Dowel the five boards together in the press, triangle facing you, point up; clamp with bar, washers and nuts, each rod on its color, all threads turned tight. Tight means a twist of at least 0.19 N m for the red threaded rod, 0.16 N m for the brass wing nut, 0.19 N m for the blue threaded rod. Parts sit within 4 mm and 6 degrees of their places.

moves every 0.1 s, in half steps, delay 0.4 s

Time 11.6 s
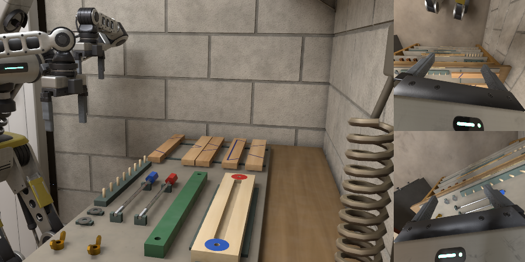C513 R417556499500600500542500591110e348511479 L406536603500600500542500591110e416494673

hold
R500494500 L500494500
R500482500e500482500 L500482500e500482500
R500464500e500464500 L500464500e500464500
R500452500e500454500 L500452500e500454500
R500448500e500454500 L500448500e500454500
R500450500e500452502 L500448500e500454500
R500456500e500456500 L500456500e500456500
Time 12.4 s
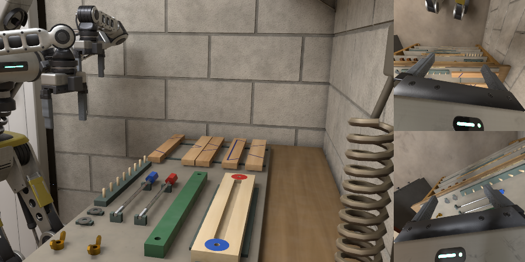C513 R417554498500600500542500591110e348510480 L406533603500600500542500591110e416493673

R500464500e500460500 L500464500e500458500
R500476500e500468498 L500476500e502466502
hold
hold
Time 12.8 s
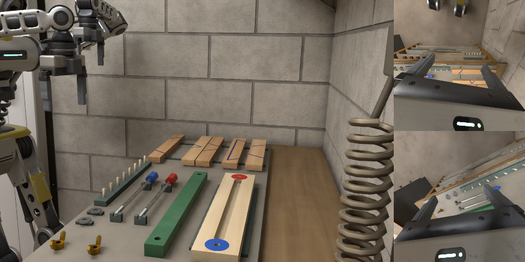C513 R417543498500600500542500591110e348500480 L406522603500600500542500591110e416483673

hold
hold
hold
B500500497
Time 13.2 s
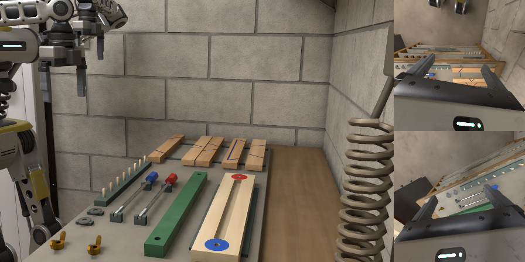C513 R417539499500600500542500591110e348493479 L406518603500600500542500591110e416476673

B500500486
B500500469
R498500498 B500500452
L499500496 B500500440
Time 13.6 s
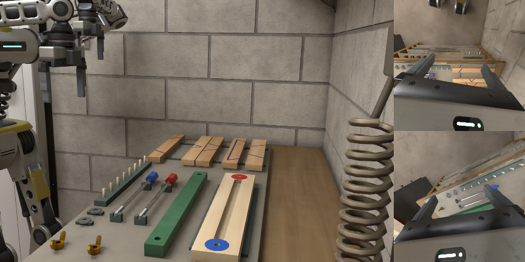C513 R417539498500600500542500591110e348494479 L406518603500600500542500591110e416476673

R498500498 B500500435
B500500436
B500500443
B500500456
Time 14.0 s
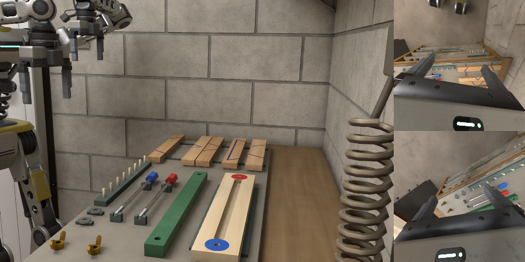C513 R407539489500600500551500586110e339494478 L407518594500600500551500586110e422476665

B500500473
R502500502 L502500502 B502500491
R504500503 B509500500
B521500502
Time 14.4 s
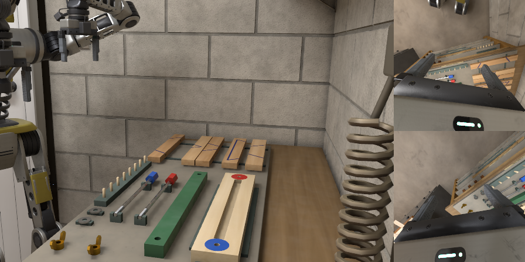C513 R386539475500600500566500576110e316494476 L404518579500600500566500576110e433476645

B534500501
B545500500
B554500500
L502500500 B560500500
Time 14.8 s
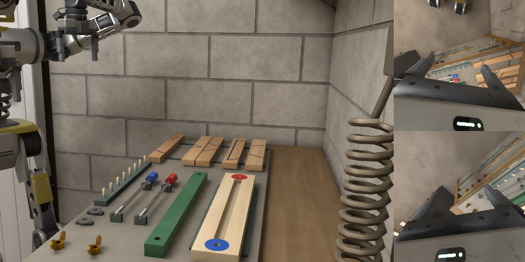C513 R384538472500600500568500574110e312494476 L405518575500600500568500574110e436476639

B564500500
B566500500
B565500501
B561500501
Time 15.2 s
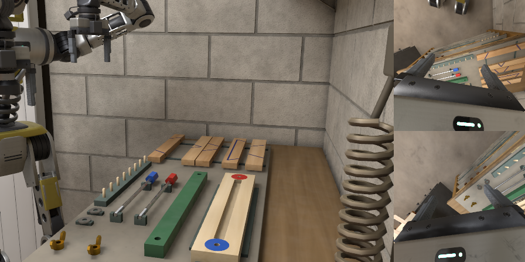C513 R399539459500600500568500574110e325494464 L420518562500600500568500574110e449476628

B554500501
R498498502 B546500500
B536500500
B525500500
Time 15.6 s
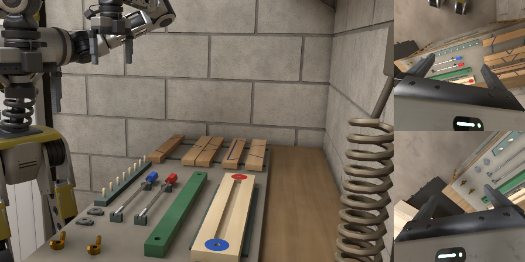C513 R420539440500600500568500574110e345494445 L441518543500600500568500574110e469476609

B512500500
B503500506
B499500520
R502498502 B499500538
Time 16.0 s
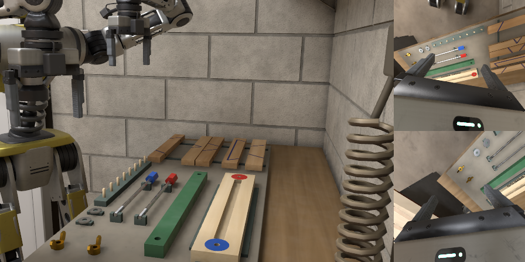C513 R433539427500600500567500574110e361494431 L455518530500600500567500574110e484476595

B500500553
R504500503 L502500502 B500500563
B500500566
L500500502 B500500562
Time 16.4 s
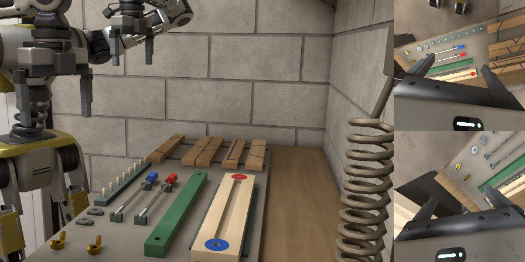C513 R438539429500600500565500576110e366494429 L456518533500600500565500576110e485476596

B501500553
B501500538
B500500520
R498500498 L498500498
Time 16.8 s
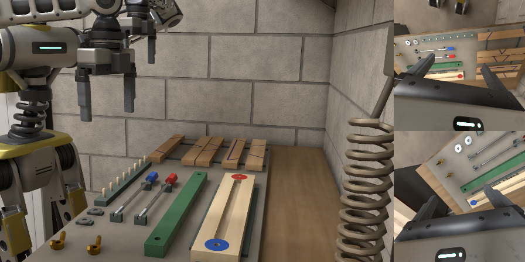C513 R462539445500600500548500588110e392494431 L458518550500600500548500588110e472476620

R496500497
hold
hold
hold
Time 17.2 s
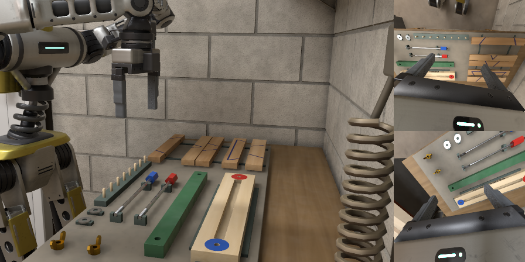C513 R470539452500600500541500591110e401494433 L458518557500600499541500591110e467476627

hold
L500500500500498500497
L508506503500488500500
L515512508500474500492
L528524516500452500500
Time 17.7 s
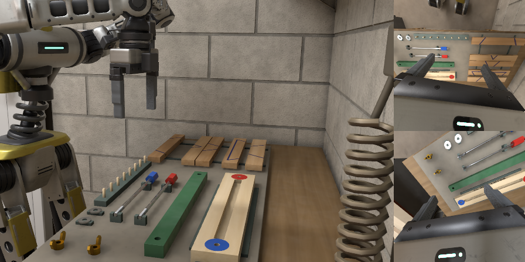C513 R469539452500600500541500591110e400494432 L458518556500600500541500591110e467476627

L541536524500428500489
L554546530500408500500e489522535
L562552533500396500489e487522537
L564554535500390500500
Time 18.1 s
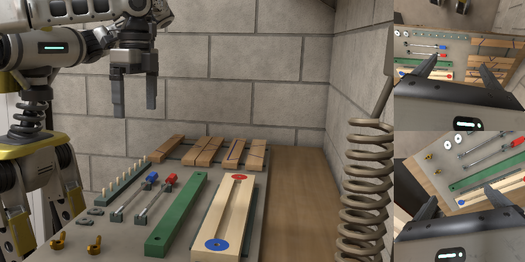C513 R469539452500600500541500591110e400494432 L459519557500600500533500594099e467477628

L564554537500388500491
L564554535500388498500
L564554535500388498500e493524519
L564554535500388498500e494518515
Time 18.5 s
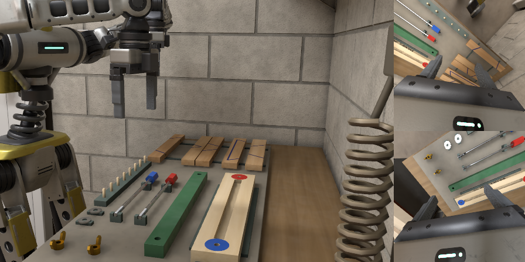C513 R469539452500600500541500591110e400494432 L470529563500600500471500596077e465482634

L564552535500388500500e496518512
L564554535500388500500e499518508
L564554535500388500497e502516502
L564554535500388498500
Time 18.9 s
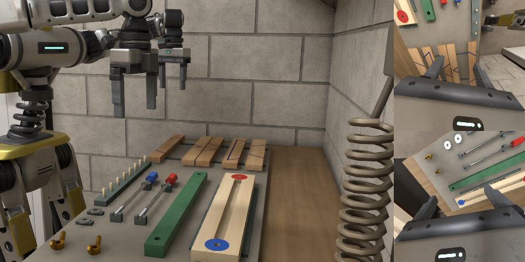C513 R469539452500600500541500591110e400494432 L483540571500600500410500544068e464488640

L564554535502388498500
L564554535500388498500
L564554533500388500500
L564554535500388500500e515506482
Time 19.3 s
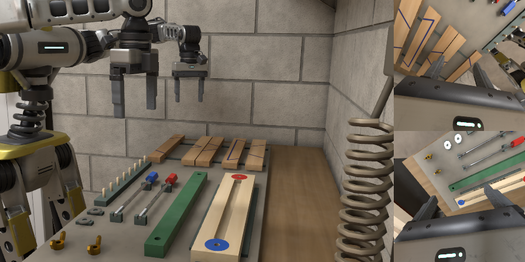C513 R469539452500600500541500591110e400494432 L497552578499600499407499464065e463492642

L564554535500388498500
L564552533500388498500
L564554535500388498500
L564554535500388498500
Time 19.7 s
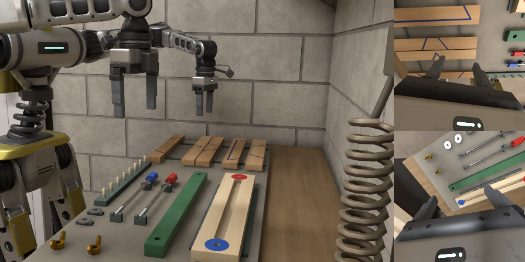C513 R469539452500600500541500591110e400494432 L510564586499600500464500407065e465496640

L562554533500390500500
L556548530500402500500
L549540525500416498500
L534528519500440498500
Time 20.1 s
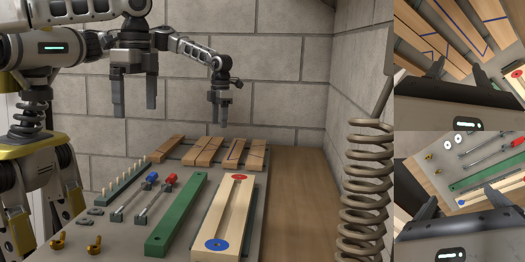C513 R469539452500600500541500591110e400494432 L524575594500600500544500410065e469499635

L521518511500462500500
L511508506500482500500
hold
hold
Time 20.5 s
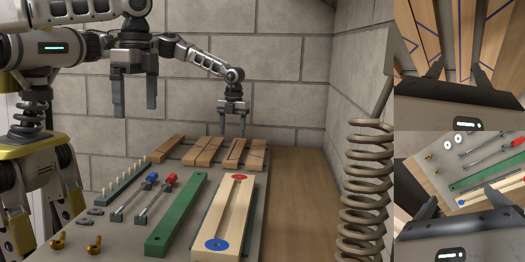C513 R469539452500600500541500591110e400494432 L536586600500600500592500462065e474505627

hold
L498510500
L498524502
L498540502e506512487
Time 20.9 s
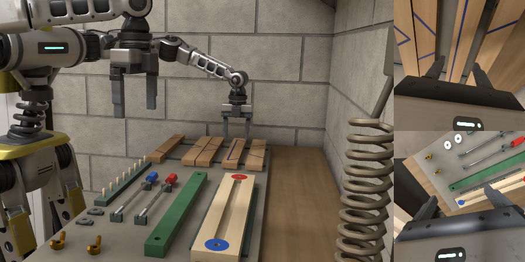C513 R469539452500600500541500591110e400494432 L539588602500600500598500479065e476507624

L498548502e506516483
L500548500e504524484
L500546500
L500538500500500498500
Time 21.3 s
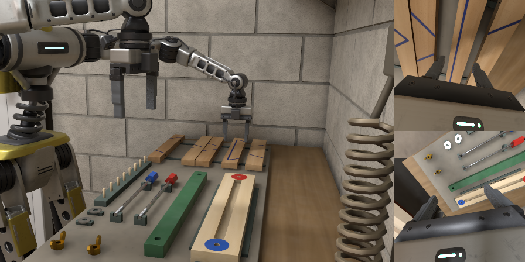C513 R469539452500600500541500591110e400494432 L538591602500600500598500478065e476508624

L500528502
L500516500
hold
hold
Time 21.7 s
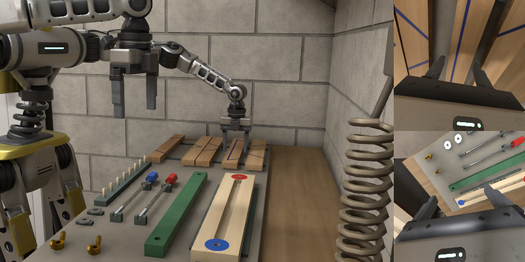C513 R469539452500600500541500591110e400494432 L538601602500600500598500478065e477513621

L500498500500500500460
L500500500500500500460
L500500502500500500460
L500500502500500500490
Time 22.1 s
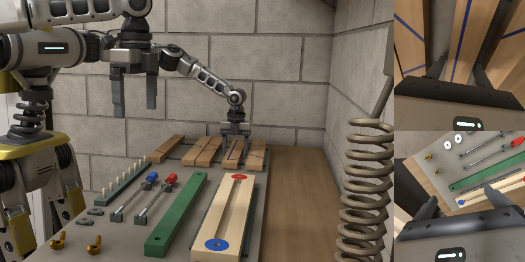C513 R469539452500600500541500591110e400494432 L538604602500600500598500478065e477515619

L500500500500500500490
L500500500500500500490
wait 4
L500484500
L498464498500502500500
L493436481497510494500
R500500500500502500496 L481420459494520487500e478452558
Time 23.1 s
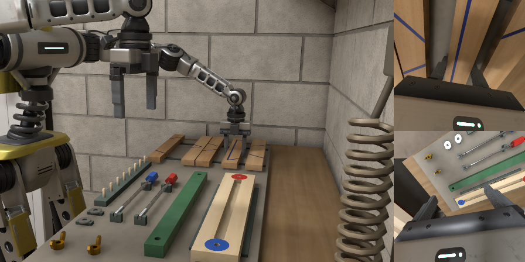C513 R469539452500600500541500591110e400494432 L538604602500600500598500478052e477515620

R499500504500512500500 L467430429487534476500
R501500508500524500486 L455450405482546467500
R506498515500548500500 L445462387479554465500
R511498522500572500483 L442464381475556464500
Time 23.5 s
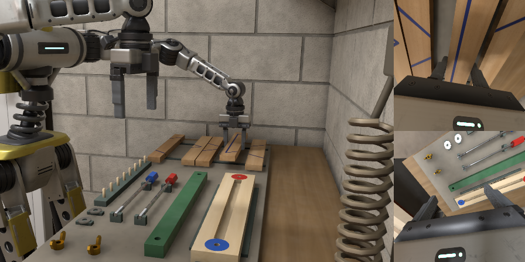C513 R469539452500600500541500591110e400494432 L537595600504600499596496473052e476510623

R512498528500594500500 L440464381470556468500
R514500532500608500482 L438462380466556471500
R513498534500616500500 L436462380463558475500e495506507
R515498534500616500486 L434460380463558477500e503504496
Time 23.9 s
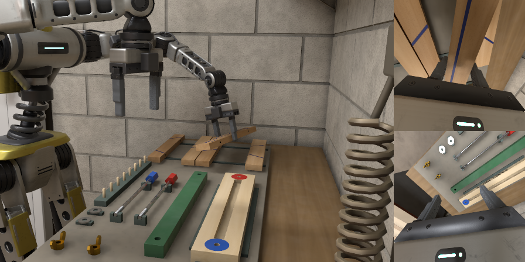C513 R470538454500600500564500577078e401493433 L528585579524595481578470445052e469504636

R515498534500616500500e516484518 L430460379460556480500e510512487
R515500534500616500497 L428460381458556486500
R514498532500612500500 L431460387459552492500
R512500530500604500500 L436462394460550495500
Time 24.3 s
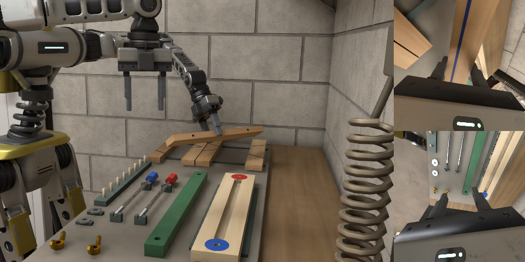C513 R473538461500600500600500510044e405492436 L515576554528581448542441431052e466505640

R514498530500604500500 L434462394458550498500
R514498532500610500500 L428460391455554502500
R515498534500616500500 L424456391454554508500
R515498534498616500500 L424454393456554514500
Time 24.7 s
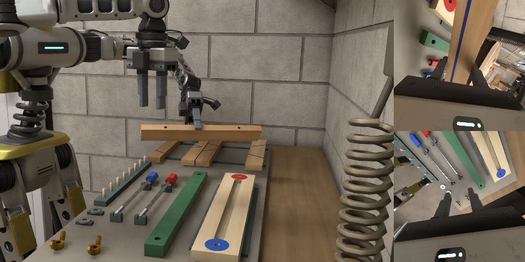C513 R476538468499600500575501434040e409489440 L500568529508559420509419441052e469510637

R514498532498610500500e513482524 L425456397457554516500
R512498530500598500500e511484522 L428458405459552517500
R509498521500576500500e510488517 L442466425468540514500
R506500515500550500500 L461476448479526509500
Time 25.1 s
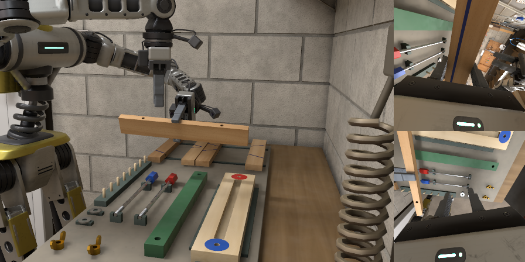C513 R479538475500600500504500400040e413487445 L485560507473531409494405469052e472529624

R503500508500526500500 L480486473489514505500
R499500504500510500500
hold
hold
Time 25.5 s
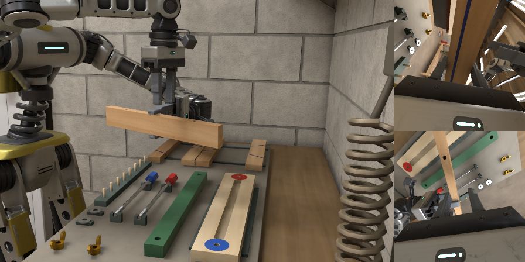C513 R482537480500600500444500417040e416484449 L472552488441504419499400497052e473541599

hold
B500500504
B500500515
B500500530
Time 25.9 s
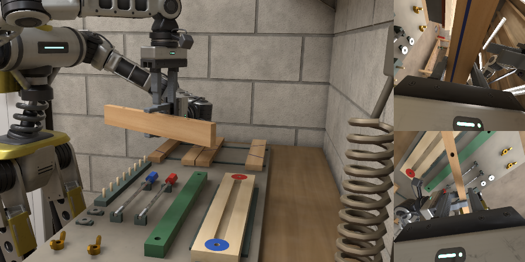C513 R482538481500600500437500422040e417484450 L471551486438501422500400500052e472542593

R502500502 B500500544
B500500556
R502500502 L500498502 B500500566
B500500572
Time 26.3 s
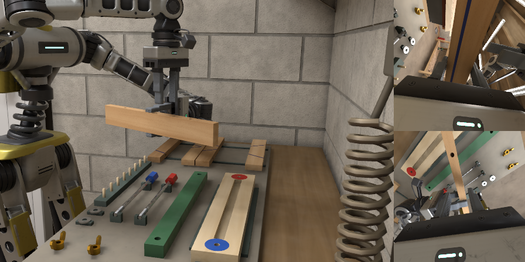C513 R483537484500600500440500420040e418484451 L472551489440501420500400499052e472542595

B500500574
R500498502 L500500502 B500500574
B500500570
L500498500 B500500563
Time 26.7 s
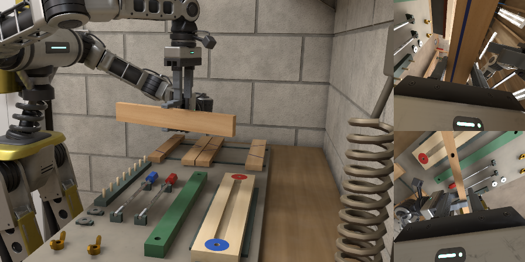C513 R493538504499600500454500411040e433484460 L481551507455501411500400499052e463542610

B500500552
R498500498 B500500540
R499500496 B500500525
R501500496 L499500496 B500500511
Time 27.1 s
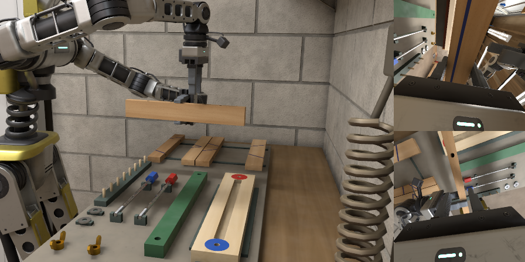C513 R500537532499600500474499403040e452484475 L488551532475501403500400499052e448542628

R501500496
hold
hold
L500498500
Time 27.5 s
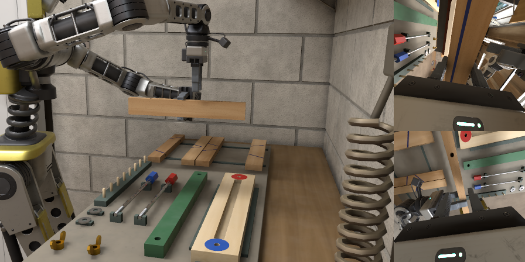C513 R501537545500600499485499401040e460484485 L489551544485501401500400499052e438542637

hold
hold
R498516498502500500500 L500500500
R496532497
R497546495502500500500
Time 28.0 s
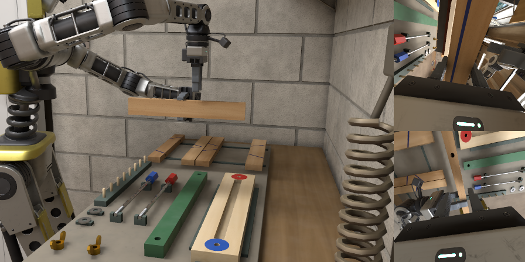C513 R501537544500600500485500401040e460484485 L489551543485501401500400499052e438542637

R496550497
R498548500
R500538500
R500522500
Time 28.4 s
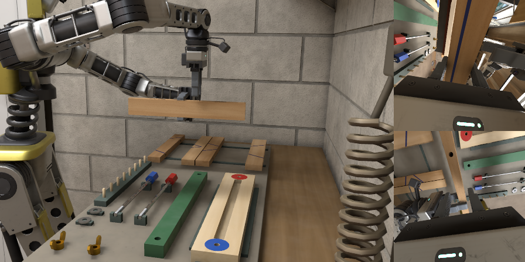C513 R501542544500600501485501401040e461486484 L489551543485501401500400499052e438542637

hold
hold
R500498500500500500460
hold
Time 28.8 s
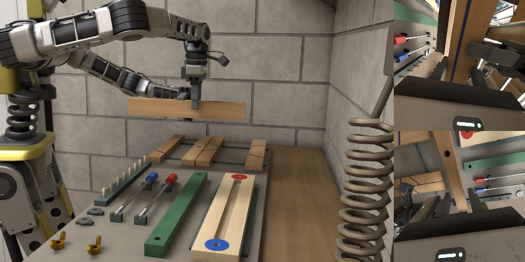C513 R501551544499600501485501401040e462490483 L489551543485501401500400499052e438542637

hold
hold
hold
hold
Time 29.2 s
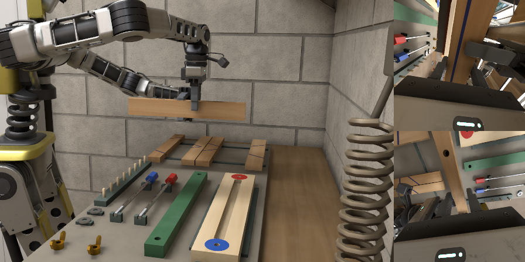C513 R501551544499600501485501401021e462491483 L489551543485501401500400499052e438542637

L499500506500500500518
L501500510
L502500512
L501500508
L502500516
R498498498 L504500533
R496500483 L506506561505506495500
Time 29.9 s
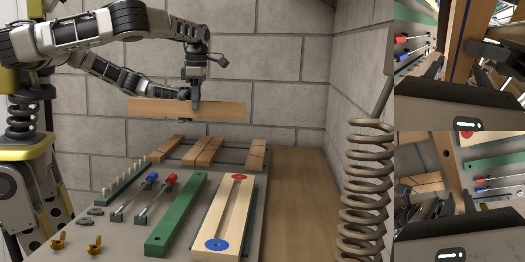C513 R501551544500600501485501401020e462490483 L489551544485501401500400499070e438542637

R499504465500494500500 L501514583512516487497
R510522443500468500500 L486532589528534470500
R522544430500438500500 L468552586545554454500
R532560430500418500500 L464564588554566445500
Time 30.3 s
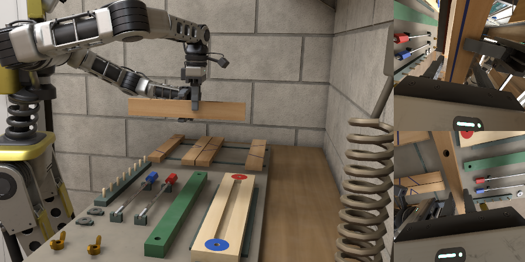C513 R501551543500600501485501401020e462491483 L490551548485501401500400499070e437542639

R537566434500410500500 L463566592556568443500
R539568439500406500500 L467566596559568441500
R540568441498404500500 L470564601559570441496
R540566441498404498500 L474562601559570441500
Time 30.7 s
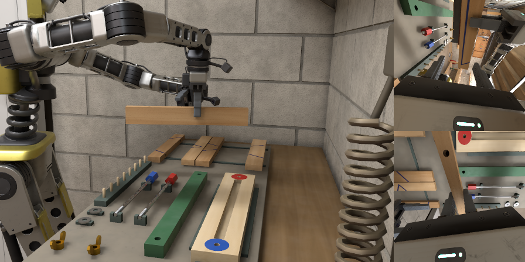C513 R503556533500600501508501400020e460494474 L487557566465524409478404483067e439534642

R540566441500408498500 L480560600556568443497
R538558443500426500500 L484556601556568443500
R536548446498448500500 L487550597554566443500e474470543
R528532457498472498500 L490540585547558450500e472474541
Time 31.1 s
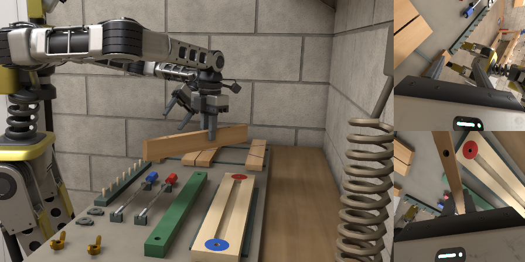C513 R511571520499600501569501428020e460503470 L480571586451573453430434471064e442523644

R521520467 L492532570540550459500
R511510481500498500500 L495522548530534470500
L498512528519520480500
L500504512507510491500
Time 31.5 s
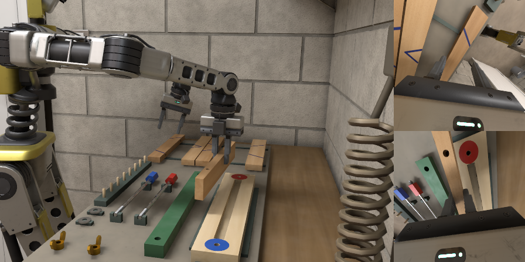C513 R519584507499600501597501474020e460511470 L476583607478597508403478495061e438516652

hold
L500500500
hold
hold
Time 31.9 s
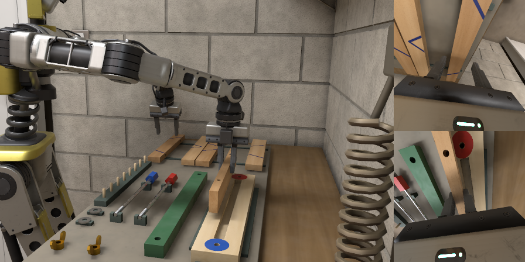C513 R522587503500600501598500479020e460514471 L474588618506594533402499520061e434514657

hold
R500496500
hold
R500496500
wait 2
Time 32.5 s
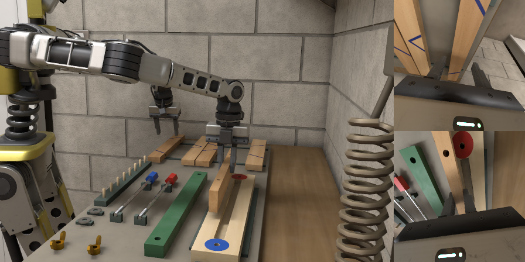C513 R522587503500600501598500479020e460514471 L474588619507594533402500521061e433514658

R502498486498500498500
R502500470
R505502448499500496500
R505504432497500492500e485490462
R504502424497500492500
R504502426497500492500
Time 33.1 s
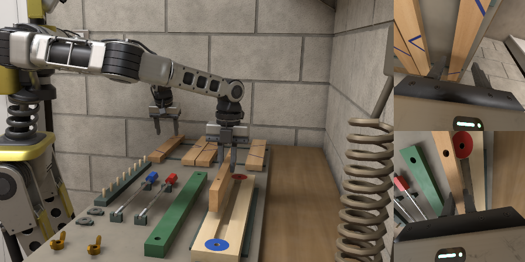C513 R522587502501600500598499479020e460513470 L474588619507594533402500521061e433514658

R504508444
R502514468498500498500
R502516488498500498500
R501514496
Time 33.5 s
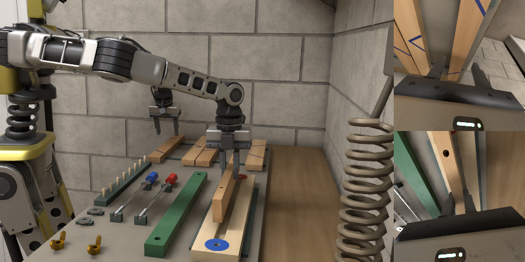C513 R524588489506600499598494479020e457512463 L474588618507594533402500521061e433514658

R496508499
R496502501
R496500501
R496502499500500502500
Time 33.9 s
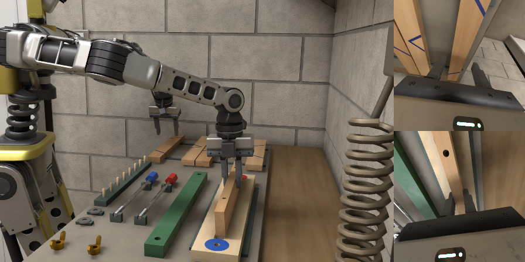C513 R524590481508600498597491479020e455514459 L474588619507594533402500521061e433514658

R500504498501500508500
R502506498502500512500
R502504500
hold
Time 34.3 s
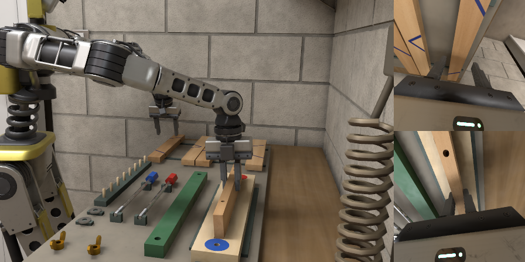C513 R524592481509600498597491479020e454514459 L474588619507594533402500521061e433514658

hold
R500502500500500502500
R502506500499500504500
R502510500499500504500
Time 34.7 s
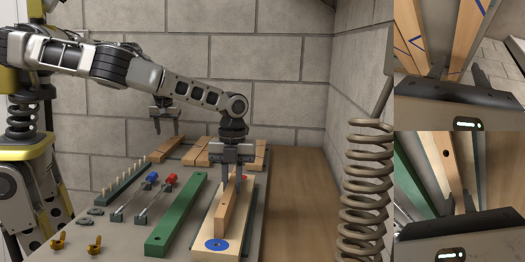C513 R524593481503600499598497479020e456516462 L474588619507594533402500521061e433514658

R502508500500500502500
R500504500500500502500
hold
hold
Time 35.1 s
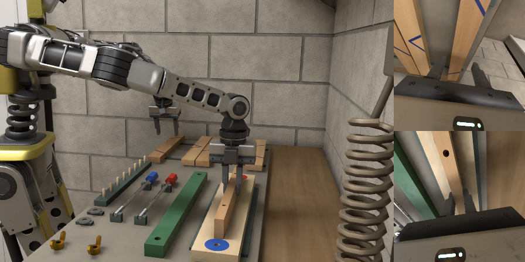C513 R524594481501600499598499479020e457517464 L474588619507594533402500521061e433514658

R500500500500500500520
R500494498
R500490498
R500488500
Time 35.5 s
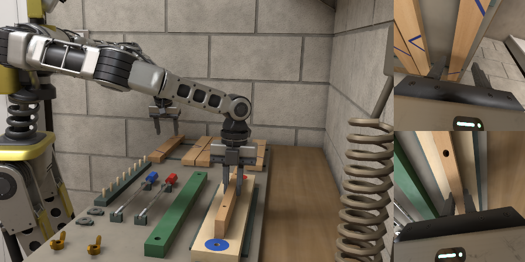C513 R524594481500600500598500479020e457517465 L474588619507594533402500521061e433514658

R500480500
R498468500500502500500
R486448502500508500500
R467438504500518500496
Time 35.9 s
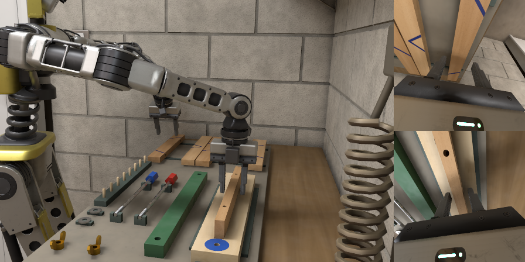C513 R524593481500600500598500479040e457517465 L474588619507594533402500521061e433514658

R434462507500536500500
R404496511500554500497
R387514513500564500500
R383516514500566500497
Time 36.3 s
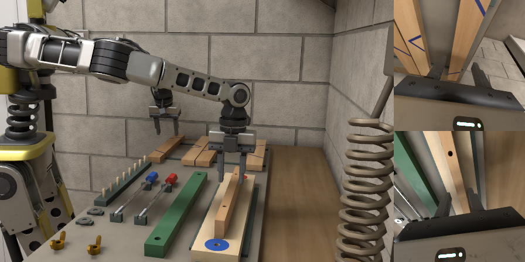C513 R522585481500600500597500475038e456513462 L474588619507594533402500521061e433514658

R381516514500566502500e445494444
R381516514502568502497e444496450
R381518514502568500500e444500454
R379518514500566500497
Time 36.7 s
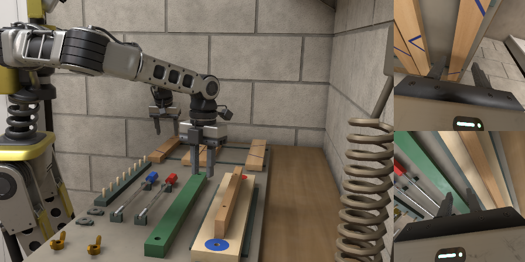C513 R502583483501600499580499440030e446508446 L474588618507594533402500521061e433514658

R381516516500566500500
R383516516502568502497
R387516513502564502500
R397514512500558502500
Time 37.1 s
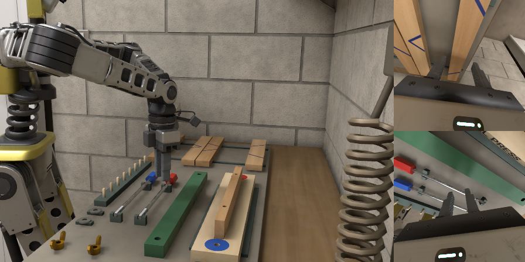C513 R477587485501600499542499409024e434507435 L474588619507594533402500521061e433514658

R424510510500544500500
R451506505500528500500
R475504503500514502500
R492502501500506502500
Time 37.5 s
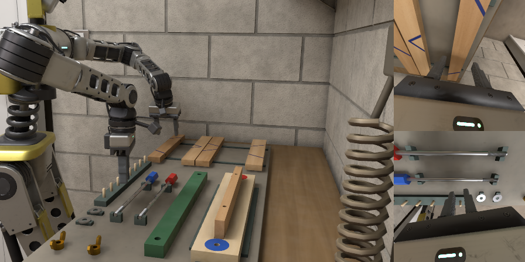C513 R453590488500600500497500400021e423510429 L474588619507594533402500521061e433514658

hold
hold
hold
hold
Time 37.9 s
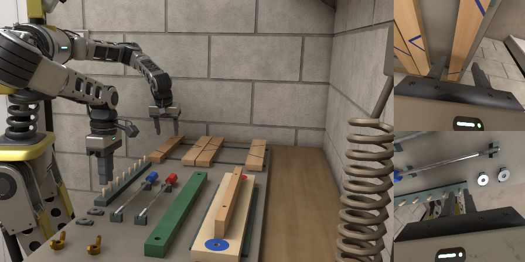C513 R443591489500600499479499402021e418511427 L474588619507594533402500521061e433514658

R502502500
hold
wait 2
R498510500
R494520501
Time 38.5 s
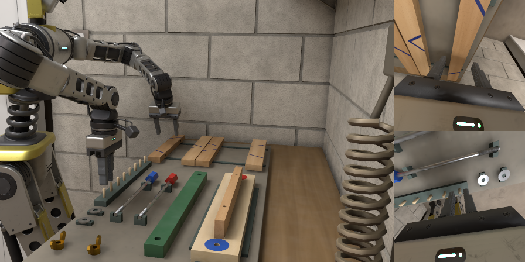C513 R444591489500600499478499402021e418511427 L474588619507594533402500521061e433514658

R492532503
R492538503e515506506
R494534503
R494524503502498498500
R496514501
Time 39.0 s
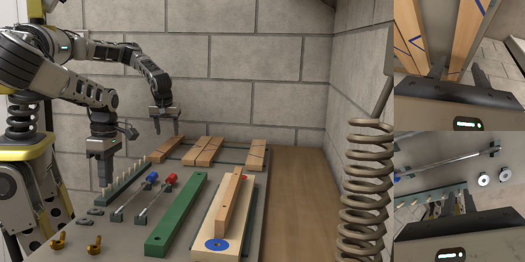C513 R443593489500600499478499402021e419512427 L474588619507594533402500521061e433514658

R498504498500500500500
hold
R502500500500500500479
hold
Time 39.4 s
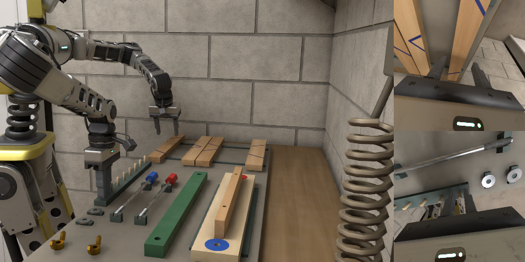C513 R442600490500600500479500402021e422514428 L474588619507594533402500521061e433514658

hold
hold
hold
hold
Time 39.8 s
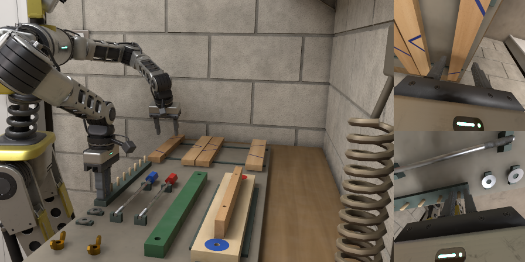C513 R441601490500600500479500402015e422514428 L474588619507594533402500521061e433514658

R500482500
R502462498
R520440489
R542428473
R573442454
R595466438
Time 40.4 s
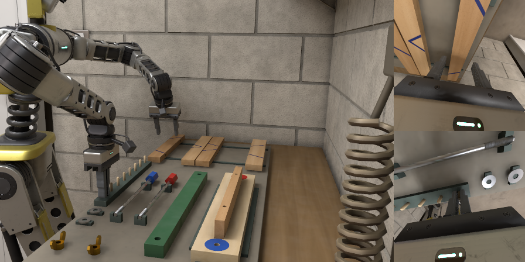C513 R441600490500600500479500402006e421513428 L474588619507594533402500521061e433514658

R608478432
R611478430
R611478430e535488513
R611478430e542488516
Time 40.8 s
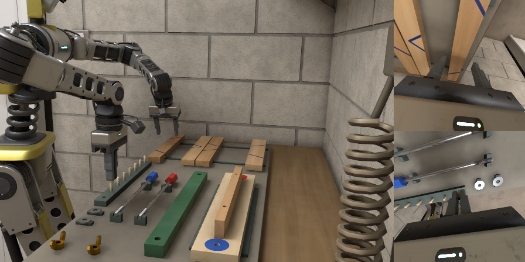C513 R450587485500600500479500402006e415509425 L474588619507594533402500521061e433514658

R611478430e547490525
R611480430e553494527
R609478430e560494535
R608480432e565496543
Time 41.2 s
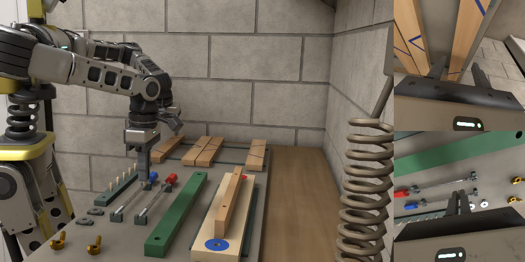C513 R473582470500600501479500402006e419507427 L474588619507594533402500521061e433514658

R600494445
R588510462
R562522478
R534524489
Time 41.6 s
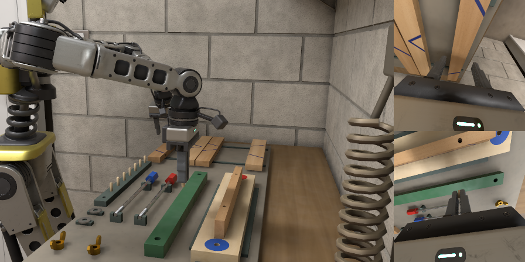C513 R497577456500600501479501402006e430506433 L474588618507594533402500521061e433514658

R513518496
hold
hold
R500500500
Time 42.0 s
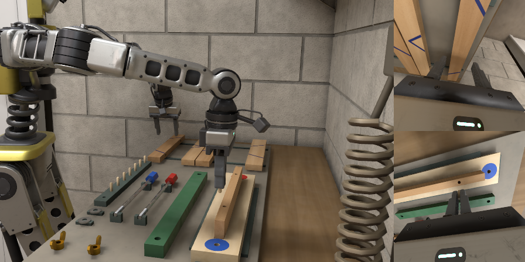C513 R515578448500600501479501402006e444508444 L474588619507594533402500521061e433514658

R500502498
R500510498
R502522498
R502526498498500500500
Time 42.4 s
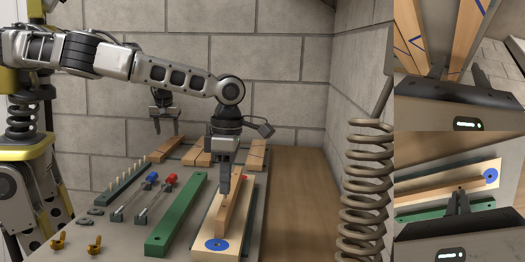C513 R517580447500600500479500402006e446509446 L474588619507594533402500521061e433514658

R500524498
R498522498
R496522497
R496524497
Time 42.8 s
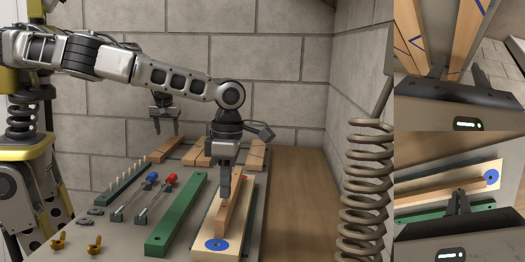C513 R517583447500600500479500402006e446510447 L474588619507594533402500521061e433514658

hold
hold
R498510498500500502512
R500500500
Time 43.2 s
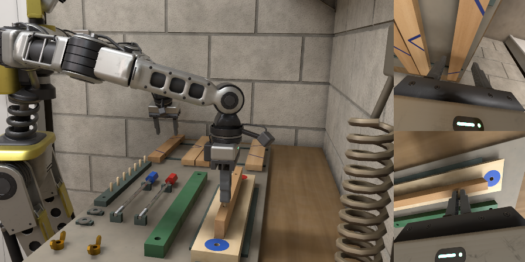C513 R517584447502600499479500402006e447512447 L474588619508594533402501521061e433514658

R500494500
R500486500
R498480500
R500476500
R500472500
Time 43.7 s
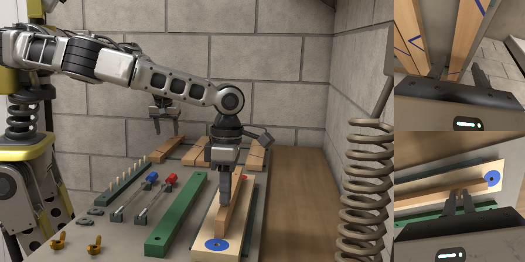C513 R517585446501600499479499402018e447512447 L474589618507594533402500521061e433514658

R500474502
R500482502
R500492500502500502482
R500500498
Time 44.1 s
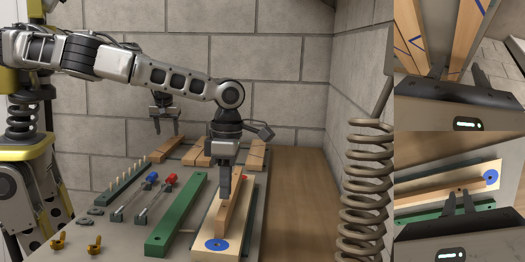C513 R517581446501600499479499402018e446510446 L474588618507594533402500521061e433514658

R500506500500500500500
R498516500
R498524498
R498530498
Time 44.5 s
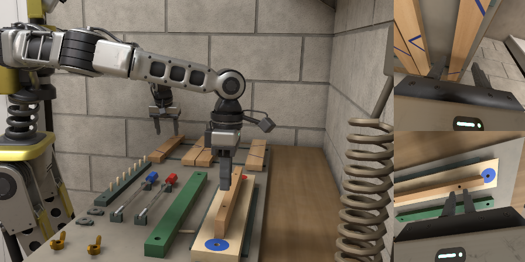C513 R517577446500600500479500402001e446509446 L474588619507594533402500521061e433514658

R496530499
R496530497
R497528495
R496524497
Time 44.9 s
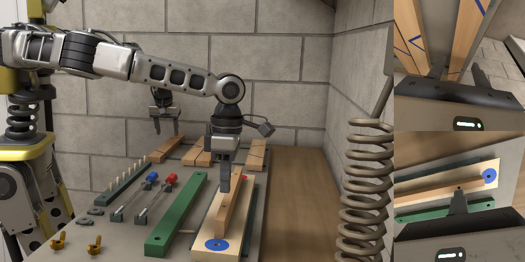C513 R516580446500600500479500402000e446510446 L474588619507594533402500521061e433514658

R496518497
R498512498
hold
hold
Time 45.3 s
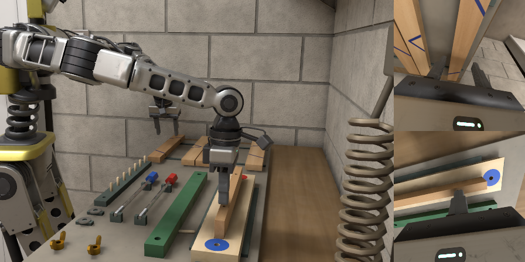C513 R516586446500600500479500402000e446513447 L474588619507594533402500521061e433514658

R498494498
R494480503
R473470522
R448474543500500500510
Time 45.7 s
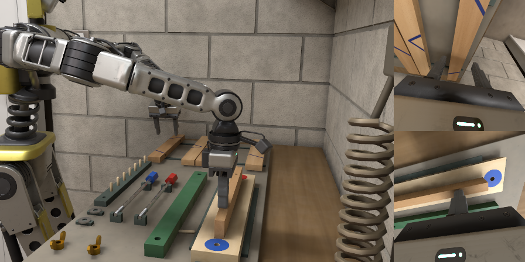C513 R516588446501600500479500402000e446513447 L474588619508594533402500521061e433514658

R423490560500500500507
R412506571500500500509e446482454
R404514578
R404514580502500502511
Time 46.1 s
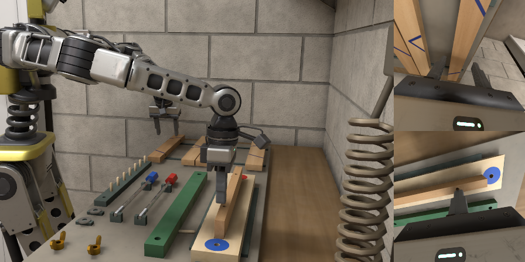C513 R513585448500600500479500402000e443511444 L474588618507594533402500521061e433514658

R404514578
R405514576500500502503
R403516575
R403514577502500500503
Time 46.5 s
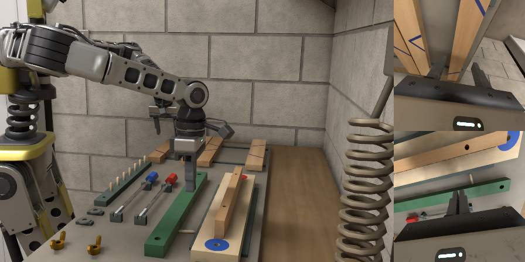C513 R496584461501600499479499402008e432507434 L474588619507594533402500521061e433514658

R405514576
R407514576e515506510
R411514573
R418512565500502502503
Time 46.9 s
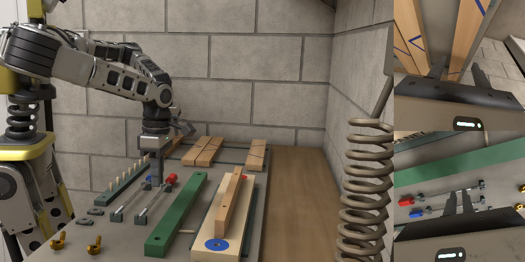C513 R473588479500600499479499402017e426509430 L474588619507594533402500521061e433514658

R439508548
R462506529
R482504514
hold
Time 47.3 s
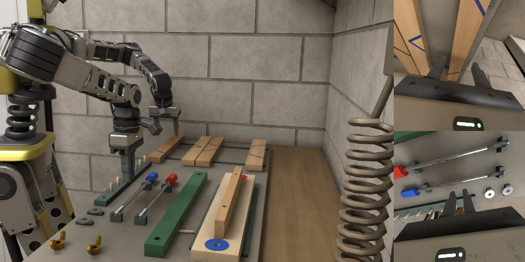C513 R455590493501600500479500402017e428510431 L474588619507594533402500521061e433514658

hold
hold
R500508500
R498518502
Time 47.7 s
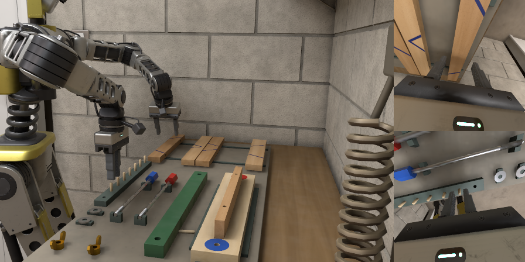C513 R446592500500600499478499402020e432512434 L474588619507594533402500521061e433514658

R494530503502498500500
R492536503
R494532503
R496524501
hold
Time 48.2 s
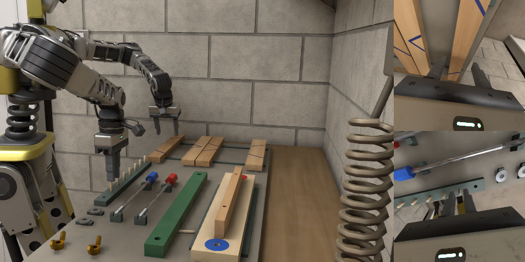C513 R446593501500600499478499402020e433513435 L474588619507594533402500521061e433514658

R498504500
hold
R500500500500500500480
hold
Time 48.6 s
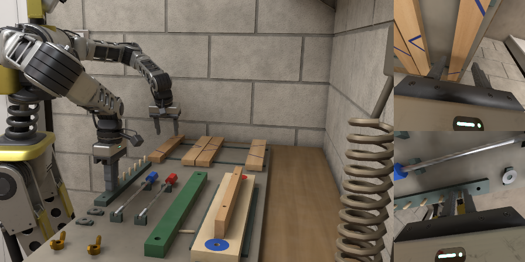C513 R444600501500600500479500402020e434516436 L474588619507594533402500521061e433514658

hold
hold
hold
hold
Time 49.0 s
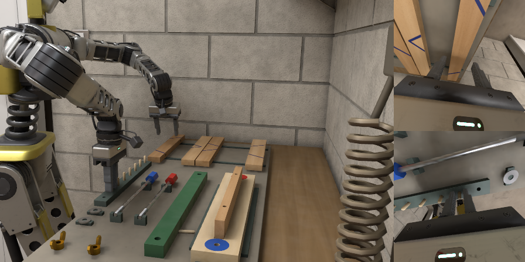C513 R444600501500600500479500402007e434516436 L474588619507594533402500521061e433514658

R500484500
R502466498e495482495
R514444490e484470486
R527430478e471460476
R555442453
R580466434
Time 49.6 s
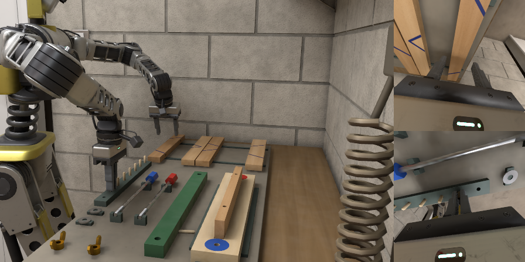C513 R444599501500600500479500402006e433516435 L474588619507594533402500521061e433514658

R593480424
R594482422
R594482422
R594482422
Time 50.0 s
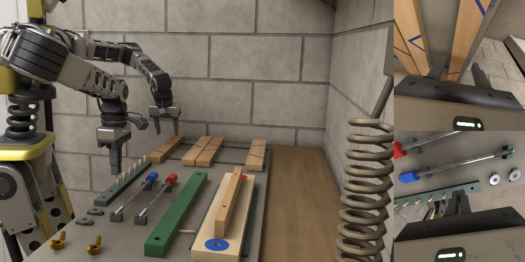C513 R450587496500600500479500402006e428509431 L474588619507594533402500521061e433514658

R594480422
R593480424
R593482424
R594482422e541492526
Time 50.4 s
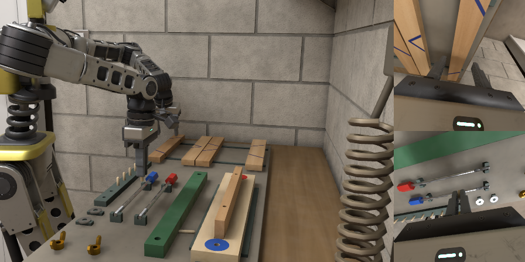C513 R470583480499600501479500402006e423507429 L474588619507594533402500521061e433514658

R593482424e546492531
R593484428498500498500e551498537
R584498445e560504549
R576512464e563512553
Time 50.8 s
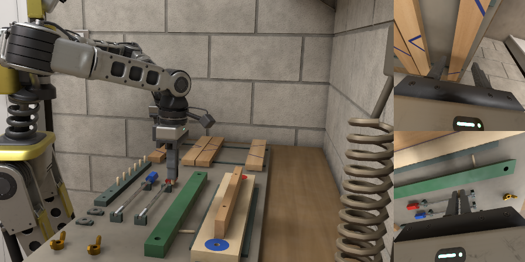C513 R490579464499600501479501402006e428506431 L474588619507594533402500521061e433514658

R555522481
R529524492
R511516495
hold
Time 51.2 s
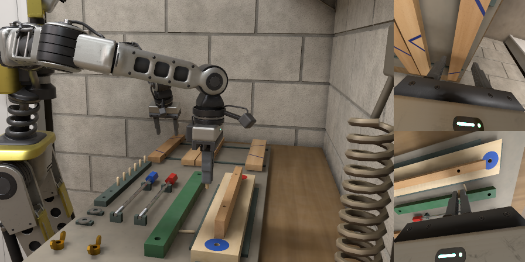C513 R509576449500600501479501402006e439506440 L474588619508594533402500521061e433514658

hold
hold
R500512500
R498522500
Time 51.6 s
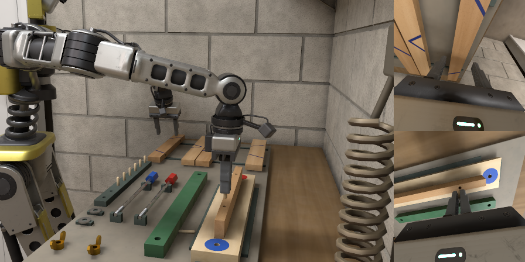C513 R517580447500600500479500402006e447509447 L474588618507594533402500521061e433514658

R498528500
R498526500
R498522500
R498522498
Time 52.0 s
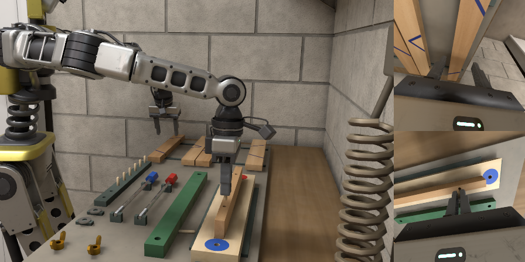C513 R517581447500600500479500402006e447509447 L474588619507594533402500521061e433514658

R498522498
hold
hold
R498508500500500502512
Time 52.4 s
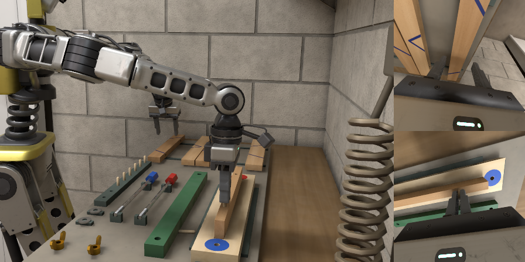C513 R517585447501600500479500402006e447512448 L474588619508594533402500521061e433514658

R500500500
R502492500
R500486502
R500482500
R500476498
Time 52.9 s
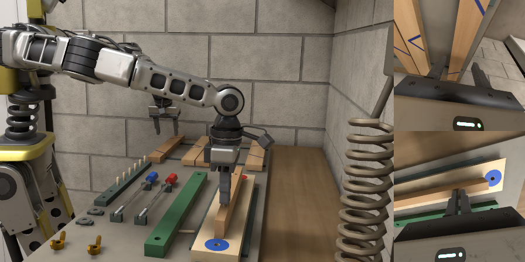C513 R516586447500600500479500402018e447512448 L474588619507594533402500521061e433514658

R500472500
R500474500
R502482500
R502492500500500500482
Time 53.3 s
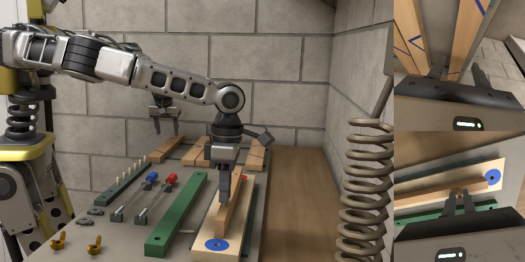C513 R517584447500600500479500402018e447511447 L474588619507594533402500521061e433514658

R500500500
R500506500
R498514500
R498522500
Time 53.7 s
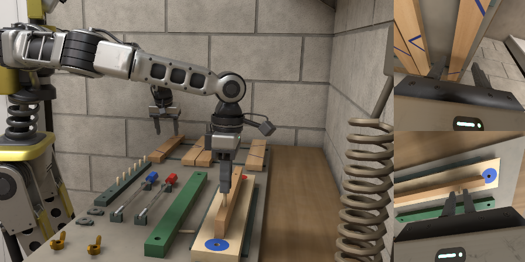C513 R517578447500600500479500402018e446509446 L474588619507594533402500521061e433514658

R496528497
R496534497
R495544495
R493550495
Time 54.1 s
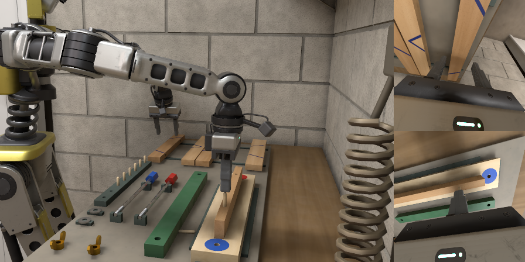C513 R517580447500600500479500402000e446509447 L474588619507594533402500521061e433514658

R491552493
R491550495
hold
hold
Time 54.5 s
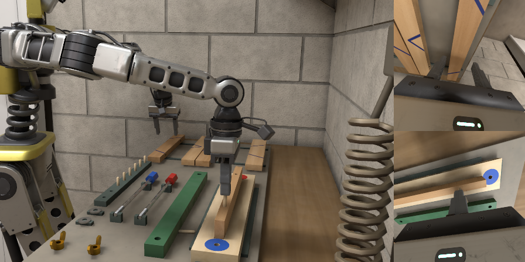C513 R517581447502600501479501402000e446510447 L474588619508594533402501521061e433514658

hold
R494520497
R496500497
R498486500
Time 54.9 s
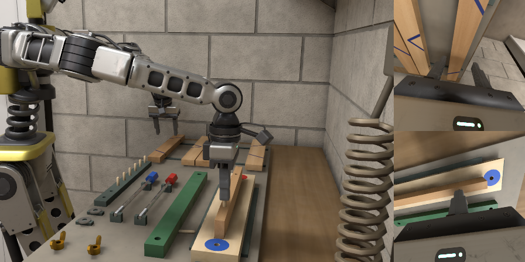C513 R517584446502600501478501402000e446511447 L474588619508594533402501521061e433514658

R494478501499498504513
R473494508502492516500
R450522511504488531515
R438546514505486539500
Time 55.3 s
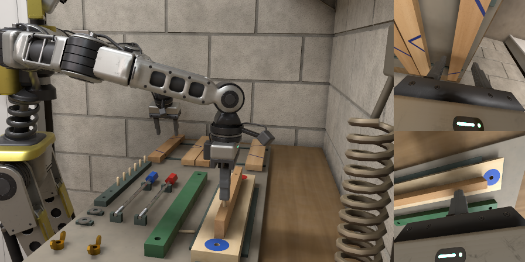C513 R516583446500600500479500402000e446511446 L475589618507594533402500521061e433515658

R438552512505484539500
R455546506506488531500
R476530501503492519500
R490516499501496508500
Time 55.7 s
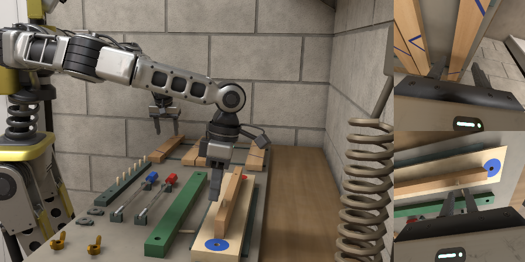C513 R509584448485599501485499401025e447511448 L474588619507594533402500521061e433514658

hold
hold
hold
R498512502
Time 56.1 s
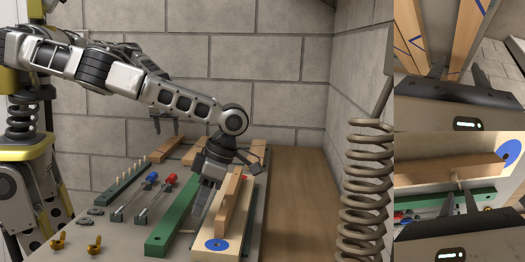C513 R501593449466594502493500400025e451518454 L474588619507594533402500521061e433514658

R492526501502502500500
R488538502
R486544502
R486540502
R488532500
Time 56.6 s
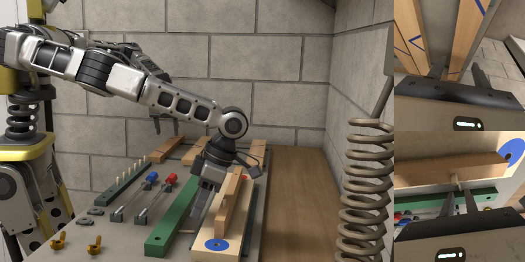C513 R500595449466594502493500400025e451519455 L474588619507594533402500521061e433514658

R494518499
hold
hold
R500500500500500500475
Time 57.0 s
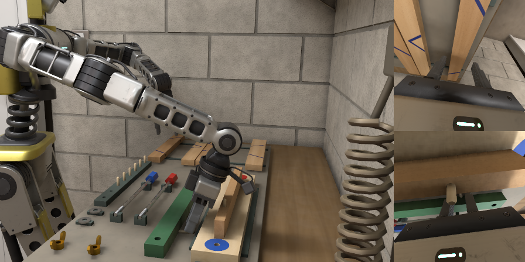C513 R497603449466594503492501400025e450523454 L474588619507594533402500521061e433514658

hold
hold
hold
hold
hold
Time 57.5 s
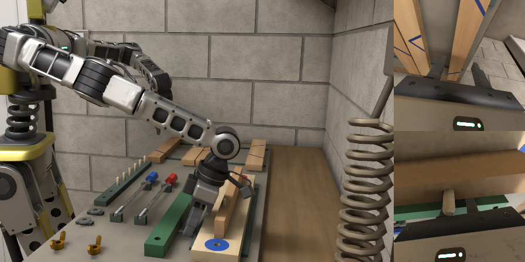C513 R497604449466594503492501400023e450524455 L474588619507594533402500521061e433514658

R500484500
R502464502498500498500
R507442511495504493500
R515430524488506484500
R530434547478512471500e479440465
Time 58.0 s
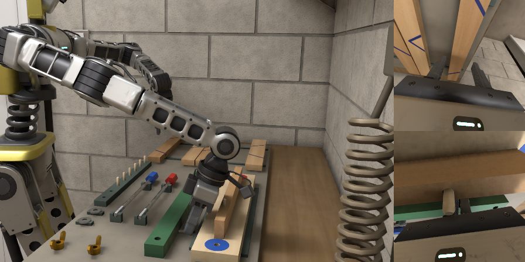C513 R497604449466594503492501400006e450524455 L474588619507594533402500521061e433514658

R543448567468518455500e487446478
R551454584461522446500e501456496
R558454593458526438500e521462523
R563458600459526432500
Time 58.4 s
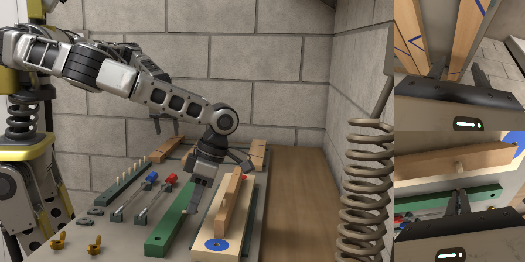C513 R499592453474597498489495401006e447516448 L474588619507594533402500521061e433514658

R564464606461524428500
R564478606466522425500
R566490608472520421500
R562498605477516420500
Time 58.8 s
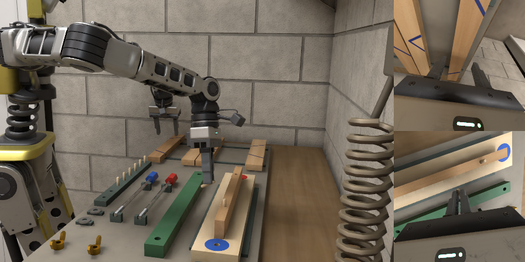C513 R511582470512595471466476409006e447506447 L474588618507594533402500521061e433514658

R556500603478512424500
R543500583482510437500
R529500556488506456500
R516500528493504477500
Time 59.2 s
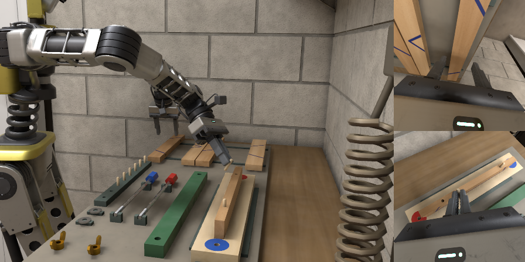C513 R524578493552567447441482421006e459506466 L474588619507594533402500521061e433514658

hold
R502500500500500498500
hold
hold
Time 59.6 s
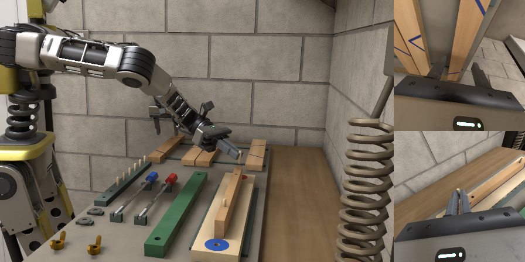C513 R532578509569536437433499426006e464517490 L474588619507594533402500521061e433514658

R495502491
R491504479
R487506466
R484508457
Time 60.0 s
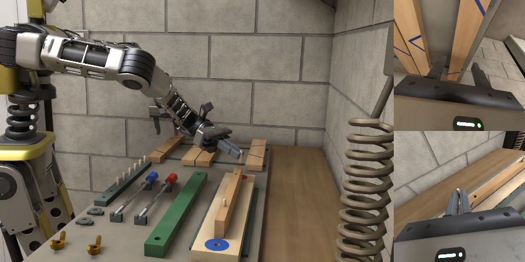C513 R532578510570534437433501426006e464519493 L474588619507594533402500521061e433514658

R485514462
R491518477e499502490
R495522489
R498518498
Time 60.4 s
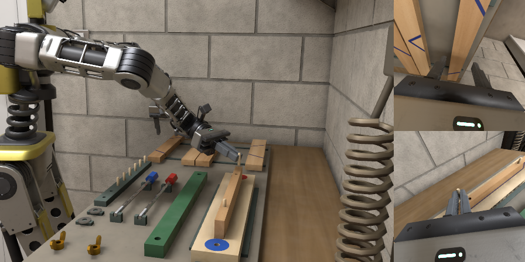C513 R530579505570534437433501426006e463518489 L474588619507594533402500521061e433514658

R498518500
R500516500
R500514500
R500510500500500502500
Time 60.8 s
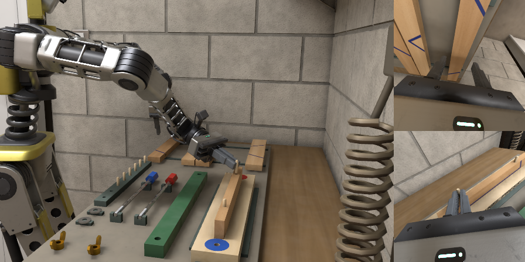C513 R529582500570534437433500426006e463518485 L474588619507594533402500521061e433514658

hold
hold
R500502498502500502512
R500496498
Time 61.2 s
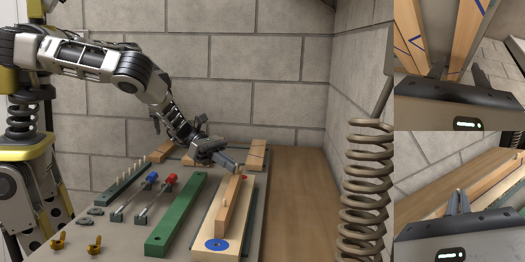C513 R528584500570533437433501426006e463520486 L474588619508594533402500521061e433514658

R500490498
R498488502
R493484507
R486478514501500504500
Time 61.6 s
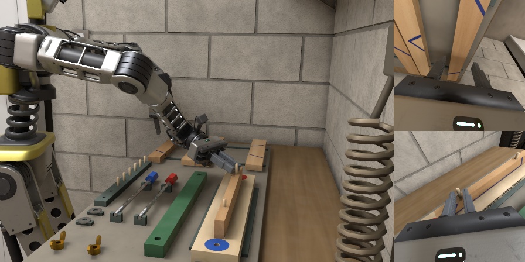C513 R528584500569534437433500426018e463520486 L474588619507594533402500521061e433514658

R484474514507496519500
R488476511517490539500
R500486500527482564500
R509496493537476582500
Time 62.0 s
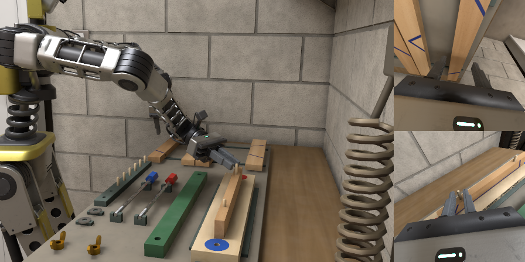C513 R527582501569535437433500426018e463519485 L474588619507594533402500521061e433514658

R514498490541472582500
R511496491544468577500
R507494495543468569500
R505492497542470560500
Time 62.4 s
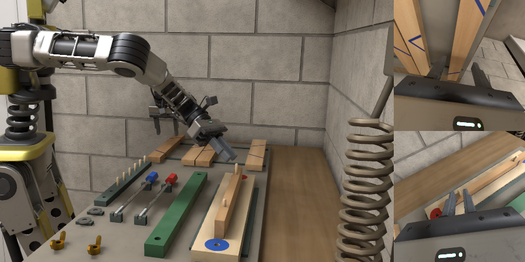C513 R526578502557565450442489419018e462510477 L474588619507594533402500521061e433514658

R502494498534474545500
R502496498524482530500
R500498500512490516500
R500498500503496506500
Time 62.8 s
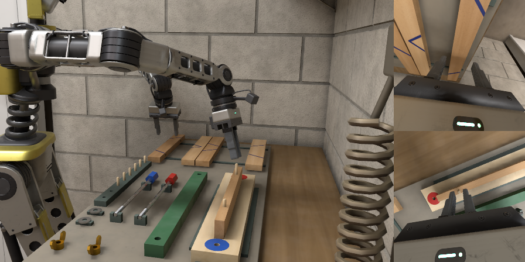C513 R528577500519597484467491406018e460507469 L474588618507594533402500521061e433514658

hold
R500500500
hold
R500506498
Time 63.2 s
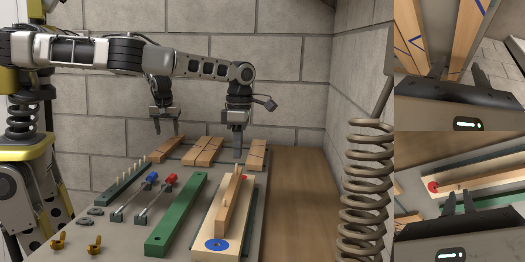C513 R529575500500600500479500402018e462510475 L474588619507594533402500521061e433514658

R500510498
R500516500
R500516500
R500510500
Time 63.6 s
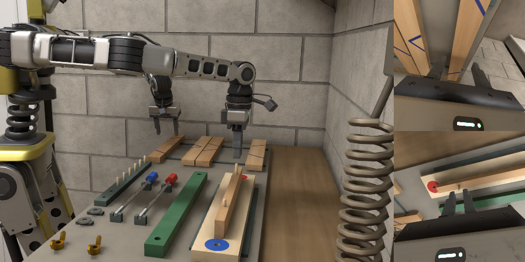C513 R529576500500600500479500402018e462510475 L474588619507594533402500521061e433514658

R500502500500500500482
R500500500
R500504500
R500510500
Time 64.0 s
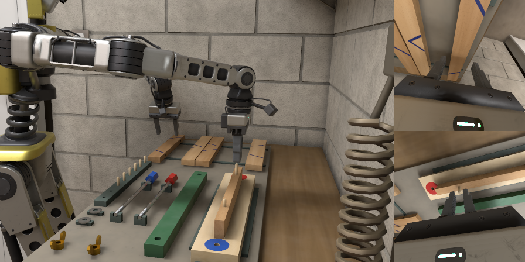C513 R529579500500600500479500402018e462512475 L474588619507594533402500521061e433514658

R498518500
R498524498
R496528497
R495540495
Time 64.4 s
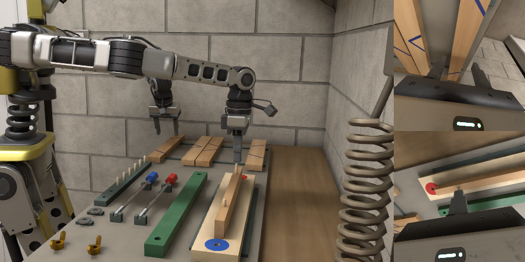C513 R529579500500600500479500402000e462512476 L474588619507594533402500521061e433514658

R493544495
R493546493
R493546495
R493542495
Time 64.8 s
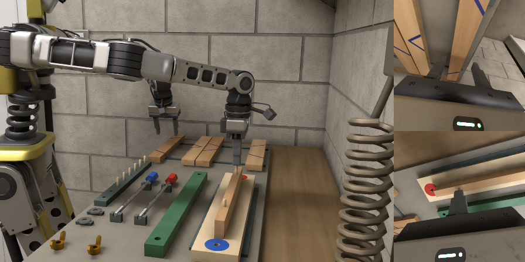C513 R528582500501600500479500402000e462513476 L474588619508594533402500521061e433514658

hold
hold
L506512503
L507524509502500502500
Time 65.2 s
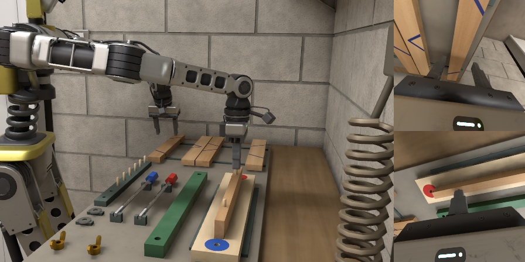C513 R528584500502600501479501402000e461515475 L474588619508594533402501521061e433514658

L510540516
L512548518
L510548516
L508544513
L509538511
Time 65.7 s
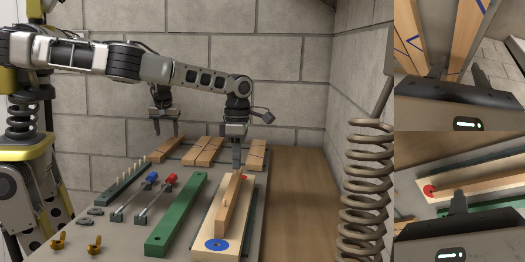C513 R528584500502600501479501402000e461515475 L474590620507594533402500521061e433515658

L505530509
L505516505
hold
hold
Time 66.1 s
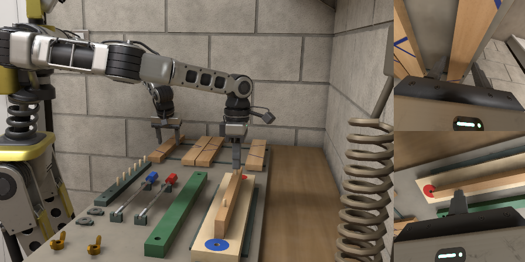C513 R528584500502600501479501402000e461515475 L476600623507594534402500521061e433520657

L502500498502500500460
L502502498502500500460
L504502499500500500460
L504502499500500502490
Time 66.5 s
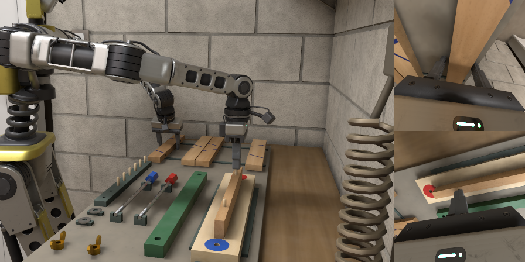C513 R528584500502600501479501402000e461515475 L476604625507594534402500521061e433521657

L504502499500500502490
L504502499500500500490
hold
hold
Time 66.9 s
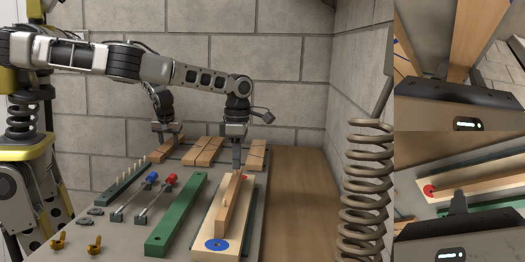C513 R528584500502600501479501402000e461515475 L476604625507594534402500521045e433521657

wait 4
L506504497
L508504497
hold
hold
L504488499
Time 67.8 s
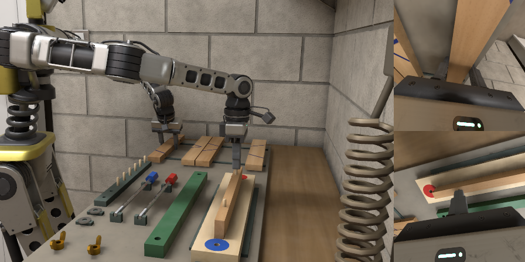C513 R528584500502600501479501402000e461515475 L476604625507594534402500521045e433521657

R493538495 L505468497502498502500
R493520495 L504438482501488510500
R495498495 L505420466499476520500
R497480495 L504426440499456536500
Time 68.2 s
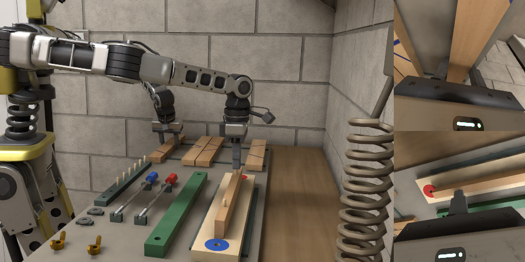C513 R528584500502600501478501402000e461515475 L476604625507594534402500521045e433521657

R496460499 L499442417499440550500
R486432510 L498450401492432555500e568504388
R474408515 L498452395486432555500e553492392
R461390517 L505450394479430552500e540498401
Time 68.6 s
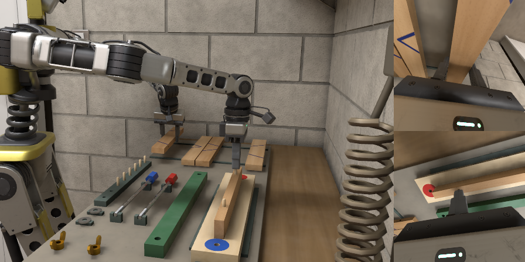C513 R528583500501600500479500402000e461514475 L477593621498594534401493513045e435517655

R453386520 L509450392473430549500e524520412
R452388528500498502500 L513452391466430544500e511532435
R450394540500494502512 L515452391460430541500
R449412566500486502500 L519450390455430534500
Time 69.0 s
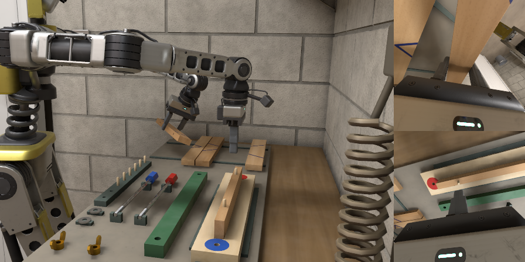C513 R524567501500600500479500402000e459504468 L477580599445582511420451465045e450517629

R451436590500478500521e506462529 L523448390451430530500
R458468611500470500500e515474551 L527448393447430521500
R464490618500468502512 L532446397445430515500
R468502617500466502500 L533446406446432511500
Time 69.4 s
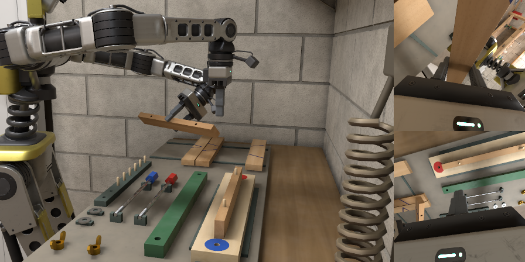C513 R515547507500600500481500402003e457495464 L480571578429561466458424451045e452522619

R471504607502470500504 L532450418451440505500
R479504580502478500500 L522464442463454503500
R487504551500486500500 L515476466478470501500
R495502524500492500500 L508488485490486499500
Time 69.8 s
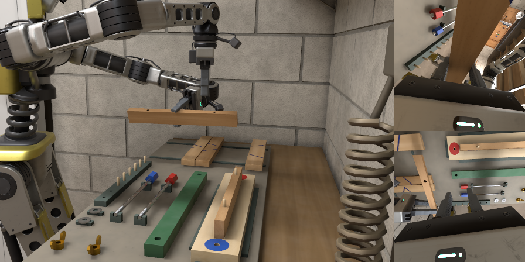C513 R506538528500600499500499400036e459490474 L485560555451528417493404472045e447531628

hold
R500500500 L500500500
hold
hold
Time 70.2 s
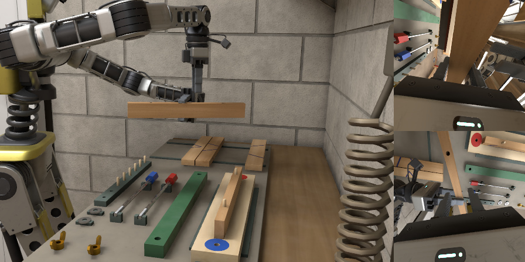C513 R501538546500600499517499401040e462490486 L490552542482502402501400498045e440542634

hold
L498500500
L494498501
hold
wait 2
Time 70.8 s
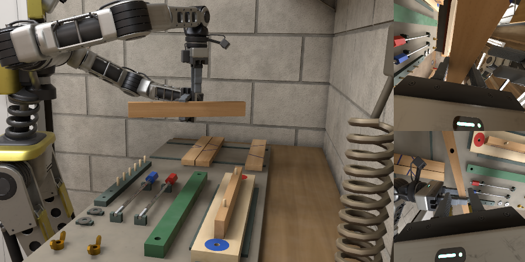C513 R501538547500600499519500402040e462490486 L491551542483501401501400499045e439542634

R502516498502500500500
R504532499
R505548497502502502500
R502552498
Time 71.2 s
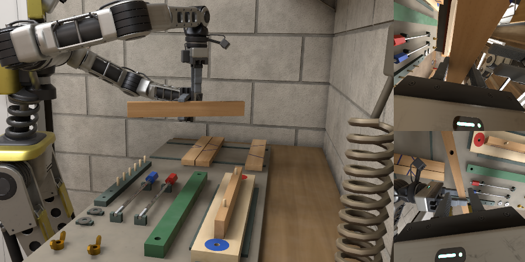C513 R501538547500600499519500402040e462490486 L490551542483501401500400499045e439542635

R500548500
R500538500
R500522500
hold
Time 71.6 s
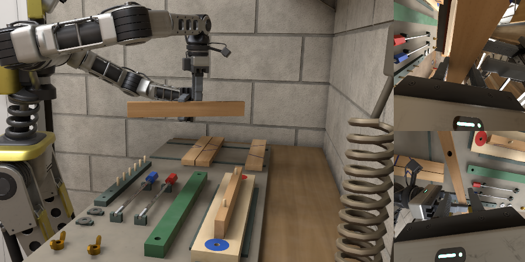C513 R502546546499600501518501402040e463493486 L490551542483501401500400499045e439542635

L500500500
R500498500500500500460
hold
hold
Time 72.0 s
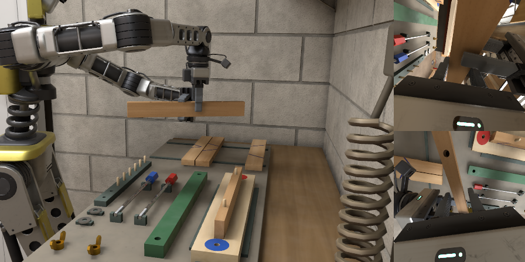C513 R501552546499600501518501402040e463497485 L490551542483501401500400499045e439542635

hold
hold
hold
L501500504500500500518
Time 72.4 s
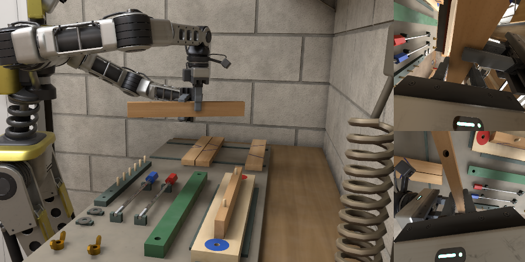C513 R502552546499600501518501402020e463497485 L490551542483501401500400499045e439542635

L501500510
L503500510
L501500508
L504500517
R501500496 L505500535
R502500486 L505504567506502499500
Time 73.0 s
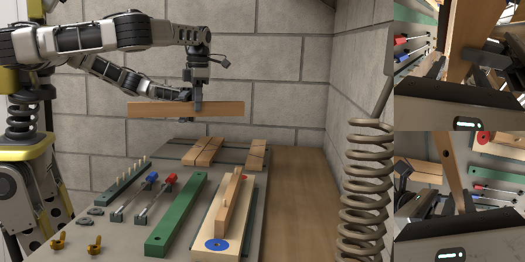C513 R501552546499600501518501402020e463497485 L490551543483501401500400499063e439542635

R506502471500496500500 L499510593515508494500
R515510448500478500500 L482520613536518487500
R524522429500458500500 L465530620553528481503
R531536422500440500500 L458534625564534478500e497420552
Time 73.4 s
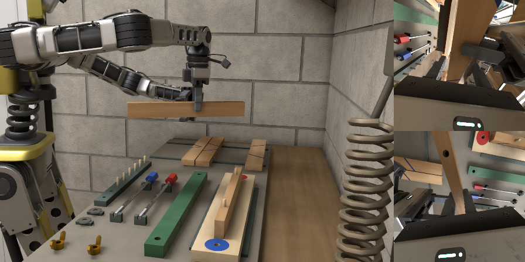C513 R502553546499600501518501402020e463497485 L491551549483501401500400499063e438542637

R537544422500426500500 L456536629566536479500
R539548425500418500500 L457534633568536479500
R538548427500416498500 L457534633568536477500
R536546426498418498500 L461532636566536477500
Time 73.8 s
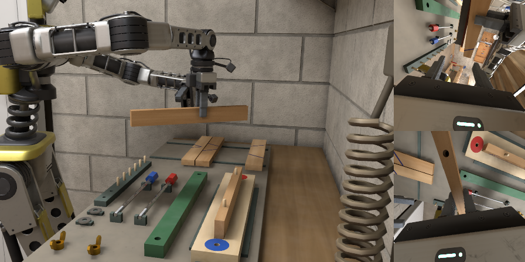C513 R506556534499600501538501408020e462499478 L486556573471531409488405471066e436533648

R536542428498426498500 L463530638566536479503
R533538438498446500500 L463528638568536479500
R529532448500466500500 L465524636568536477500
R524524461500484500500 L468520633564534478500
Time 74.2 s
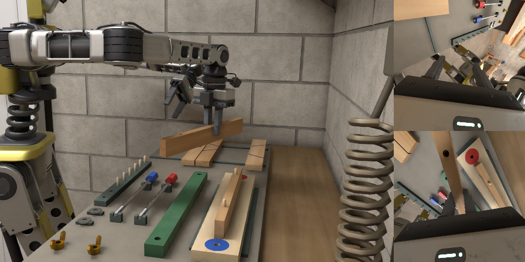C513 R514566518500600501584501445020e460505471 L477563600461573444463432437066e433519657

R516516472 L473518621557530480500e459476531
R510506487 L479514590542524486500
L488506555527516492500
R500498500 L494502525515508496500
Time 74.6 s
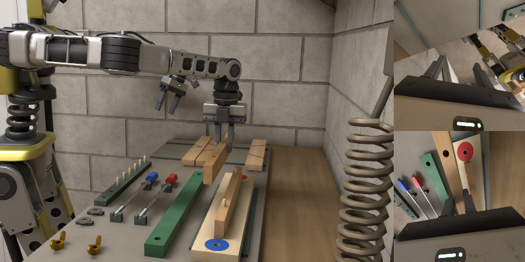C513 R521575505500600501598500478020e459510468 L468569633468595501436478427069e423510667

hold
hold
hold
hold
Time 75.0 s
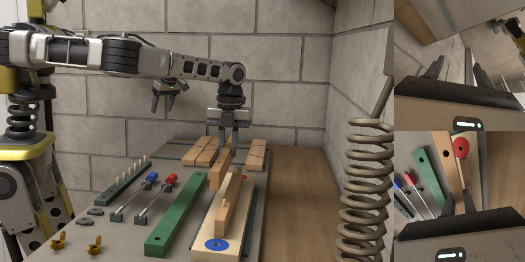C513 R522576503500600500598500478020e460511469 L465571646476594525426499433069e419508670

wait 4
R500498486
R500498470498498500500
R503498446 L500500500
R504498428
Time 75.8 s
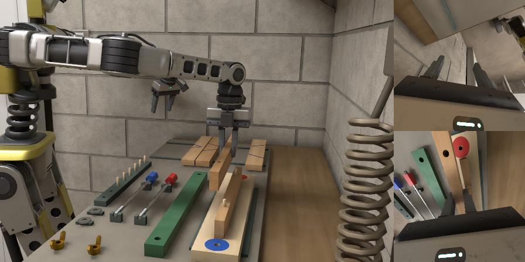C513 R522576503500600500598500478020e460511469 L465571646477594526426500433069e418507670

R505498420
R504500426
R503506448498500500500
R502510470
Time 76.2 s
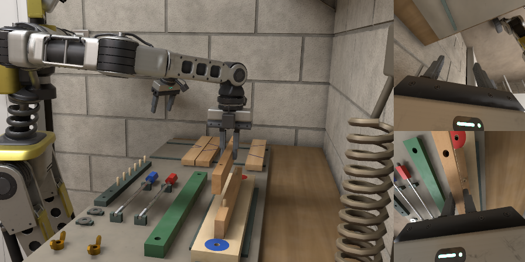C513 R523576495500600500598500479020e458511466 L465571646476594526426500433069e418508670

R500508488
hold
R500498500
hold
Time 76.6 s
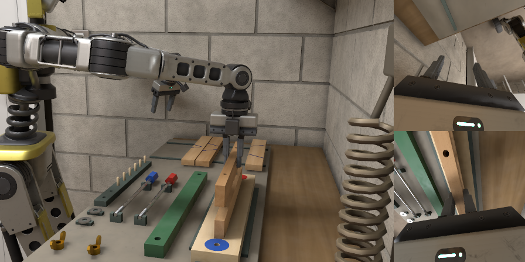C513 R524577481500600500598500479020e456511460 L465571646477594526426500433069e418508670

hold
R500502502
R500506502
R500510502500500500500
R500510500
R500510500
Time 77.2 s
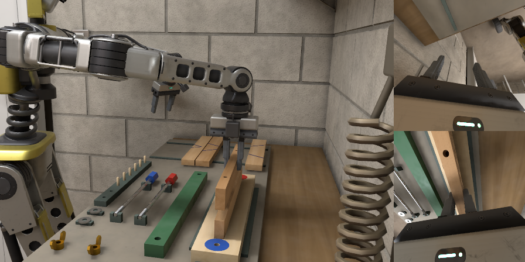C513 R524578480500600499598500479020e456512460 L465571646476594526426500433069e418508670

R500508500
R500506500
hold
hold
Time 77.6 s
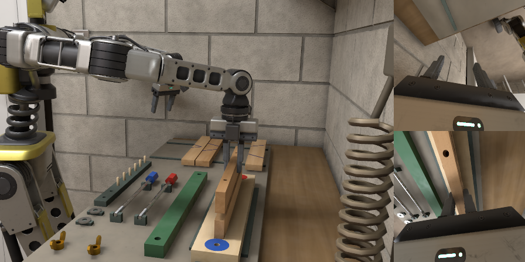C513 R524580481500600499598500479020e456513461 L465571646477594526426500433069e418508670

hold
R500502500
R500508500
R500514500
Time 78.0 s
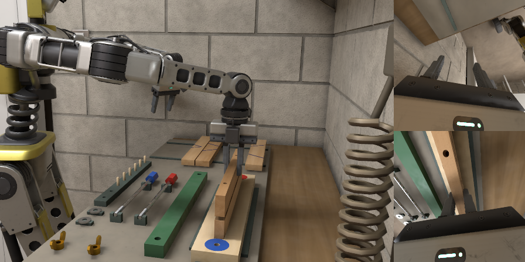C513 R524581481500600499598500479020e456513461 L465571646477594526426500433069e418508670

R500512500
R500506500
hold
hold
R500500500500500500520
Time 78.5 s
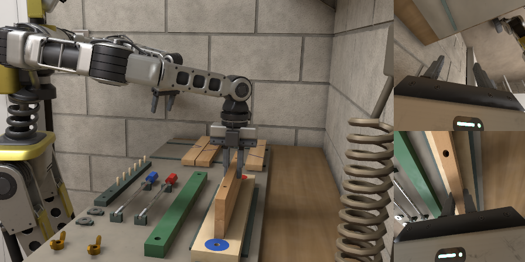C513 R524583481500600500598500479020e456514461 L465571646477594526426500433069e418508670

R500494502
R500492502
R500488500
R500480500
R498466500
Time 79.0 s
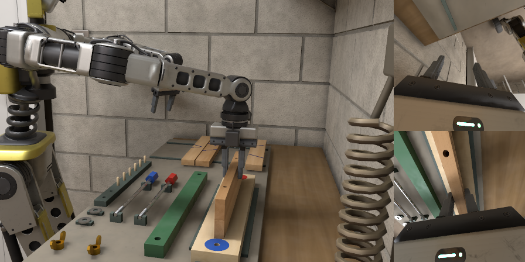C513 R524583481500600500598500479039e456514461 L465571646477594526426500433069e418508670

R483444504500508500500
R464432509500518500500e477460459
R431454519500534500500e462468442
R401490527500548500496e449484432
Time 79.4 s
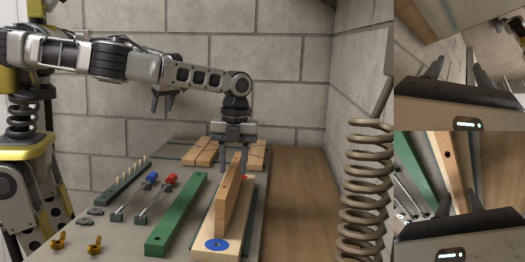C513 R524580481500600499598500479040e456513461 L465571646476594526426500433069e418508670

R390518535500558500500e452496441 L500500500
R389530543502564500496
R390538549502568502500
R390542549502570502496
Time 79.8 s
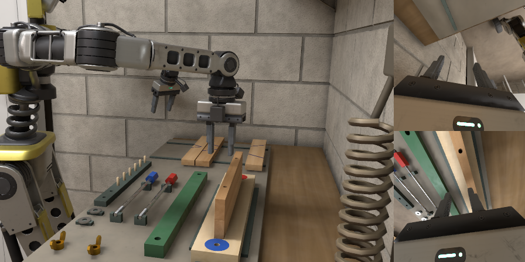C513 R510569484501600499590499457036e448506449 L465571646476594526426500433069e418508670

R392542550502568502500
R392542550502568500497
R392542550500568500500
R394540550500568502496
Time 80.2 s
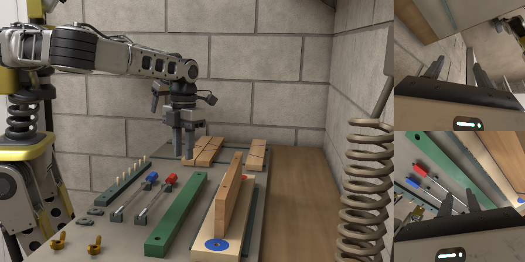C513 R490575493501600499565499424028e442507442 L465571646477594526426500433069e418508670

R399538547502566502500e507524509
R405536543502562500500e511524512
R429526533500546500500
R455516522500530500500
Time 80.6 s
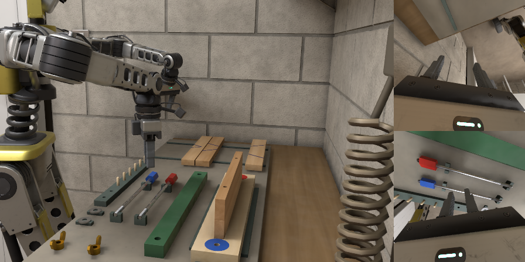C513 R467584503501600499522499402021e438511439 L465571646476594526426500433069e418508670

R478508511500516500500
hold
hold
hold
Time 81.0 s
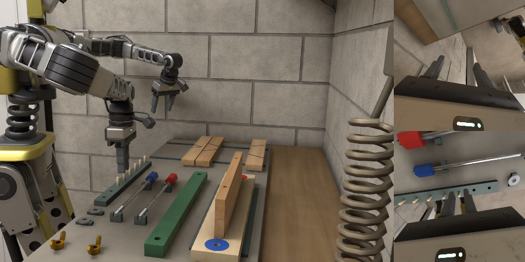C513 R449591511501600500482500402021e441517442 L465571646477594526426500433069e418508670

hold
hold
R502502498
hold
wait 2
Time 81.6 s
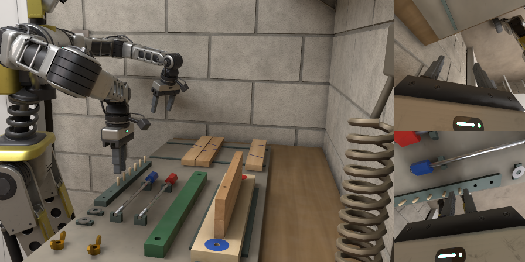C513 R448591511501600500479500402021e441518442 L465571646477594526426500433069e418508670

R496510501
R494520501
R494532503502500502500
R494536503
R494534503
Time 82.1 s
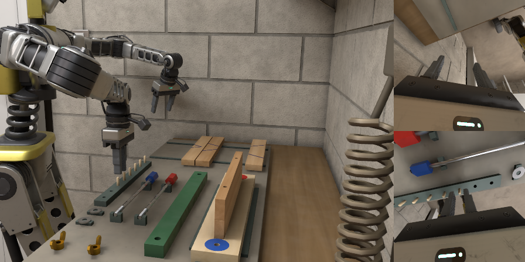C513 R448592511501600500479500402021e441518442 L465571646477594526426500433069e418508670

R494526503
hold
R498504500
hold
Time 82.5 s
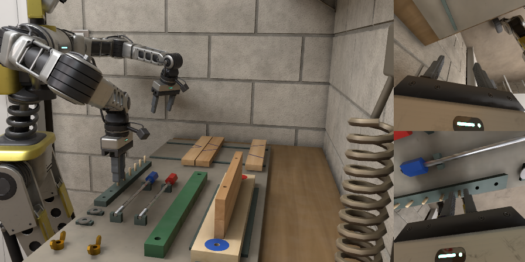C513 R447598512499600500479500402021e441521443 L465571646477594526426500433069e418508670

R500500500500502500479
hold
hold
hold
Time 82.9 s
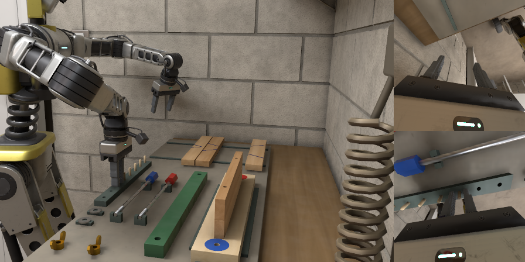C513 R446601512499600500479500402021e441523444 L465571646477594526426500433069e418508670

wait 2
R500482500
R503462496
R514438484e490458483
R531426468
R557434441
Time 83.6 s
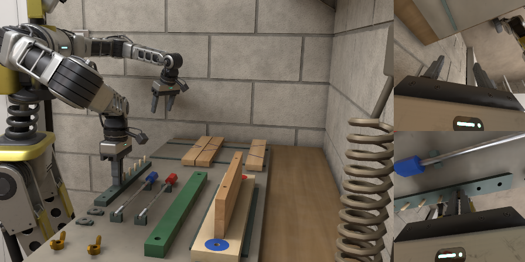C513 R446601512499600500478500402006e441523444 L465571646477594526426500433069e418508670

R576454420
R585464411
R587468409
R587468409
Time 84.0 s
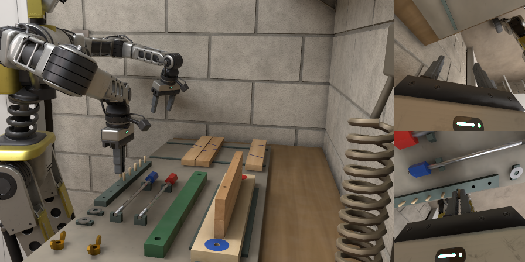C513 R451587507500600500478500402006e436513437 L465571646477594526426500433069e418508670

R587466409
R586466407
R586466407
R585468409
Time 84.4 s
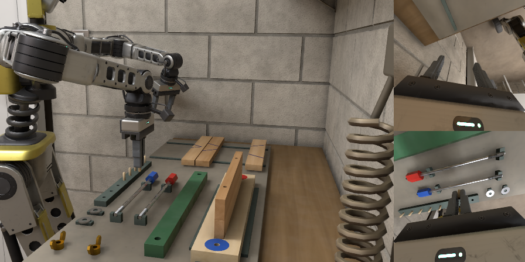C513 R466580491499600501478500402006e428510432 L465571646477594526426500433069e418508670

R587468411e528486516 Le500500502
R587466411
R587468413
R584486431
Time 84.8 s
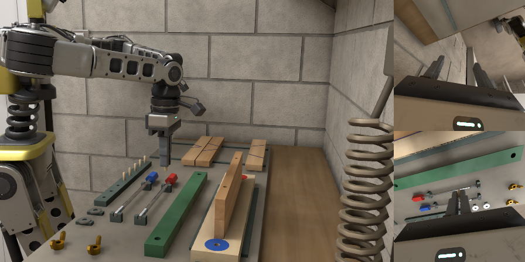C513 R485573471499600501478501402006e427508431 L465571646477594526426500433069e418508670

R579504452
R558520476
R534524491
R514518498
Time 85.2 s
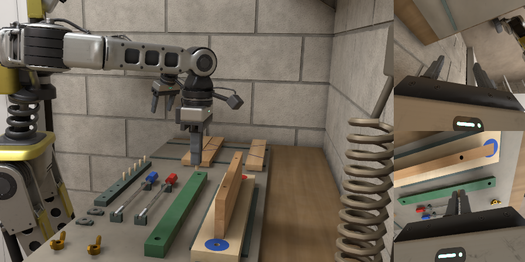C513 R503566453499600501478501402006e434506435 L465571646477594526426500433069e418508670

hold
hold
R500500500
R500502500
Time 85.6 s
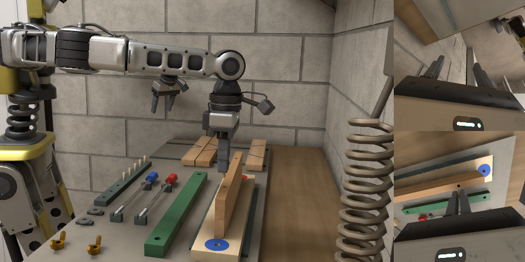C513 R516569446499600501478501402006e445508445 L465571646477594526426500433069e418508670

R500510500
R500520502498500500500
R500524502
R498524502
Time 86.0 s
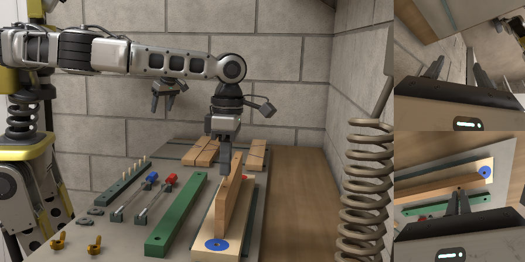C513 R516569446500600500478500402006e445508445 L465571646477594526426500433069e418508670

R498522500
R498520498
R498518498
R498518498
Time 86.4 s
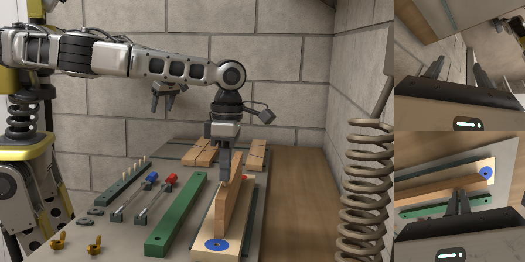C513 R516574446500600499478499402006e445510445 L465571646477594526426500433069e418508670

hold
hold
R498506498500500502512
R500500500
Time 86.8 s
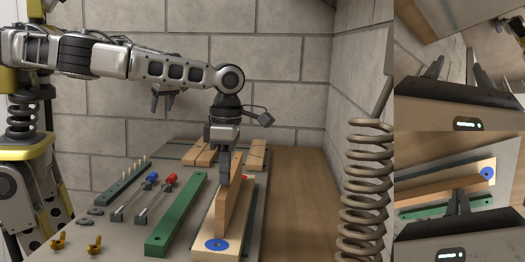C513 R516575446500600500478500402006e445510445 L465571646477594526426500433069e418508670

R502492500
R500486502
R500480500
R502474500
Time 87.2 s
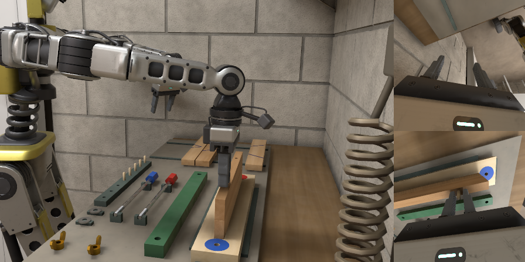C513 R516575446500600499478499402018e445510445 L465571646476594526426500433069e418508670

R504470501
R502472500
R502482500
R500494500500500500482
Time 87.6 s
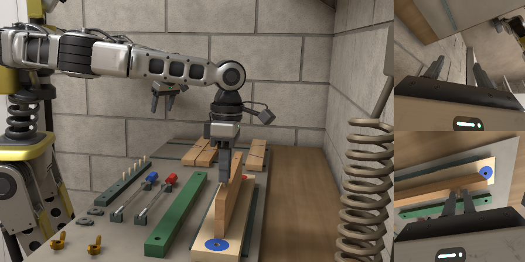C513 R516572446500600500478499402018e445509445 L465571646477594526426500433069e418508670

R500502500
R500506498
R500514498
R498520500
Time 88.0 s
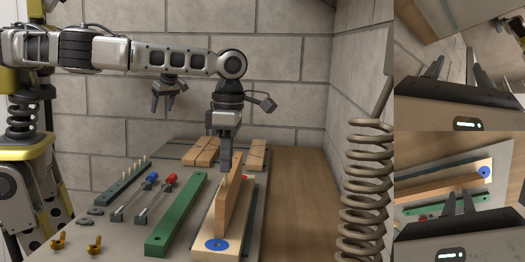C513 R517567446500600500478499402018e445507445 L465571646477594526426500433069e418508670

R498526500
R498532498
R498542498
R499548496
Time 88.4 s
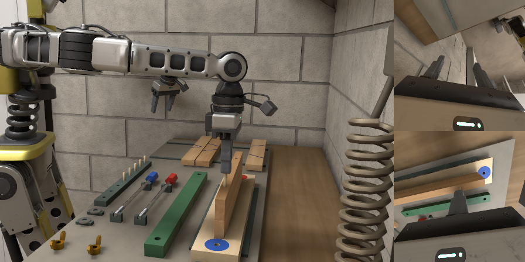C513 R517569446500600500478499402000e445508445 L465571646477594526426500433069e418508670

R497548495
R497546495
R497542495
hold
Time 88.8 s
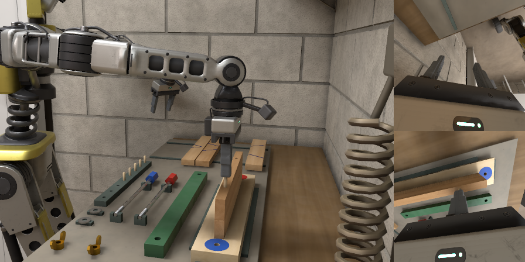C513 R517571446501600500478500402000e445509445 L465571647477594526426500433069e418508670

hold
R498520500
R500498500
R500482502
R492466503
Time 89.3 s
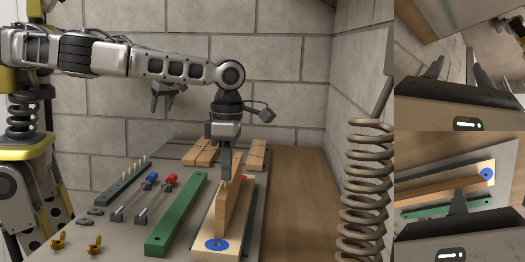C513 R517572446502600500478500402000e445510445 L465571647477594526426500433069e418508670

R456466510
R425478520500500500510
R407498544500500500506e425488441 Le500502500
R408514568
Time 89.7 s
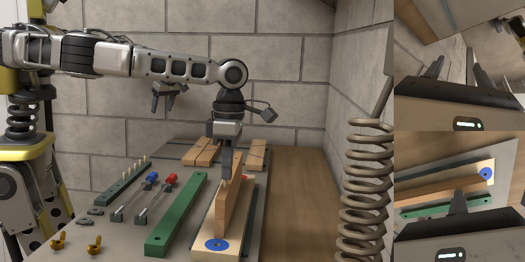C513 R517571446499600500478499402000e445509445 L466571646476594526426500433069e418508670

R417528589502498500506
R426534597502500502507
R430538599502500502500
R429538601500500500503
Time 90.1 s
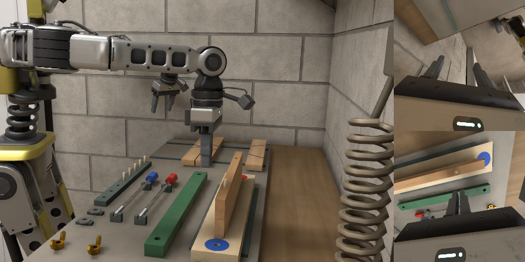C513 R504567451500600499478499402002e434506435 L465570646476594526426500433069e418508670

R429536601
R430534599502500500503e524506515
R430536599
R432536600502500500503
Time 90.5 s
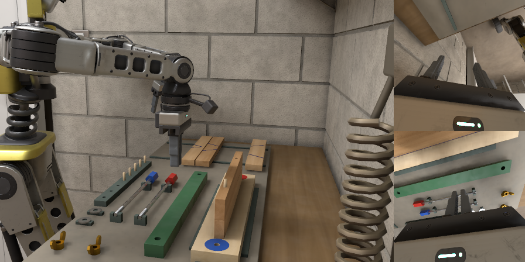C513 R485574473500600499479499402011e428508431 L465571646476594526426500433069e418508670

R430536599
R432536598
R435534594
R440532587500500500503
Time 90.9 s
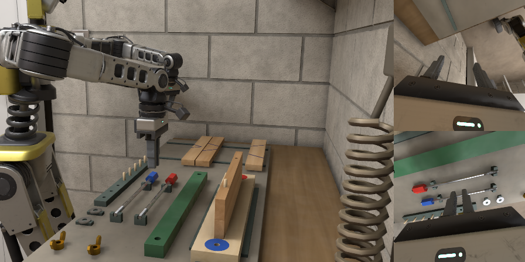C513 R472581491500600499479499402014e432509434 L465571646476594526426500433069e418508670

R453524566
R470516542e529512540
R485508520e514502518
hold
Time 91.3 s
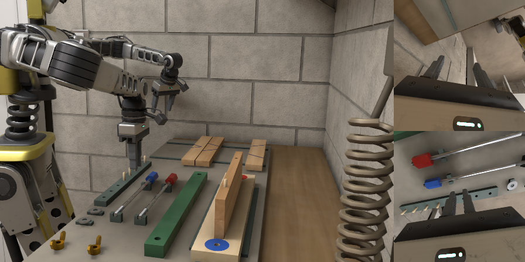C513 R458588512500600500479500402017e443515444 L465571646477594526426500433069e418508670

R500500500
hold
R502502500
R498516500
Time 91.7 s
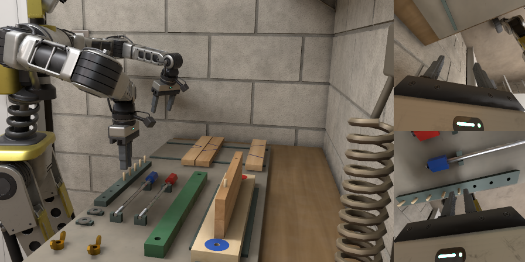C513 R450592522501600500479500402020e450519453 L465571646477594526426500433069e418508670

R494532501
R494540503500500502500
R493538505
R495524503
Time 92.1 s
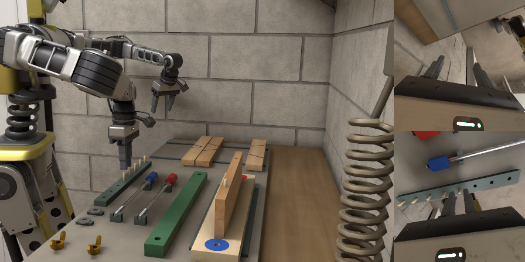C513 R450592522500600500479500402020e450519453 L465571646476594526426500433069e418508670

R498510500
hold
R500500500500500500480
hold
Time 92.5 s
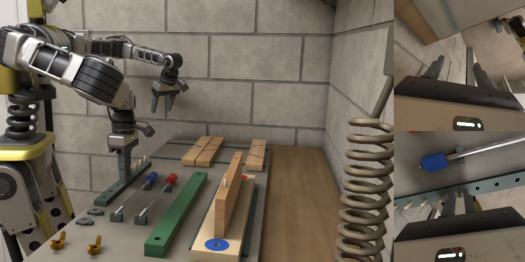C513 R449599523499600500479499402020e450523454 L465571646477594526426500433069e418508670

hold
hold
hold
hold
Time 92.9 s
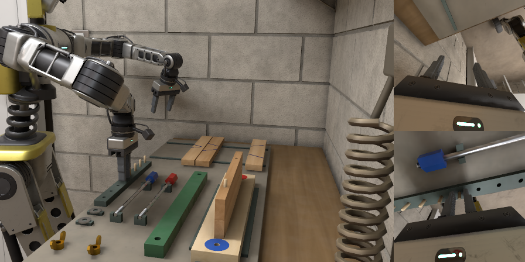C513 R449600523500600500479499402015e450524454 L465571646477594526426500433069e418508670

R500484500
R504462499
R521436493
R542422488
R576432478e495452481
R603450470e496458487
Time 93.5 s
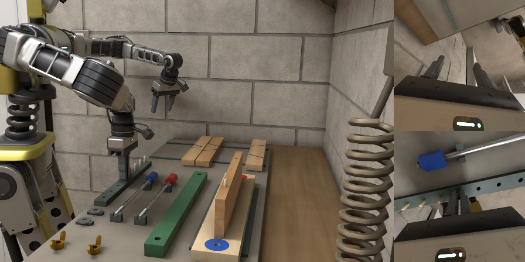C513 R449598523500600500479500402006e450522454 L465571646476594526426500433069e418508670

R618458464
R620460464
R618460464
R618460464
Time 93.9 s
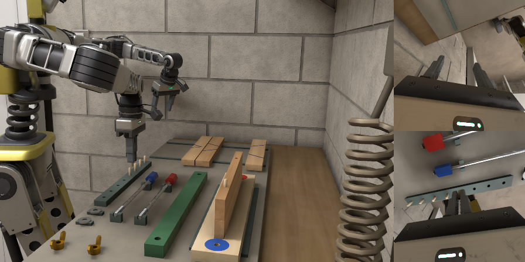C513 R458585520500600500479500402006e449515451 L465571646477594526426500433069e418508670

R618460464500500498500
R618462464
R618462464
R616464466
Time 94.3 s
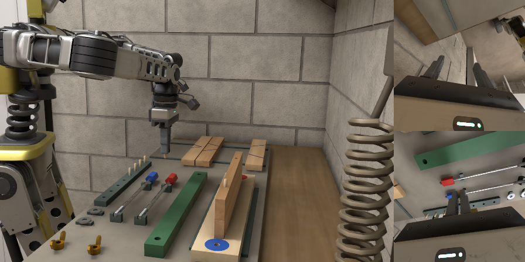C513 R483576513499600500479499402006e449510451 L465571646477594526426500433069e418508670

R607482470
R592502476
R563518484
R534524491
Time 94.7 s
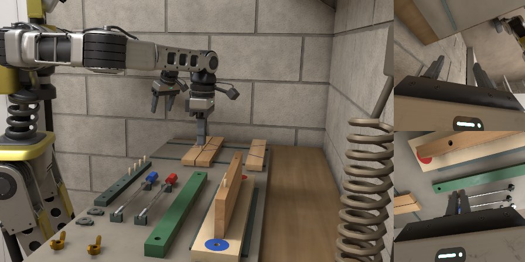C513 R508568506499600500479500402006e454507458 L465571646477594526426500433069e418508670

R515518496
R504508499
hold
hold
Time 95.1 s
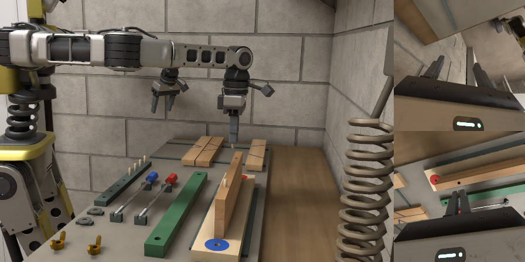C513 R527567501499600501479500402006e461508472 L465571646477594526426500433069e418508670

hold
hold
hold
hold
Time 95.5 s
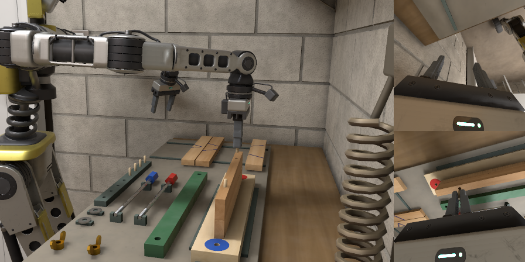C513 R529569500500600500479500402006e461509474 L465571646477594526426500433069e418508670

hold
R498510500
R498520500
R498526500
R500524500
R500522500
R498522498
R498524498
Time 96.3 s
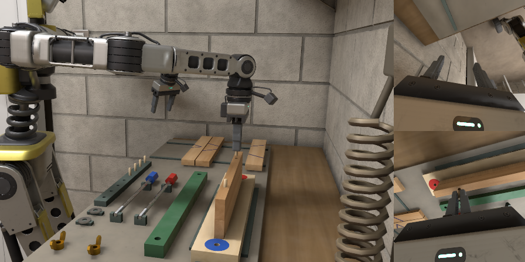C513 R528572500500600500479500402006e461510474 L465571646477594526426500433069e418508670

hold
hold
R498508500500500502512
R498500500
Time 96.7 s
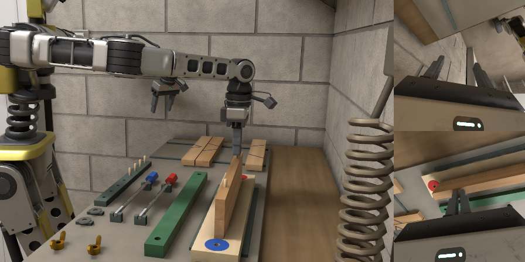C513 R528574500500600500479500402006e461512474 L465571646477594526426500433069e418508670

R500496500
R500486500
R500480500
R500476500
R502474500
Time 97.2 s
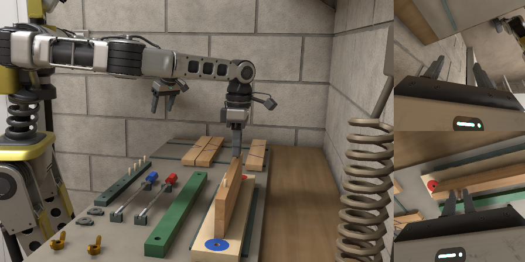C513 R528574500500600500479500402018e461512474 L465571646476594526426500433069e418508670

R502474500
R500482500
R500494500500500500482
hold
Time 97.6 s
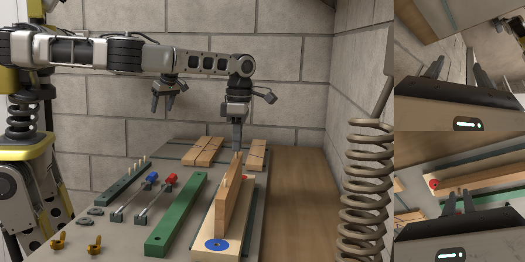C513 R528570500500600500479500402018e461510474 L465571646477594526426500433069e418508670

R500504500
R498514500
R498522500
R500528498
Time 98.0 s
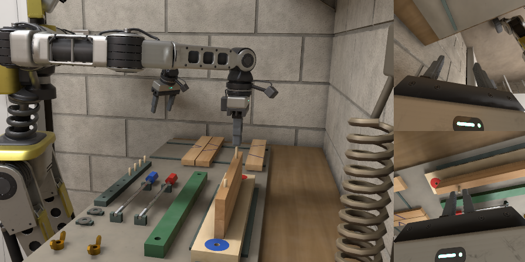C513 R528567500500600500479500402000e461508474 L465571646477594526426500433069e418508670

R500536498
R498546498
R498550498
R499554496
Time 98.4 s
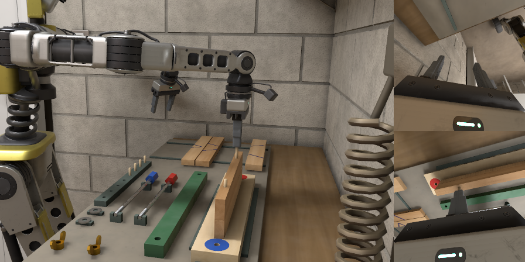C513 R528569500500600500479500402000e461509473 L465571646477594526426500433069e418508670

R497556495
hold
R496546497
hold
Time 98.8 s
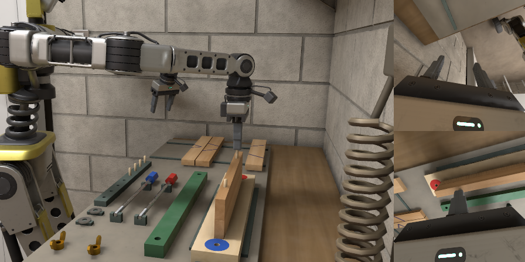C513 R529571500502600501478501402000e461510474 L465571646477594526426500433069e418508670

hold
R498520500
R500500500
R500484502
R496466501
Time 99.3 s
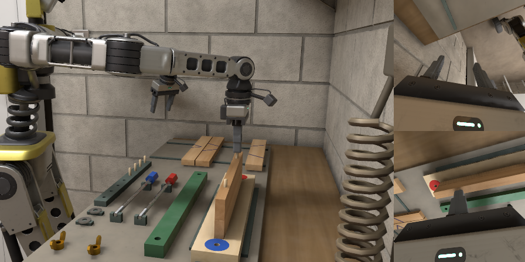C513 R529572500502600501478501402000e461511474 L465571646477594526426500433069e418508670

R483438506
R470418510
R457404516e483446461
R449398521500498500510
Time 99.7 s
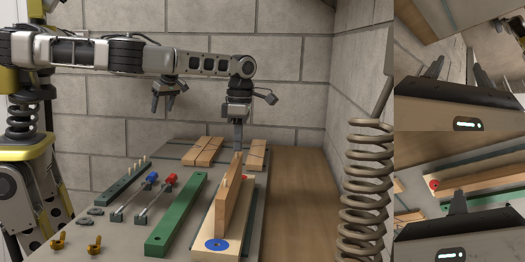C513 R528570500500600500479500402000e462510474 L465571646476594526426500433069e418508670

R443402531500494500508
R440412542500488502519
R435432562500478502500
R432454580500466502529
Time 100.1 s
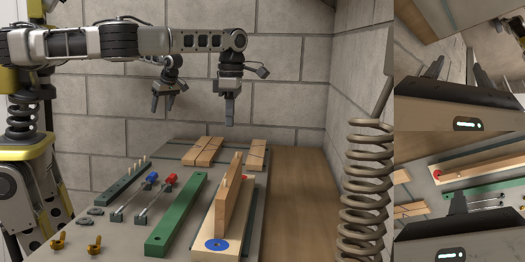C513 R521553503500600500479500402000e459502468 L465571646476594526426500433069e418508670

R436478586500460502500
R444496581500460500505
R461504563502470500500
R476504539502480500500
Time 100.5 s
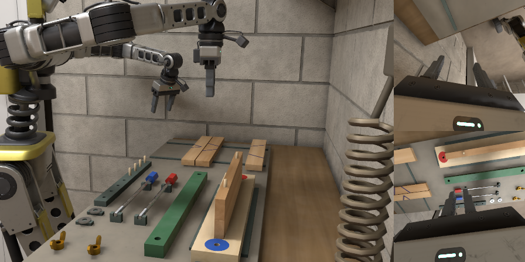C513 R508536513500600500491500400033e456493464 L465571646476594526426500433069e418508670

R489502519
hold
hold
hold
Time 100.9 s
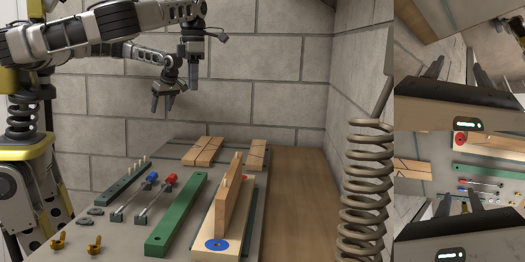C513 R498534528500600500516500401040e458492469 L465571646476594526426500433069e418508670

B500500498
B500500491
B500500480
L500500498 B500500470
B500500460
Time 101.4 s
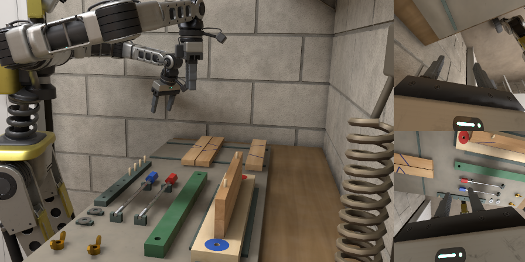C513 R497534530500600500518500402040e458492470 L465571646477594526426500433069e419508670

R498500498 L500500498 B500500451
L502500498 B500500443
B500500436
R500500498 B500500430
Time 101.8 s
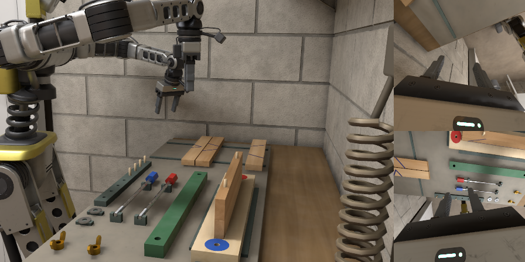C513 R495534522500600500512500401040e454492465 L471571640478594527422500438069e424508668

B500500424
B500500421
B500500419
B500500418
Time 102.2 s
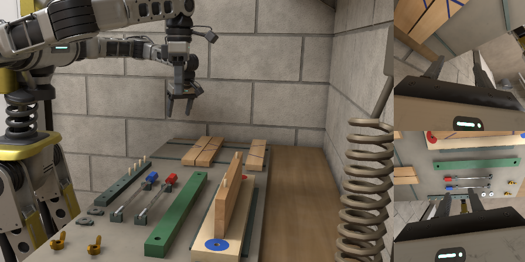C513 R488534500500600500494500400040e439492453 L486571621483594531412500453069e443508657

B500500418
L500500498 B500500419
B500500423
L500500500 B500500427
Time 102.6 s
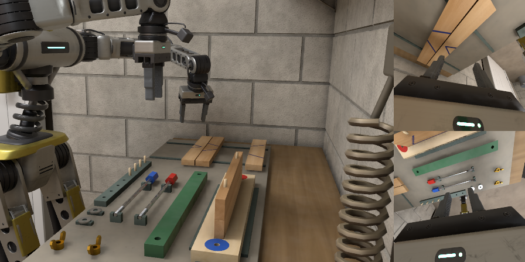C513 R474534475500600500471500404040e415492440 L499571593491594534403500474069e466508638

L500500502 B500500433
B500500440
L500500502 B500500448
B500500456
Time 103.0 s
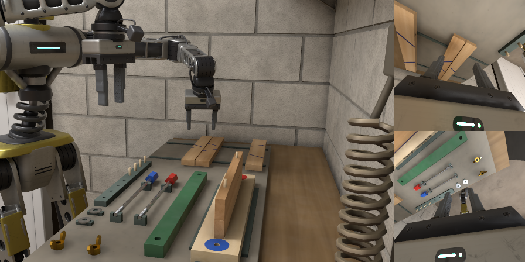C513 R453534453501600500449500414040e388492433 L506571561499594535400500498069e484508613

B500500465
R502500500 B500500475
L500500502 B500500486
R504500503 L501500504
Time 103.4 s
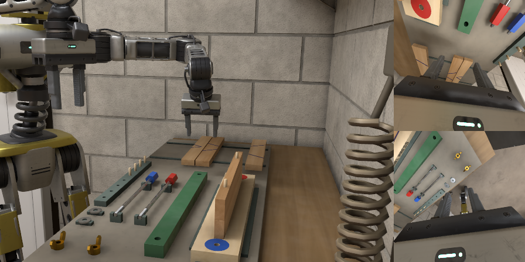C513 R435534441501600500435500424040e367492432 L506571539505594535401500515069e494508592

R502500502
hold
hold
L510504514
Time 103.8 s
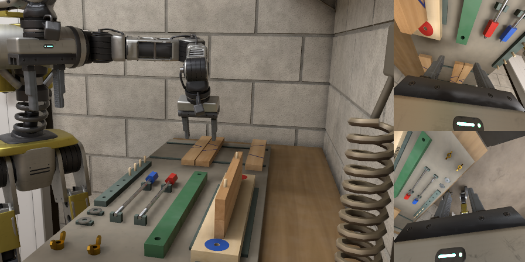C513 R429534437501600500431500428040e357492433 L505571530507594534402500521069e497508582

L524508532
L544516559
L562520579
L574524593
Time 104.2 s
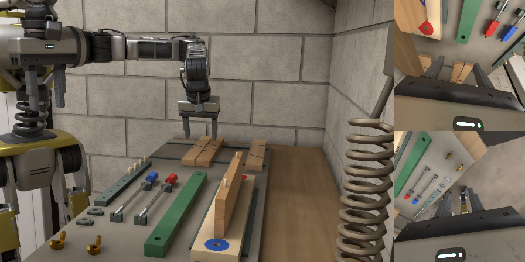C513 R429534437500600500431500428040e358492433 L505571531507594534402500521069e497508583

L577526599
L579528602
L579526602
L579526600
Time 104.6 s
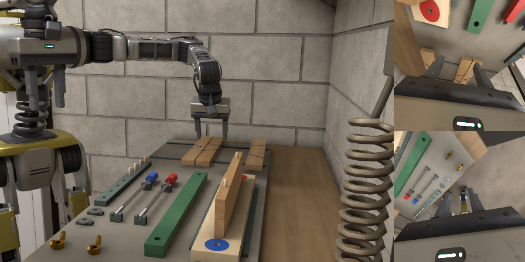C513 R429534437500600500431500428040e358492433 L516574544507594534402500521069e496509592

L579526600
L579526600498502500500
L579526600
L575524597
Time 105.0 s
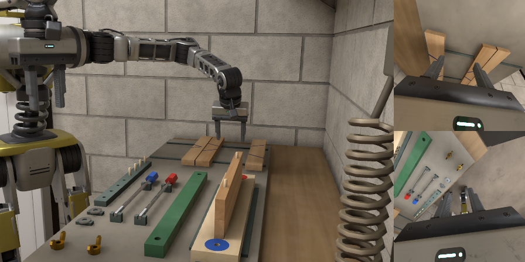C513 R429534437500600500431500428040e358492433 L532580566507594534402500521069e492510605

L569522588
L552518564e511506479
L535512539e507500481
L518504517
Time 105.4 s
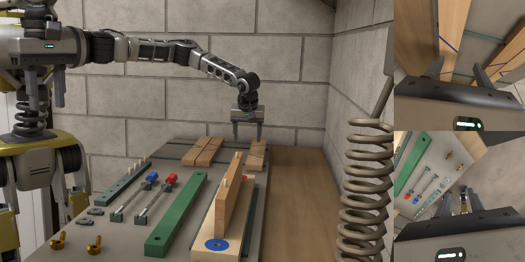C513 R429534437500600500431500428040e358492433 L549585588507594533402500522069e490511610

hold
hold
hold
hold
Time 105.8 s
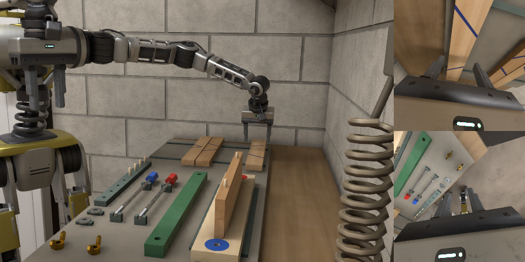C513 R429534437500600500431500428040e358492433 L558588601507594533402500522069e491512606

L502510502
L503522508
L502536512
L504544517
L504546515500498500500
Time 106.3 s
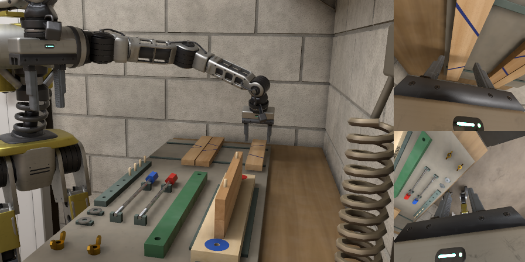C513 R429534437500600500431500428040e358492433 L559589601507594533402500522069e491512606

L504542515
L502534512
L501526510
L501514504
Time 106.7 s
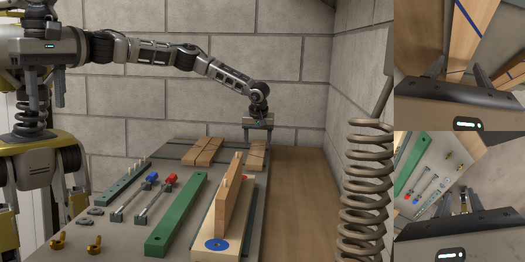C513 R429534437500600500431500428040e358492433 L559595603507594533402500522069e492515603

hold
hold
L500500500500500500460
L500500500500500500460
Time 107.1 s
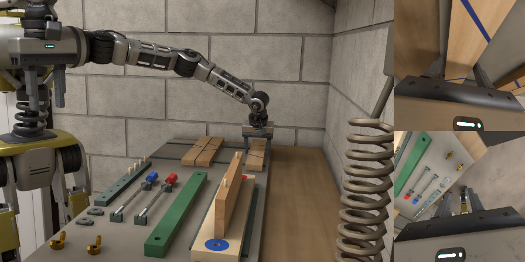C513 R429534437500600500431500428040e358492433 L560603606507594534402500521069e492520599

L500500500500500500460
L500500500500500500490
L500500500500500500490
L500500500500500500490
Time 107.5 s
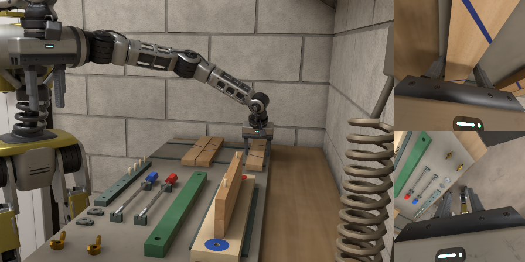C513 R429534437500600500431500428040e358492433 L560604606507594533402500521056e493520599

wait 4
L500482500
L500460500
L500426500
L497398495
L486386484501498504500
L472392470501494510500
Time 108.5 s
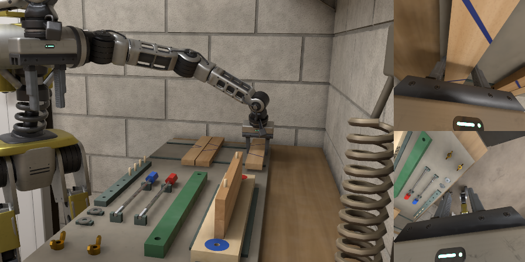C513 R429535437500600500431500428040e358492433 L560601606507594534402500521056e492519600

L449414443502488518500
L428436419503482525500
L415460401504482529500
L410478395502480533500
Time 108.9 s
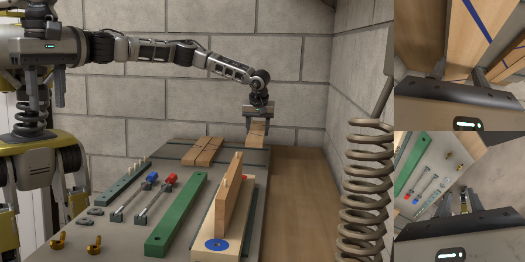C513 R429534437500600500431500428040e358492433 L558581604505594534402498520056e490511608

L408488392501480535500
L406490392501478535500e519498450
L404490390499478534500
L406488388497480534500
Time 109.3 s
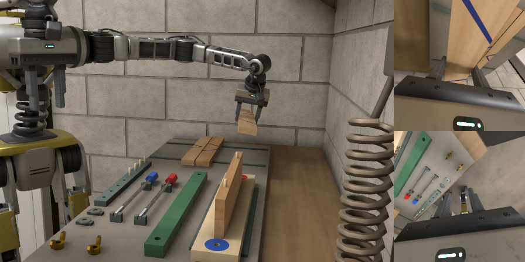C513 R429534437500600500431500428040e358492433 L543569587485592535402481508056e491508607

L406488388495480534500
L406488388493478533500
L406486388493478533500
L406486388493480533500
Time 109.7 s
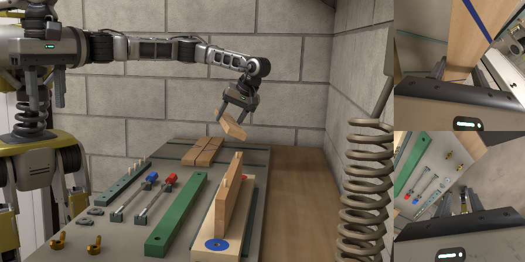C513 R429534437500600500431500428040e358492433 L524566564458586531409458493056e494508597

L406486388491480533500e504514454
L407486386489478533500
L409486386489478533500
L409486384487478533500
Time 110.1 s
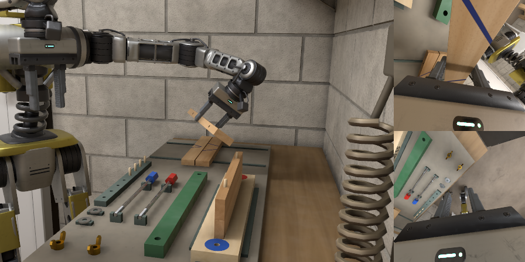C513 R429534437500600500431500428040e358492433 L505564542436574519423439483056e496511588

R500500500 L409484384486478530500
L409482384486478530500
L411482385486478530500e492528454
L413484385484478530500e490528452
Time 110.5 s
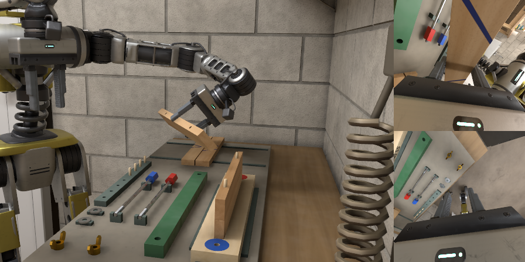C513 R429535437500600500431500428040e358492433 L484560515418557502444420477056e497516577

L413484385482478530500
R502500502 L413482385480478530500
R515502506 L413482385480478528500
R532504515 L415482387480478528500
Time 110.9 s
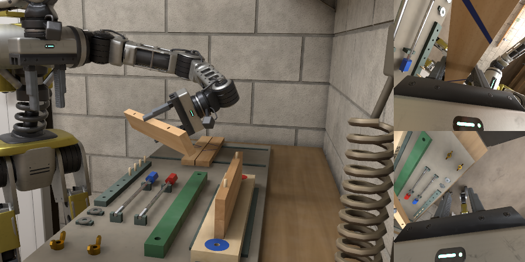C513 R429534437500600500431500428040e358492433 L469557495410541486462410479056e496520570

R559510526 L418482390480478526500
R576512533500498500500 L427484399483478524500
R567510529 L444488424485484520500
R546506520 L464494451490488513500
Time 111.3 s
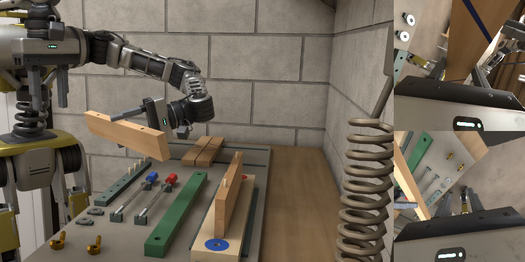C513 R431535438500600500431500428040e359492434 L451554471407520469483402488056e492528560

R521504511 L481496473
R508502503500500500500
L498500498500500502500
L500500500
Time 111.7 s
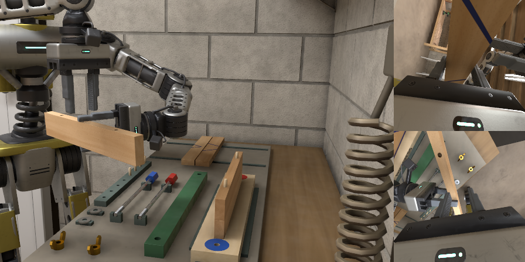C513 R444537444500600500431500427040e372492439 L438551453410502456498400499056e485537549

hold
hold
hold
B500500502
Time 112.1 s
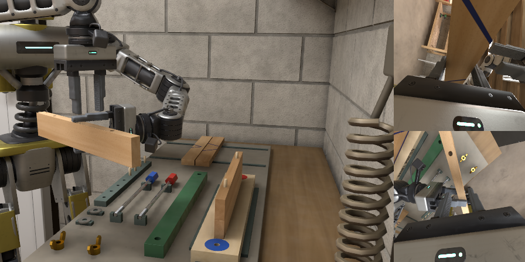C513 R446537445500600500431500427040e375492440 L436551451411501455500400500056e483539547

B500500509
B500500519
B500500530
R502500502 B500500540
L502498500 B500500549
L502498502 B500500557
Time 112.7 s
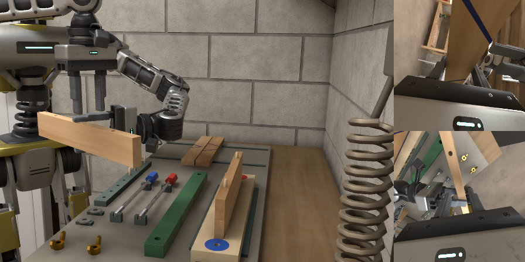C513 R447537445500600500432500427040e376492440 L437551451411500454500400500056e483539548

R500500502 B500500564
B500500570
R502498502 B500500575
B500500579
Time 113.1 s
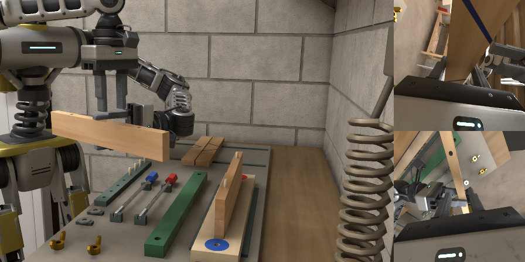C513 R458537454500600500441500420040e388492441 L448551459417500444500400500056e483539560

B500500581
B500500582
L500498500 B500500582
B500500580
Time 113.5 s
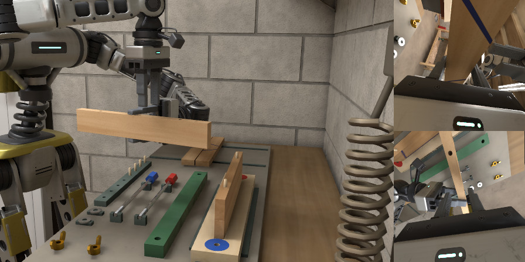C513 R476537474500600500458500409040e410492447 L465551477430500429500400500056e478539582

L500498500498498500500 B500500577
R498500500 B500500573
L498500500500500500500 B500500568
B500500561
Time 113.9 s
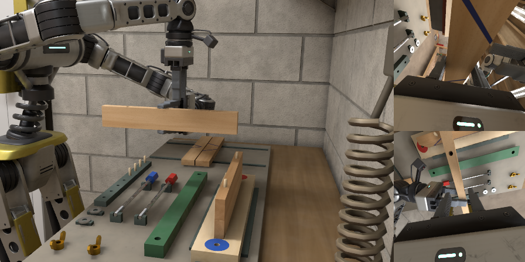C513 R491537501500600500481500402040e434492459 L480551501449500414500400500056e467539607

B500500553
B500500544
R500500498 B500500535
L500498498 B500500525
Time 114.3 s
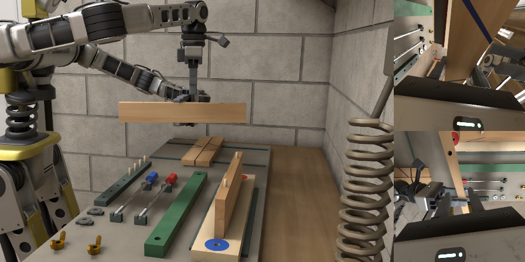C513 R499537528500600500503500400040e452492475 L488551526470500405500400500056e452539627

B500500515
R499500496 L499498496
Le504494499
hold
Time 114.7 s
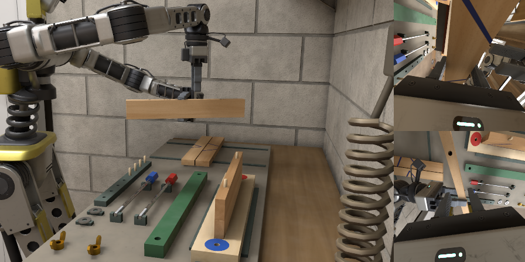C513 R501537546500600500517500401040e461492486 L490551542483500401500400500056e441539637

hold
hold
hold
R500514500
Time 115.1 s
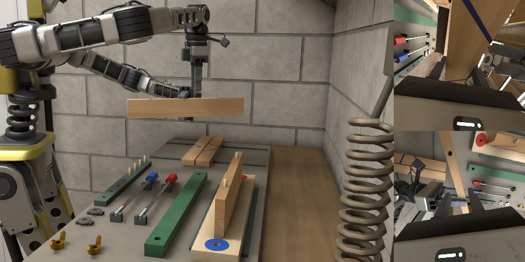C513 R501537548500600500519500402040e463492488 L490551544485500401500400500056e439538638

R502530500500498500500
R502544498
R502548498
R500544500
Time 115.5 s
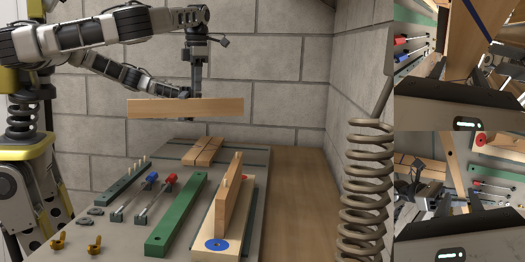C513 R501537548500600500519500402040e463492488 L490551544485500401500400500056e439538638

R500536502
R500520500
hold
hold
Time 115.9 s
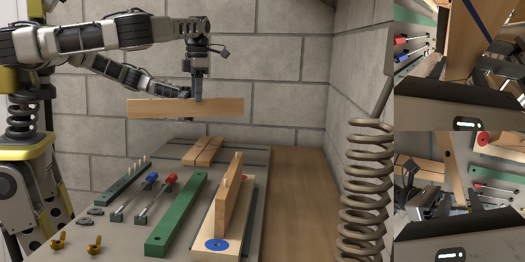C513 R501547548500600500520500402040e463496487 L490551544486500401500400500056e439538638

R500498502500500500460
hold
R500500500
hold
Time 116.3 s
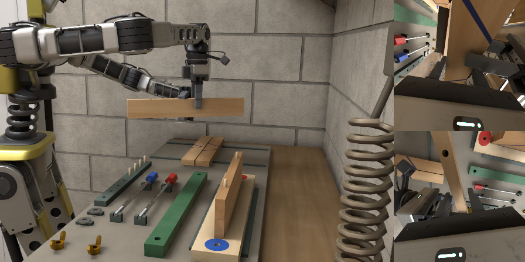C513 R501550548500600500520500402040e464499487 L490551544486500401500400500056e439538638

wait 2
L501500506500500500518
L501500510
L501500510
L501500508
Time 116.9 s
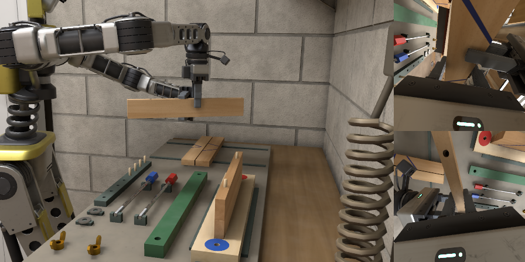C513 R501550548500600500520500402020e464499487 L490551544486500401500400500056e439538638

L503500519
R500498498 L507504539502498500500
R502498484500498500500 L517512569511492508500
R509498463500492500500 L530524593526482516493
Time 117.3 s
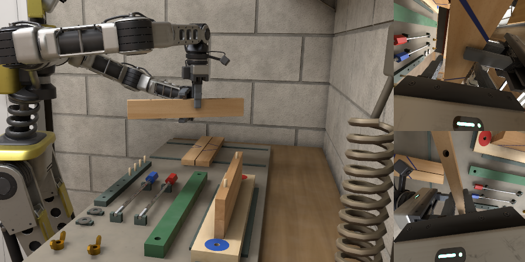C513 R501551548500600500520500402020e464499487 L490550546486500401500400500074e439538639

R521504432500470500500 L545548599550464529500
R532512412500442500500 L555570598571446542496
R540518403500420502500 L562578604578434547500
R543520405500410502500 L562576607575428545500
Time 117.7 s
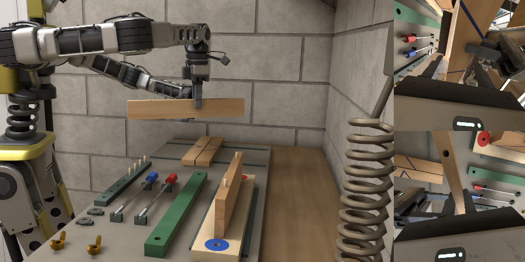C513 R502551546500600500521500402020e464499486 L493552556490505401504400494073e437536643

R542520413500414500500 L558570605566424535500e518384498
R537518420500420500500 L551562598557424526500e528384470
R532516430498432500500 L544552589548428519500e538392443
R531516440498450500500 L537546580542436514500
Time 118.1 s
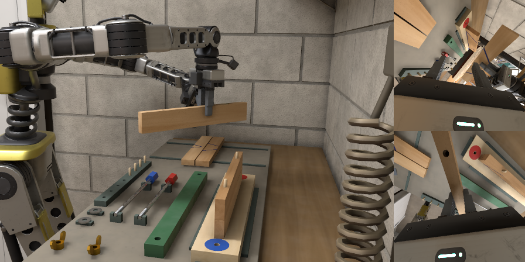C513 R509554528500600500562500422020e462501475 L504566578518553418542420458063e433521656

R529516448500464500500 L532538575537442511500e540430413
R524518457500478500500 L524528560529454508500e529468435
R519518464 L517522541521466507500e520496460
R513510480498498500500 L509514523514480504500e511504479
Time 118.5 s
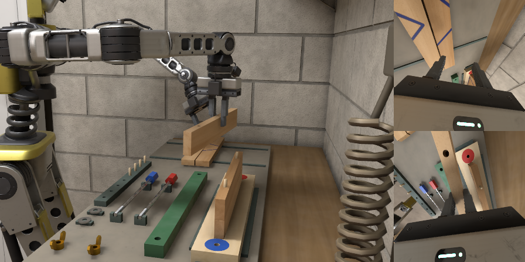C513 R517558512500600500594500466020e460504468 L515579598539583460577447464063e438498651

R505502491
hold
hold
hold
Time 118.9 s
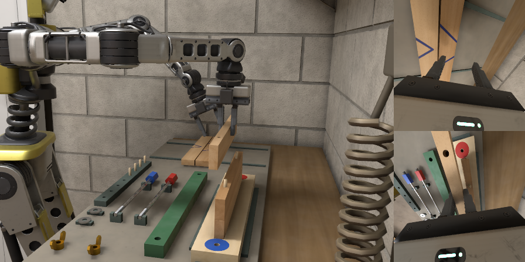C513 R522562503500600500598500478020e459506467 L519584609542590489588457480063e445489638

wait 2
R500496502
hold
R500496500
hold
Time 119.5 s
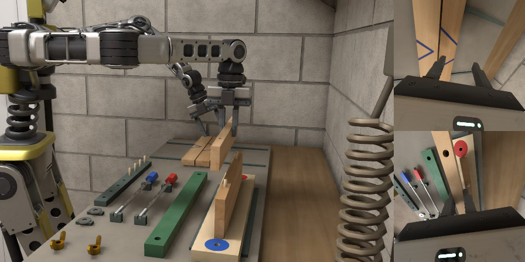C513 R522562503500600500598500479020e459506467 L519585610542591491588457481063e445490637

hold
R500498486
R502498470
R503500446
R506500430
R505500422498500498500
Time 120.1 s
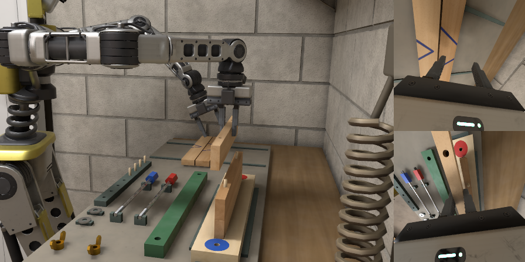C513 R522562503500600500598500479020e459506468 L519585609542591491588457481063e445490637

R504502426
R503506446
R504510470
R501506490
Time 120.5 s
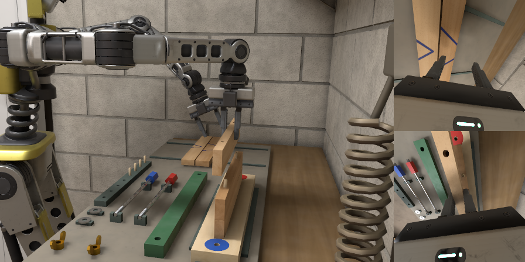C513 R523562492500600500598500479020e457506463 L519585609542591491588457481063e445490637

hold
hold
R500498500
hold
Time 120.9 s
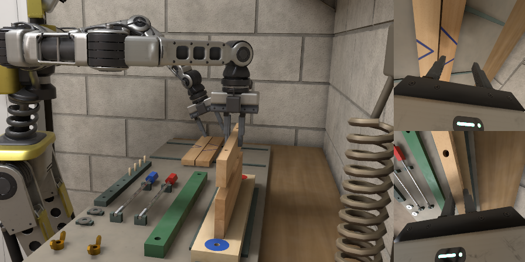C513 R524563481501600500598499479020e455507459 L519585609542591491588457481063e445490637

R500502500
R500506502500500502500
R500510502
R500510500
R500508500
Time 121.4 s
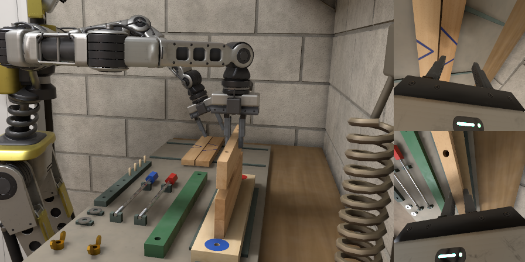C513 R524564480501600500598499479020e455507459 L519585609542591491588457481063e445490637

R500508500
R500506500
hold
hold
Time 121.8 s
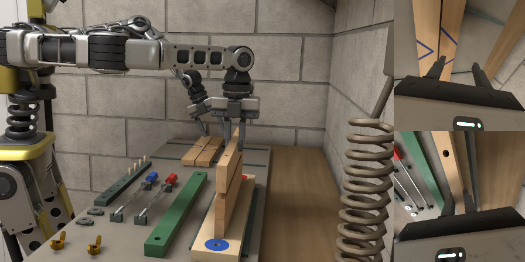C513 R524566481500600500598500479020e455508459 L519585610542591491588457481063e445490637

hold
R500504500
R498510500
R498512500
R500510500
R500508500
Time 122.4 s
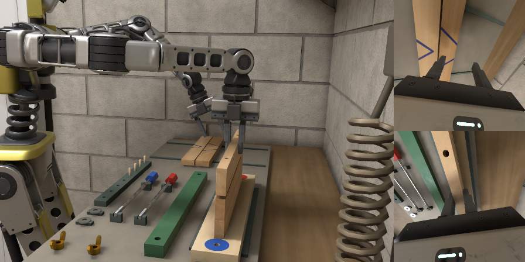C513 R524567481500600500598500479020e455509460 L519585609542591491588457481063e445490637

hold
hold
R500502500500500500520
R500496500
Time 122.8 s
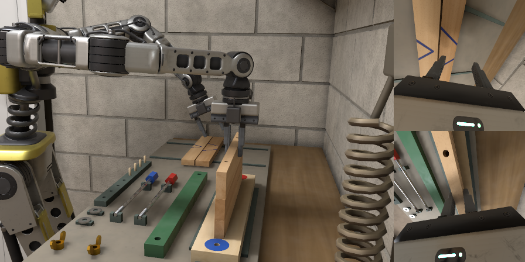C513 R524569481500600500598500479020e455510459 L519584610542590491588457481063e445490637

R500492500
R500488500
R500480500
R498466502500502500500
R485444504500508500500
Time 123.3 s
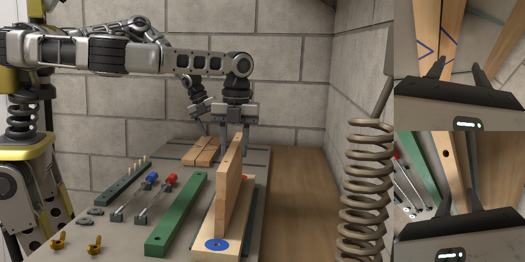C513 R524569481500600499598500479040e455509459 L519585609542591491588457481063e445490637

R464432509500516500500
R432456521500532500500
R407492534500546500496
R402524549500556500500e460504450
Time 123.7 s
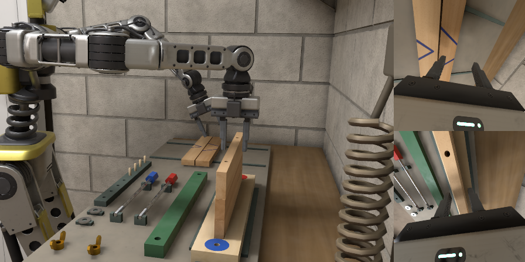C513 R524565481500600499598500478040e455507459 L519585609542591491588457481063e445490637

R408542564500558502497e474508470
R413554573502558502500e486514484
R415556575502558502496
R417554575502558500500
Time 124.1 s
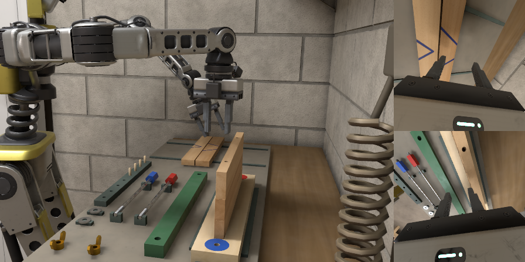C513 R511556485501600499591499458037e448504449 L519585609542590491588457481063e445490637

R417556575500558500497
R417556573500558502500
R417554573502558502497
R417554575502558500500
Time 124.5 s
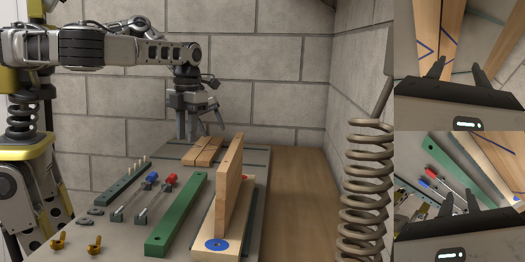C513 R492566499500600499566499425030e445506445 L519585610542591491588458481063e445490637

R417554573500558500497
R422550570500556500500
R428546565500550500500
R445536549502538500500e518530543
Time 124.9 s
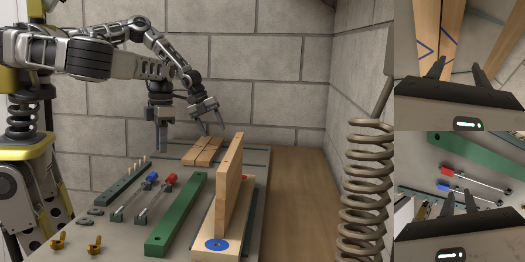C513 R475577515500600499529499404024e448512449 L519585610542591491588457481063e445490637

R465522532502526500500
R484510514500514500500
hold
hold
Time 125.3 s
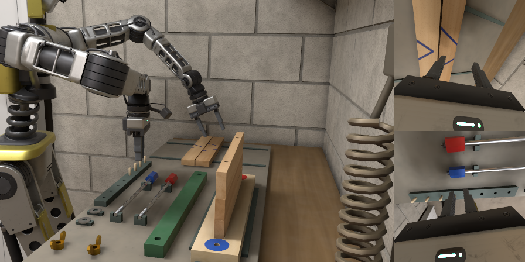C513 R458588529500600499491499400021e453521459 L519585610542591491588457481063e445490637

R500500500
R500502500
R500508500
R498518502
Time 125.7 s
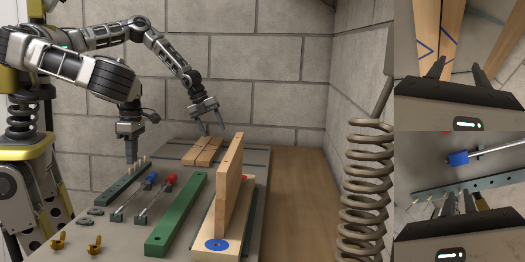C513 R453591533500600500479499402021e455523463 L519585609542590491588457481063e445490637

R494530501
R494538501
R494534501502500500500
R495526503
R496516501
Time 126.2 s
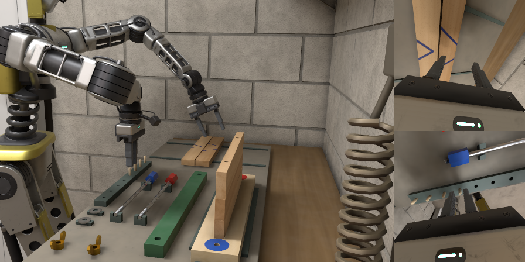C513 R453594534500600500479500402021e455524463 L519585609542590491588457481063e445490637

R498506500
hold
R500498500500500500479
hold
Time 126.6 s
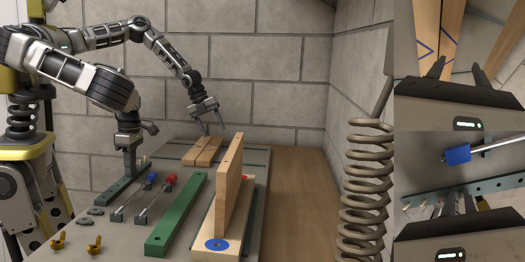C513 R451600534500600500479500402021e454528463 L519585609542590491588457481063e445490637

hold
hold
hold
hold
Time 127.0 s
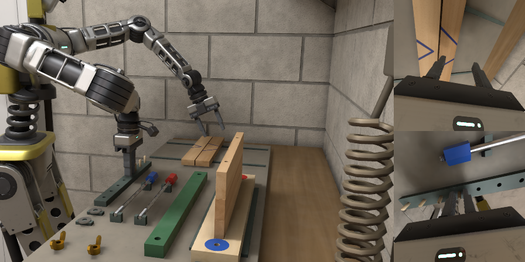C513 R451601534500600500479500402007e454529464 L519585609542590491588457481063e445490637

hold
hold
R502502500
R502504500
R500502500
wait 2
R500484500
R503464496
R513436482
R526420461
R546426432e473442436
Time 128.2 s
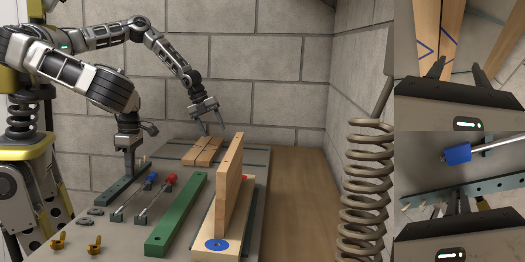C513 R451601534500600500479500402006e454529464 L519585609542590491588457481063e445490637

R561444408e454448421
R567452396e442458419
R567454394e443468434
R569454394e447470446
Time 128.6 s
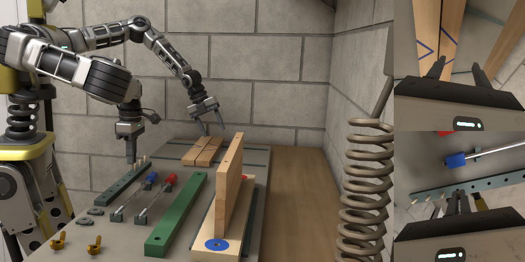C513 R454589530500600501479501402006e453522458 L519585610542590491588457481063e445490637

R569456394
R569456394
R569454396
R569454396
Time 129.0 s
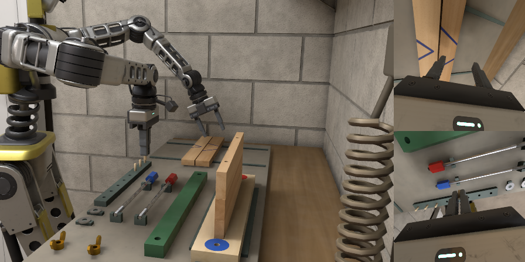C513 R468577510500600501479501402006e442513442 L519585609542590491588457481063e445490637

R569454396
R569454394
R569454394
R569454396
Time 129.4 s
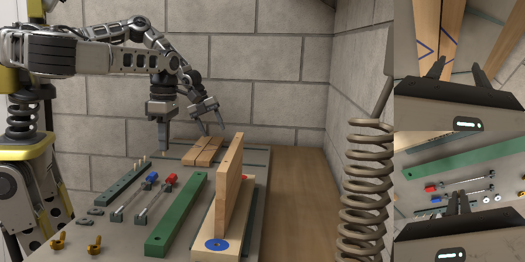C513 R483568487499600501478501402006e433508435 L519584609542590491588457481063e445489637

R570460401e527482522
R574476419e547480537
R574496444e554492548
R558514472
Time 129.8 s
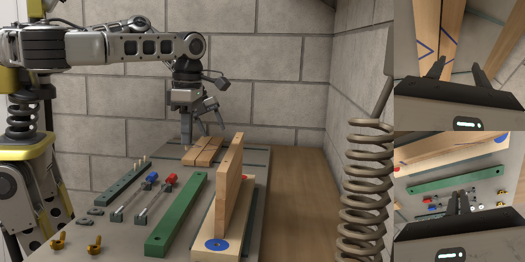C513 R499557462499600501478501402006e433505435 L519585609542590491588457481063e445489637

R536524489
R516518498
hold
hold
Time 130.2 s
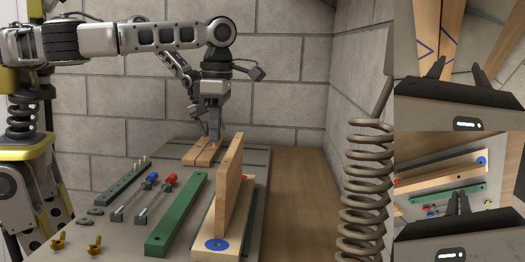C513 R512552448499600501478501402006e441503441 L519585609542591491588457481063e445489637

hold
R498510500
R498520500
R498524500498500500500
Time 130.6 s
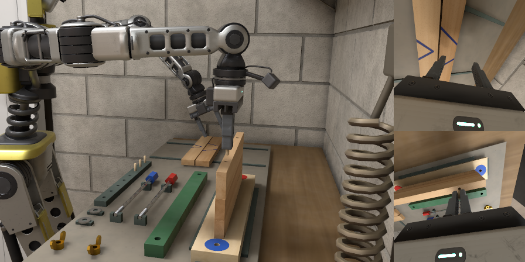C513 R517555446500600501479500402006e445504445 L519585609542590491588457481063e445489637

R500524500
R498522500
R498520498
R498518498
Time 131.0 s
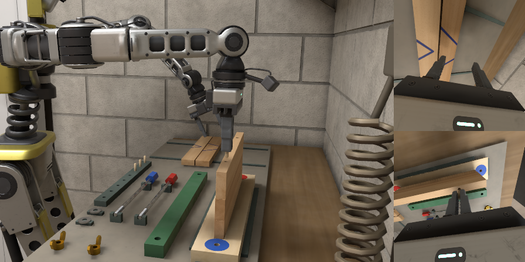C513 R517557446500600500479500402006e445505445 L519585609542590491588457481063e445489637

hold
hold
R500506500500500502512
R500500500
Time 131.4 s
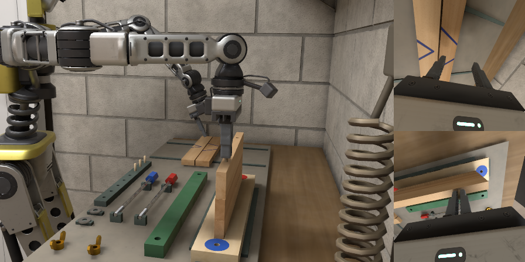C513 R517560446501600500479500402006e444506444 L519584610542590491588457481063e445489637

R500496500
R500488500
R500482502
R502476500
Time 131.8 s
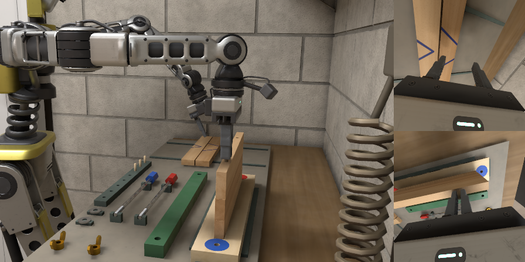C513 R517561446500600500479500402018e444506444 L519585610542590491588457481063e445489637

R502472500
R502474500
R500484500
R500492500500500500482
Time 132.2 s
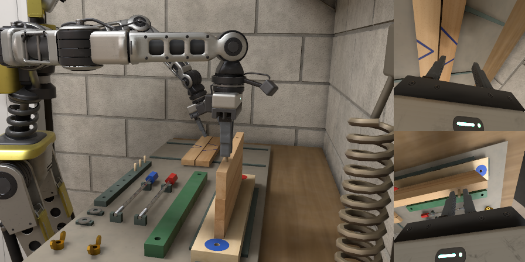C513 R517558446500600500479500402018e444506445 L519585609542591491588457481063e445489637

R500500500
R500504500
R500514498
R498522498
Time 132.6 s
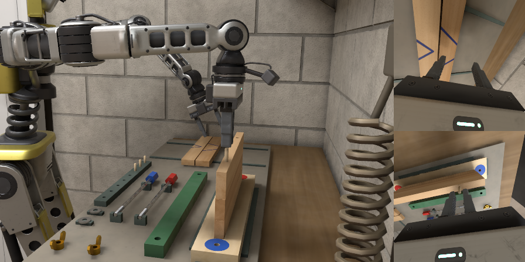C513 R517554446500600500479500402018e445504445 L519584610542590491588457481063e445489637

R498526498
R497532495
R497542494
R497546494
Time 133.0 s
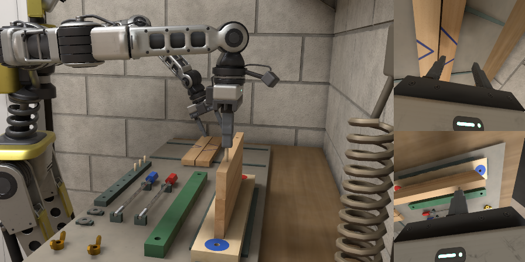C513 R517555446500600500479500402000e445504445 L519585610542590491588457481063e445489637

R497542494
R497542494
hold
hold
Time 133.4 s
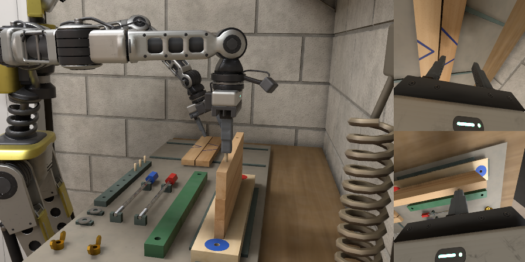C513 R517558446501600500479500402000e444505444 L519584610542590491588457481063e445489637

R497520495
R496500497
R498482500
R490466503
R458466514
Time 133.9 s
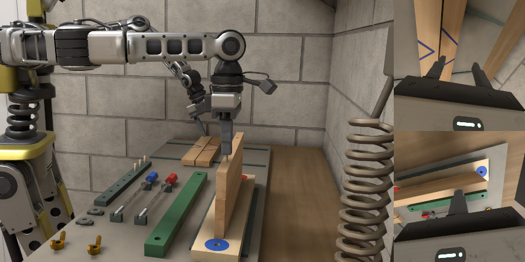C513 R517558446502600500479501402000e444506444 L519584610542590491588457481063e446489637

R422480526500500500510
R410502550500500500506
R418522580502500500497
R431540602e472506482 Le500500498
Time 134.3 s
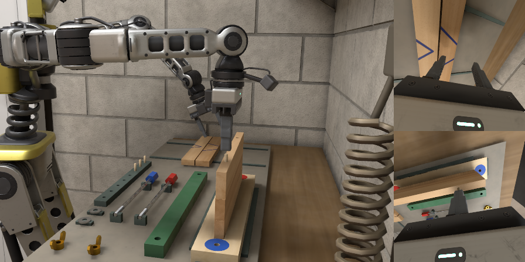C513 R516555446500600500479500402000e444504444 L519585609542591491588457480063e445489637

R440546611502500502505
R446548614
R446548614
R446548614
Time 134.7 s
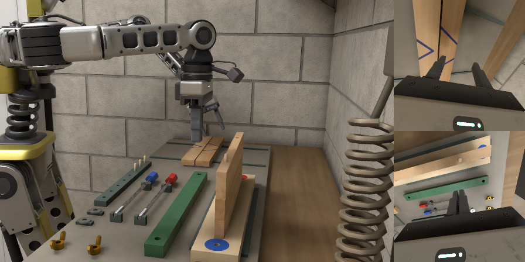C513 R497556459501600499479500402004e430505432 L519584609542590491588457481063e445489637

R446548612500500500504
R446548612
R446546612502500500503e550518545
R448546612e555520554
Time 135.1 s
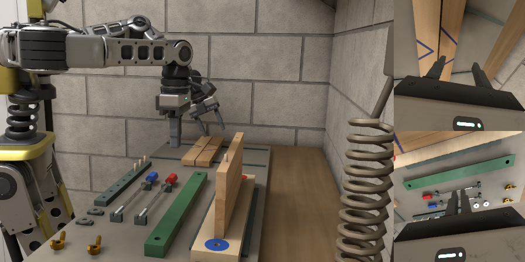C513 R487564480500600499479499402008e432507434 L519584609542590491588457481063e445489637

R448546610e558526564
R448548610500500500500e558532575
R446546610500500500504e555534582
R449544606
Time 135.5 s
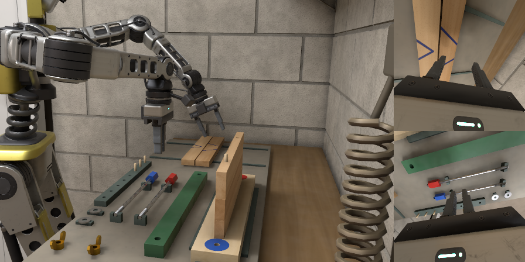C513 R474575506500600500479500402015e444512444 L519584609542591491588457481063e446489637

R452542600
R463532580
R475522553
R489512525
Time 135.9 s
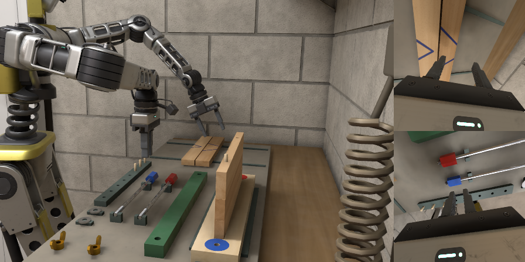C513 R464584527500600499479499402019e453517457 L519584609542590491588457481063e445489637

hold
hold
hold
L500512500
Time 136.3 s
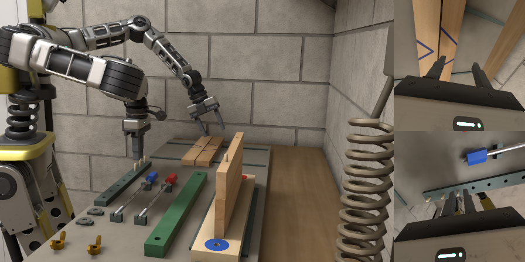C513 R456591544500600499479499402019e459524473 L519584610542590491588457481063e445489637

L500526500e503524505
L500538500500500502500e505540509
L502544500e505544507
L502536498e503536505
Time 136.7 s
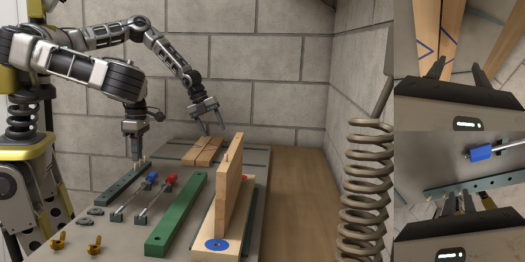C513 R455592544500600500479500402019e459525474 L519584609542590491588457481063e445489637

L500522500e501526506
L500512502e499516506
L500510500e497512506
hold
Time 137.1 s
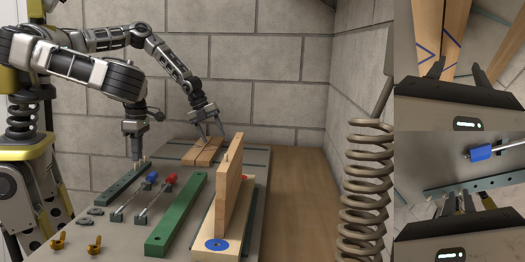C513 R456592544500600500479500402019e459525473 L520592609541591491589458480063e446496638

hold
L494506501
L486506502e494500511
L477508505e489502521
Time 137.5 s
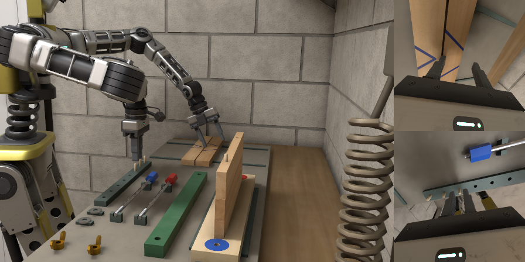C513 R455592544500600500479500402019e459525473 L520595610541591491589458481063e446500639

L471508506499498504500e486508526
L477510503504498517500e497520510
L491510495508500531500e510536485
R500500500e500500500 L500510488510500544500e525548453
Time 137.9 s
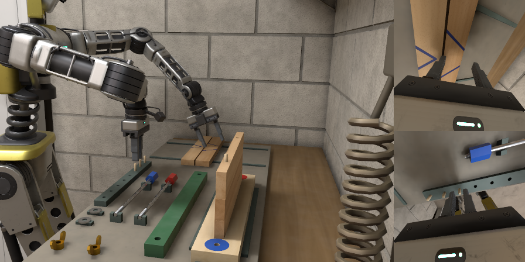C513 R456592544500600500479500402019e459525473 L519595610541591491589458481062e446500640

Re502496502 L502506482509500550500
L502502482508502542500
L502500486506502531500
L501500496504500517500
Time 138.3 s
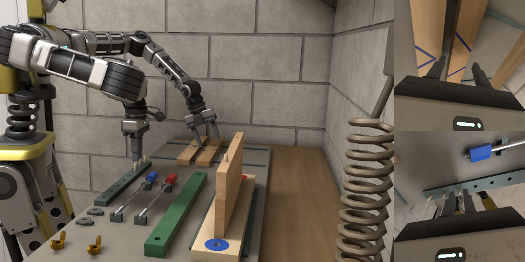C513 R455592544500600500479500402019e459525473 L515596610531595494593468480063e445504642

hold
L502498502
hold
hold
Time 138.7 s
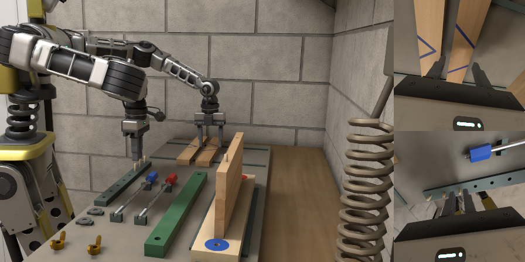C513 R455592544500600500479500402019e459524474 L516597607502600499598498478063e451514626

hold
hold
L502498500
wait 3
R498508500
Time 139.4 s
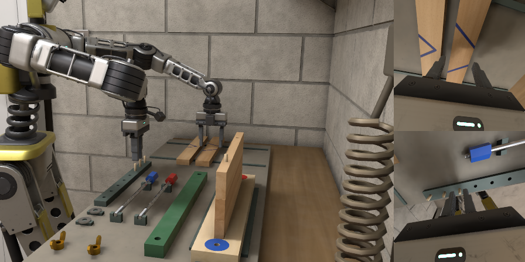C513 R455592544500600500479500402019e459524474 L516597607499600500598501479063e452515624

R496518501 L500504500500500500497
R494530503 L500516500
R494536503 L500530500500500500496
R494532501 L500536500
R496524501 L500534500
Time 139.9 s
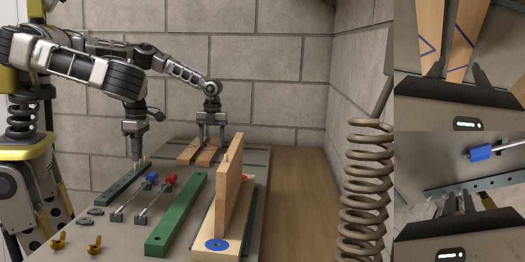C513 R455592544500600500479500402019e459525474 L516597607499600500598501479063e452515624

R498512502 L498520500
L500508500500500498500
hold
R500500500500500500481 L500500500500500500460
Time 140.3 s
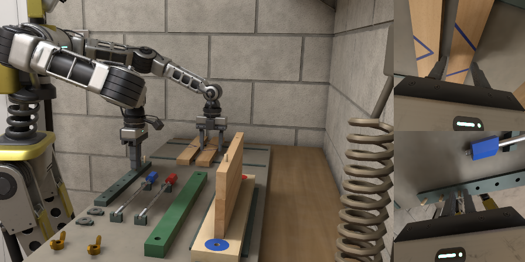C513 R454599545500600500479500402019e458528475 L516602607499600500598501479058e452519622

L500500500500500500460
L500500500500500500460
L500500500500500500490
L500500500500500500490
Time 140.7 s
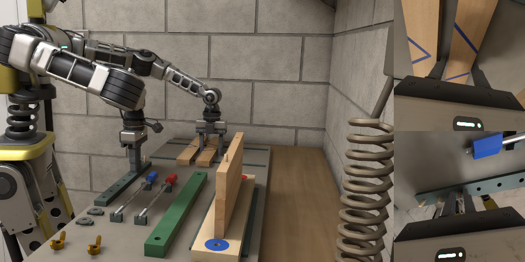C513 R454601545500600500479500402019e458529475 L516604607500600500598500479058e452520621

L500500500500500500490
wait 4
R500484500
R502464498 L500498500
R513436492 L500484500
R529420482 L500464498500502498500
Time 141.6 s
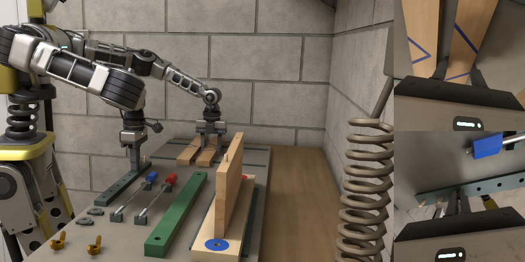C513 R454601545500600500479500402006e458529475 L516604607500600500598500479048e452520621

R553424465 L498438488497508492500
R574440450 L493420475492518483500
R580450444 L490424458486530472500
R578454448 L484442439481542461500
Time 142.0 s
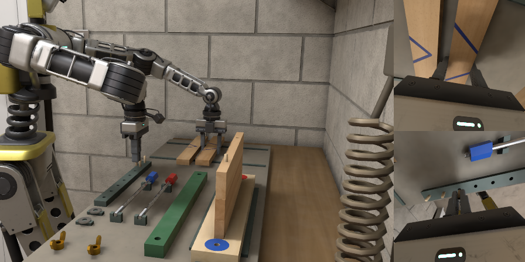C513 R456591544500600500479500402006e459526474 L516603607500600500598500479048e452520622

R580454448 L478454422474550454500
R587450443 L472450409466556451500
R591448440 L467444403458560452500
R593446440 L463442400454560455500
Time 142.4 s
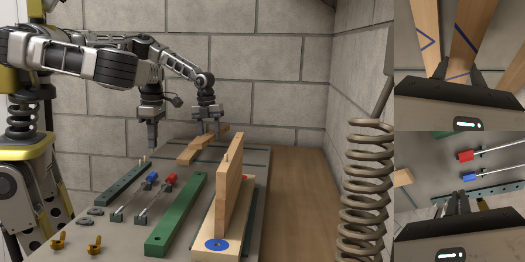C513 R471578534500600500479500402006e457517464 L515588600516598492591483464048e449506634

R589448440 L463444404451558461500
R582452445 L464446412452554469500
R578456448 L465448420451550475500
R582454447 L461446418446552480500
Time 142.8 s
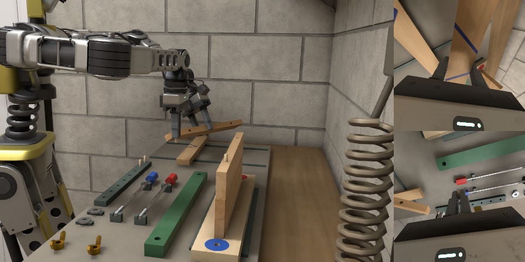C513 R489567522500600500479500402006e455511459 L509577581538582457557442442048e441502648

R589450444 L456442411440558484500
R590466450 L452438413437558489500
R586490461 L454438423438552494500
R564512477 L463450444452540495500
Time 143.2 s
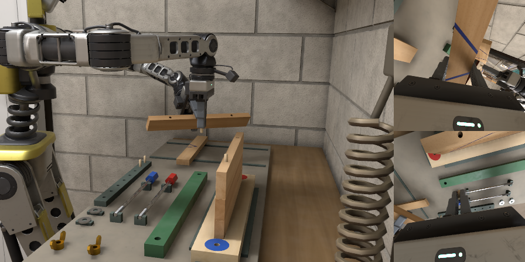C513 R509556509500600500479500402006e456505461 L500564561525547415516412456048e434526654

R538522489 L477468464468528498500
R517520496 L487482480484514500500
hold
L498498500498500500500
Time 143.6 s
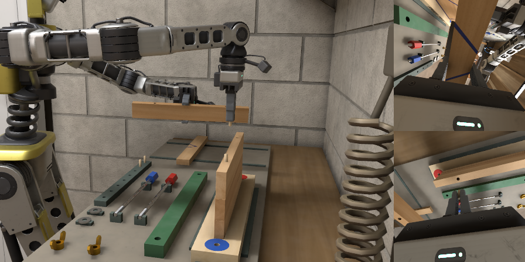C513 R525552501499600500479500402006e460503469 L492553546493510401501401490048e435541642

hold
hold
R498508500
R498518500
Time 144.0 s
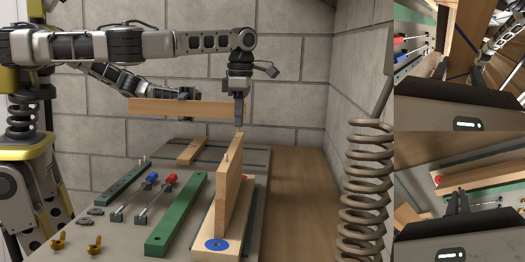C513 R528555500500600500479500402006e461504474 L489550542484500401500400500048e437545635

R498524500
R500524500
R500524500
R498522500
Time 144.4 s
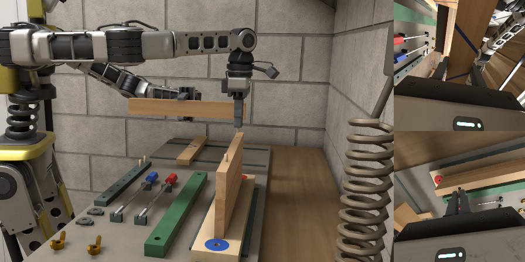C513 R528556500500600500479500402006e461504473 L489551542484500401500400500048e437545635

R498518498
hold
L502500498
hold
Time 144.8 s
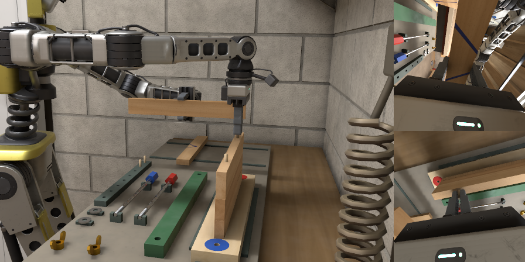C513 R528560500500600500479500402006e461507473 L489550542484500401500400500048e437545635

R498512498500500502512
R498508500
R500502500
R500496500
R500494500
R500484500
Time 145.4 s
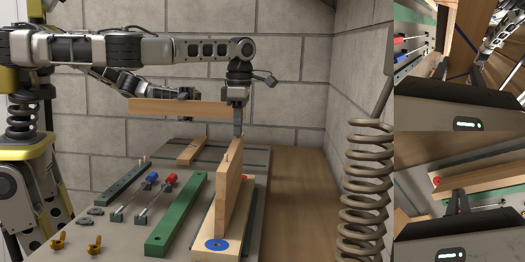C513 R528561500501600500479500402006e461507473 L489550542484500401500400500048e437545634

R500474500
R500472500
R500474500
R500480500
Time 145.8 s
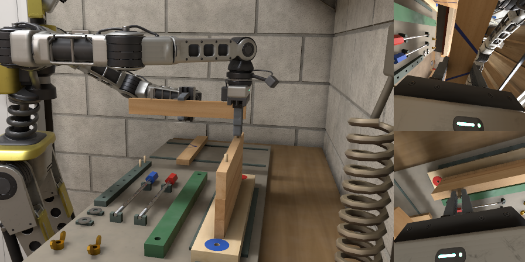C513 R528560500500600500479500402018e461507473 L490551542484500401500400500048e437545634

R500490500500500500482
hold
R500502500
R500510500
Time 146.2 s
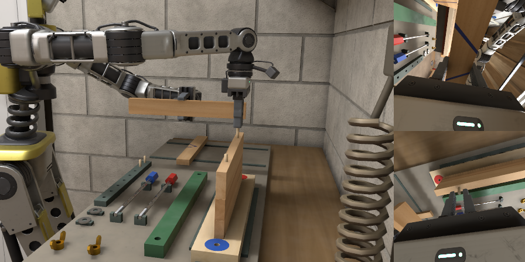C513 R528554500500600500479500402018e461504473 L490550542484500401500400500048e437545634

R500520500
R498526498
R499528496
R499538494
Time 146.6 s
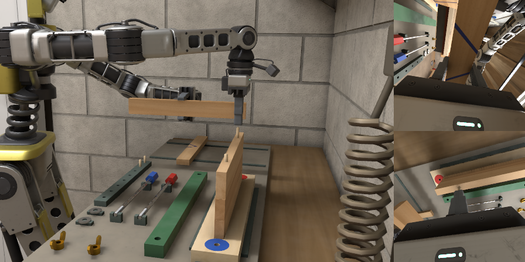C513 R528554500500600500479500402000e461504474 L489551542484500401500400500048e437545634

R499542494
R497538495
R497540495
R497542494
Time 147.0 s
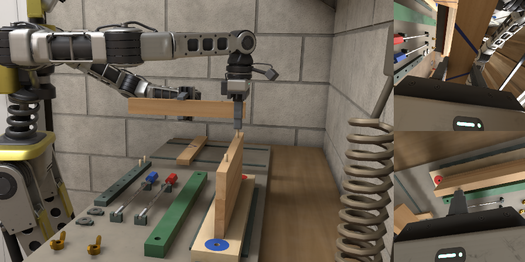C513 R528557500501600500479500402000e461505473 L489550542484500401500400500048e437545634

hold
hold
R497520495
R496500497
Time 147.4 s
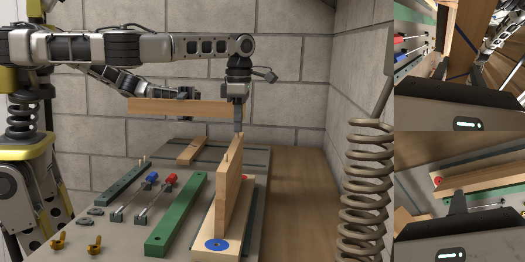C513 R528558500502600501479501402000e461506472 L489550542484500401500400500048e437545634

R498484498
R494468501
R476446513
R457432522500500500510e483464465
R437428532500500500506
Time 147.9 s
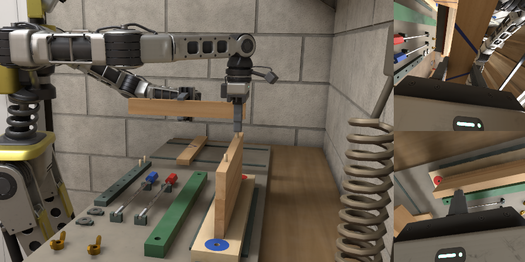C513 R528558500501600500479500402000e461506472 L489551542484500401500400500048e437545634

R427434546500500500504
R432450571
R445470591500498502515
R457488607502496502500
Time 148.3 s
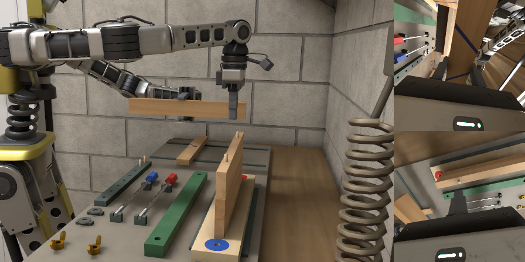C513 R523548502500600500479500402009e459501469 L490551542484500401500400500048e437545635

R465500610502494502511
R467504605
R473504593500496500504
R480502570
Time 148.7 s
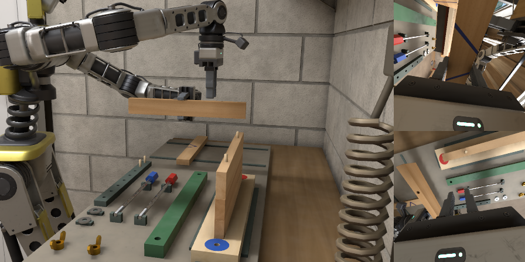C513 R509537518500600500480500402026e459496469 L489550542484500401500400500048e437545635

R488502543
R495502520
hold
R500500500
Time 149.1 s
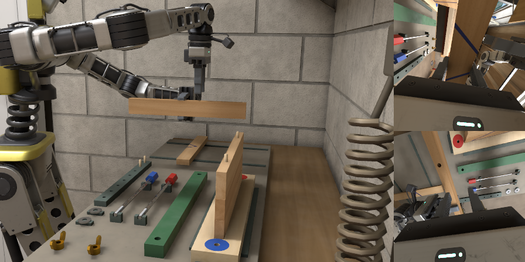C513 R503538537500600500483500402041e462496479 L490550542484500401500400500048e437545635

hold
R500502500
R500514498500498500500
R501530496
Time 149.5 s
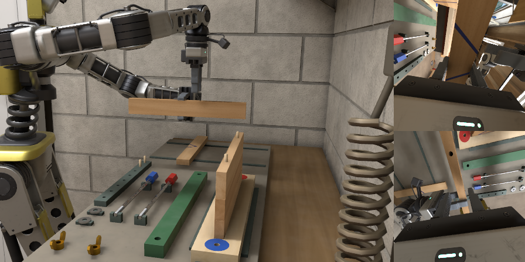C513 R501538543500600500483500401041e463495483 L489551542484500401500400500048e437545635

R501544496500498502500
R500548498
R500546500
R500536500
R500520500
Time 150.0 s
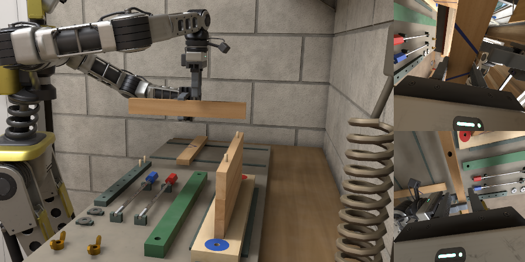C513 R501542543500600500484500401041e463497483 L489551542484500401500400500048e437545635

hold
hold
R498500500500500500460
hold
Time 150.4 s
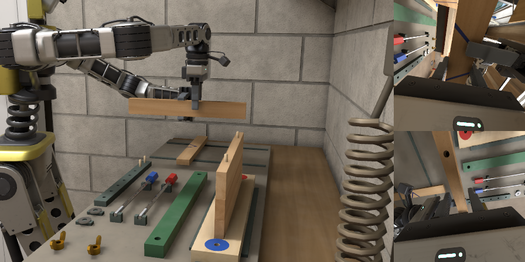C513 R501551543499600500484500401041e463502482 L490551542484500401500400500048e437545635

hold
R500500500
hold
hold
L501500506500500500518
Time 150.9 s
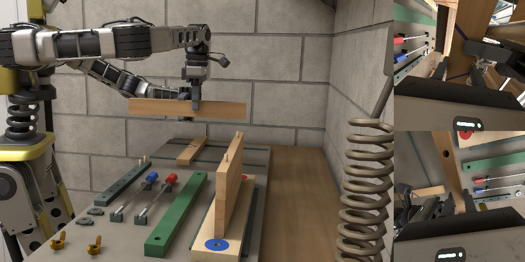C513 R501551543499600500484500401019e463502482 L489551542484500401500400500048e437545635

L500500512
L501502510
L501502506
L504500517
R500498498 L505502535502500500500
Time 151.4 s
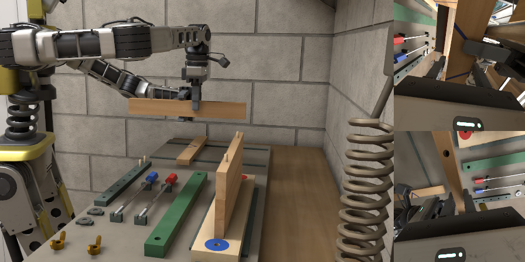C513 R501551543499600500484500401020e463502482 L490550543484500401500400500066e437545635

R498496484500498500500 L511508564507494505500
R497494465500492500500 L519518585518484513500
R508492445500468500500 L522540590541468528500
R519492434500442500500 L522560586561452541497
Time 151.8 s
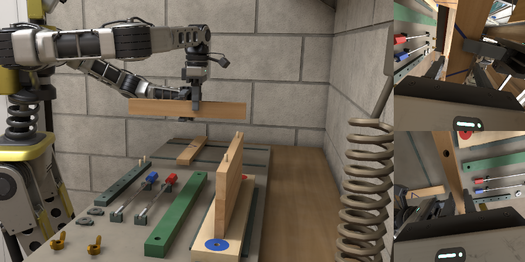C513 R501551543499600500484500401020e463502482 L490550546484500401500400500066e437545636

R529492433500424500500 L522570588570442546500
R535490438500414500500 L520570590572440546500
R538492443500410500500 L517570593570442548500
R540492445500410500500 L515568597570442548500
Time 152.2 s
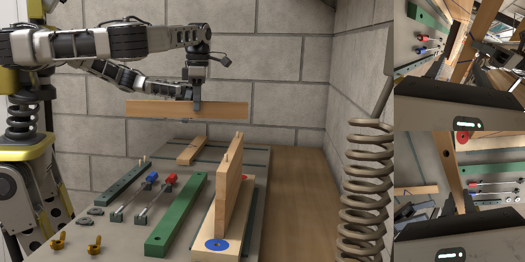C513 R502550534500600500501500400020e462502476 L494557563500520402517403480066e432540648

R540494445500410500500 L510568600574440551500
R540494443500410500500e501498496 L508566602574438551497e549420454
R538496443500420500500e497496494 L507558598569442544500
R536502444500438500500e497492495 L504548585561450539500
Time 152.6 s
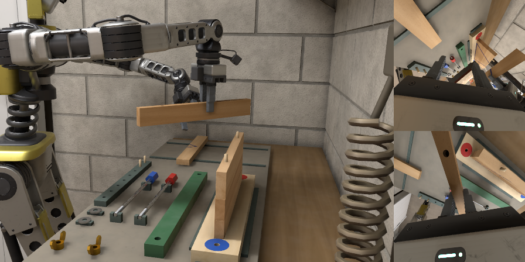C513 R510549521500600500560500420020e460502470 L498571582521569430560435454063e429520661

R531506452498464500500e502498502 L500534561546462531500
R525506463498484500500 L499520536530476520500
R513504480 L498510516515488510500
L497506506
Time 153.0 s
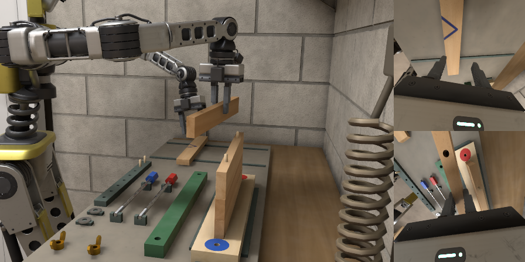C513 R518548509500600500595500468020e459502468 L499584603512597480593482466060e437504654

hold
R500498500
hold
hold
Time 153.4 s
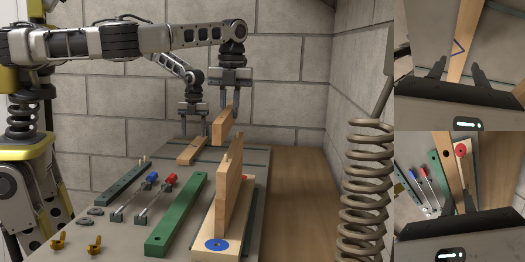C513 R522550503500600500598500480020e459502469 L499588610500600500598500480060e443503645

hold
hold
L498500498
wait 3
R500498488
R502498470
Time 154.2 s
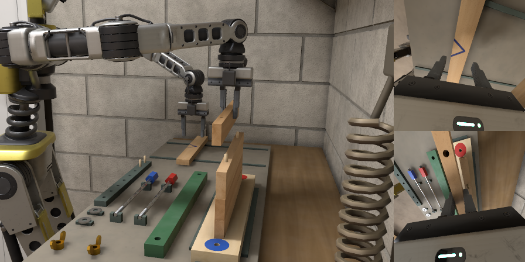C513 R523550503500600500598500479020e459502468 L499588610500600500598500480060e443504645

R503500446
R504500428
R505500420
R504500424
R501506446
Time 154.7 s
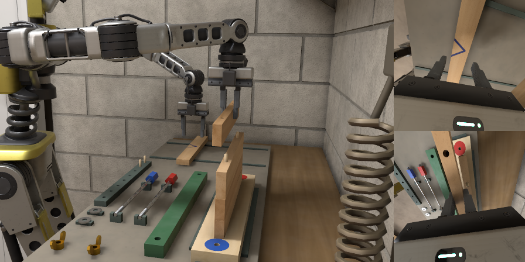C513 R523550500500600500598500479020e459502467 L499588610500600500598500480060e443504645

R500510470
hold
R500500498
R500498500
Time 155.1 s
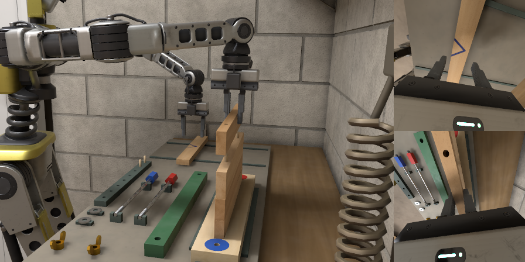C513 R524550483500600500598500479020e456502460 L499588610500600500598500480060e443504645

hold
R500500500
R500502500498502500500
R500506500
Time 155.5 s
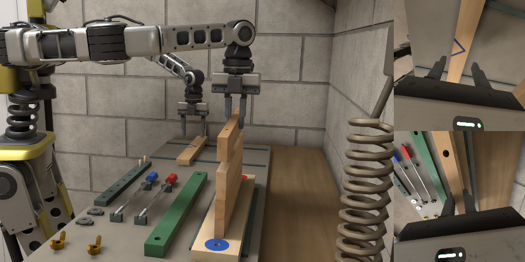C513 R524552480500600500598500479020e455503459 L499588610500600500598500480060e443504645

R500508500
R500510500
R500510500
R500510500
hold
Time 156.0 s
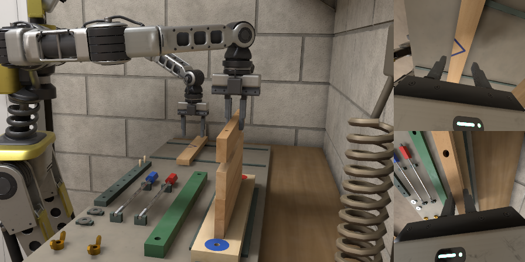C513 R524553480500600499598500478020e455503460 L499588610500600500598500480060e443504645

hold
hold
R500504500
R500510500
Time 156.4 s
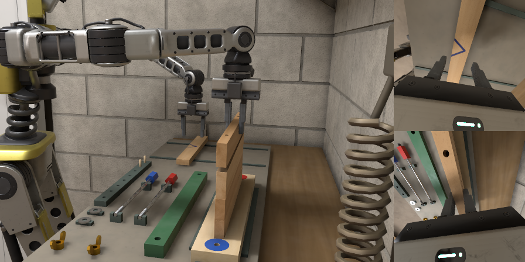C513 R524555480500600499598500479020e455504459 L499588610500600500598500480060e443504645

R500514500
R500512500
hold
hold
hold
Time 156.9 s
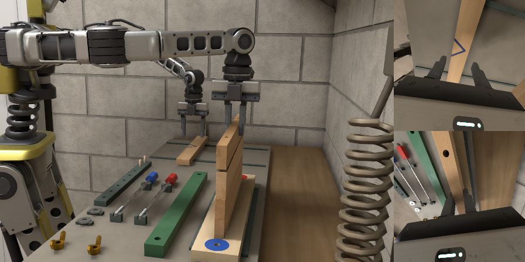C513 R524557480500600499598500479020e455505459 L499588610500600500598500480060e443504645

R500502500500500500520
R500498500
R500494500
R500488500
R500478500
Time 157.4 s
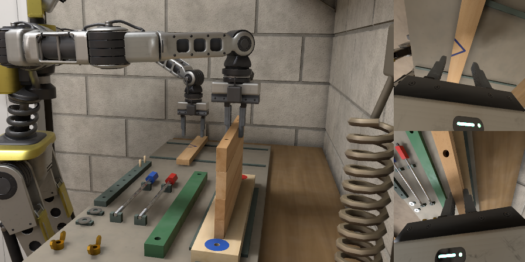C513 R524557480500600499598500479020e455505459 L499588610500600500598500480060e443504645

R498464502
R481444505500508500500
R460434511500518500500
R432460525500534498500
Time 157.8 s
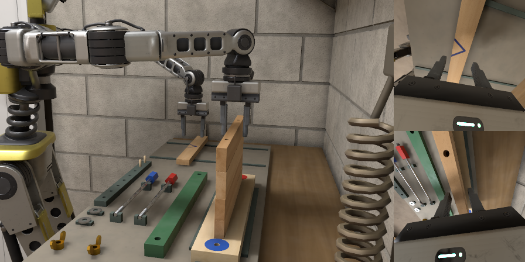C513 R524556480500600499598500479040e455505459 L499588610500600500598500480060e443504645

R409498542500548500497
R409532562500552502500
R422552580502552502495
R433562592502550500500e504520503
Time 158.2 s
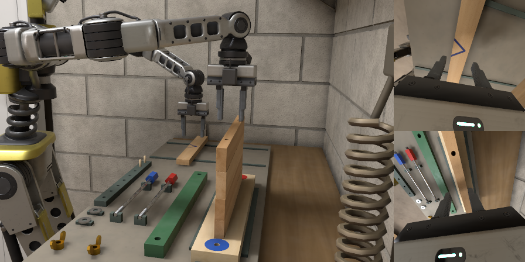C513 R520545481500600499596500473040e453501456 L499588610500600500598500480060e443504645

R437564592502550500500e511520512
R437562592502550500500e517520521
R435564592502550502495
R435562592500548502500
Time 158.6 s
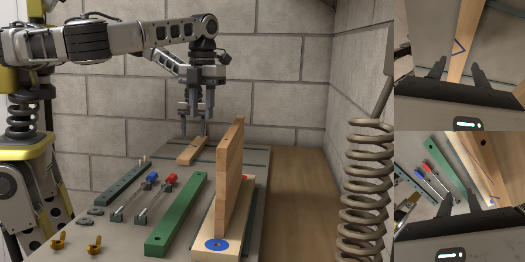C513 R502549493501600499581499441034e447503448 L499588610500600500598500480060e443504645

R437562590500548500500
R437562590502550500500
R437562590502550500495
R437560590500550500500
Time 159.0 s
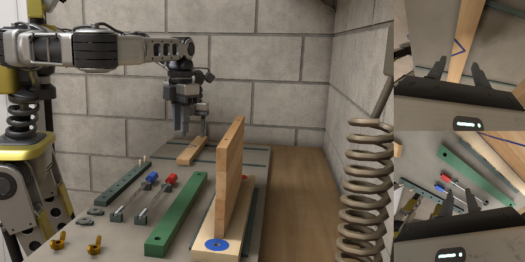C513 R489563513500600499555499416029e451508452 L499588610500600500598500480060e443504645

R437560590500548500497
R439558589502548498500
R444554581502544498500
R457540561500534500500e508528560
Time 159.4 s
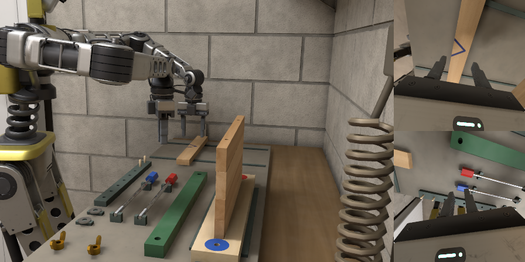C513 R475576532500600499522499402024e457515463 L499588610500600500598500480060e443504645

R472526539500522500500
R488512516
R495504505502504500500
hold
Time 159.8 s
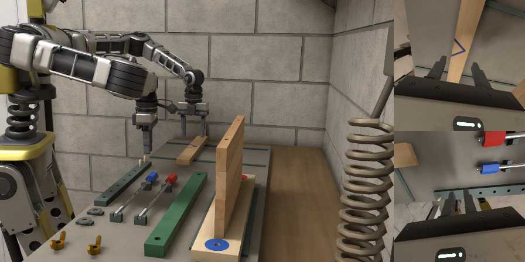C513 R462588550501600500489500401021e461525479 L499588610500600500598500480060e443504645

hold
R496518499
R492534501
R490542501500498502500
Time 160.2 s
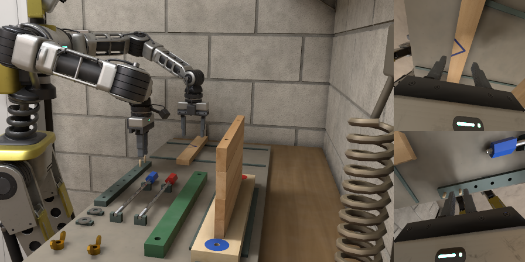C513 R458592556501600500478500402021e461527484 L499588610500600500598500480060e443504645

R492536501
R496524501
hold
hold
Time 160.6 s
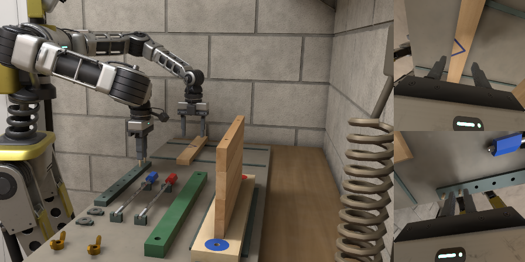C513 R457595556500600500478500402021e460529484 L499588610500600500598500480060e443504645

R498500500500500500480
hold
R500500500
hold
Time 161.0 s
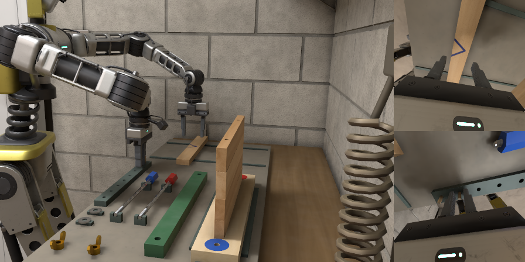C513 R456601556500600500479500402021e460532485 L499588610500600500598500480060e443504645

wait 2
R500484500
R500464498
R508436485
R519420466
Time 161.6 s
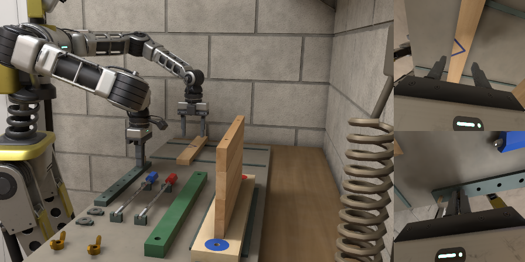C513 R456601556500600500479500402006e460532485 L499588610500600500598500480060e443504645

R531424436
R543440409
R549450394
R551452392
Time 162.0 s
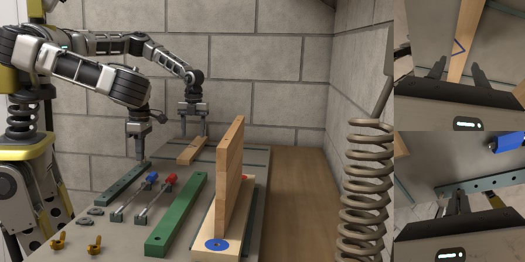C513 R457593555500600500479500402006e460528483 L499588610500600500598500480060e443504645

R551452394
R551450396
R551452394e453464431
R551452394
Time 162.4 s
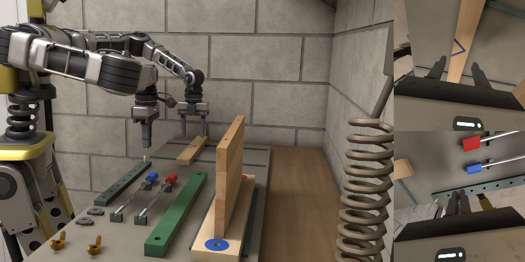C513 R466578535500600500479500402006e455517461 L499588610500600500598500480060e443504645

R551452394
R551450394
R551450394
R551452394
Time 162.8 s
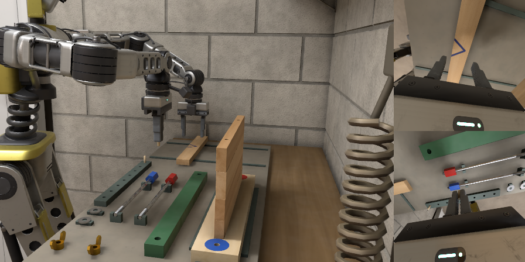C513 R476569515500600500479500402006e448512449 L499588610500600500598500480060e443504645

R551452396
R551452396
R551450394
R551450394
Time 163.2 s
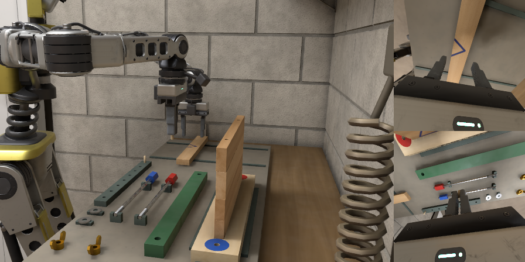C513 R487558493499600500479500402006e439507439 L499588610500600500598500480060e443504645

R551452394
R552456400
R561476424
R568496449
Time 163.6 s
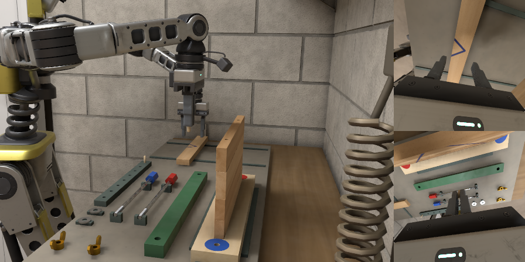C513 R498548470499600501479500402006e435505436 L499588610500600500598500480060e443504645

R554516473
R532522490
R514516498
hold
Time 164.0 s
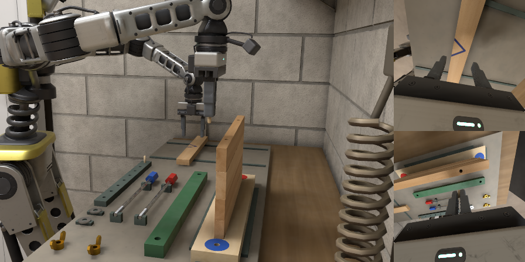C513 R509539450499600501479501402006e440501441 L499588610500600500598500480060e443503645

hold
R500502500
hold
hold
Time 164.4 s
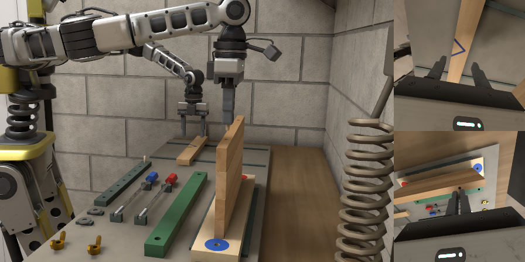C513 R517542446499600500479500402006e446501447 L499588610500600500598500480060e443503645

R498512500
R496522499
R496526499
R498524500
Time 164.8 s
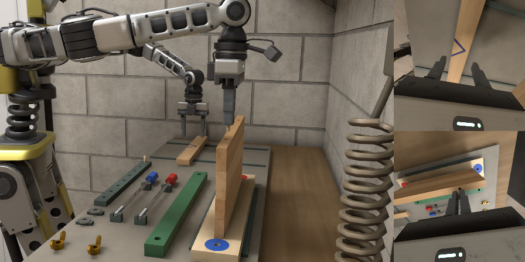C513 R517543446500600500479500402006e446501447 L499588610500600500598500480060e443503645

R498524500
R498522498
hold
hold
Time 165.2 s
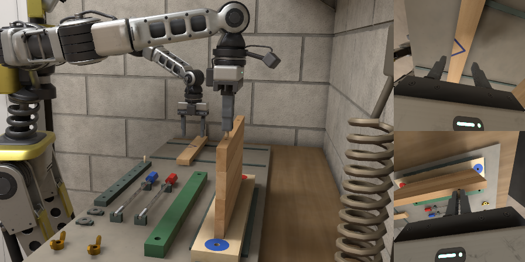C513 R517546446500600500479500402006e446503446 L499588610500600500598500480060e443504645

R500514498
hold
R500512498500500502512
R500506498
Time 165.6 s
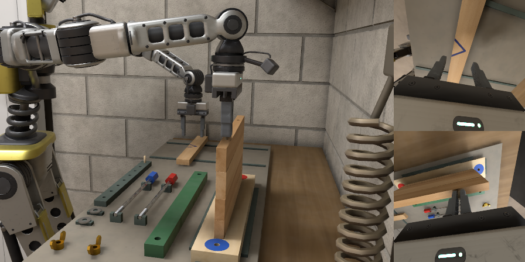C513 R516549446500600500479500402006e445504445 L499588610500600500598500480060e443503645

R500498500500500500500
R500486502
R500486502
R502482500
R500476500
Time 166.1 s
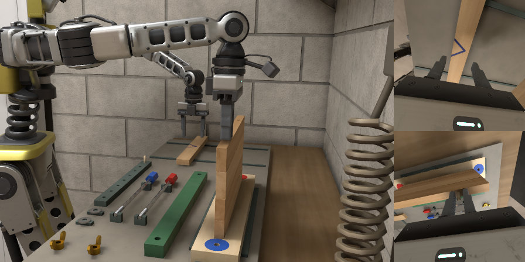C513 R516550446499600500479500402018e445504445 L499588610500600500598500480060e443504645

R500470500
R500474500
R502482500
R502492500500500500482
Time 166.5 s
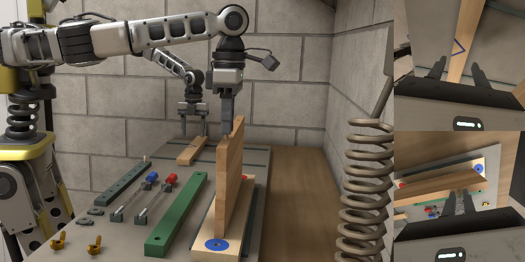C513 R517546446500600500479500402018e445503445 L499588610500600500598500480060e443503645

R500500500e500492500
R500506500
R500514498
R498522500 L500500500
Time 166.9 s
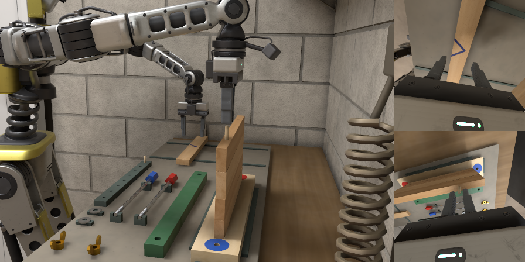C513 R517541446500600500479500402017e446501446 L499588610500600500598500480060e443503645

R498526498
R498532498
R501540496
R501542496
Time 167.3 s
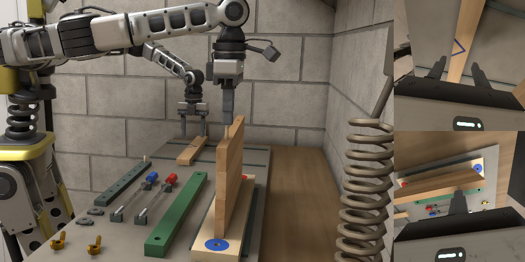C513 R517543446500600500479500402000e446500446 L499588610500600500598500480060e443504645

R499540496
R499542496
hold
hold
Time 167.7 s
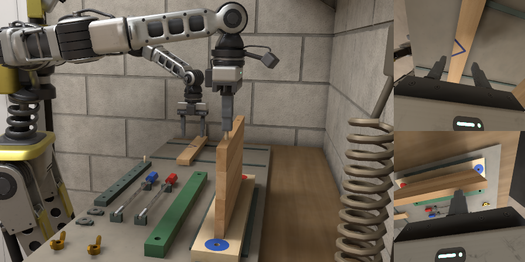C513 R517546446501600500479501402000e445502445 L499588610500600500598500480060e443504645

hold
hold
R500520498
R500500502
R500482502
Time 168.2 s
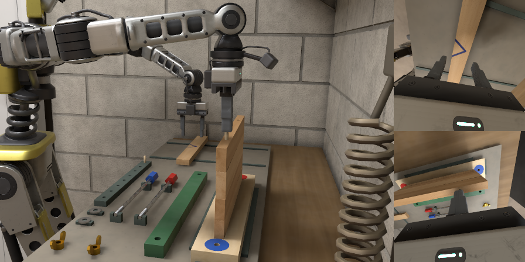C513 R516546446502600500479501402000e445502445 L498588610500600500598499480060e443504645

R490468503
R456466510
R424478522
R417502549
R426526581500500500510
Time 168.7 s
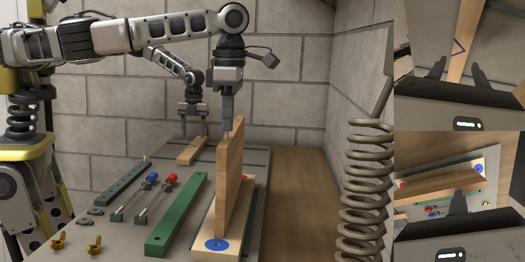C513 R517545446500600500479500402000e445502445 L499588610500600500598500480060e443504645

R444542601500500502507
R455548609502500502508
R460550612
R462550614502500500504e520510515
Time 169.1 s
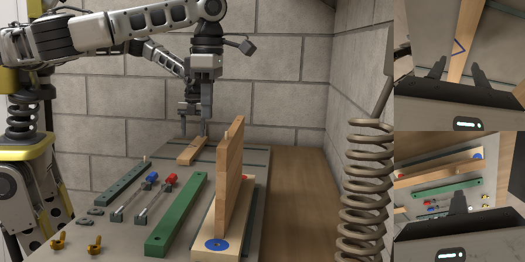C513 R504541452501600500479500402000e435502436 L499588610500600500598500480060e443504645

R462550612e530508520
R462550612e536512529
R463552610e541518536
R463550610500500500504e547518543
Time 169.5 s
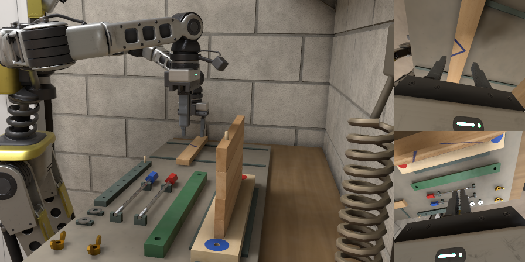C513 R493550474500600500479500402006e433505435 L499588610500600500598500480060e443504645

R461550610
R463548610
R463548610
R463550610502500500504
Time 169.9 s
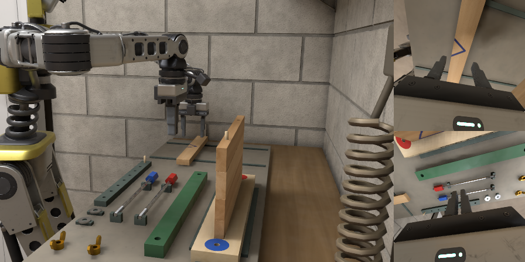C513 R485561497500600500479500402008e440508441 L499588610500600500598500480060e443503645

R461550610
R463548610
R463548610
R463548608500500500504
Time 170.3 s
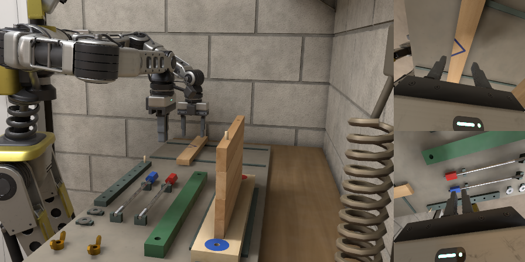C513 R477571520500600499479499402012e451513453 L499588610500600500598500480060e443504645

R465546604
R467544596
R474534573
R484520546
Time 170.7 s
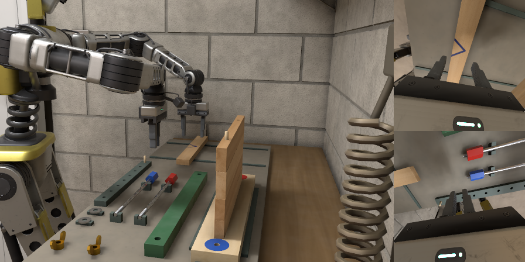C513 R469582544500600500479500402016e460520473 L499588610500600500598500480060e443504645

R493508521
R499504508
hold
hold
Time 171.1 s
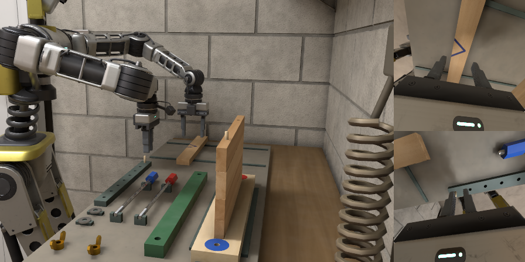C513 R461591564500600499479499402020e462527492 L499588610500600500598500480060e443504645

L500512500
L500524502
L500538502
R498502500 L502548500
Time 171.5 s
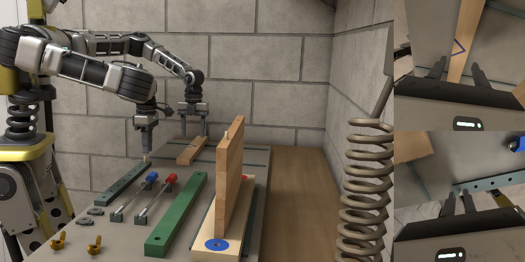C513 R461592566500600500479500402020e462528495 L499588610500600500598500480060e443504645

R496516499 L500550498500502500500
R492532501 L500546500
R490540503 L500538500
R490538503e493514505 L500528500
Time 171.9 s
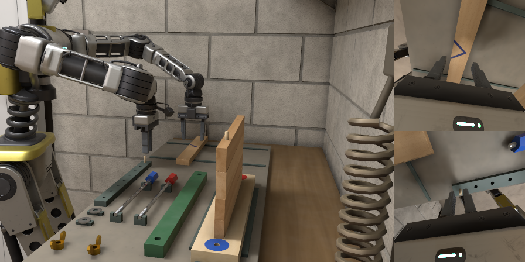C513 R461592566500600500479500402020e462528495 L499593610500600500598500480060e444506644

R494524501e495506503 L500516500
Re500500502
hold
R500500500500500500480 L500498502500500500460
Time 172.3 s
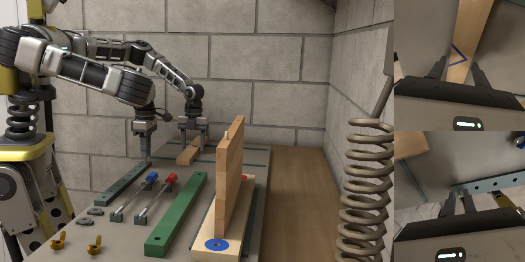C513 R459597567500600500479500402020e461531496 L499602610500600500598500479060e445512642

L500498500500500500460
L500500500500500500460
L500500500500500500490
L500500500500500500490
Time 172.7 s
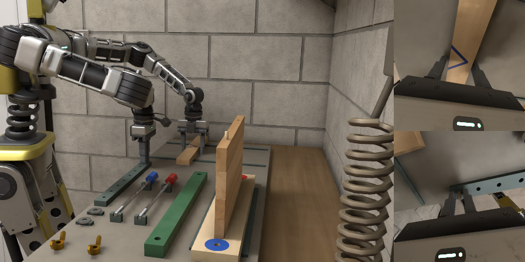C513 R458601567500600500479500402020e460532496 L499604610500600500598500479060e445513641

L500500500500500500490
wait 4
R500482500
R502462498 L500498500
R512436489 L500484500
R524418475 L500464498498500498500
R545418450 L502434484495508489500
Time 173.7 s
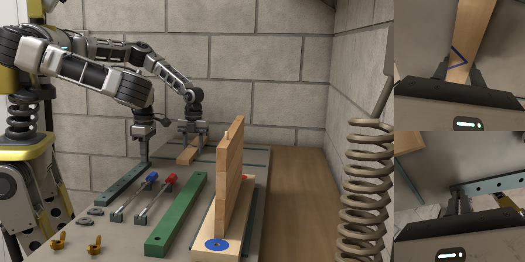C513 R458601567500600500479500402006e460532496 L499604610500600500598500479046e445513641

R564428430 L503414466491522479500
R574436419 L502418440483540463500
R576438418 L500436415475554450500
R576438418 L495444402467560445500e466486544
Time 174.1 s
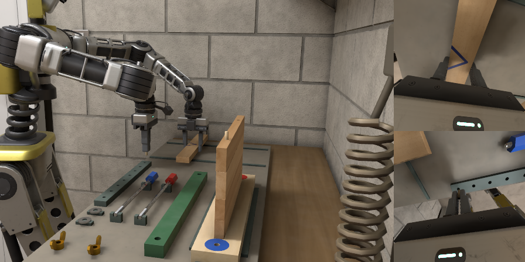C513 R461588564500600500479500402006e462525493 L499601610501600500598499479046e445511643

R574438419 L494442398461560448500
R569442425 L491444402458558456500
R566448430 L488450410457554464500
R562452434 L489452418458548470500
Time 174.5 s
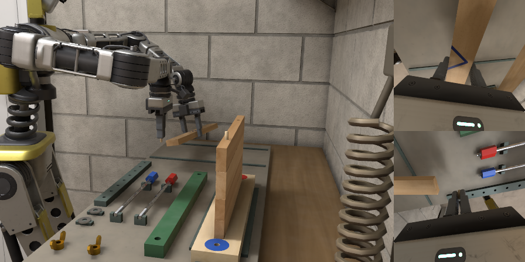C513 R476574548500600500479500402006e462517478 L499586598524596485585472456046e439503651

R557454439 L490454424457544474500e481594509
R552456443 L490456428457542478500e480616497
R557454439 L484454429452546483500
R564448432 L479446418446552484500
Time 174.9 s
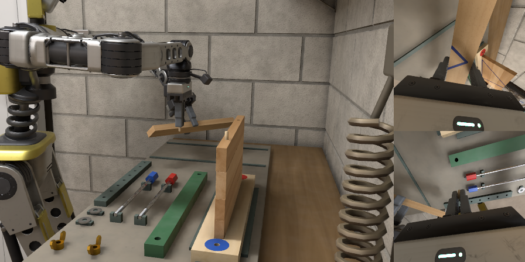C513 R491561532500600500479500402006e459510468 L497574577538575445546434441046e433506658

R569444425 L478440414441554488500
R571442421 L477440418443552492500
R574454431 L480448437450542495500
R578480450 L486462458466530497500
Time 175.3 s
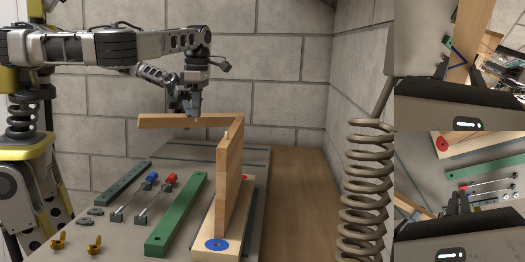C513 R503552520500600500479500402006e458505464 L495565562524547415517412456046e430528657

R567504469 L491480479482516500500
R545520484 L497490492492506501500
R521520495
R506512499
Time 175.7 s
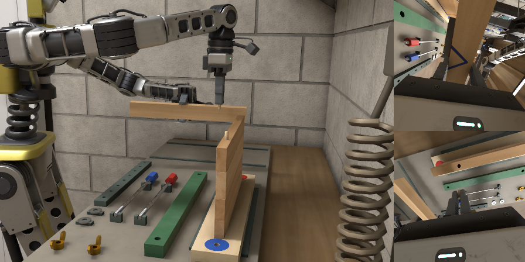C513 R518540504500600500479500402006e458499466 L490553545491508401501400491046e435544639

hold
hold
hold
R500510502
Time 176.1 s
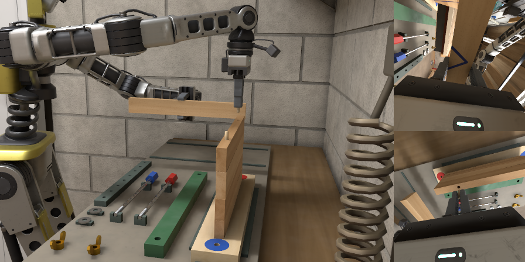C513 R528542500500600500479500402006e461499475 L489550542484499401501400500046e437546634

R499522504
R500526502
R500524500
R500522500
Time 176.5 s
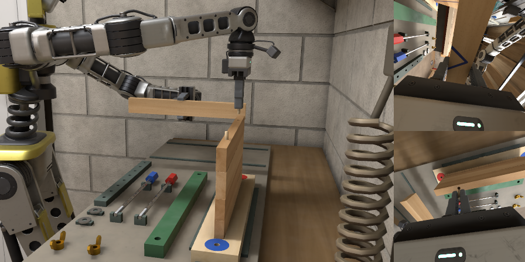C513 R528543500500600500479500402006e461499475 L489550542484500401501400500046e437546634

R500520500
R500518500
hold
hold
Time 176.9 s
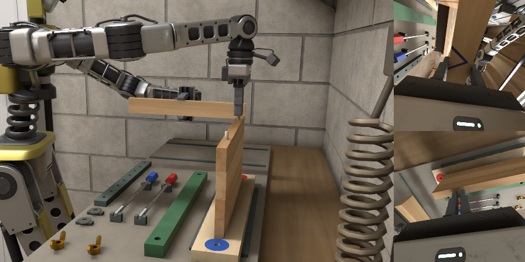C513 R528548500500600500479500402006e461502474 L489550542484500401501400500046e437546634

R500506500502500502512
R500500500
R500496502500500500500 L500500498
R500488502
R500480500
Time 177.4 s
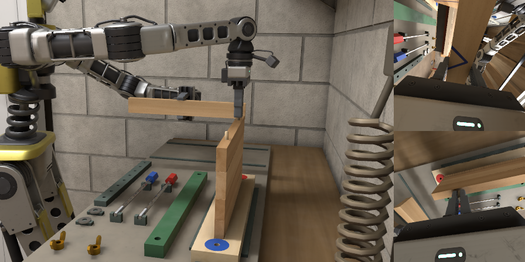C513 R528549500501600500479500402006e461502474 L489550542484500401500400500046e437546634

R500474498
R500472500
R500472500
R500482500
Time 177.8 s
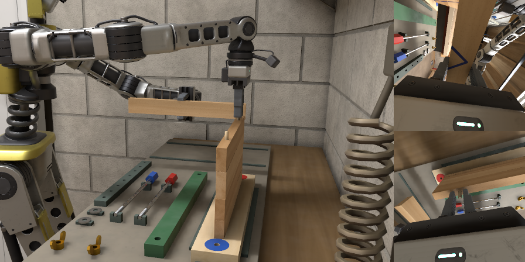C513 R528548500500600500479500402018e461502474 L489550542484500401501400500046e437546634

R500492500500500500482
R502500500
R500504500
R500514500
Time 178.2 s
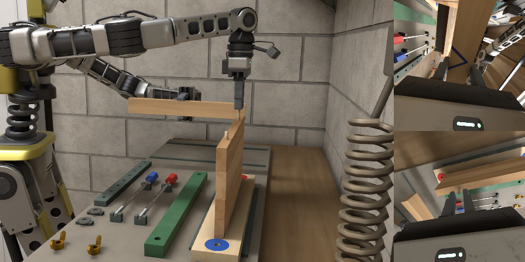C513 R528542500500600500479500402018e461499475 L489550542484500401501400500046e437546634

R500522500
R500526498
R498530498
R500540498
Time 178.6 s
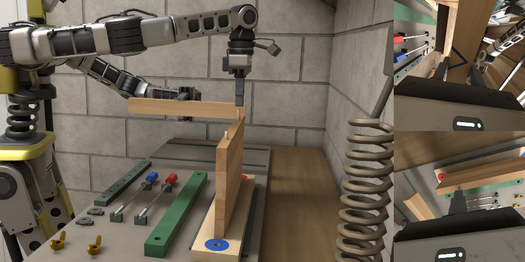C513 R528542500500600500479500402000e461499475 L489550542484500401501400500046e437546634

R500542498
R500540498
R498540498
R501542496
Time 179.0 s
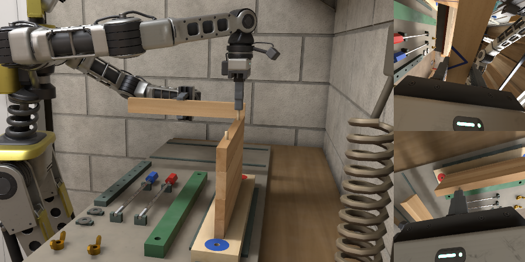C513 R528545500501600500479501402000e461501474 L489550542484500401500400500046e437546634

hold
hold
hold
R500520500
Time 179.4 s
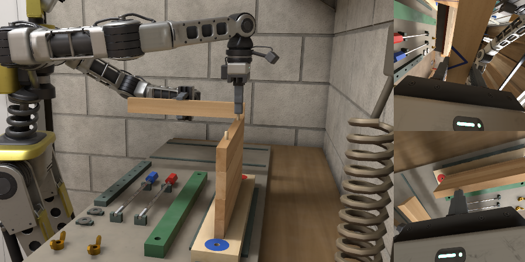C513 R528546500502600500479501402000e461502474 L488550542484500401500400500046e437546634

R500498502
R499480504
R496464512500500500512
R484464546500498500500
R474476585500498500515
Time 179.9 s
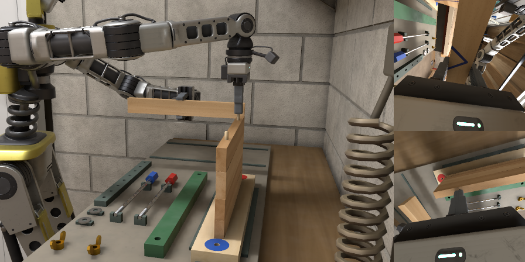C513 R528546500502600500479501402000e461502474 L489550542484500401500400500046e437546634

R466486612500496500500
R463490620500496502511
R464494618500496502500
R467494608502496500504
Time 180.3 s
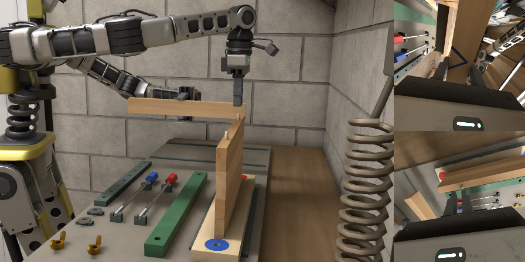C513 R527541504501600500479500402012e462499476 L489550542484500401500400500046e437546634

R475496581
R485498550500498500500
R493500523
R499500508
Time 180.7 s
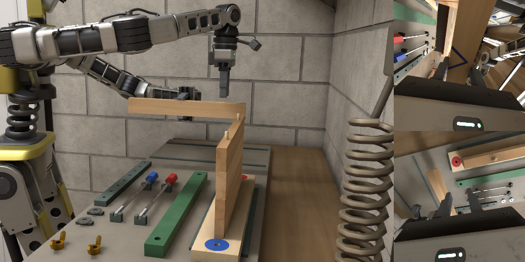C513 R520539528500600500482499402036e463498486 L489550542484500401501400500046e437546634

R500500500
hold
R498500500
R484506502
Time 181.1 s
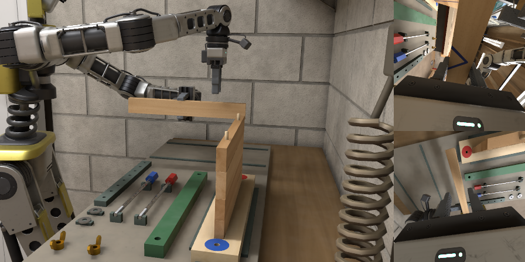C513 R516538541500600500483500401040e464497493 L489550542484500401501400500046e437546634

R467512504
R445518506502500502500
R430524509
R442536508
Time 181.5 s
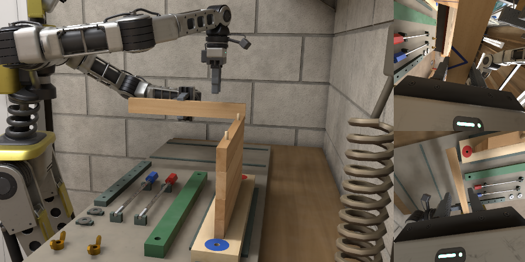C513 R514538541500600500483500401040e464497491 L489550542484500401501400500046e437546634

R467544506500500502500
R488546502
R498538500
R500522500
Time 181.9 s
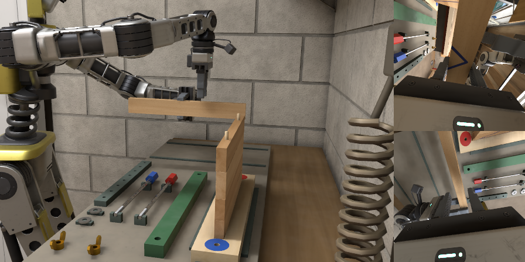C513 R503543542499600501483501401040e464500485 L489550542484500401501400500046e437546634

hold
hold
R498500500500500500460
hold
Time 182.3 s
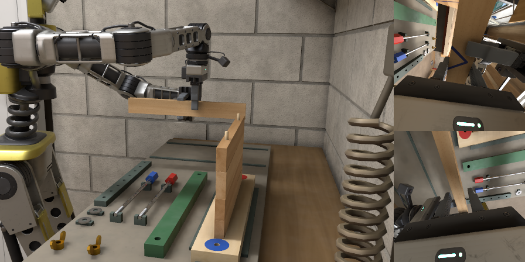C513 R501551543499600500483500401040e463505482 L489550542484500401501400500046e437546634

R500500500
hold
hold
hold
L501500506500500498518
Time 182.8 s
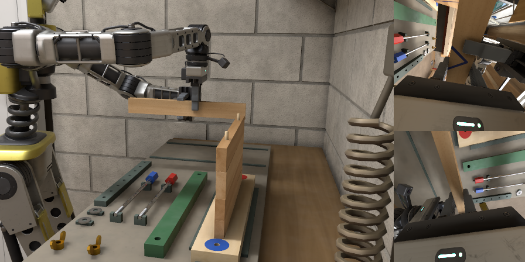C513 R501551543499600500483500401020e463505482 L489551542484500401501400500046e437546634

L503500510
L503500510
L501502508
L502502516
R498496498 L504500531
R498486486 L504500557
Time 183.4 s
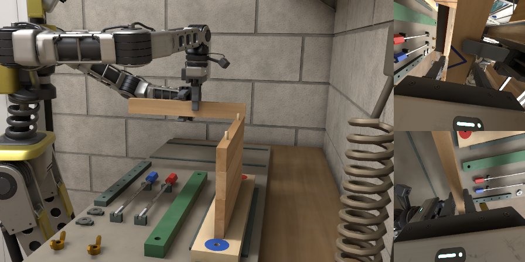C513 R501552543499600500483500401020e463505482 L490550543484500401500400500064e437545635

R498474471500494502500 L497498580
R507462448500472500500 L473494593
R517456432502446500500 L446488596
R528462429502424500500 L431486593
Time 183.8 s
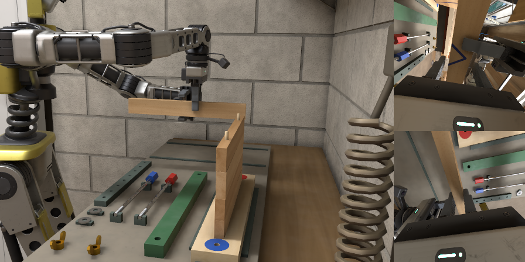C513 R501552543499600500483500401020e463505482 L490550547484500401500400500064e436545636

R535474436500410498500 L429484591
R541480439500404498500 L434486586
R541480439500404498500 L439488578
R541480439500406498500 L454492556
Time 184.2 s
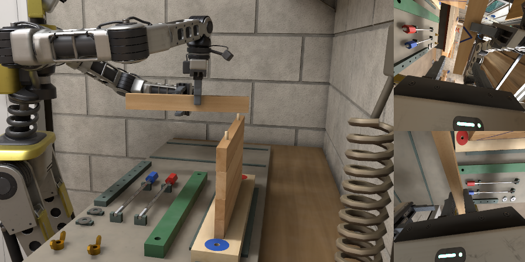C513 R503544531498600501511501401020e461502473 L483549568484500401500400500064e424543654

R540482441500408498500 L471494534
R540488443500422498500 L488496516
R538494445500440500500
R531502452500466500500
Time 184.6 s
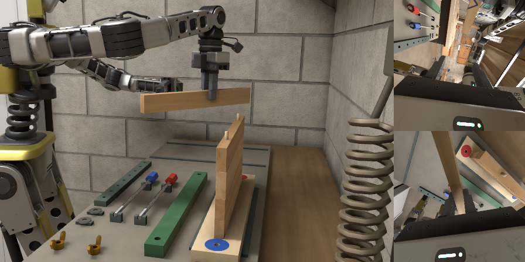C513 R511540519499600501566501425020e460500470 L470546584485501401500400499064e412540664

R523506463500486500500
R513504480
R503500494
hold
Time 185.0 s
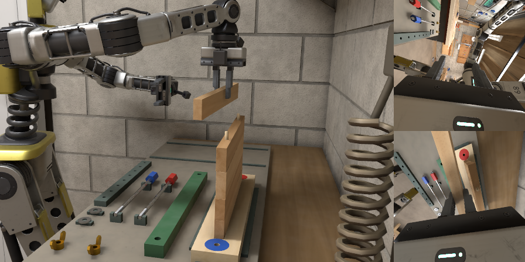C513 R519537507500600501596501472020e460499469 L466545588484500401500400500064e408538667

R498498500498500500500
R500500498
R502498486
R502498472
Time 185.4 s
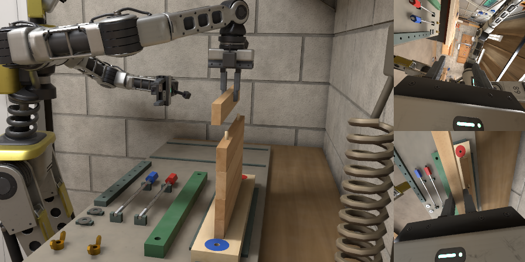C513 R522538502500600501598501478020e460499470 L466545588484500401500400500064e408538667

R503498448
R504498430
R505498422498500500500
R506500426
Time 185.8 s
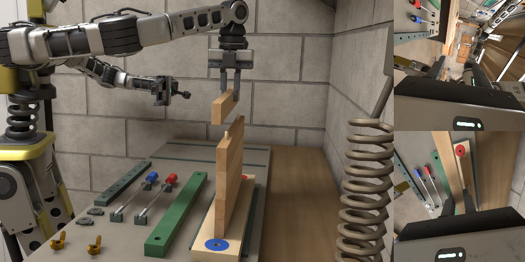C513 R522539501500600501598500478020e459499469 L467545588484500401500400500064e408538667

R505504448
R502508472
R499508490
hold
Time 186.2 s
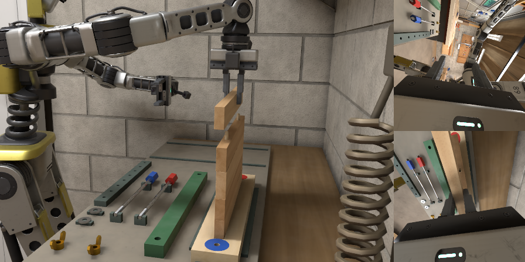C513 R523539488500600501598500478020e457499464 L467545588484500401500400500064e408538667

hold
hold
R500502502
R500504502
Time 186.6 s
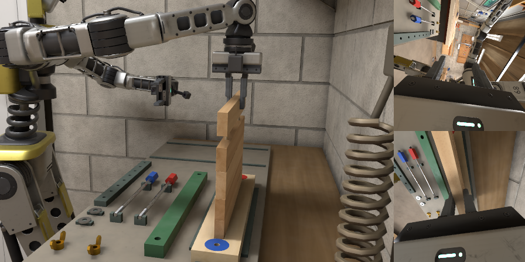C513 R524540480500600500598500478020e456500461 L467545588484500401500400500064e408538667

R500508500
R500508500
R500510500
R500508500
R500506500
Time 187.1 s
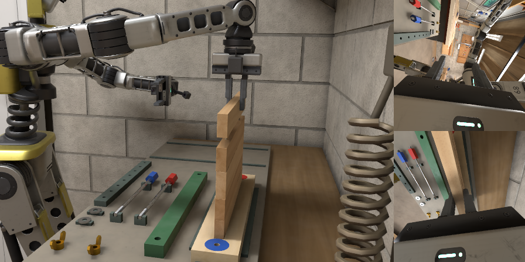C513 R524541481500600500598500478020e456500461 L467545588484500401500400500064e408538667

hold
hold
hold
R500504500
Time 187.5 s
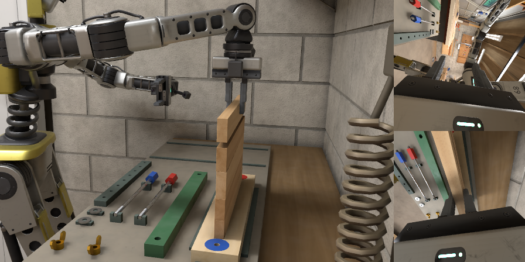C513 R524543481500600500598500478020e456501461 L466545588484500401500400500064e408538667

R500510500
R500512500
R500512500
hold
hold
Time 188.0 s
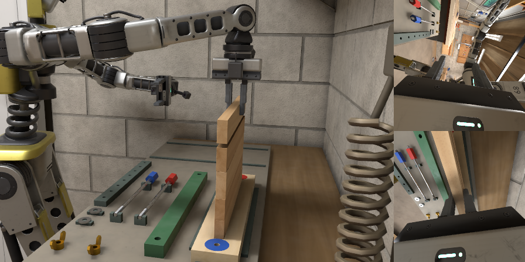C513 R524544481500600500598500478020e456501461 L466545588484500401500400500064e408538667

R500504500
hold
R500504500502500500520
R500500500
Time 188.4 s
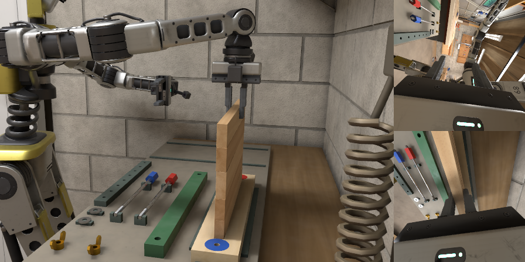C513 R524546480500600500598500478020e456502461 L466545588484500401500400500064e408538667

R500494502
R500488500
R500488500
R500482500
R498468502
R485450506502500498497
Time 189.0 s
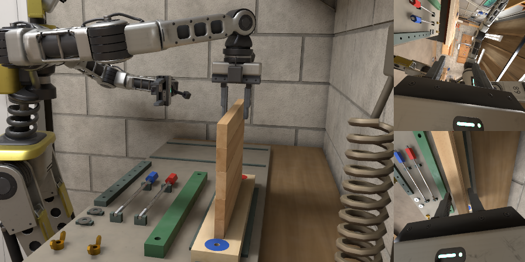C513 R524545480500600500598500478040e456502460 L467546588484500401500400500064e408539667

R468444510506500497500
R441472516514500498493
R418510523519500497488
R408544526523500497500e429536412
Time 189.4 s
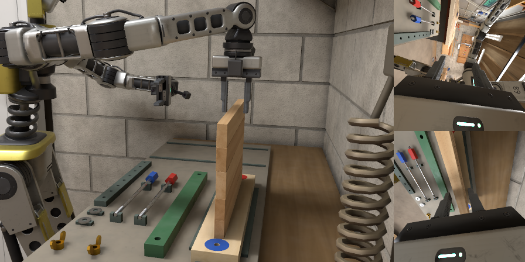C513 R524541481500600501598500478040e456500461 L467545588484500401500400500064e408538667

R407562528527500496500e422538419 Le504496501
R420582527527500496500
R434596523527500496500
R445606521527500496500
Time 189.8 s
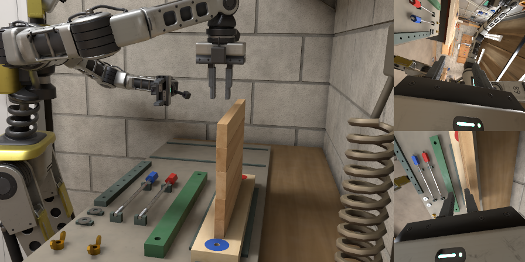C513 R513535484503600509598499479025e448501449 L466545588484500401500400500064e408539667

R451606519525500495500
R451606517525500495500
R451606517525500493500
R453602516523500493500
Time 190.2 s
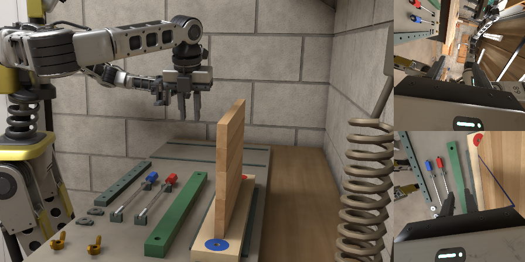C513 R494554490507595529598500478025e430511432 L466545588484500401500400500064e408538668

R460594515523500495500
R468572512519500497500
R479548507510500497500
R490524503504500499500
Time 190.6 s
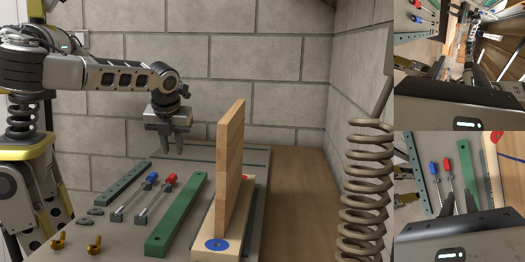C513 R485574493510589544598500478025e421515428 L466545588484500401500400500064e408538668

hold
R500500500
R500500500
hold
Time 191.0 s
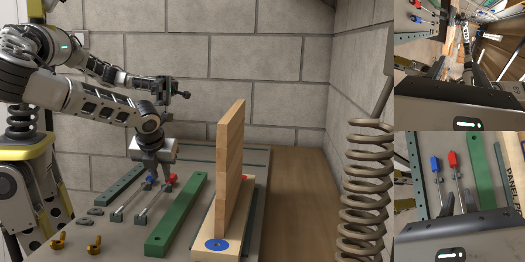C513 R478590496512582555598500479025e416518427 L466545588484500401500400500064e408538668

R501510508
R503524519
R504538527e526516514
R506544531502500500500
R506540531
R505536525
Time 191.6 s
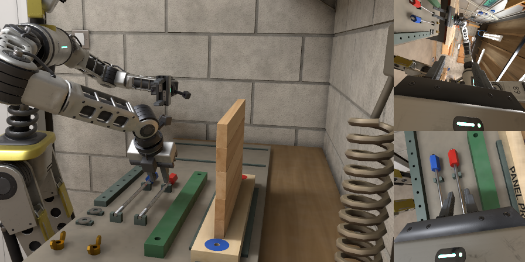C513 R478591496513582556598500478025e416519427 L466545588484500401500400500064e408538668

R504524515
R501510506
hold
R500498500500500500475
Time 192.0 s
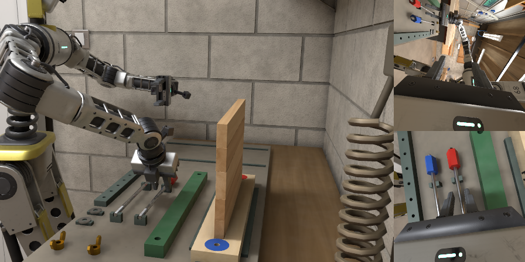C513 R479600502512582557598500479025e422524430 L466545588484500401500400500064e408538668

hold
hold
hold
hold
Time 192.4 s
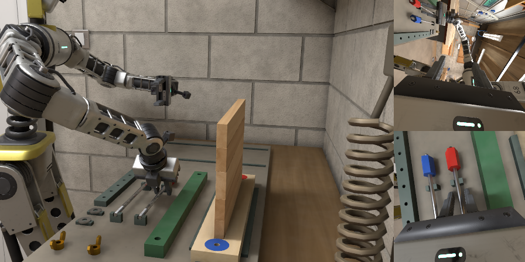C513 R479603504512582556598500479025e424525432 L466545588484500401500400500064e408538668

hold
R502484500
R502466500498498500500
R508442499493496495500
R514428500486490486500
R534432503466478469500
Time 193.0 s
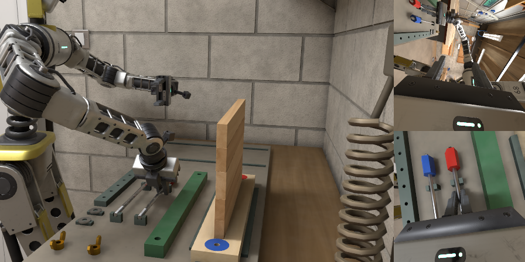C513 R479603504512582556598500479009e424525432 L466545588484500401500400500064e408538668

R556446504446466454500
R574450506433458446500
R580450507429454444500
R580448505422454449500e575486555
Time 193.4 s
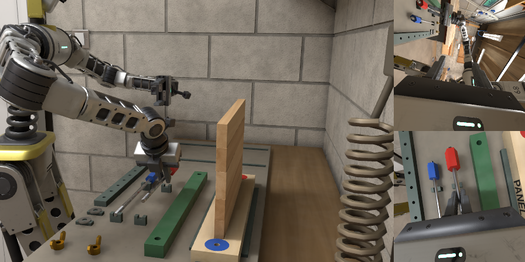C513 R481592504514584552598495482009e423521430 L466545588484500401500400500064e408538668

R578446505415456458500e581480568
R578442503409458469500e585474584
R572444504406462479500e578468590
R564450505414468482500
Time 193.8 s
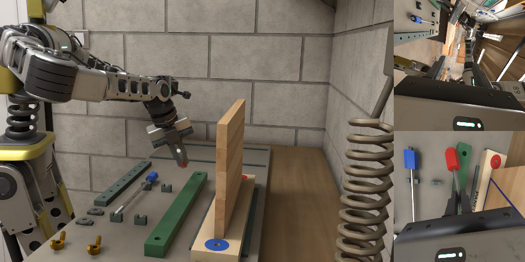C513 R495581505537591518589460521009e434519437 L467545588484500401500400500064e408538668

R554456505427474486500
R538468503449482491500
R522480501468490496500
R510490499486496498500
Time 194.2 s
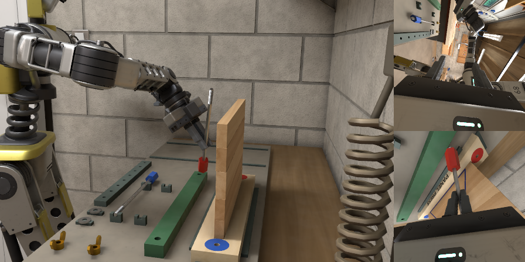C513 R511570506559577477565471570009e451514453 L467546588484500401500400500064e408538668

R502498500496498499500
R500500500
hold
B500500501
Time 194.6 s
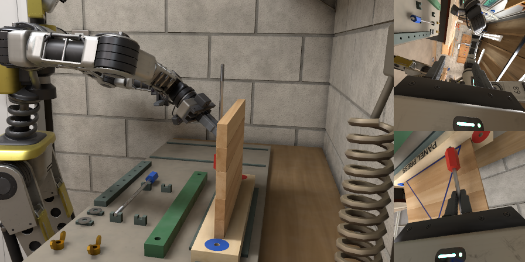C513 R520563507569559458553499585009e458510465 L467545588484500401500400500064e408538668

B500500511
B500500528
R499498504 B500500545
R499498506 B500500552
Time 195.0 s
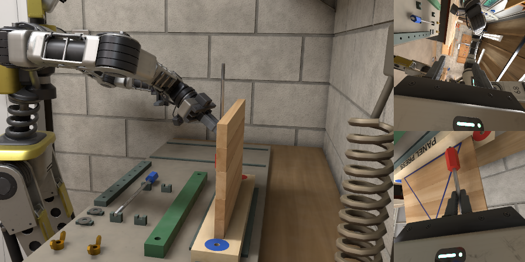C513 R520562507570558457552500585009e458510465 L467545588484500401500400500064e408538668

L498500502 B500500548
B500500533
B500500514
R499500496 L503500496
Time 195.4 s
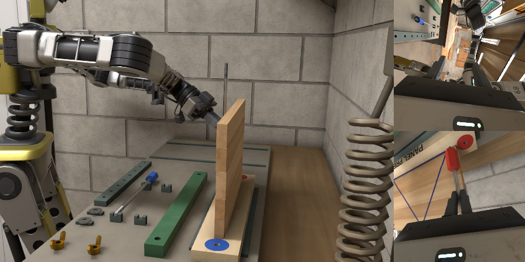C513 R524562521573558464544500590009e464510472 L463545597493500400500400500064e400538670

hold
hold
hold
R500500498
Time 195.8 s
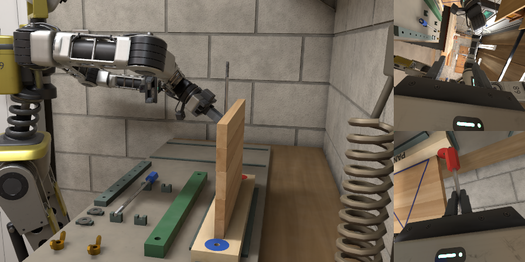C513 R525562534576558470537500593009e472510482 L458545604501500400500400500064e387538672

R509504491
R519508482
R530512470
R537516463
R537518463500502500500
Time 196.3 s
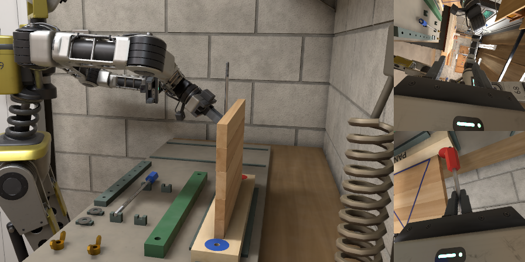C513 R526563532576558470537500593009e471510481 L459546604501500400500400500064e388538672

R533518466
R521518479
R507520491
R500520500
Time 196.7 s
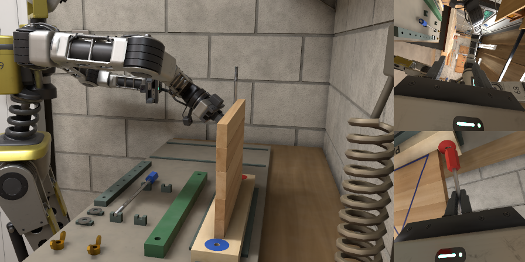C513 R532566526576558470537500593009e470511478 L459546604501500400500400500064e388538672

R500516500
R500512500
R500508500
R498504502
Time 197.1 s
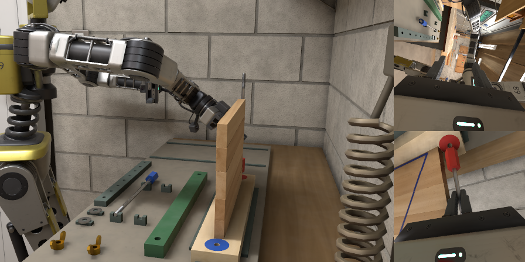C513 R536570523575558469537500593009e470512476 L459546604501500400500400500064e388538672

R500504500
hold
hold
R498500502500500500510
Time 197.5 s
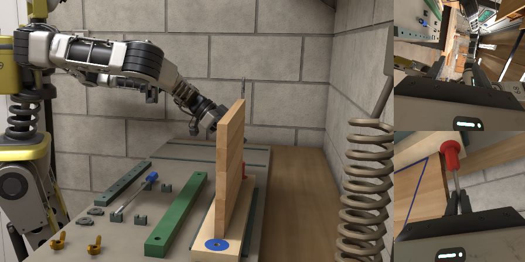C513 R536572523576558469538500593009e470514477 L458545604501500400500400500064e388538672

R496494501500500500508
R491490505
R489486505
R494480503
R498466500
R500438498
R500412500
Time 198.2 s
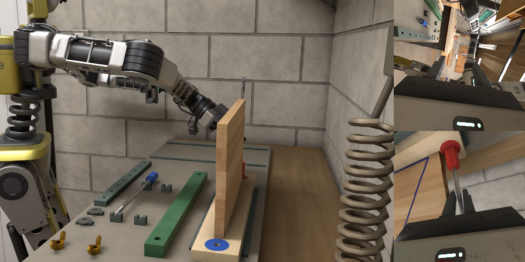C513 R535571523576558469537500593017e470513477 L459546604501500400500400500064e388538672

R502392502502500502500
R500390500503500510500
R503408496512500532500
R502434498523502556500
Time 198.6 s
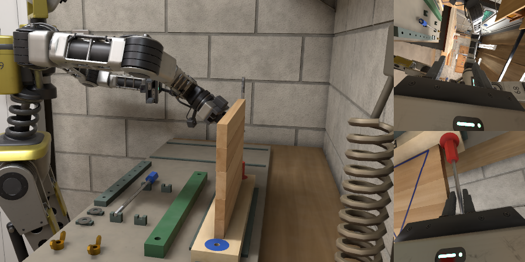C513 R534564523576558469538500593017e470510475 L459546604501500400500400500064e388538672

R500458500529502571500
R497472504532500575500
R495478503531498571500
R494482503528498562500
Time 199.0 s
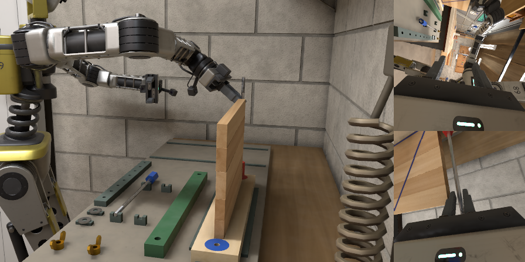C513 R534542523569567472537501593017e468499472 L458546604501500400500400500064e388538672

R495486503520500547500
R498490502512500530500
R498494500506500515500
hold
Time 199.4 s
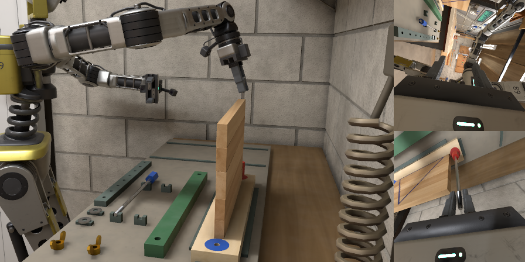C513 R534534523525596489538500593017e470494479 L459546604501500400500400500064e388538672

hold
hold
hold
hold
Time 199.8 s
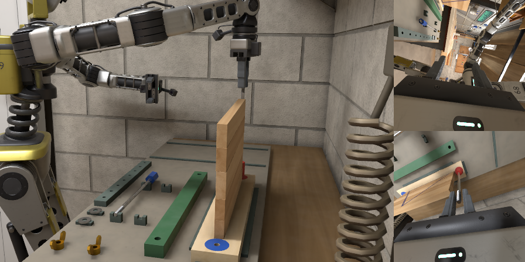C513 R533532524500600500537500593017e472493489 L459546604501500400500400500064e388538672

R502502498
R503502496
hold
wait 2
R500498502500500502500
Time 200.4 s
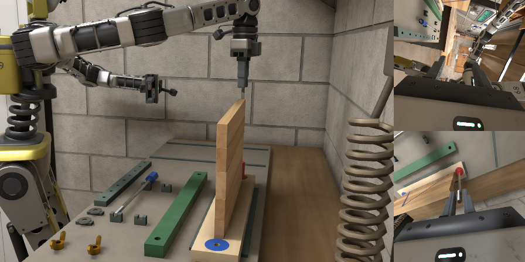C513 R533532524500600500537500593017e472493489 L459546604501500400500400500064e388538672

R500498502500508502483
R500500502500548500500
R500500500500590500500
R500500500500612500500
R500500500500616500500
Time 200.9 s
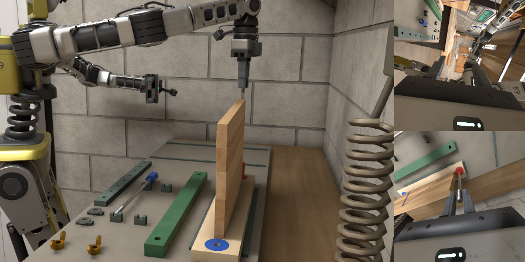C513 R533532523500600500537500593017e472493490 L459546604501500400500400500064e388538672

R500500500500616500500
R500500500500616500500
R500500500500616500500
R500500500500618502500
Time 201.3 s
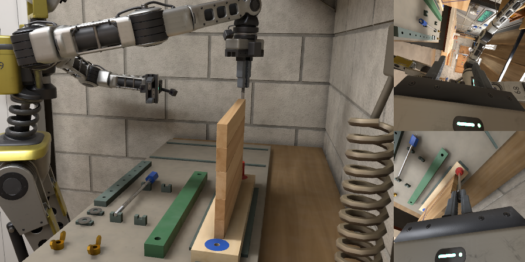C513 R533532524500600500580500560009e472493490 L459546604501500400500400500064e388538672

R500500500500618502500
R498500500500616502500
R498500500500616502500
R498500500500616502500
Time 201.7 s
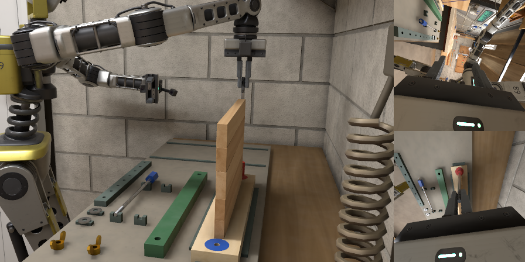C513 R534532524500600500598500480009e472493490 L459546604501500400500400500064e388538672

R498500500500616502500
R498500500500618502500
R498500500500618502500
R498500502500616502500
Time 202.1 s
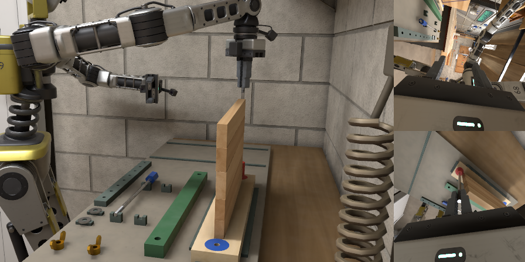C513 R534532524500600500550500413009e472493490 L459546604501500400500400500064e388538672

R498500502500616502500
R498500502500616502500
R498500502500616502500
R500500502500618502500
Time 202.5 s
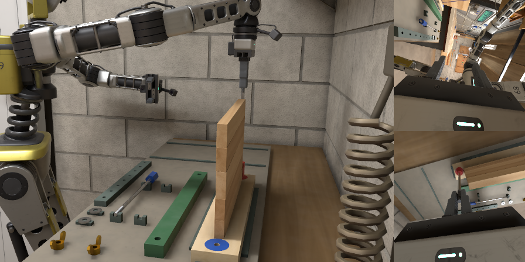C513 R534532523500600500468500405009e472494490 L459546604501500400500400500064e388538672

R500500502500618500500
R498500502500616500500
R500500502500616500500
R500500502500600500510
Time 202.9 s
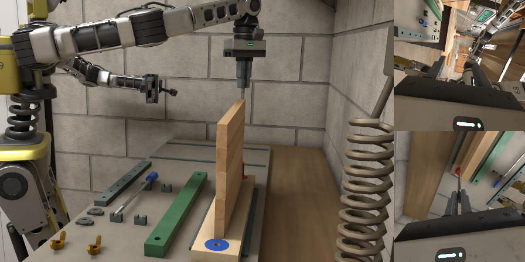C513 R534532523500600500408500461009e472494490 L459546604501500400500400500064e388538672

R500500502500520500508
R500500500500432502500
R500500498500386502500
R500500498500378500500
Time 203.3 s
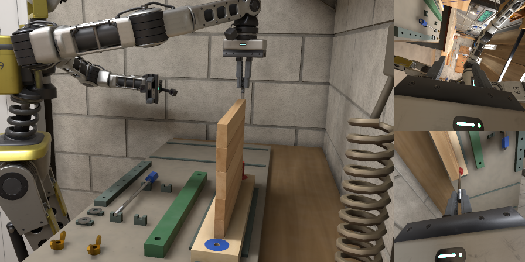C513 R534532523500600500410500544009e472494490 L459546604501500400500400500064e388538672

R500500500502378500500
R500500500502376500500
R500500500500376500500
R500500498500376498500
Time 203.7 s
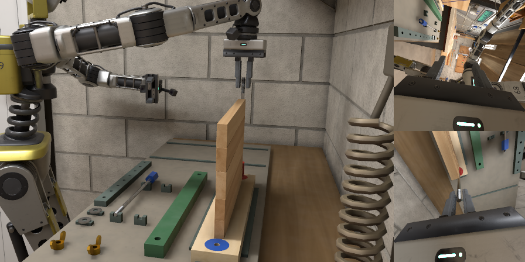C513 R533532524499600500402499519017e472494491 L459546604501500400500400500064e388538672

R500500500500378500500
R500500500500378500500
R500500500500376500500
R500500498502376500500
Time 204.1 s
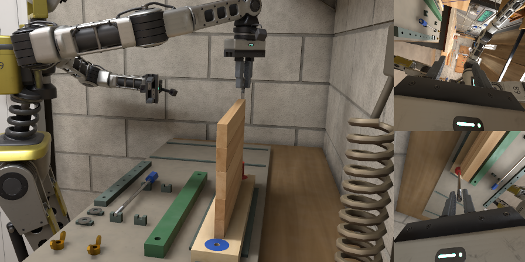C513 R533532524499600500424499436017e472494490 L459546604501500400500400500064e388538672

R500500500502378500500
R500500500500378500500
R500500500500376500500
R500500500500376500500
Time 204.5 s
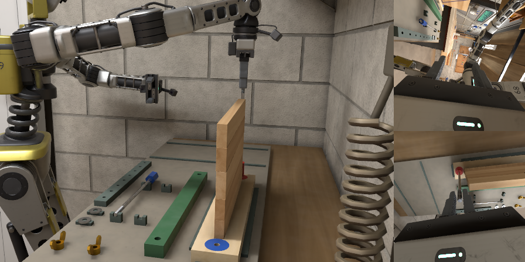C513 R533532524500600500503500400017e472494490 L459546604501500400500400500064e388538672

R500500500502376500500
R500500500502376500500
R500500500500378500500
R500500500500378500500
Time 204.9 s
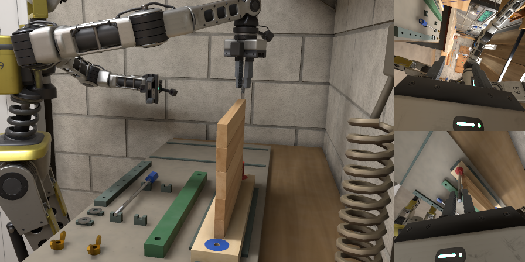C513 R533532524499600500580500440017e472494490 L459546604501500400500400500064e388538672

R500500500500376500500
R500500500502376500500
R500500500500378500500
R500500500500394500483
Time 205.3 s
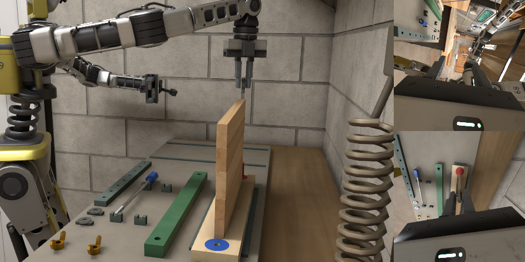C513 R533532524500600500597500525017e472494490 L459546604501500400500400500064e388538672

R500500500500476500500
R500500500500566500500
R500500500500614500500
R500500500500622500500
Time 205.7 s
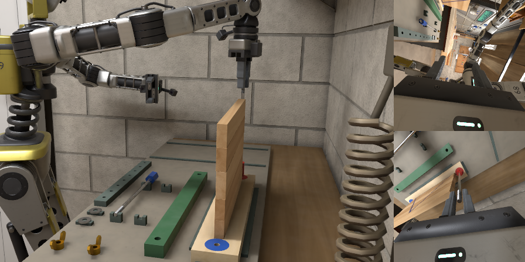C513 R533532524500600500541500591017e472494490 L459546604501500400500400500064e388538672

R500500500500624500500
R500500500500624500500
R500500500500624500500
R500500500500624500500
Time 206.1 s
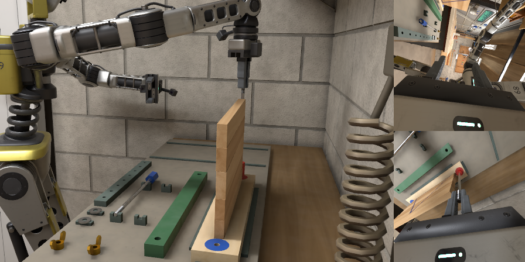C513 R533532524500600500562500579009e472494490 L459546604501500400500400500064e388538672

R500500500500622502500
R500500500500622502500
R498500500498624502500
R498500500500624502500
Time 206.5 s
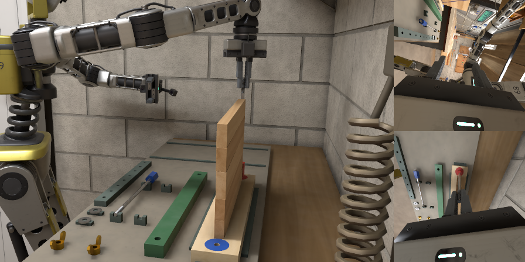C513 R534532524500600500600500501009e472494490 L459546604501500400500400500064e388538672

R498500500500624502500
R498500500500624502500
R498500500500622502500
R498500500500622502500e498492500
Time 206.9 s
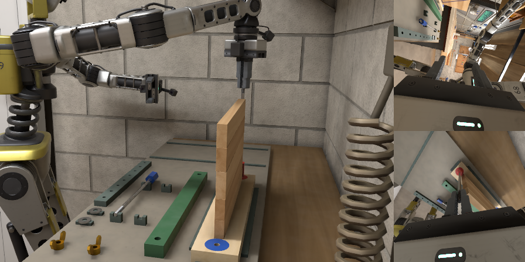C513 R534532524500600500554500416009e472494490 L459546604501500400500400500064e388538672

R498500502500624502500
R498500502500624500500
R498500502500624500500
R500500502500622502500
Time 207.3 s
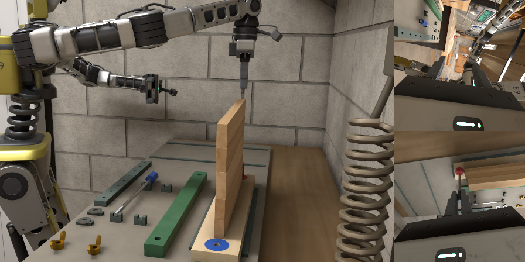C513 R534532523500600500468500405009e472494490 L459546604501500400500400500064e388538672

R500500502500622502500
R498500502500624500500
R500500502500624500500
R500500502500614502500
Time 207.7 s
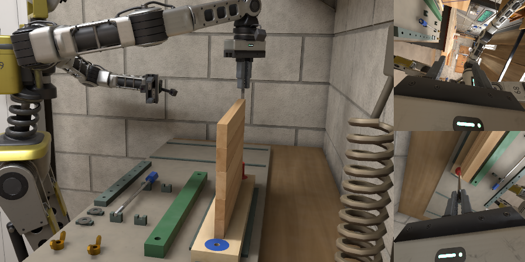C513 R534532523500600500410500456009e472493489 L459546604501500400500400500064e388538672

R500500502500574502500
hold
hold
hold
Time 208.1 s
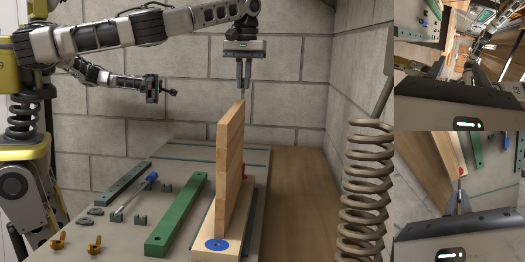C513 R534533523500600500410500543009e472493489 L459546604501500400500400500064e388538672

R500500502500450500510
R500500502500400500508
R500500502500376502500
R500500498500376502500
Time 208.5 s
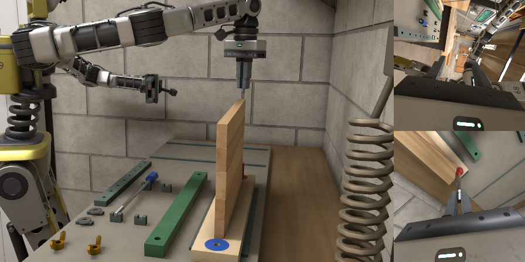C513 R533533523500600500428500570009e472493489 L458545604501500400500400500064e388538672

R500500498500378500500
R500500498500378498500
R500500500500376500500
R500500500500376500500
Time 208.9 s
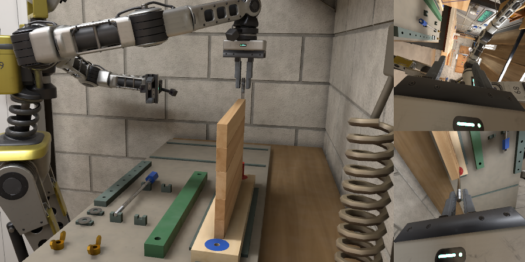C513 R533533524500600500402499520017e472493490 L459546604501500400500400500064e388538672

R500500502502376500500
R500500500502376500500
R500500500500378500500
R500500500500378500500
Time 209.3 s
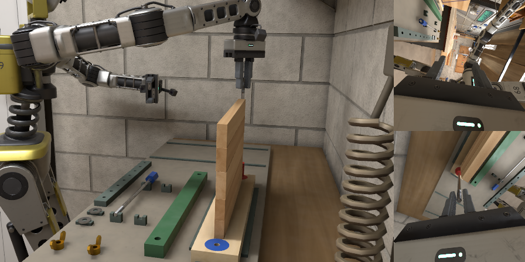C513 R533533523500600500423500436017e472494490 L459546604501500400500400500064e388538672

R500500500500376500500
R500500500502376500500
R500500500502376500500
R500500500500378500500
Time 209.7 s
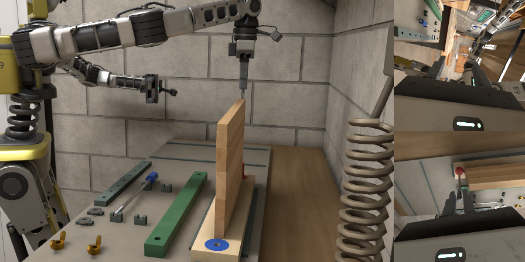C513 R533533524499600500502500400017e472494490 L459546604501500400500400500064e388538672

R500500500500378500500
R500500500500376500500
R500500500502376500500
R500500500502378500500
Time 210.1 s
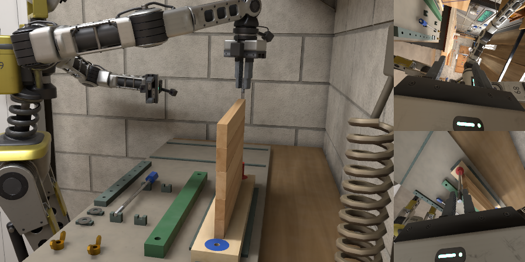C513 R533533524499600500586501449017e472494490 L459546604501500400500400500064e388538672

R500500500500378500500
R500500500500376500500
R500500500500376500500
R500500500500394500483
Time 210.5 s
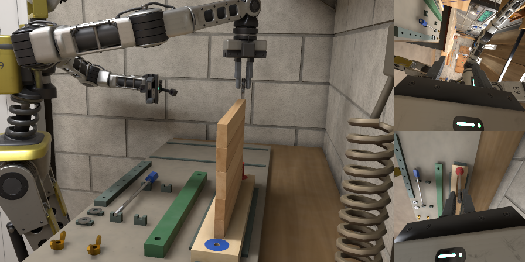C513 R533533524500600500597500525017e472494490 L459546604501500400500400500064e388538672

R500500500500476500500
R500500500500566500500
R502500500500614500500
R500500500500624500500
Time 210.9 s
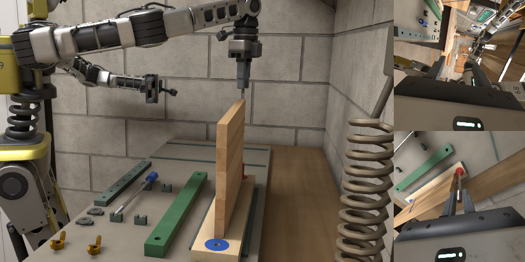C513 R533533524500600500541500591017e472494490 L459546604501500400500400500064e388538672

R500500500500624500500
R500500500500622500500
R500500500500622500500
R500500498500624500500
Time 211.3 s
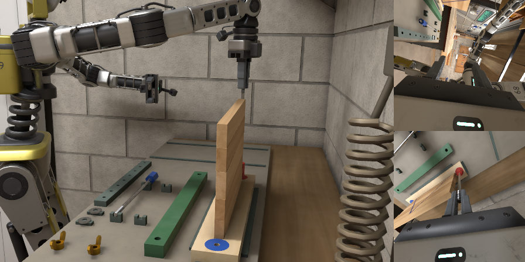C513 R533533524500600500562500579009e472494490 L459546604501500400500400500064e388538672

R500500500500624502500
R500500500500624502500
R498500500500624502500
R498500500500624502500
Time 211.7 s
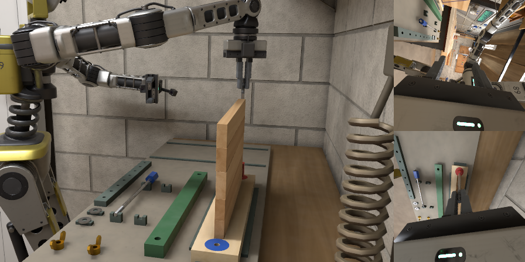C513 R534533524500600500600500501009e472494490 L459546604501500400500400500064e388538672

R498500500500622502500
R498500500500622502500
R498500500500624502500
R498500500500624502500
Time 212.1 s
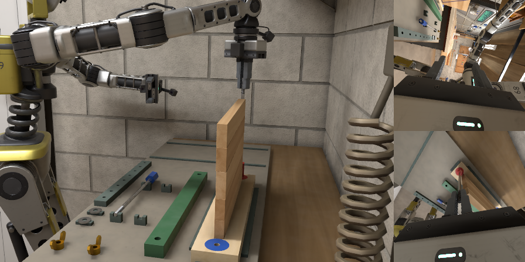C513 R534533524500600500563500422009e472494490 L459546604501500400500400500064e388538672

R498500502500624502500
R498500502500622502500
R498500502500622500500
R498500502500624500500
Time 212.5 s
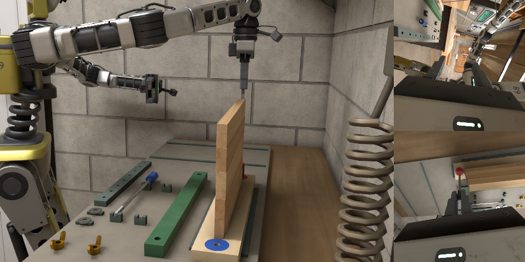C513 R534533523500600500479500402009e472494490 L459546604501500400500400500064e388538672

R500500502500624502500
R500500502500622502500e497492504
R500500502500622500500
R500500502500608500510
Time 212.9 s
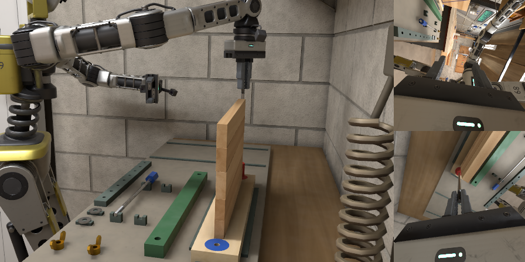C513 R534533523500600500410500456009e472494489 L459546604501500400500400500064e388538672

R500500502500524500508
R500500500500434502500
R500500498500386500500
R500500500500378500500
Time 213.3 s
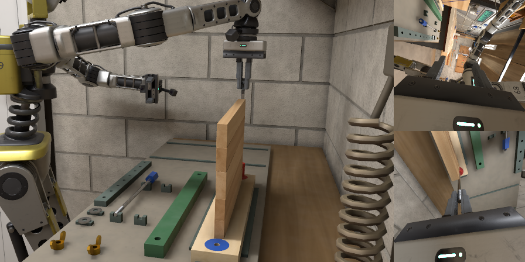C513 R533533523500600500409500542009e472494489 L458546604501500400500400500064e388538672

R500500500500378500500
R500500500500376500500
R500500498500376500500
R500500498500376500500
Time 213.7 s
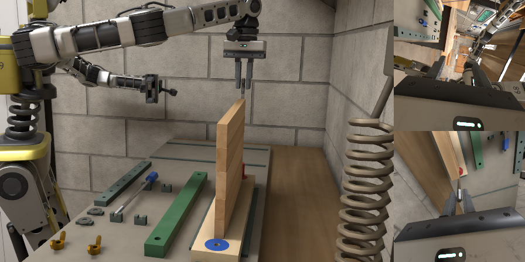C513 R533533524499600500402499519017e472494490 L459546604501500400500400500064e388538672

R500500500500378500500
R500500500502378500500
R500500500502376500500
R500500500502376500500
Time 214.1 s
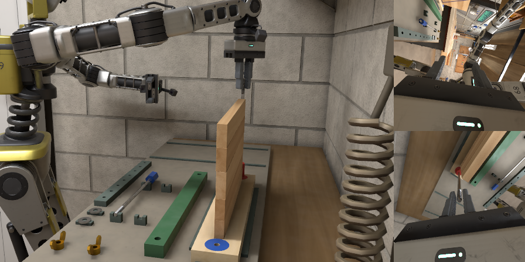C513 R533533524499600500424499436017e472494490 L459546604501500400500400500064e388538672

R500500500500376498500
R500500500500378498500
R500500500500378500500
R500500500500376500500
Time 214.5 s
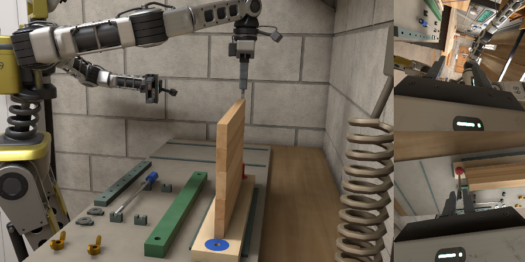C513 R533533524499600500503500400017e472494490 L459546604501500400500400500064e388538672

R500500502500376500500
R500500500502378500500
R500500500502378502500
R500500500500376500500
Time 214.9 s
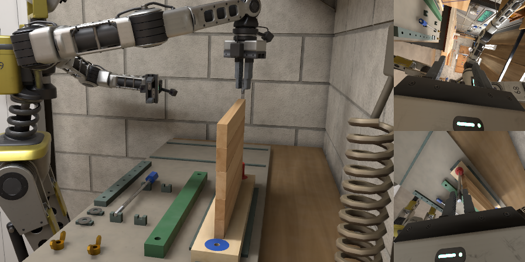C513 R533533523500600500580500439017e472494490 L459546604501500400500400500064e388538672

R500500502500376500500
R500500500500376500500
R500500500500376500500
R500500500500386500500
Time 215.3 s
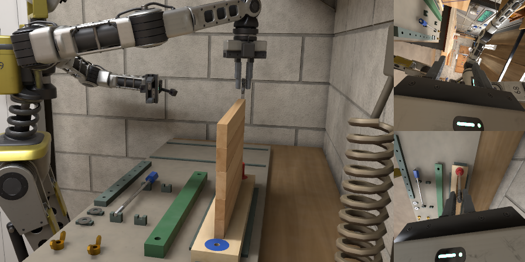C513 R533533523499600500597501524017e472494490 L459546604501500400500400500064e388538672

R500500500500428500500
R500500500500472500500
hold
hold
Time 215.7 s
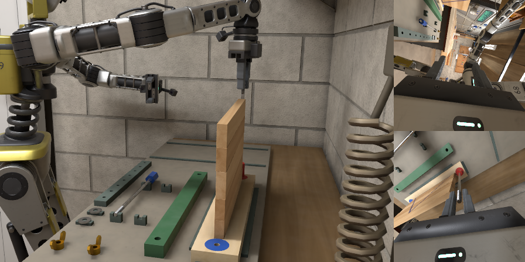C513 R533533524500600500541500591017e472494490 L459546604501500400500400500064e388538672

hold
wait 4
R500500500500550500483
R500500500500600500500
R500500502500620500500
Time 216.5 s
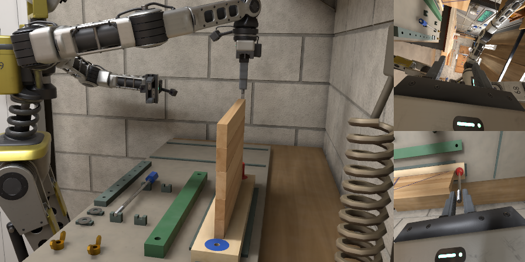C513 R533533524500600500510500600017e472494490 L459546604501500400500400500064e388538672

R500500502500622500500
R500500500500624500500
R498500500500624500500
R498500500500622500500
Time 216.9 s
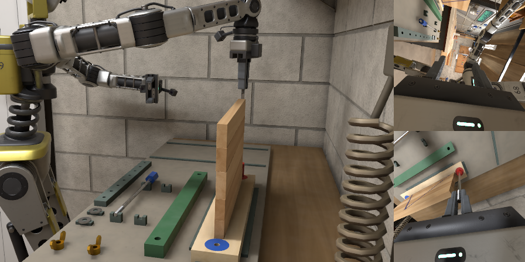C513 R533533524500600500553500585009e472494490 L459546604501500400500400500064e388538672

R498500500500622500500
R498500500500624502500
R498500500500624502500
R498500500500624502500
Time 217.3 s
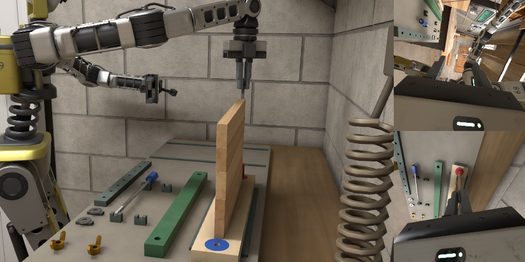C513 R533533524500600500600500501009e472494489 L459546604501500400500400500064e388538672

R498500500500624502500
R496500501500624502500
R496500501500622502500
R496500501500622502500
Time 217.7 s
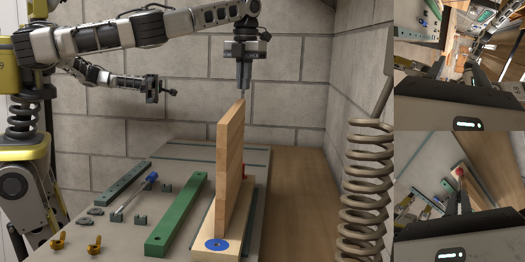C513 R534533524500600500571500430009e472494489 L459546604501500400500400500064e388538672

R496500501500624502500
R498500502500624502500
R498500502500622502500
R498500502500622502500
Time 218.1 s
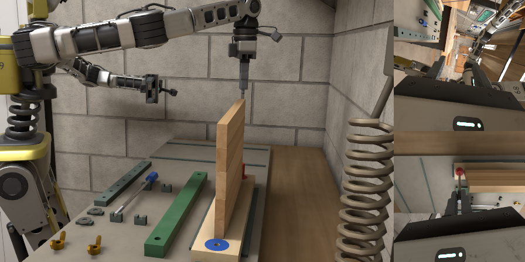C513 R534533523500600500490500401009e472494489 L459546604501500400500400500064e388538672

R498500502500624502500
R497500504500624502500
R497500504500624500500e500494500
R497500504500622500500
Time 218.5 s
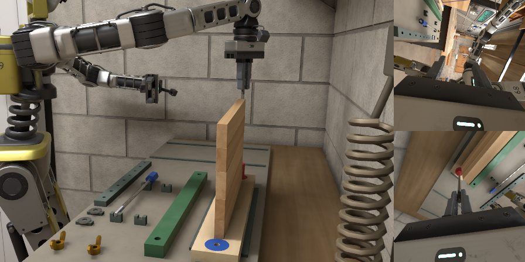C513 R534533523500600500416500446009e472495489 L459546604501500400500400500064e388538672

R498500502500606500510
R498500502500524500508
R500500502500434500500
R500500500500386500500
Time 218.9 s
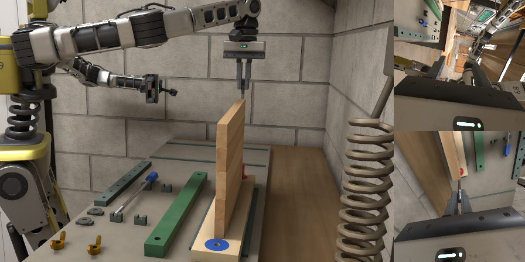C513 R533533523500600500405500532009e472494489 L459545603501500400500400500064e388538672

R500500500500378500500
R500500500500378500500
R500498500500376500500
R500500500500376500500
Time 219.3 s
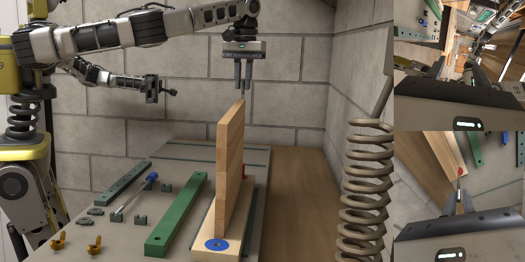C513 R533533524500600500405500530017e472494489 L459546604501500400500400500064e388538672

R500500500500376500500
R500500500500376500500
R500500500500378500500
R500500500500378500500
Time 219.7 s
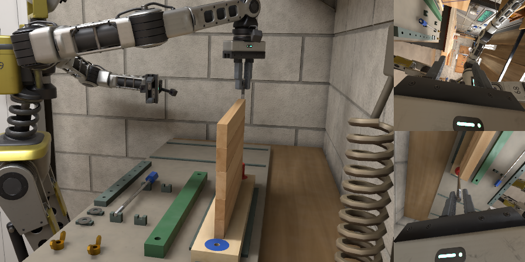C513 R533533524500600500423500436017e472494489 L459546604501500400500400500064e388538672

R500500500500376500500
R502500500500376500500
R502500500502378500500
R500500500502378500500
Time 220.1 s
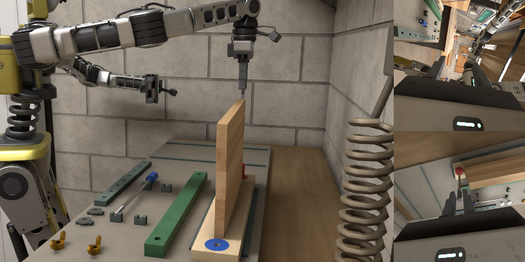C513 R533533524500600500491500400017e472494489 L459546604501500400500400500064e388538672

R500500500500376500500
R500500500500376500500
R500500500500376500500
R500500500500376500500
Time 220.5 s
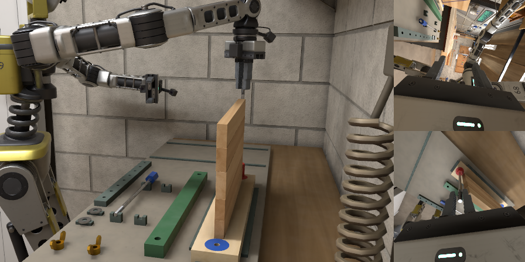C513 R533533524500600500572500431017e472494489 L459546604501500400500400500064e388538672

R500500498500378500500
R500500500500378500500
R500500500500376500500
R500500500500376500500
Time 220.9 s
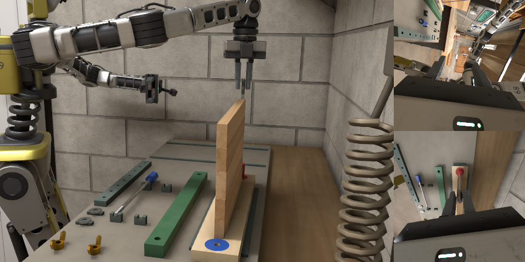C513 R533533524500600500599500514017e472494490 L459546604501500400500400500064e388538672

R500500500500394500483
R500500500500476500500
R500500500500566500500
R500500500500614500500
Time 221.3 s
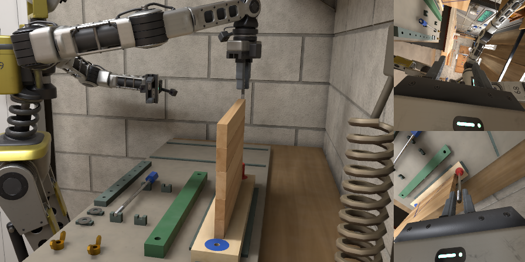C513 R533533524500600500551500586017e472494490 L459546604501500400500400500064e388538672

R500500500500622500500
R500500500500624500500
R500500500500624500500
R500500500500624500500
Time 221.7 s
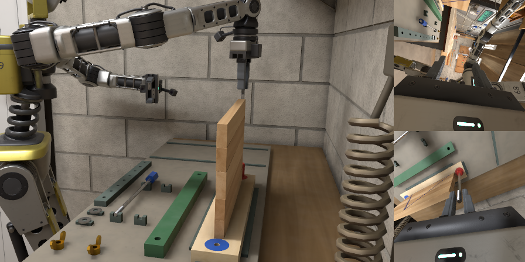C513 R533533524500600500553500585010e472494489 L459546604501500400500400500064e388538672

R498500500500624500500
R498500500500622500500
R498500500500622502500
R498500500500624502500
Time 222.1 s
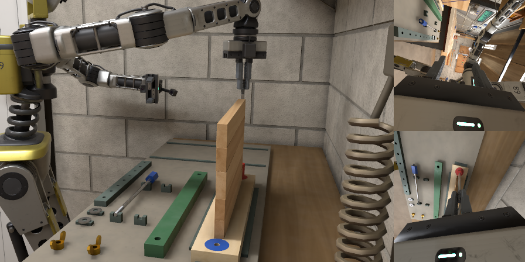C513 R533533524500600500599500512009e472494489 L459546604501500400500400500064e388538672

R496500499500624502500
R496500499500622502500
R496500501500622502500
R496500501500624502500
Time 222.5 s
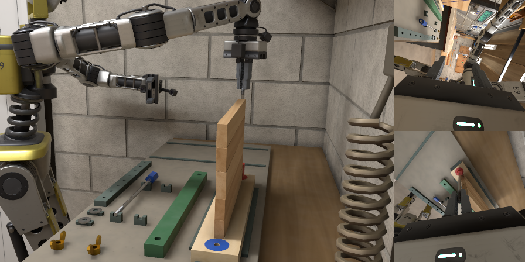C513 R534533524500600500563500422009e472495490 L459546604501500400500400500064e388538672

R496500501500624502500
R496500501500622502500
R495500503500622502500e500494502
R495500503500624502500
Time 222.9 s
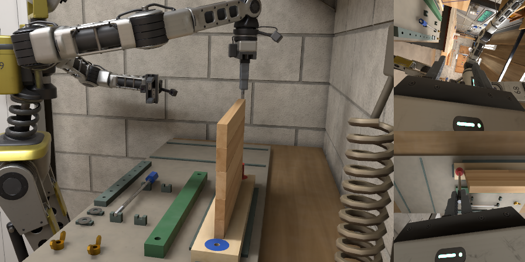C513 R534533523500600500490500401009e472495489 L459546604501500400500400500064e388538672

R495500503500624502500
R497500504500622502500
R497500504500622500500
R497500504500622500500
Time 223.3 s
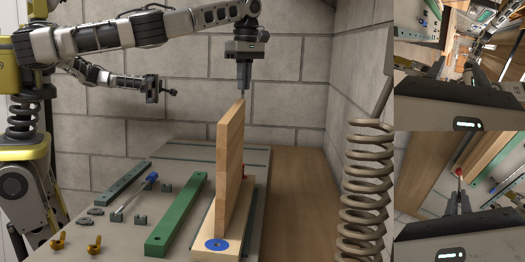C513 R534533523500600500416500446009e472494489 L459545604501500400500400500064e388538672

R499500504500614500500
R499500504500574500500
hold
R500500502500506500500
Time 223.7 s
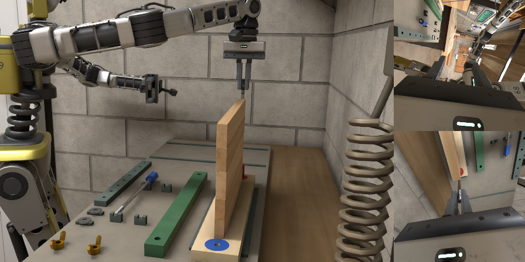C513 R533533523500600500405500532009e472494489 L459546604501500400500400500064e388538672

hold
hold
R498494502500500500521
R498488502
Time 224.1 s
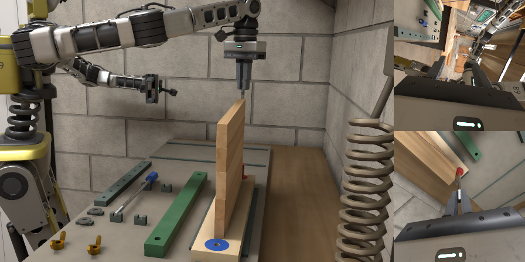C513 R533533523500600500428500569009e472494489 L459546604501500400500400500064e388538672

R500488500
R502490500
R500480500
R498466500500496500500
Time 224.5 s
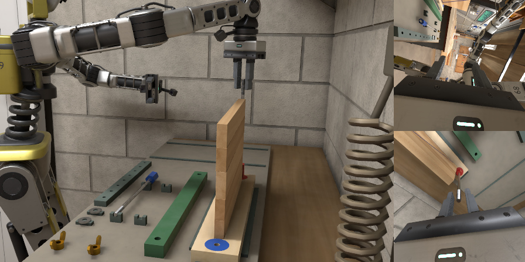C513 R533533524500600500428500570030e472494489 L459546604501500400500400500064e388538672

R484452502496478499500
R467448506492454499500
R448460509486424498500e483466463
R436480511484404498500e479460451
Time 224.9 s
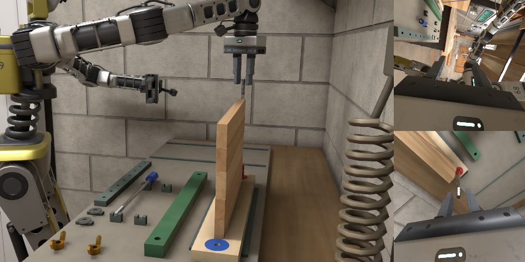C513 R533529524500600500428500569030e472492490 L459546604501500400500400500064e388538672

R436500511482394500500e482470455
R446514513479392503500e484476470
R464534511477394507500
R483554508475394509500
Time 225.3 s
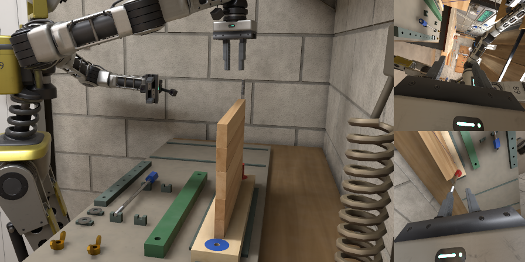C513 R525520525503600493406505534030e470486487 L459546604501500400500400500064e388538672

R497570506472394510500
R503576506470396512500
R505578509470396516500
R505578507467398520500
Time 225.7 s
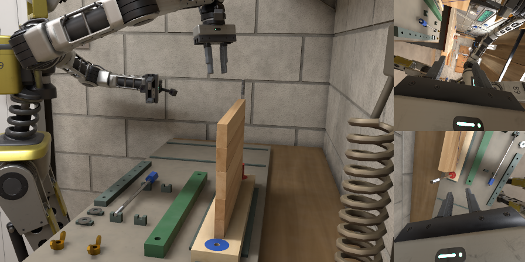C513 R515524528510598482410502458030e467482480 L458545604501500400500400500064e388538672

R505578507464398523500
R505578507462400525500
R505576507460402527500e510518532
R505576507460402529500
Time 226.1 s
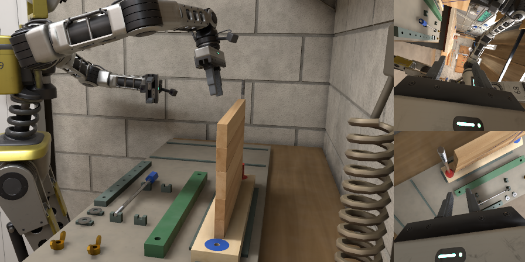C513 R516540529519594472465480409030e469488481 L459546604501500400500400500064e388538672

R505576509457404532500
R503576508455406534500e511540538
R505576507452408538500
R507574505450410540500
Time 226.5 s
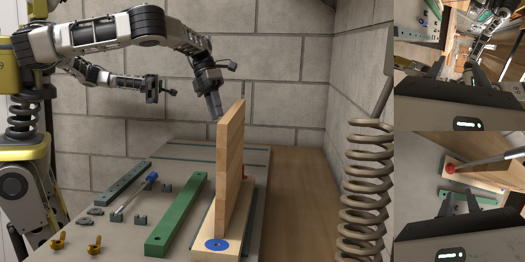C513 R517557530526589461538454420030e471493487 L459546604501500400500400500064e388538672

R516568504450412542500
R524556499450416542500
R535540495452426538500
R542526492459438535500
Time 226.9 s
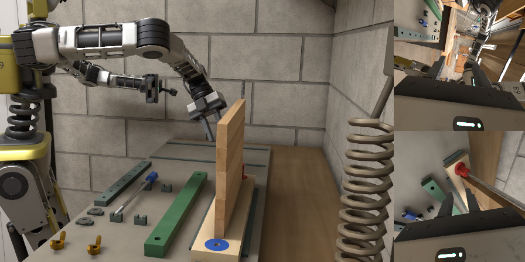C513 R518573532533582452587454481030e473500495 L459545604501500400500400500064e388538672

R535512493470456526500
R525506495482472516500
R512502498491486507500
hold
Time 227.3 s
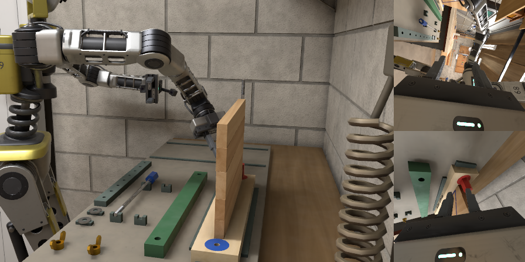C513 R525585531541573445586489550030e473508507 L459546604501500400500400500064e388538672

hold
hold
R505510491500498500500
R513522482500494500500e500516482
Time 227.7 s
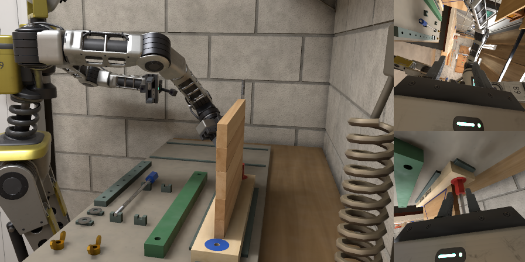C513 R528585530543571444579500561030e473509508 L459546604501500400500400500064e388538672

R516532474e499528476
R518532474e498532482
R519528476500498498500e498528486
R517524482
R510516489
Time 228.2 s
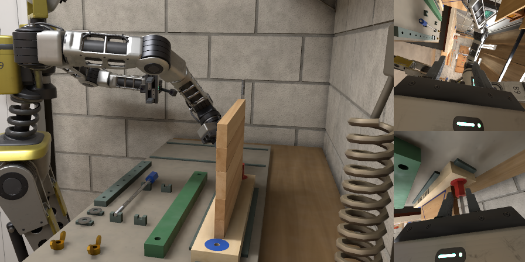C513 R530589528544571445578501563030e473510507 L459546604501500400500400500064e388538672

hold
hold
R500498500500500500470
hold
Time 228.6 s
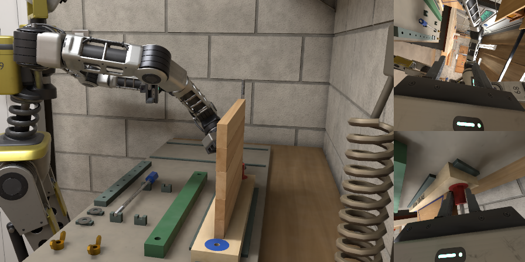C513 R533594523545571446577500564030e473516504 L459546604501500400500400500064e388538672

hold
hold
R500500500500504500500
R498500500500518500500
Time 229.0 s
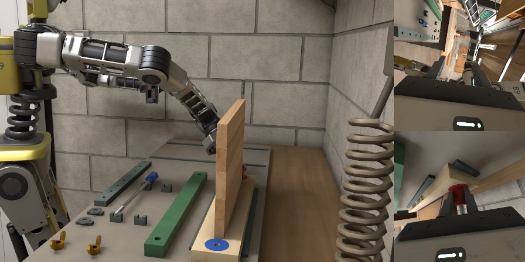C513 R534595523545571446577500564025e473517504 L459546604501500400500400500064e388538672

R498500500500532500500
R500500498500540500500
R500500498500538500500
R498500500500524500500
R498500500500510500500
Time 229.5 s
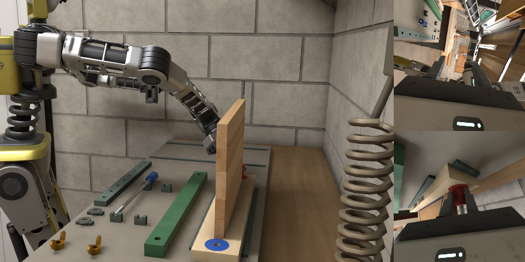C513 R534595523543571444580500561025e473518506 L459545604501500400500400500064e388538672

hold
hold
R498498500500504500510
R498498502500502500505
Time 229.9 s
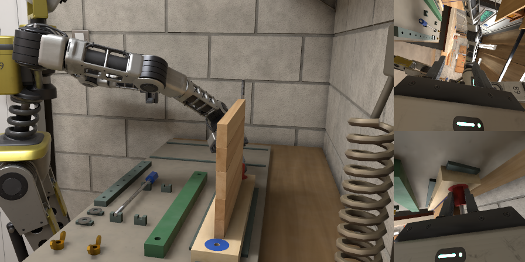C513 R534595523529571436591500541025e470523515 L459546604501500400500400500064e388538672

R497494504
R495490507
R492482517
R487474522502502500500
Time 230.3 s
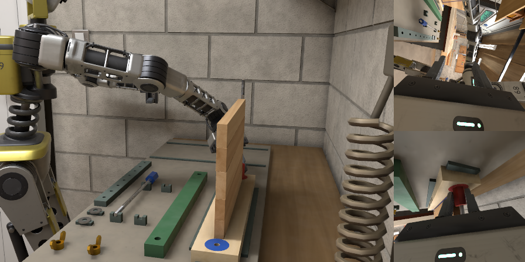C513 R534594523529571435591500541035e470523515 L459546604501500400500400500064e388538672

R467470522514504500500
R446472513527506498497
R433482491537510497500
R425500473545514498500
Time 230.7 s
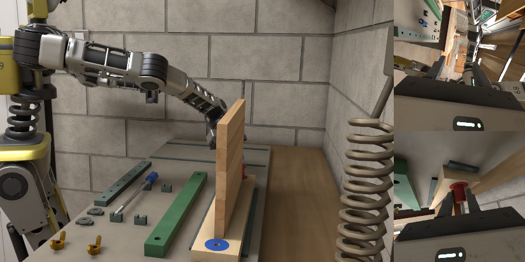C513 R532592526529571435591500541030e470522515 L459546604501500400500400500064e388538672

R420510463551514497500
R407514455559516498500
R396512449567520499497
R386512448570522504500
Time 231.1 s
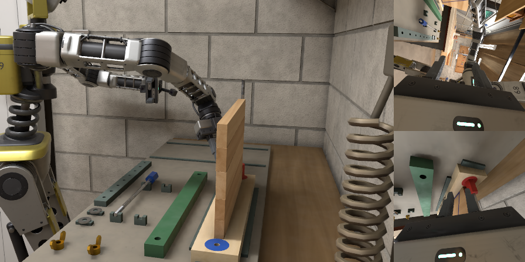C513 R521587527527582450593491535027e474512501 L459546604501500400500400500064e388538672

R384510448570522508500
R384508448569524514500
R384506450568524517500
R387504452566520519500
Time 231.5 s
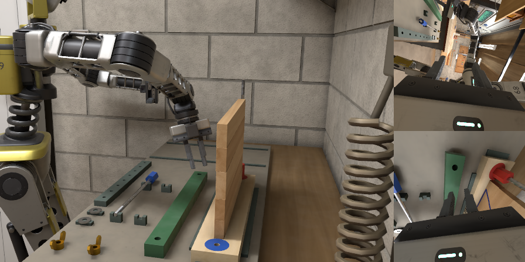C513 R498590515524597492597478512024e461510457 L459546604501500400500400500064e388538672

R399502454560518518500
R428500464545516512500
R457498478529510508500
R479500491516504504500
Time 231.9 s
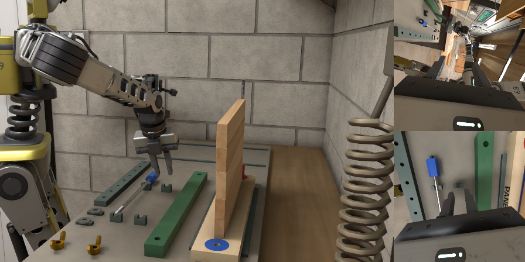C513 R477591506516594531599487490024e437511435 L459546604501500400500400500064e388538672

hold
R498502500
hold
R500502502
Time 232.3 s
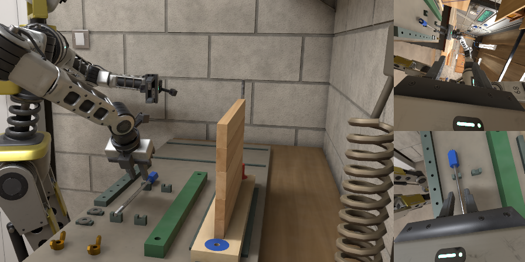C513 R463591499513582556598499478024e413507426 L458545604501500400500400500064e388538672

R503514510
R505528519498498502500
R507540525
R508544529
R506542527
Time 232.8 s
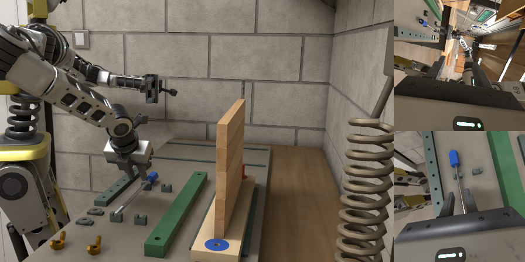C513 R463591500513582556598500478024e412507426 L459545604501500400500400500064e388538672

R505532523
R502518512
hold
hold
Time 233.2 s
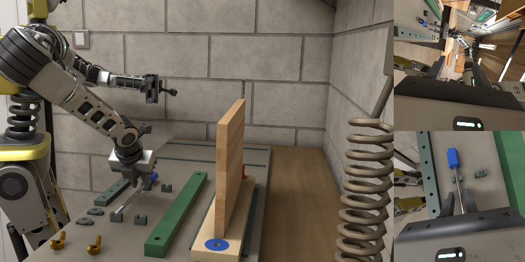C513 R464600505511582556598501479024e422510428 L459546604501500400500400500064e388538672

R500500500500500500476
hold
hold
hold
hold
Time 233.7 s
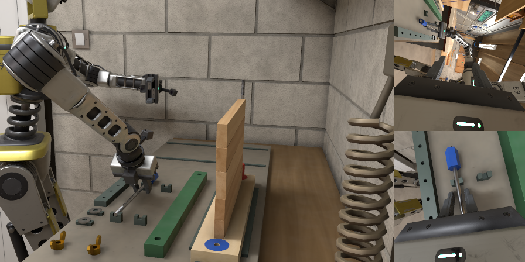C513 R465603508512582556598500479024e427512430 L459546604501500400500400500064e388538672

hold
R500482498
R501464496500502502500
R503438490503512505500
R504426472506528513500
R506436442513556524500e408482479 Le498500500
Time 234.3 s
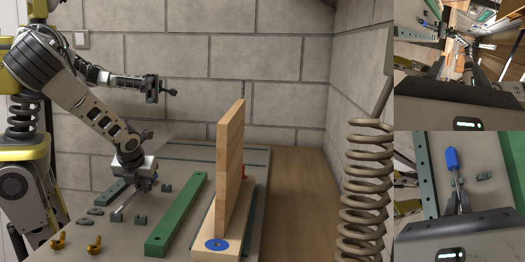C513 R465603508512582556598500479009e427512430 L459546604501500400500400500064e388538672

R508456416517580535500e397488484
R509466402523592541500e396492492
R510468396526596546500
R513468395530598545500
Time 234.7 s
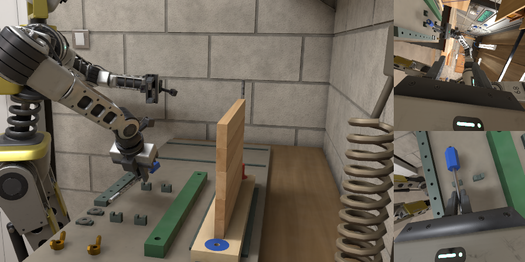C513 R465592504513582556595505470009e418509427 L459546604501500400500400500064e388538672

R514468395534596543500
R528470399538594544500e455496506
R541472405543594542500
R557474411547592541500
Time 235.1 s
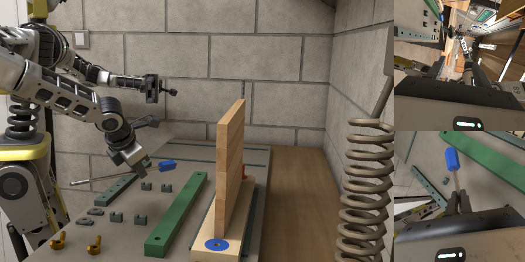C513 R467583485526579555553537423009e397506425 L459545604501500400500400500064e388538672

R569476413551590541500
R574476415553590540500
R574478415553590540500
R574476415557588538500e543506496
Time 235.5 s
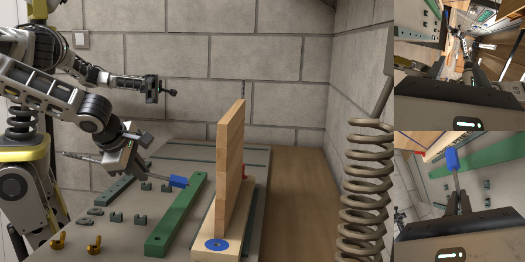C513 R473577463539575554478564426009e387504426 L459546604501500400500400500064e388539672

R574476415562584537500
R574476415566582533500
R572480417568580534500
R565478422563572529500
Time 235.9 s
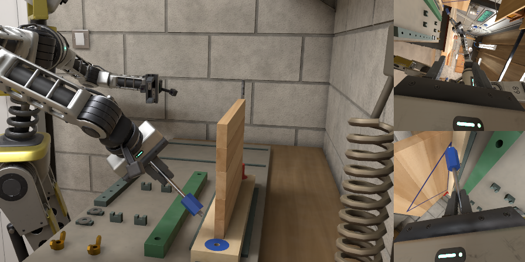C513 R488572445552569550426566486009e394503425 L459545604501500400500400500064e388539672

R556482433553562525500
R539486451538546517500
R524492471523528511500
R510496485509514505500
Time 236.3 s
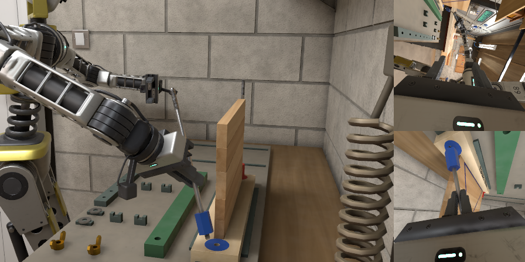C513 R504568427564561547426533559009e406505425 L459546604501500400500400500064e388538672

hold
hold
hold
hold
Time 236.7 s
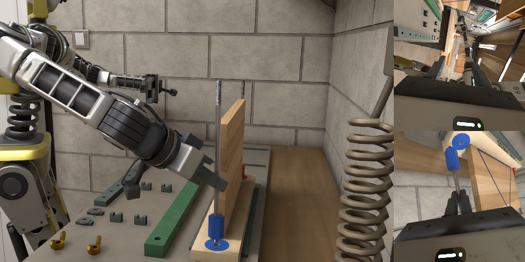C513 R513565417571558541449502586009e415507426 L459546604501500400500400500064e388538672

R500502514
R502506527502500498500
R503510539
R502514541
R502518531
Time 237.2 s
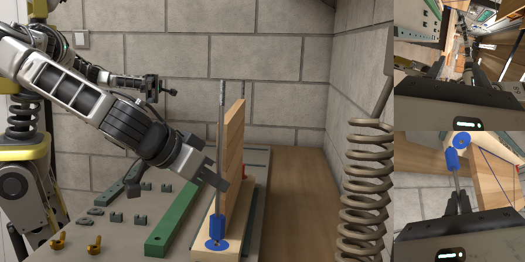C513 R513565416571558540451500587009e415507427 L459546604501500400500400500064e388538672

R500520512
R499520504
R500518500
R500512500
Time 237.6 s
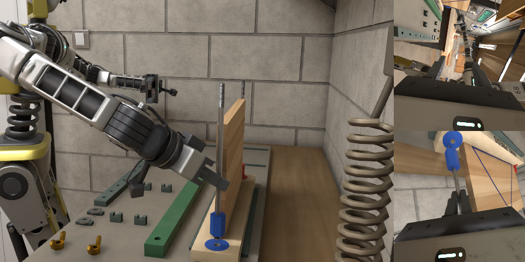C513 R514567423571557540451500587009e414506426 L459546604501500400500400500064e388538672

R498510500
hold
hold
hold
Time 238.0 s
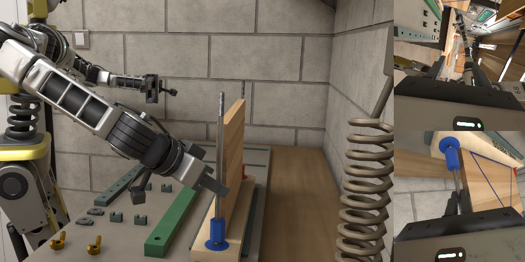C513 R514571425571557541451500587009e415507427 L459546604501500400500400500064e388538672

R498498500500498500510
R496492499500498500508
R492488497
R489488494
R483482490
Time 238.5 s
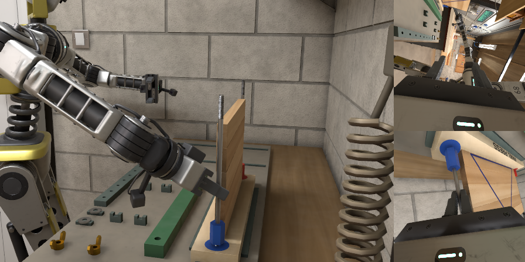C513 R514572425571557540451500587009e415507427 L459546604501500400500400500064e388538672

R477472489
R462454485492494497500e451492491
R448444481481484493500
R441456490455464488500
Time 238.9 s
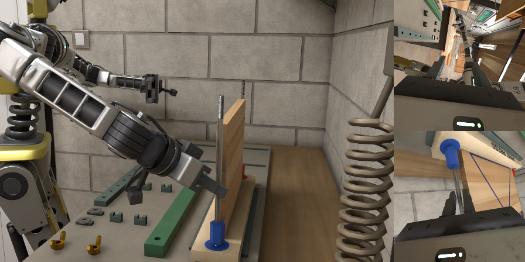C513 R512570424571557541450500587017e414506426 L458546604501500400500400500064e388538672

R443476504430444482500
R456476512420430479500
R470466512420422479500
R484456512420418479500
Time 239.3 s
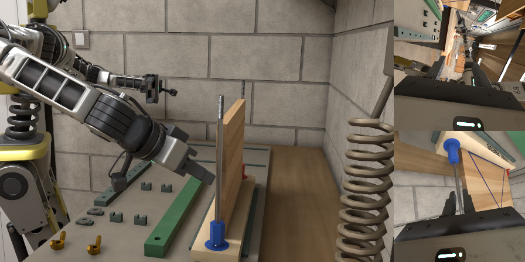C513 R505562421570558541446507584017e404504425 L459546604501500400500400500064e388538672

R495448509422416481500e502496500
R501444510426412482500e510504499
R500442512429410484500e518506498
R499444510433406487500
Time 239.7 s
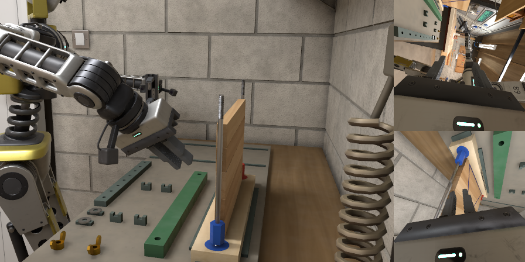C513 R495555422561570537421551534017e395500425 L459545604501500400500400500064e388538672

R499444510437404487500
R499444510441402490500
R499444510443400492500
R499444510448396495500
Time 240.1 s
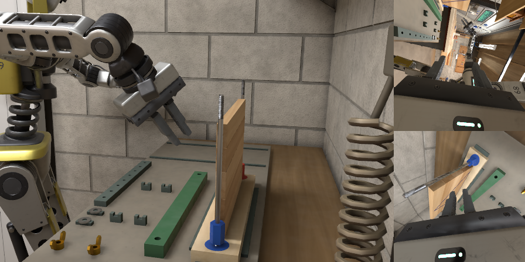C513 R494544424550581531434558452017e397500425 L459545604501500400500400500064e388538672

R500444512452394497500
R503448508456392500500
R507454505460396500500
R514474502469416502500
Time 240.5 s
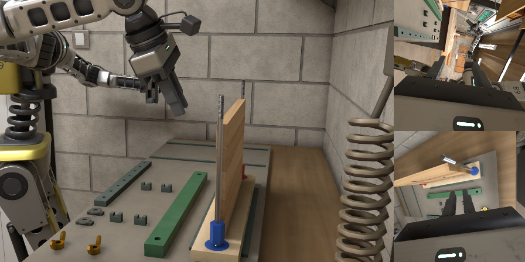C513 R494531426537590523493527404017e405500425 L459546604501500400500400500064e388538672

R519494497479438503500
R523504493485448504500
R523506493485450504500e540496518 Le500500500
R527506494485444504500e534482517 Le500500500
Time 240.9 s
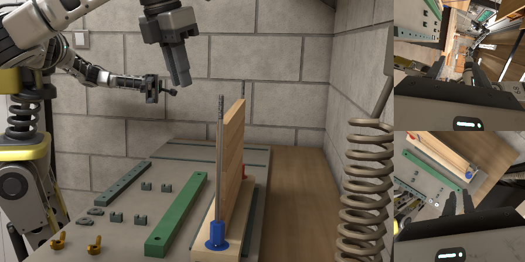C513 R494520428523596515564497423017e420503428 L459546604501500400500400500064e388538672

R532504490485436504500e539472522
R534504489485430506500e547472527
R536506489485426508500e548474533
R538506489486420510500e556474544
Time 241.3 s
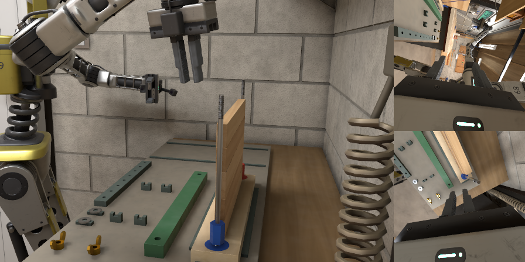C513 R499520427515598510590491457017e431505432 L459546604501500400500400500064e388538672

R534516491489428509500e549480537
R523538493491452507500
R511552493495476503500
R506548497498490500500
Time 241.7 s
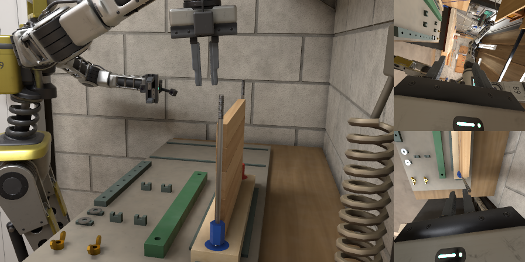C513 R506521425506600506600493506017e440499437 L459546604501500400500400500064e388538672

R502534500
hold
hold
hold
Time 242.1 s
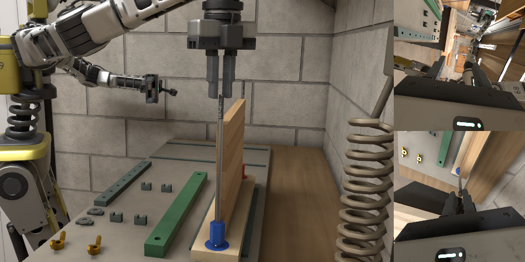C513 R511529423500600501590500543017e446499442 L459545604501500400500400500064e388538672

R502500500
R502500500500508502483
R502500500500548502500
R500500500500590500500
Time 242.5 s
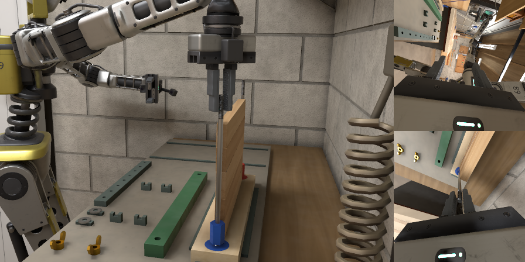C513 R511532423500600500590500544017e445500441 L459546604501500400500400500064e388538672

R500500500500612500500
R500500500500616500500
R500500502500618500500
R500500500500618500500
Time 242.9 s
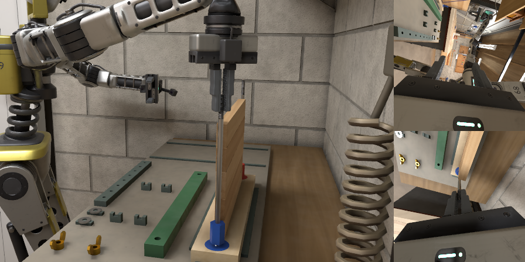C513 R511532423500600500599500512009e446500441 L459546604501500400500400500064e388538672

R500500500500618500500
R500500500500618500500
R500500500500616500500
R500500500500616500500
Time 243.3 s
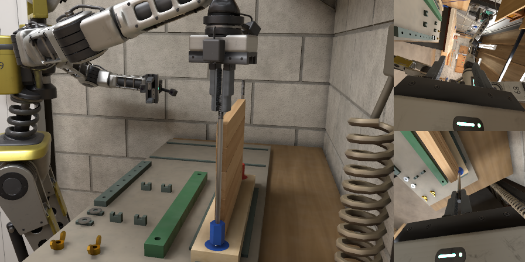C513 R512532423500600500581500441009e446501441 L459546604501500400500400500064e388538672

R500500502500618500500
R500500502500618500500
R500500500500618500500
R500500500500618500500
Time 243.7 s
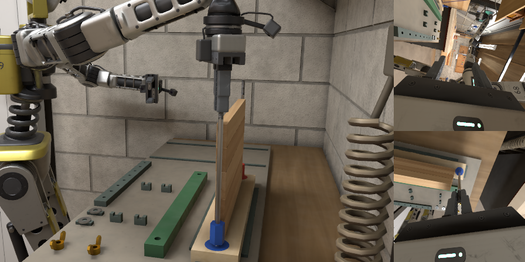C513 R512532423500600500509500400009e446501442 L459546604501500400500400500064e388538672

R500500500500618500500
R500500502500616500500
R500500502500616500500
R500500500500618500500e498496500
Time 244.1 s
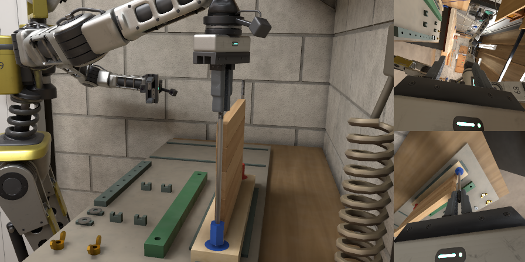C513 R512532423500600500431500428009e446502442 L459546604501500400500400500064e388538672

R500500500500618500500
R500500500500618500500
R500500502500618500500
R500500502500618500500
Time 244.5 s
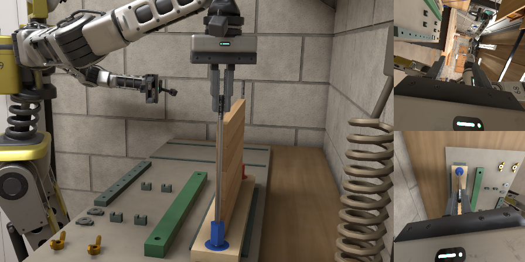C513 R511532423500600500400500504009e446502442 L459546604501500400500400500064e388538672

R500500500500616500500
R500500500500600500510
R500500500500520500508
R500500500500432500500
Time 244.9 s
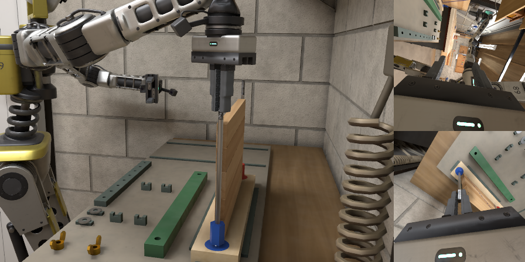C513 R511532423500600500438500579009e446502442 L459545604501500400500400500064e388538672

R500500500500386500500
R500500500500378500500
R500500500500378500500
R500500500500378500500
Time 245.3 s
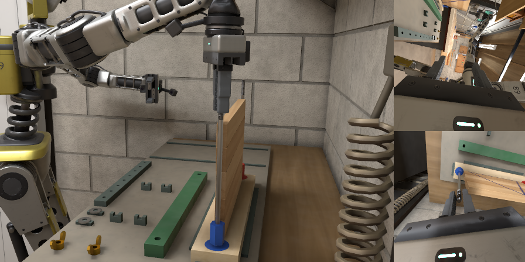C513 R511532424500600500472500596017e447503442 L459546604501500400500400500064e388538672

R500500500500376500500
R500500500500376500500
R500500500500376500500
R500500500500378500500
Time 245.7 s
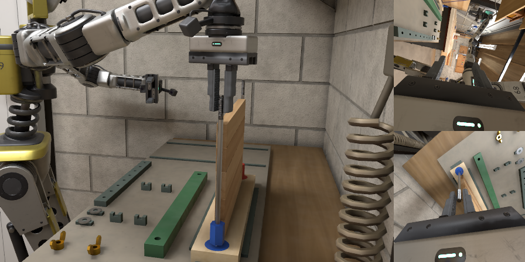C513 R511532424500600500408500540017e446502442 L459546604501500400500400500064e388538672

R500500500500378500500
R500500500500376500500
R500500500500376500500
R500500500500376500500
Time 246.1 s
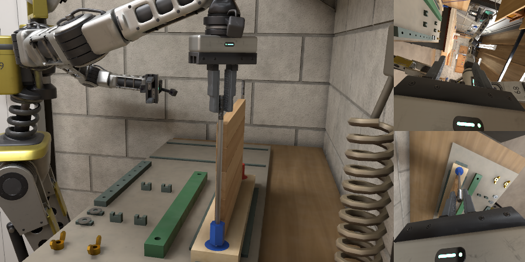C513 R512532424500600500418500443017e446502442 L459546604501500400500400500064e388538672

R500500500500378500500
R500500500500378500500
R500500500502376500500
R500500500502376500500
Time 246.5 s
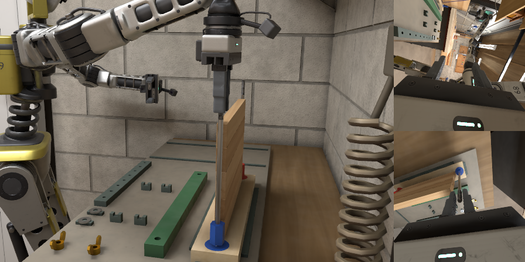C513 R512532424500600500482500402017e446502442 L459546604501500400500400500064e388538672

R500500500500376500500
R500500500500378500500
R500500500500378500500
R500500500500376500500
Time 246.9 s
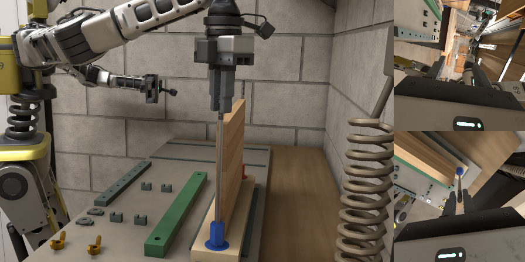C513 R511532424500600501566501425017e446501442 L459546604501500400500400500064e388538672

R500500500500376498500
R500500500500394500483e498490498
R500500500500476500500
R500500500500566500500
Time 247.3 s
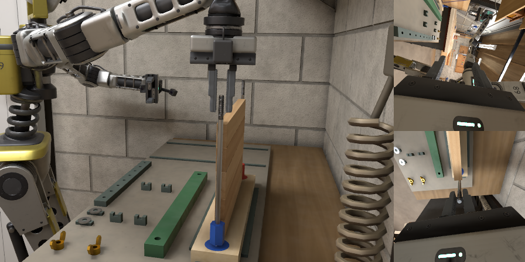C513 R511532424500600500600500504017e446501442 L459546604501500400500400500064e388538672

R500500500500614500500
R500500500500624500500
R500500500500624500500
R500500500500622500500
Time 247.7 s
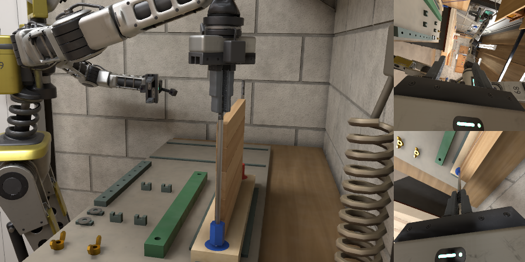C513 R511532424500600500589500545009e445500441 L459545604501500400500400500064e388538672

R500500500500622500500
R500500500500624500500
R500500500500624500500
R500500500500624500500
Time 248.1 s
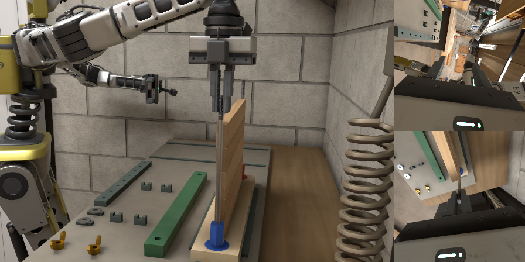C513 R512532424500600500591500459009e445501441 L459546604501500400500400500064e388538672

R498500500500624500500
R498500500500624500500
R500500502500622500500
R500500502500622500500
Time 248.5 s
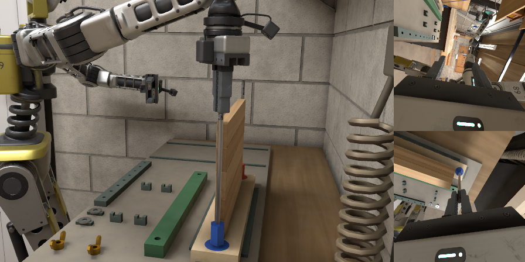C513 R512532423500600500525500403009e446501441 L459546604501500400500400500064e388538672

R500500502502624500500
R500500502500624500500
R500500502500622500500
R500500502500622500500
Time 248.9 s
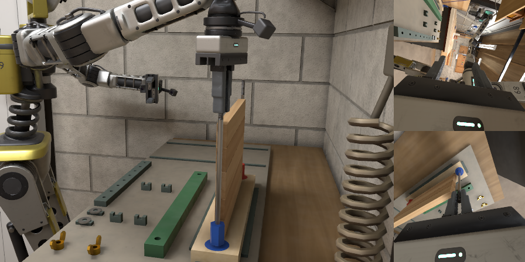C513 R512533423500600500440500420009e446502441 L459546604501500400500400500064e388538672

R500500502500624500500
R500500502500624500500
R500500502500624500500e498498500
R500500502500622500500
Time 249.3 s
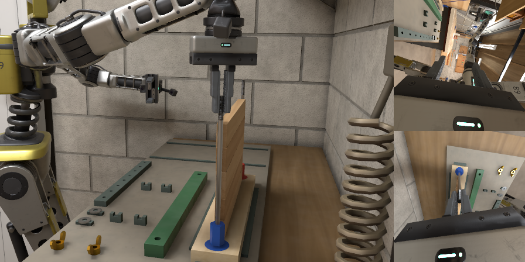C513 R511533423500600500400500497009e446502442 L459545604501500400500400500064e388538672

R500500502500622500500
R502500502500616500500
R502500502500574500500
R502500500500528500500
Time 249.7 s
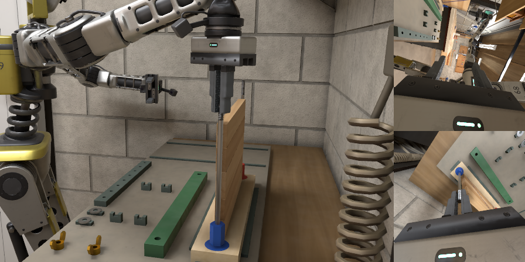C513 R511533423500600500444500583009e446503442 L458546604501500400500400500064e388538672

hold
hold
R500500500500450500510
R500500502500400500508
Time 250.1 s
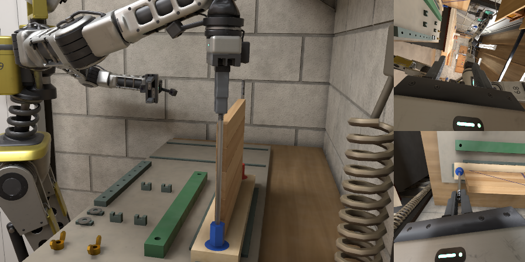C513 R511533423500600500496500600009e446503442 L458545604501500400500400500064e388538672

R502500500500378500500
R500500498500378500500
R500500500500376500500
R498500500500376500500
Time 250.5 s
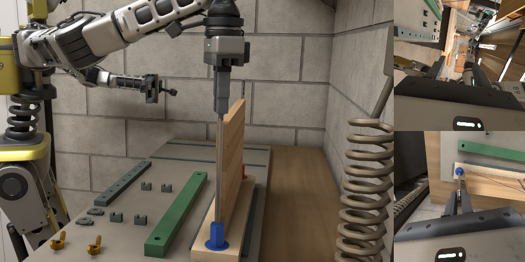C513 R511533424500600500473500596018e446503442 L459545604501500400500400500064e388538672

R500500500500378500500
R500500500500378500500
R500498500500376500500
R500498500500376500500
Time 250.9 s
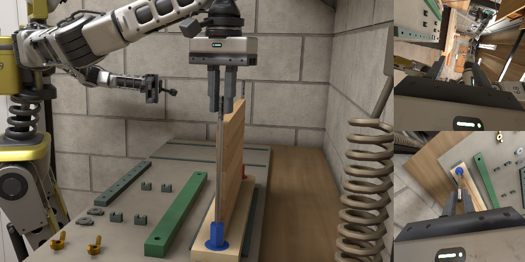C513 R512533424500600500408500539017e446503442 L459546604501500400500400500064e388538672

R500500500500376500500
R500502500500376500500
R500500500500378500500
R500500500500378500500
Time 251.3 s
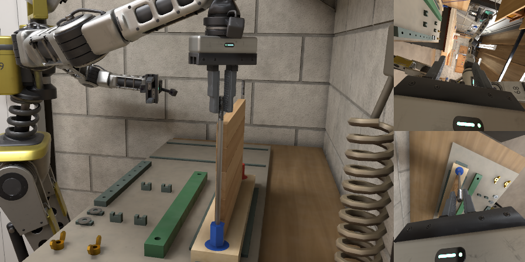C513 R511532424500600500412500453017e446502442 L459546604501500400500400500064e388538672

R500500500500376500500
R500500500500376500500
R500500500502378500500
R500500500502378500500
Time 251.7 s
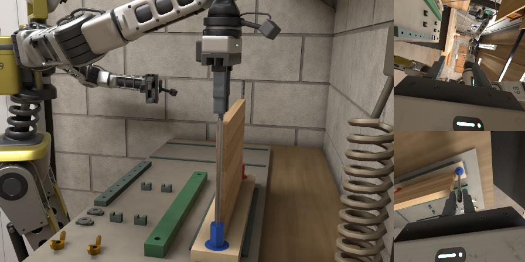C513 R511533424500600500482500402017e446502442 L459546604501500400500400500064e388538672

R500500500500376498500
R500500500500376498500e495492495
R500500498500378500500
R500500500500378500500
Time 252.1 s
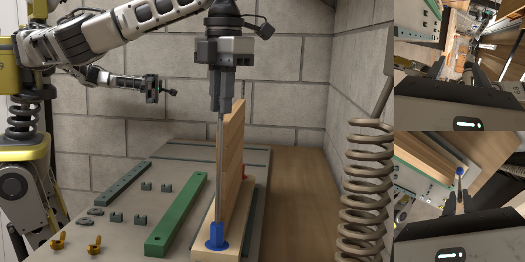C513 R511533424500600501573501432017e446501442 L459546604501500400500400500064e388538672

R500500500500376500500
R500500500500392500483
R500500500500476500500
R500500500500566500500
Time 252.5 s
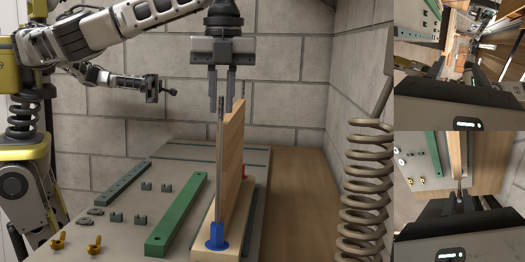C513 R511533423500600500600500504017e445500441 L459545604501500400500400500064e388538672

R500500500500614500500
R500500500500624500500
R500500500500624500500
R500500500500622500500
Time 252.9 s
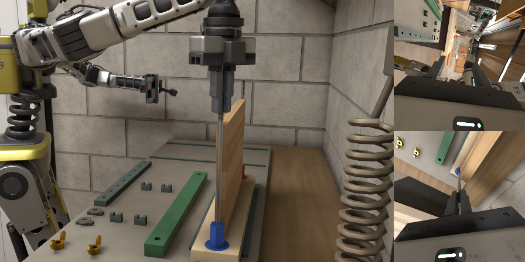C513 R511533423500600500589500545009e445500441 L459546604501500400500400500064e388538672

R500500500500622500500
R500500500500624502500
R500500500500624502500
R500500502500624500500
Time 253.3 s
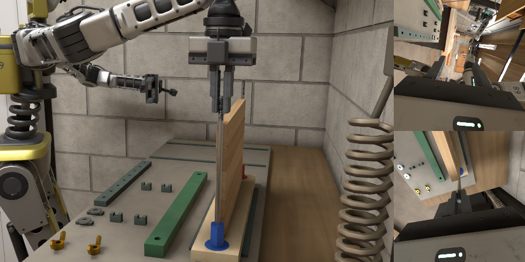C513 R512533423500600500591500459009e445501441 L459546604501500400500400500064e388538672

R500500502500624500500
R500500500500624500500
R500500500500622500500
R500500500500622500500
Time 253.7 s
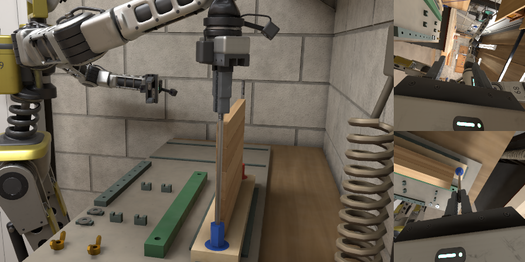C513 R512533423500600500525500403009e446501441 L459546604501500400500400500064e388538672

R500500502500624500500
R500500502500624500500e496498499
R500500500502624500500
R500500500502624500500
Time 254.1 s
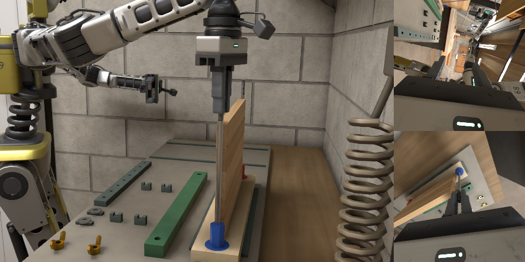C513 R512533423500600500440500420009e446502441 L459546604501500400500400500064e388538672

R500500502500622500500
R500500502500622500500
R500500500500624500500
R500500500500624500500
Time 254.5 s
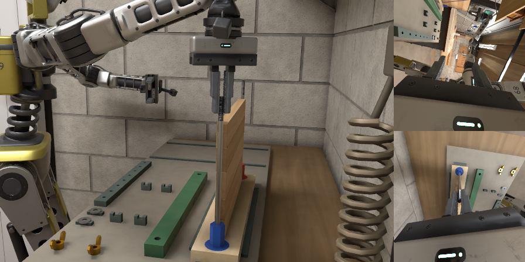C513 R512533423500600500400500509009e446502442 L459546604501500400500400500064e388538672

R500500500500624500500
R500500502500606500510
R500500502500524500508
R500500500500434500500
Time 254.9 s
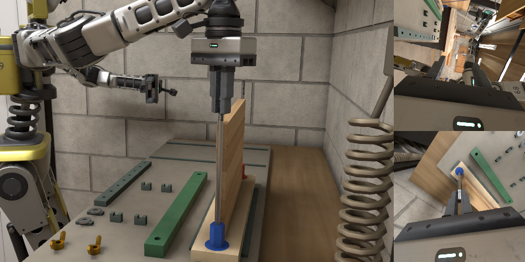C513 R511533423500600500436500576009e446503442 L459545604501500400500400500064e388538672

R500500498502386500500
R500500498500378500500
R500500500500376500500
R500500500500376500500
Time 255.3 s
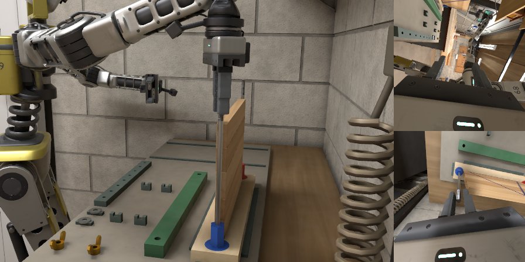C513 R511533424500600500472500596019e446503442 L459546604501500400500400500064e388538672

R500500500500376500500
R500500500500378500500
R500500500500378500500
R500500500500376500500
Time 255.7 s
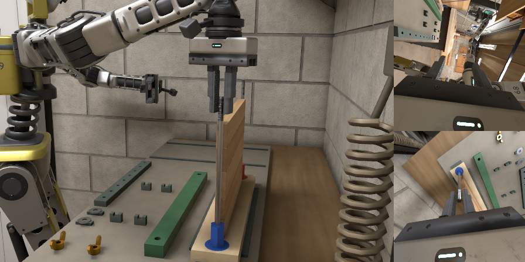C513 R511533423500600500408500539017e446503442 L459546604501500400500400500064e388538672

R500500500500376498500
R500500500500376498500
R500500500500378500500
R500500500500378500500
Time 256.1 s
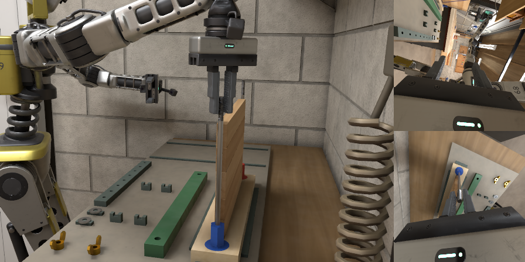C513 R512533424500600500418500443017e446502442 L459546604501500400500400500064e388538672

R500500500500376500500e498490498
R500500500500376500500
R500500500500378500500
R500500500500378500500
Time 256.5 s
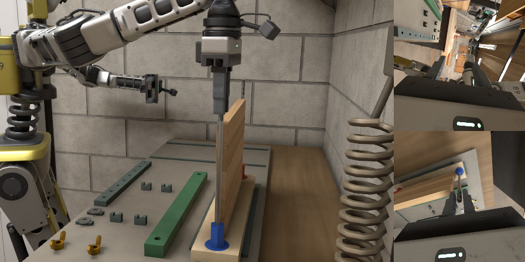C513 R511533424500600500482500402017e446502441 L459546604501500400500400500064e388538672

R500500500500376500500
R500500500500376500500
R500500500500376500500
R500500500500378500500
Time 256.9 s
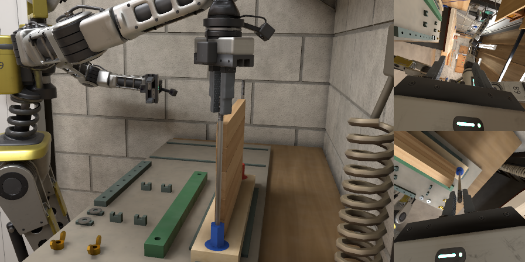C513 R511533424500600500565500424017e445501441 L459546604501500400500400500064e388538672

R500500500500378500500
R500500500500384500500
R500500500500426500500
R500500500500472500500
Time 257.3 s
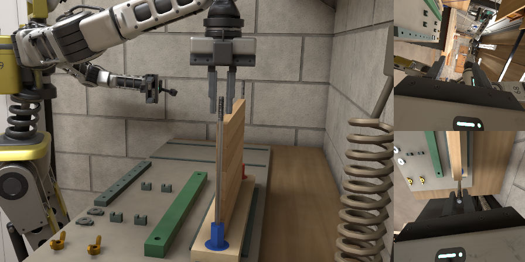C513 R511533424500600500600500504017e445501441 L459546604501500400500400500064e388538672

hold
hold
R500500500500550500483
R500500500500600500500
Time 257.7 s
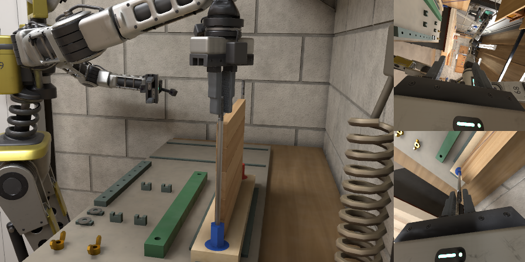C513 R511533424500600500576500565017e445501441 L459546604501500400500400500064e388538672

R500500500500622500500
R500500500500622500500
R500500500500624500500
R500500500500624500500
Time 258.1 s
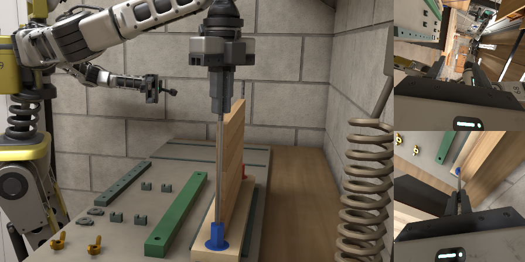C513 R511533423500600500589500545009e445501441 L459546604501500400500400500064e388538672

R500500500500624500500
R500500500500622500500
R500500500500622500500
R500500500500624500500
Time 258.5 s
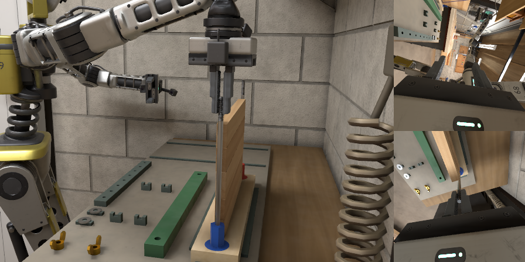C513 R512533423500600500591500459009e445501441 L459546604501500400500400500064e388538672

R500500500500624500500e498496500
R500500500500624500500
R500500500500624500500
R500500502500624500500
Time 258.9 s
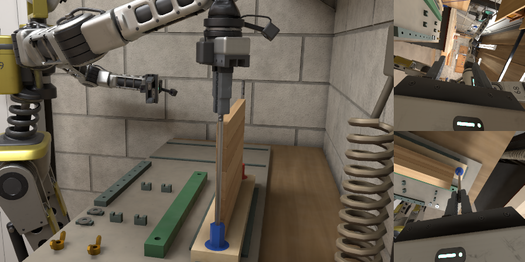C513 R512533423500600500525500403009e446502441 L459546604501500400500400500064e388538672

R500500502500622500500
R500500502500622500500
R500500502500624500500
R500500502500624500500
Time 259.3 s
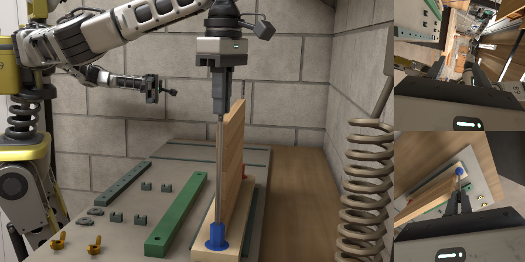C513 R512533423500600500440500420009e446502441 L459546604501500400500400500064e388538672

R500500502500622500500
R500500502500622500500
R500500502500624500500
R500500502500624500500
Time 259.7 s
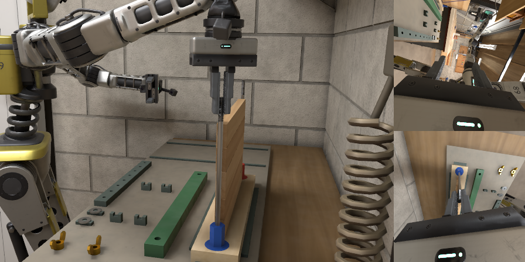C513 R511533423500600500400500498009e446502441 L459545604501500400500400500064e388538672

R500500502500624500500
R500500500500606500510
R500500500500524500508
R500500500500434500500
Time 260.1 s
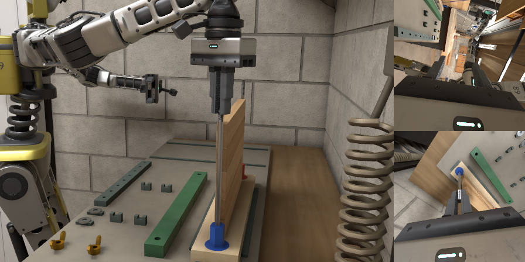C513 R511533423500600500436500577009e446503441 L459545604501500400500400500064e388538672

R500500500500386500500
R500500500500378500500
R500500500500378500500
R500500500500376500500
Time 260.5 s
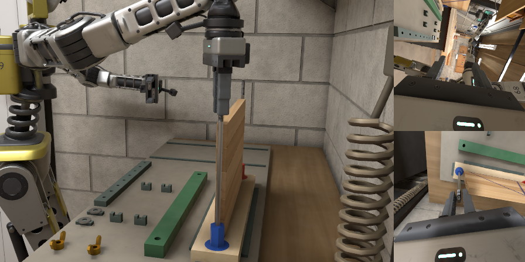C513 R511533424500600500473500596017e446503442 L459546604501500400500400500064e388538672

R500500498500376500500
R500500498500376500500
R500500500500376500500
R500500502500378500500
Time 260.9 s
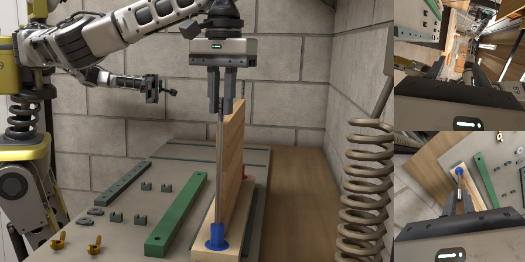C513 R511533424500600500408500540017e446503442 L459546604501500400500400500064e388538672

R500500500500378500500e496490497
R500500500500376500500
R500500500500376498500
R500500500500376500500
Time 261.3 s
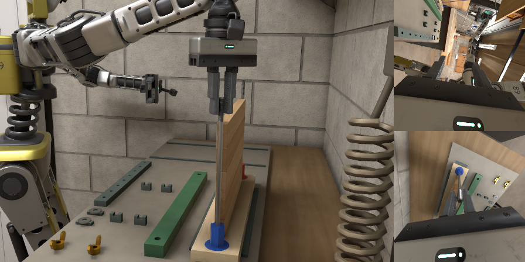C513 R512533424500600500412500453017e446503442 L459546604501500400500400500064e388538672

R500500500500378500500
R500500500500378500500
R500500500500376500500
R500498500500376500500
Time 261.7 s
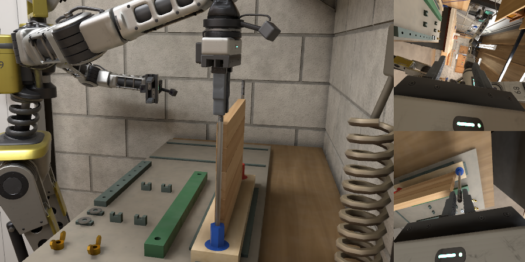C513 R511533424500600500482500402017e445501441 L459546604501500400500400500064e388538672

R500500500502376500500
R500500500502378500500
R500500500500378500500
R500500500500376500500
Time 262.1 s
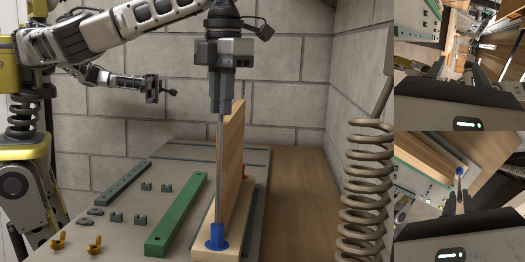C513 R511533424500600500566500425017e445501441 L459546604501500400500400500064e388538672

R500500500500376500500
R500500500500394500483
R500500500500476500500
R500500500500566500500
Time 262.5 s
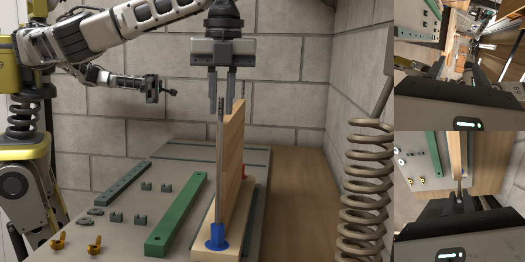C513 R511533424500600500600500504017e445501441 L459546604501500400500400500064e388538672

R500500500500614500500
R500500500500624500500
R500500500500624500500
R500500500500624500500
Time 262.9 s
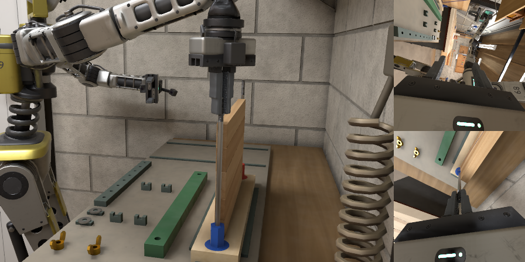C513 R511533424500600500589500545009e445501441 L459546604501500400500400500064e388538672

R500500500500622500500
R500500500500622500500
R500500500500624500500
R500500500500624500500
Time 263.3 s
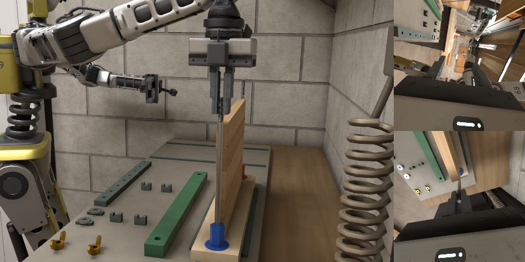C513 R512533424500600500591500459009e445501441 L459546604501500400500400500064e388538672

R500500500500624500500
R500500500500624500500e498496500
R498500502500622500500
R498500502500622500500
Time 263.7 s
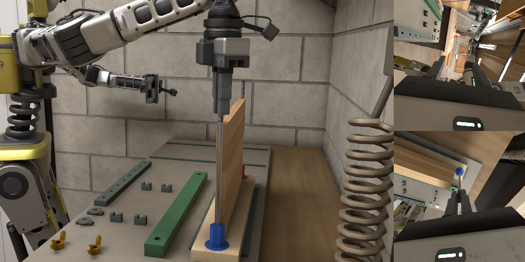C513 R512533423500600500525500403009e446502441 L459546604501500400500400500064e388538672

R500500502502624500500
R500500502502624500500
R500500502502624500500
R500500502502622500500
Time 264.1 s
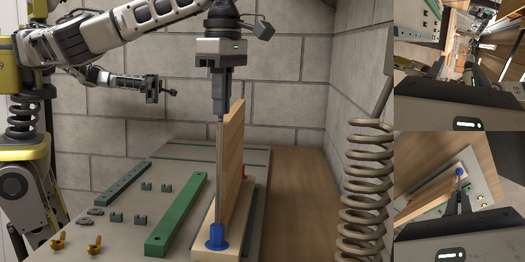C513 R512533423500600500431500427009e445502441 L459546604501500400500400500064e388538672

R500500502502622500500
R500500502502624500500
R500500502502624500500
R500500502500624500500
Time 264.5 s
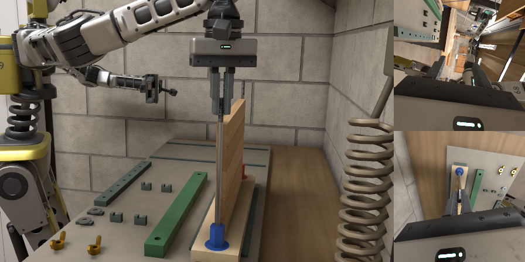C513 R511533423500600500400500508009e446503441 L459545604501500400500400500064e388538672

R500500502500624500500
R500500500500616500500
R498500500500574500500
hold
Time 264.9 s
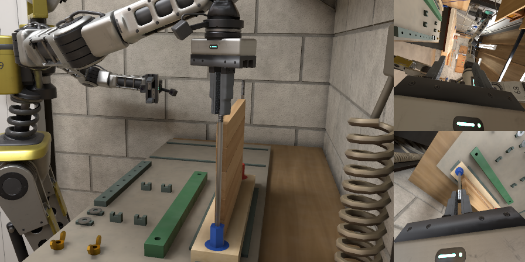C513 R511533423500600500435500576009e446503441 L459545604501500400500400500064e388538672

R500500500500506500500
hold
hold
R500494500500500500521
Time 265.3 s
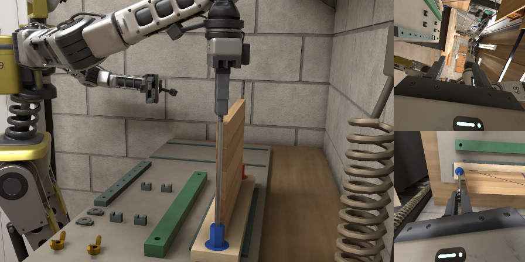C513 R512533423500600500496500600009e446504442 L459546604501500400500400500064e388538672

R500488500
R500486502
R500490500
R500482500
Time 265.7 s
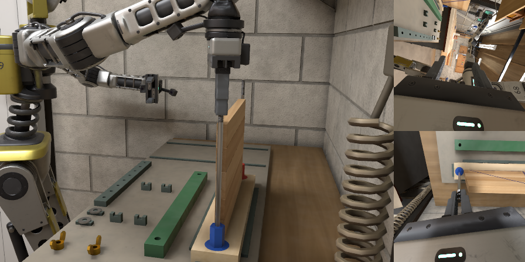C513 R512533423500600500497500600009e446504442 L459546604501500400500400500064e388538672

R496472499502498500500
R478472497507490493500
R459488492512484486503
R443530488515474476500
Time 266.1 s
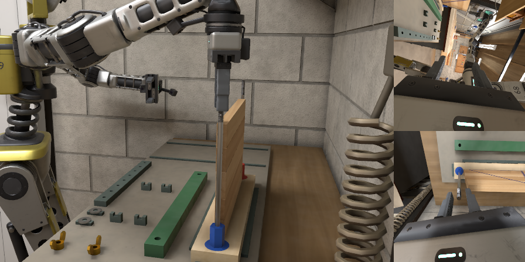C513 R512531423500600500497500600030e447503442 L459546604501500400500400500064e388538672

R443570490518466470500
R465596491519466466500
R493608493517468464500
R511616493515468462500e445498486 Le500500500
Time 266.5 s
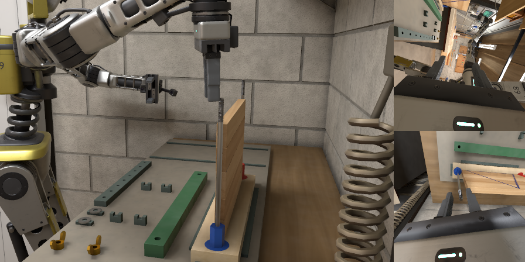C513 R506527423507600506488495599033e442503438 L459546604501500400500400500064e388538672

R517618490515468462500
R517616490515468462500
R516616490513470463500
R514606490511474465500
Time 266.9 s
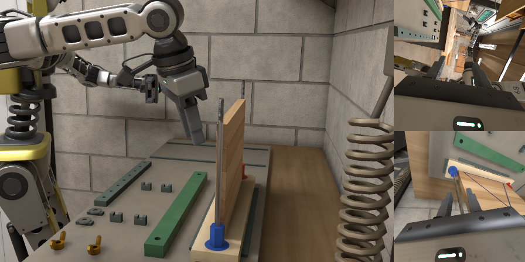C513 R501551421530592524459489590033e415504427 L459546604501500400500400500064e388538672

R512594487508478469500
R509568491506482475500
R509544495504486482500
R504522499
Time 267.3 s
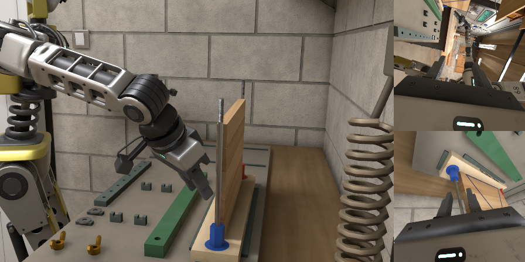C513 R504572419543581540440493579033e417506427 L459546604501500400500400500064e388538672

R502508500501498496500
hold
hold
R509510507
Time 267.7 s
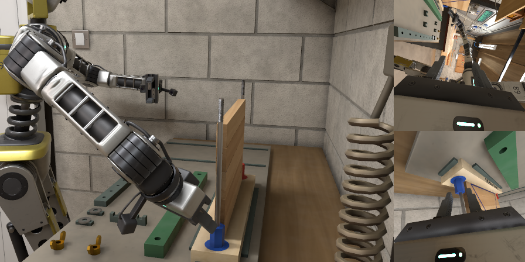C513 R506585418550571549430499571033e427513430 L459546604501500400500400500064e388538672

R516522516
R519530521
R521532521500500502500
R522530519
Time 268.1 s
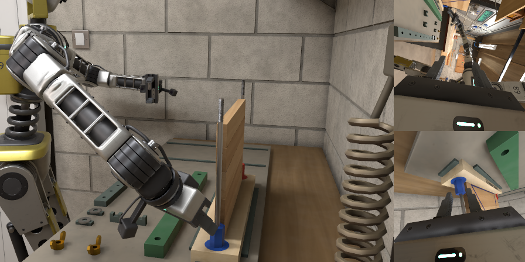C513 R506586418551571549430500571033e428514431 L459546604501500400500400500064e388538672

R518524519
R511514510
hold
R500500500
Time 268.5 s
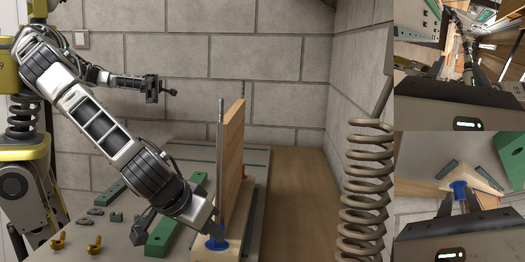C513 R510592422550571550430500571033e432517433 L459546604501500400500400500064e388538672

R500498500500500500467
hold
hold
hold
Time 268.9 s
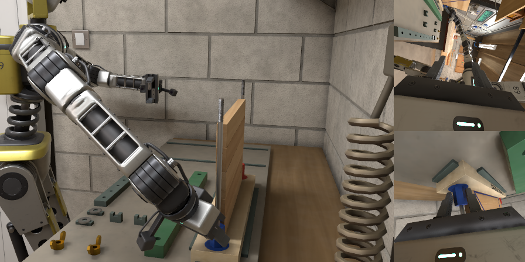C513 R512595424550571550430500571033e435520435 L459546604501500400500400500064e388538672

R500500500500502500500
R500500500500516500500
R500500500500530500500
R500500500500538500500
R500500500500538500500
R498500500500524500500
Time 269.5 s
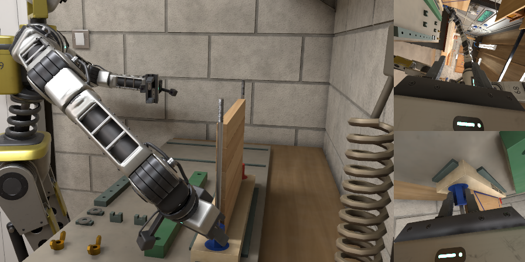C513 R512594424550571549430500571028e435520435 L459546604501500400500400500064e388538672

R498500500500510500500
hold
hold
R498498500500502500510
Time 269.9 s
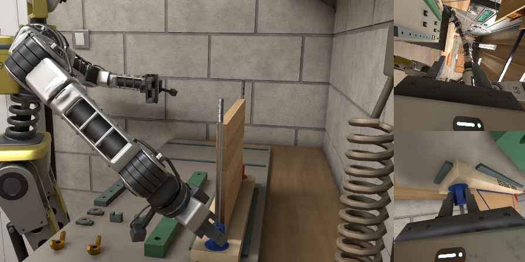C513 R512594424560571536449500586028e427513430 L459546604501500400500400500064e388538672

R496498499500500500505
R494494497
R493490495
R485482490
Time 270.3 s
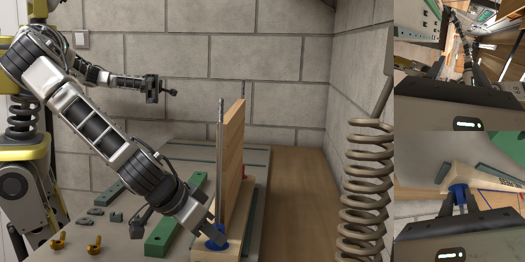C513 R512594424561571534451500587028e426513430 L459546604501500400500400500064e388538672

R473474490500498500508
R453466504493492505500
R436466523483486510515
R434478555472476516500
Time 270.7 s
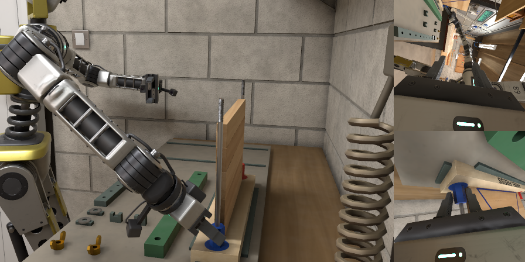C513 R510593423561571534451500587033e424512429 L459546604501500400500400500064e388538672

R440494585465466521500
R459500607464460525500
R480500616466456528500
R495502621468454530500
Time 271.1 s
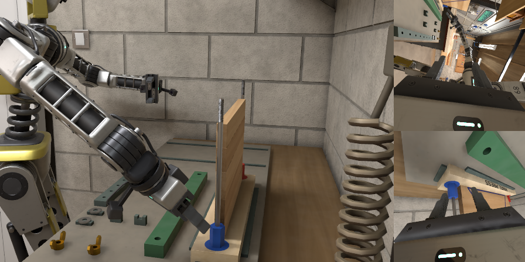C513 R500586425556577532445505583055e414505426 L459545604501500400500400500064e388538672

R501502621468454530500
R504498620468456530500
R506496616468458528500
R507496596472464524500
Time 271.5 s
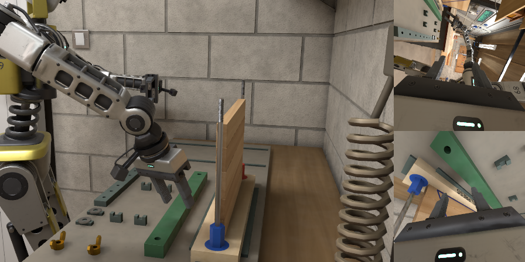C513 R492586448531592524421511561055e412498426 L458545604501500400500400500064e388538672

R503496565479474517500e566546537
R501498535488484511500e537520523
R500500514
R497502504
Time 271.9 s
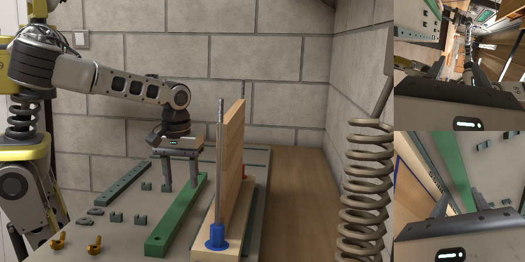C513 R493585473506600507405504531055e427513431 L459546604501500400500400500064e388538672

hold
hold
hold
R500512498
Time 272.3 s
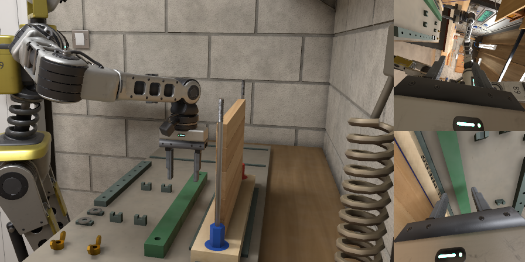C513 R493585480499600500402500521055e437520437 L459546604501500400500400500064e388538672

R500528498
R500546500
R500554500500500498500
R500554500
R500550500
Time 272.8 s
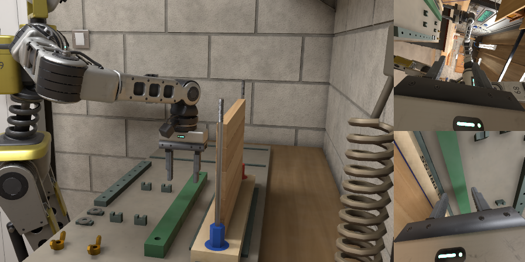C513 R493587480499600500402499521055e437520436 L459546604501500400500400500064e388538672

R500542500
R500530500
R500516500
hold
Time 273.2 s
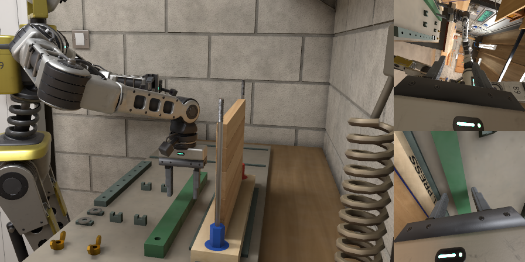C513 R493598480500600500402500521055e437523438 L459546604501500400500400500064e388538672

R500500500
R500500500500500500460
R500500500500500500460
R500500500500500500460
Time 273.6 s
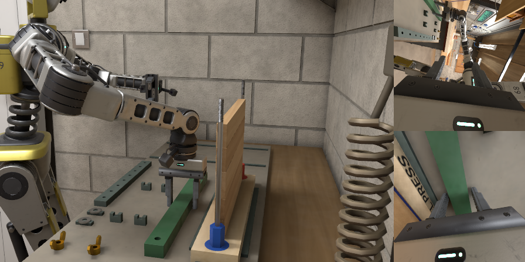C513 R493603480500600500402500521055e438526439 L459546604501500400500400500064e388538672

R500500500500500500490
R500500500500500500490
R500500500500500500490
hold
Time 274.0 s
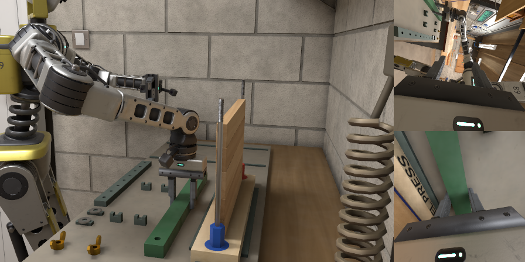C513 R493603480500600500402500521040e438526439 L459546604501500400500400500064e388538672

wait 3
R500484500
R500464500
R502434500
R500410500
R502390500
R500380500
R500374500
R500372500
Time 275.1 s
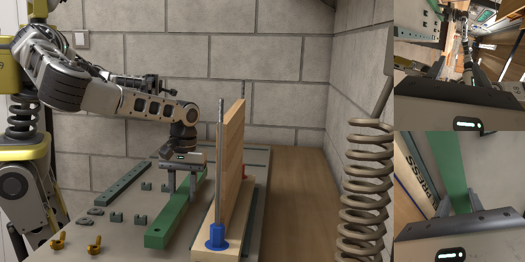C513 R493596480500600500402500521040e437523438 L459546604501500400500400500064e388538672

R500372500
R500374500
R500374502
R502378500e530474516
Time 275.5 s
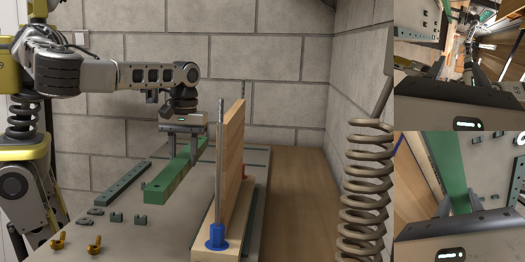C513 R493572480500600500402500521040e436517435 L459546604501500400500400500064e388538672

R506398501e526464514
R512420500e517450510 Le502500500
R514432498e509440509
R529436492e512440514
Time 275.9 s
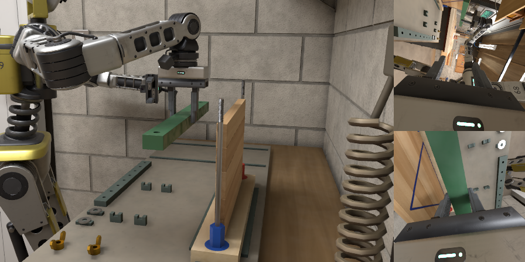C513 R493545480500600500402500521040e439513437 L459546604501500400500400500064e388538672

R552444487e525448526
R573460484e532452535
R583480483e537456541
R583492481e540468546
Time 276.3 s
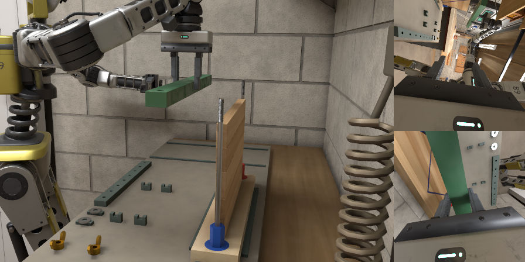C513 R495527479500600500402500521040e444503440 L459546604501500400500400500064e388538672

R581498481e542480550
R564506487e536488543
R539514493
R516514498
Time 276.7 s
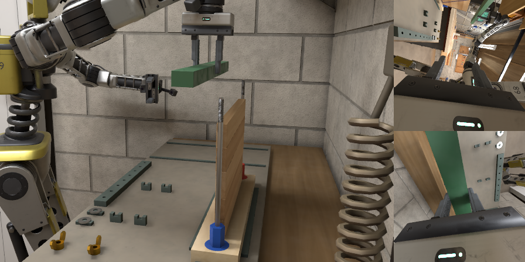C513 R509519476499600500402499521040e450493446 L459545604501500400500400500064e388538672

R504508499
hold
hold
hold
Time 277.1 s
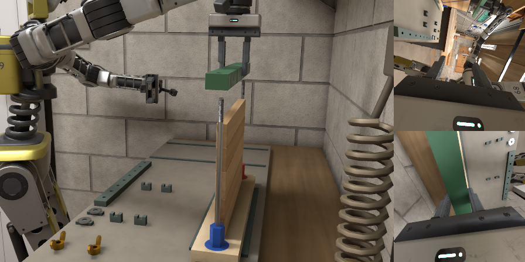C513 R522520473500600500402500521040e456490455 L459546604501500400500400500064e388538672

hold
R500504502
R499510504500502502500
R499514504
R500514502
R500512500
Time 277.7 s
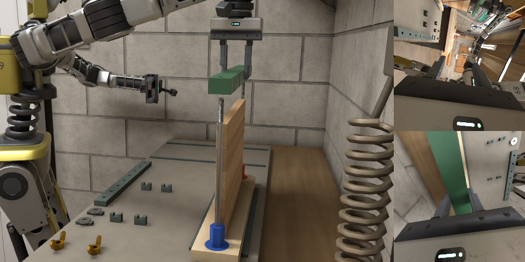C513 R522521473500600500402500521040e457490455 L459546604501500400500400500064e388538672

R500510500
hold
hold
hold
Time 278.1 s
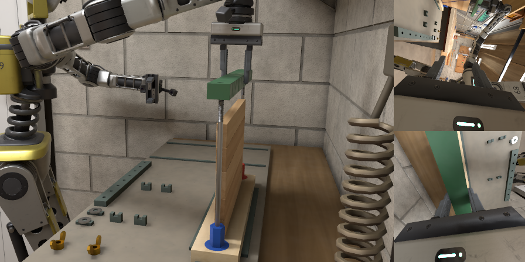C513 R522525474499600500402499522040e457492455 L459546604501500400500400500064e388538672

hold
R498514500
R498532500
R500542500
R500540500
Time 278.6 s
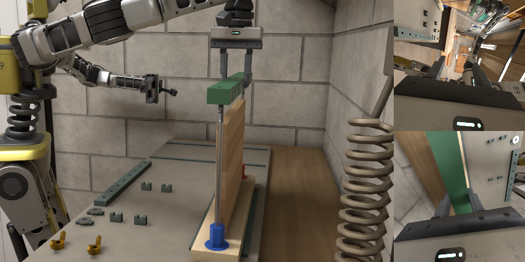C513 R522526474499600500402499522040e457492454 L459546604501500400500400500064e388538672

R500532500
R498518500
R498506500
hold
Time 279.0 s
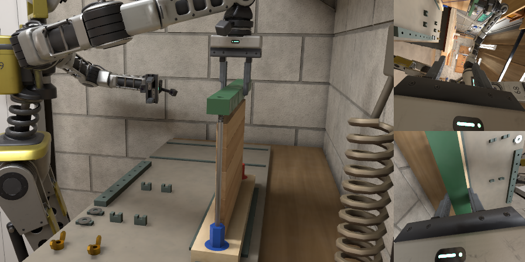C513 R522532474499600500402499522040e456495453 L459546604501500400500400500064e388538672

R500500500
hold
R500502500500500502518
R500496500
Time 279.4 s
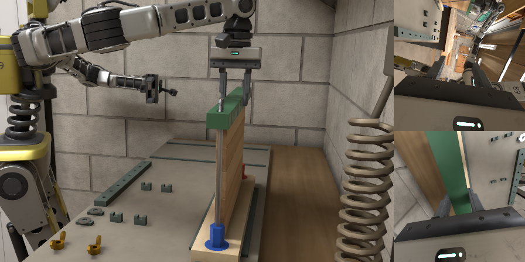C513 R522537474500600500402500522040e455497451 L459546604501500400500400500064e388538672

R500490500
R500488500
R500488500
R500480500
R496470501498498500497
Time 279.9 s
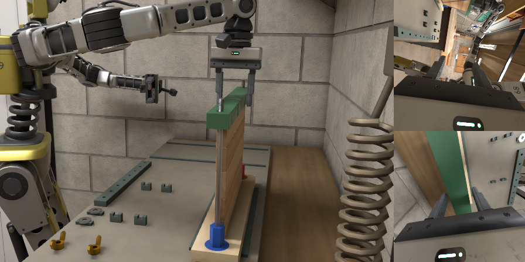C513 R522537474499600500402499522058e456497452 L459546604501500400500400500064e388538672

R472460500498490500500
R445456501500482498500
R412478496502472500493
R392508495502462500490
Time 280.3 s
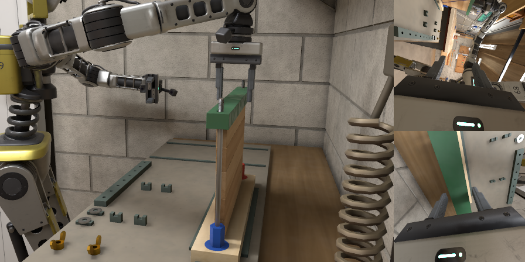C513 R522534474499600500402499522058e456495453 L459546604501500400500400500064e388538672

R386534492502458500500
R388550491500458502500
R399568486500458502500
R409580483502458502500
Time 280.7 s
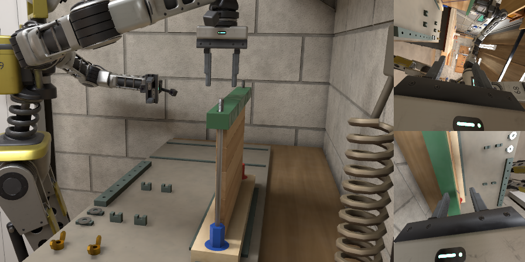C513 R512526473500600500400500510048e450495446 L459546604501500400500400500064e388538672

R414588482502458502500
R416590482500460502500
R416590482500460502500e406526479
R418588481500460500500e405526487
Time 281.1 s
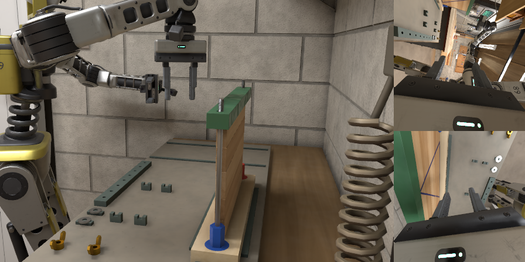C513 R489536471500600499402500479045e432503432 L459546604501500400500400500064e388538672

R418588481502460500500
R418586483502460500500
R418588481500460502500
R420586481500460500500e416496509
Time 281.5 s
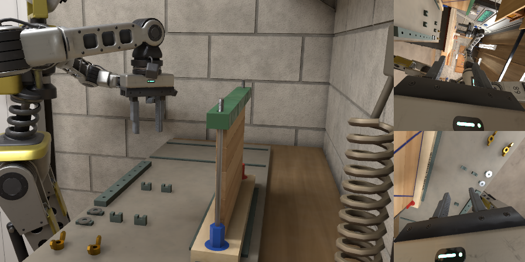C513 R471555467500600499413499451045e413508426 L459546604501500400500400500064e388538672

R422582481500462500500e424492512
R429574484500466500500e438488512
R449554489500474500500e458488508
R469534494500484500500e477492505
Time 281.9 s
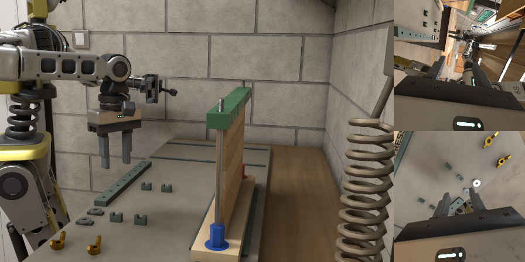C513 R451576463500600500434500425045e388510426 L459546604501500400500400500064e388538672

R484516496500492500500e489500505
Re496500501
hold
hold
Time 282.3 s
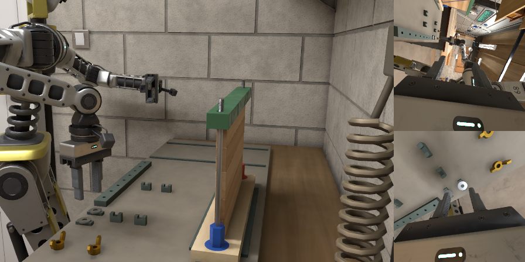C513 R439589460500600500451500413045e380509427 L458545604501500400500400500064e388538672

R502514500
R502530498
R502542498
R500546498
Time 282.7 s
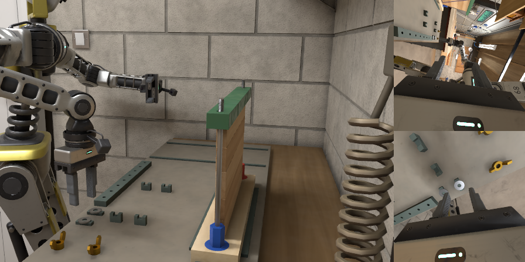C513 R437591459500600500454500411045e378508428 L459545604501500400500400500064e388538672

R500544500
R500534500e535492493
R502520500
R500506500
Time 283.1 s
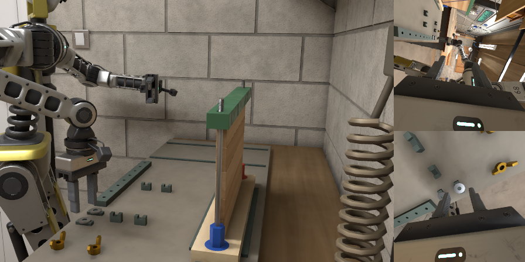C513 R437598459500600500454500411045e383509427 L459546604501500400500400500064e388538672

hold
R500500500500500500460
R500500500500500500460
R500500500500500500460
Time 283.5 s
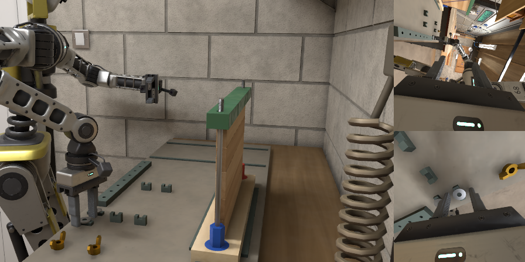C513 R438604459500600500454500411045e388508426 L459546604501500400500400500064e388538672

hold
hold
R500500500500500500472
hold
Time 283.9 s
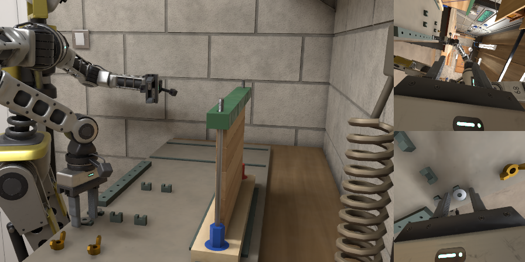C513 R438604459500600500454500411045e388508426 L459546604501500400500400500064e388538672

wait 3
R500484500
R502462498
R511436493
R524418487e467496506
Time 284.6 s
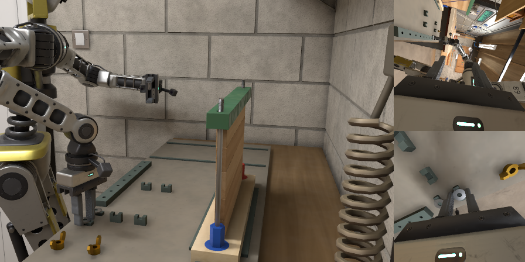C513 R437604459500600500454500411028e388508426 L459546604501500400500400500064e388538672

R546408476500502500500e484504502
R563402464500504500500e508506497
R570400459e527506494
R572400459500502500500e542506492
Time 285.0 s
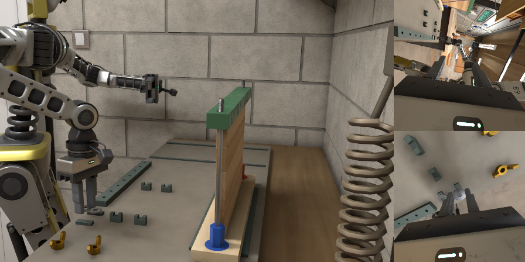C513 R439594458500600500454500411028e384506426 L459545604501500400500400500064e388538672

R576402458500504500500e556502490
R580406459e570504491
R586410459500504500500
R592416460
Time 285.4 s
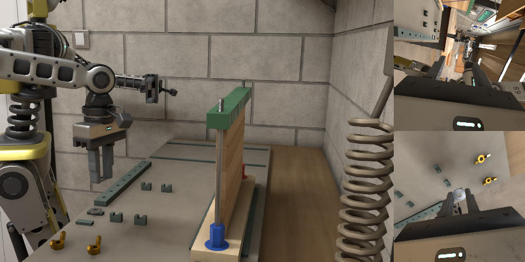C513 R452573451500600500452500412028e384507426 L459545604501500400500400500064e388538672

R597420459498502500500
R597424459498504500500
R597424459
R597426459498504500500
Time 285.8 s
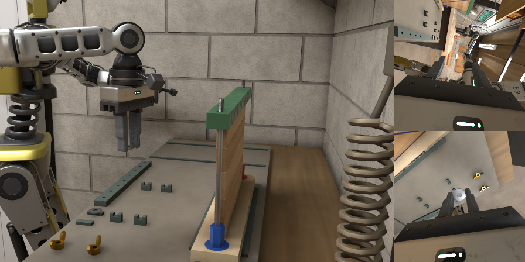C513 R469554442500600501450500414028e397508425 L459545604501500400500400500064e388538672

R594428461
R586434465
R564452475498502500500e575468545
R541470481e546470533
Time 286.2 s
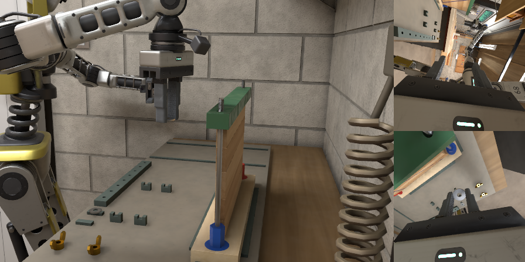C513 R489537434499600501448500415028e418506427 L459545604501500400500400500064e388538672

R520484487e520484517
Re505494505
hold
hold
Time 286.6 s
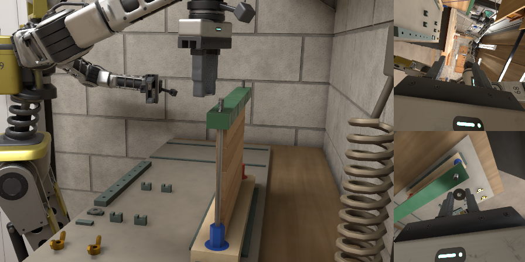C513 R505525428499600501447500415028e439500437 L459546604501500400500400500064e388538672

R511502491
R525504483
R527508483498500498500
R520514487
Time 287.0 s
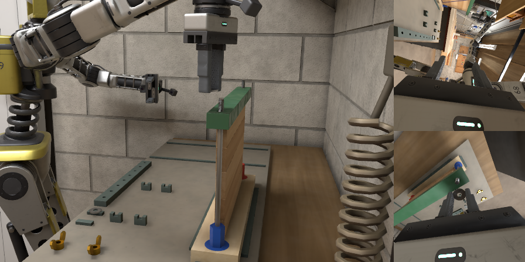C513 R506524427499600500447500416028e442498439 L459545604501500400500400500064e388538672

R509520491
R504524499
R500528500
R500528500
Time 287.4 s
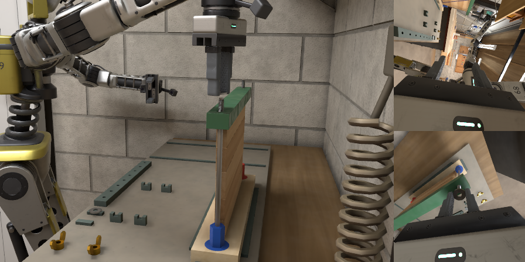C513 R511525424500600500446500416028e446497442 L459546604501500400500400500064e388538672

R500518500
hold
R500500500
hold
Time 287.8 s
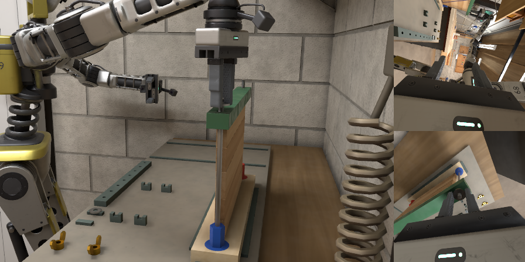C513 R512531423500600499446499416028e446498442 L459546604501500400500400500064e388538672

R500500500500500500515
R500494500
R500488500
R500488500
R500490502
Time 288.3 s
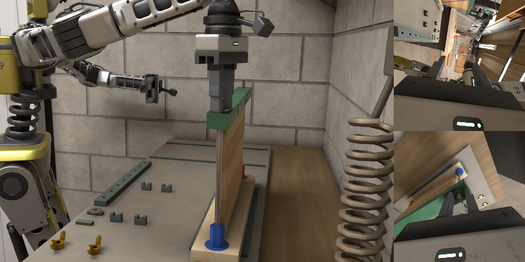C513 R512532423500600499446500416027e445499441 L459546604501500400500400500064e388538672

R500482500
R498470502
R483472508495500493500
R464482513489500488500
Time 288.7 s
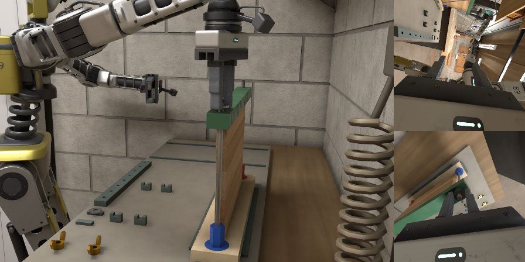C513 R512530423500600499446500416039e445499441 L459546604501500400500400500064e388538672

R449504515488500484500
R444528523486498482500
R440544526486498482500
R427554530488498482500
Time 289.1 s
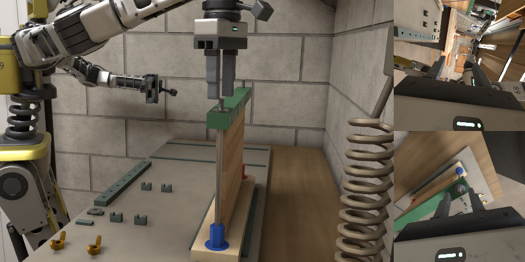C513 R509525424504600497447499416042e440499438 L459546604501500400500400500064e388538672

R417562533488498484500
R412570540489496488500
R415574545491496491500e398520492 Le500500500
R420578552e411516498
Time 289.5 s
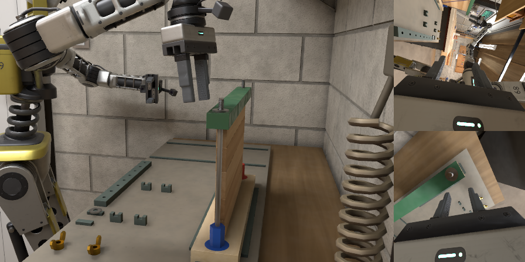C513 R499530428515598488447497415042e425504429 L459546604501500400500400500064e388538672

R428582557498498498500e431510505
R431584561502498502500e445504505
R435582564503496505500e457502504
R433584563507496509500
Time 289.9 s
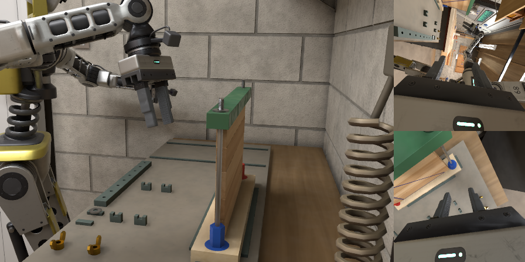C513 R481543436525595480449495414042e401509425 L459546604501500400500400500064e388538672

R433584563511496512500
R431584563512498516500
R430584565516498518500
R433580563517498523500e519498497
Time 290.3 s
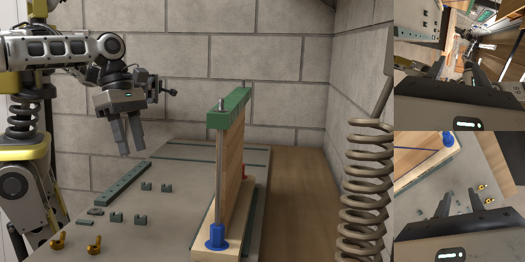C513 R466561448525595480450495414042e389510426 L458546604501500400500400500064e388538672

R437574560519498525500e531504496 Le500504498
R451554546515498520500
R468534528510498514500
R482518514
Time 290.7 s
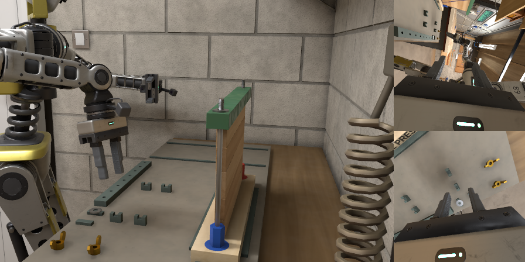C513 R452579462516598488452497412042e388508426 L459545604501500400500400500064e388538672

R495506505502500502500
hold
hold
hold
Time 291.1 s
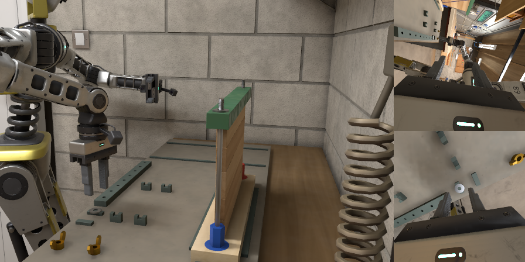C513 R441591472502600499454500411042e393508425 L459545604501500400500400500064e388539672

R500514500
R500528500502498500500
R498540500
R500546500e544496500
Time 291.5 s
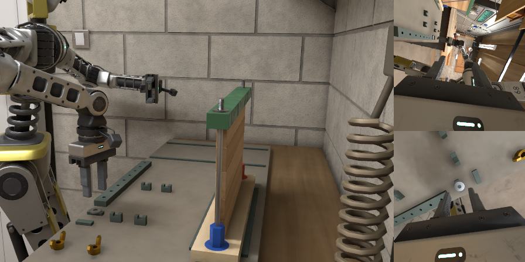C513 R441592472500600500454500411042e394508425 L459546604501500400500400500064e388539672

R500542500e551492499
R500534500e540494502
R500518500e522498501
hold
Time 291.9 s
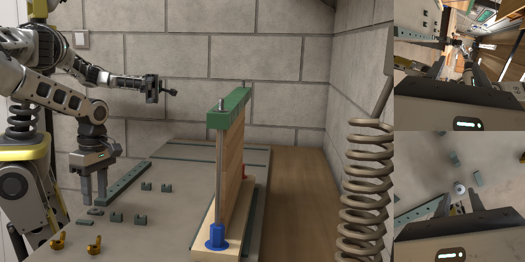C513 R440598472500600500454500411042e397508425 L459546604501500400500400500064e388539672

hold
R500500500500500500460
R500500500500500500460
R500500500500500500472
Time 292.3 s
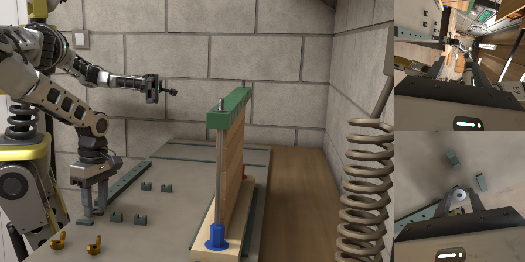C513 R441604472500600500454500411042e405507425 L459545604501500400500400500064e388538672

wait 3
R500482502
R502462502
R517436508
R536420519500502500500
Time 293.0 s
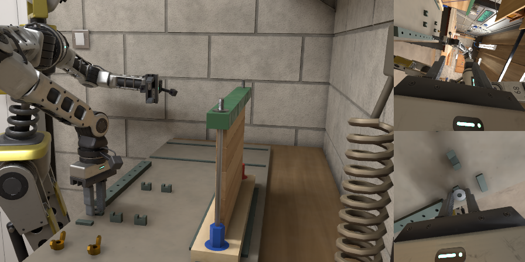C513 R441604472500600500454500411028e405507425 L459546604501500400500400500064e388538672

R560414533
R581414545500502502500
R590416551500502502500
R592416551500504500500
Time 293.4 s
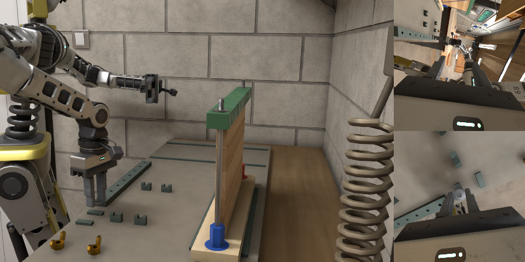C513 R442596473501600500454501411028e401506425 L458545604501500400500400500064e388538672

R590414551
R590414551500502500500
R590416549500502500500
R590416549500504500500e590472551
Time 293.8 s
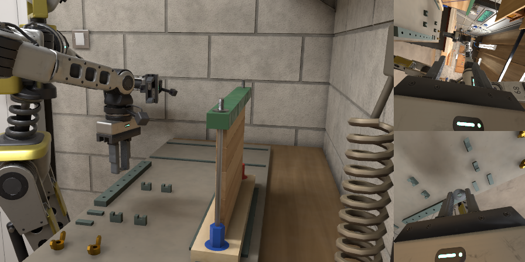C513 R457578482500600500453500412028e413507426 L459546604501500400500400500064e388538672

R590416549
R590414551
R590416551500502498500
R590418549500504498500
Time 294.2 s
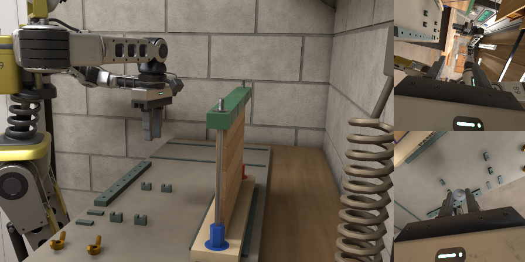C513 R476560492500600500451500413028e434506433 L459546604501500400500400500064e388538672

R594424551
R598434554500504500500
R602448554
R598462552
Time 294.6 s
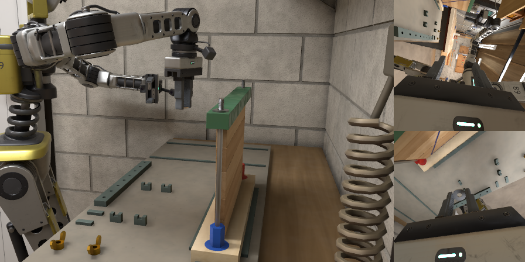C513 R495542503499600500450500414028e451498447 L459546604501500400500400500064e388538672

R575476541498502498500
R549488525
R525496508
R510500499
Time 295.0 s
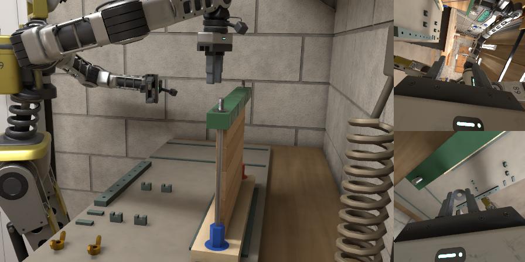C513 R515527514499600501447500415028e465491467 L459546604501500400500400500064e388538672

R502502498
hold
hold
hold
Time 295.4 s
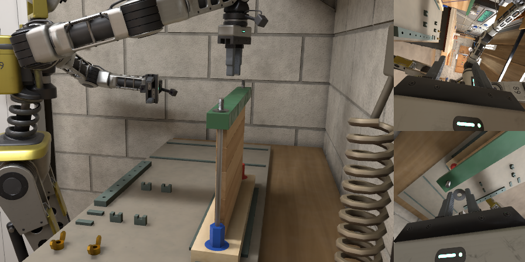C513 R526524521499600500447499415028e469488482 L459546604501500400500400500064e388538672

R516502504
R531504510502500498500
R535510513
R529514510
R518520504
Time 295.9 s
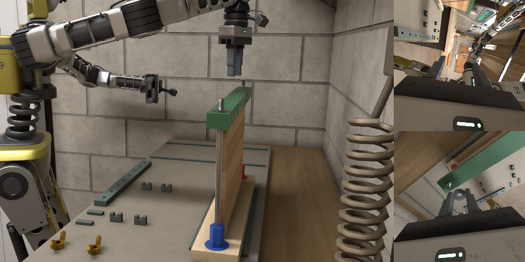C513 R527524521500600500447500415028e469488482 L459546604501500400500400500064e388538672

R508526501
R502530500
R500528500
R500518500
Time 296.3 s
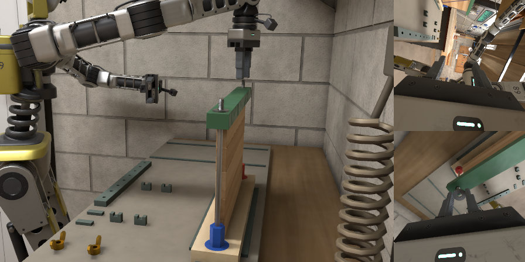C513 R533526523500600501447501415028e471489490 L459546604501500400500400500064e388538672

hold
hold
R500496500500500500515
R500490500
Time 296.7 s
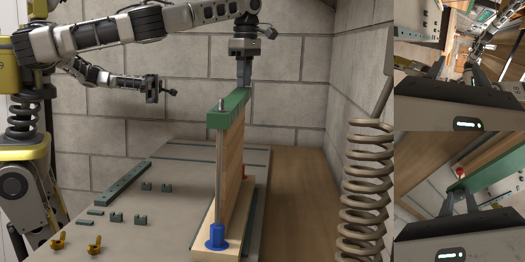C513 R534532523500600501447501415027e472492489 L459546604501500400500400500064e388538672

R500488500
R500488500
R500478498
R497466495500502500500
R479460477500508500500
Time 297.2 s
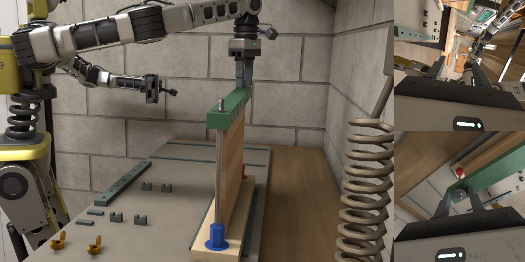C513 R534531523500600501447501415042e472492490 L459546604501500400500400500064e388538672

R458464452500516500495
R437488427500524500500e467496384
R427514415500528500500
R421538412500530502500
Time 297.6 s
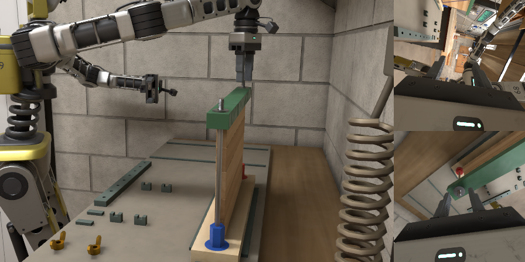C513 R534527523500600501446501416042e471489491 L459546604501500400500400500064e388538672

R423550415502530502500
R425562415502530502500
R427570417500530502500
R428574419500530502500
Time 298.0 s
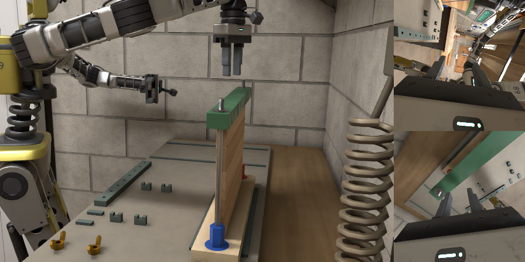C513 R522524509501600500434501425037e465489469 L459546604501500400500400500064e388539672

R430572422500532502500
R428572419500532502500
R428572419500530500500
R430572420500530500500
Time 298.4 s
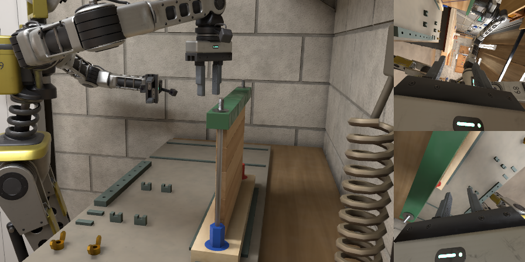C513 R506536491501600501419501441037e451497447 L459545604501500400500400500064e388539672

R430572422500530502500
R430572422500530502500
R430570420500530500500e402514480
R430570420500530500500e403512487
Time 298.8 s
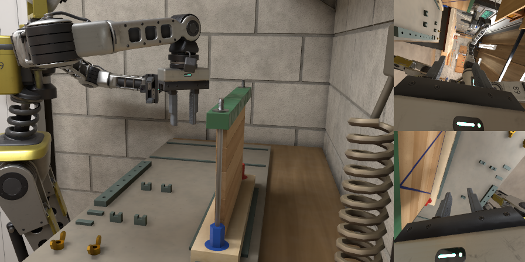C513 R490553472501600501407501464037e427506430 L459546604501500400500400500064e388539672

R430572422500530500500e408510493
R430572422500530502500e417506499
R430570420500530502500e423506503
R432568422498530500500
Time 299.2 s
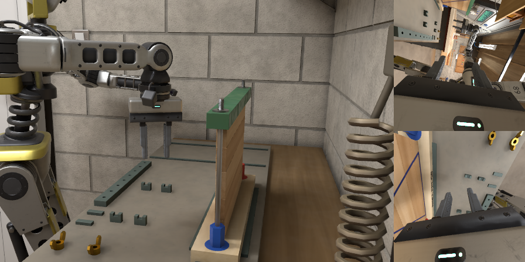C513 R477567457501600500401501483037e411508426 L459546604501500400500400500064e388539672

R437562431498526500500
R453548447500520500500
R470530466500514500500
R486514482
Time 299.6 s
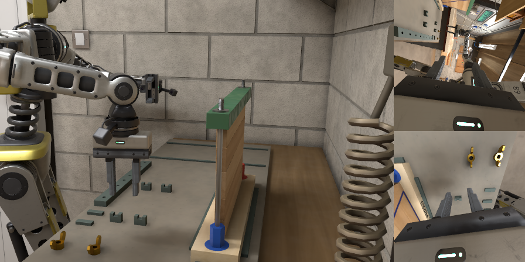C513 R462582440500600501400500505037e393510425 L459545604501500400500400500064e388538672

R495504493
hold
hold
hold
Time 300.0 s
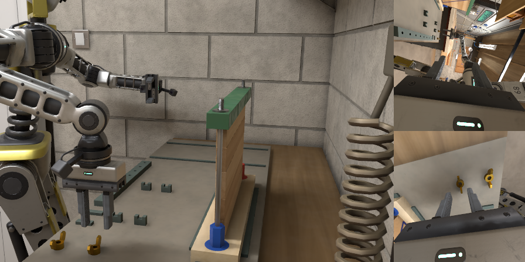C513 R452592429501600500402500521037e385510426 L459546604501500400500400500064e388538672

R500512502
R500528502
R500540500
R500546498e521508497
R500542500e521508497
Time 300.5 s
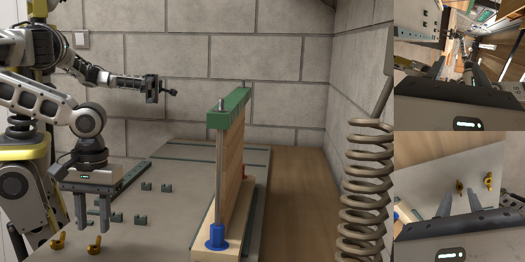C513 R451593428500600500402500521037e384509426 L459546604501500400500400500064e388538672

R500532500e516506498
R500518500e510506499
hold
hold
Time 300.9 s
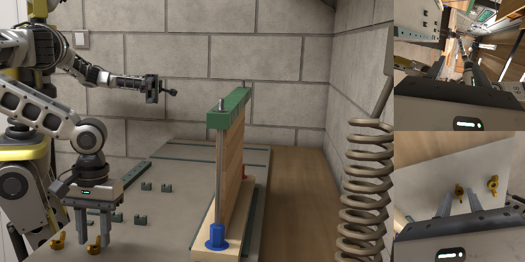C513 R451602428500600500402500521037e388510426 L459546604501500400500400500064e388538672

R500498500500500500463
hold
hold
hold
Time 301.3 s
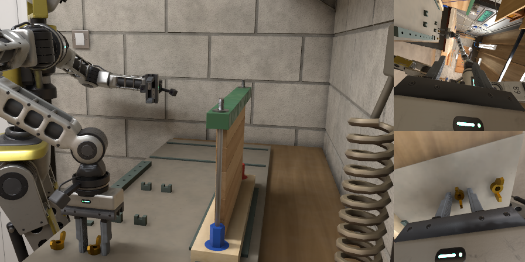C513 R451605428500600500402500521037e390511425 L459546604501500400500400500064e388539672

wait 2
R500484500
R502464500498498500500
R508440497494484499500
R519424495488466496500e479492503
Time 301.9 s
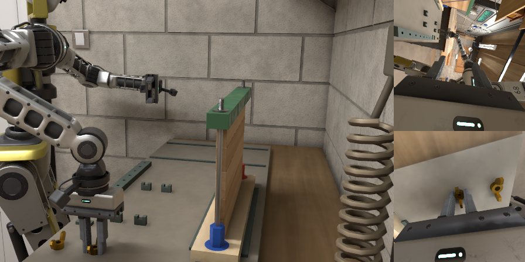C513 R451605428500600500402500521021e390511425 L459546604501500400500400500064e388539672

R536418491481440493500e486492502
R550416487473416490500e496486499
R558414486469402494500e504486499
R562412486468396498500e508490497
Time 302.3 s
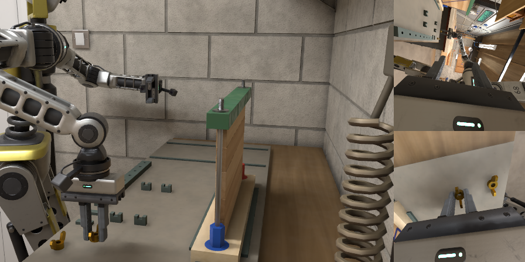C513 R452596427501600497401502513021e387510426 L459546604501500400500400500064e388539672

R562410488469394504500e517490496 Le502498500
R562410488472394510500e525490495 Le500502500
R560410490474396515500e535496497
R560410490475394519500
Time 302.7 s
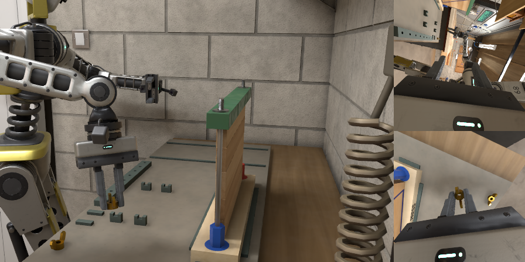C513 R463577425513597482412503453021e386507426 L459545604501500400500400500064e388539672

R560410492479394521500
R558412492482394526500
R557412494486394526500
R557412494490394529500
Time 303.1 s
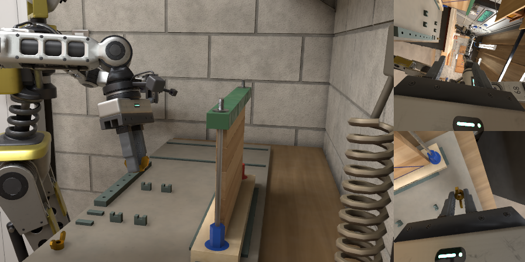C513 R476558423523595477470484406021e391506425 L459545604501500400500400500064e388538672

R559418494494394529500
R559428494500398530500
R549450495503420525500
R537472497505444519500
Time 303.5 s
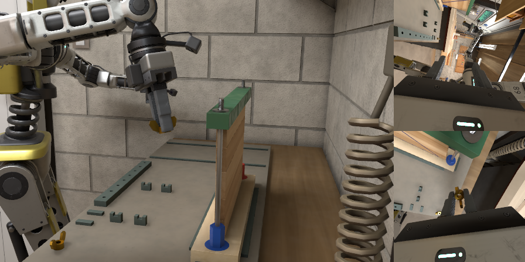C513 R488539421521596483547475415021e404504425 L459546604501500400500400500064e388538672

R531482496504456515500e566480535
R529484496504460513500e552468533
R525486495505468511500e544464532
R514490498503480508500e531472524
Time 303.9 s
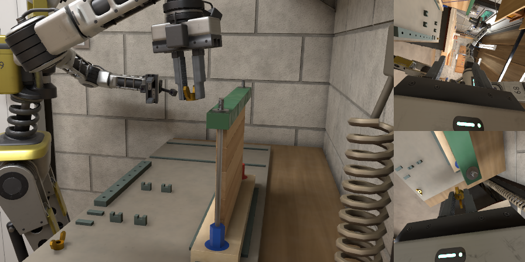C513 R500525420508600496593491466021e432504433 L459546604501500400500400500064e388538672

R506496499
hold
hold
hold
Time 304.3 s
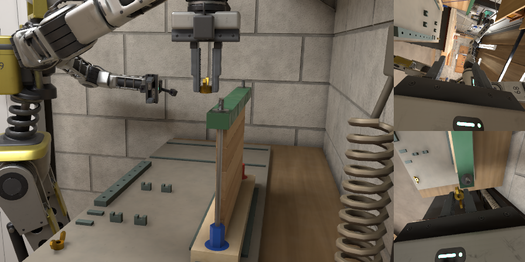C513 R505523420501600500599499487021e441498438 L459546604501500400500400500064e388539672

R513502508
R526504516502498500500
R530510518
R526514516
R515518508
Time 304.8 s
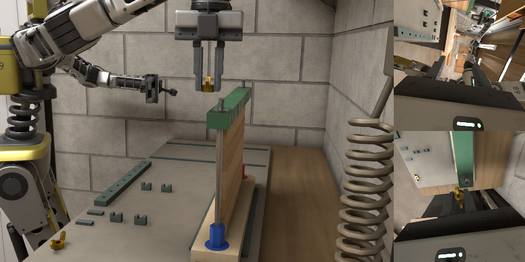C513 R505523420500600500599500489021e442497439 L459545604501500400500400500064e388539672

R506520503
R500522500
R500522500
R500514500
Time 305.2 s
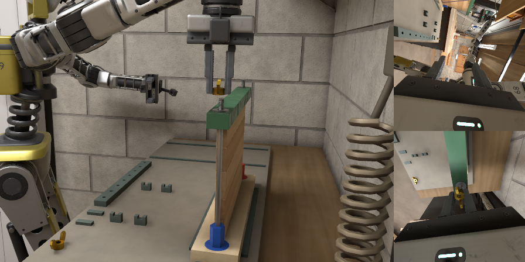C513 R511525423499600501599501490021e447496444 L459546604501500400500400500064e388539672

hold
hold
R500498500500500500531
R500492500
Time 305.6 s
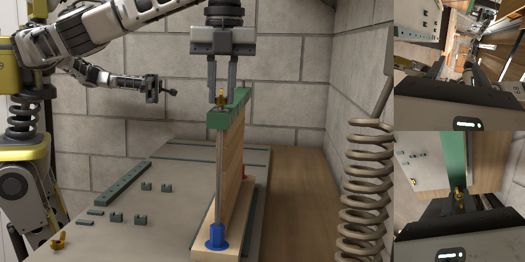C513 R511529423500600501599500490021e446498442 L459546604501500400500400500064e388539672

R500488500
R496488497
R484490484
R468490471
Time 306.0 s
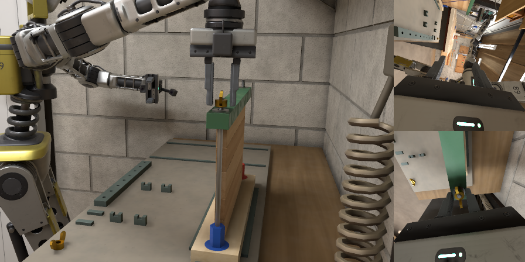C513 R511529423500600500599500490045e446498442 L459546604501500400500400500064e388539672

R457492476
R455498488
R459500506
R461502521
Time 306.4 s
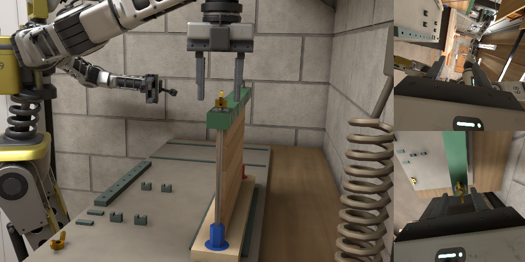C513 R509527421500600500599500490052e446497442 L459546604501500400500400500064e388539672

R475500537500500500500
R492500543
R512500542
R527500536
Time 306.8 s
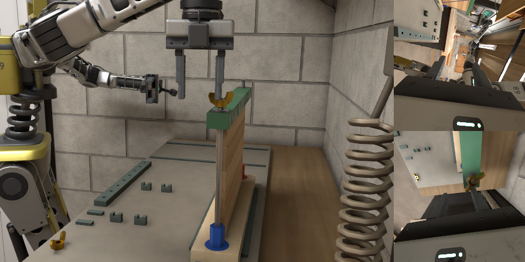C513 R501526420500600500599500489052e437500436 L459546604501500400500400500064e388539672

R539500522
R544500504
R541500483
R532500470e533478523
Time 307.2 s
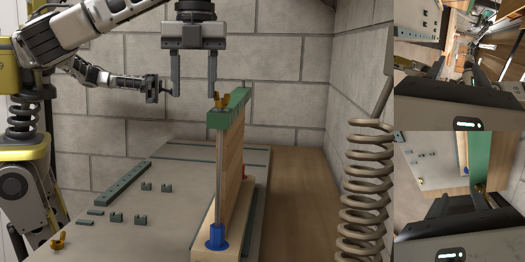C513 R500526428500600500599500489052e434502434 L458545604501500400500400500064e388539672

R514502458
R496502455
R477502461
R466500471
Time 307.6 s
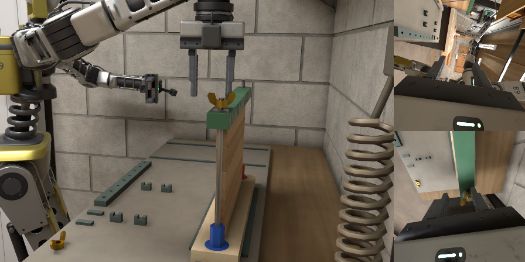C513 R508526428500600500599500489052e442499439 L459546604501500400500400500064e388539672

R457500490
R456500508
R464500525
R478500539
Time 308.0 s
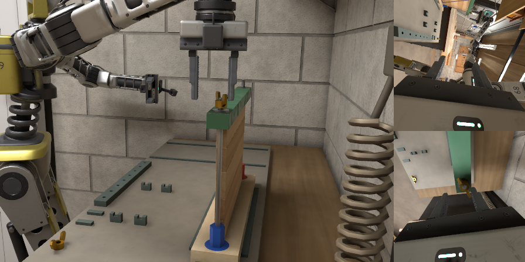C513 R506527420500600500599500490052e443497440 L459546604501500400500400500064e388539672

R498500544
R514500542
R530500532
R540500520
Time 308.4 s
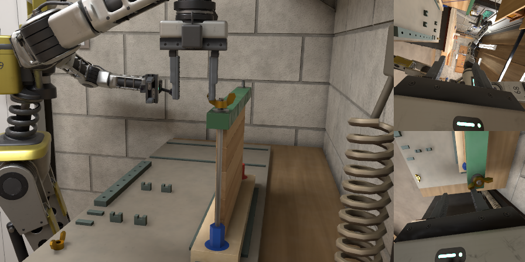C513 R499527422501600500599499489052e434501434 L458545603501500400500400500064e388539672

R543500498
R541502481
R529502468
R512502457
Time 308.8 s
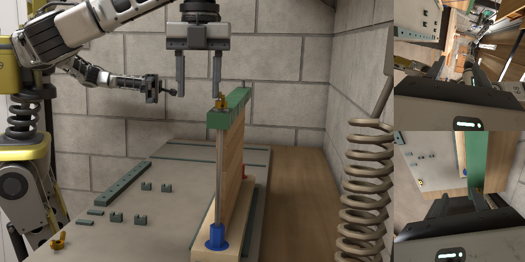C513 R502527429500600500599500489052e435501434 L458545604501500400500400500064e388539672

R492500454
R475500462
R463500477
R456500494
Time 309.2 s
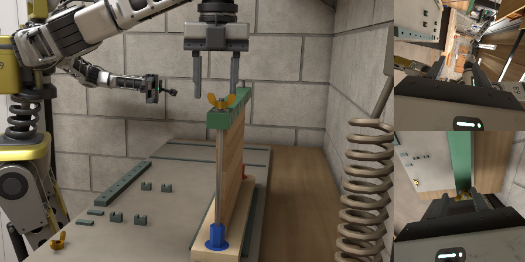C513 R509527425500600500599500490052e443498440 L459546604501500400500400500064e388539672

R460500513
R464502529
R482500542
R502500545
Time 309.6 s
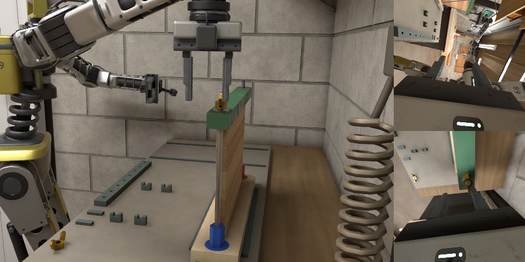C513 R503527419501600500599499490052e438499436 L459546604501500400500400500064e388539672

R521500539
R534500531
R541500514
R543500496500500500500
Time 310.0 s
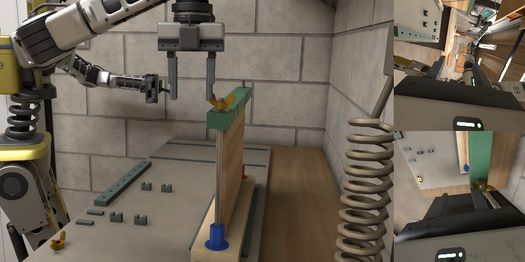C513 R498527425500600500599500489052e433502433 L459545603501500400500400500064e388539672

R538500477
R527500463
R506502456
R488502456
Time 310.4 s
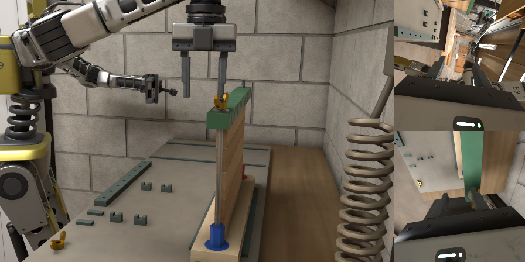C513 R505527429500600500599500489051e438500436 L458545604501500400500400500064e388539672

R471500464
R460500480
R458500500
R459500517
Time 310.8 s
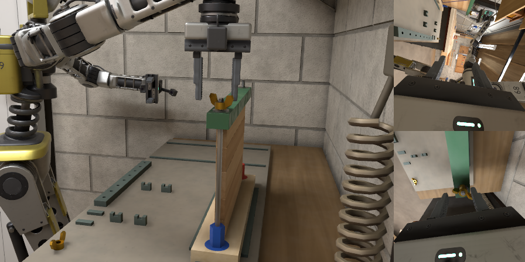C513 R509527423500600500599500489052e444498441 L459546604501500400500400500064e388539672

R469500532
R484500542
R506500543
R523500539
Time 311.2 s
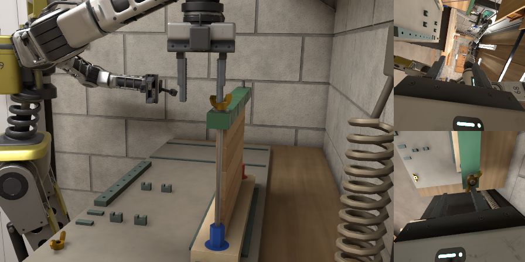C513 R501527419501600500599499489052e437500436 L459546604501500400500400500064e388539672

R537500527
R543500510
R542500490e537482525
R538500475
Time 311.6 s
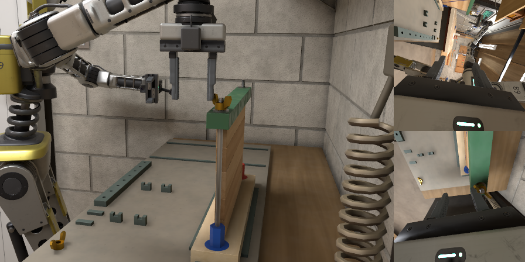C513 R499527427500600500599500489052e433502433 L458545604501500400500400500064e388539672

R522500461
R502502456
R481502459
R470502468
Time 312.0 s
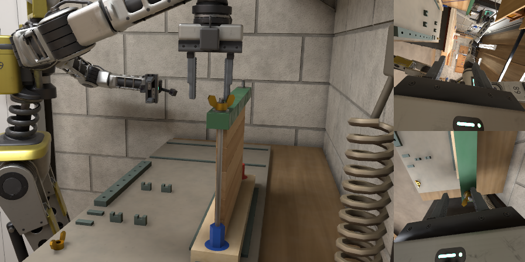C513 R507527428500600500599500489052e440499438 L458545604501500400500400500064e388539672

R476500481
R493498493
R510494503
R517490508
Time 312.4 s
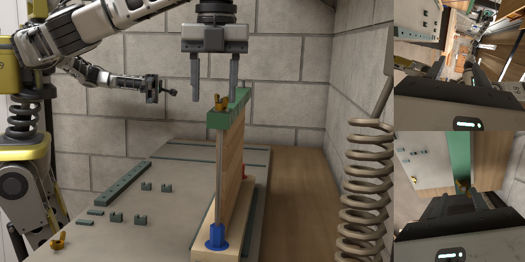C513 R507528420500600500599500489052e443498440 L459546604501500400500400500064e388539672

R513492508
hold
hold
hold
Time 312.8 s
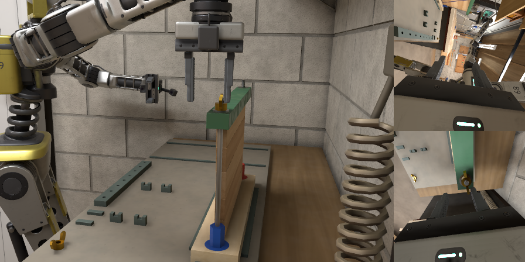C513 R506527419500600500599500489052e441498438 L459546604501500400500400500064e388539672

R500484500
R496468499500500498490
R480472501495500493500
R459486502489502488500
R447496503486502484494
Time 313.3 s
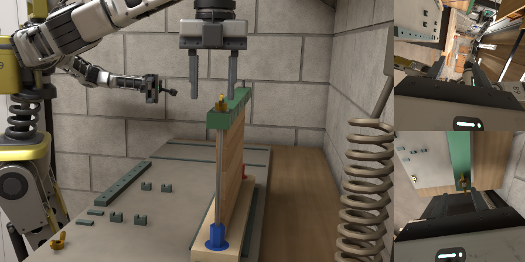C513 R507526419500600500599500489052e443497440 L459546604501500400500400500064e388539672

R439516506486502482500
R430540511484502484500
R422562511486504486500
R418580511487504488500e378550479
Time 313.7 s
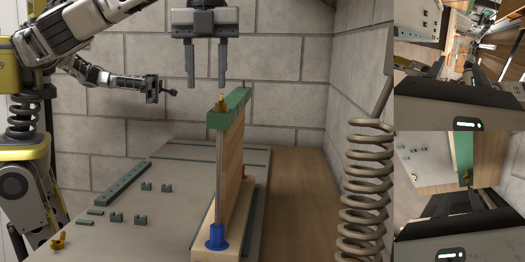C513 R503521420505600496599495489042e437498436 L459546604501500400500400500064e388539672

R418592511489504490500e382548490
R419598513491502493500
R415598513494502497500
R415596515498504502500
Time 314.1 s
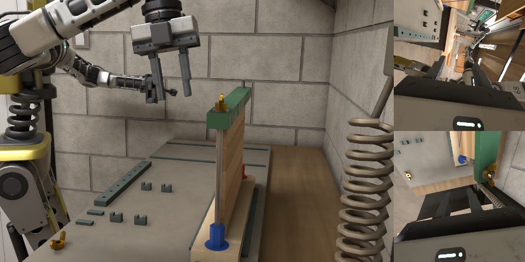C513 R487530421518597483597480488036e408510425 L459545604501500400500400500064e388538672

R415596515501504506500e410520520
R413598516507504509500e420520525
R413598518513504512500e425518528
R413598518516504514500e433512529
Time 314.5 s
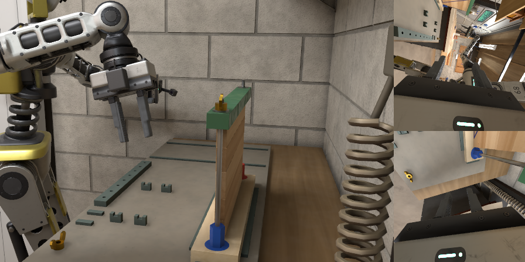C513 R471548423522595477596475487036e390515426 L459546604501500400500400500064e388538672

R413596518522502517500e446506527
R417592519524502517500e461482517
R427580518522502517500e479458503
R448556513516502512500e497454495
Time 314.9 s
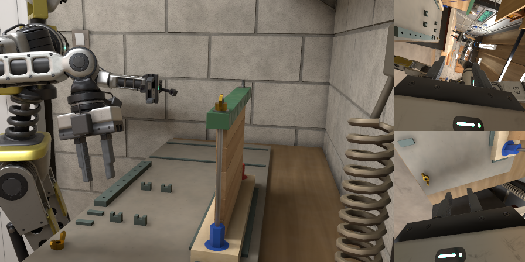C513 R451572427514597481597482483036e369520432 L459545604501500400500400500064e388538672

R469532508511502508500e503466494
hold
hold
hold
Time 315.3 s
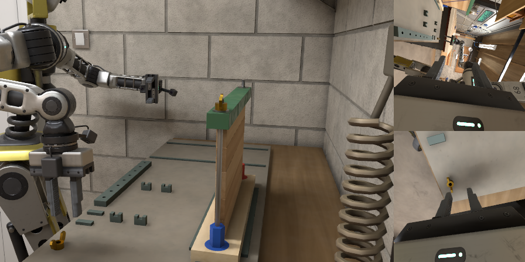C513 R435589431503600495598496480036e364516434 L458546604501500400500400500064e388539672

hold
R502514502e509486493
R502528502e524480487
R500540502e526490487
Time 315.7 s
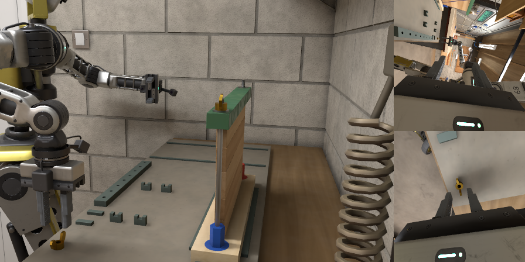C513 R431593432500600500598500479036e364512434 L459546604501500400500400500064e388539672

R500546502e521508491
R500542502e515514494
R500534500e513514496
R500520500
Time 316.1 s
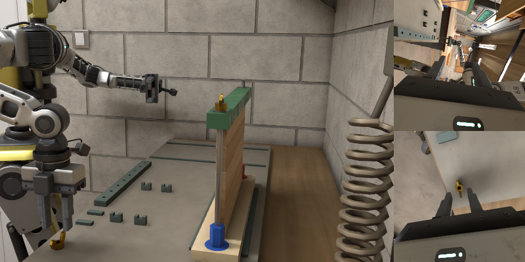C513 R432595432500600500598500479036e366509432 L459545604501500400500400500064e388538672

hold
hold
R500498500500500500464
hold
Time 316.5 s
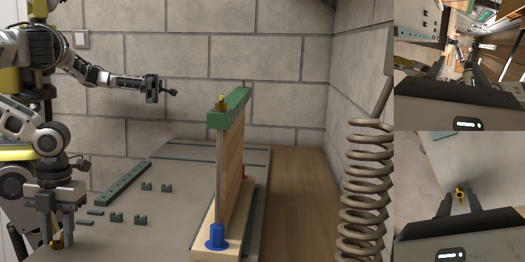C513 R432604432500600500598500479036e370511431 L459545604501500400500400500064e388538672

hold
hold
hold
hold
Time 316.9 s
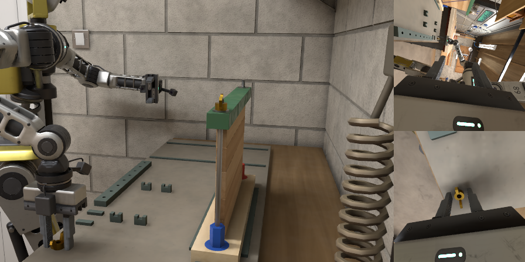C513 R432605432500600500598500479024e370512431 L459546604501500400500400500064e388539672

R500484500
R502466502
R513444510500496500500e492484503
R527430522500492500500e498486500
R551426541500484500500e526494489
R571430558500478500500e553500479
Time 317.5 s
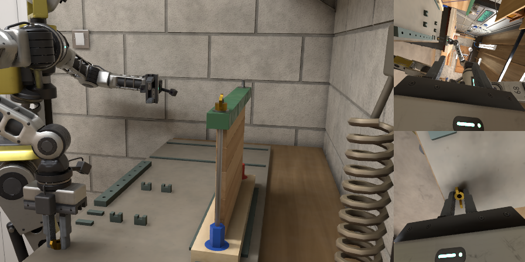C513 R432603432500600500598500479021e369510431 L459546604501500400500400500064e388539672

R582434566500474502500e575500472
R582434566500474500500e586500476
R582434566502474500500e592504480
R582434566502474500500e597504485
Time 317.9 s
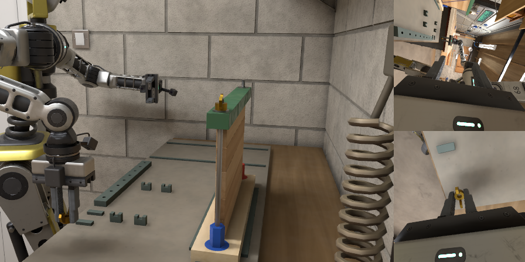C513 R437590437500600500599500485021e371508431 L458545604501500400500400500064e388539672

R582434564500474500500e606500492
R582434566500474500500e611498501
R582434566500474500500
R582434566500474498500
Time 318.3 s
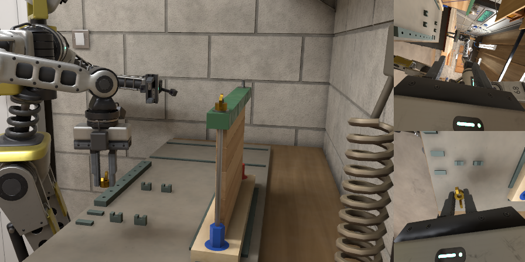C513 R454576451500600500600500504021e388509426 L459545604501500400500400500064e388539672

R582434564500474498500
R580432564500474500500
R580434566500474500500
R582434566500474500500
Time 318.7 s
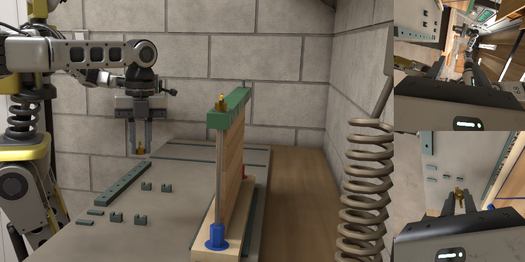C513 R472562465499600500597501523021e411508426 L459546604501500400500400500064e388539672

R582434566500474500500e591466561
R582434566500474498500
R582436566500474498500
R583442568500474498500
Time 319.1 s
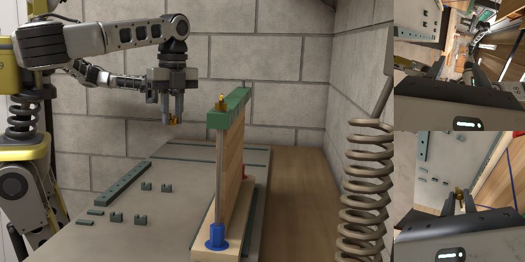C513 R489547479499600500591501542021e434504433 L459546604501500400500400500064e388539672

R587452571500474500500
R591460573500474498500
R589470571500474498500
R584478566500476498500
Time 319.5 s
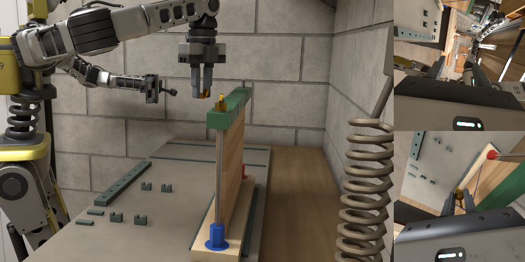C513 R506533493500600500581500558021e453497448 L459546604501500400500400500064e388539672

R562488549498484498500
R538494530498490498500
R519496511
hold
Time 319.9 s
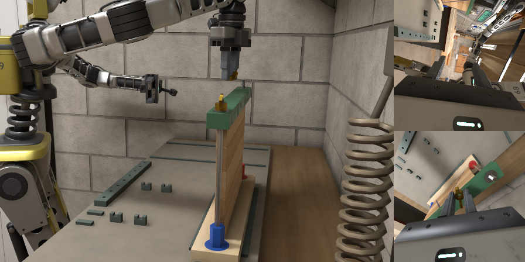C513 R524525508499600500568500573021e466491471 L459546604501500400500400500064e388539672

hold
hold
R502504514
R502506531
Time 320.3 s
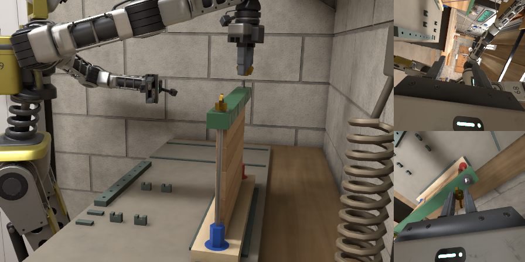C513 R533523516499600500562500579021e470488488 L459546604501500400500400500064e388539672

R501510538
R500512532
R500518518
R499522506
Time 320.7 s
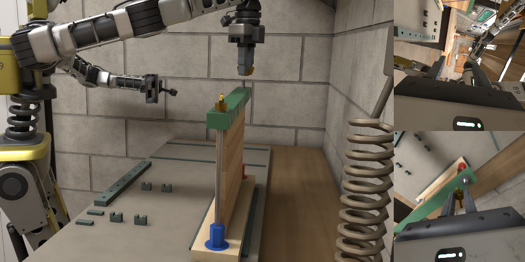C513 R534523518500600500562500579021e471488489 L459545604501500400500400500064e388539672

R500524500
R500522498
R500514498
R500506500500500498500
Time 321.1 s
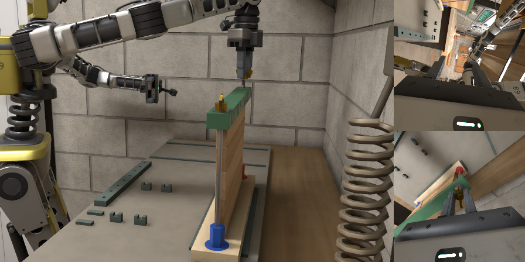C513 R534527524500600500562500579021e471490492 L459546604501500400500400500064e388539672

hold
hold
R502498498500500500531
R502494498
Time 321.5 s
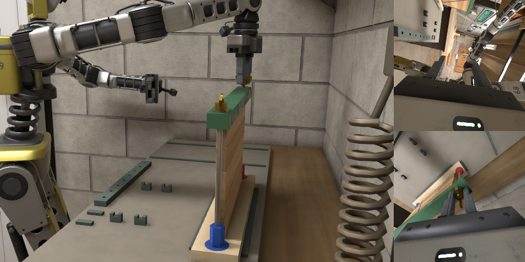C513 R533529523500600500562500579021e472491491 L458545604501500400500400500064e388539672

R500490500
R500488498
R503486478
R506488458
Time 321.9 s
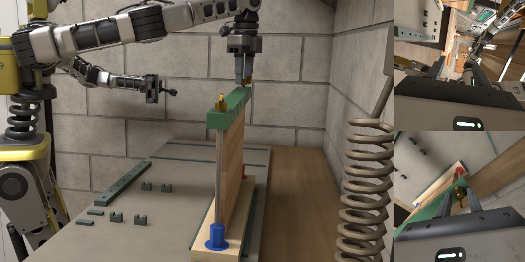C513 R534529523500600500562500579050e472491491 L459546604501500400500400500064e388539672

R499494451
R488498456
R474500468
R461500476
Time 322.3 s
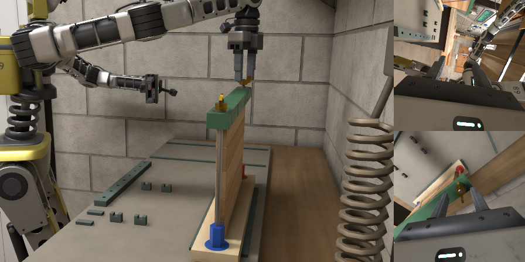C513 R534527520500600500562500579052e471490491 L459546604501500400500400500064e388539672

R456500496
R457500516
R471500534e497494494
R484500542
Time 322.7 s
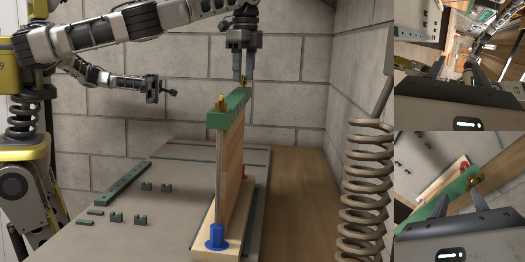C513 R531526513501600500562500579052e470491481 L459546604501500400500400500064e388539672

R504500543
R521502539
R535502527
R542502514
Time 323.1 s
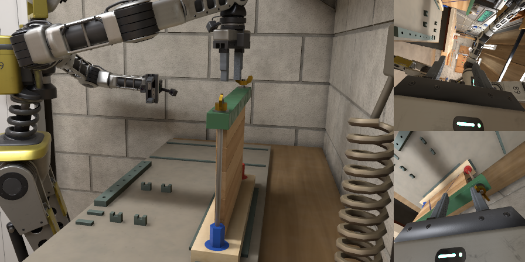C513 R524526516500600500562500578052e468491474 L459545604501500400500400500064e388539672

R544500490
R536500473
R522500461
R504502456
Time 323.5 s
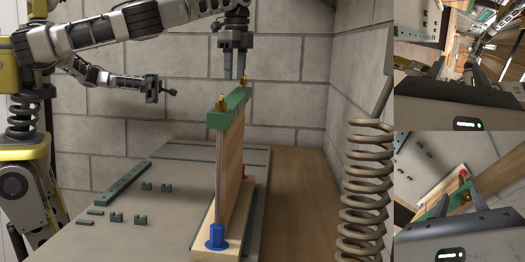C513 R528526523500600500562500579052e470490483 L458546604501500400500400500064e388538672

R486500458
R470500468
R460500482
R456500500
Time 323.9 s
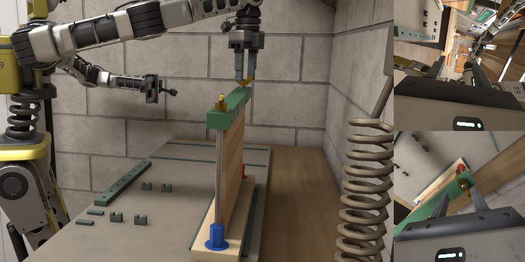C513 R534527517500600500562500579052e471490489 L459546604501500400500400500064e388538672

R461500521
R471500534
R488500545
R506500545
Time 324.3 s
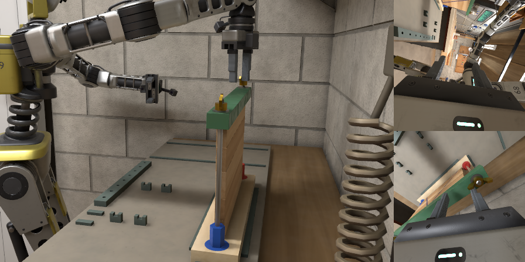C513 R528527512501600500562500578052e469491477 L459546604501500400500400500064e388538672

R525500536
R537500525
R543500508
R542502488
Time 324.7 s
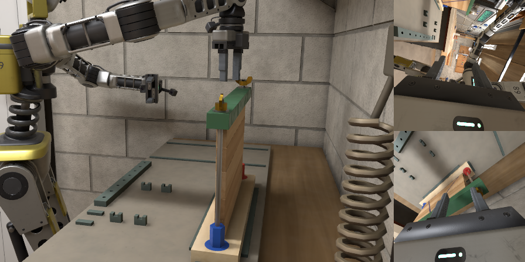C513 R524527519500600500562500578052e468491475 L459545604501500400500400500064e388538672

R533502468
R520502458
R500500456
R481500459
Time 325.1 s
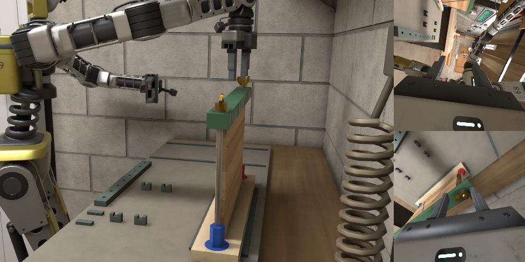C513 R531527523500600500562500579052e471490486 L458546604501500400500400500064e388538672

R468500471
R458500486
R457500506
R462500525
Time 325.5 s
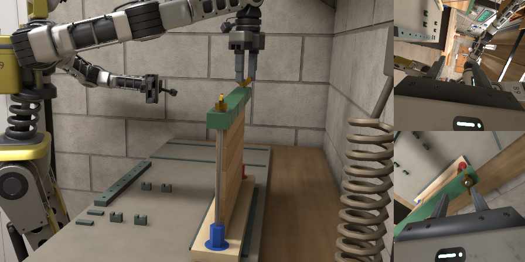C513 R533527515500600500562500579052e471490486 L459546604501500400500400500064e388538672

R476500539
R492500545
R510500542
R528500534
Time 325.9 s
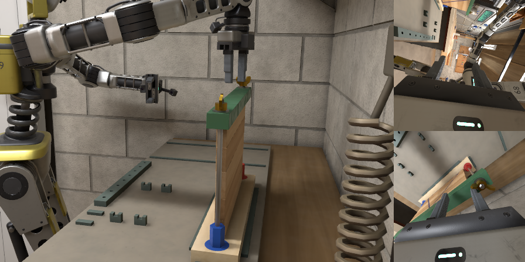C513 R526527513501600500562500578052e468491474 L459546604501500400500400500064e388538672

R540500520
R546500504
R541500481
R529500466
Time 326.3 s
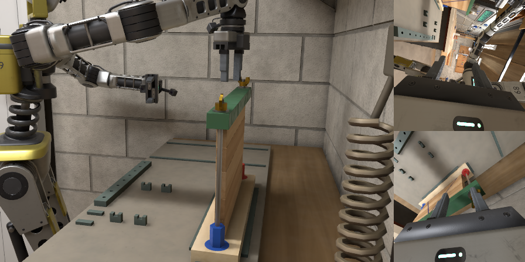C513 R525527521500600500562500578051e469491478 L458545603501500400500400500064e388538672

R512502455
R496500455
R479500463
R465500475
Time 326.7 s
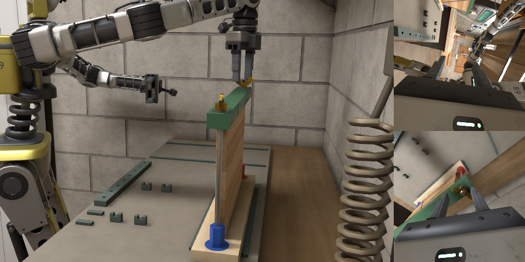C513 R533527521500600500562500579052e471490488 L459546604501500400500400500064e388538672

R457500492
R456500510
R466500528
R478500541
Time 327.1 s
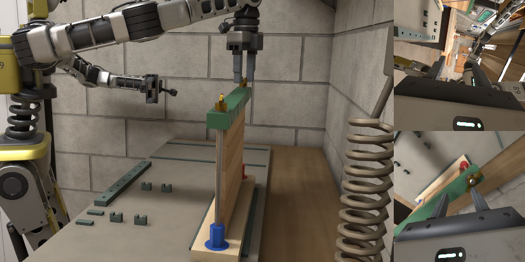C513 R532527513500600500562500579052e470491482 L459546604501500400500400500064e388538672

R498500546
R514500542
R530500528
R542500518
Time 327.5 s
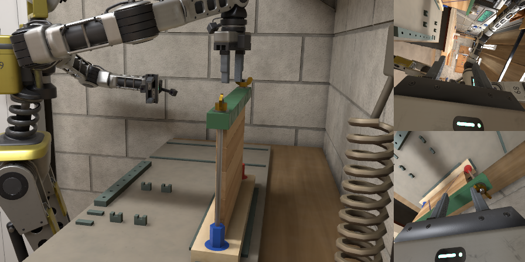C513 R524528515501600500562500578052e468492474 L459546604501500400500400500064e388538672

R545502498
R539502479
R525502463
R513502463500502498492
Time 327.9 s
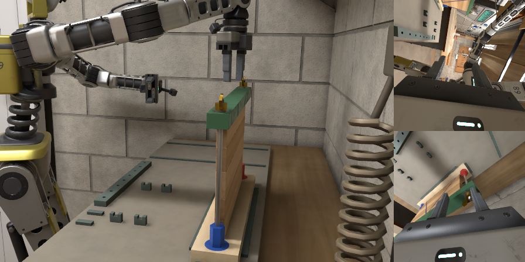C513 R527527522500600500562500578052e470491481 L458545604501500400500400500064e388538672

R502502500
R496506542500506500500
R496514546500528500500
R499520520500552500500
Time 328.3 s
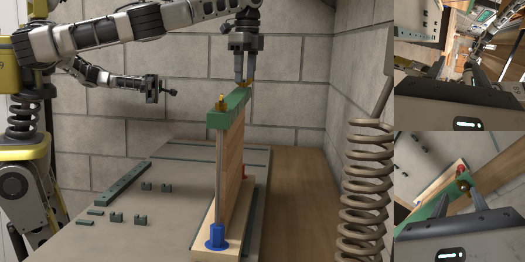C513 R534528517500600500562500578044e471491487 L459546604501500400500400500064e388538672

R500514500500542500500
hold
hold
hold
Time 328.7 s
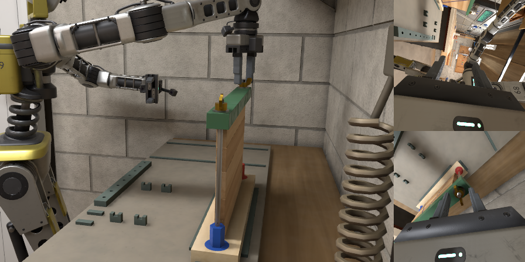C513 R534530524500600500572500569044e472491490 L459546604501500400500400500064e388538672

R500500500500504500493
R498500500500510500486
R498500502500514500500
R498498502500512502470
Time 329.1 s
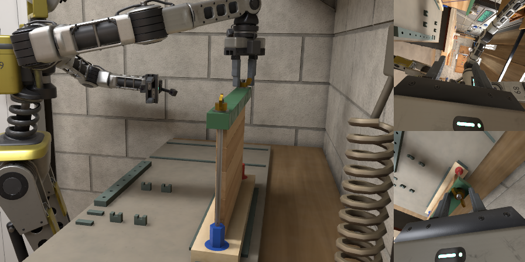C513 R534531524500600500581500559044e472492490 L459546604501500400500400500064e388538672

R500500502500508502500
hold
R500500500500500500500
R500500500500506500500
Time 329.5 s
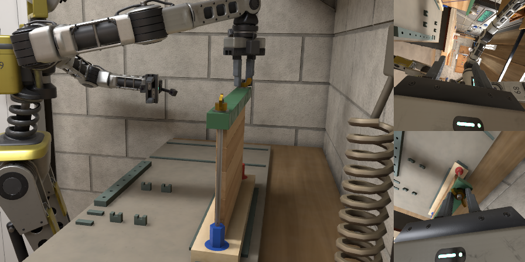C513 R533531524500600500585500553020e472492489 L459546604501500400500400500064e388538672

R500500500500546500500
R500500500500588500500
R500500500500608500500
R500500500500612500500
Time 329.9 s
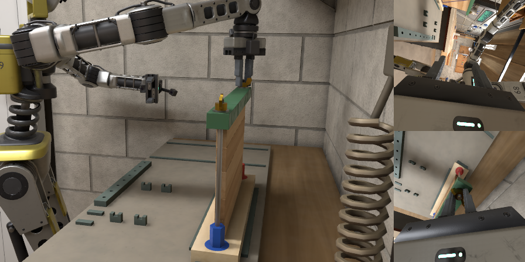C513 R533531524500600500586500551020e472492490 L459546604501500400500400500064e388538672

R498500500500614500500
R498500500500614500500e498490498
R500500500500614500500
R500500500500614500500
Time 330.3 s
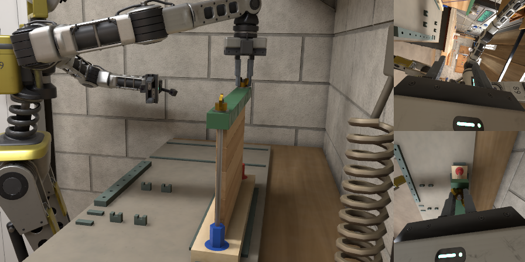C513 R534531524500600500600500491020e472492490 L459546604501500400500400500064e388538672

R498500500500614500500
R498500500500614500500
R498500500500614500500
R498500500500614502500
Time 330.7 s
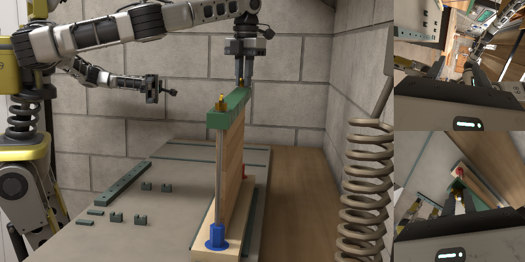C513 R534531524500600500561500421020e471491490 L459546604501500400500400500064e388539672

R498500500500614502500
R498500502500614500500
R498500500500614500500
R498500500500614500500
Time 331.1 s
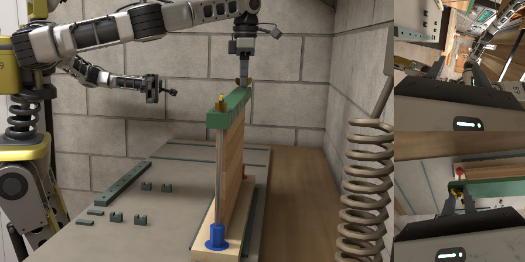C513 R534531524500600500483500401020e471491489 L459546604501500400500400500064e388539672

R498500500500616502500
R498500500500608502500
R498500500500570500500
R498500500500528500500
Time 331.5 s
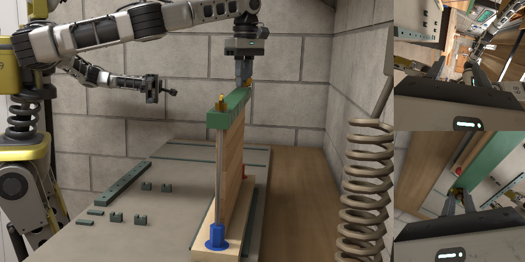C513 R534531524500600500416500445019e471491489 L459546604501500400500400500064e388539672

hold
hold
R498500500500502502524
R498498500500500502500
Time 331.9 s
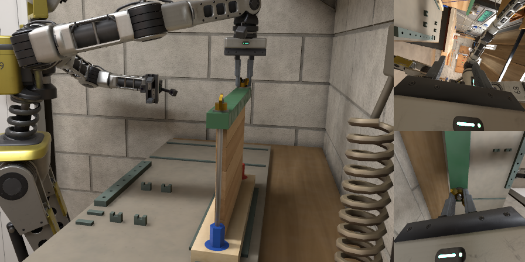C513 R534531524500600500400500503020e471490490 L459546604501500400500400500064e388539672

R500492500
R502486500
R500476500
R499466496500496500500
R492462469500474500500
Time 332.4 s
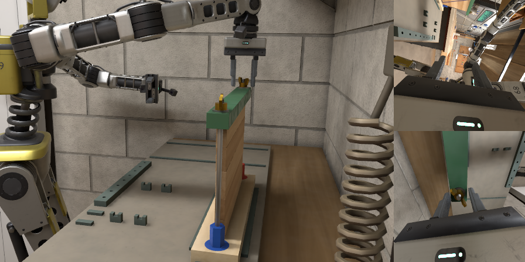C513 R533531524500600500400500503044e471490490 L459546604501500400500400500064e388539672

R485466435500448498500
R479480400500426500500
R476492384500412500500
R473502377500406500500
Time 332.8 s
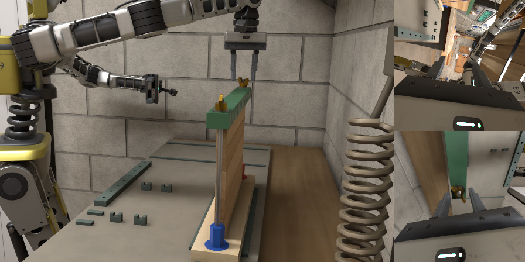C513 R533526523499600500400499502044e471488492 L459546604501500400500400500064e388539672

R471502377500404500500
R471500375500404502500
R473500377500404500500
R473502377500404500500
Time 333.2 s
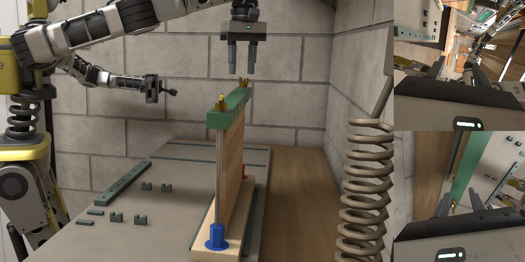C513 R529521505500600500411500455044e467487475 L459545604501500400500400500064e388539672

R473502377500404500500
R473500377500404500500
R473500377498404500500
R473502377498404500500
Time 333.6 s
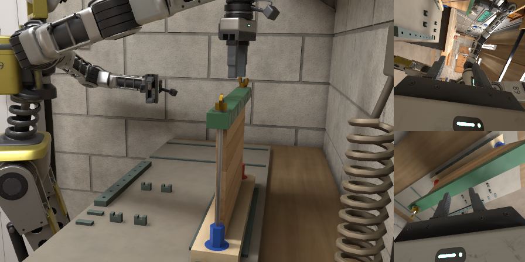C513 R524522478500600500461500408044e458490457 L459546604501500400500400500064e388539672

R473502377500404500500
R475500388500410500500
R477504402498422500500
R485520433498446500500
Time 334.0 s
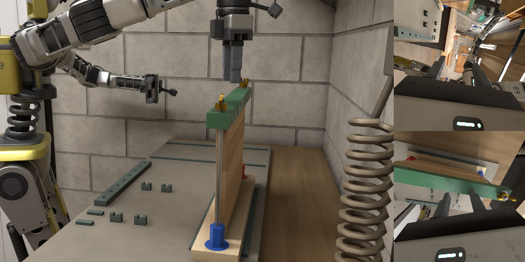C513 R518522452500600500529500404044e450492447 L459546604501500400500400500064e388539672

R493534463498470500500
R498540486498486502500
R499536496
R500520502500500500500
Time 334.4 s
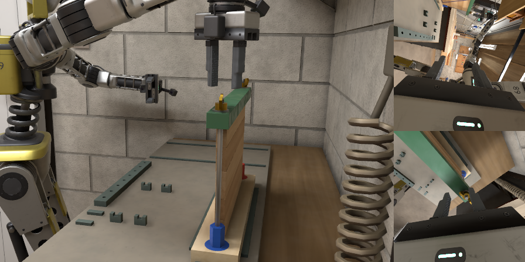C513 R513522428500600501580500440044e447493444 L459546604501500400500400500064e388539672

R500506502
hold
hold
R502500500500500498460
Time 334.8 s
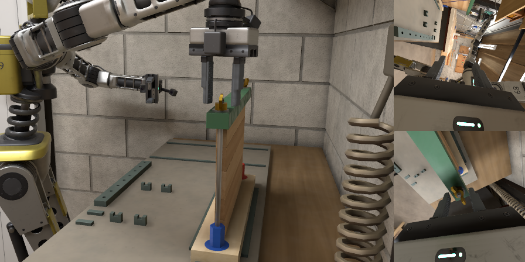C513 R512530423499600500588500452044e445496442 L459546604501500400500400500064e388539672

R502502502500508498460
R500502502500544500460
R502500500500584500500e498494502
R502502500500604500500
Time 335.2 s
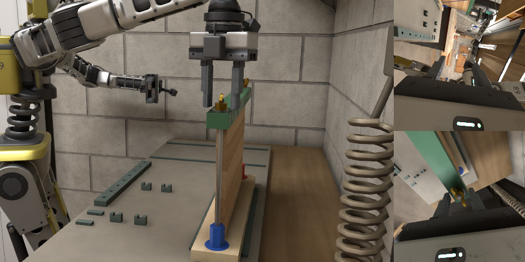C513 R512531423500600500588500452044e445496441 L459546604501500400500400500064e388539672

R502502500500610500500
R502502500500610500500
R500502500502610500500
R500502500502610500500
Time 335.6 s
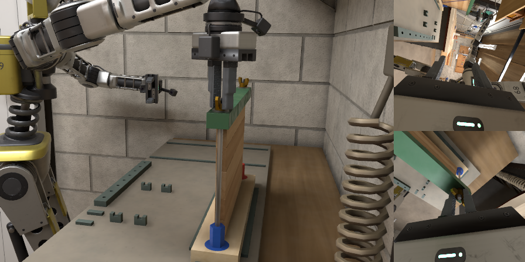C513 R512531424500600500562500421019e444496441 L458546604501500400500400500064e388539672

R502502502500610500500
R502502502500610500500
R502502502500608500500
R502502502500608500500
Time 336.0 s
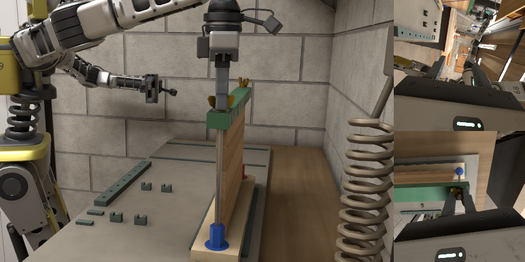C513 R512531423500600500487500401019e445496441 L459545604501500400500400500064e388539672

R502502502500602500500
R502502502500566500500
R502500502502526500500
hold
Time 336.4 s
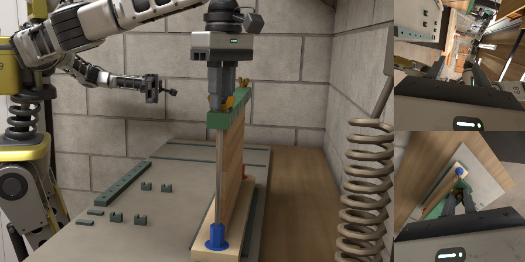C513 R511531423500600500420500440019e445496441 L458545604501500400500400500064e388539672

R502500502500502498500
hold
hold
R502500502500526500500e498492500
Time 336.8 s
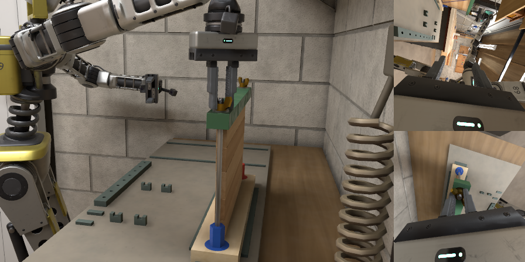C513 R511531423500600500403500474020e445497441 L458545604501500400500400500064e388539672

R502500502500546500500
R502500502500536500500
R502500502500516500500
hold
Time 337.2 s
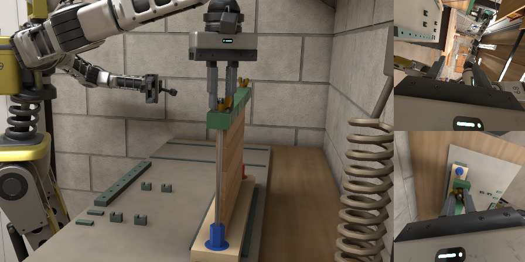C513 R511531423500600500403500476020e445497441 L459545604501500400500400500064e388539672

hold
R502500500502500500524
hold
R502494500500500500500
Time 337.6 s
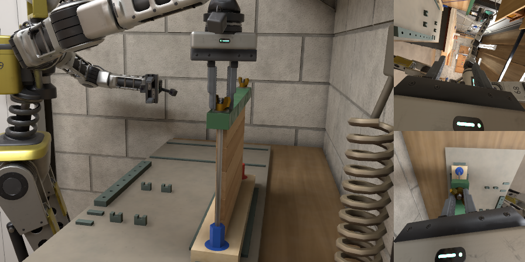C513 R511531424500600500400500496020e444496441 L458546604501500400500400500064e388539672

R500486500
R498474500
R498464500498500498515
R488464502491498489500
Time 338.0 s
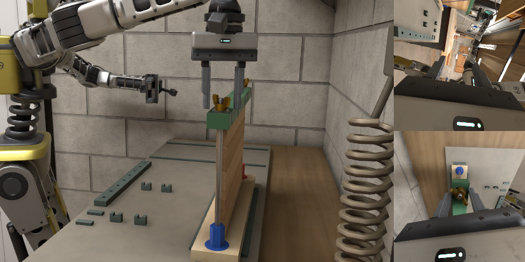C513 R512531424500600500400500496044e445496441 L459546604501500400500400500064e388539672

R475472503485498480500
R467476502481500473500
R465480503483500473500
R444500512485500480500
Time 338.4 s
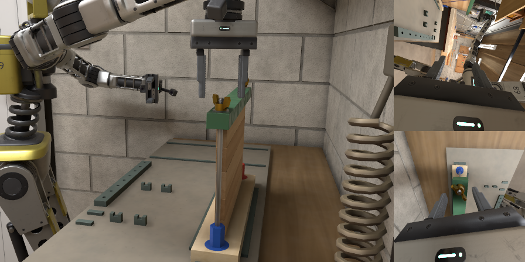C513 R511525424501600499400501496059e445494442 L459546604501500400500400500064e388539672

R419526517486500486500
R408552522503500506500
R414572524522500529500
R436566522529500538500
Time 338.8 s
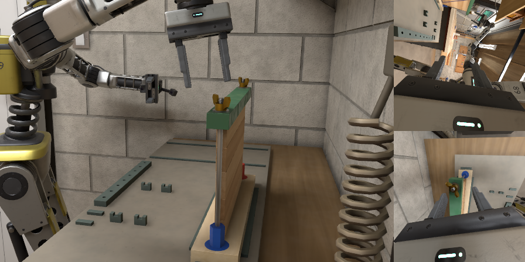C513 R504520424520597486402519494059e431499432 L459546604501500400500400500064e388539672

R460542515524500532500
R479518507514498518500
hold
R500500500502500502500
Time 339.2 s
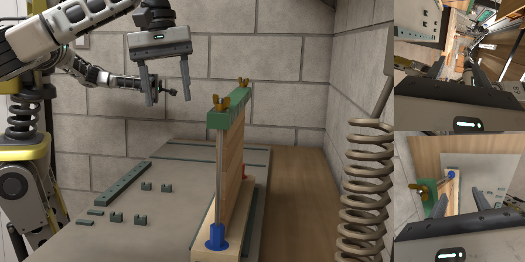C513 R486532429511599491401511496059e416508427 L459545604501500400500400500064e388539672

hold
hold
hold
hold
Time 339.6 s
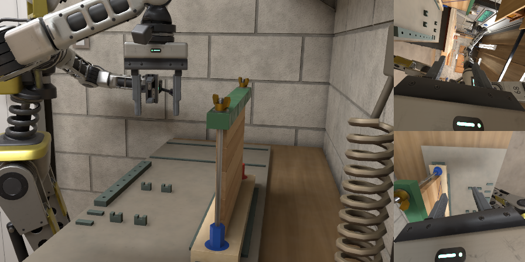C513 R482535430500600500400500496059e416508427 L459545604501500400500400500064e388539672

hold
hold
hold
hold
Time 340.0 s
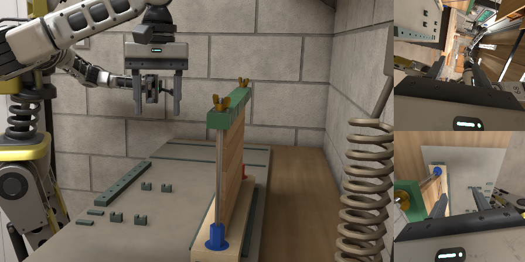C513 R482535430500600500400500496059e416508427 L459546604501500400500400500064e388539672

hold
hold
hold
hold
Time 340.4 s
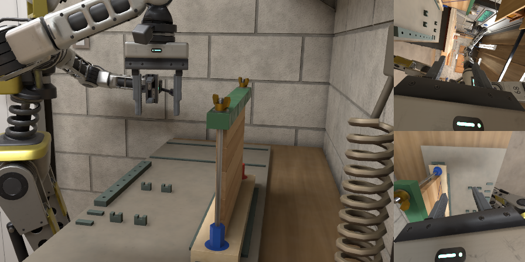C513 R482535430500600500400500496059e416508427 L459546604501500400500400500064e388539672

done
